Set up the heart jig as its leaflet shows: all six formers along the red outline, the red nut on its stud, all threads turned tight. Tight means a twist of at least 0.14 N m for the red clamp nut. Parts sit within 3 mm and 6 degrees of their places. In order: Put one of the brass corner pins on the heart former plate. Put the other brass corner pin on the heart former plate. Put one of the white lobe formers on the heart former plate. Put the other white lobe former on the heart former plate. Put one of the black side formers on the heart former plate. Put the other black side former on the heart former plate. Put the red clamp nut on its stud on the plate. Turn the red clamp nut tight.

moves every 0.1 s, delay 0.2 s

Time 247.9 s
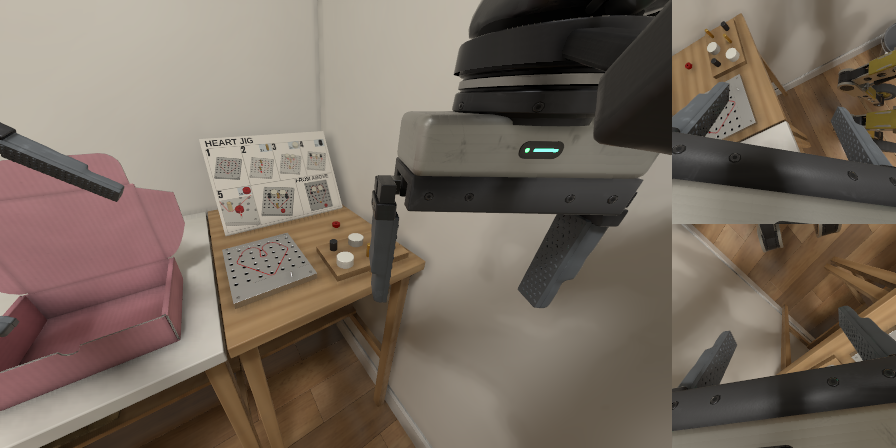C528 R523535283500600500400500503110e591503284 L446527287570565529497543410110e373550249 E503529

hold
R500498500 L500498500
R500493500e500493500 L500493500e500493500
R500485500e500485500 L500485500e501486501
R500479500e500479500 L500479500e500479500
R500475500e499477500 L500475500e498473497
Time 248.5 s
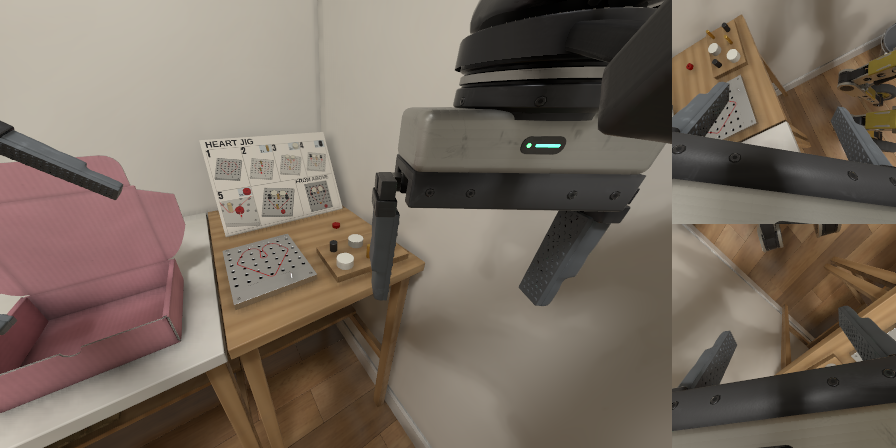C528 R523533283500600500400500503110e591503284 L446525287570565529497543410110e373549248 E503529

R500474500e499477500 L500474500e498471496
R500476500e499478500 L500476500e499474498
R500479500e500479500 L500479500e500479500
R500481500e500479500 L500481500e501481501
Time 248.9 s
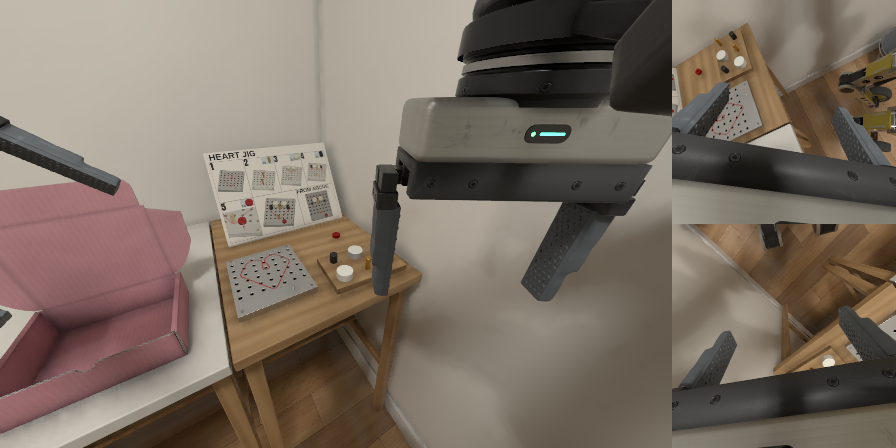C529 R524534281500600500400500505110e592505280 L447526287570565528496543410110e373550248 E503529

R500480500e500479500 L500480500e501481501
R500480500e500479500 L500479500e500480501
R500479500e500479500 L500479500e500479501
R500480500e500479500 L500480500e500480501
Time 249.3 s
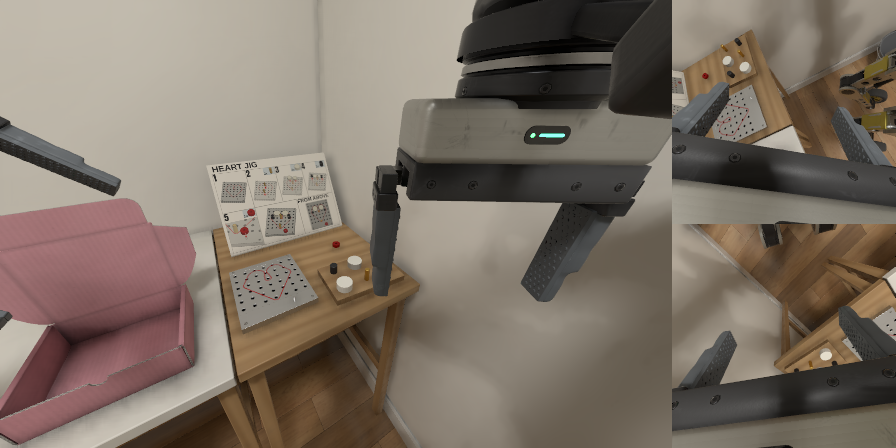C528 R524531283500600500400500506110e591501282 L446523290571565527494543410110e372547252 E503529

R500482500e501480500 L500482500e501484502
R500487500e501483501 L500487500e503490504
R500494500 L500494500e502496503
hold
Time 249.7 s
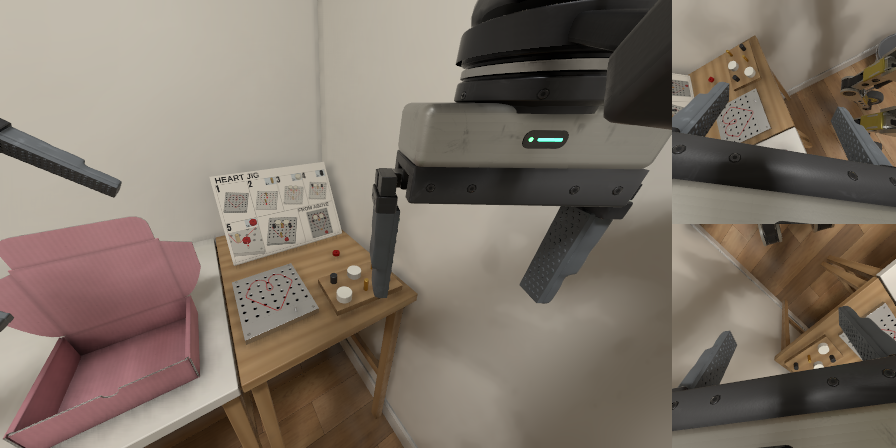C529 R525531284500600500400500505110e593500284 L448523289570565528496543410110e374546251 E503529

hold
hold
hold
R492498500e494491498
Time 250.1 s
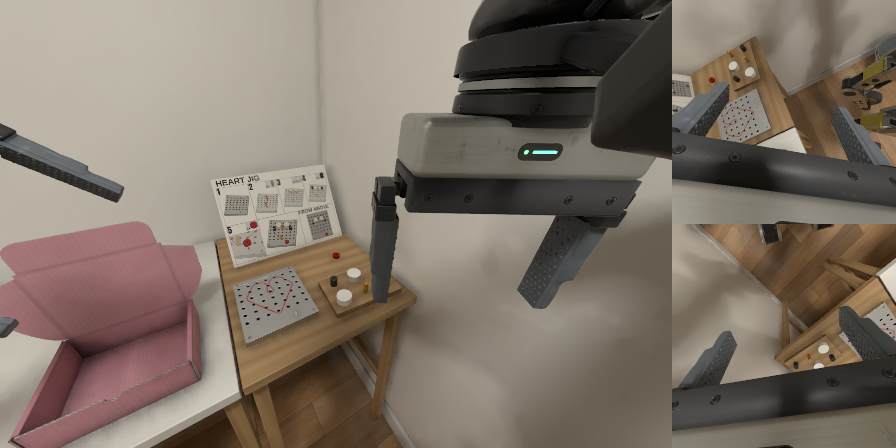C529 R524536284500600500400500506110e592504283 L447528291571565527495543410110e373552254 E503529

R483496501e487484498
R472494501e476482502
R464493501
R460492502
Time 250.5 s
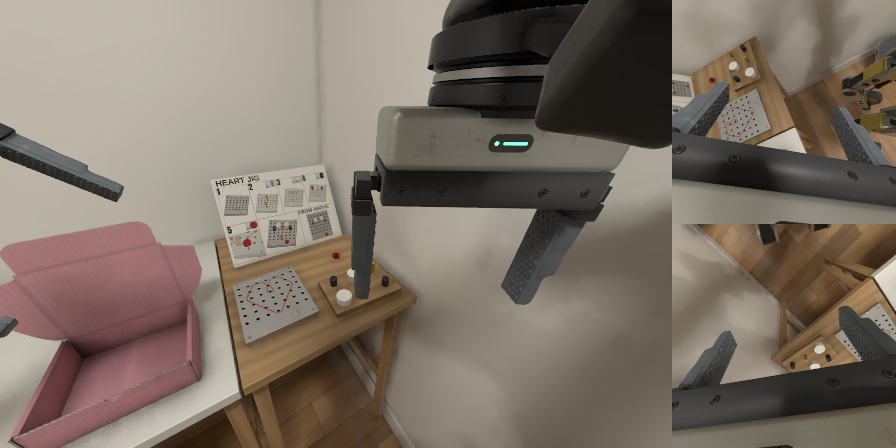C529 R519535285500600500400500506110e589501283 L446528291571565527495543410110e373551254 E503529

R462492502
R471494501
R481496501
R491498501
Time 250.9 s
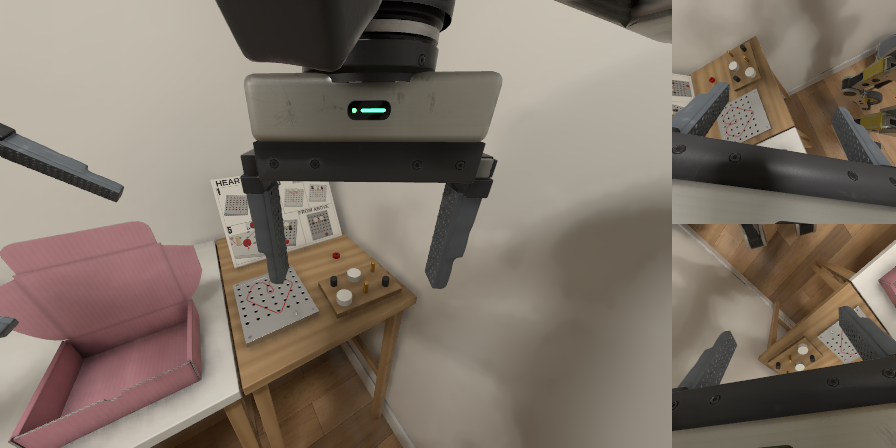C529 R502532285501600500400501506110e574495286 L447528291571565527495543410110e373551254 E503529

hold
hold
hold
Re498508506
Re494519514
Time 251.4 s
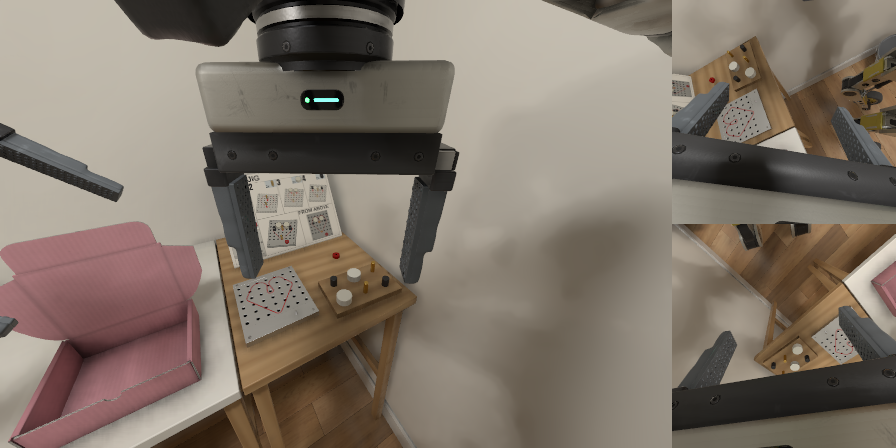C529 R499531286500600500400500506110e568494287 L447528291571565527495543410110e373551254 E503529

Re490525518
Re488527518
Re487525515
Re489519510
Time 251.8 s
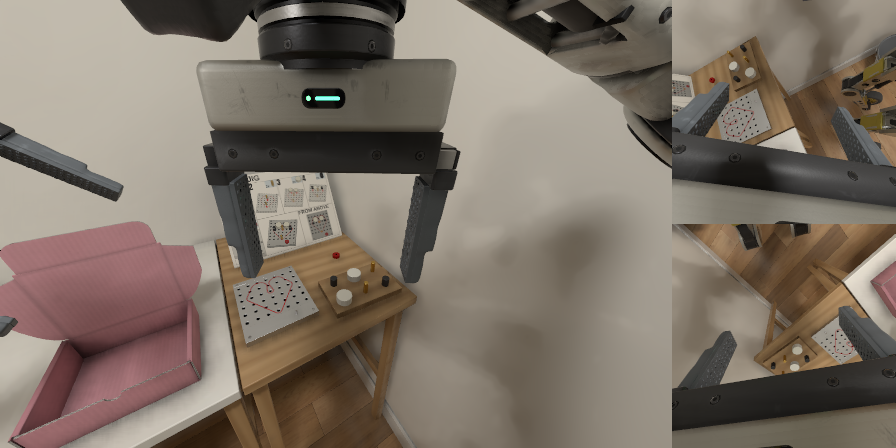C529 R499531286500600500400500506110e566501292 L447528291571565527495543410110e373551254 E503529

hold
hold
hold
B500500506
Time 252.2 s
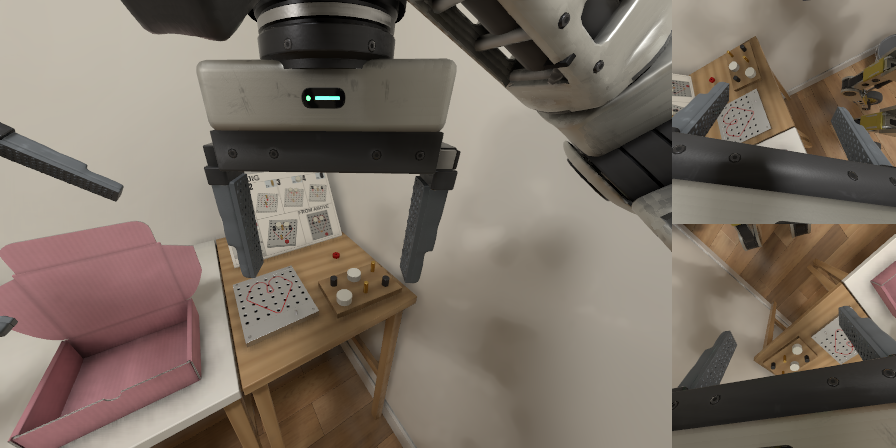C529 R499531286500600500400500506110e562509296 L447528291571565527495543410110e373551254 E503529

B500500520
B500500537
B500500551
B500500558
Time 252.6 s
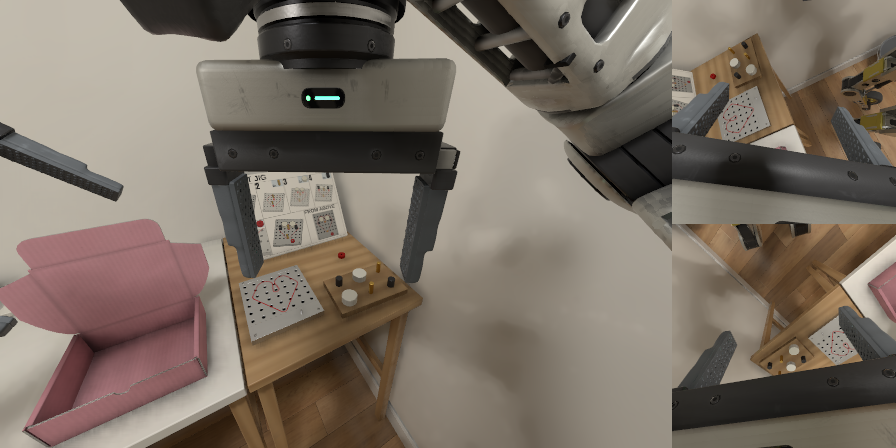C529 R496531286500600500400500503110e559509298 L444528289570565529498543410110e371551249 E503529

R499500500 B500500557
B500500549
L500500500 B500500535
R501500500 B500500517
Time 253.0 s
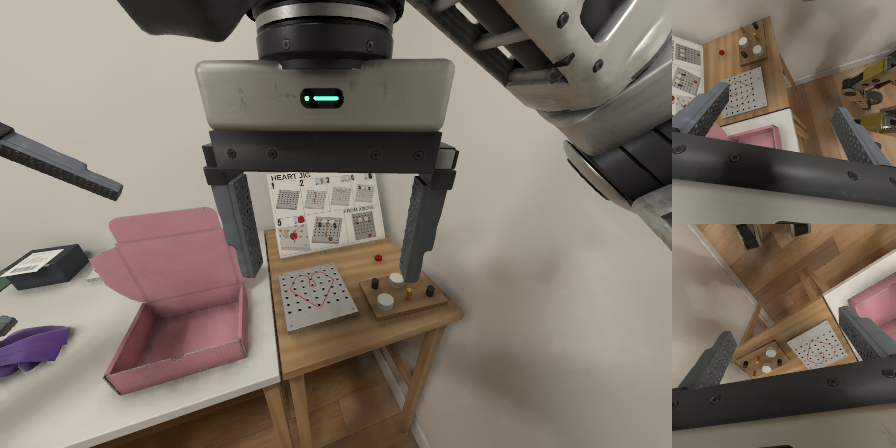C528 R497527284500600500400500504110e562504295 L445524288570565528496543410110e373547253 E503529

B501500509
L501500501 B503500517
L500500500 B506500532
B509500547
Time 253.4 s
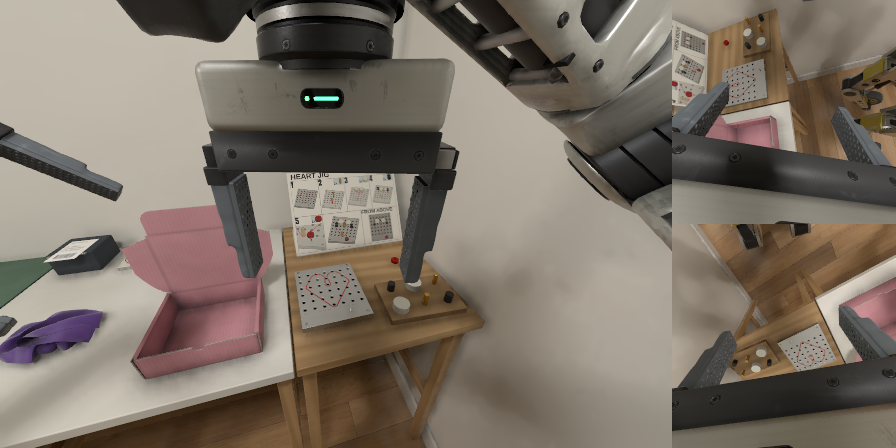C528 R500529290500600500400500503110e563507302 L448526294570565529497543410110e375550255 E503529

B511501558
B512501566
L499500500 B512501569
B512501570
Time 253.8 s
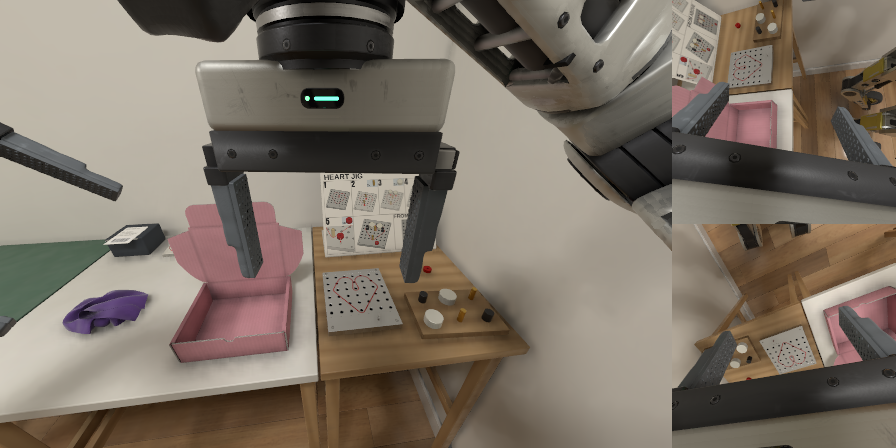C529 R496531282500600500400500501110e561509293 L443528284569565531499543410110e372551246 E503529

B512501567
B511500561
B509500552
B507500540
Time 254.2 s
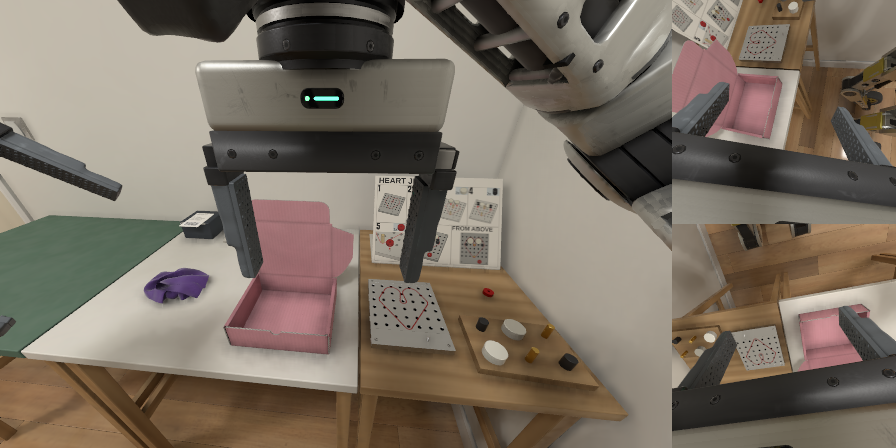C528 R494527284500600500400500498110e557505299 L442524285568565532502543410110e371548242 E503529

B505500526
B502500512
L502500500
R501500499 L501500500
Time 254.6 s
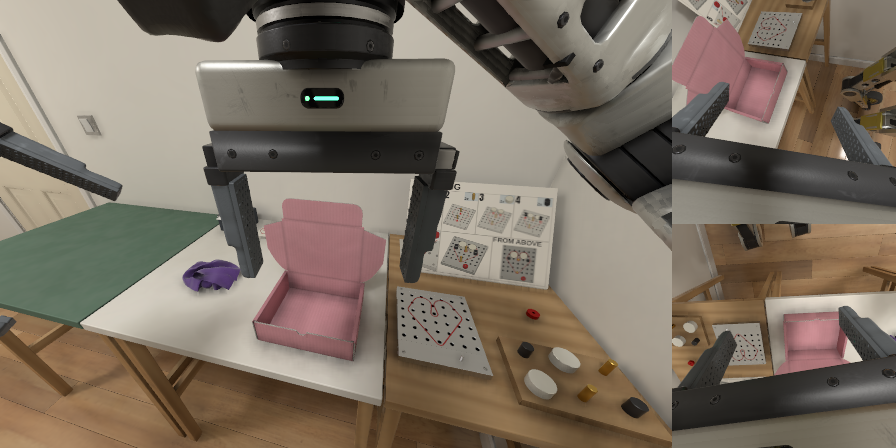C528 R500529284500600500400500504110e563507295 L447526287570565528496543410110e375549249 E503529

hold
hold
hold
hold
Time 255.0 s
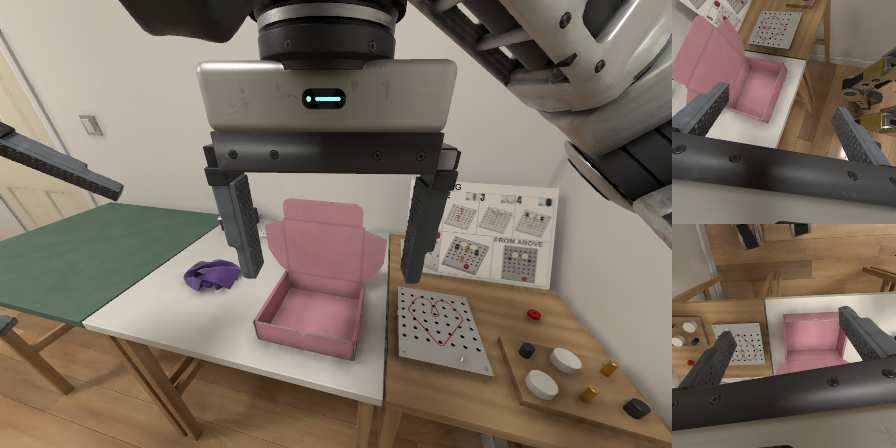C528 R500529283500600500400500505110e564507295 L448526288570565528496543410110e374549250 E503529

E493503
E472511
E440523
E408536
E385544
E379547
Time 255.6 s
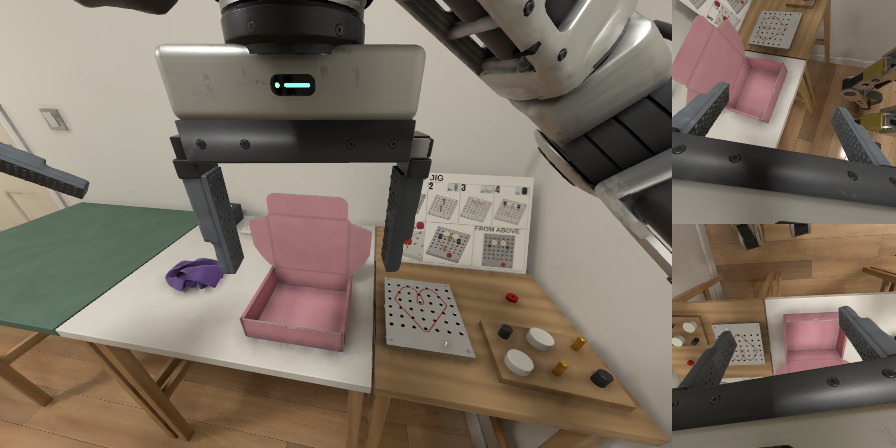C530 R495531281500600500400500499110e557509296 L442528282569565532501543410110e371551240 E497531

E389543
E416533
hold
hold
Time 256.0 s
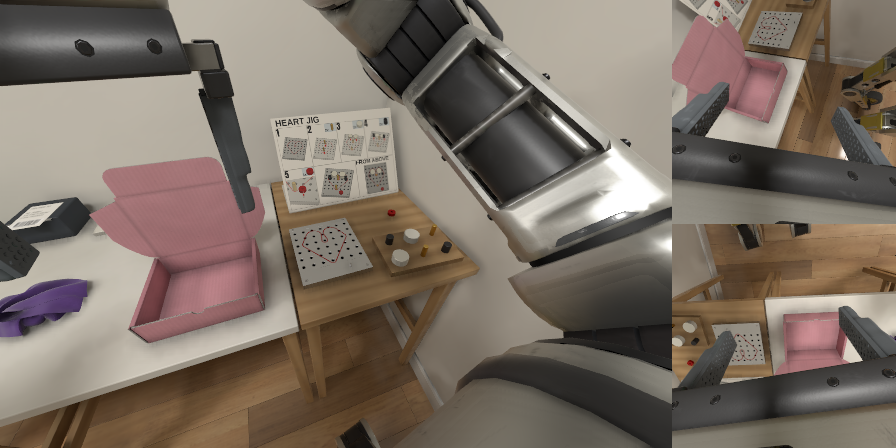C541 R470524277500600500412500453110e519502319 L423521255547565560542543420110e379544185 E468542

hold
hold
hold
hold
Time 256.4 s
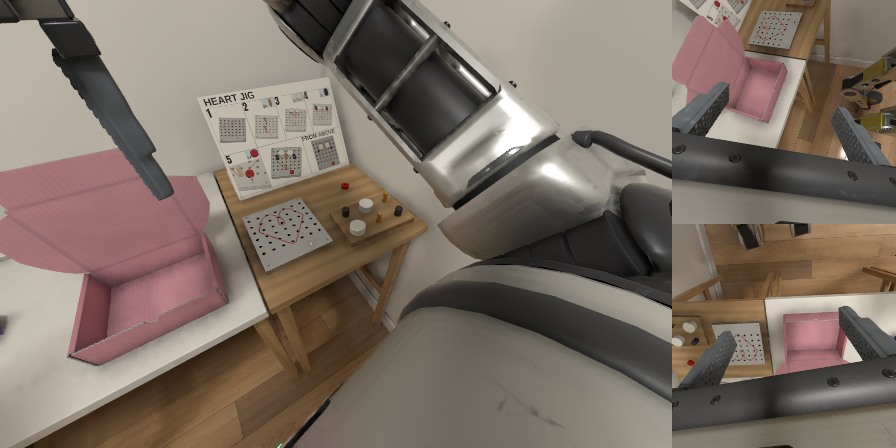C546 R462527271500600500426500433110e499504324 L421523238531565569560543433110e396547159 E458546

hold
R498500499497501502460e506497503
R495501499493503504460e514495508
R492501499489505507460e520496512
R490501499486507508500e520502514
R489501500485508509500
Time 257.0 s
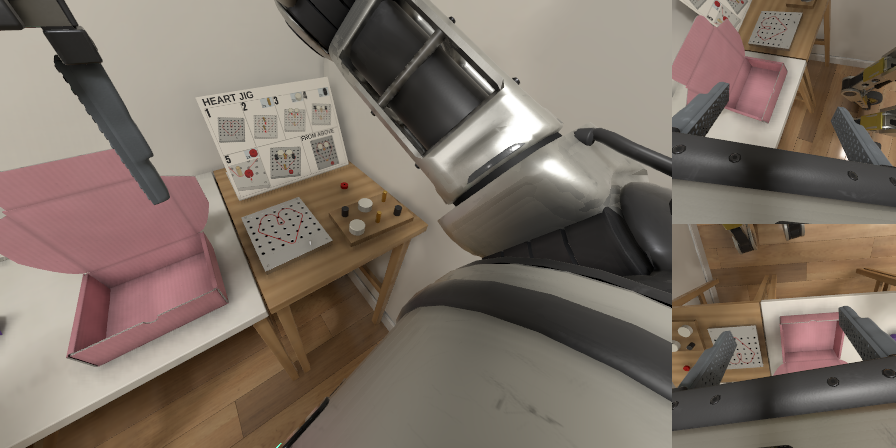C546 R460527271497600495425495435110e501503326 L421523237530565569561543433110e396547159 E458546

R488501501485508509460
R489500503485508508460
R490498504485509507479
R490498506485510507500
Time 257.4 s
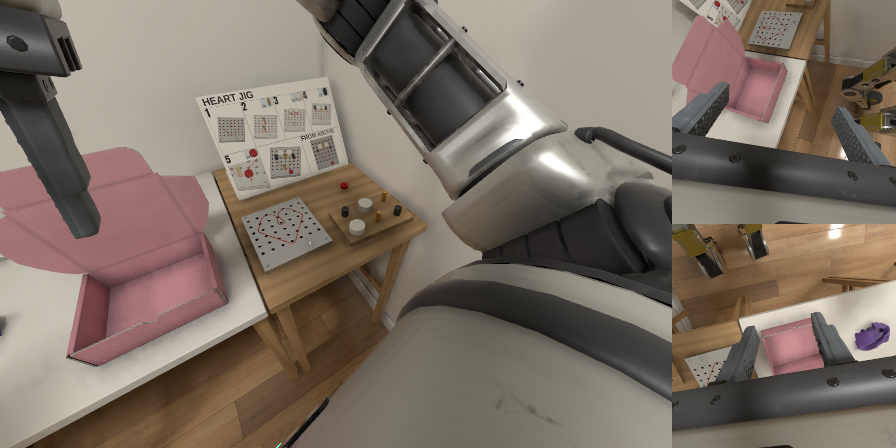C546 R455527271483595475420472447050e508507332 L421523237530565569561543433110e396547159 E458546

R490498508485511507500
R491498510486511506500
R492499511487511505500
R496500507492507503500
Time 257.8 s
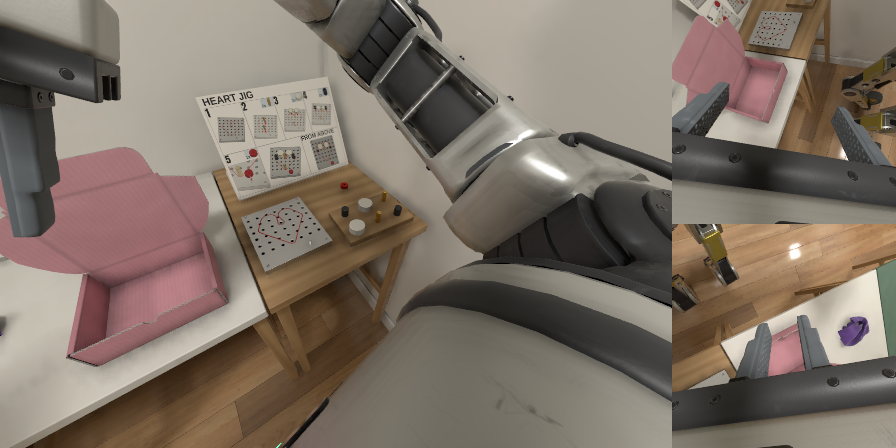C546 R451526273468585458418453468029e515516338 L421523237530565569561543433110e396547159 E458546

hold
hold
R500500500500500500500
R500500500
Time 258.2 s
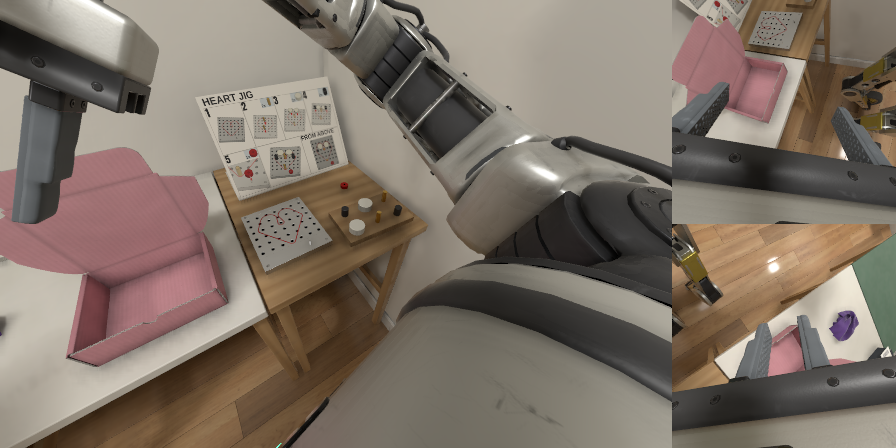C546 R449526276459577451417446483029e520521341 L421523237530565569561543433110e396547159 E458546

Re491511499
Re479524496
Re475531494
Re474530492
Re472528487
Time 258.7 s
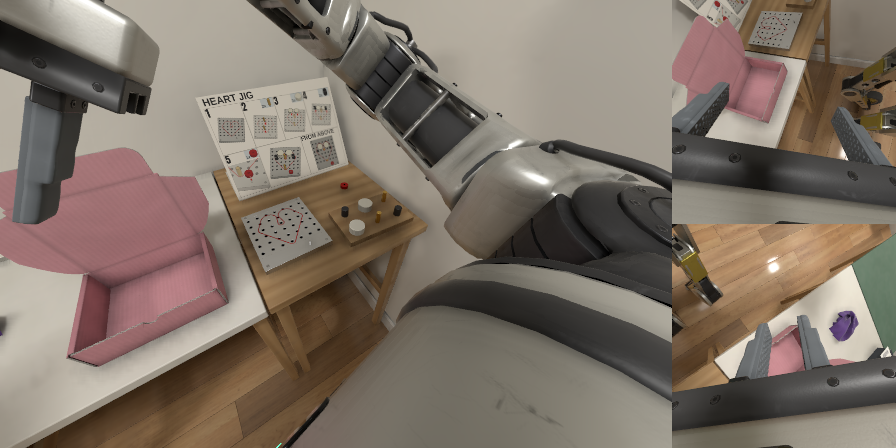C546 R449526276459577451417446483029e516527341 L421524237530565569561543433110e396547159 E458546

Re473527485
Re473526482
Re470525477
Re474521478
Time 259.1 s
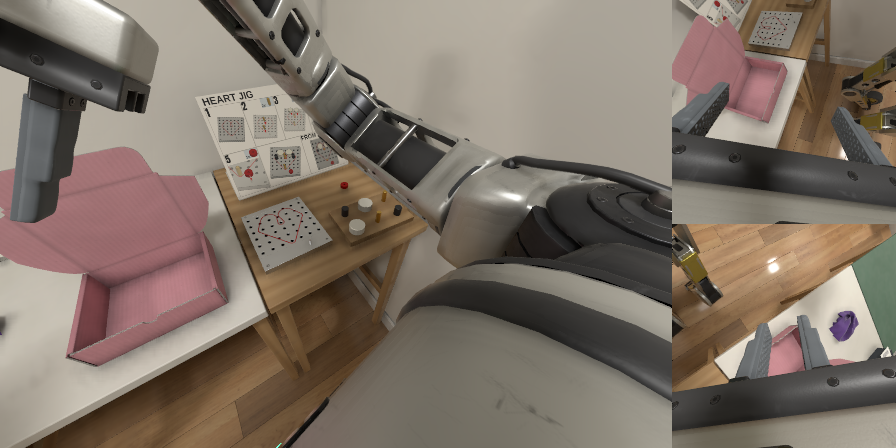C546 R449526276459577451417446483029e504539335 L421523237530565569561543433110e396546159 E458546

hold
hold
hold
hold
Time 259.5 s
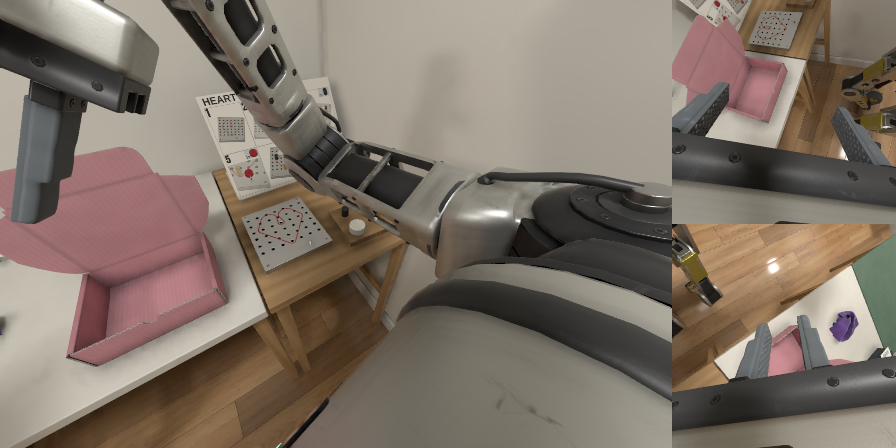C546 R449526276459577451417446484029e495547327 L421523237530565569561543433110e396546159 E458546

R497500507494505502500e512506508
R494500514488511504500e526510516
R494500518486513504500e533510519
R494500518486512504500e534509517
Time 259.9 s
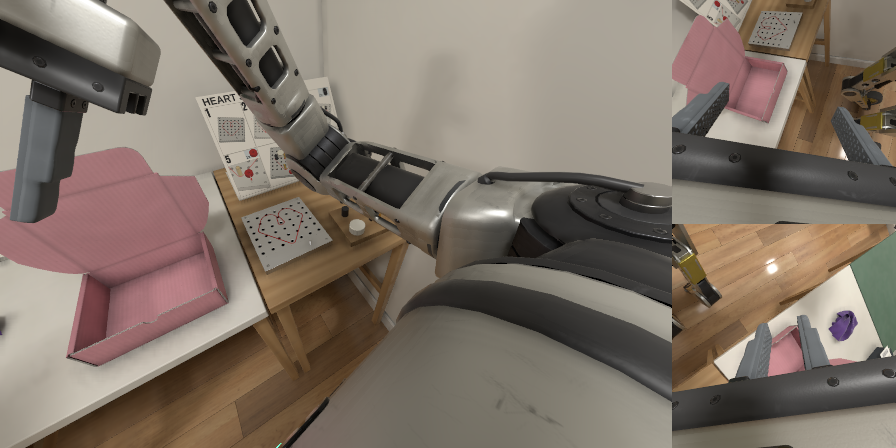C546 R448526277457575450418445488029e497548329 L421524237530565569561543433110e396547159 E458546

R494502520487513503500e529514511
R495503522487514503500e524520505
R497505523487514503500
R498506524487514502500
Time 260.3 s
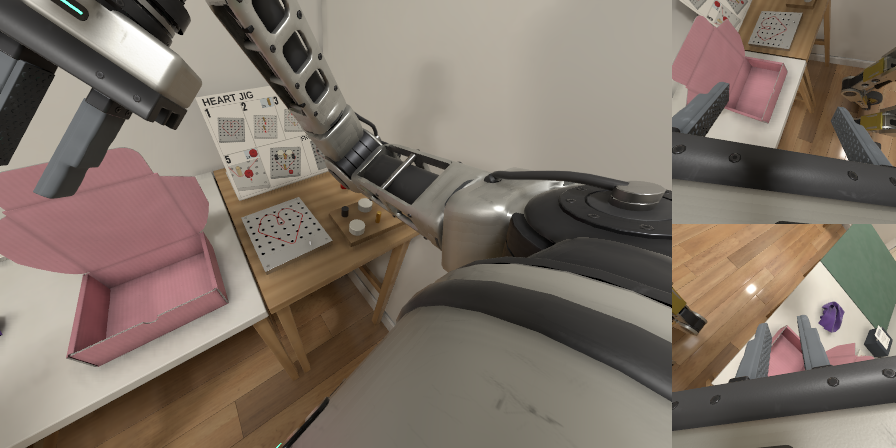C546 R446527286443562446421441516029e511553336 L421524237530565569561543433110e396547159 E458546

R499507525487514502500
R500508526487514501500
R501509527488514501500
R502510527489515501500
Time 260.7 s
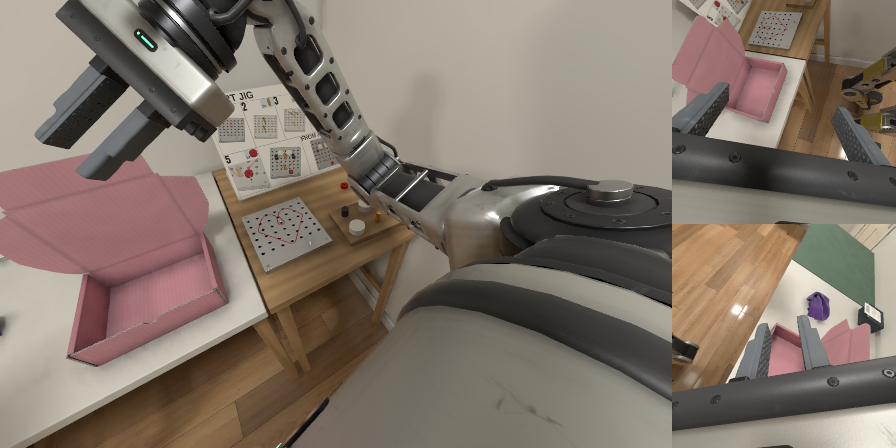C546 R444530297428547449431445547029e523565336 L421524237530565569561543433110e396547159 E458546

R504513528489515500500
R507514528488515500500
R508515529489516500500
R509517529489516500500
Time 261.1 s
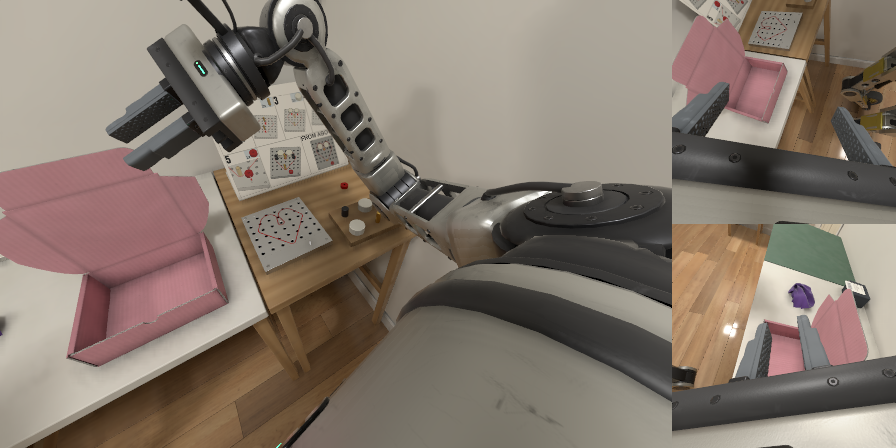C546 R445534308418539458443454568029e531571334 L421524237530565569561543433110e396547159 E458546

R510518529489516499500e524517488
R511518529490516499500
R514519528490516499500
R517521528490516498500
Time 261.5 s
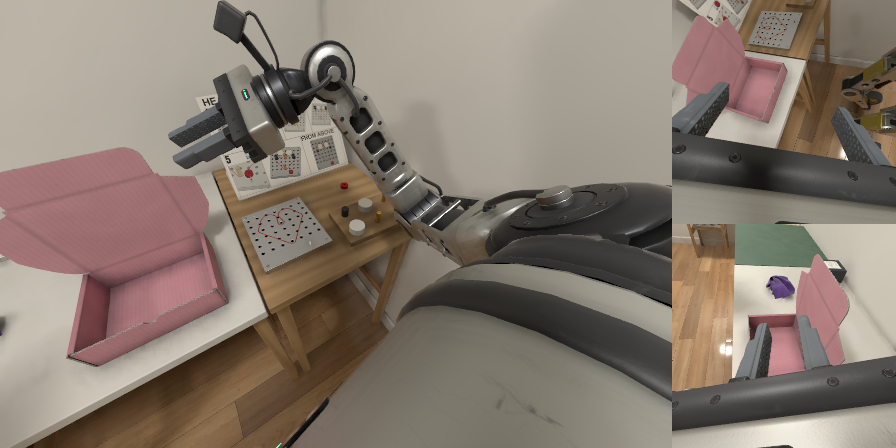C546 R450542323409533475464470588029e546581329 L421524237530565569561543433110e396547159 E458546

R520523528491516498500
R521524527492517498500
R522524526491517497500e523511481
R524523526491517497500e521510480
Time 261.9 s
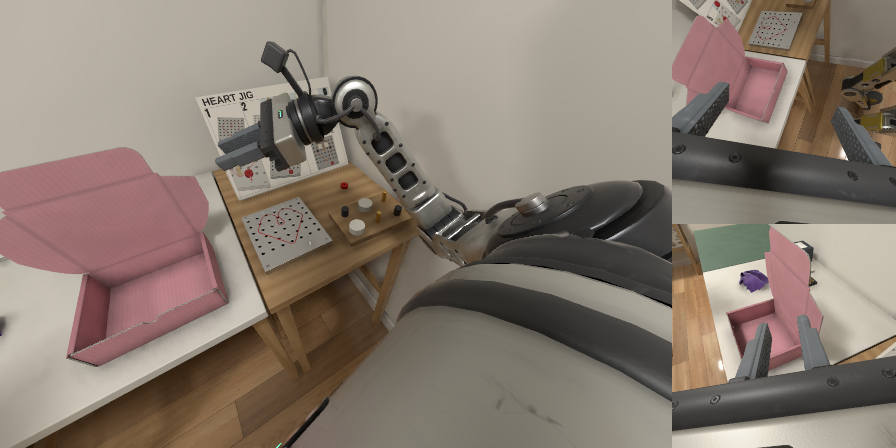C546 R457550334406533490484482597029e556584324 L421523237530565569561543433110e396547159 E458546

R526524525492517497500e522509479
R529525524493517497500e522508478
R533525522493518496500e522507476
R535525520494518496500e520507475
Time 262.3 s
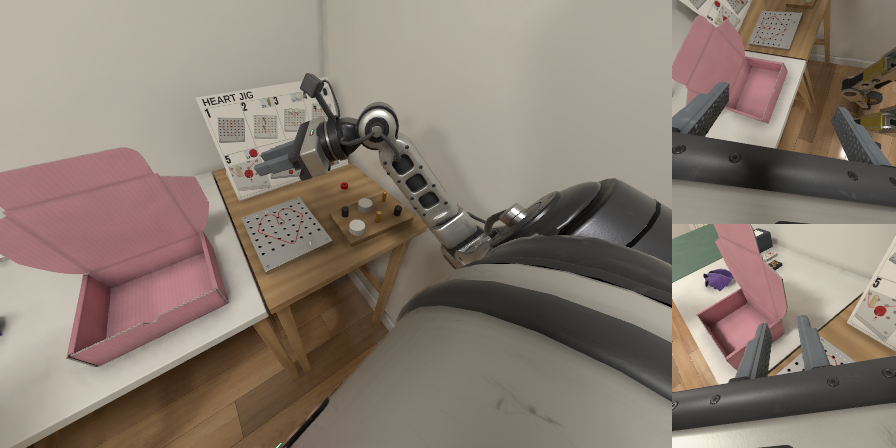C546 R467561345408537510509495599029e566589315 L421524237530565569561543433110e396547159 E458546

R536524518494517496500e518506474
R538524518494518495500e515505475
R540524517495518495500
R542523515495518495500
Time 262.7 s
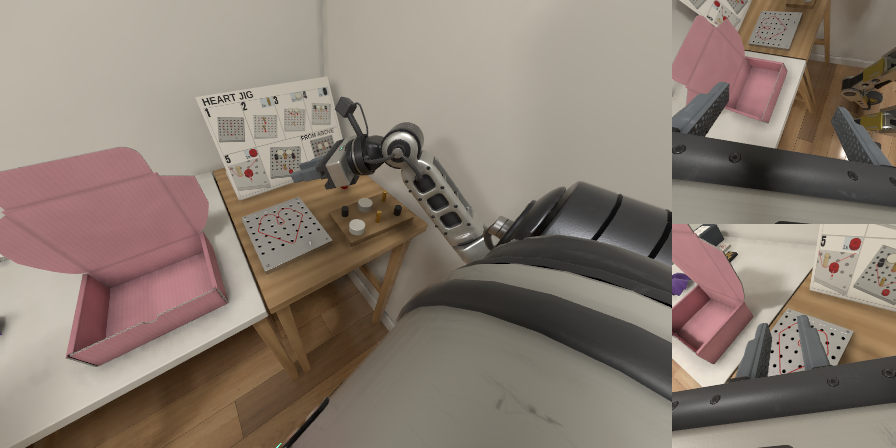C546 R482571354415544530535504594029e575592304 L421523237530565569561543433110e396546159 E458546

R545520512496518494500
R547518509497518493500
R548517507497518493500
R549518507497518493500
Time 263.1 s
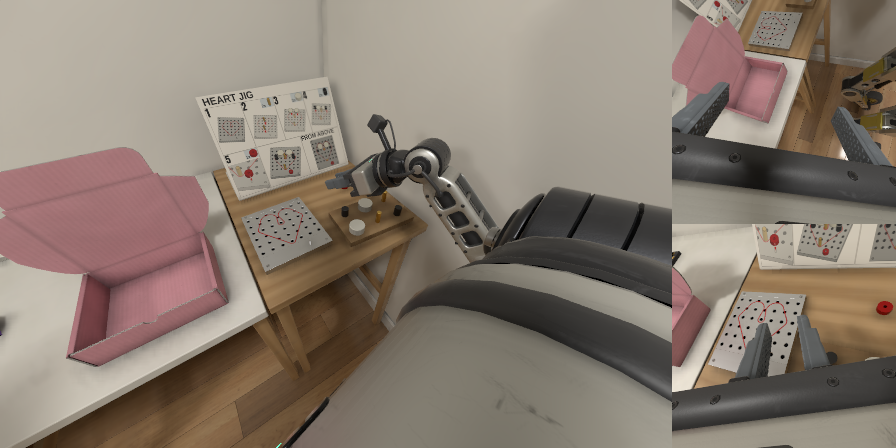C546 R501581361430553548560506580029e581593292 L421523237530565569561543433110e396547159 E458546

R545525506498516494500
R539531505498514494500
R525530503499509496500
R510525501
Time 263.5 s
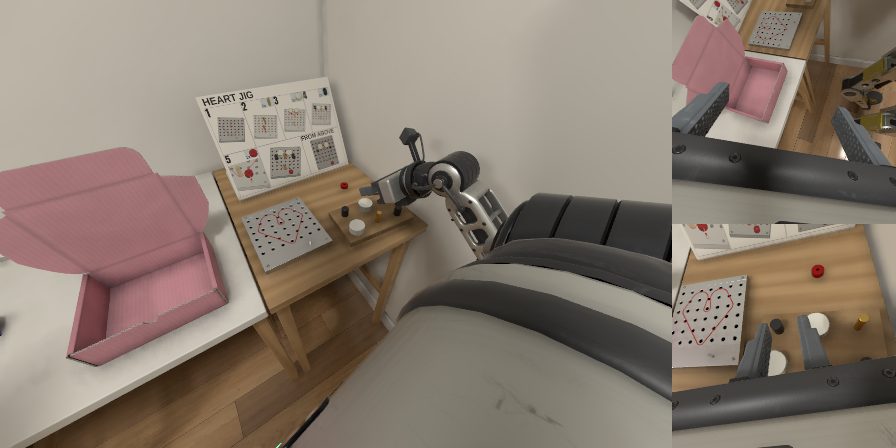C546 R524592365452561563581502559029e585594276 L421523237530565569561543433110e396547159 E458546

R502515500500501499500
hold
R500500500
hold
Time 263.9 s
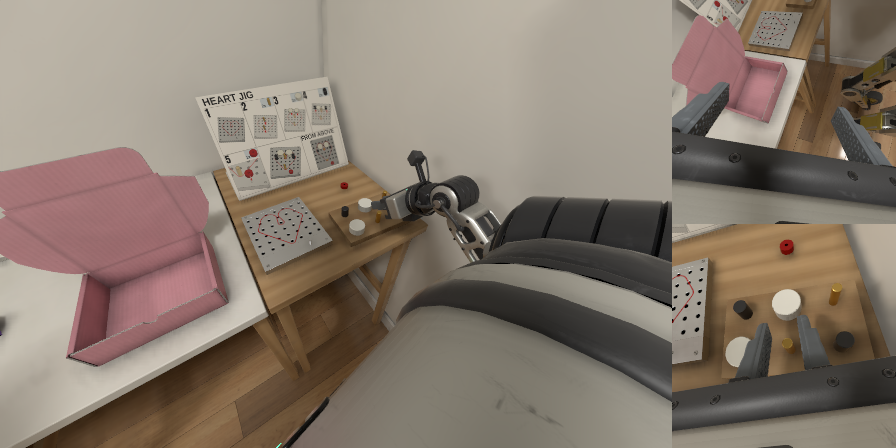C546 R529601365458563565584500555029e584595271 L421523237530565569561543433110e396547159 E458546

R500501500
R500506499
R500512498
R499517499
R499519499
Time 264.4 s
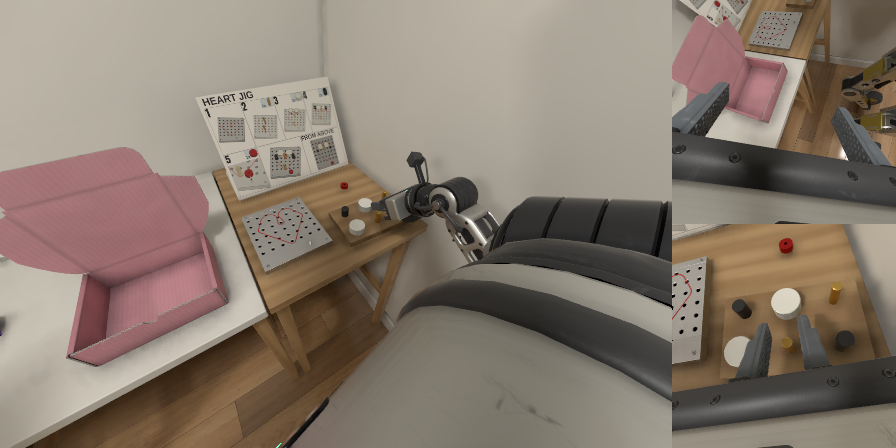C546 R529602365458563565584499555029e583596270 L421523237530565569561543433110e396547159 E458546

R500515500
R501510500
R500505500
hold
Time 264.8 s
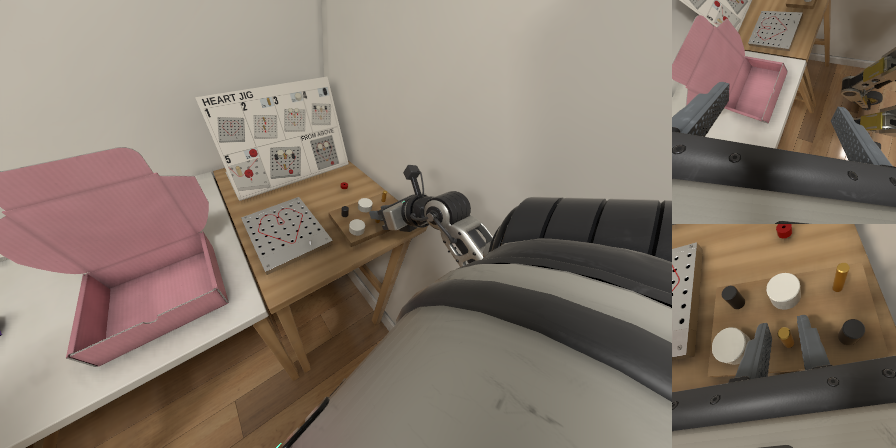C546 R529609365458563565584500555029e582596267 L421523237530565569561543433110e396547159 E458546

R500500500
R500500500500500501471
hold
hold
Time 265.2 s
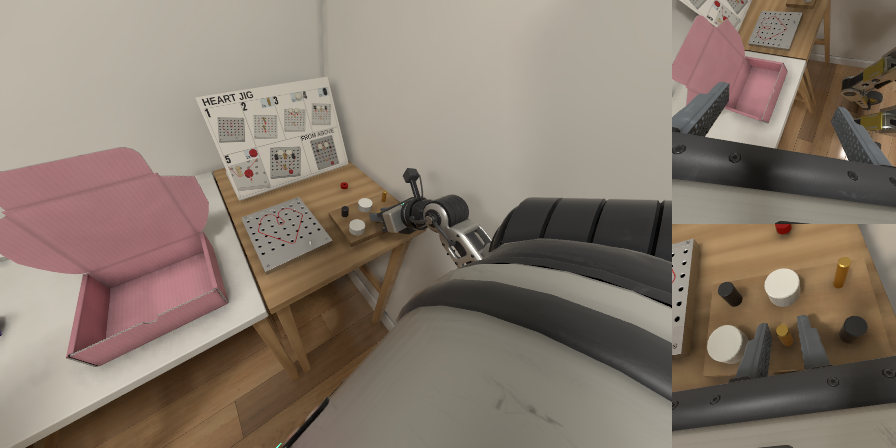C546 R529610365458563565584500555029e582596266 L421523237530565569561543433110e396547159 E458546

hold
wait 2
R500492500
R499484500
R494478498500498500500
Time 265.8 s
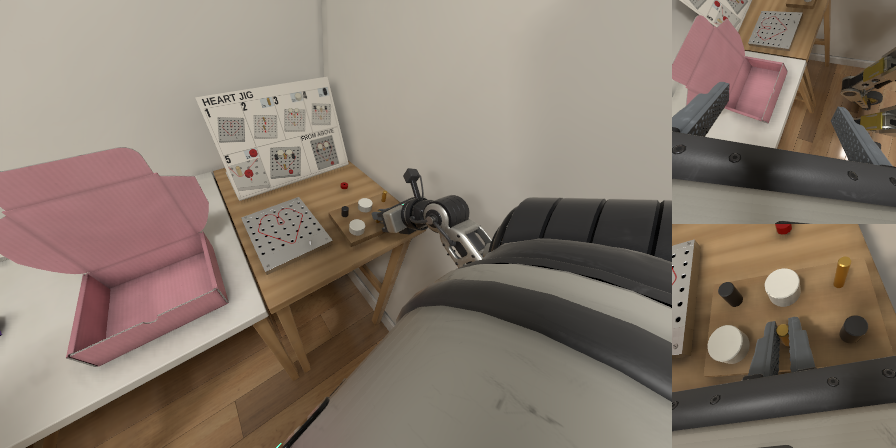C546 R529610365457563565584500555012e582596266 L421523237530565569561543433110e396547159 E458546

R486475496500495500500
R470481491500490500500
R455491487499485500500
R449498485500483500500
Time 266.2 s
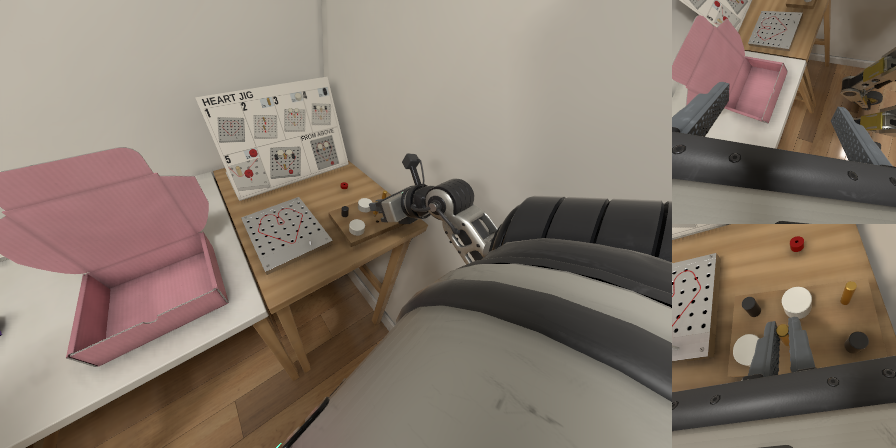C546 R522600362452563562579500561012e583596273 L421523237530565569561543433110e396547159 E458546

R448499484500482500500
R448500483500482500500
R448500483500482500500
R448500484500482501500
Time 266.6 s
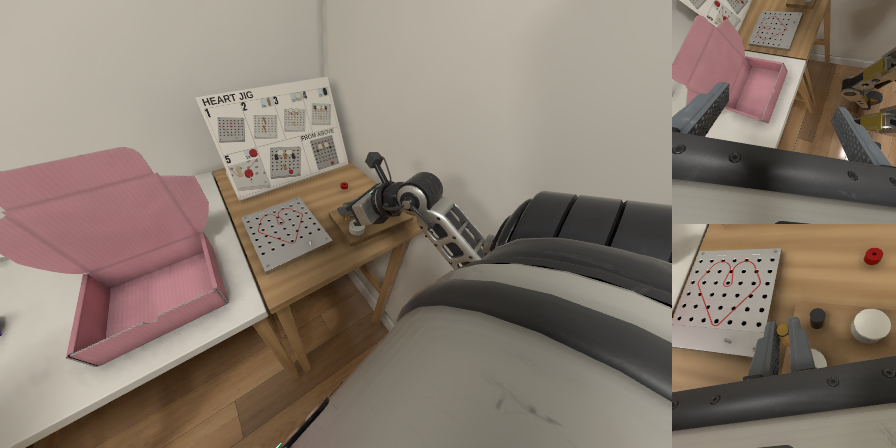C546 R502599356440563549563500577012e581596282 L421523237530565569561543433110e396547159 E458546

R449500484500482501500
R453505484500483500500
R459510486500486500500
R474515492500491501500e485505504
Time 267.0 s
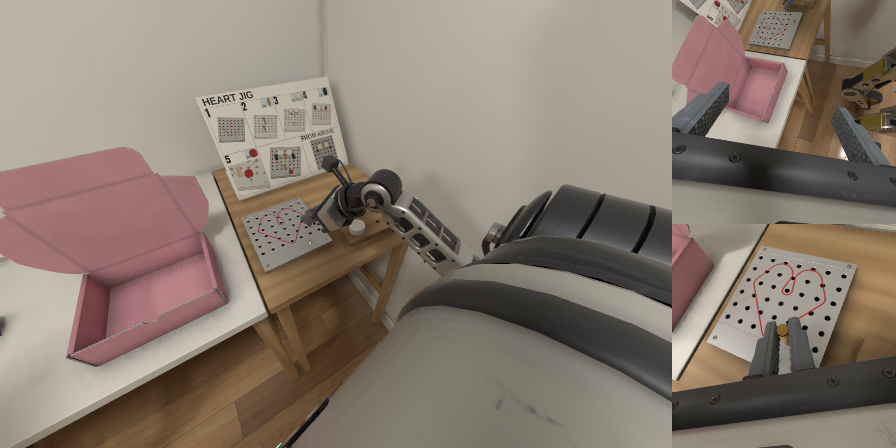C546 R477600348428563529538500593012e571597297 L421523237530565569561543433110e396547159 E458546

R489517496500496501500
R497512498
hold
hold
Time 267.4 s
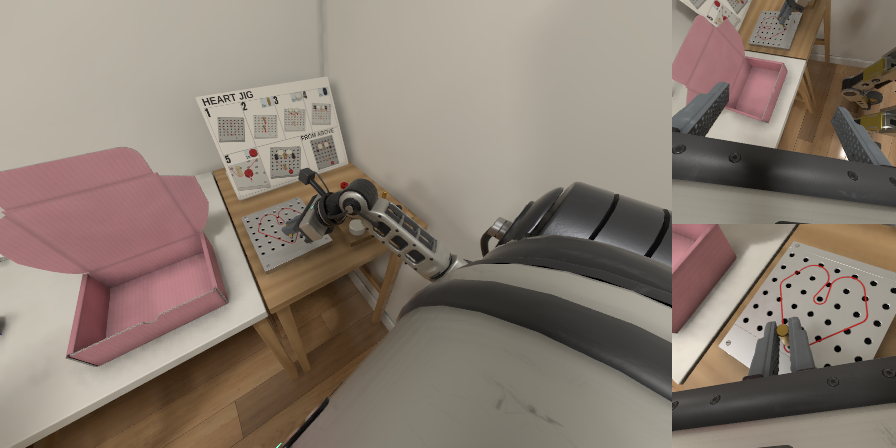C546 R470606346426563523530500595012e567599297 L421523237530565569561543433110e396546159 E458546

hold
R500501500
R500503500
R501507500
R501509500
R500509500
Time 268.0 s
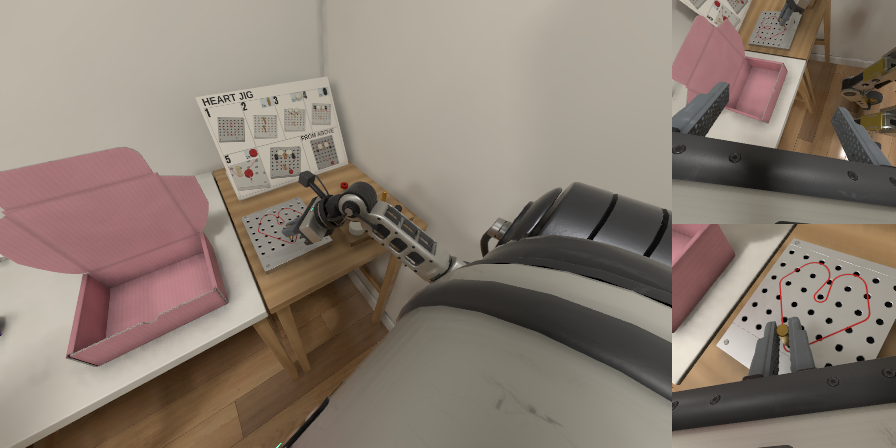C546 R470607346426563523530500595012e568599296 L421523237530565569561543433110e396546159 E458546

R500508500
R500505500
hold
hold
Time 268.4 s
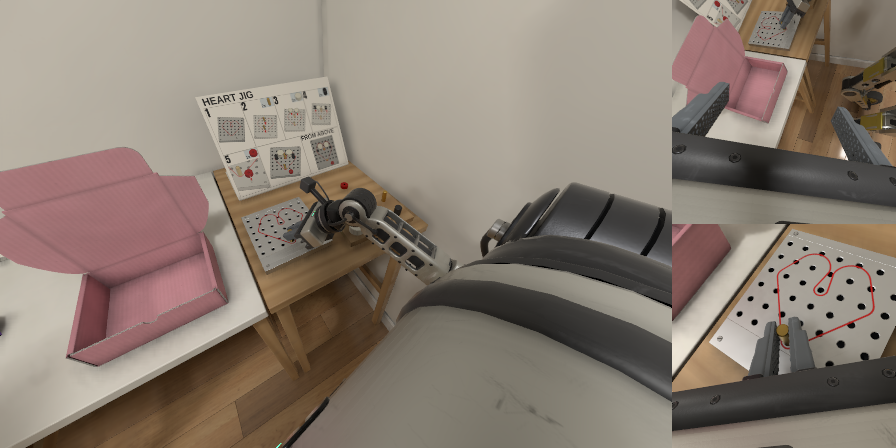C546 R470611346426563523530500595012e568599295 L421523237530565569561543433110e396546159 E458546

R500501500500500499510
R500501500500500499507
hold
hold
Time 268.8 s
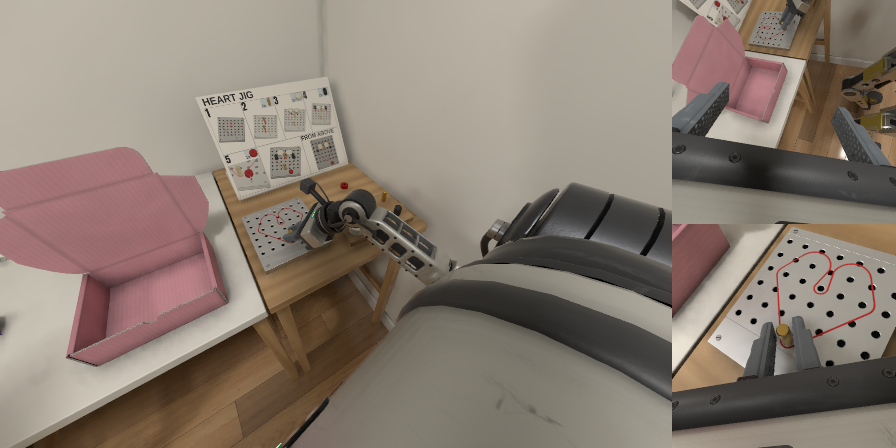C546 R470611346426563523530500595022e568599295 L421523237530565569561543433110e396547159 E458546

R500498500
R500489501
R503479503500501501500
R518479512500507501500
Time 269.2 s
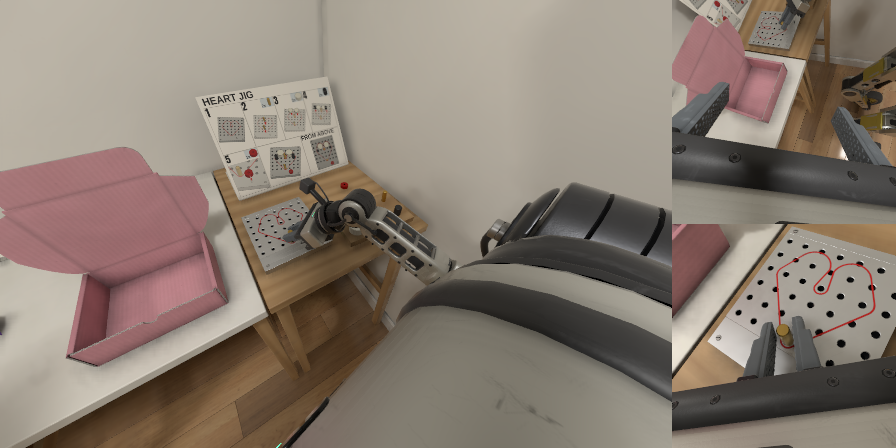C546 R470610346426563523530500595019e568599295 L421523237530565569561543433110e396546159 E458546

R534485522500514500500
R543492527500517500500e515498486
R546498529500518500510
R546500530501519500500
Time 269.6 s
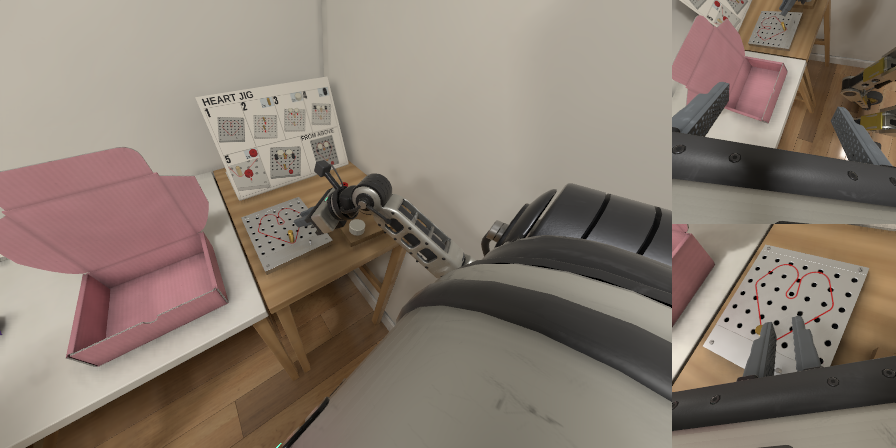C546 R481602353430562534543500590019e571598296 L421523237530565569561543433110e396546159 E458546

R547501531501520500500
R548501530500520501500
R548500530501519501500
R548500529501519500500
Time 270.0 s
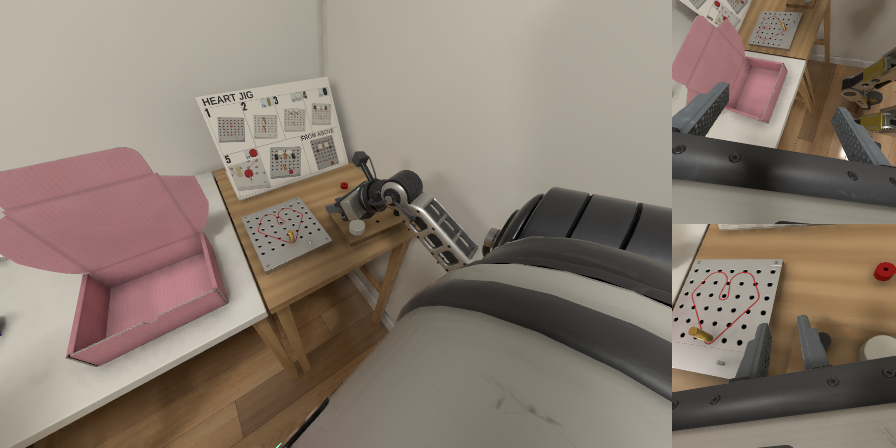C546 R504602368443562555570500572029e578597287 L421523237530565569561543433110e396547159 E458546

R548501529500519500500
R547500529500519500500
R545500527501518500500
R536500521501515500500
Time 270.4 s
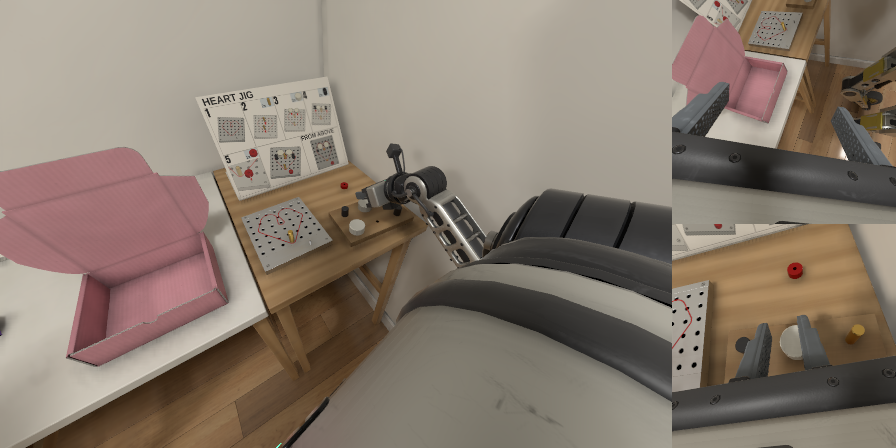C546 R522602379458561567585500552029e578597285 L421523237530565569561543433110e396547159 E458546

R525500514500510500500
R513500507500505500500
hold
hold
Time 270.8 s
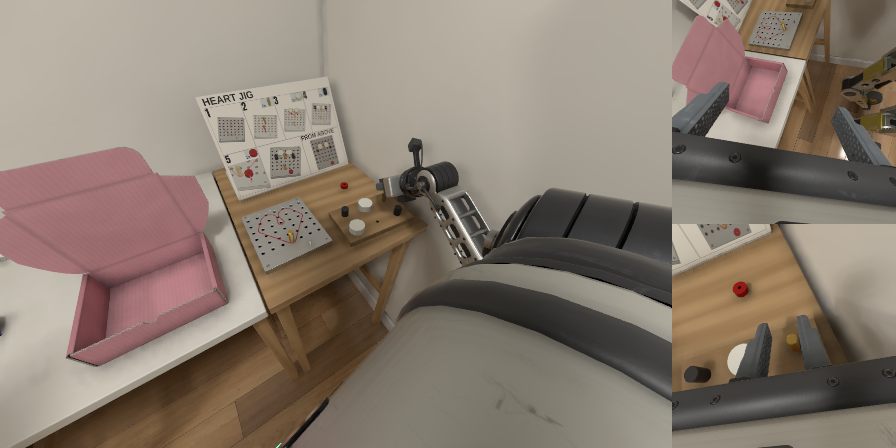C546 R536602387472561575594500535029e577598285 L421523237530565569561543433110e396547159 E458546

hold
hold
R500509500
R500518500
R500519500
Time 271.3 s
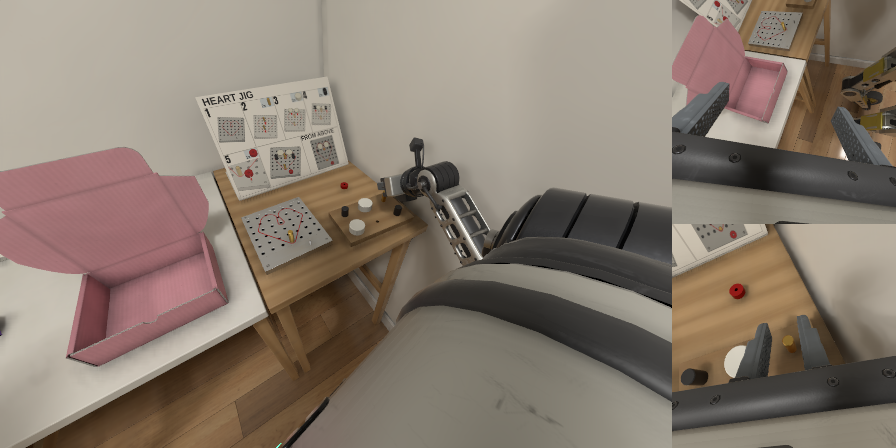C546 R536603387472560575594500535029e577598285 L421523237530565569561543433110e396547159 E458546

R500515500
R500509500
hold
hold
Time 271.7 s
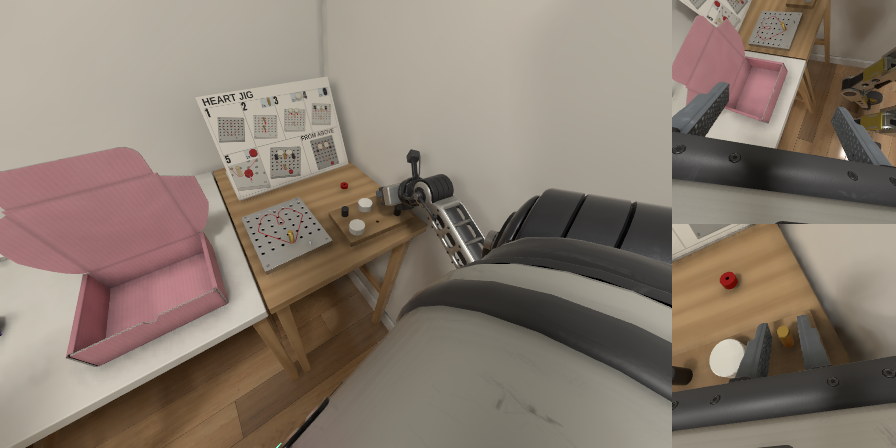C546 R536610387472560575594500535029e576599282 L421523237530565569561543433110e396547159 E458546

R500500500500501500471
hold
hold
hold
hold
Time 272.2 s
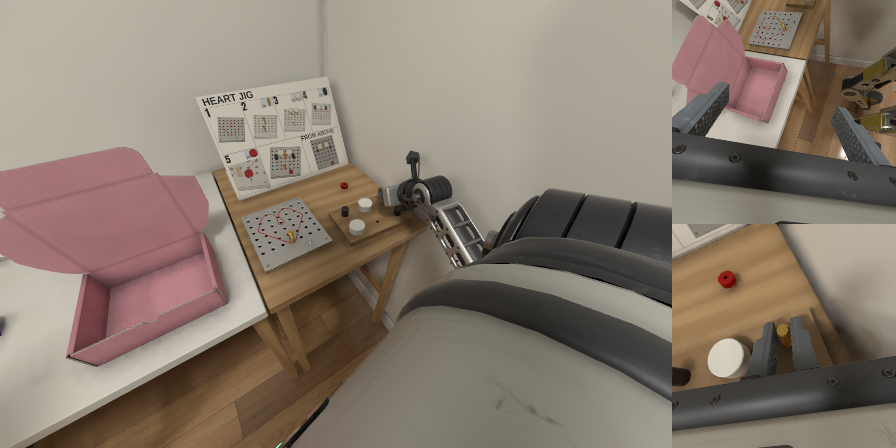C546 R536610387473560575594500534012e576599282 L421523237530565569561543433110e396547159 E458546

hold
R500492500
R499484499501499500500
R491476497500497499500
R481474494500494500500
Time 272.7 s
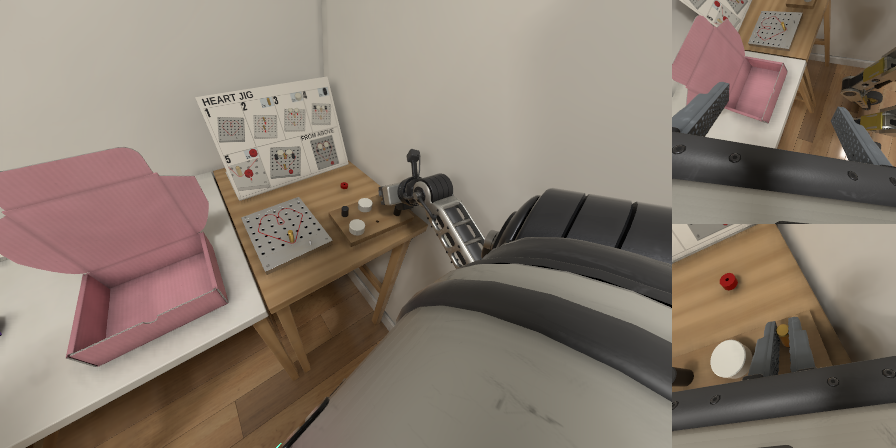C546 R536608387473560575594500534012e576599282 L421523237530565569561543433110e396547159 E458546

R465482490500490500500
R451493486500485500500
R445498484500483500500
R444500483500483500500
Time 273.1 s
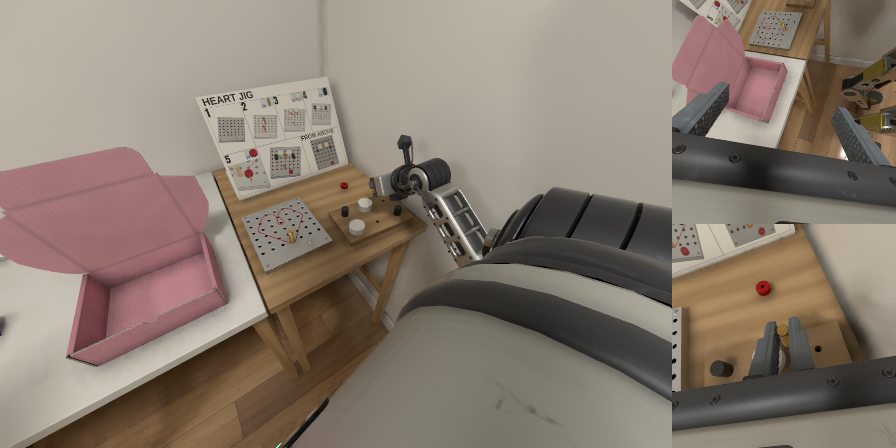C546 R525599384465560571589500545012e576598287 L421523237530565569561543433110e396547159 E458546

R444500483500483500500
R445500483500483501500
R445500483500482501500
R445500482500482500500
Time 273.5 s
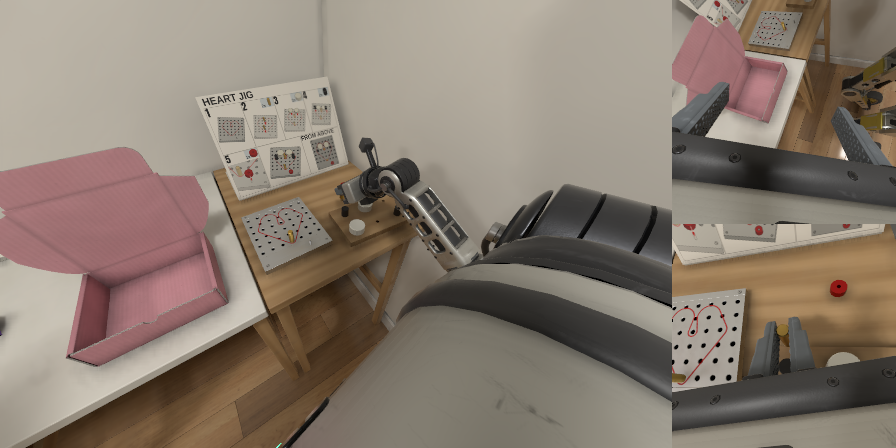C546 R497599375446560558573499569012e571598295 L421523237530565569561543433110e396546159 E458546

R445500482500483500500e476501518
R446501482499483500500e472501517
R449504483499484501500
R456508485500486501500
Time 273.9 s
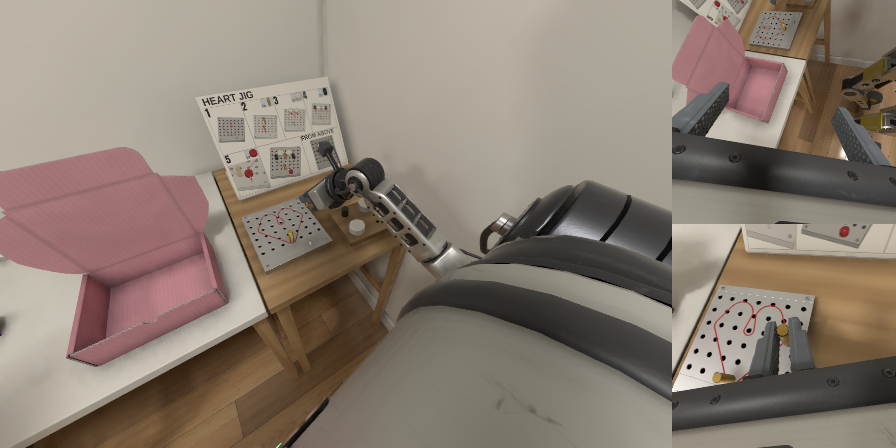C546 R476599368434561544555500583012e564598302 L421523237530565569561543433110e396547159 E458546

R471514490500491500500
R487518496500496500500
R496513499
hold
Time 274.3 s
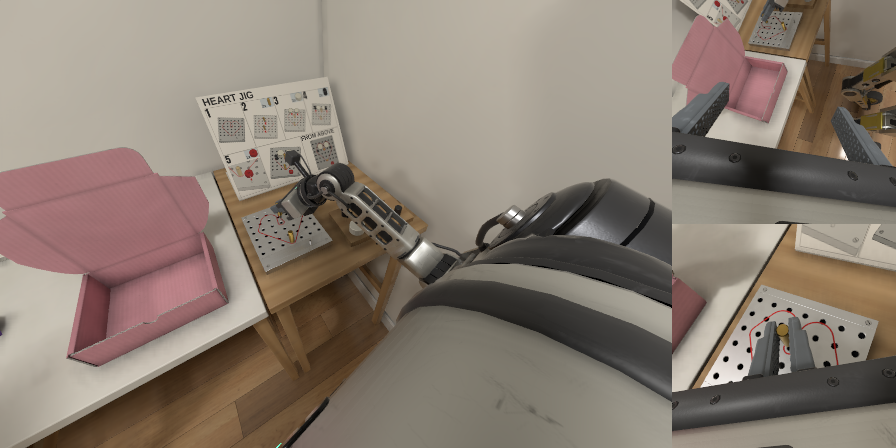C546 R460604363427561532540500592012e554598306 L421524237530565569561543433110e396547159 E458546

R501500500
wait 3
R501501500
R501503500
R501506500
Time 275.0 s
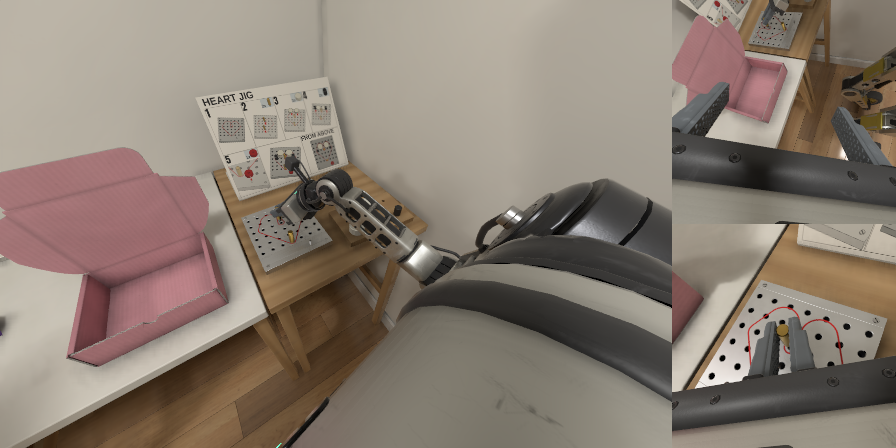C546 R460606363427560531539500592012e554599305 L421524237530565569561543433110e396547159 E458546

R501508500
R500509500
R500509500
R500506500
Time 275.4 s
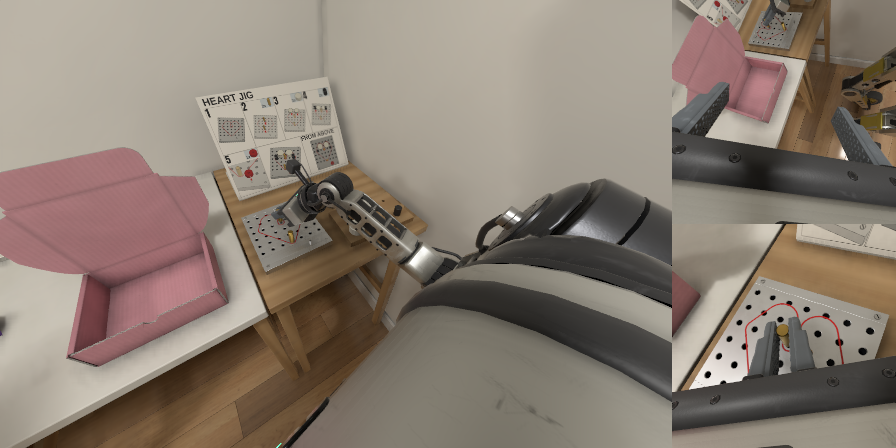C546 R460609363427560531539500592012e555599304 L421524237530565569561543433110e396547159 E458546

hold
hold
hold
R500502500500500500510
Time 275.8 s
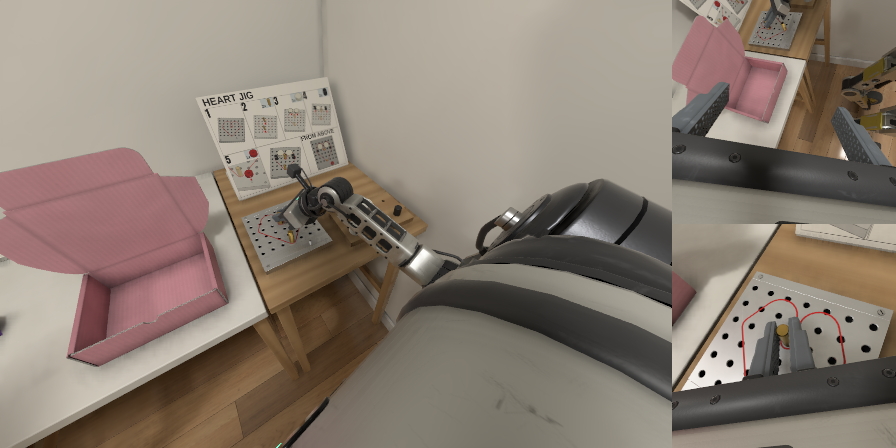C546 R460611363427560532539500592012e555599304 L421524237530565569561543433110e396547159 E458546

R500502500500500500507
hold
hold
R500493500
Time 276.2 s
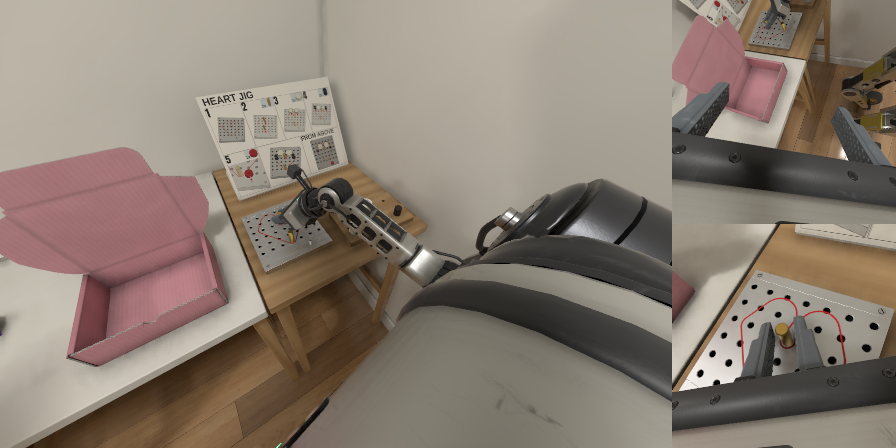C546 R460611363427560532539500592022e555600303 L421524237530565569561543433110e396547159 E458546

R500482500
R512478499500503500500
R532482496500508499500
R547489494499512499500e529502479
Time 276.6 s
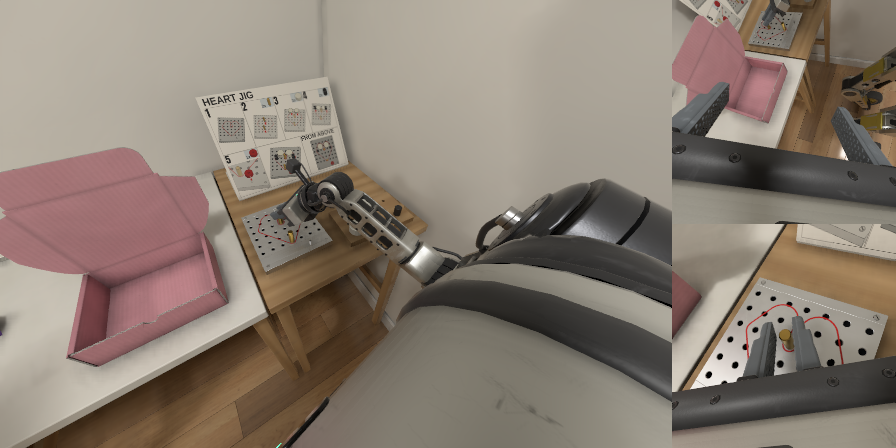C546 R461606363427560532540500592019e555599305 L421524237530565569561543433110e396547159 E458546

R553495494499514500500e532503470
R555499494500514500535e533501465
R556501494500514499500
R556501493500515499500
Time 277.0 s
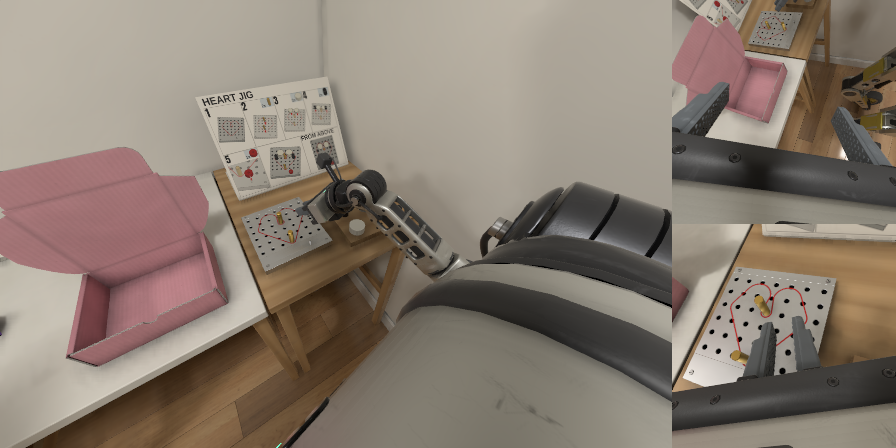C546 R484602360435561546558500581023e570599293 L421523237530565569561543433110e396547159 E458546

R556501493500515500500
R549501494500513500500
R537501496500510499500
R522501498500506499500
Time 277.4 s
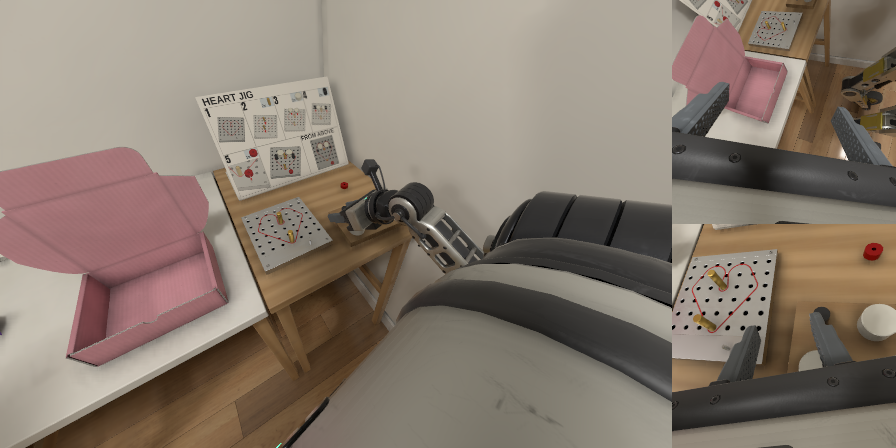C546 R506602357445561557572500569054e580597279 L421523237530565569561543433110e396546159 E458546

R509501500
R502500500
hold
R500500500
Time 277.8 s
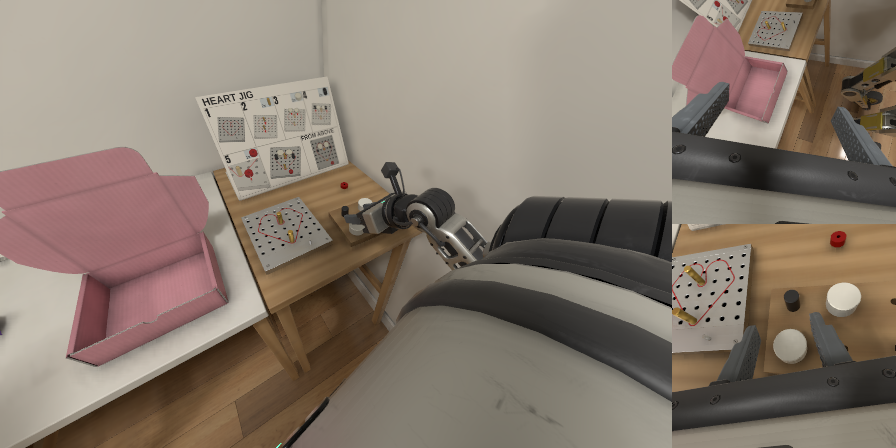C546 R514602357450561561577500564054e583596271 L421523237530565569561543433110e396546159 E458546

R500504500
R500511500
R500517500
R500519500499501500500
R500518499
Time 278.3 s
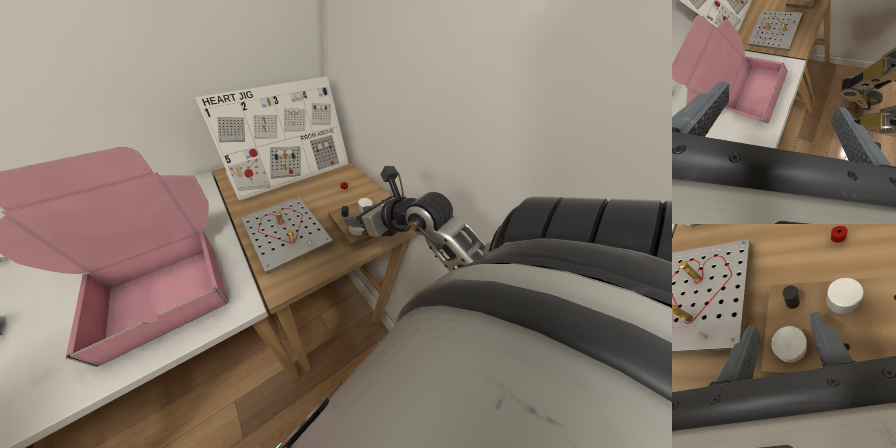C546 R514605357450561561577499564054e583596270 L421523237530565569561543433110e396546159 E458546

R500514499500500500500
R500508500
hold
R500501500
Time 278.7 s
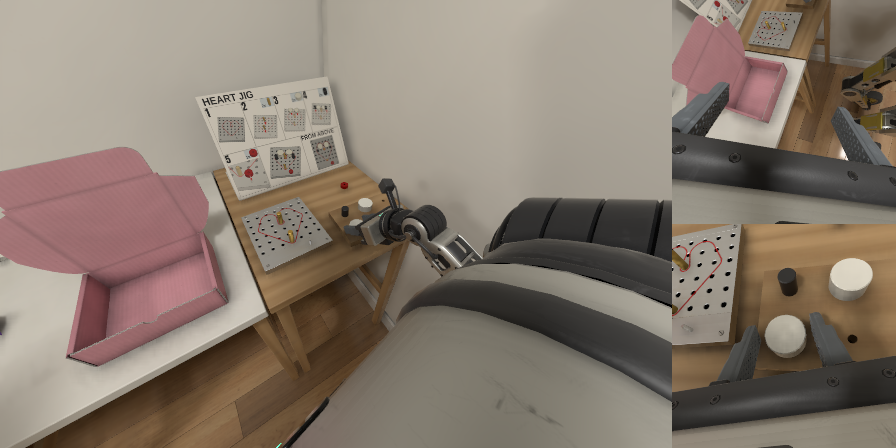C546 R514612356450562561578500563054e582596267 L421523237530565569561543433110e396546159 E458546

R500500500500500500460
R500500500500500500460
R500500500500500500460
R500500500500500500490
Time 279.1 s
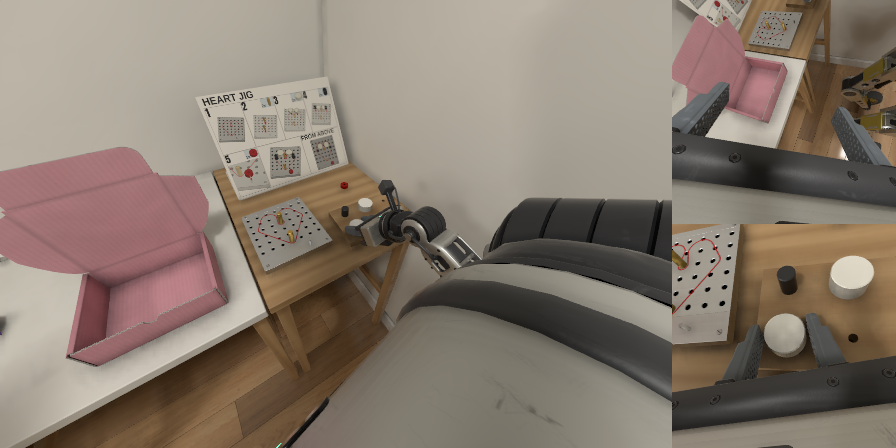C546 R514612356450562561578500563040e582596266 L421523237530565569561543433110e396546159 E458546

R500500500500500500490
R500500500500500500490
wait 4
R500493500
R500484500
R499474500
R495470501500499500500
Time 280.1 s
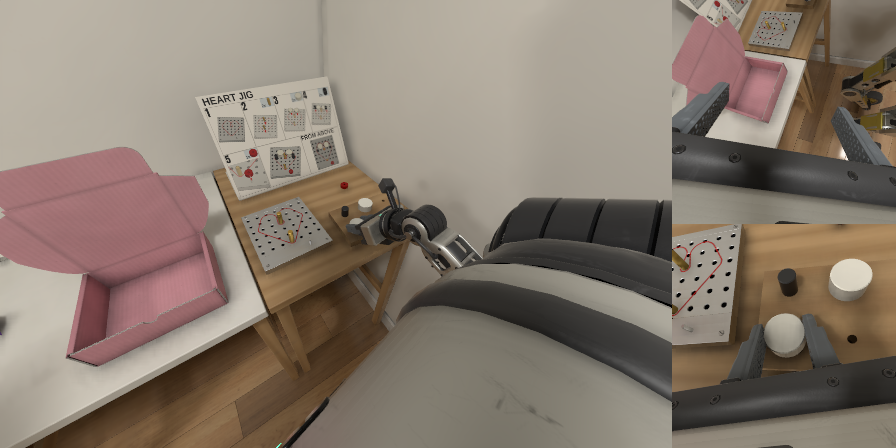C546 R514610356450562561577500563040e582596267 L421523237530565569561543433110e396546159 E458546

R478476504500494500500
R460484506500489500500
R451492507500486500500
R448498507500485501500
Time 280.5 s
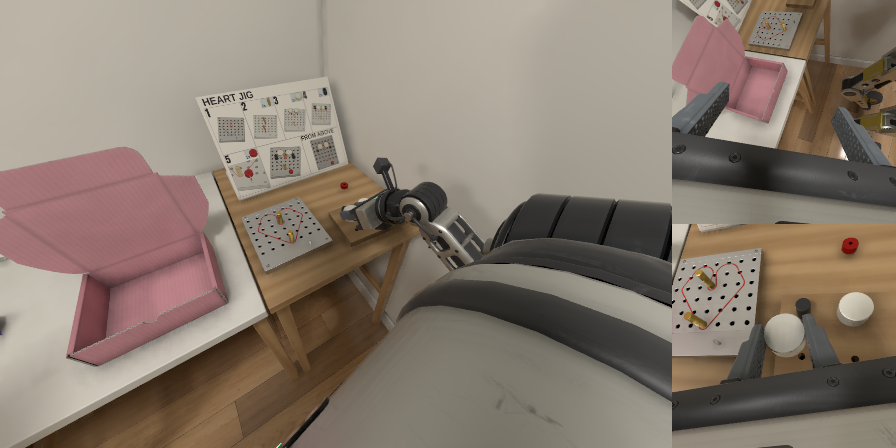C546 R507600357447562558574500568040e581597276 L421523237530565569561543433110e396546159 E458546

R447500507500485501500
R447500507500485500500
R447500507500485500500
R447500507500486501500
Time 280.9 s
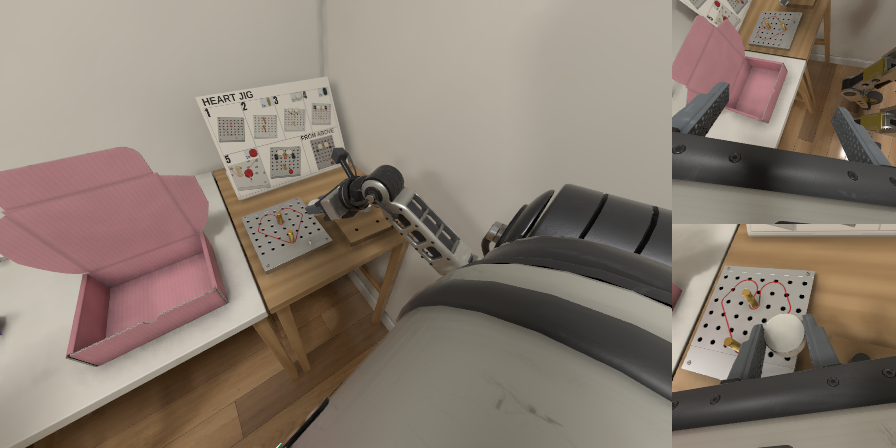C546 R484598360435562545557500582040e572598295 L421523237530565569561543433110e396546159 E458546

R447500507500486501500
R449501506500486500500
R460510504500489500500
R473519502500492501500
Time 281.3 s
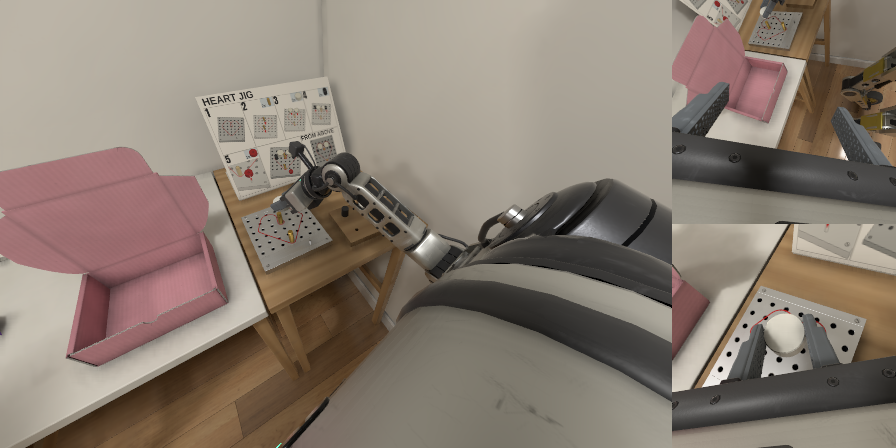C546 R461598363427562530538500593040e557596309 L421523237530565569561543433110e396546159 E458546

R487523501
R496521500
R500514499
hold
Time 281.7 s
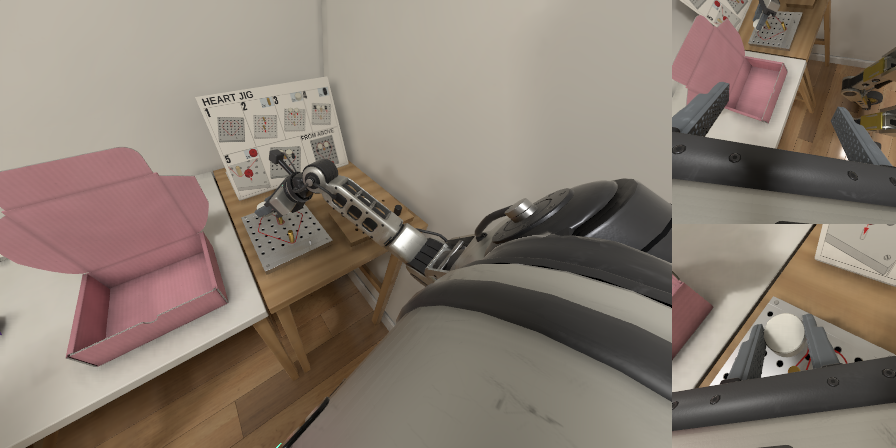C546 R451607364425562523529500596040e549595312 L421523237530565569561543433110e396546159 E458546

R500501500
hold
hold
R500502500
R500504500e498502497
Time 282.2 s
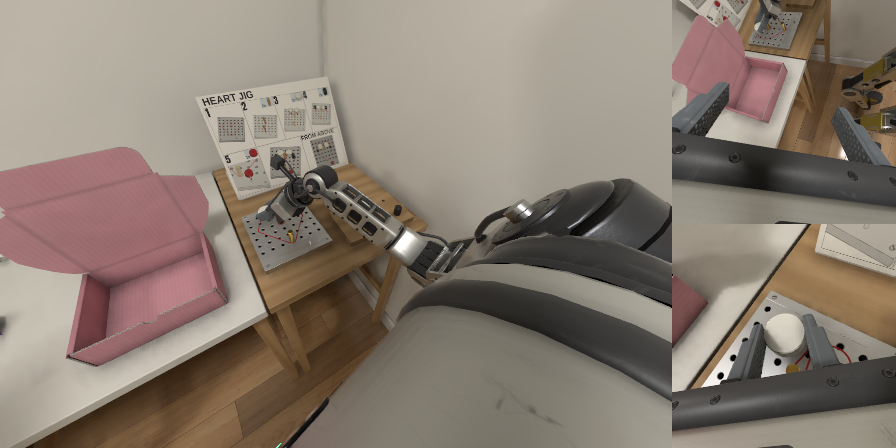C546 R451608364425562523529500596040e549596312 L421523237530565569561543433110e396546159 E458546

R500506500e498503496
R501508500
R501509501
R499509501
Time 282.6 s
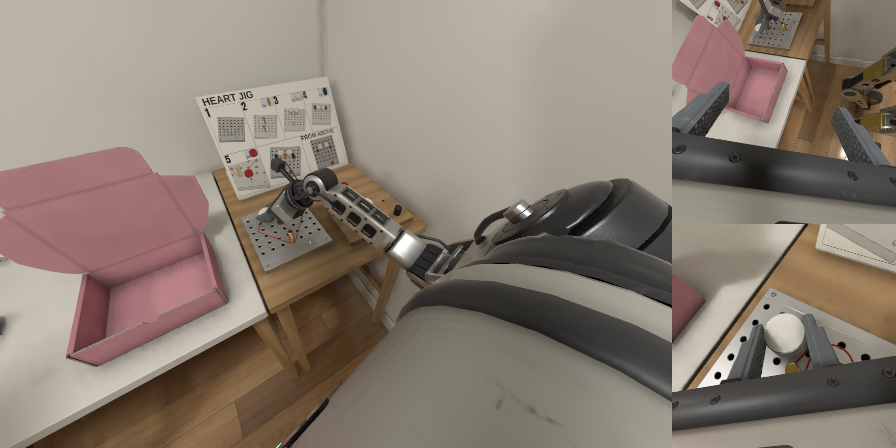C546 R451610364424562523529500596040e548596311 L421523237530565569561543433110e396546159 E458546

R500504500
R500501500
hold
hold
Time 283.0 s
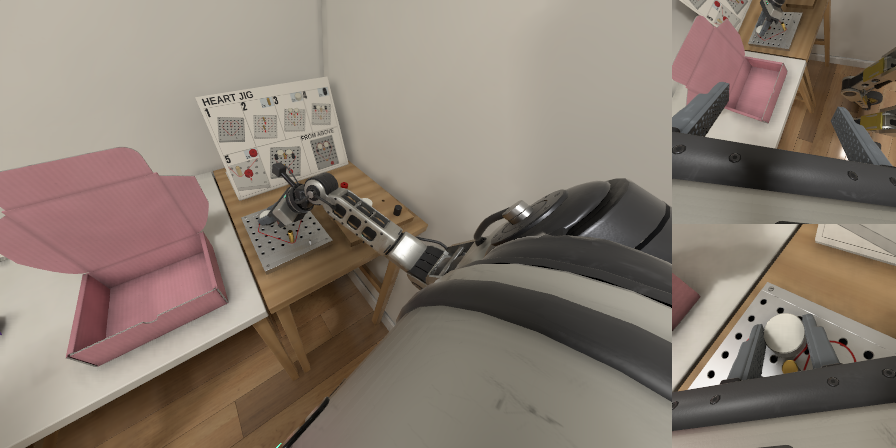C546 R451613364424561523529500596040e549597310 L421523237530565569561543433110e396546159 E458546

R500501500500500500510
R500501500500500500508
hold
hold
R500495500
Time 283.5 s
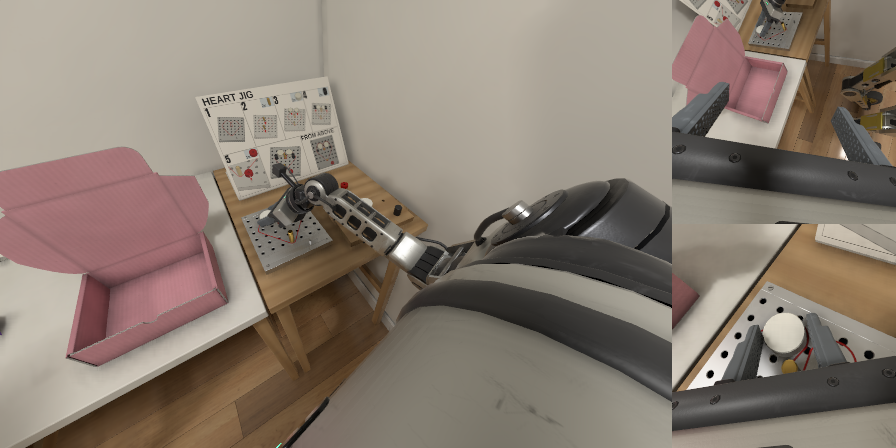C546 R451613364425562523529500596048e549597310 L421523237530565569561543433110e396546159 E458546

R501485501
R510477503500503500500
R524474505500506500500
R537479507500510500500
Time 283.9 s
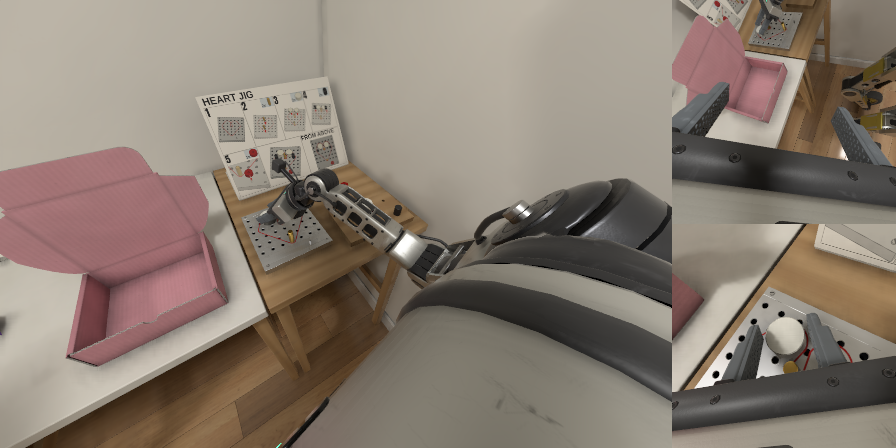C546 R453607365425561524531500595048e550596311 L421523237530565569561543433110e396546159 E458546

R546490510500512500500e530501487
R550498511500513500506
R551501511500514500500
R551501511500514501500
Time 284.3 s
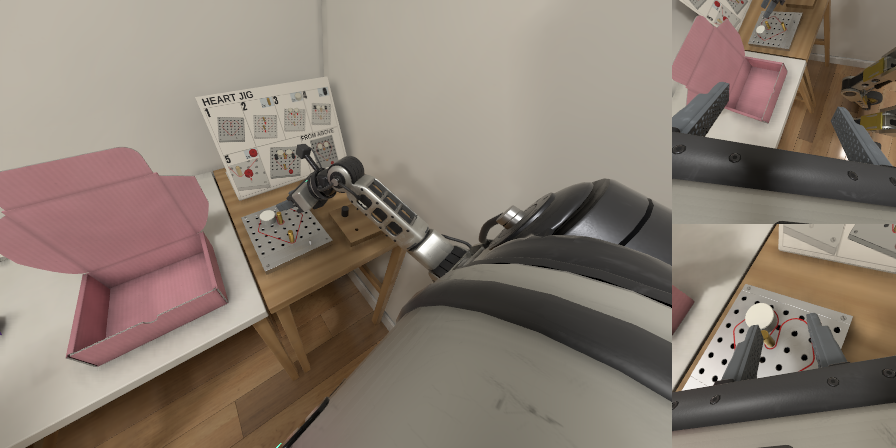C546 R469602368429561535544500590048e559596309 L421523237530565569561543433110e396546159 E458546

R551500511501514501500
R552500510501514500500
R552501510500514500500e519499476
R551501511500514500500e515500477
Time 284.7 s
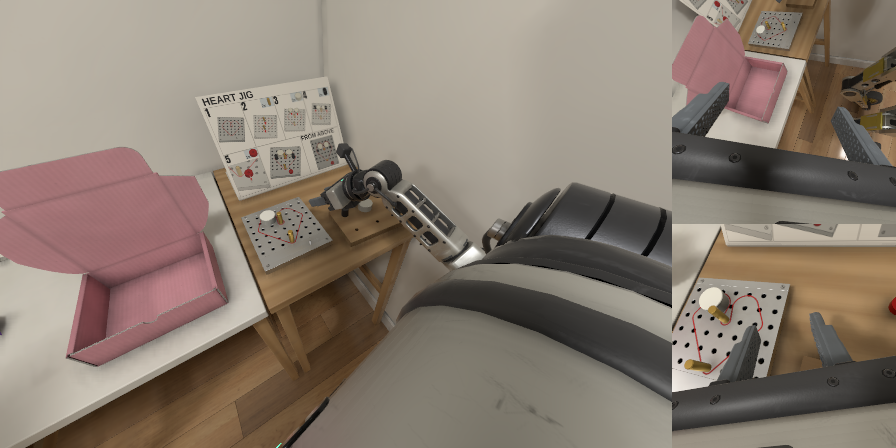C546 R492602373437560550562500578054e573595300 L421523237530565569561543433110e396546159 E458546

R550501510500513500500e513499479
R543500508500512500500e511498482
R532500506500509500500e506499487
R519501504500505500500
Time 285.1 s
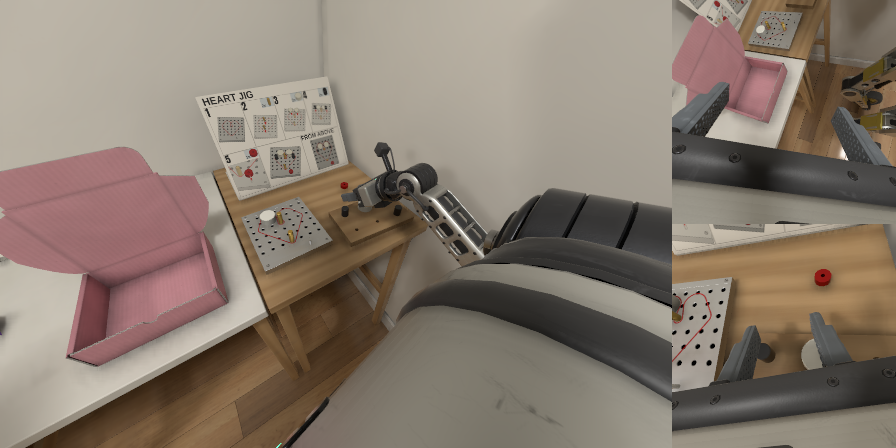C546 R514602378448560561577500564054e581594290 L421523237530565569561543433110e396546159 E458546

hold
R501500501
hold
hold
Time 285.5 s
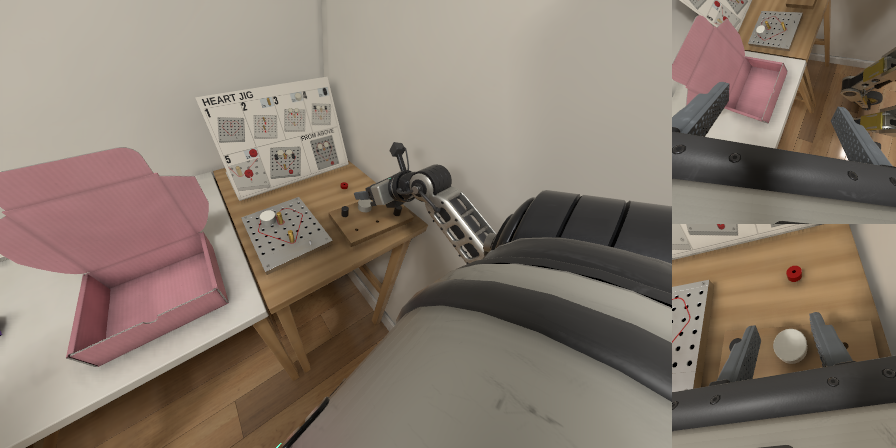C546 R521602379452560564581500559054e582594286 L421523237530565569561543433110e396547159 E458546

R500507500
R499514500
R499519499
R500519499500500499500
R501516500
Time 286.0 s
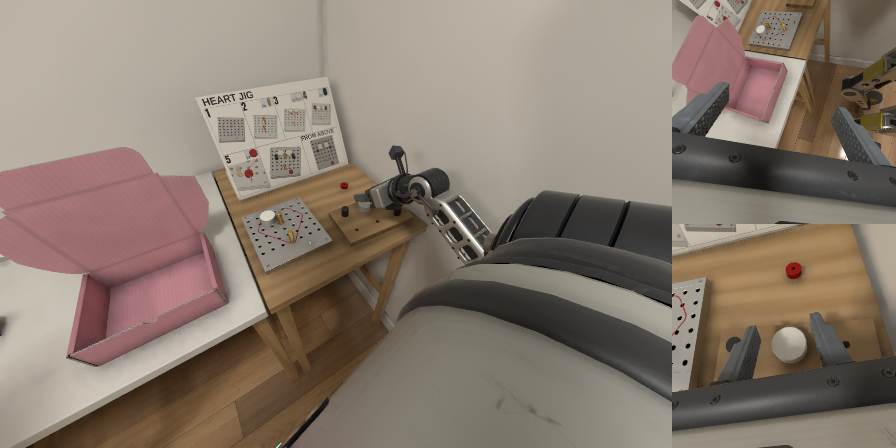C546 R521606379452560564581500559054e582595284 L421523237530565569561543433110e396547159 E458546

R500511500
R500506500
hold
hold
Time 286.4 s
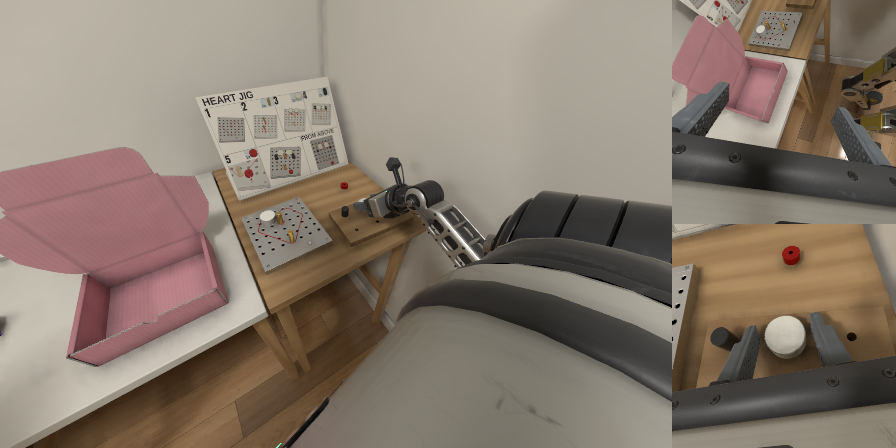C546 R521612379453560564581500559054e581596283 L421523237530565569561543433110e396547159 E458546

R500500500500500500460
R500500500500500500460
R500500500500500500460
hold
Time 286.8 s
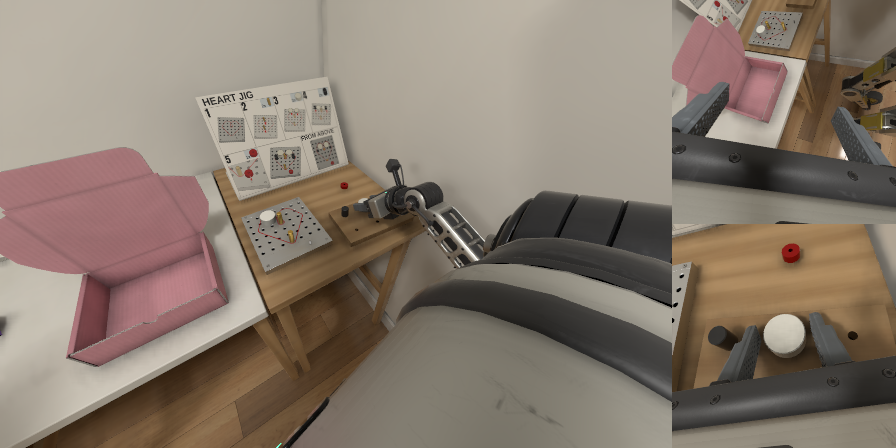C546 R521612379453560564581500559040e581596283 L421523237530565569561543433110e396547159 E458546

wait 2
R500492500
R498485500
R489481499500497500500
R477482498500492500500
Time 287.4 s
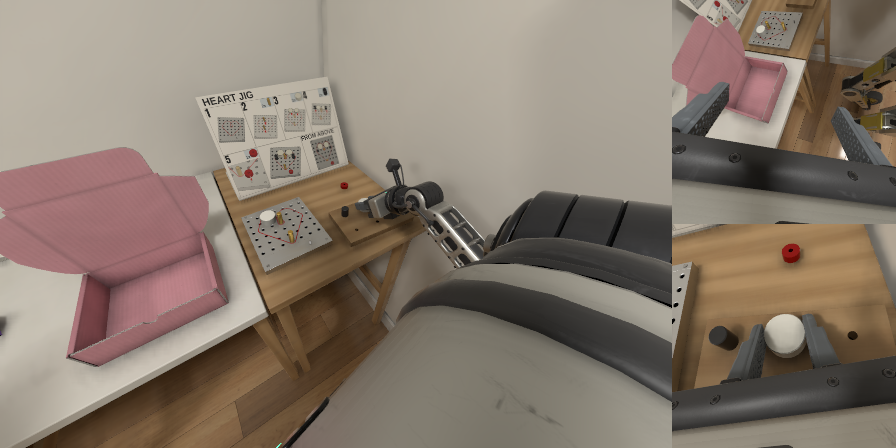C546 R521611379453561564581500559040e581596283 L421523237530565569561543433110e396547159 E458546

R461489498500487500500
R449497497500483500500
R446500497500482500500
R446500496500481501500
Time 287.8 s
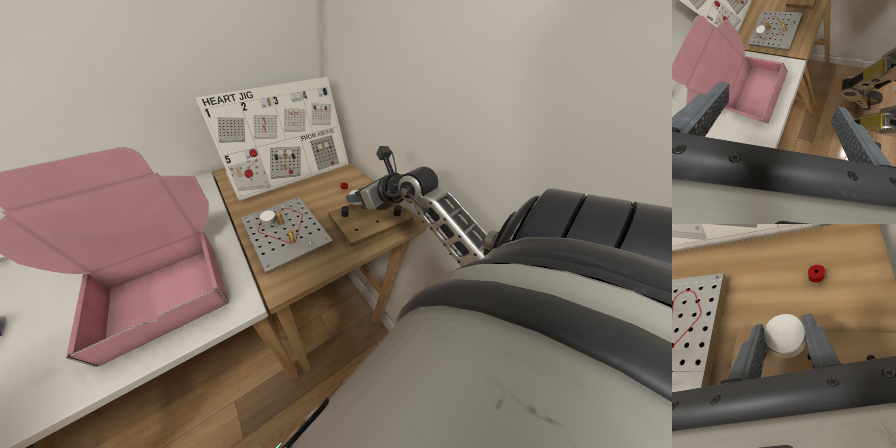C546 R508604378444561557571500570040e579594294 L421523237530565569561543433110e396547159 E458546

R449500496500481501500
R454500496500481500500
R462499495500481500500
R470499495500481501500
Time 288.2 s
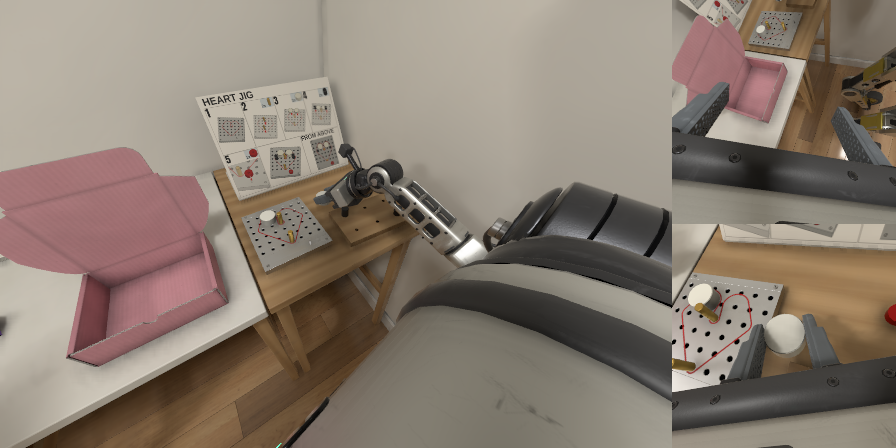C546 R485605376431561539549500587040e570592308 L421523237530565569561543433110e396547159 E458546

R479500496500481501500
R486500497500481500500e486494515
R489500496500481500500
R489500495500482500500
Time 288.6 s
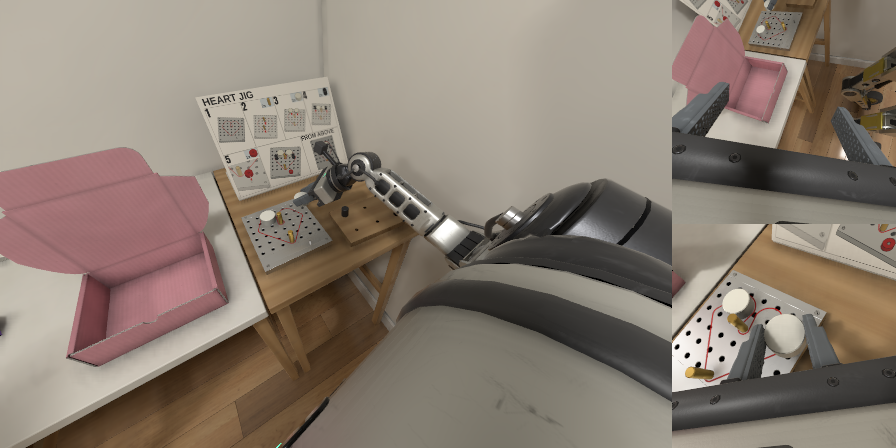C546 R474605375423560520525500597040e566589314 L421523237530565569561543433110e396547159 E458546

R491500496500482500500
R491500496500481500500
R491500496500482500500
R492499496500482500500
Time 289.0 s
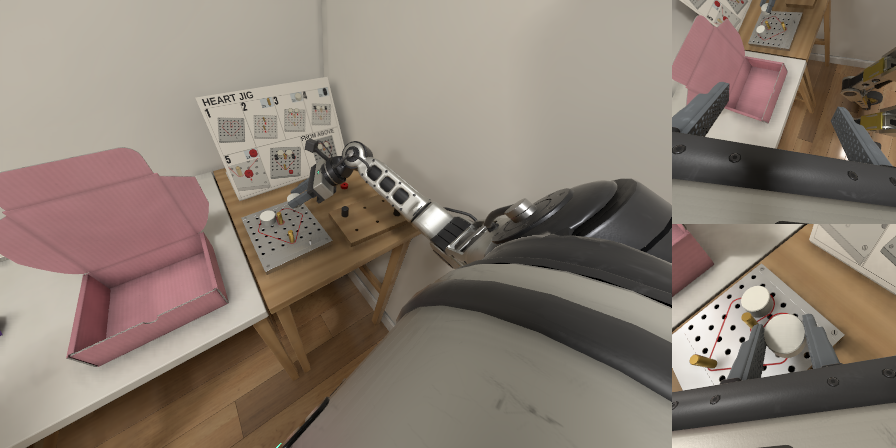C546 R469605373420560495493500600040e557585322 L421524237530565569561543433110e396547159 E458546

R492500496500482500500
R492500497500482500500
R492500497500482499500
R493501497500483499500
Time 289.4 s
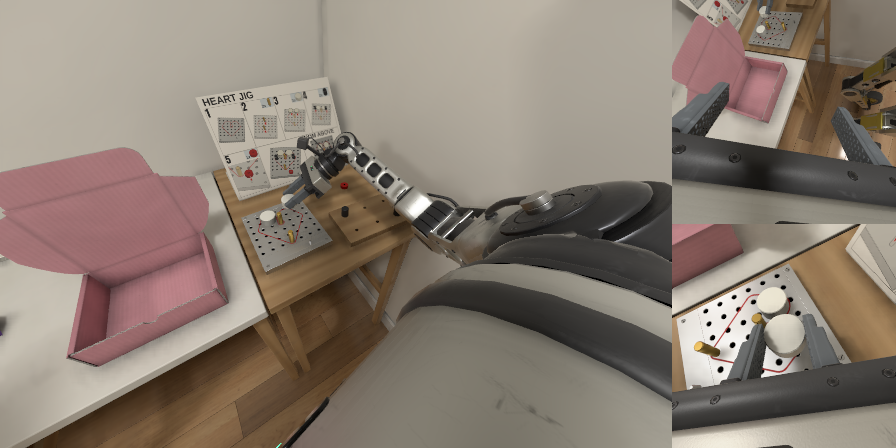C546 R465605371424560475469500595040e550582327 L421524237530565569561543433110e396547159 E458546

R495508497500487500500
R497514498500493500500
R499510499
R500503500501499500500
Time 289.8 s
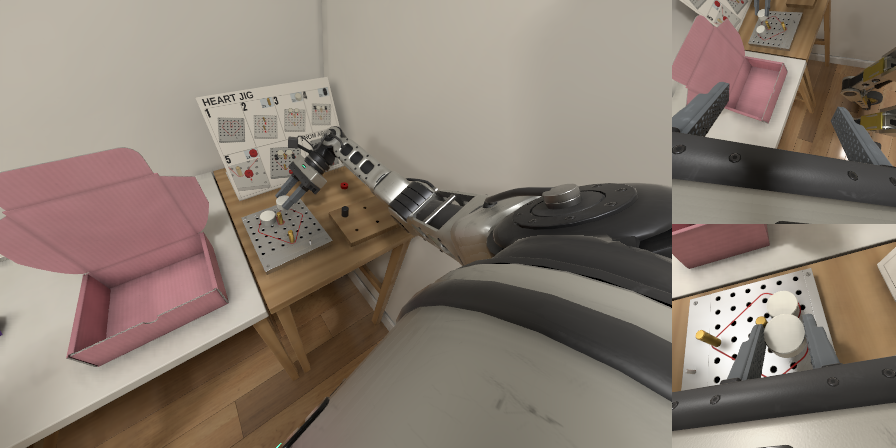C546 R462607369433560456446501584040e537575333 L421524237530565569561543433110e396547159 E458546

hold
hold
R501502500
R501504500
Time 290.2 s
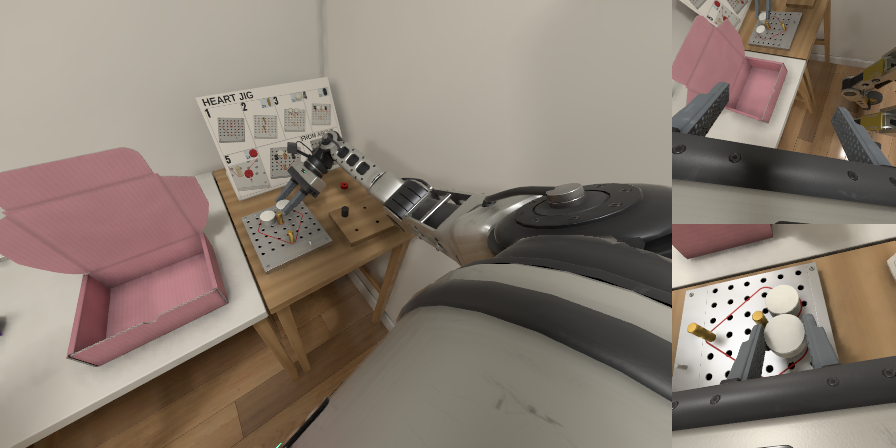C546 R462609369434561456444500583040e537575333 L421524237530565569561543433110e396547159 E458546

R501506500
R500508500
R500509500
R500509500
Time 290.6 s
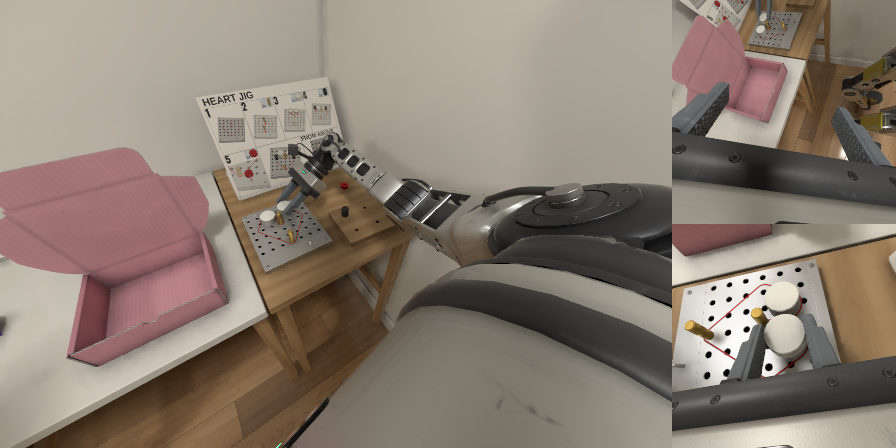C546 R463610369434561456444500583040e537576332 L421524237530565569561543433110e396547159 E458546

hold
hold
hold
R500502500500500500510
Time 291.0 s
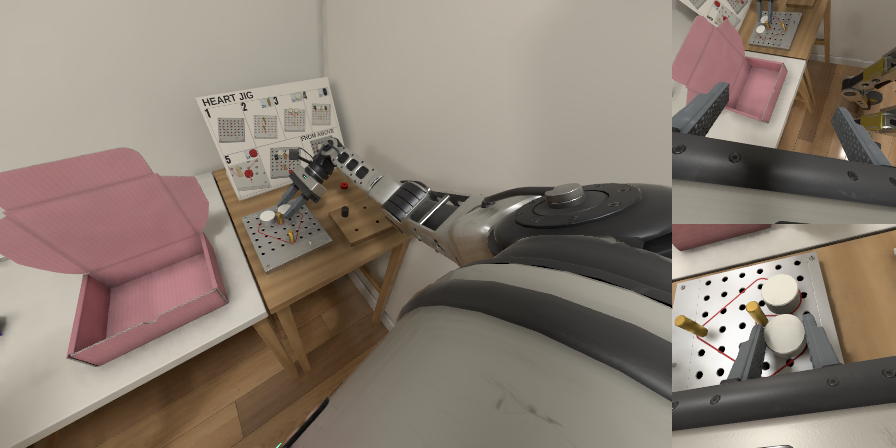C546 R462613369434560456444500583040e536576332 L421524237530565569561543433110e396547159 E458546

R500502500500500500508
hold
hold
R500498500
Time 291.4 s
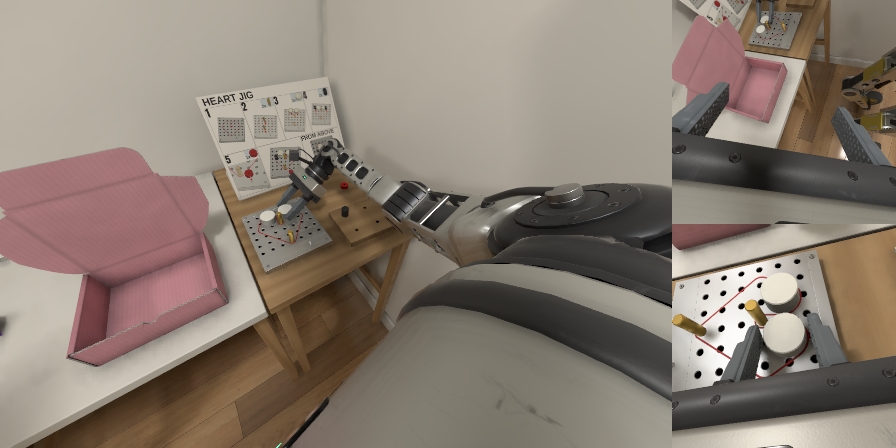C546 R462614369434560456444500583048e536576332 L421524237530565569561543433110e396547159 E458546

R501489501500501500500
R501479501500502500500
R504474501500508500500e516506497
R507476502500514500500
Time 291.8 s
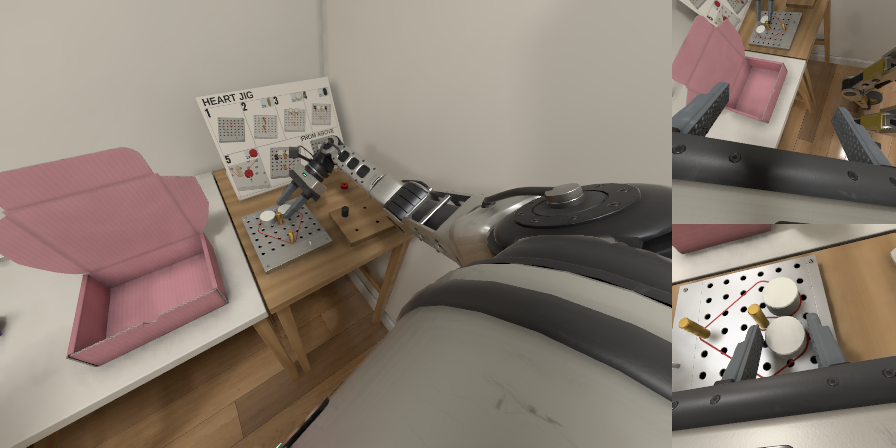C546 R463610370433560457445500584048e537576332 L421524237530565569561543433110e396547159 E458546

R510486503500517500500
R510495502499518500489
R511499502499519500500
R511500503500519500500
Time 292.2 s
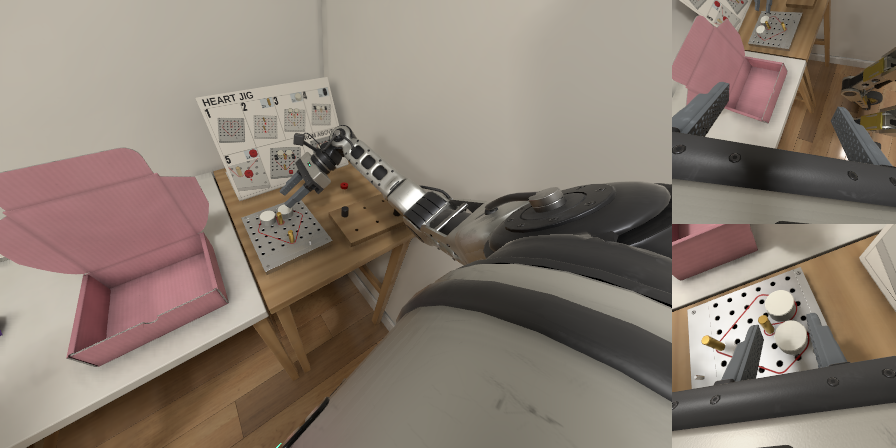C546 R466602371425561474468500595038e550581328 L421524237530565569561543433110e396547159 E458546

R511500503500519500500
R511500503500519501500
R512500503500518501500e520509483
R512501503500518500500e517508484
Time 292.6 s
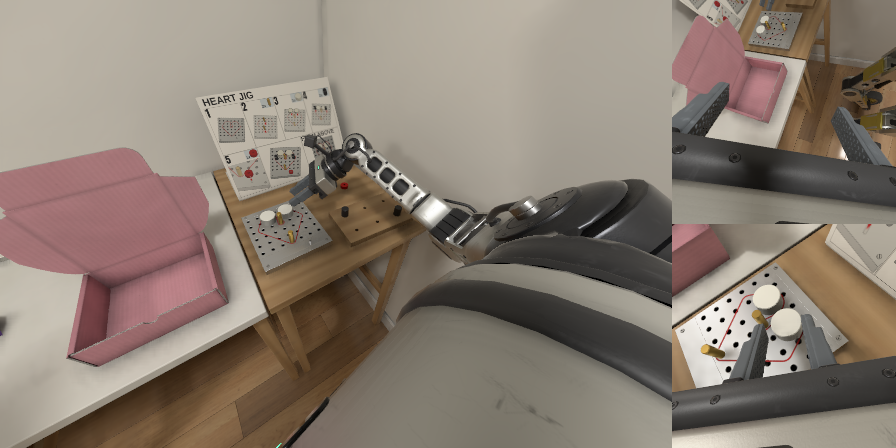C546 R471602372421561494493500600037e559584323 L421524237530565569561543433110e396547159 E458546

R512501503500519500500e516506485
R512500503500519500500e514506485
R513500503500519500500e511506485
R513500503500519500500e508507485
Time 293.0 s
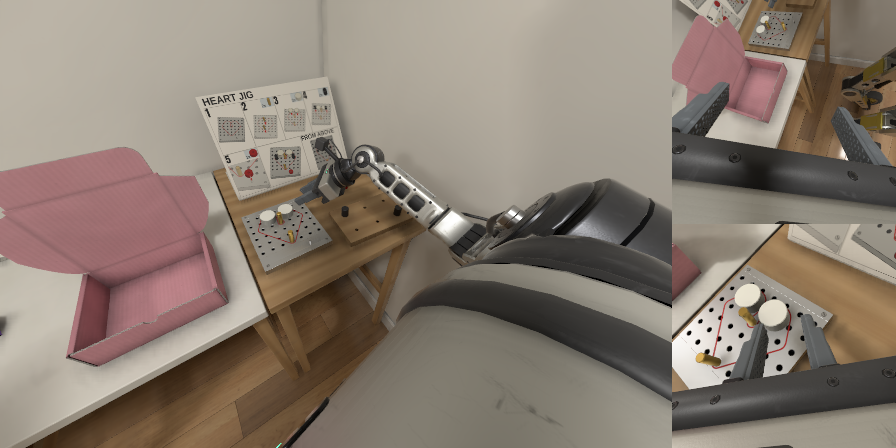C546 R476602373422561517521500598037e568587316 L421523237530565569561543433110e396547159 E458546

R513500503500519500500e504508484
R514501502499519500500e501510483
R520500502499519500500e503510482
R528501501500518499500e506509479
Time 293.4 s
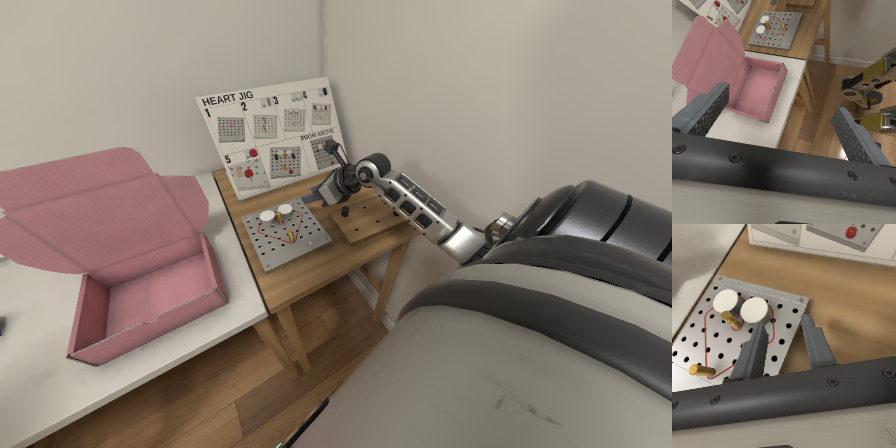C546 R482602374430560539549500587037e572590309 L421523237530565569561543433110e396547159 E458546

R539501500500517499500
R549500499500517500500
R554500498500515500500
R556501497499513499500
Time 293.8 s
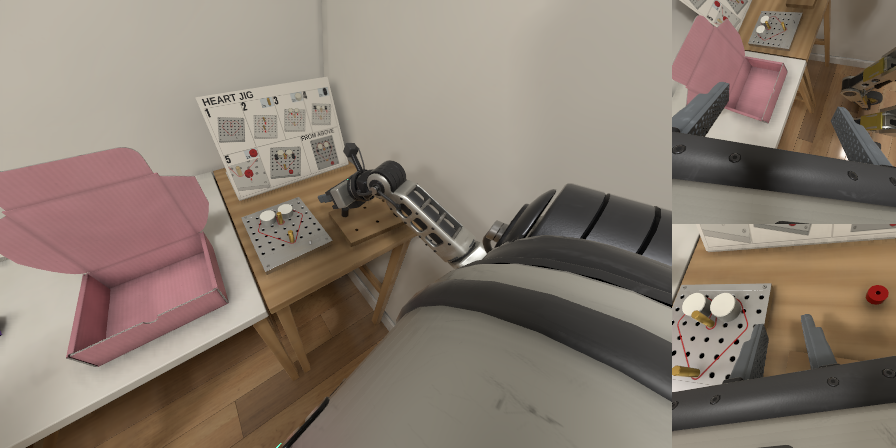C546 R497602375444561556570500571037e575594299 L421523237530565569561543433110e396547159 E458546

R556501497499512499500
R556501497500512500500
R555501497500512500500
R553500498500511499500
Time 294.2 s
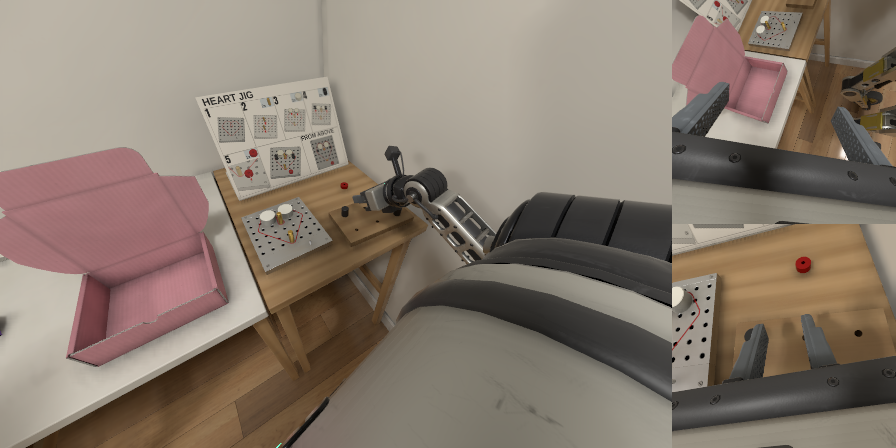C546 R524602374458561567585500553037e587592281 L421523237530565569561543433110e396547159 E458546

R542500498500509499500
R529501499500507500500
R514500500
R504500500
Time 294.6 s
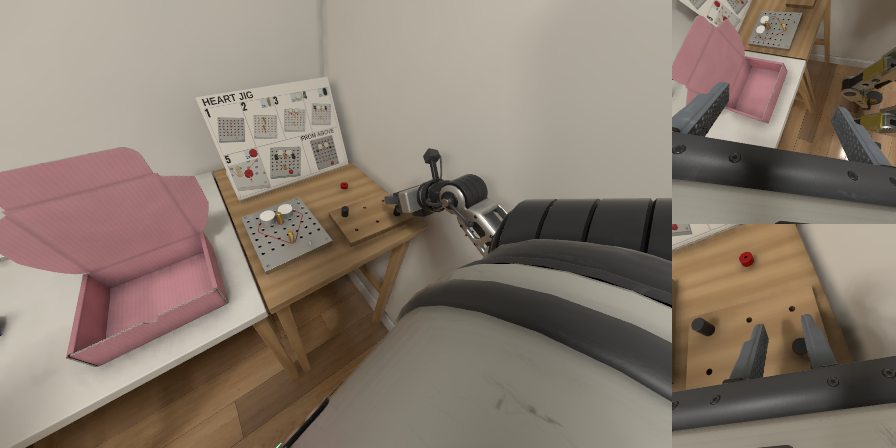C546 R543602373468561572591500541037e590590271 L421523237530565569561543433110e396547159 E458546

hold
hold
R500506500
R500513500
R500517500
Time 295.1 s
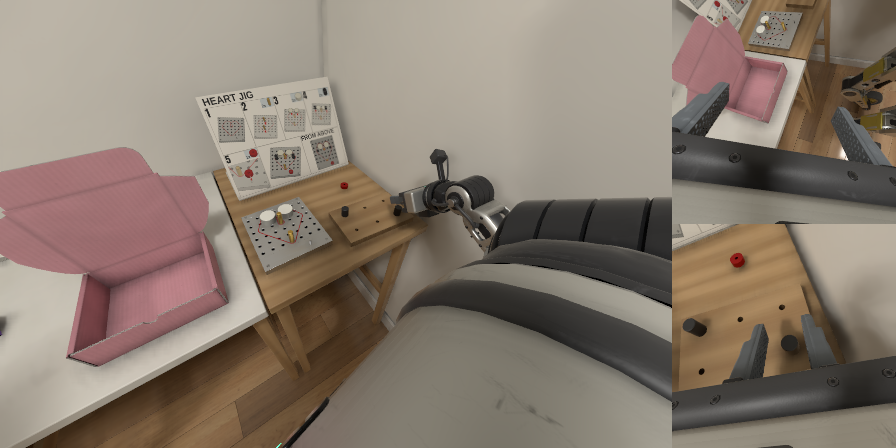C546 R544602373468561572591500540037e590590270 L421523237530565569561543433110e396547159 E458546

R500517500
R500514500
R500510500
hold
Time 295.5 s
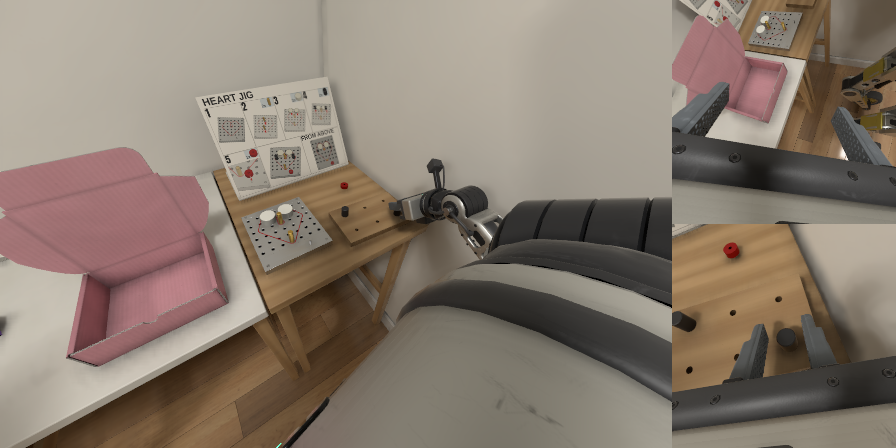C546 R544609373468562572591500540037e589591268 L421523237530565569561543433110e396547159 E458546

hold
hold
R500500500499500500463
hold
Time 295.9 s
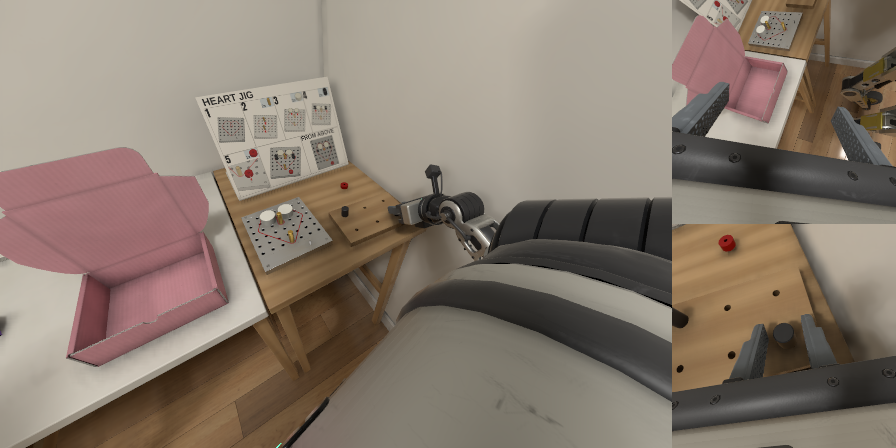C546 R544611373468561572591500541037e588592268 L421523237530565569561543433110e396547159 E458546

R500500500
hold
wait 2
R500492500
R498484500
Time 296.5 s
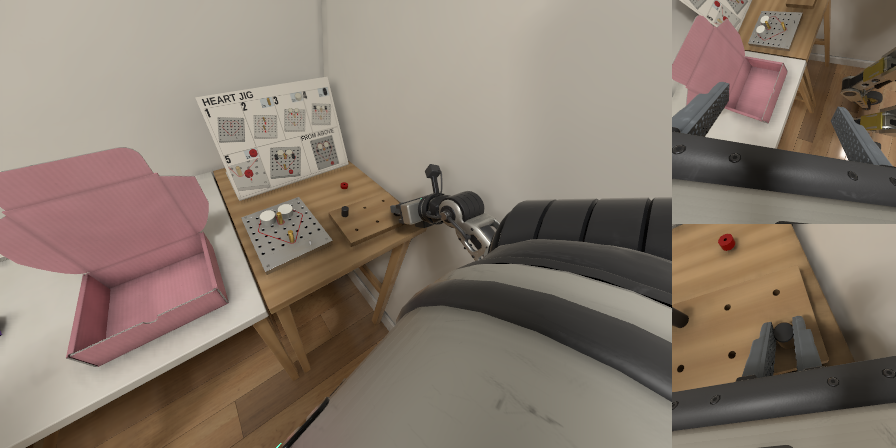C546 R544611373468562572591500541020e588592268 L421523237530565569561543433110e396547159 E458546

R491477500500498500500
R481474500500496500500
R465482500500493500500
R450493499500489500500
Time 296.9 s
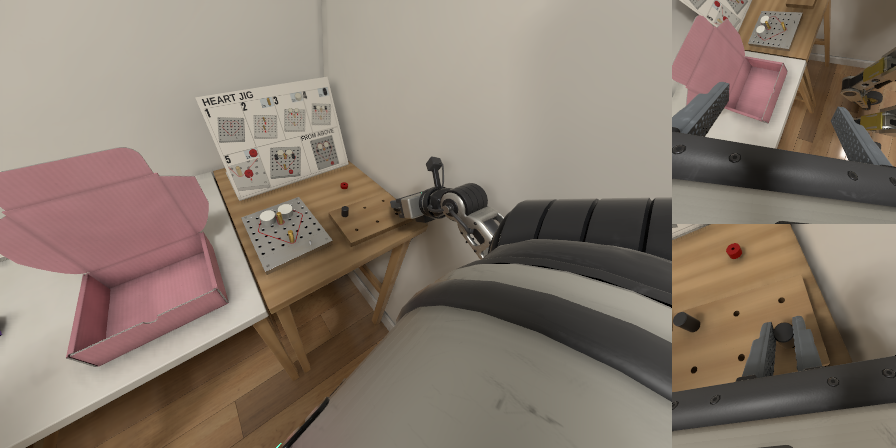C546 R541604373467562571591500542020e589591273 L421523237530565569561543433110e396547159 E458546

R444498499500487500500
R443500499500487500500
R443500499500486500500
R444500498500484501500
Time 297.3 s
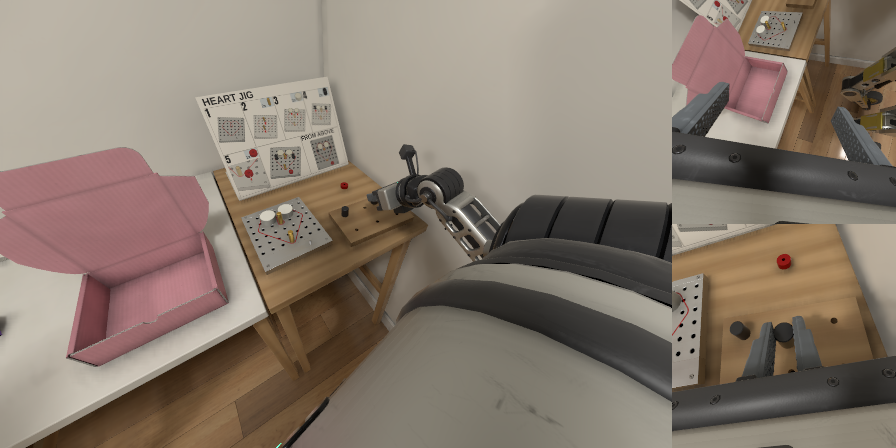C546 R523600372457562566584500554020e586592282 L421523237530565569561543433110e396547159 E458546

R446500497500482501500
R448500497500481501500
R452500497500481500500
R455501497500481500500
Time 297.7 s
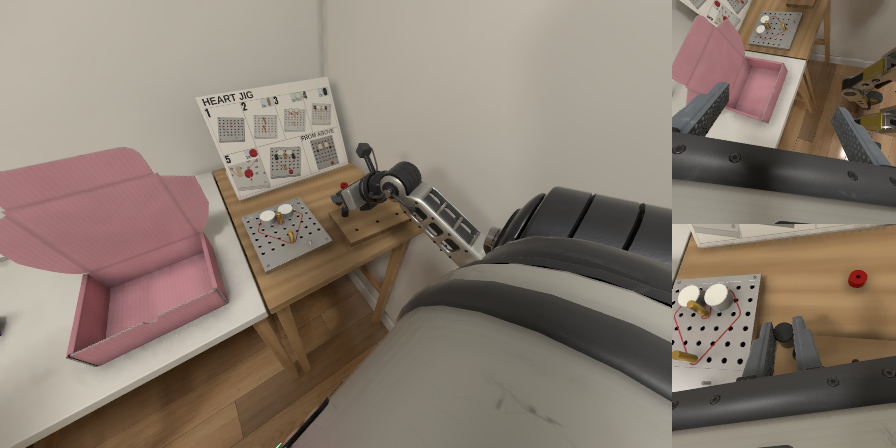C546 R498600371443562554569500572020e579593296 L421523237530565569561543433110e396547159 E458546

R457504497500481501500
R462508497500483501500
R476514498500489501500
R489518499500495501500
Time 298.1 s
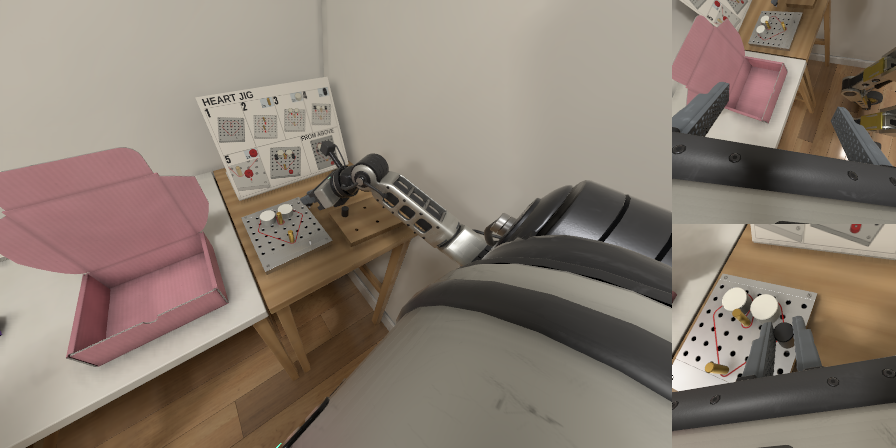C546 R478601370430562536546500589020e571591309 L421523237530565569561543433110e396547159 E458546

R496513499
hold
hold
hold
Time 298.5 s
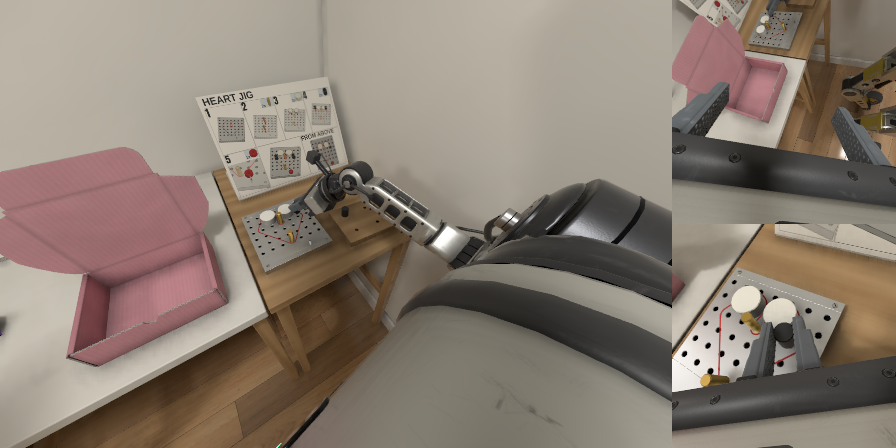C546 R471607369426561528536500593020e567591311 L421523237530565569561543433110e396547159 E458546

R501502500
R501504500
R501507500
R500508500
R500509500
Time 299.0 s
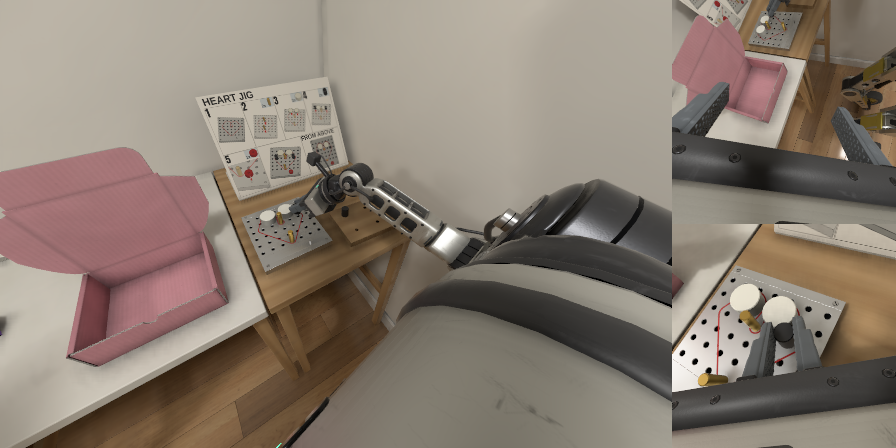C546 R471609369426561529536500593020e567592310 L421523237530565569561543433110e396547159 E458546

R500508500
R500505500
hold
hold
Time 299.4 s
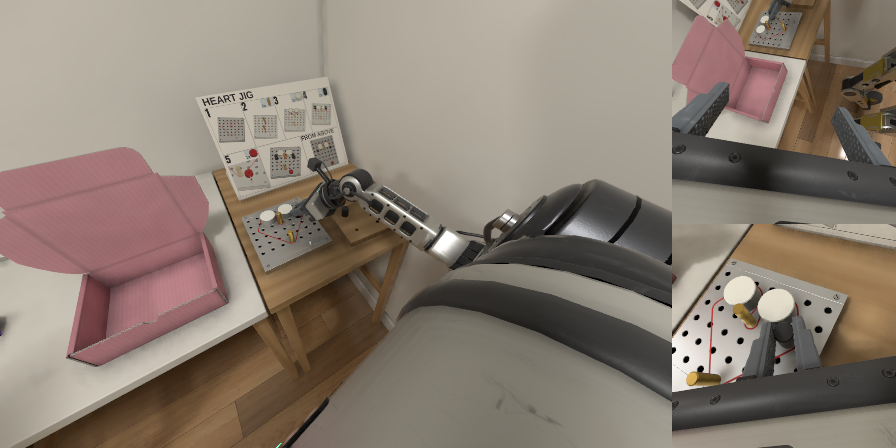C546 R471612369426561529536500593020e567592309 L421523237530565569561543433110e396547159 E458546

R500502500500500499510
R500502500500500499507
R500499500
R500490500
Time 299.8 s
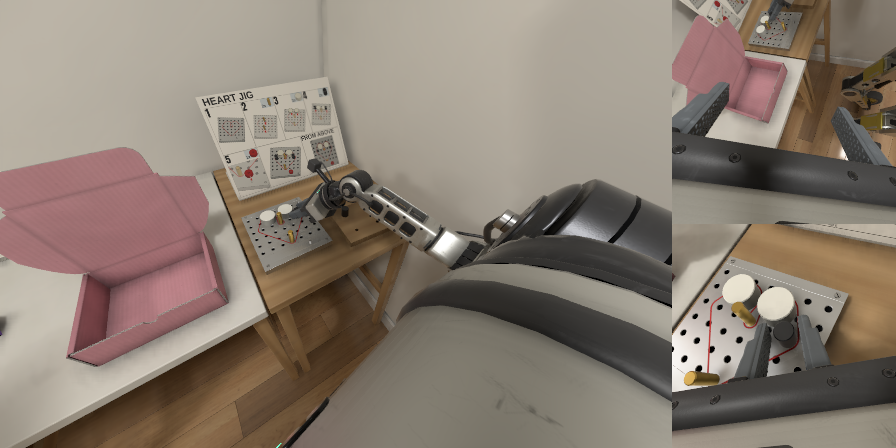C546 R471612369427562529536500593029e567592310 L421524237530565569561543433110e396547159 E458546

R503481501500501500500
R515477501500505500500
R530479501500510500500
R541487502500514500500
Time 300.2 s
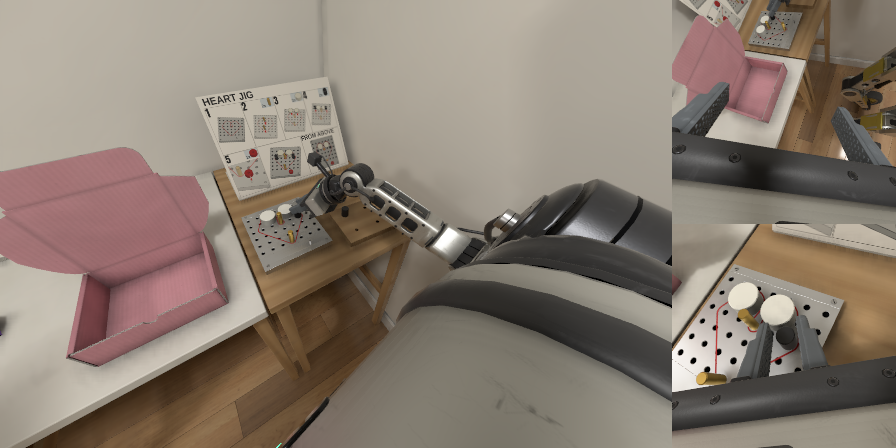C546 R473607369427562530538500593027e568591311 L421524237530565569561543433110e396547159 E458546

R547496502500517500510
R549500502500517500500e523503468
R547500502500516500500
R538501502500513500500
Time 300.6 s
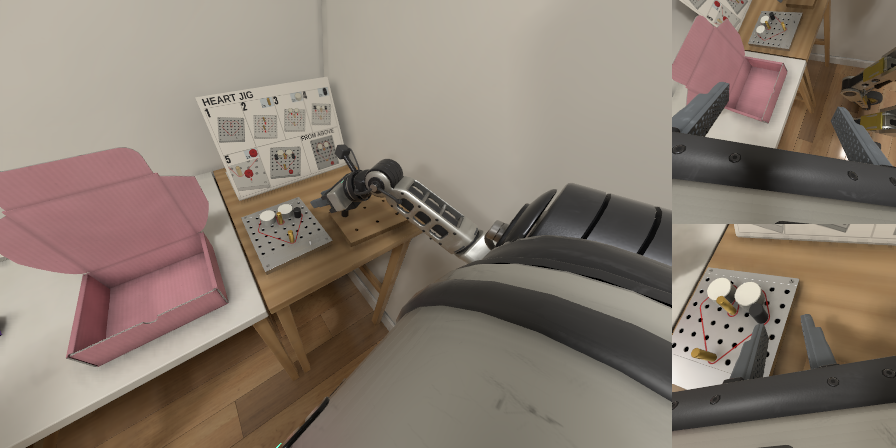C546 R491602370435562545557500582037e579590304 L421523237530565569561543433110e396547159 E458546

R526501501500509500500
R513501501500505500500
hold
hold
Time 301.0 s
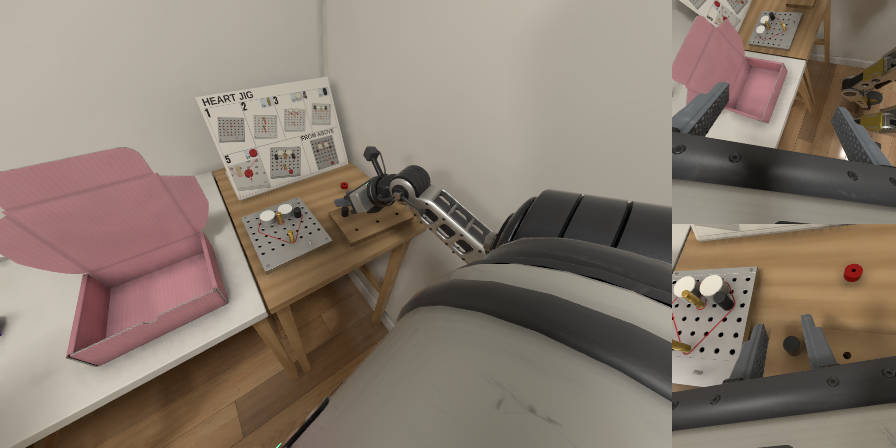C546 R506602371444561555570500571037e585590292 L421523237530565569561543433110e396547159 E458546

hold
R499509500
R499517500
R500518500
R500514500
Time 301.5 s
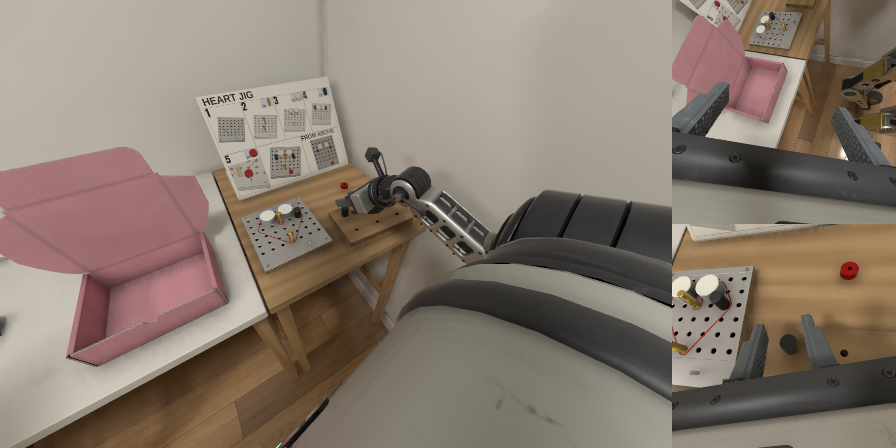C546 R506604371444562556571500571037e585591291 L421523237530565569561543433110e396547159 E458546

R500508500
hold
hold
R500500499500500499463
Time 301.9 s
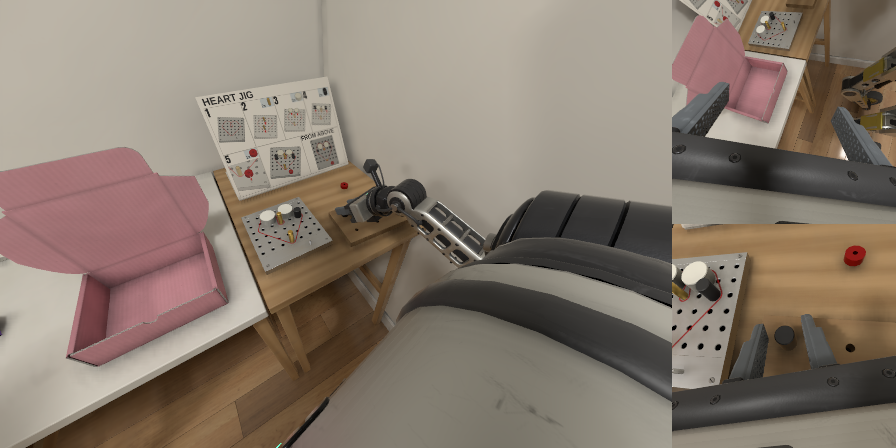C546 R506610371444562556571500571037e584592289 L421523237530565569561543433110e396547159 E458546

hold
hold
hold
hold
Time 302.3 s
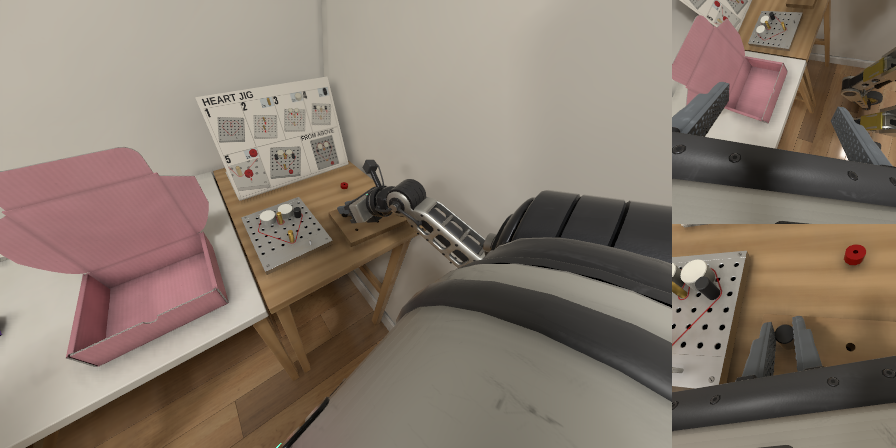C546 R506610371445562556571500571020e584592289 L421523237530565569561543433110e396547159 E458546

hold
R500492501
R499483500
R494474499500498500500
R486470498500496501500
R469476494499490500500
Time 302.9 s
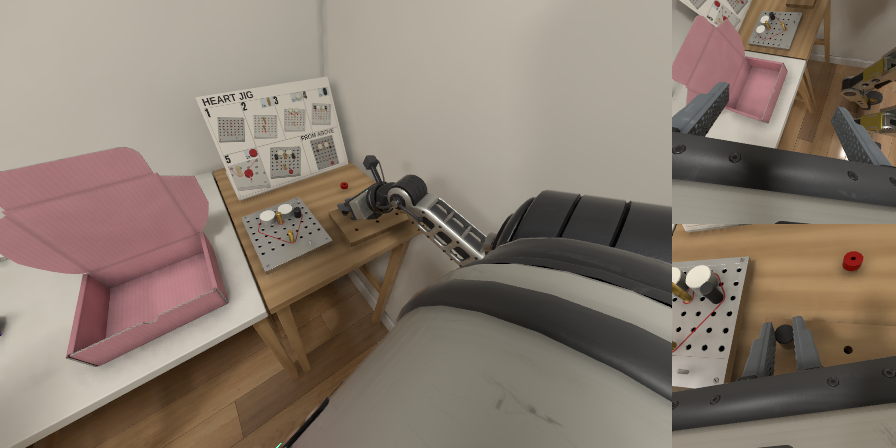C546 R506606371445562556571499571020e584592290 L421523237530565569561543433110e396547159 E458546

R452486490499485500500
R445494490500482500500
R443499489500481501500
R443500488500481501500
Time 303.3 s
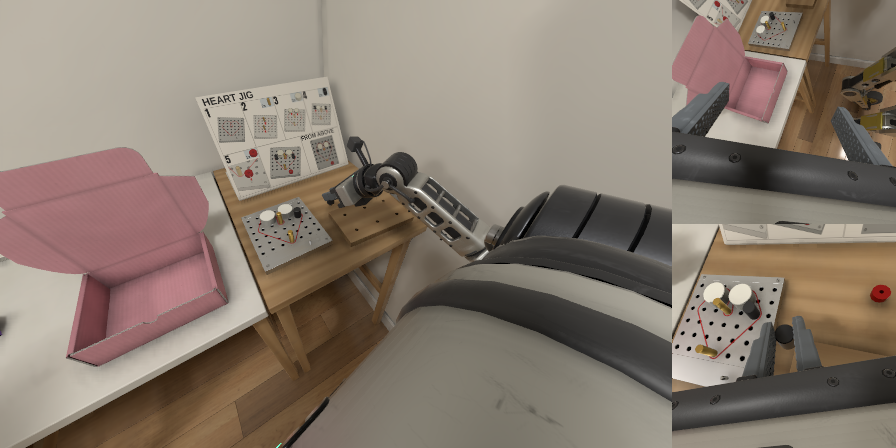C546 R489596368436562545557500582020e577589306 L421523237530565569561543433110e396547159 E458546

R444500488500481500500
R449500488500481500500
R456500489500481501500
R466500491500481501500
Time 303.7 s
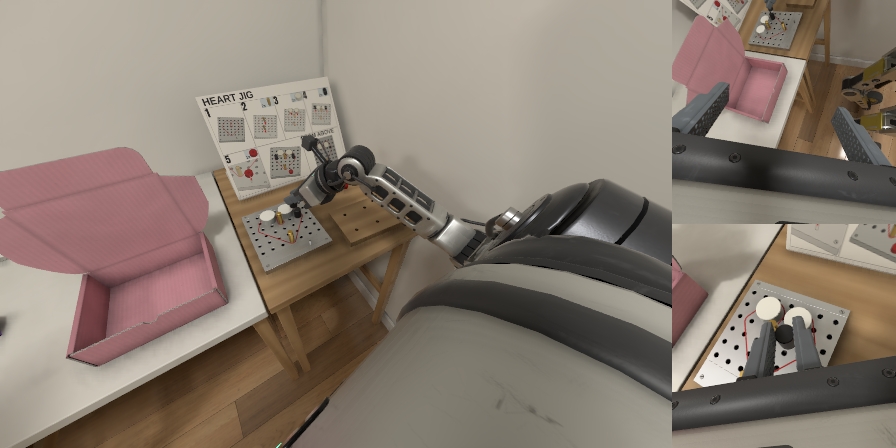C546 R468596363427562527535500594020e566589315 L421523237530565569561543433110e396546159 E458546

R476500492500480501500
R486501493500480501500e483495509
R493501495500481500500e486495508
R497500496500481500500e487493509
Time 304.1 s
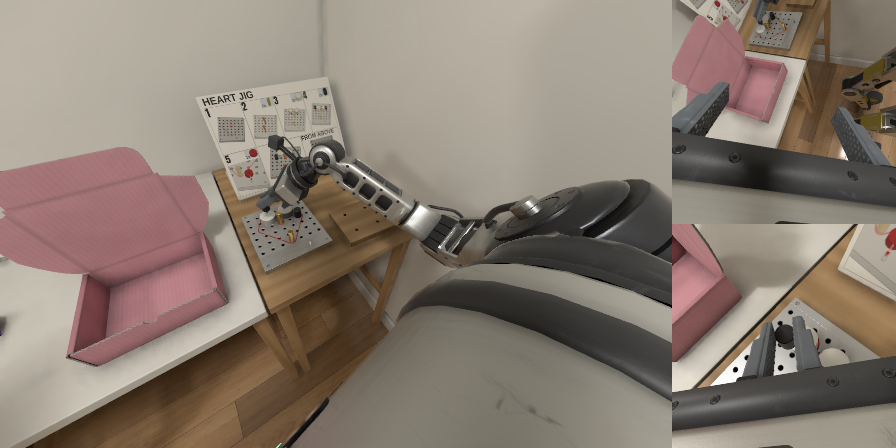C546 R453596359422562505507500600020e554586322 L421523237530565569561543433110e396546159 E458546

R498500496500481500500
R498500495500481500500
R498500495500481500500
R499500496500481500500
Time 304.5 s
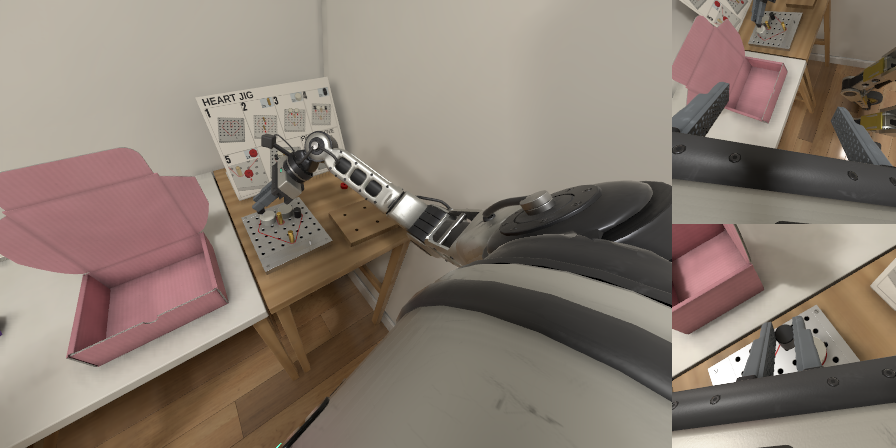C546 R450596357423562482477500597020e548584326 L421524237530565569561543433110e396547159 E458546

R499500496500481500500
R499500496500481500500
R499502497500481499500
R499510497500483499500
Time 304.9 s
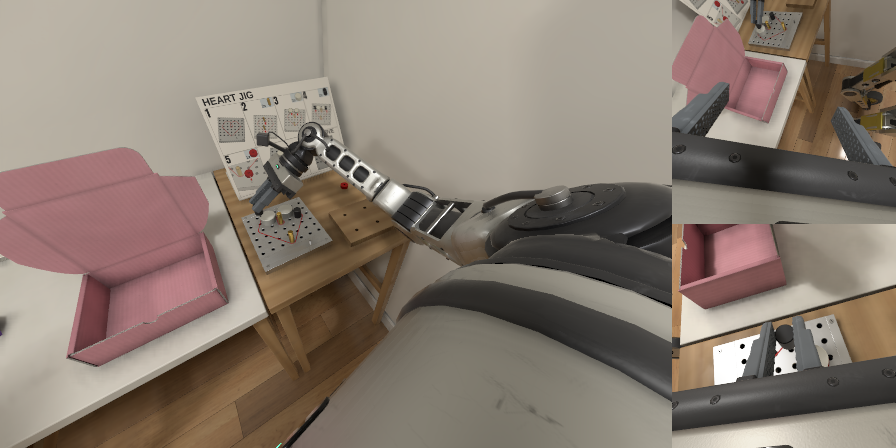C546 R450596355432561460450500587020e540579330 L421524237530565569561543433110e396547159 E458546

R500518498500486500500
R500522499500491500500
R500521499
R500513500501499500500
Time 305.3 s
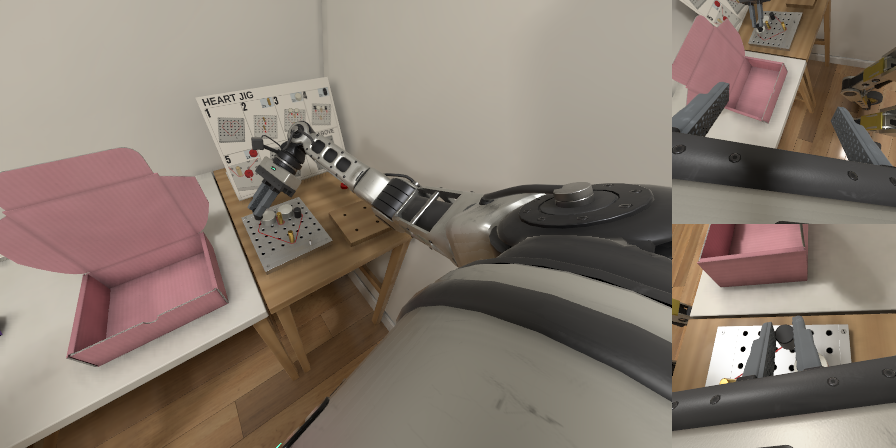C546 R450600354444561444429501571020e530574333 L421524237530565569561543433110e396547159 E458546

R500505500
hold
R500500500
hold
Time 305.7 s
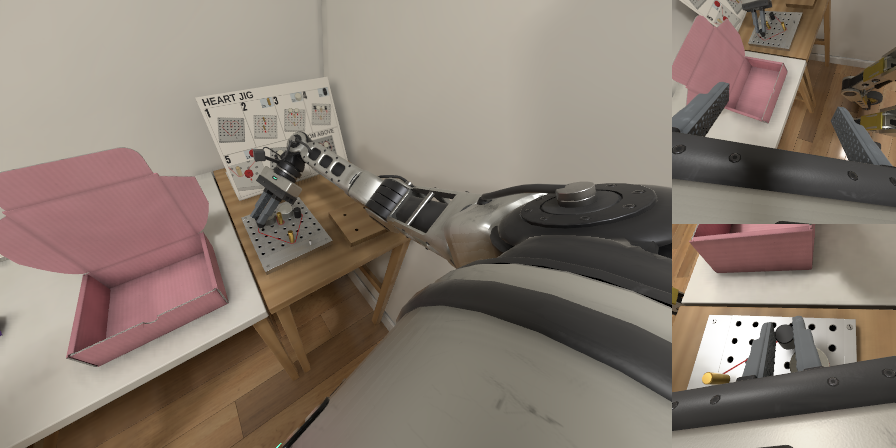C546 R449606353446562442427500568020e528574332 L421524237530565569561543433110e396547159 E458546

R500502500
R500504499
R500507499
R500508500
R500508500
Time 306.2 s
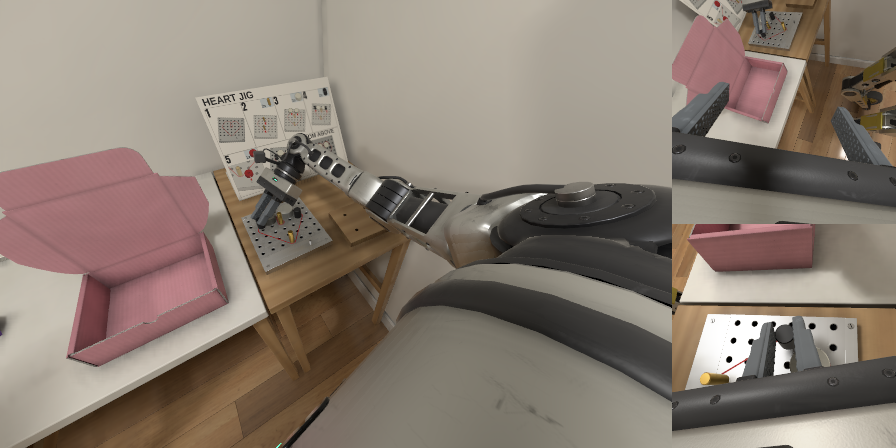C546 R450607353446562442427500568020e528574332 L421524237530565569561543433110e396547159 E458546

R500508500
R500505500
hold
hold
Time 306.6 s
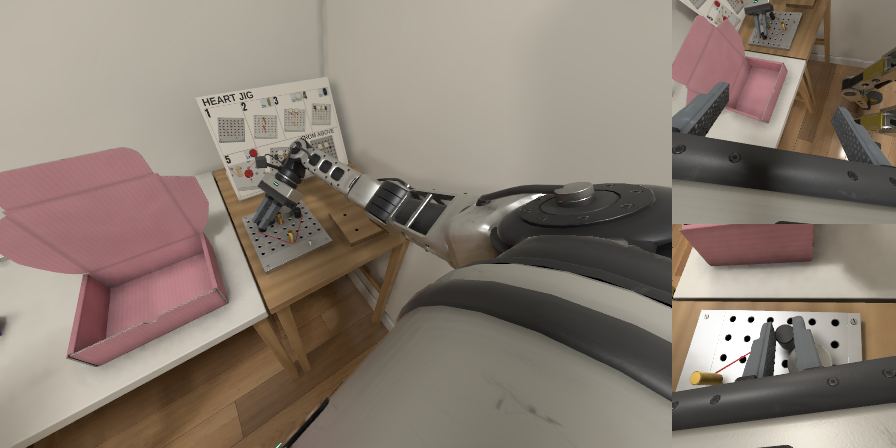C546 R450610353446562442427500568020e528575332 L421524237530565569561543433110e396547159 E458546

R500502500500500500510
R500502500500500500507
hold
hold
R501498500
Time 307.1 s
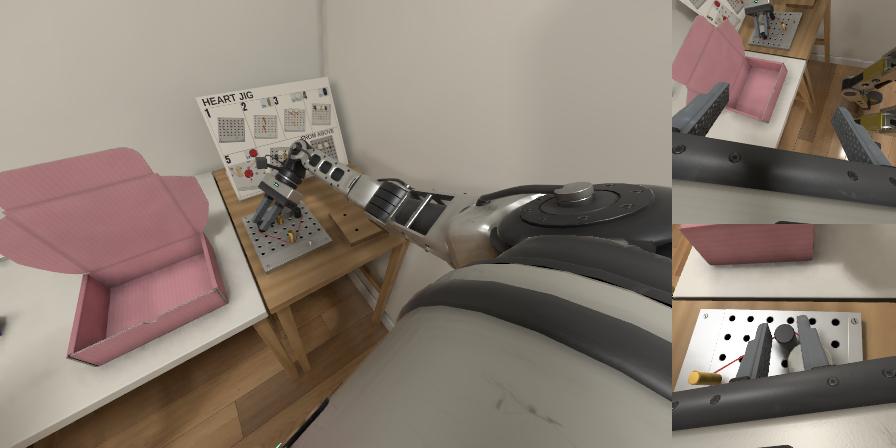C546 R450611353446561442427500568026e527575331 L421524237530565569561543433110e396547159 E458546

R503490502501500499500
R507482507502500497500
R519483519507499494500
R532490530511498491500
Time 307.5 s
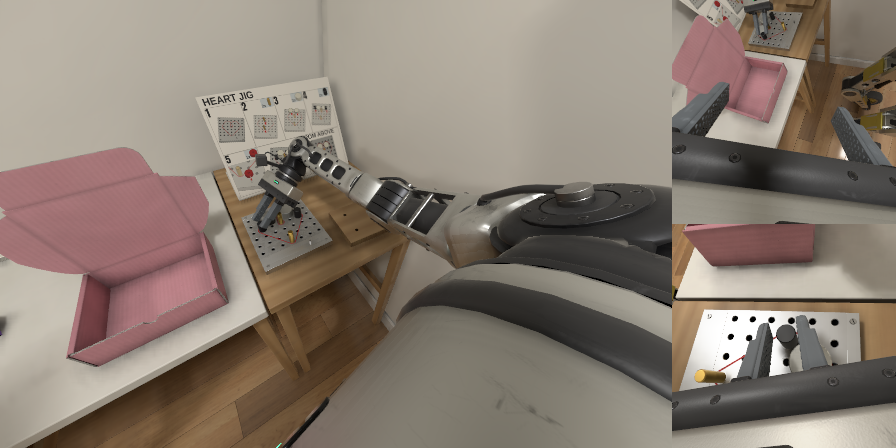C546 R451607355448563443427501568027e529574333 L421524237530565569561543433110e396547159 E458546

R540497536513498489500e511483511
R542502538514497488519e509484510
R541503539515497488500
R542503539515498488500
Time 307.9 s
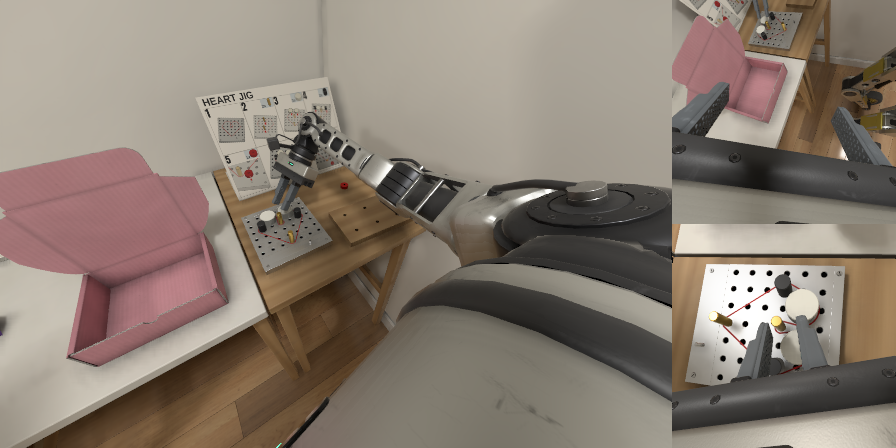C546 R465605367458578454425499566027e533568337 L421524237530565569561543433110e396547159 E458546

R542502539514498487500
R542502539514498487500
R541502539515497488500
R542501539515497488500
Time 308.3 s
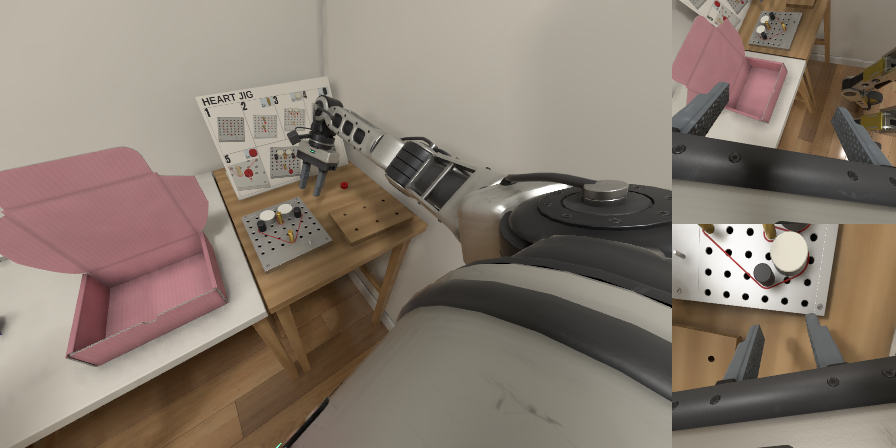C546 R481600387475593471423499564046e534554342 L418518240531565569560543433110e392541162 E458546

R541501539514498488500
R539502537513498489500
R528506527510498492500
R516510516507499495500
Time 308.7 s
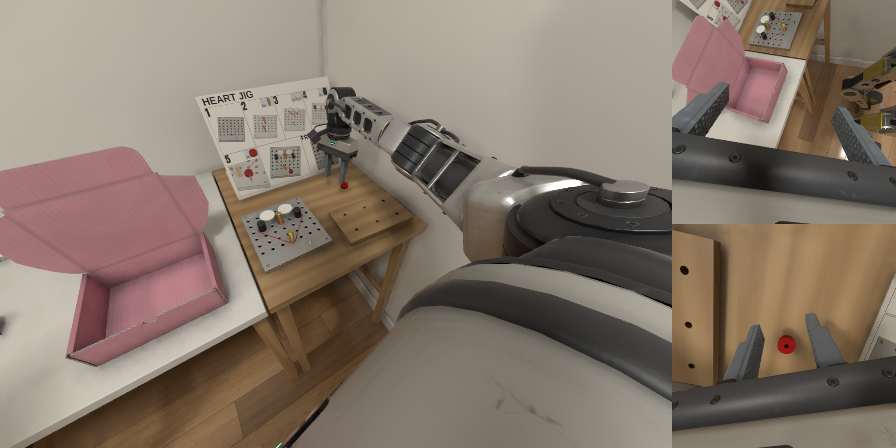C546 R502601406495600494420500560046e537547345 L418518240531565569560543433110e392541162 E458546

R506508507503500497500
hold
hold
hold
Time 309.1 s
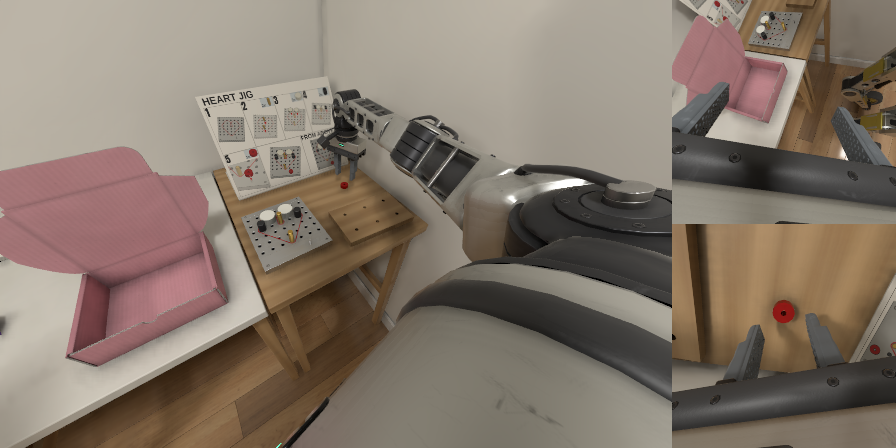C546 R506603410500600499420501560046e536546345 L418518240531565569560543433110e392541161 E458546

R500507499
R499514498
R499519498
R499519499
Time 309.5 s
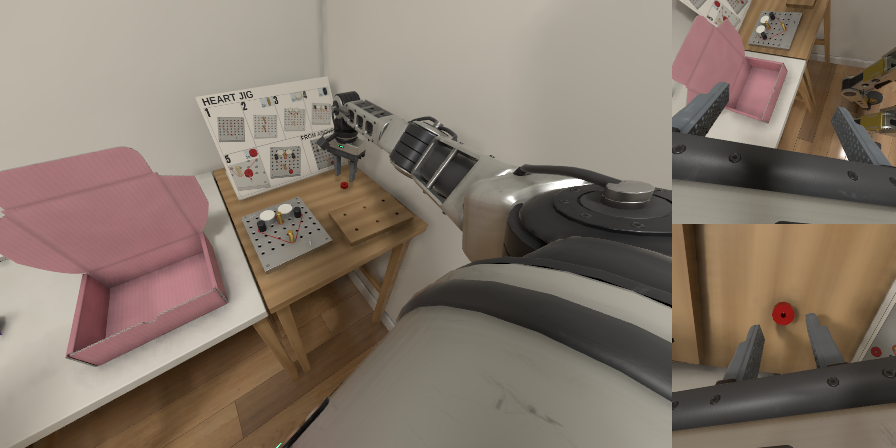C546 R506605410500600500420501560046e536547345 L418518240531565569560543433110e392541162 E458546

R500516499
R500511499
R500506500
hold
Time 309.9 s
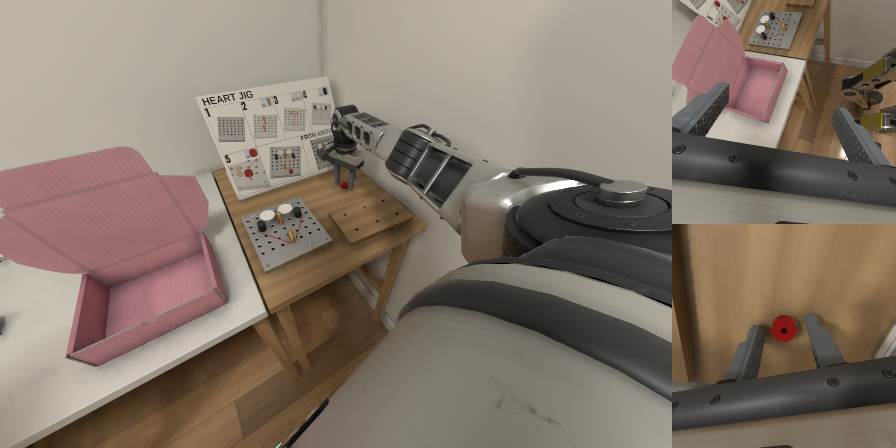C546 R506613409500600499420501560046e534550344 L418518240531565569560543433110e392541162 E458546

R500499501501500500500
R500499500501500500460
R500500500500500501460
R500500500500500501465
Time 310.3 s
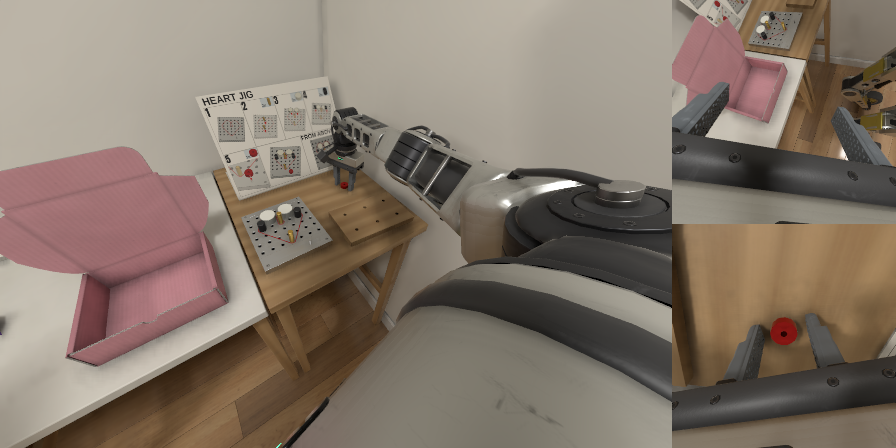C546 R506614410501600500420500560046e534550344 L418518240531565569560543433110e392541162 E458546

R500500500500500500500
hold
hold
hold
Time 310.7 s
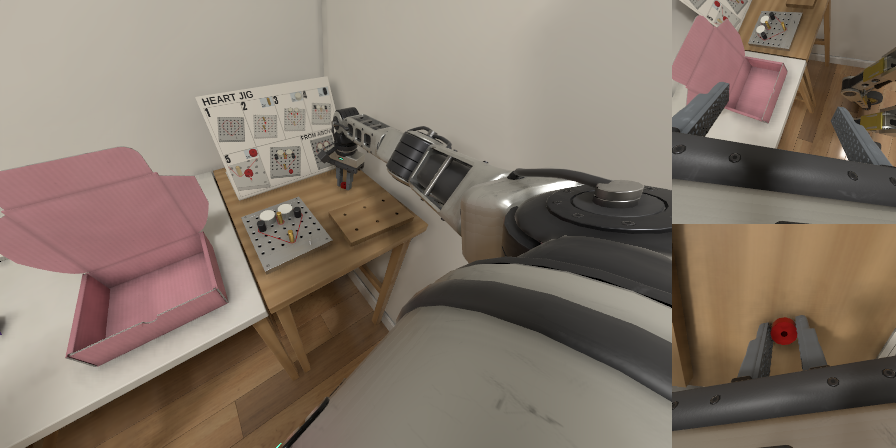C546 R506614409500600500420500560026e535550344 L418518240531565569560543433110e392541162 E458546

hold
R500490500
R499479497
R495473487500498500500e522503499
R491474475500496500500
R488482465500495500500
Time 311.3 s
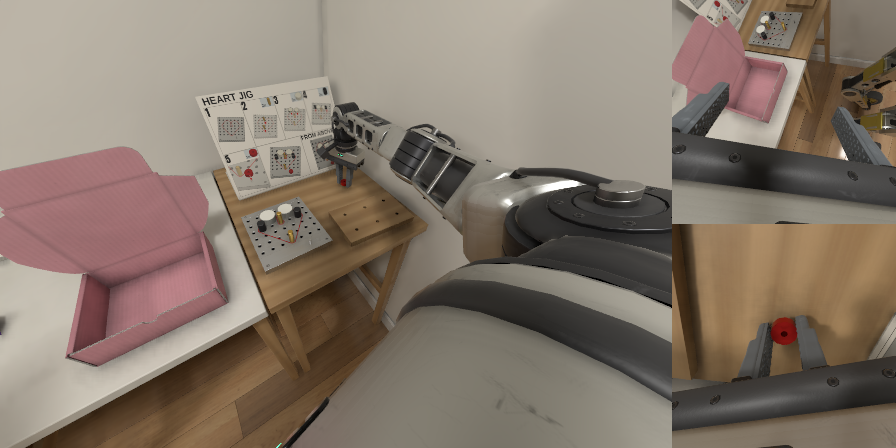C546 R506609409500600500420500560026e537549344 L418518240531565569560543433110e392541161 E458546

R485493455499493500500
R483499450498492500500
R482501449499492500500
R481501450499493500500
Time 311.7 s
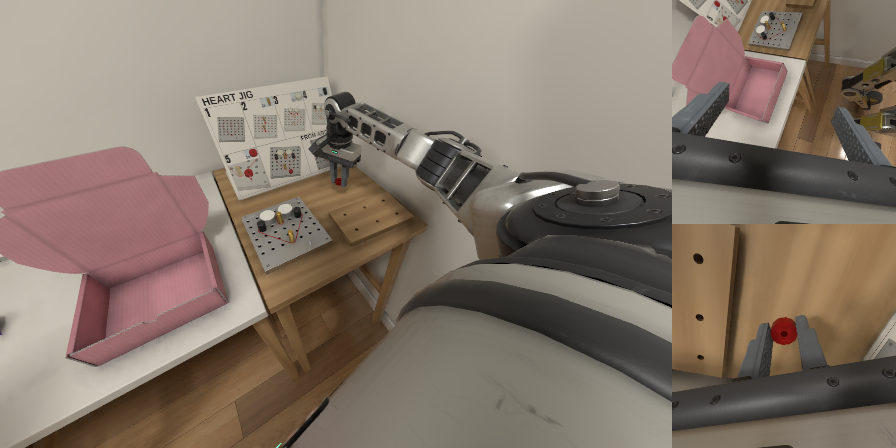C546 R500601395500600501415499553026e550553342 L418518240531565569560543432110e392541162 E458546

R482501450499493500500
R482501449499492500500
R482501449499492500500
R482501450499492500500e494512496
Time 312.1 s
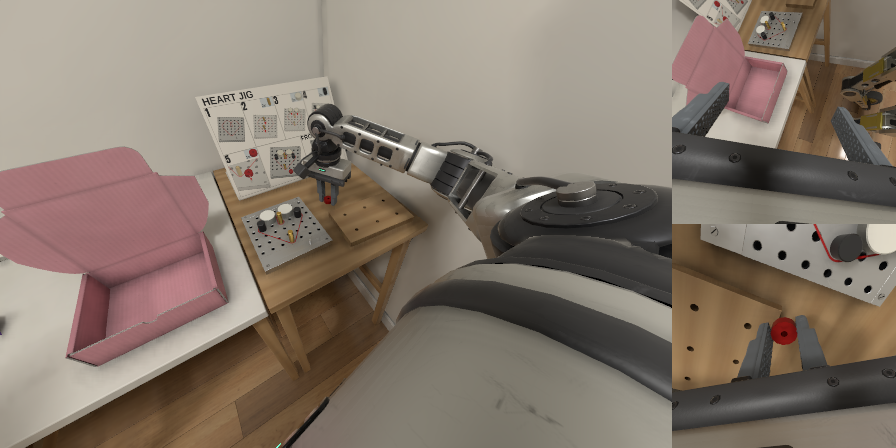C546 R493601373500600501410500543026e556557339 L418518240531565569560543432110e392541162 E458546

R482501452499493500500e491510497
R486505462499494500500e493502500
R491510477499496500500e497500501
R496509489499484500500
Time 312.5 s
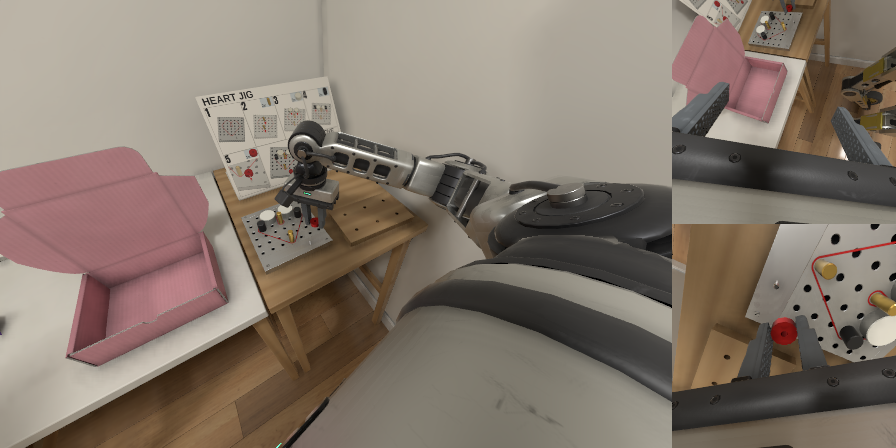C546 R485601351500600501405500532026e554561338 L418518240531565569560543433110e392541162 E458546

R498504496499466500500
R500500500500456500500
R500500501500453500500
R500500500500453500500
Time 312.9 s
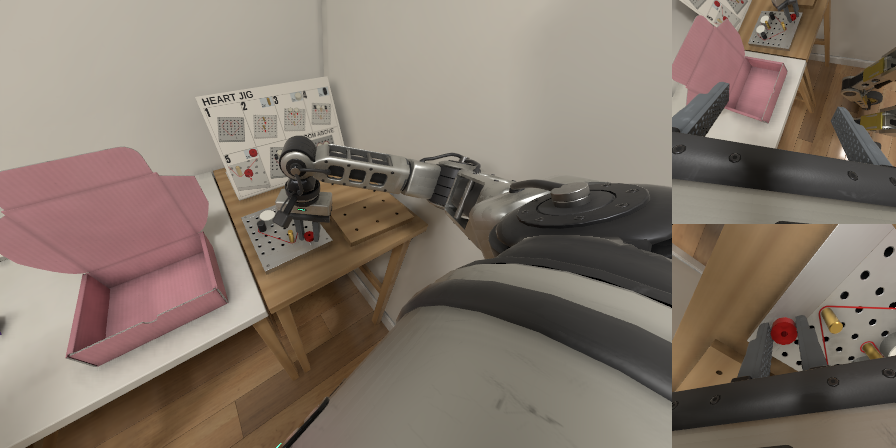C546 R482605344500600500400500505026e554560338 L418518240531565569560543433110e392541162 E458546

R500500500500454500500
R500500500500467500500
R500500500500486500500
R500500500
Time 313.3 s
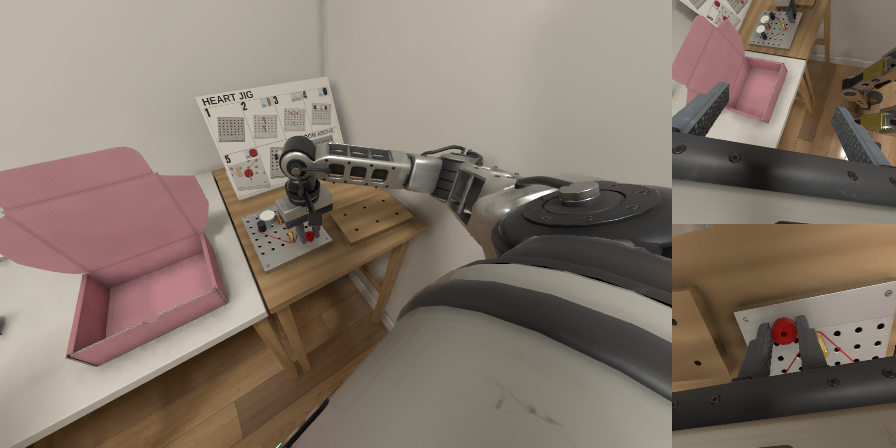C546 R484610342500600500422500438026e556562338 L421523237530565569561543433110e396546159 E458546

hold
hold
R500501500
R501503500
R501506500
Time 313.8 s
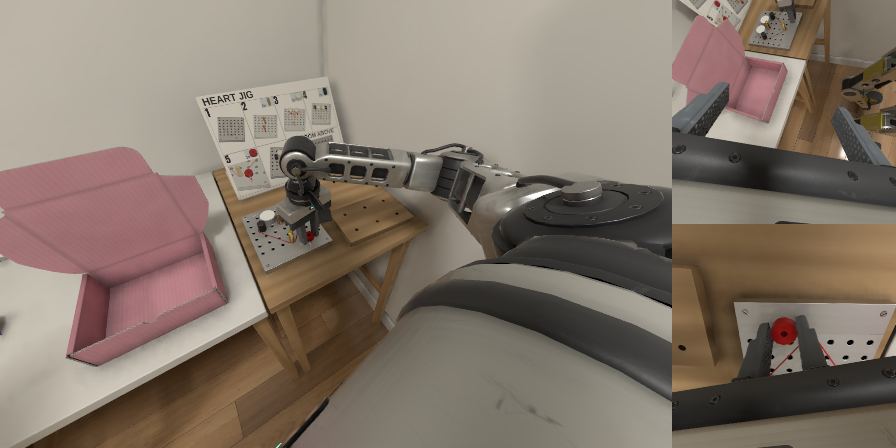C546 R484610342500600500430500429026e556562338 L421523237530565569561543433110e396546159 E458546

R501507500
R500508500
R500508500
R500506500
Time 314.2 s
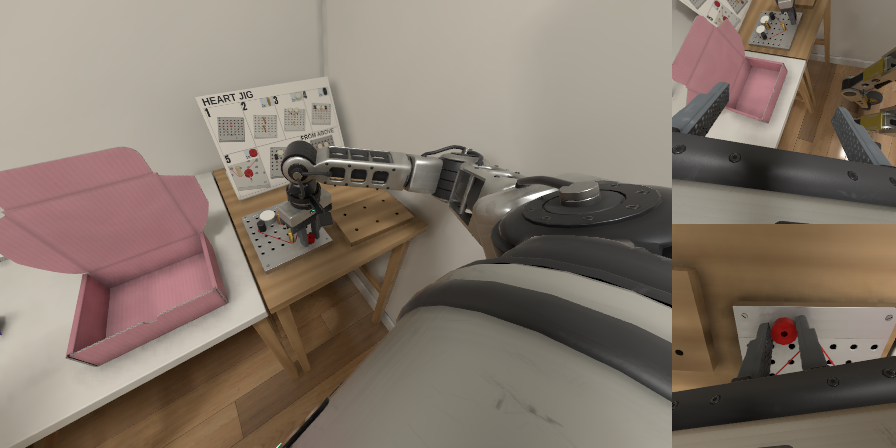C546 R485613342500600500430500429026e557563338 L421523237530565569561543433110e396546159 E458546

hold
hold
R500502500500521500500
R500502500500543500500
R500502500499552500500
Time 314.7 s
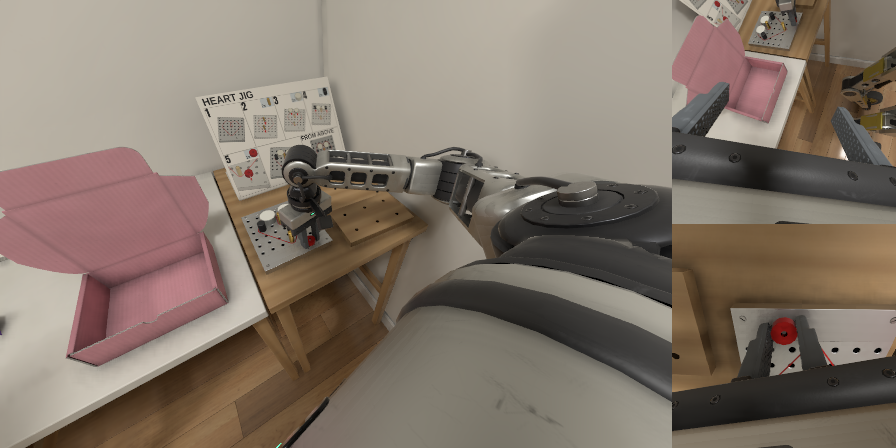C546 R485614342500600500430500429026e557563338 L421523237530565569561543433110e396546159 E458546

R500502500500553500500e499510495
R500502500500552500500
R500502500500552500500
R501502500500553500500
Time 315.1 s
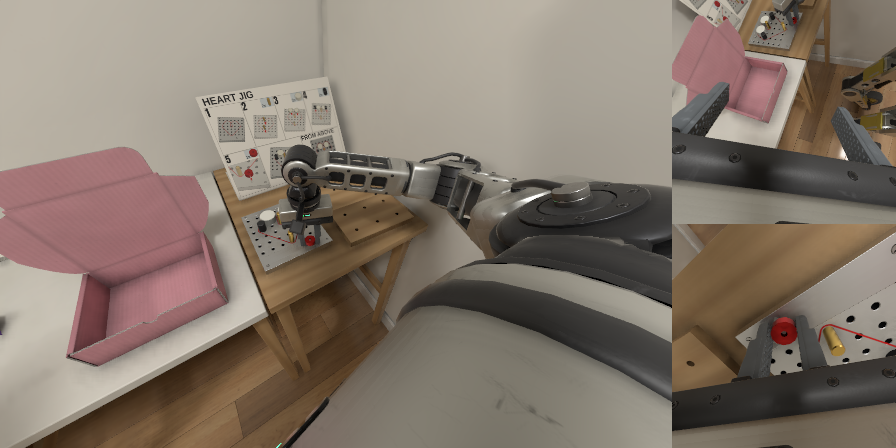C546 R485614342500600500400500491026e556566337 L421523237530565569561543433110e396546159 E458546

R501502500500553500500
R501502500500552500500
R501502500500552500500e499512493
R501502500500552500500
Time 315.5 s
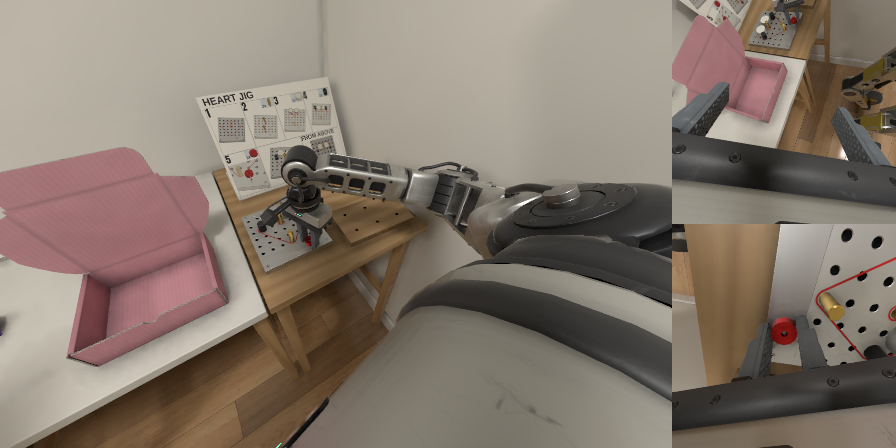C546 R484615342500600500423500564026e556570335 L421524237530565569561543433110e396547159 E458546

R501501500500553500500e501502499
R502501499500553500500
R502501499500552500500e501501499
R502501499499552500500e500500500
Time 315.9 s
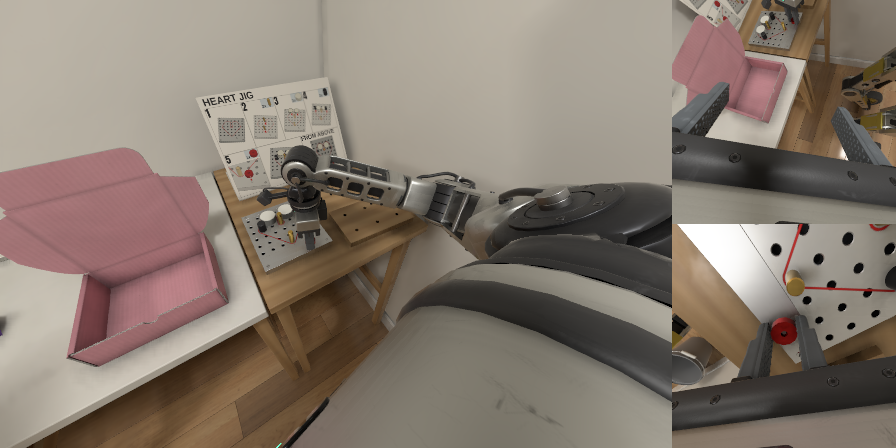C546 R484615343500600500491500600026e555573333 L421524237530565569561543433110e396547159 E458546

R502501499499552499500
R501501499499553499500e500500500
R501501498499553500500
R501501498499552500500e501498501
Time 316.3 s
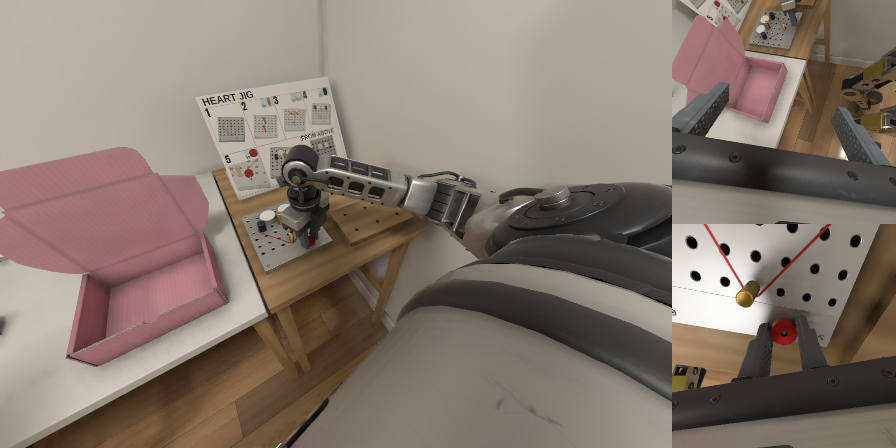C546 R484614343499600500564500577026e555573333 L421523237530565569561543433110e396546159 E458546

R501501498499552500500
R501501498499552500500e500500500
R501501498499552500500e500499500
R501501498499552500500
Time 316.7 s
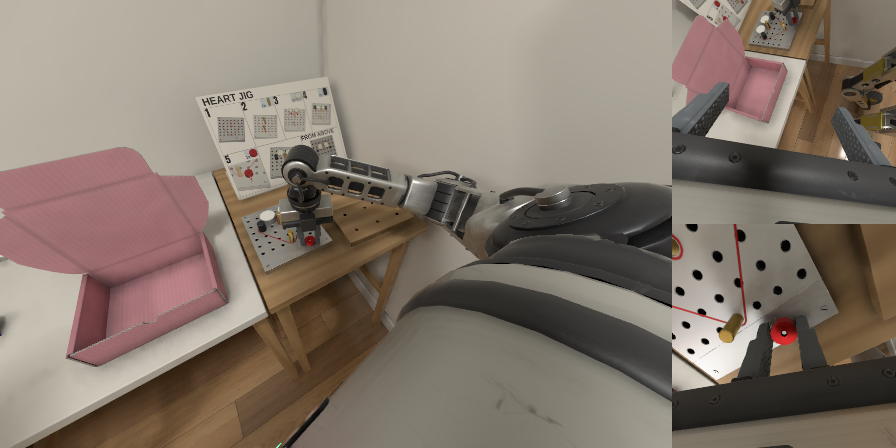C546 R485615343500600501600500499026e555573333 L421523237530565569561543433110e396547159 E458546

R500501498499552500500e500500500
R500501498499553500500
R500501498499549500500
R500501498499530500500
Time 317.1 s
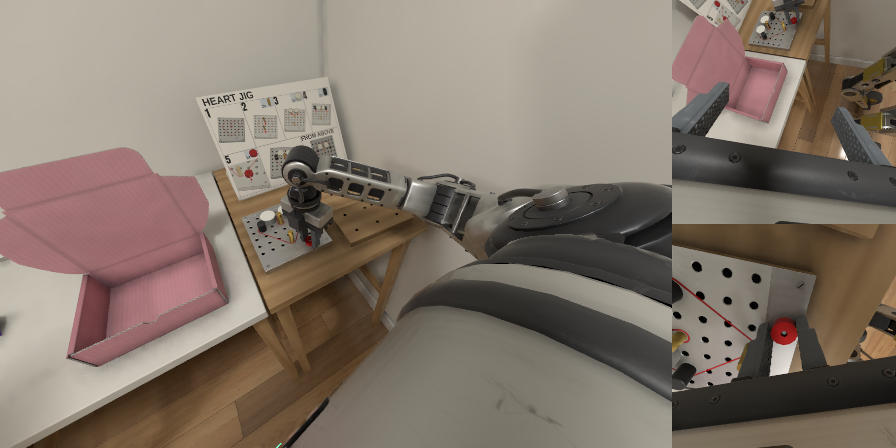C546 R485615343500600501570501429026e555574332 L421524237530565569561543433110e396547159 E458546

hold
R500501499499502500500
hold
R500501499500500500510
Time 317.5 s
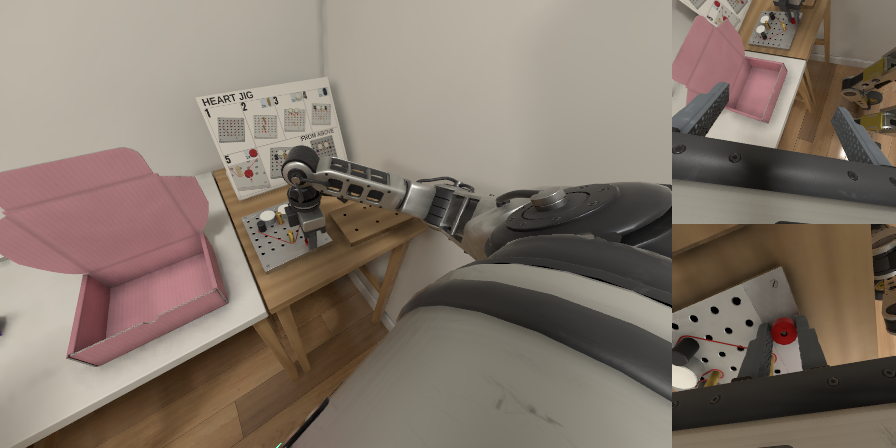C546 R485615343500600500540500408026e554575332 L421524237530565569561543433110e396547159 E458546

hold
hold
hold
R500500500500496500500
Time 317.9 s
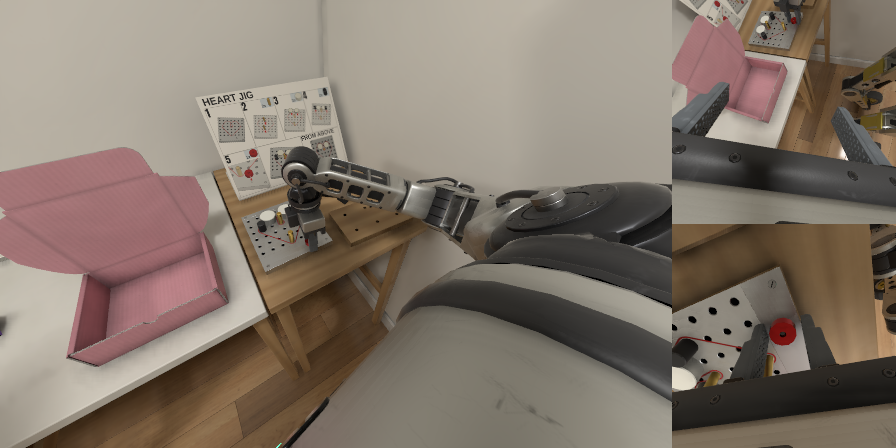C546 R485615342500600500539500408036e555575331 L421524237530565569561543433110e396547159 E458546

R500500500500478500500
R500499500500459500500
R500500500500450500500
R500500500500449500500
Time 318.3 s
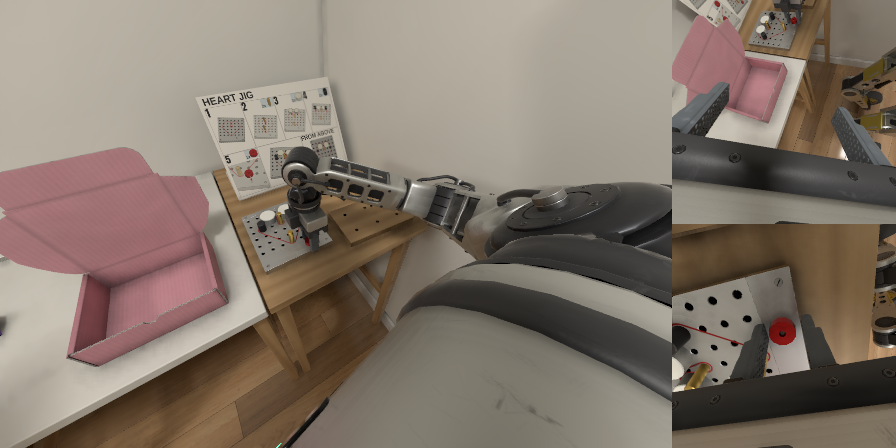C546 R485615342500600500559500420036e555574332 L421524237530565569561543433110e396547159 E458546

R500500500500449500500
R500500500500448500500
R500500500500448500500
R500500500500449500500
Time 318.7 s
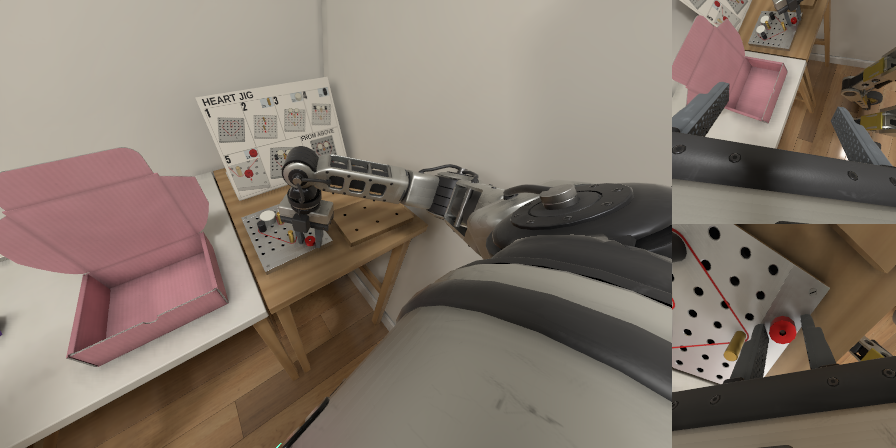C546 R485615342500600500599500484036e556570334 L421524237530565569561543433110e396547159 E458546

R500500501500449500500
R500500500500448500500
R500500500500448500500
R500500500500448500500
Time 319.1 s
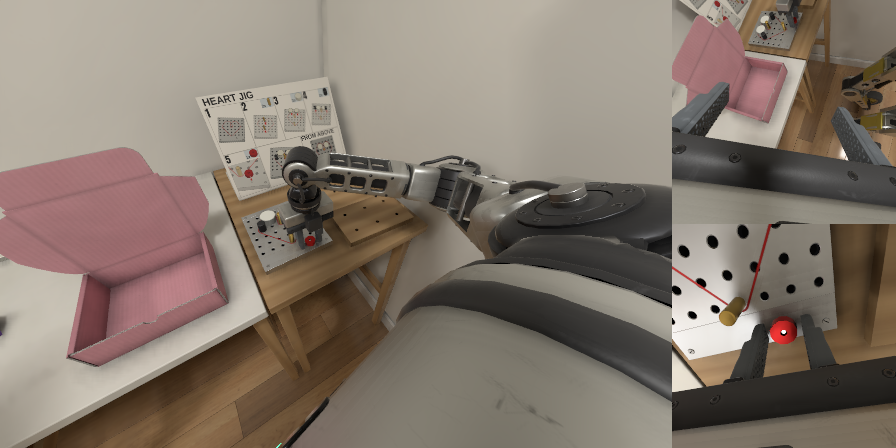C546 R485615342500600500581500559036e556566336 L421524237530565569561543433110e396547159 E458546

R500500500500449500500
R500500500500449500500
R500499500500448500500
R500500500500448500500
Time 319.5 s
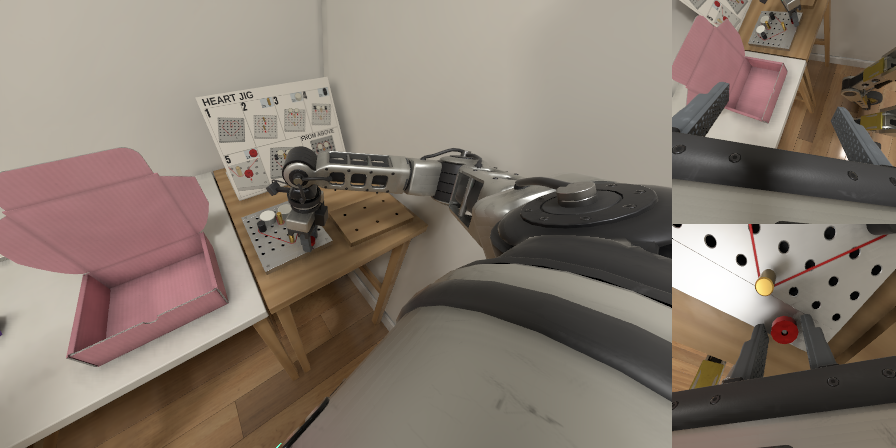C546 R485615342500600500506500600036e557563338 L421524237530565569561543433110e396547159 E458546

R500500500500449500500
R500500500500449500500
R500500500500448500500
R500500500500448500500
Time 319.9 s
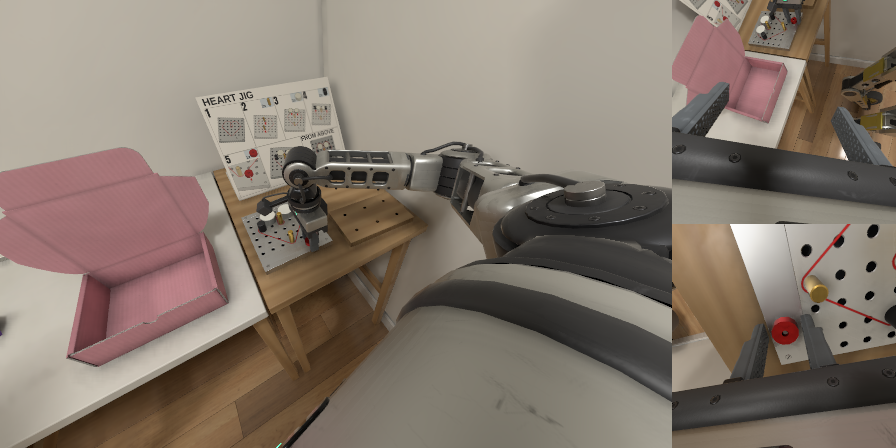C546 R485615342500600500434500575036e557560339 L421524237530565569561543433110e396547159 E458546

R500500500500448500500
R500500500500449500500
R500500500500449500500
R500500500500452500500
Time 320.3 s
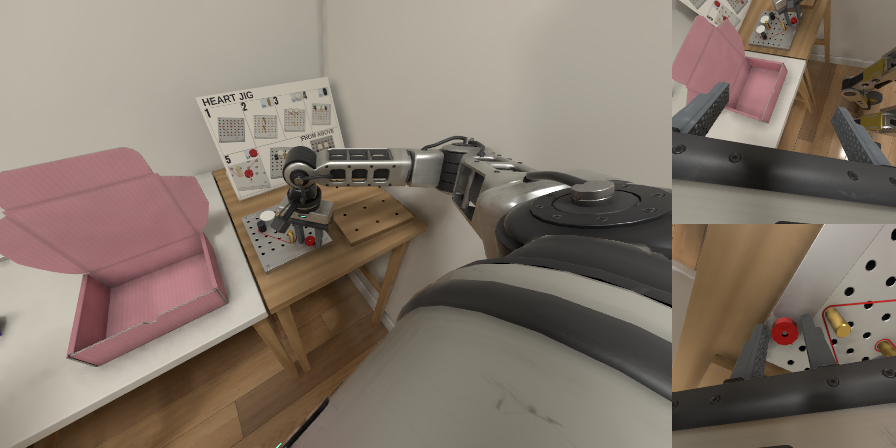C546 R485615342500600500401500515036e557559340 L421524237530565569561543433110e396547159 E458546

R500500500500470500500
R500500500500489500500
hold
R500500500500501500464
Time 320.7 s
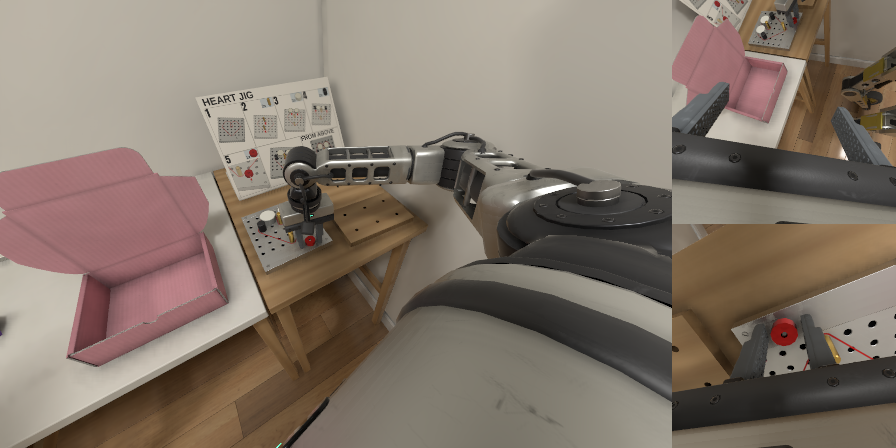C546 R485615342500600500408500460036e557557340 L421524237530565569561543433110e396547159 E458546

hold
hold
hold
R500500500500503500500
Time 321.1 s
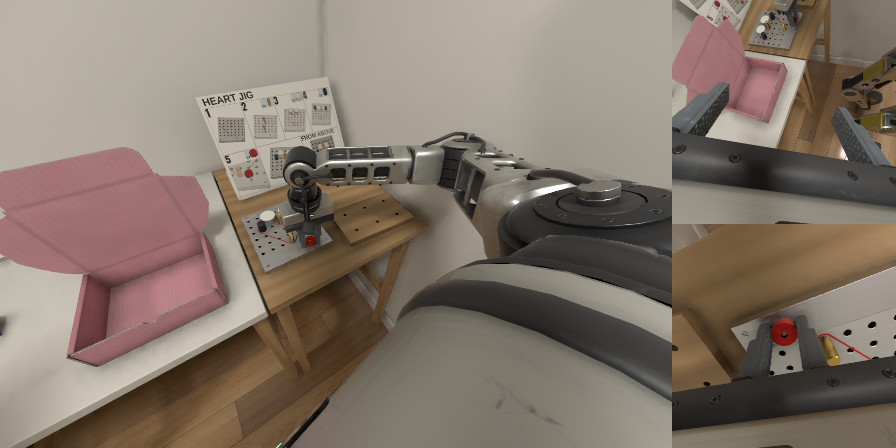C546 R485615342500600500408500461026e557557340 L421524237530565569561543433110e396547159 E458546

R500500500500522500500
R500500500500542500500
R500500500500551500500
R500500500500553500500
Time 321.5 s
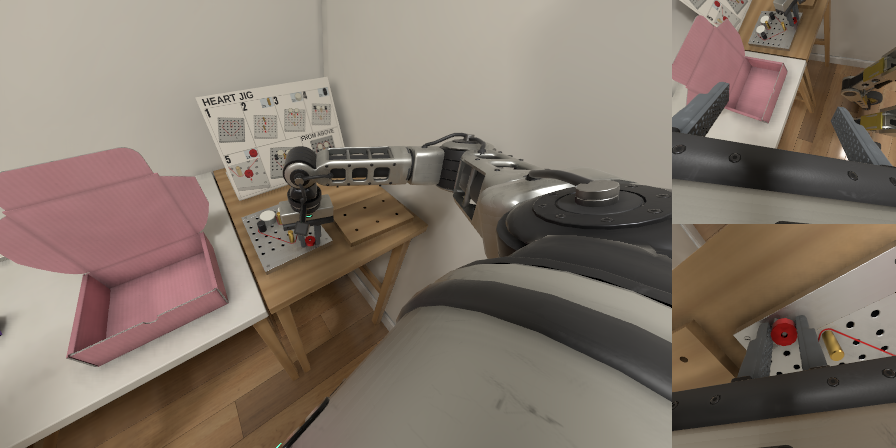C546 R485615342500600500401500483026e557557340 L421524237530565569561543433110e396547159 E458546

R501500500500553500500
R501500500500553500500
R501500500499553500500
R501500500500553500500
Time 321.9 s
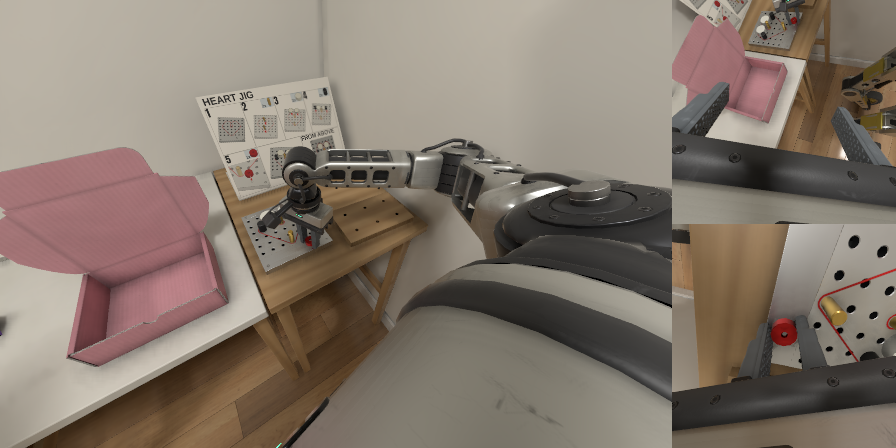C546 R485615342500600500419500558026e557560339 L421524237530565569561543433110e396547159 E458546

R502500500500553500500
R502500500500553500500
R502500499500553499500
R502500499499552499500
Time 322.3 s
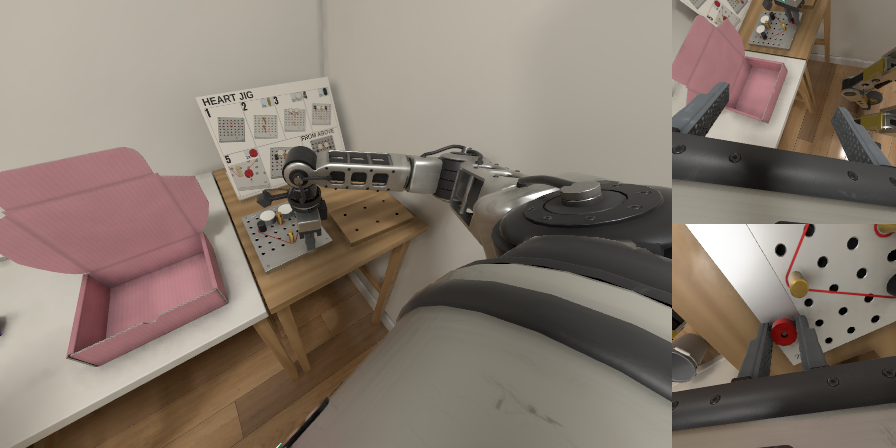C546 R484615342499600500486500599026e557562338 L421524237530565569561543433110e396547159 E458546

R502500499499552500500
R502500499500553500500
R502500498499553499500
R502500498499553499500
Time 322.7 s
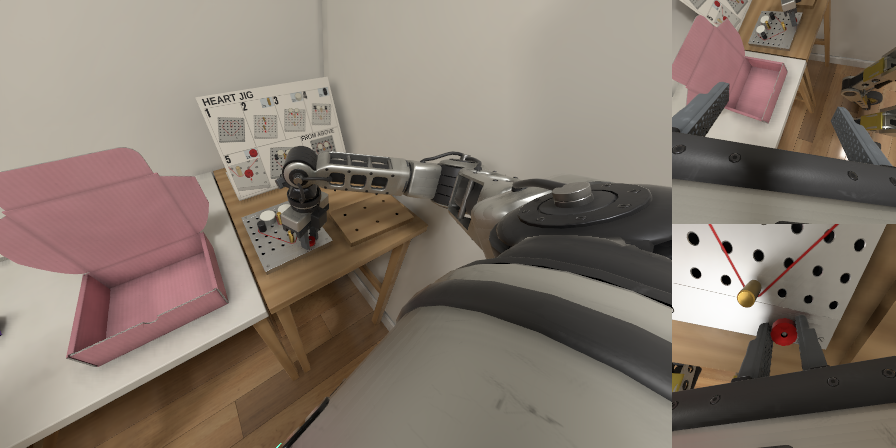C546 R484615343499600501569500572026e557566337 L421524237530565569561543433110e396547159 E458546

R501500498499553500500
R501499498499552500500
R501499498499552500500
R501499498499553500500
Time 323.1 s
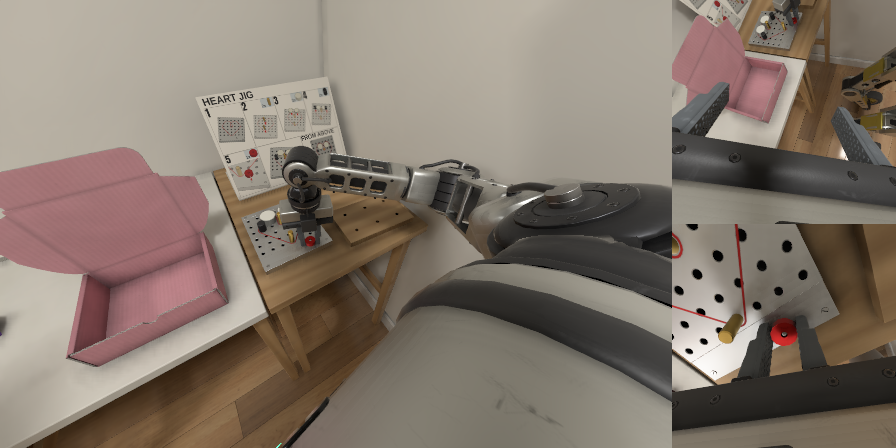C546 R485615343500600500599500511026e556568335 L421524237530565569561543433110e396547159 E458546

R500499498500553500500
R500499498500552500500
R500499498499552500500
R500499498499549500500
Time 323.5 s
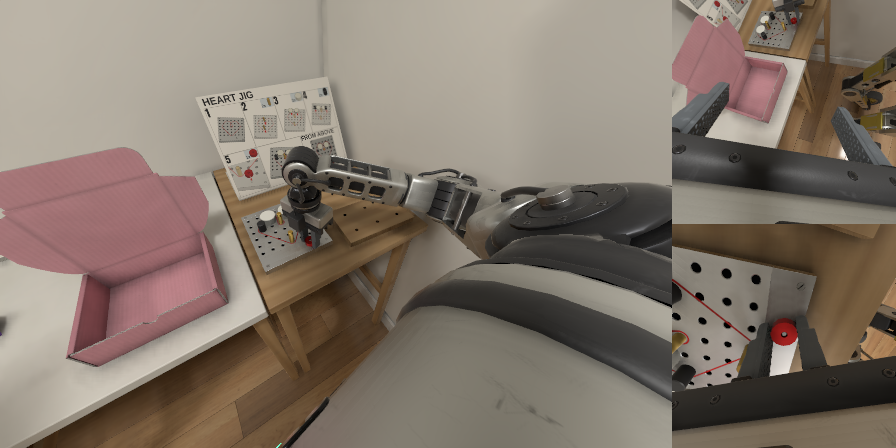C546 R485615343500600501577500436026e555572333 L421524237530565569561543433110e396547159 E458546

R500499498500531500500
hold
hold
hold
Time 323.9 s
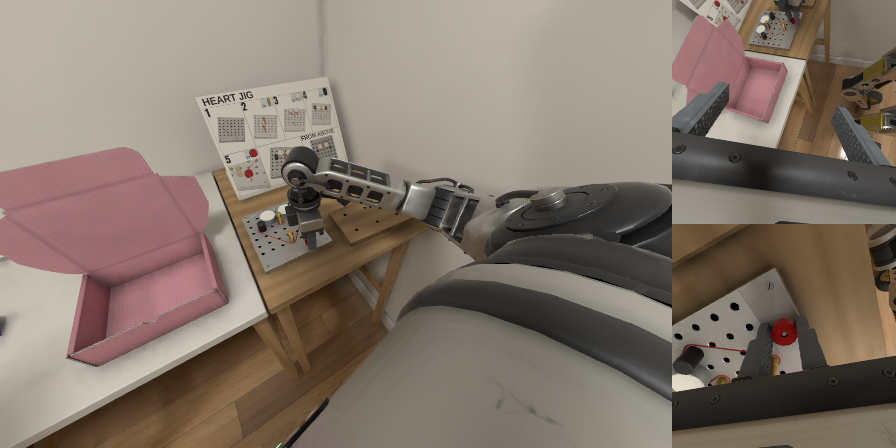C546 R485615343500600500530500404026e554576331 L421524237530565569561543433110e396547159 E458546

R499499499499500500510
hold
R499499499500499501500
hold
R500500500500488500500
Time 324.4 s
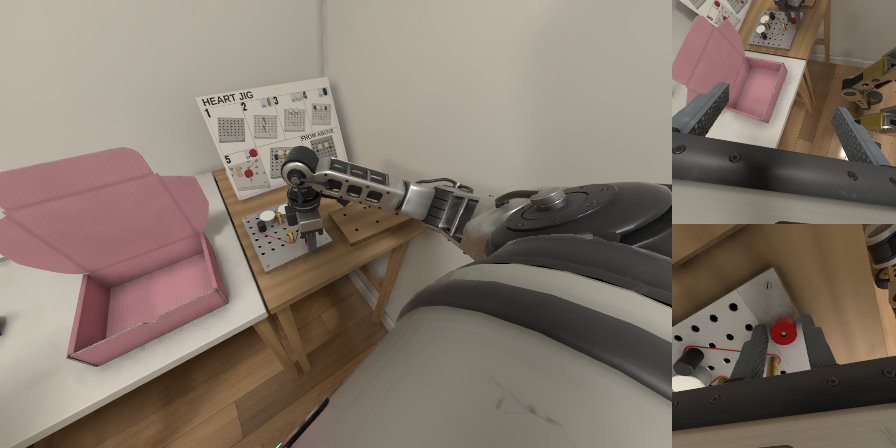C546 R485615342500600500529500404036e554576331 L421524237530565569561543433110e396547159 E458546

R500500500500467500500
R500500500500453500500
R501500500500449500500
R500500500500449500500
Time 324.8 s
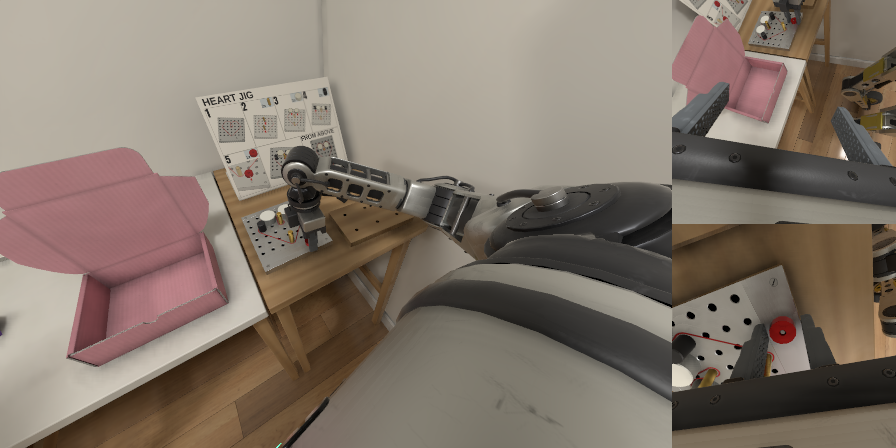C546 R485615342500600500551500414036e555574332 L421524237530565569561543433110e396547159 E458546

R500500500500448500500
R500500500500448500500
R500500500500449500500
R500500500500449500500
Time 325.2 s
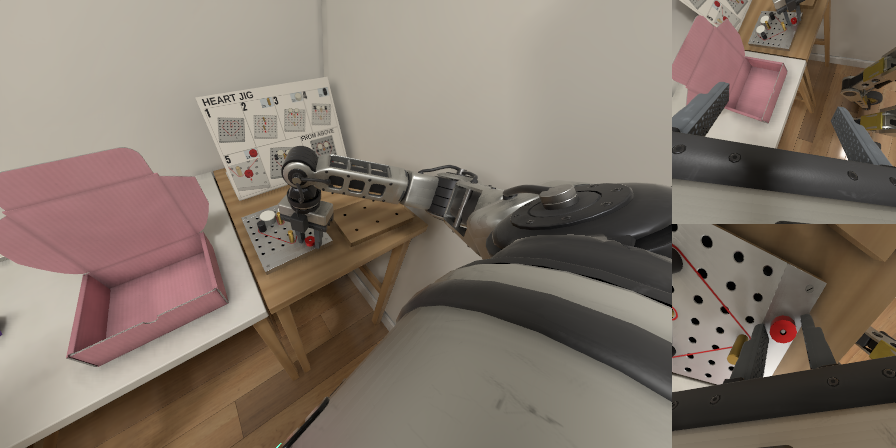C546 R485615342500600500597500475036e556570335 L421524237530565569561543433110e396547159 E458546

R500500501500448500500
R500500500500448500500
R500500500500449500500
R500500500500449501500
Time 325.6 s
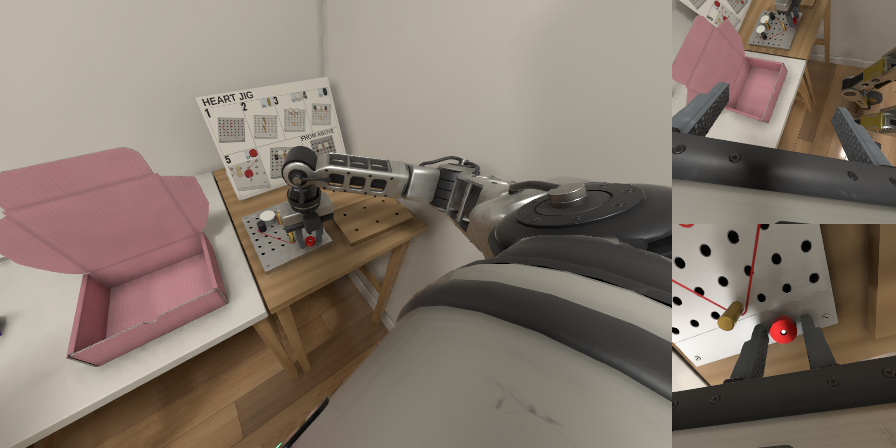C546 R485615342500600500586500550036e556566336 L421524237530565569561543433110e396547159 E458546

R500500500500448501500
R500500499500448500500
R500499500500448500500
R500500500500449500500
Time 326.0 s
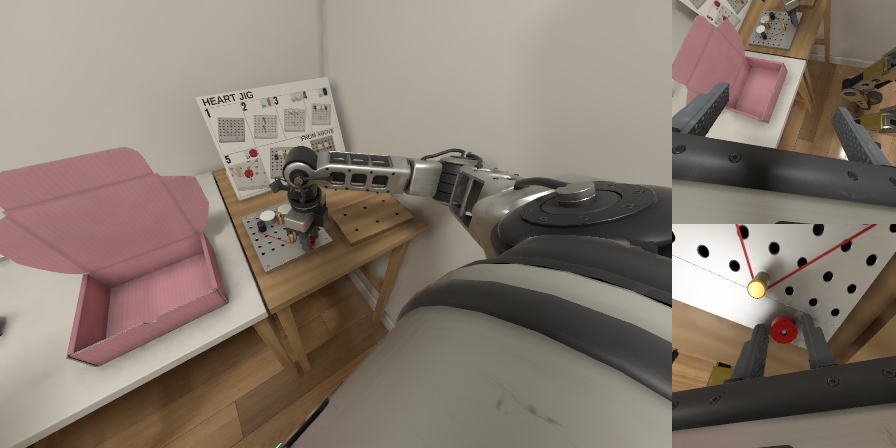C546 R485615342500600500525500597036e557563338 L421524237530565569561543433110e396547159 E458546

R500500500500449500500
R500500500500448500500
R500500500500448500500
R500500500500449500500
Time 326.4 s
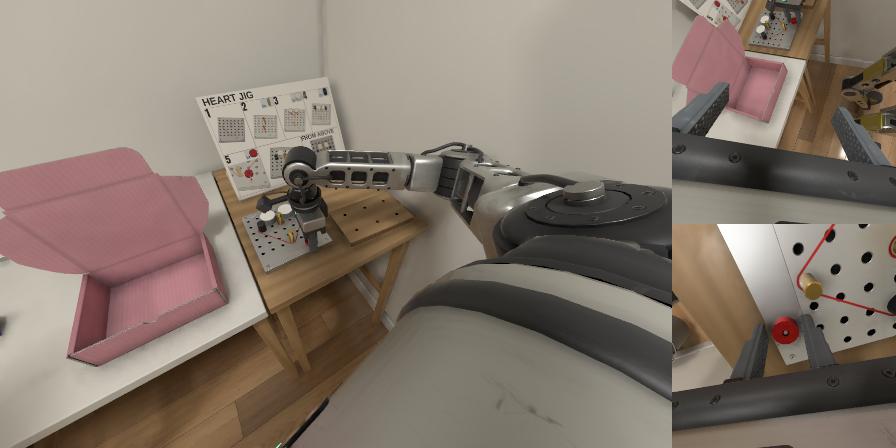C546 R485615342500600500441500581036e557560339 L421524237530565569561543433110e396547159 E458546

R500500500500449500500
R500500500500448500500
R500500500500448500500
R500500500500448500500
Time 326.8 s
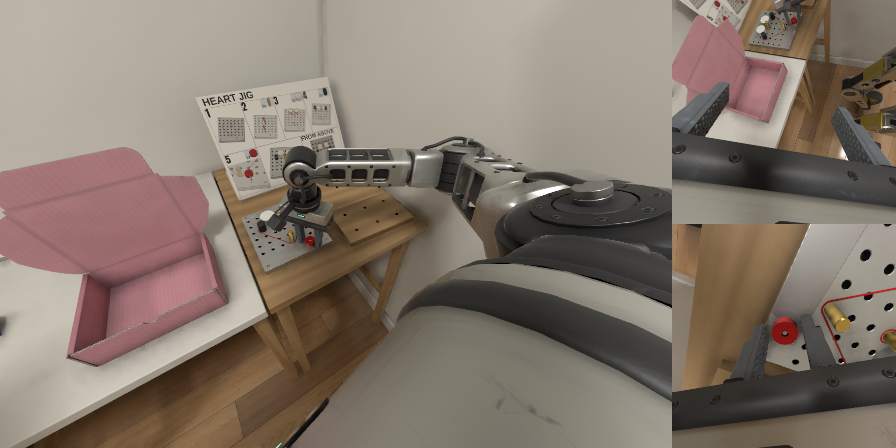C546 R485615342500600500401500516036e557558340 L421524237530565569561543433110e396547159 E458546

R500500500500449500500
R500500501500449500500
R500500501500448500500
R500500500500460500500
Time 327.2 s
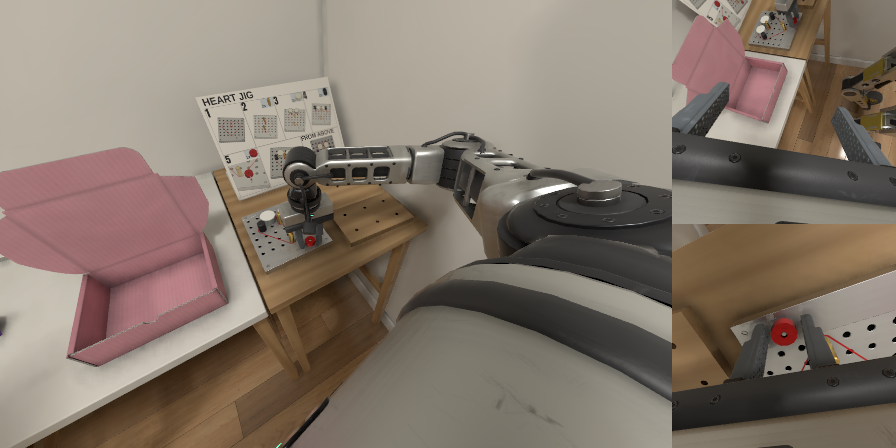C546 R485615342500600500419500442036e557556340 L421524237530565569561543433110e396547159 E458546

R500500500500481500500
hold
hold
R500500500500500500464
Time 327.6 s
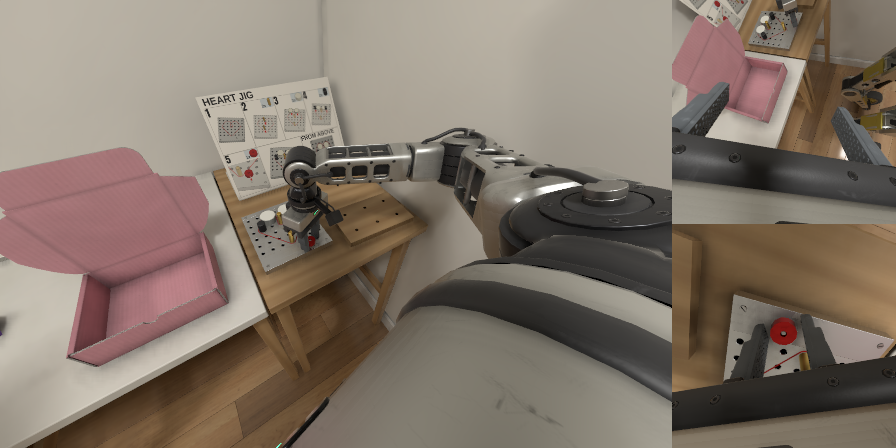C546 R485615342500600500454500411036e557555341 L421524237530565569561543433110e396547159 E458546

hold
hold
hold
R500500499500512500500
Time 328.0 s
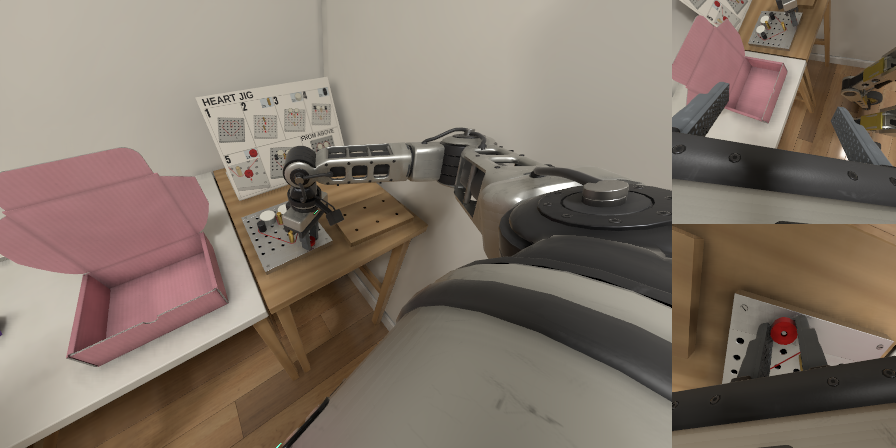C546 R485615342500600500454500411026e557555341 L421524237530565569561543433110e396547159 E458546

R500500499500533500500
R500500499500547500500
R500500499500551500500
R500500499500551500500
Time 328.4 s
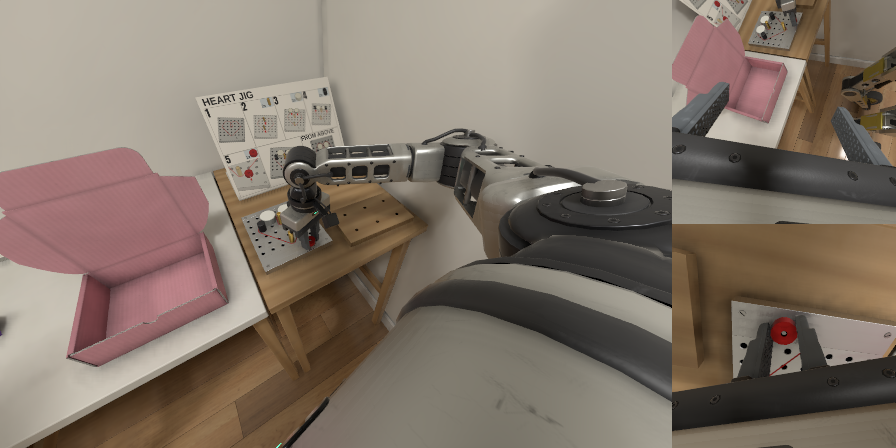C546 R485615342500600500435500424026e557556340 L421524237530565569561543433110e396547159 E458546

R500500500500552500500
R500500500500552500500
R501500500500552500500
R501500500500551500500
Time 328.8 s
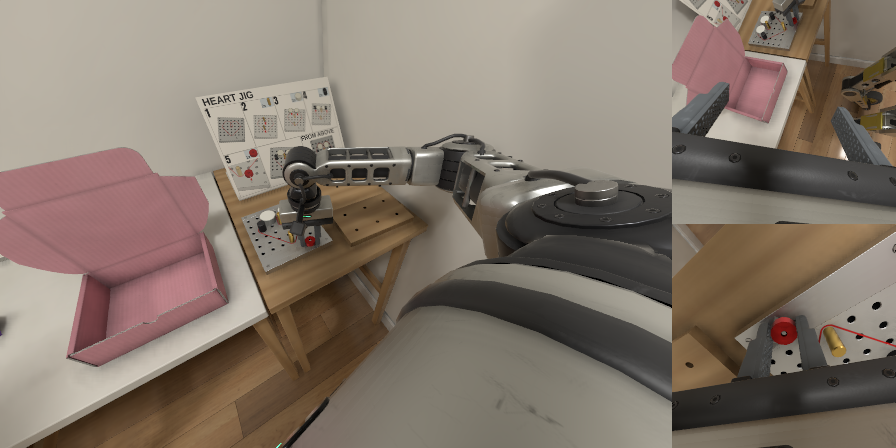C546 R485615342500600500400500502026e557558339 L421524237530565569561543433110e396547159 E458546

R501500499500551500500
R501499499500552500500
R501499499499552500500
R501499499499552500500
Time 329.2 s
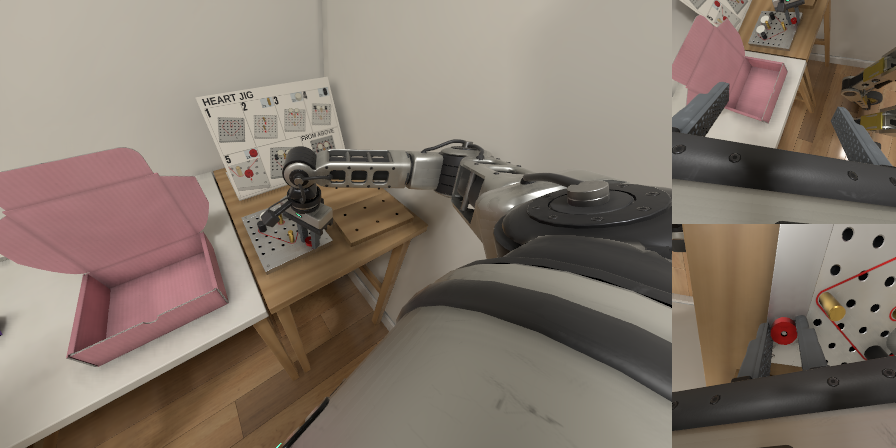C546 R485615342500600500424500564026e557560339 L421524237530565569561543433110e396547159 E458546

R501499499500552500500
R501499499500551500500
R501499499500551500500
R501499499500552500500
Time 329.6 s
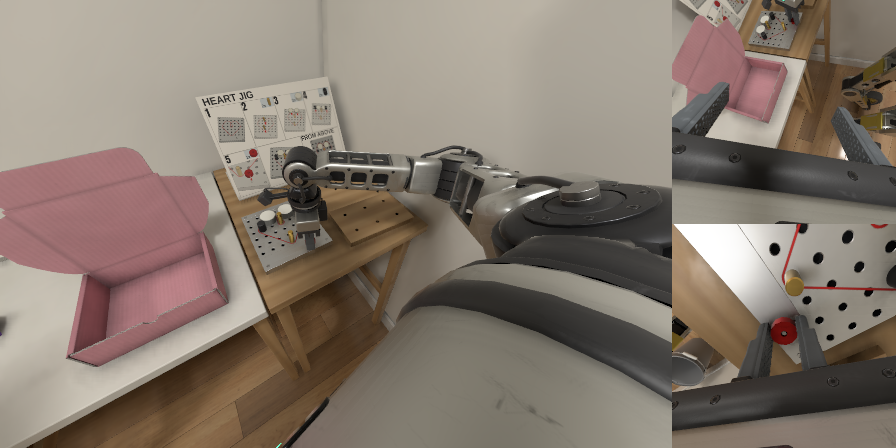C546 R485615342500600500502500600026e557563337 L421524237530565569561543433110e396547159 E458546

R501499499499552500500
R501499499499551500500
R501499499499551500500
R501499499500552500500
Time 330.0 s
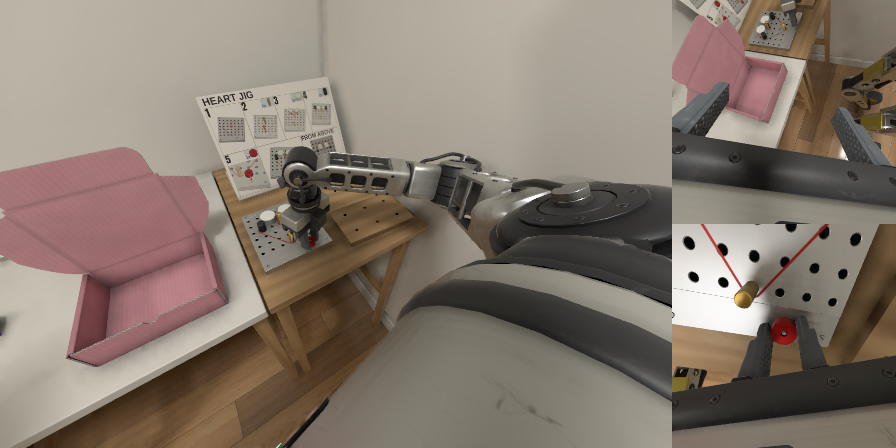C546 R485615342500600500565500576026e557566336 L421524237530565569561543433110e396547159 E458546

R501499499500552500500
R501499499499552500500
R501499499499551500500e498505498
R501499499499551500500
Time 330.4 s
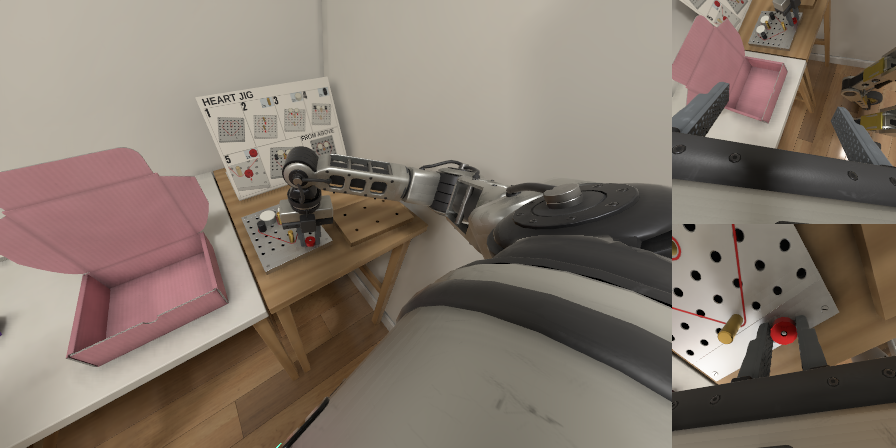C546 R485615343500600501600500508026e556569335 L421524237530565569561543433110e396547159 E458546

R500499499500552500500
R500499499500552500500
R500499499499551500500
R500499499499540500500
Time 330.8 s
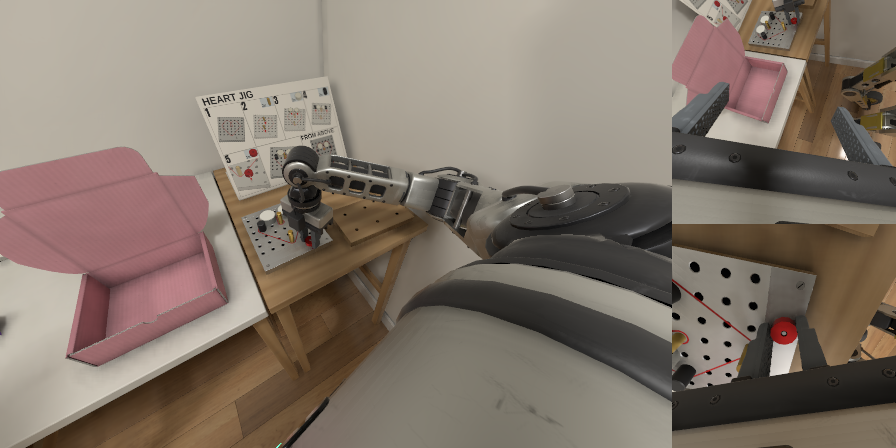C546 R485615343500600500576501435026e556572333 L421523237530565569561543433110e396546158 E458546

R500499499500519500500
R500499499500505500500
hold
hold
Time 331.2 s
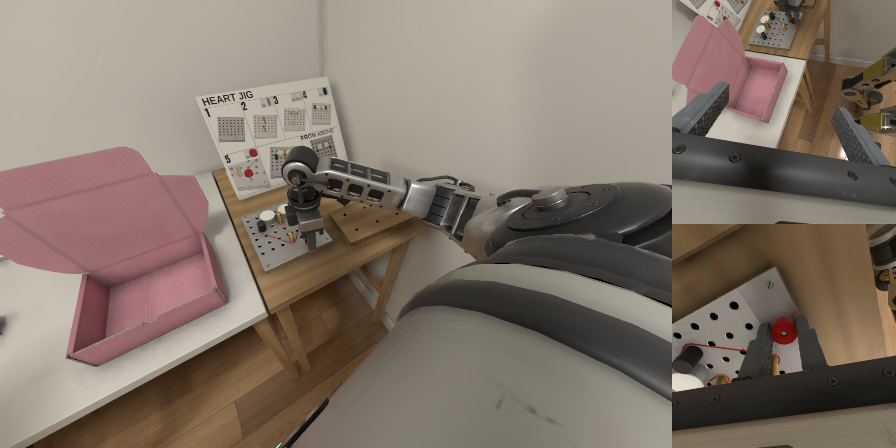C546 R485615342500600500531500405026e555575332 L421523237530565569561543433110e396546158 E458546

R500499499500499500510
hold
hold
hold
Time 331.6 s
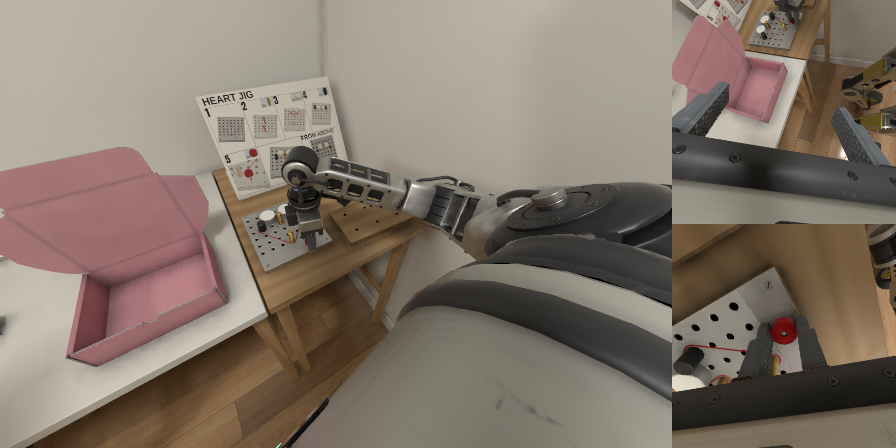C546 R485615342500600500530500405030e555575332 L421523237530565569561543433110e396546158 E458546

R500500500500488500500
R500500500500467500500
R500500500500453500500
R500500500500449500500
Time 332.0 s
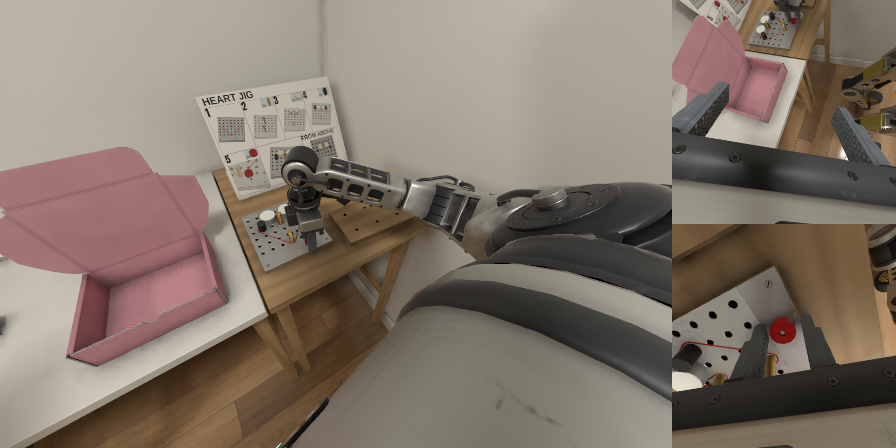C546 R485615342500600500543500410036e555573333 L421523237530565569561543433110e396546159 E458546

R500500500500449500500
R500500501500449500500
R500500501500448500500
R500500500500448500500
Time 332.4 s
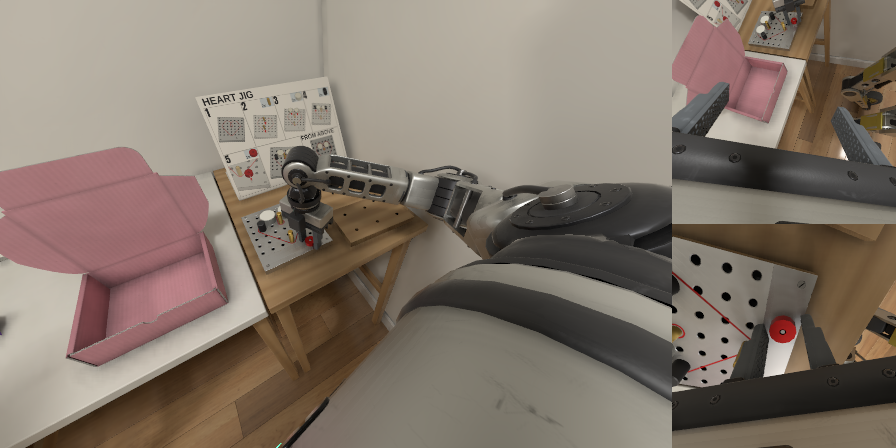C546 R485615342500600500594500465036e556569335 L421523237530565569561543433110e396546159 E458546

R500500500500449500500
R500500500500449500500
R500499500500448500500
R500500500500448500500
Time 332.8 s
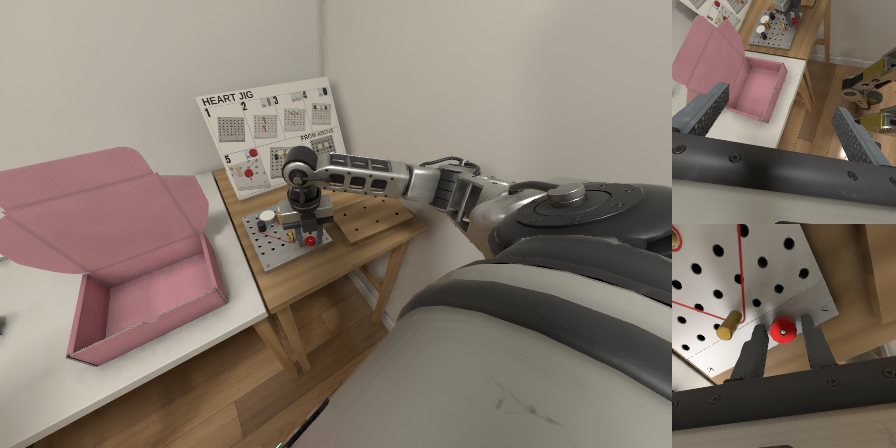C546 R485615342500600500594500533036e556567336 L421523237530565569561543433110e396546159 E458546

R500500500500448500500
R501500500500449500500
R500499500500449500500
R500500500500448500500
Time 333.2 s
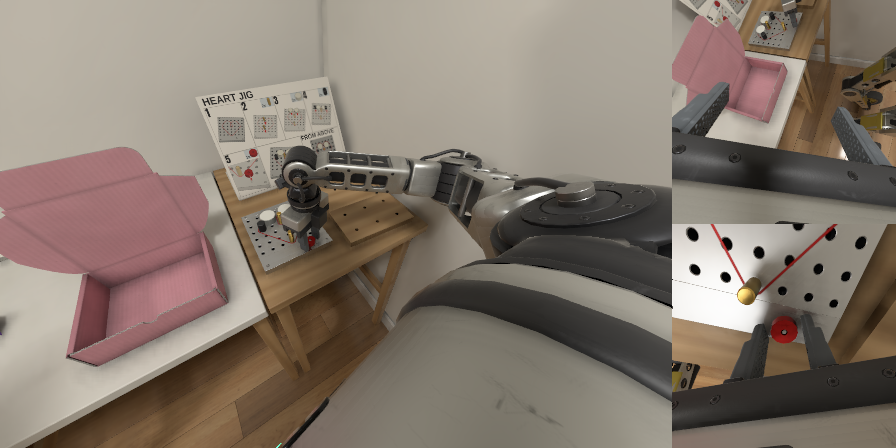C546 R485615342500600500534500594036e557563338 L421523237530565569561543433110e396546159 E458546

R500500500500448500500
R500500500500449500500
R500500500500449500500
R500500500500448500500
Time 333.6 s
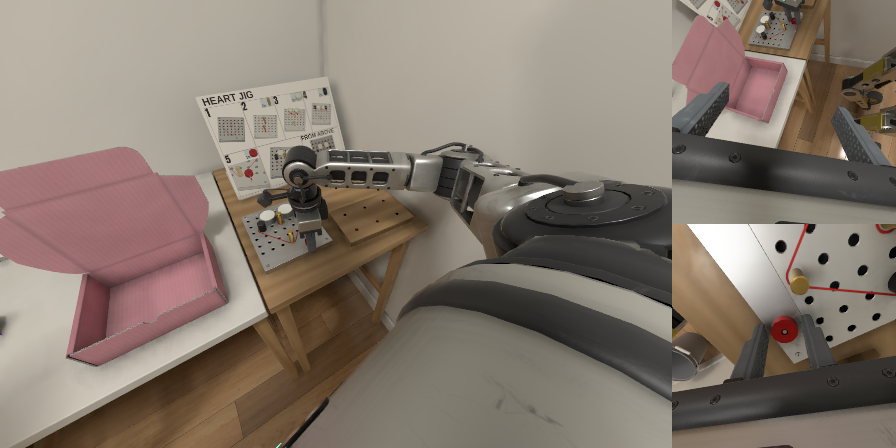C546 R485615342500600500467500594036e557561339 L421523237530565569561543433110e396546159 E458546

R500500500500448500500
R500500500500449500500
R500500499500449500500
R500500500500448500500
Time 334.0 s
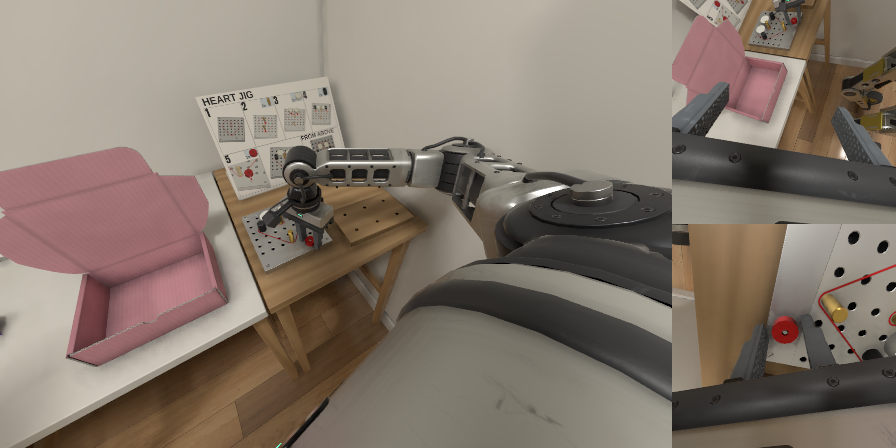C546 R485615342500600500406500534036e557558340 L421523237530565569561543433110e396546159 E458546

R500500500500448500500
R500500500500448500500
R500500500500448499500
R500500500500449499500
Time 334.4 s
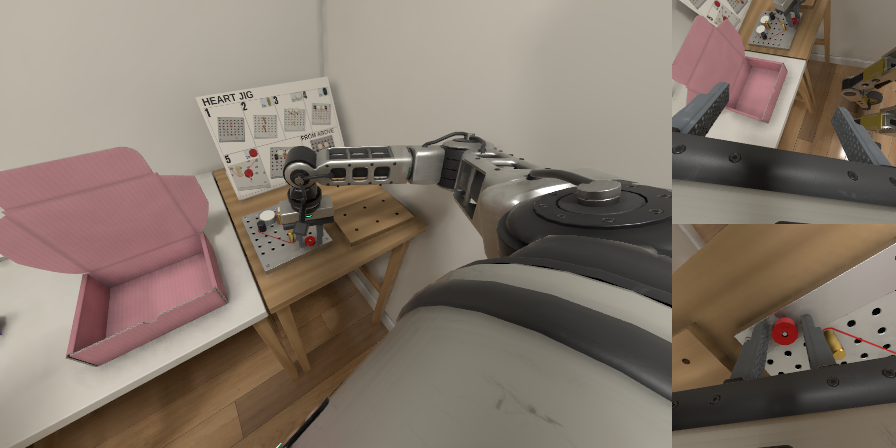C546 R485615342500600500409500458036e557556340 L421523237530565569561543433110e396546159 E458546

R500500500500461500500
R500500501500481500500
R500500500500495500500
hold
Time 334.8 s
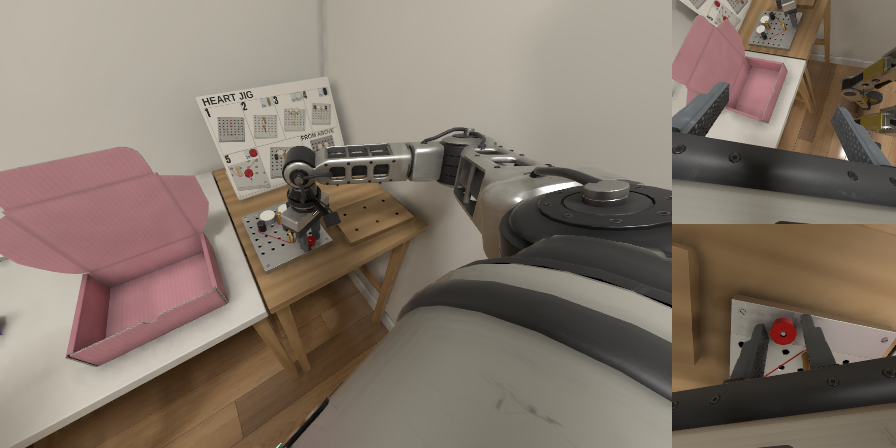C546 R485615342500600500450500413036e557555341 L421523237530565569561543433110e396546159 E458546

R500500500500500500464
hold
hold
hold
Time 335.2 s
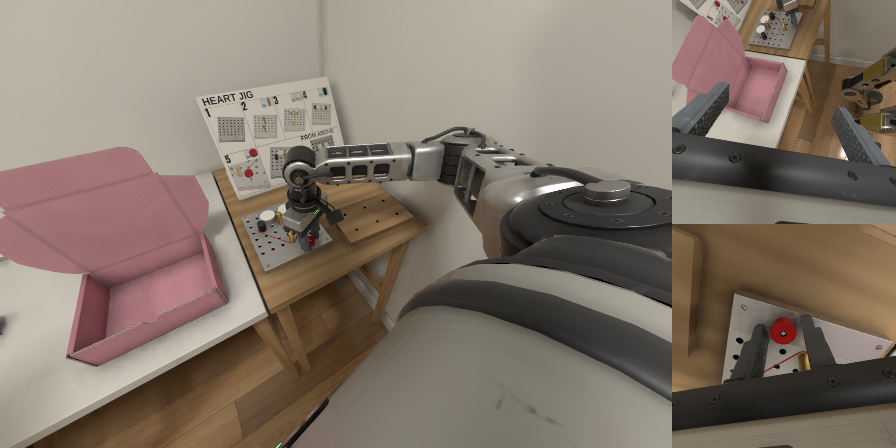C546 R485615342500600500454500411036e557555341 L421523237530565569561543433110e396546159 E458546

R500500499500512500500
R500500499500533500500
R500500499500547500500
R500500500500551500500
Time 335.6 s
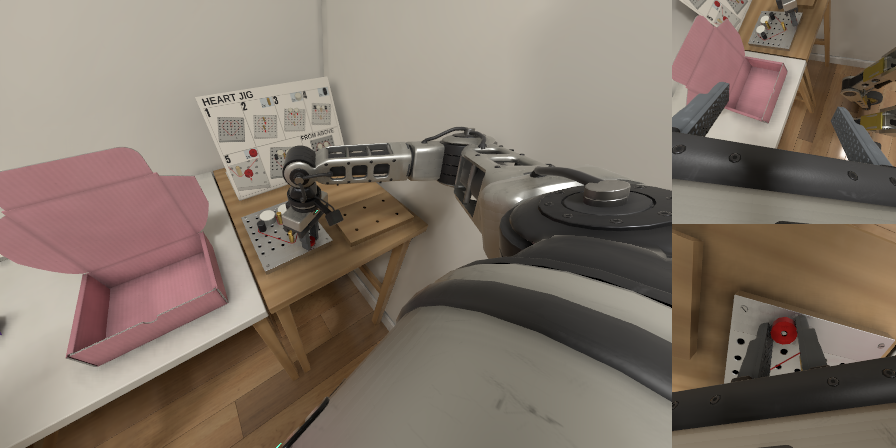C546 R485615342500600500448500414026e557555341 L421523237530565569561543433110e396546159 E458546

R500500500500551500500
R500500500500552500500
R500500500500552500500
R500500500500552500500
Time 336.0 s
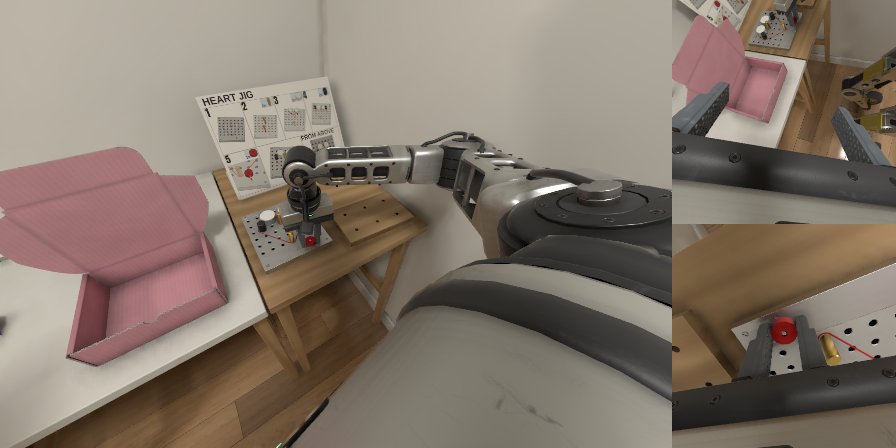C546 R485615342500600500404500472026e557557340 L421523237530565569561543433110e396546159 E458546

R501500500500551500500
R501500500500551500500
R501500500500552500500
R501500500500552500500
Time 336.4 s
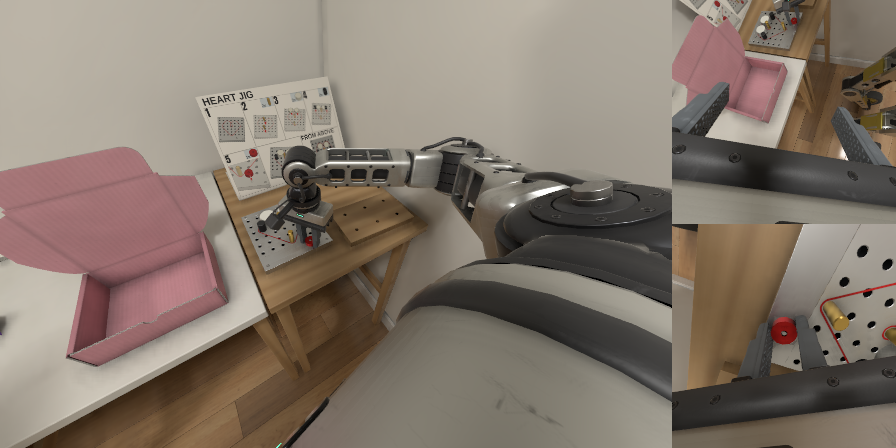C546 R485615342500600500412500548026e557559339 L421523237530565569561543433110e396546159 E458546

R501500500500552500500
R501500499500552500500
R501500499500551500500
R501500499500551500500
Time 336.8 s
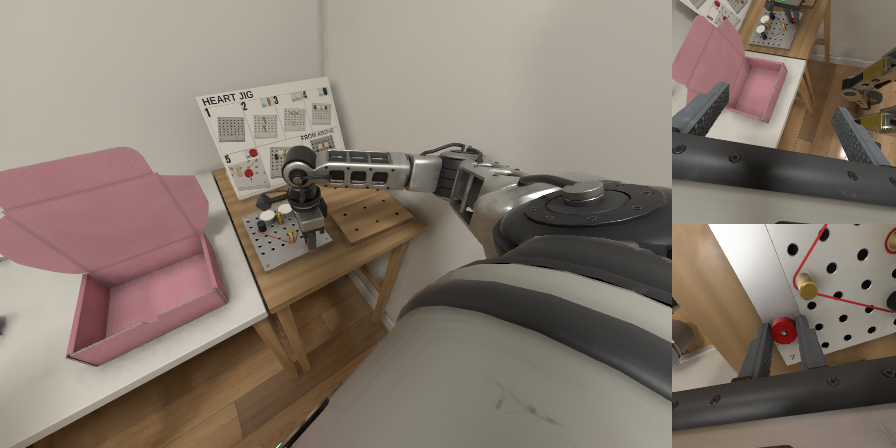C546 R484615342500600500482500598026e557562338 L421523237530565569561543433110e396546159 E458546

R501500499500552500500
R501499499500552500500
R501499499499551500500
R501499498499551500500
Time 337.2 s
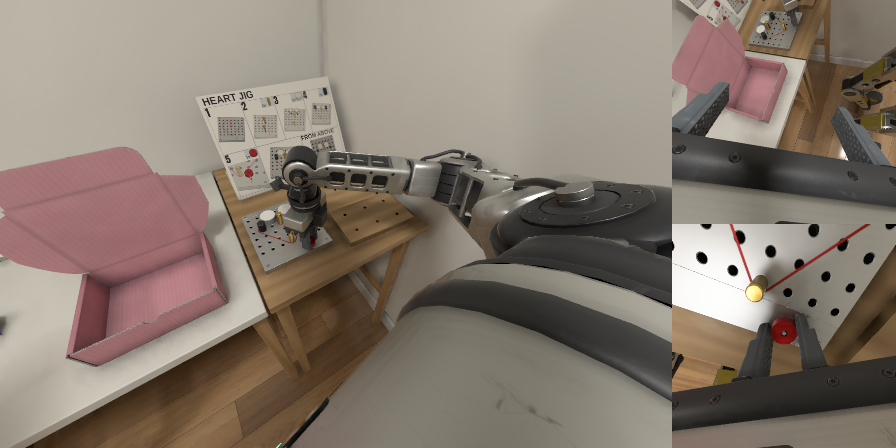C546 R484615343499600500548500588026e557564337 L421523237530565569561543433110e396546159 E458546

R501499498500551500500
R501499498499551500500
R501499498499552500500
R501499498499552500500
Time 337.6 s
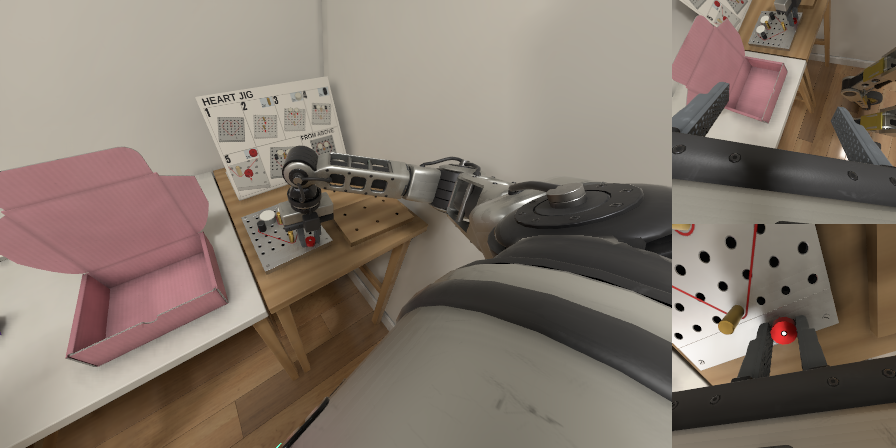C546 R485615343499600501598500519026e556568335 L421523237530565569561543433110e396546158 E458546

R501499498499551500500
R500499498499551500500
R500499498499551500500
R500499498499551500500
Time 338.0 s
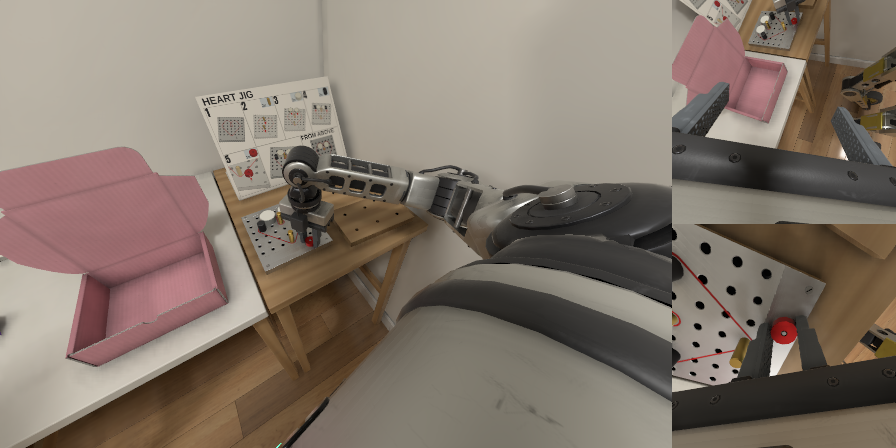C546 R485615343500600500588501452026e556571334 L421523237530565569561543433110e396546158 E458546

R500499499500540500500
R500499499500519500500
R500499499499505500500
hold
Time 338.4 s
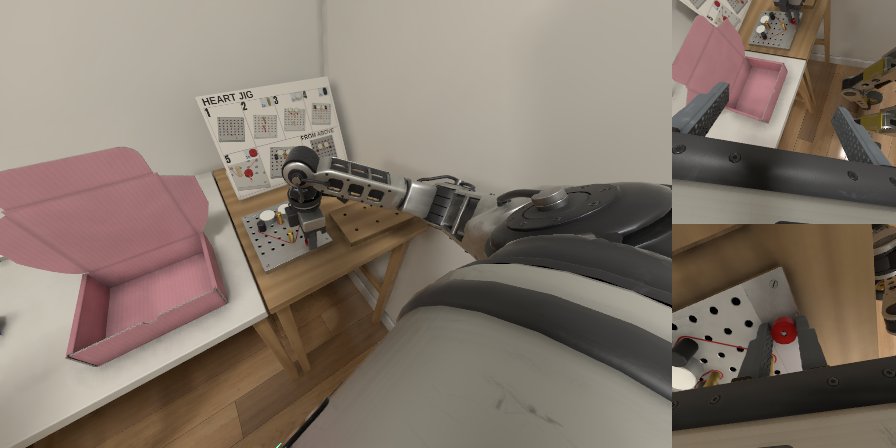C546 R485615342500600501535501406026e555575332 L421523237530565569561543433110e396546158 E458546

hold
R500499499500499500510
hold
hold
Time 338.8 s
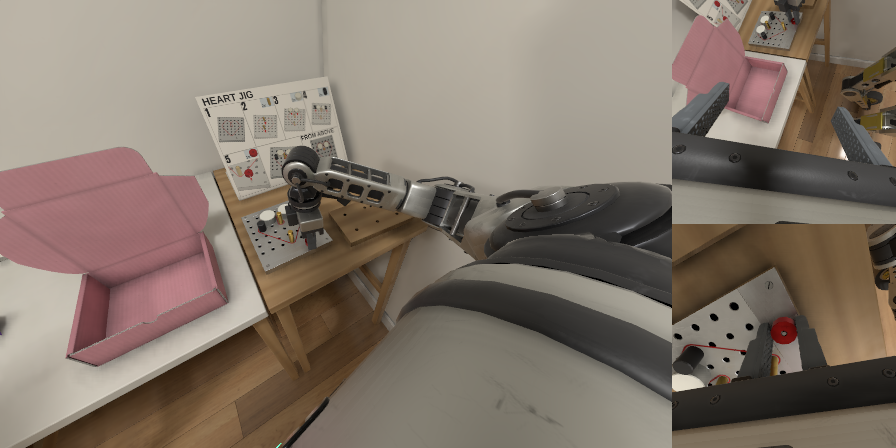C546 R485615343500600500531500405026e555575331 L421523237530565569561543433110e396546158 E458546

hold
R500500500500488500500
R500500500500468500500
R500500500500453500500
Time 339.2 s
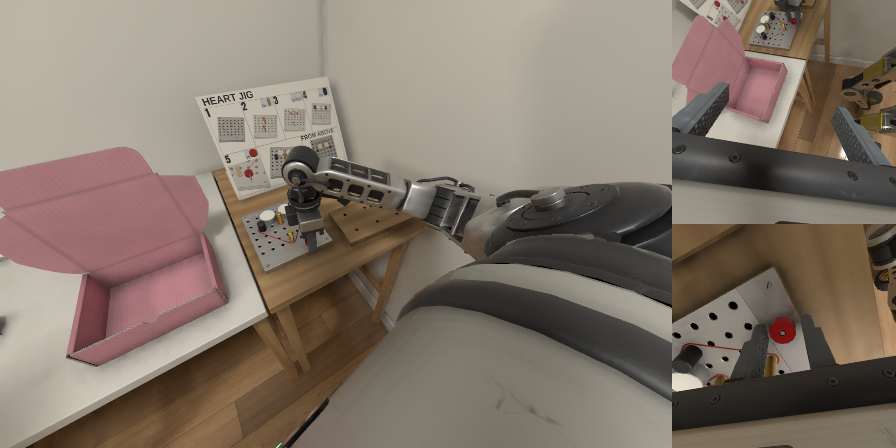C546 R485615342500600500531500405036e555575332 L421523237530565569561543433110e396546159 E458546

R500500500500449500500
R500500500500449500500
R500500500500448500500
R500500500500448500500
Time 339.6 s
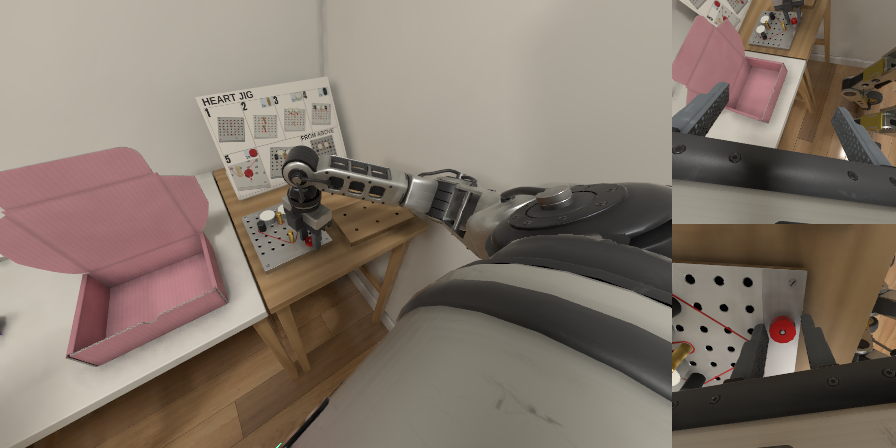C546 R485615342500600500586500449036e556570334 L421523237530565569561543433110e396546159 E458546

R500500500500449500500
R500500500500449500500
R500500500500448500500
R500500500500448500500
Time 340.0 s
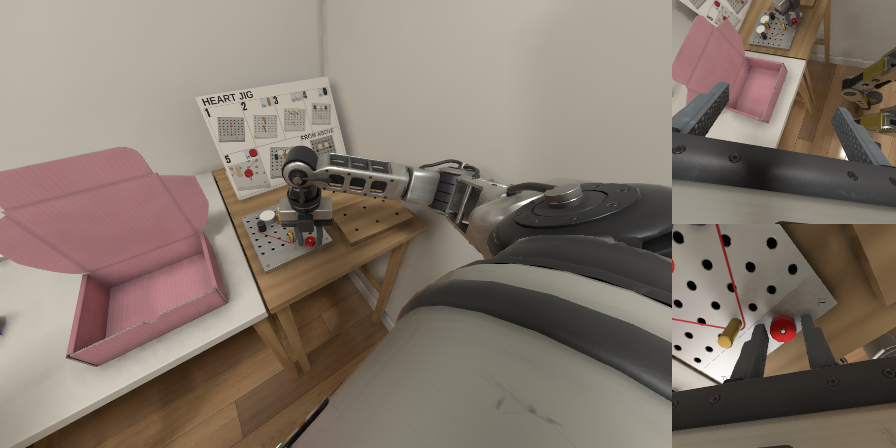C546 R485615342500600500599500515036e556568336 L421523237530565569561543433110e396546159 E458546

R500500500500448500500
R500500500500449500500
R500500500500449500500
R500500500500448500500
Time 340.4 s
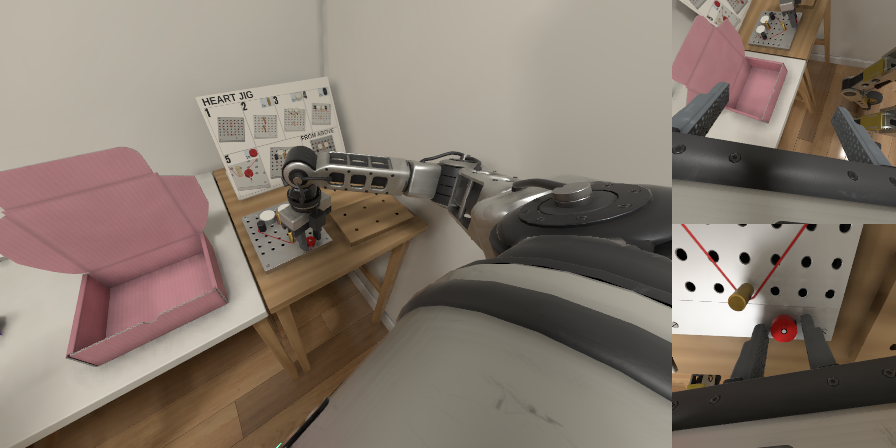C546 R485615342500600500551500586036e557564337 L421523237530565569561543433110e396546159 E458546

R500500500500448500500
R500499500500449500500
R500499500500449500500
R500500500500448500500
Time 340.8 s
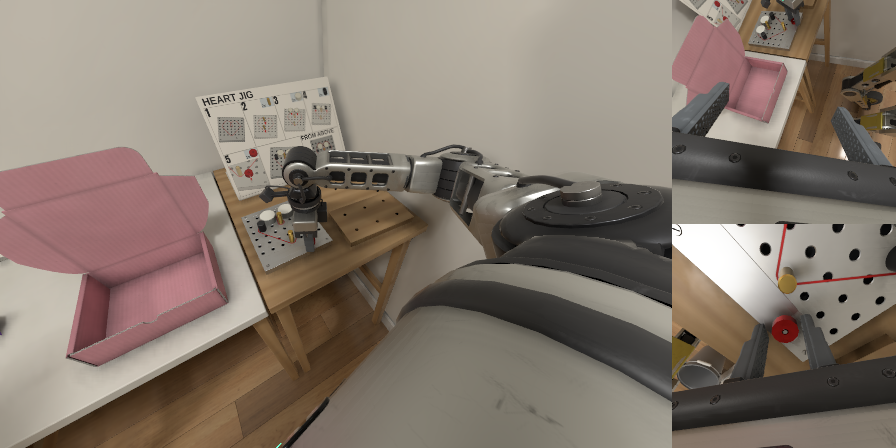C546 R485615342500600500485500599036e557562338 L421523237530565569561543433110e396546159 E458546

R500500500500448500500
R500500500500448500500
R500500500500449500500
R500500500500449500500
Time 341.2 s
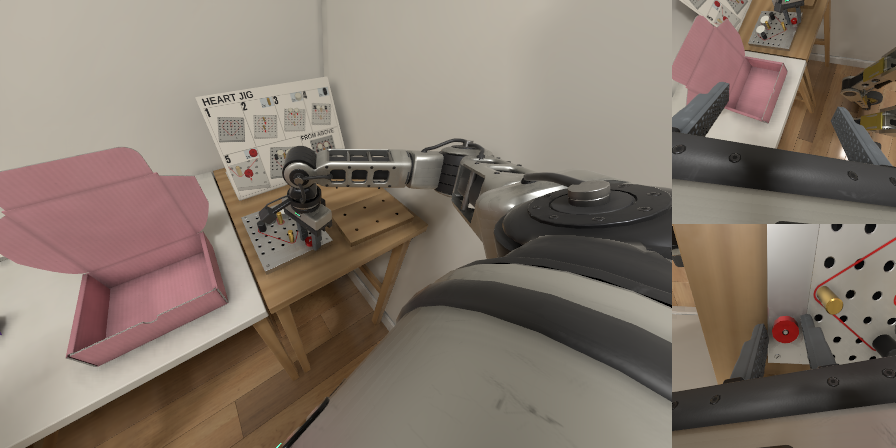C546 R485615342500600500414500551036e557559339 L421523237530565569561543433110e396546159 E458546

R500500500500448500500
R500500500500448499500
R500500500500449499500
R500500500500449500500
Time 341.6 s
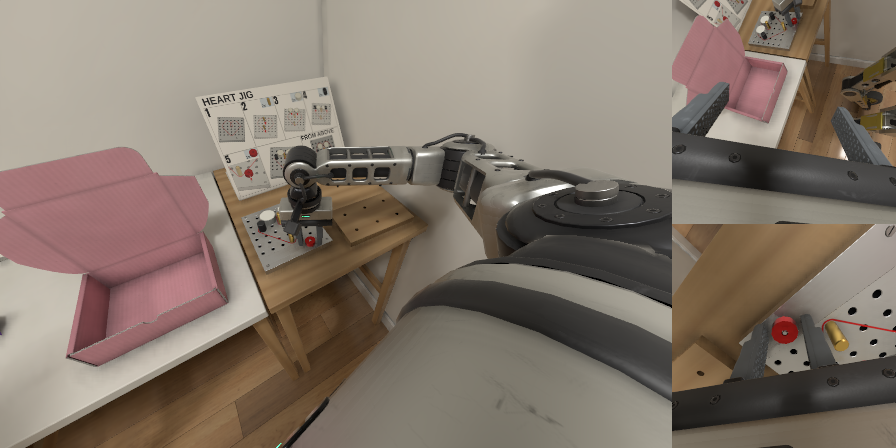C546 R485615342500600500401500485036e557557340 L421523237530565569561543433110e396546159 E458546

R500500501500448500500
R500500500500460500500
R500500500500481500500
R500500500
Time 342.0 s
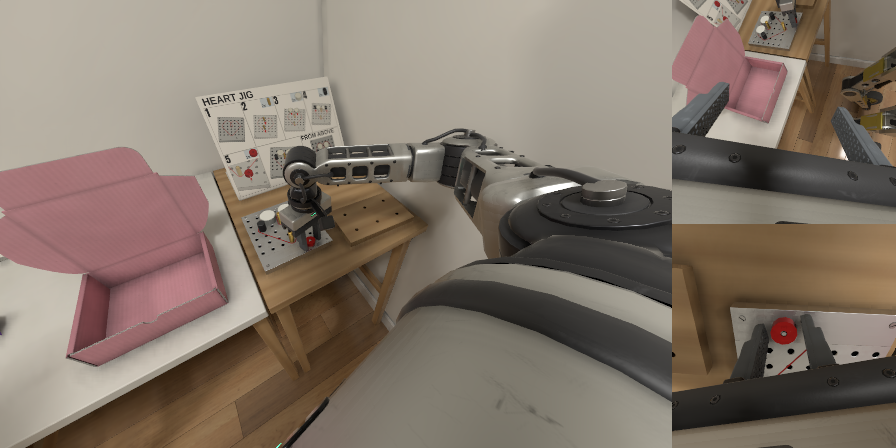C546 R485615342500600500441500420036e557555341 L421523237530565569561543433110e396546159 E458546

hold
R500500500500500500464
hold
hold
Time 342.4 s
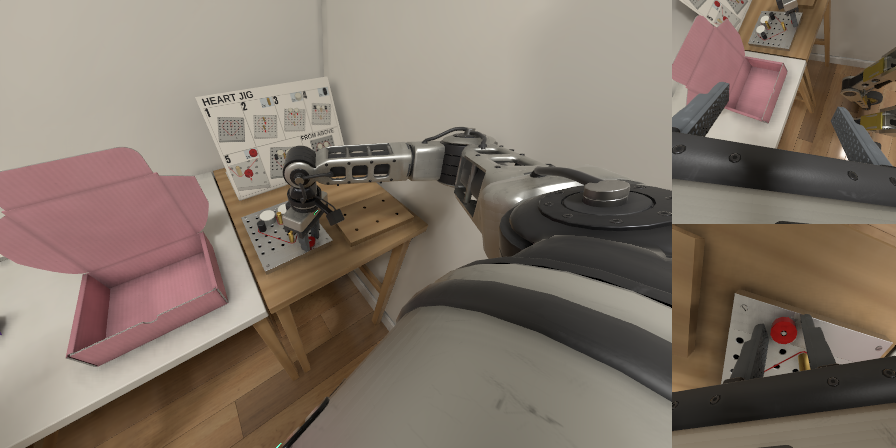C546 R485615342500600500455500411036e557555341 L421523237530565569561543433110e396546159 E458546

hold
R500500499500512500500
R500500499500532500500
R500500499499546500500
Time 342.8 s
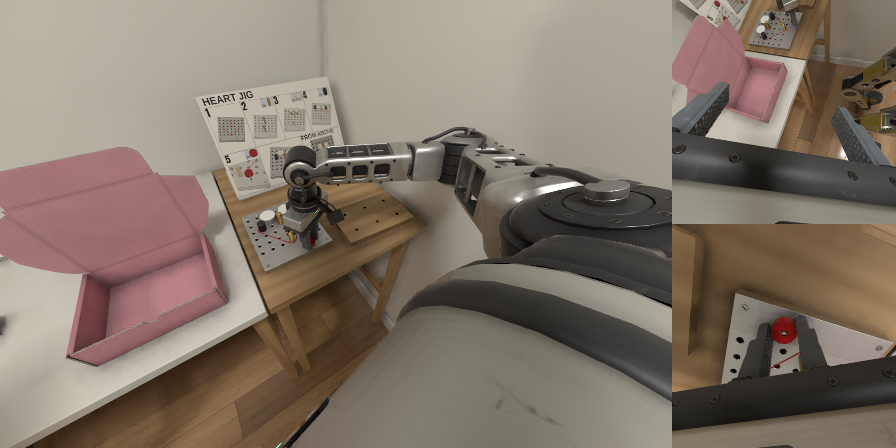C546 R485615342500600500453500412026e557555341 L421523237530565569561543433110e396546159 E458546

R500500500499551500500
R500500500500551500500
R500500500500551500500
R500500500500551500500
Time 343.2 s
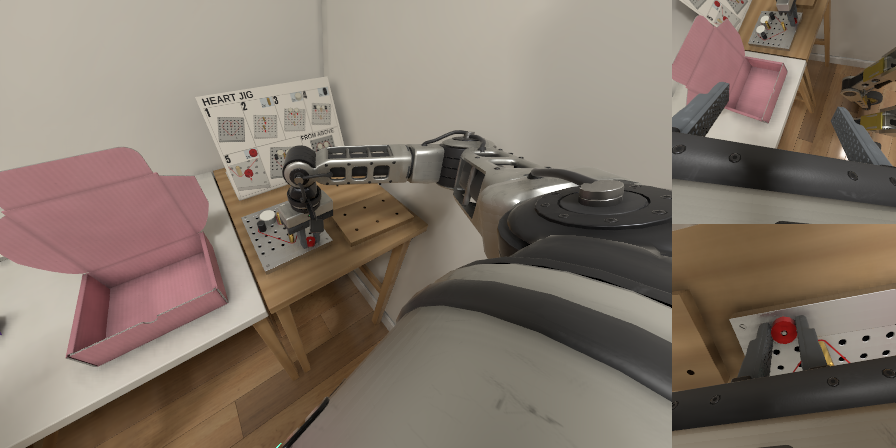C546 R485615342500600500412500453026e557557340 L421523237530565569561543433110e396546159 E458546

R500500500500551500500
R501500500500551500500
R501500500500551500500
R501500500500551500500
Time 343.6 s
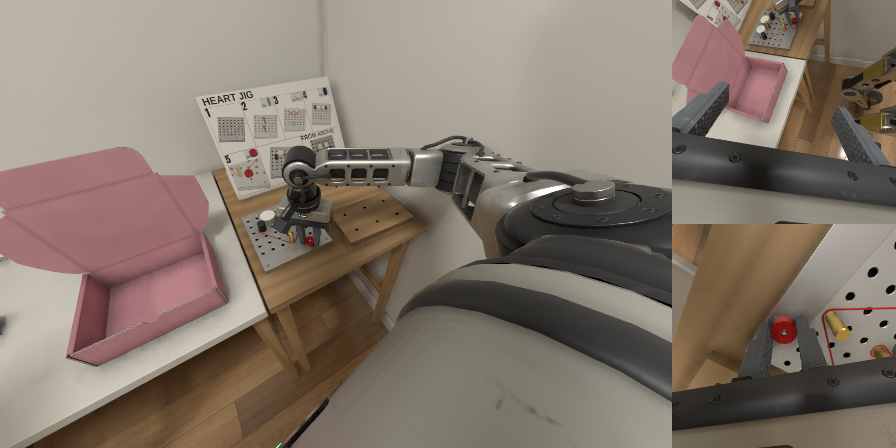C546 R485615342500600500407500537026e557559339 L421523237530565569561543433110e396546159 E458546

R501500500500551500500
R501500500500551500500
R501500499500551500500
R501500499500551500500e501502499
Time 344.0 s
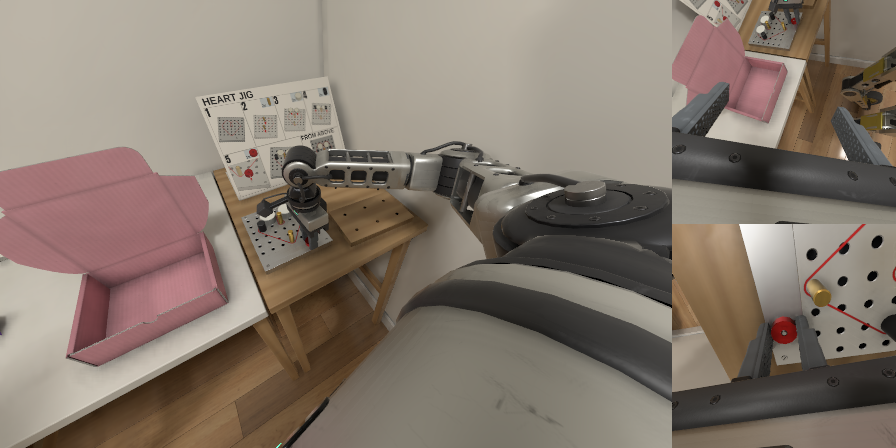C546 R484615342500600500459500591026e557562338 L421523237530565569561543433110e396546159 E458546

R502500499500551500500
R502500499500551500500
R501500499499551499500
R501500499499551499500
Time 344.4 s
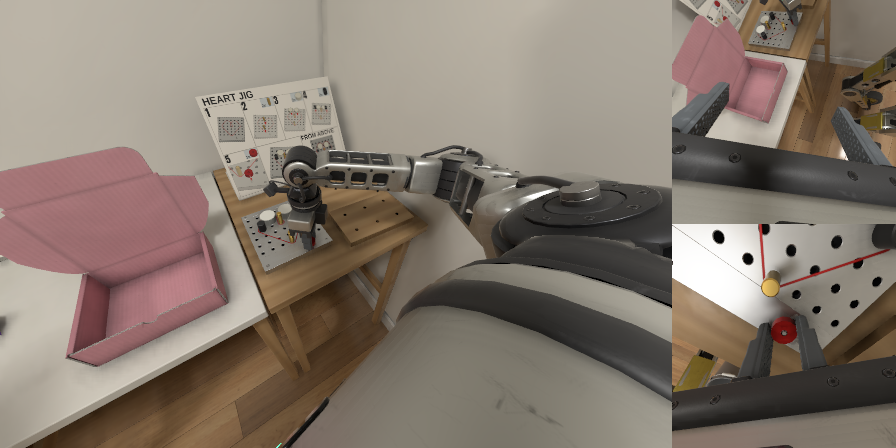C546 R484615342499600500526500597026e557563338 L421523237530565569561543433110e396546158 E458546

R501500498499551500500
R501500498500551500500
R501500498500551500500
R501500498499551500500
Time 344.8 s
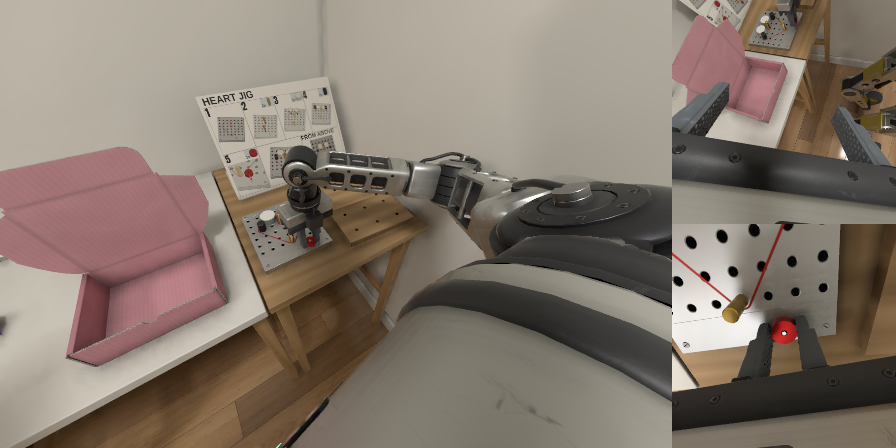C546 R485615343500600500591500542026e556566336 L421523237530565569561543433110e396546158 E458546

R500499500499551500500
R501500501500540500500
R501500501500519500500
hold
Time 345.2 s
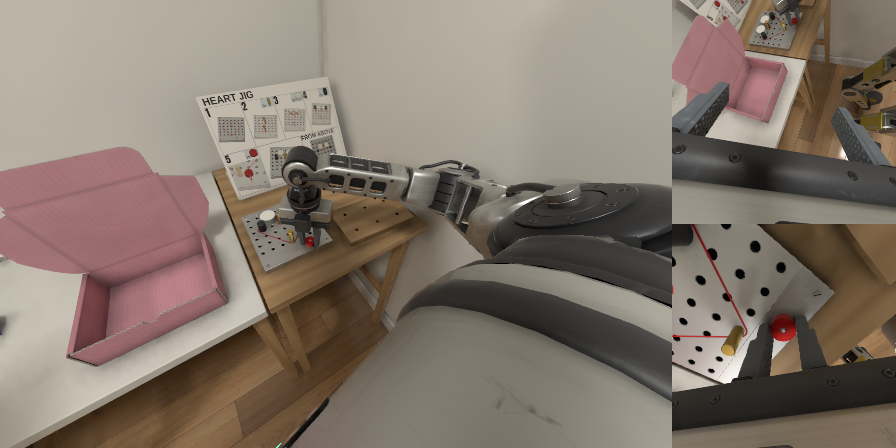C546 R485615342500600500597500476025e556569335 L421523237530565569561543433110e396546159 E458546

hold
R501500501500513499500
R501500501500524499500
R501500500500518500500
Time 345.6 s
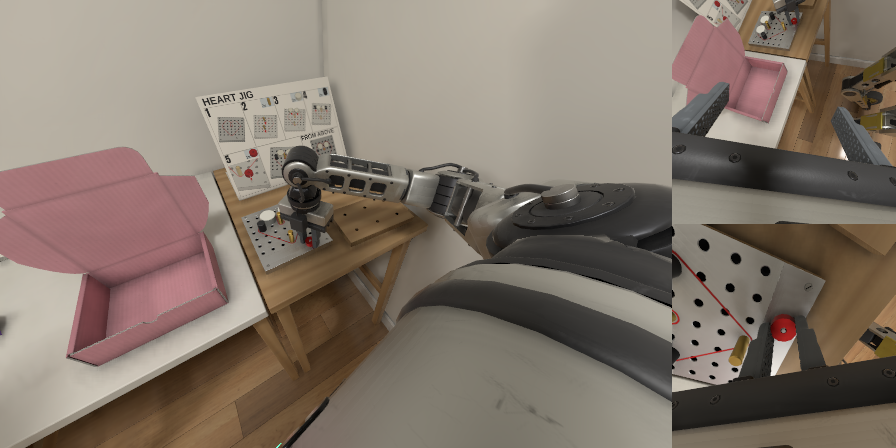C546 R484615342499600500592500461024e556570335 L421523237530565569561543433110e396546159 E458546

hold
hold
R501500500500500499525
hold
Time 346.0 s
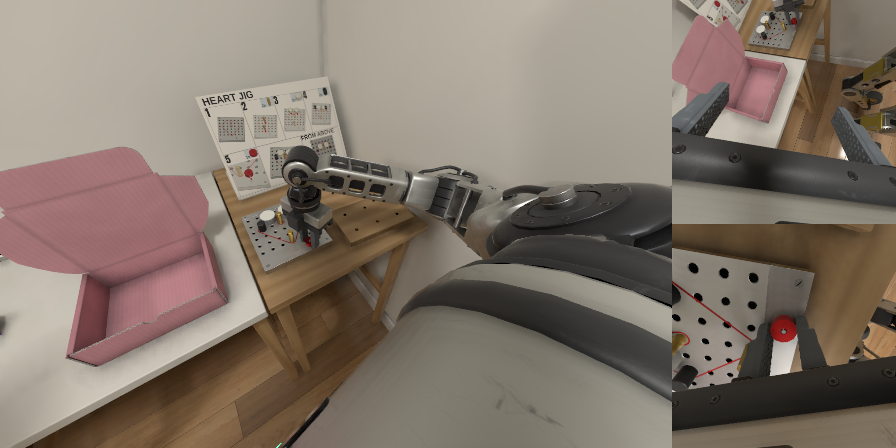C546 R484615342499600500581500441026e556571334 L421523237530565569561543433110e396546159 E458546

hold
hold
R500498500
R500491500
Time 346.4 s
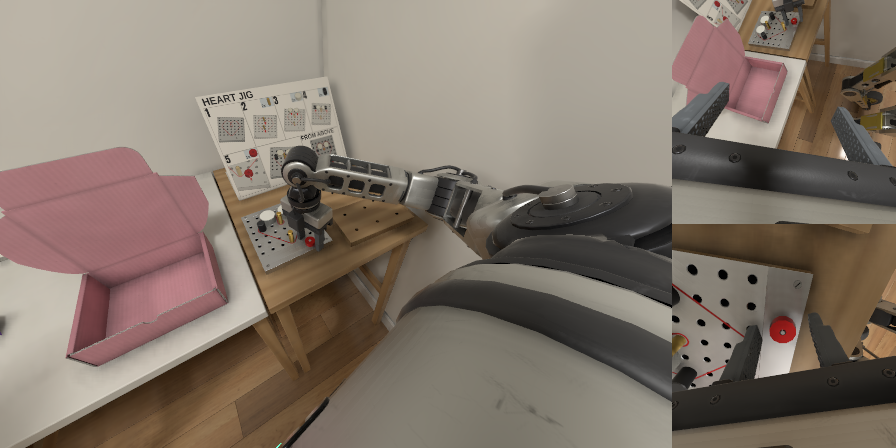C546 R485615342500600500581500441051e555571334 L421523237530565569561543433110e396546159 E458546

R500481500
R500469497e499481510
R500462492e500470514
R500464482e501467514
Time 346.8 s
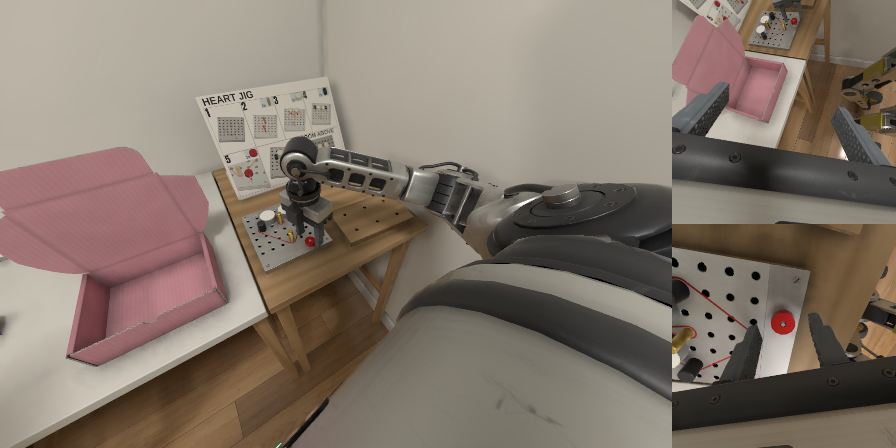C546 R485609342500600500581500441051e555569335 L421523237530565569561543433110e396546159 E458546

R500471473e500472511
R501480474e498484506
R501488481e498491503
R500495490e499495502
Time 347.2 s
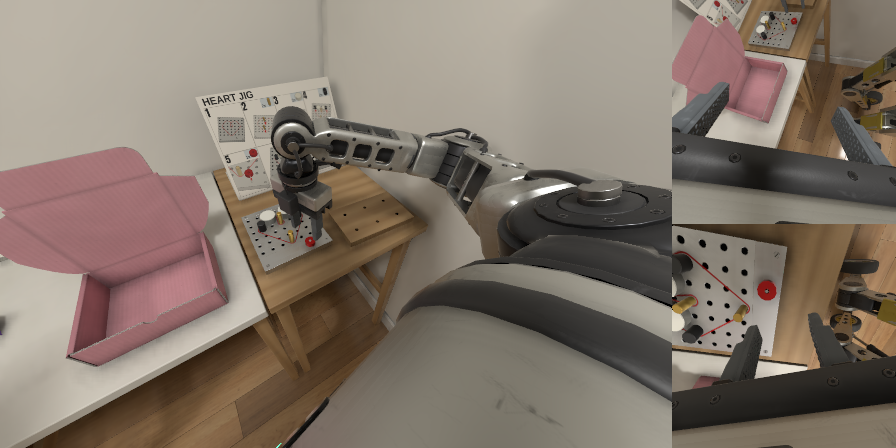C546 R485594334500600501581500441051e555556341 L421523237530565569561543433110e396547159 E458546

hold
R500500500
hold
hold
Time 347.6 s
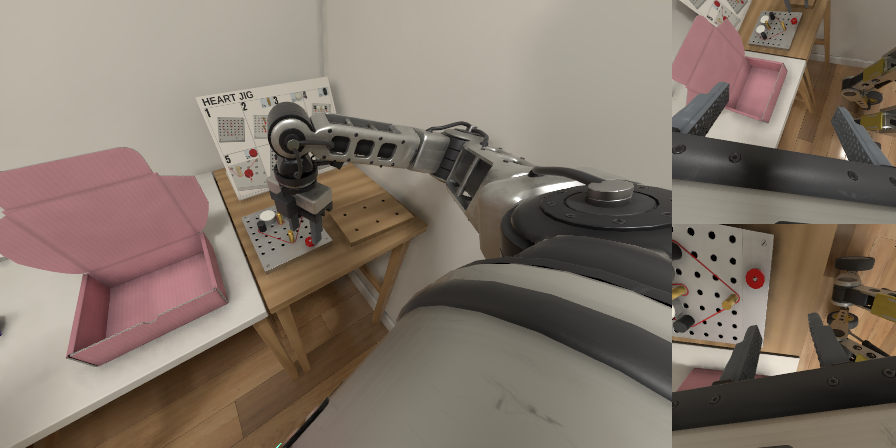C546 R485592330500600500581500441051e554554342 L421523237530565569561543433110e396547159 E458546

hold
hold
hold
hold
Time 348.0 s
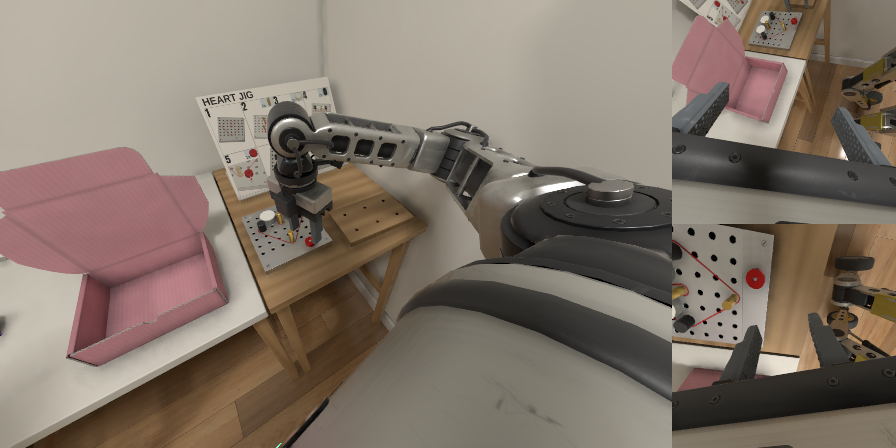C546 R485592330500600500581500441051e554554342 L421523237530565569561543433110e396547159 E458546

hold
hold
hold
hold
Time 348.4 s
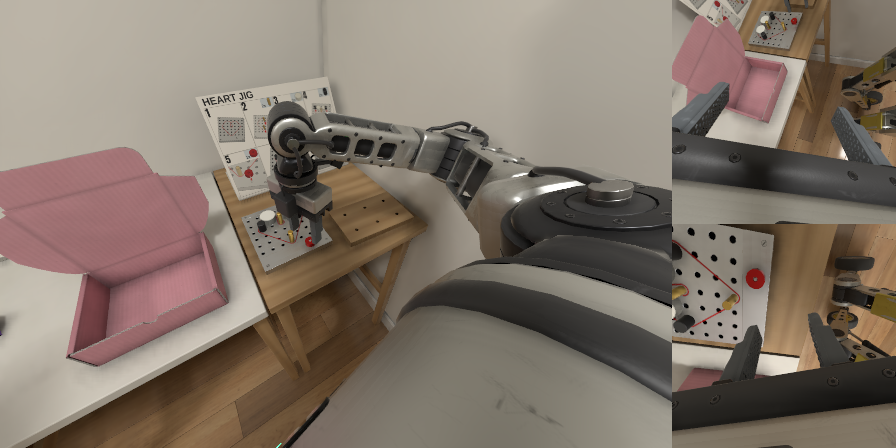C546 R485592330500600500581500441051e554554342 L421523237530565569561543433110e396547159 E458546

done
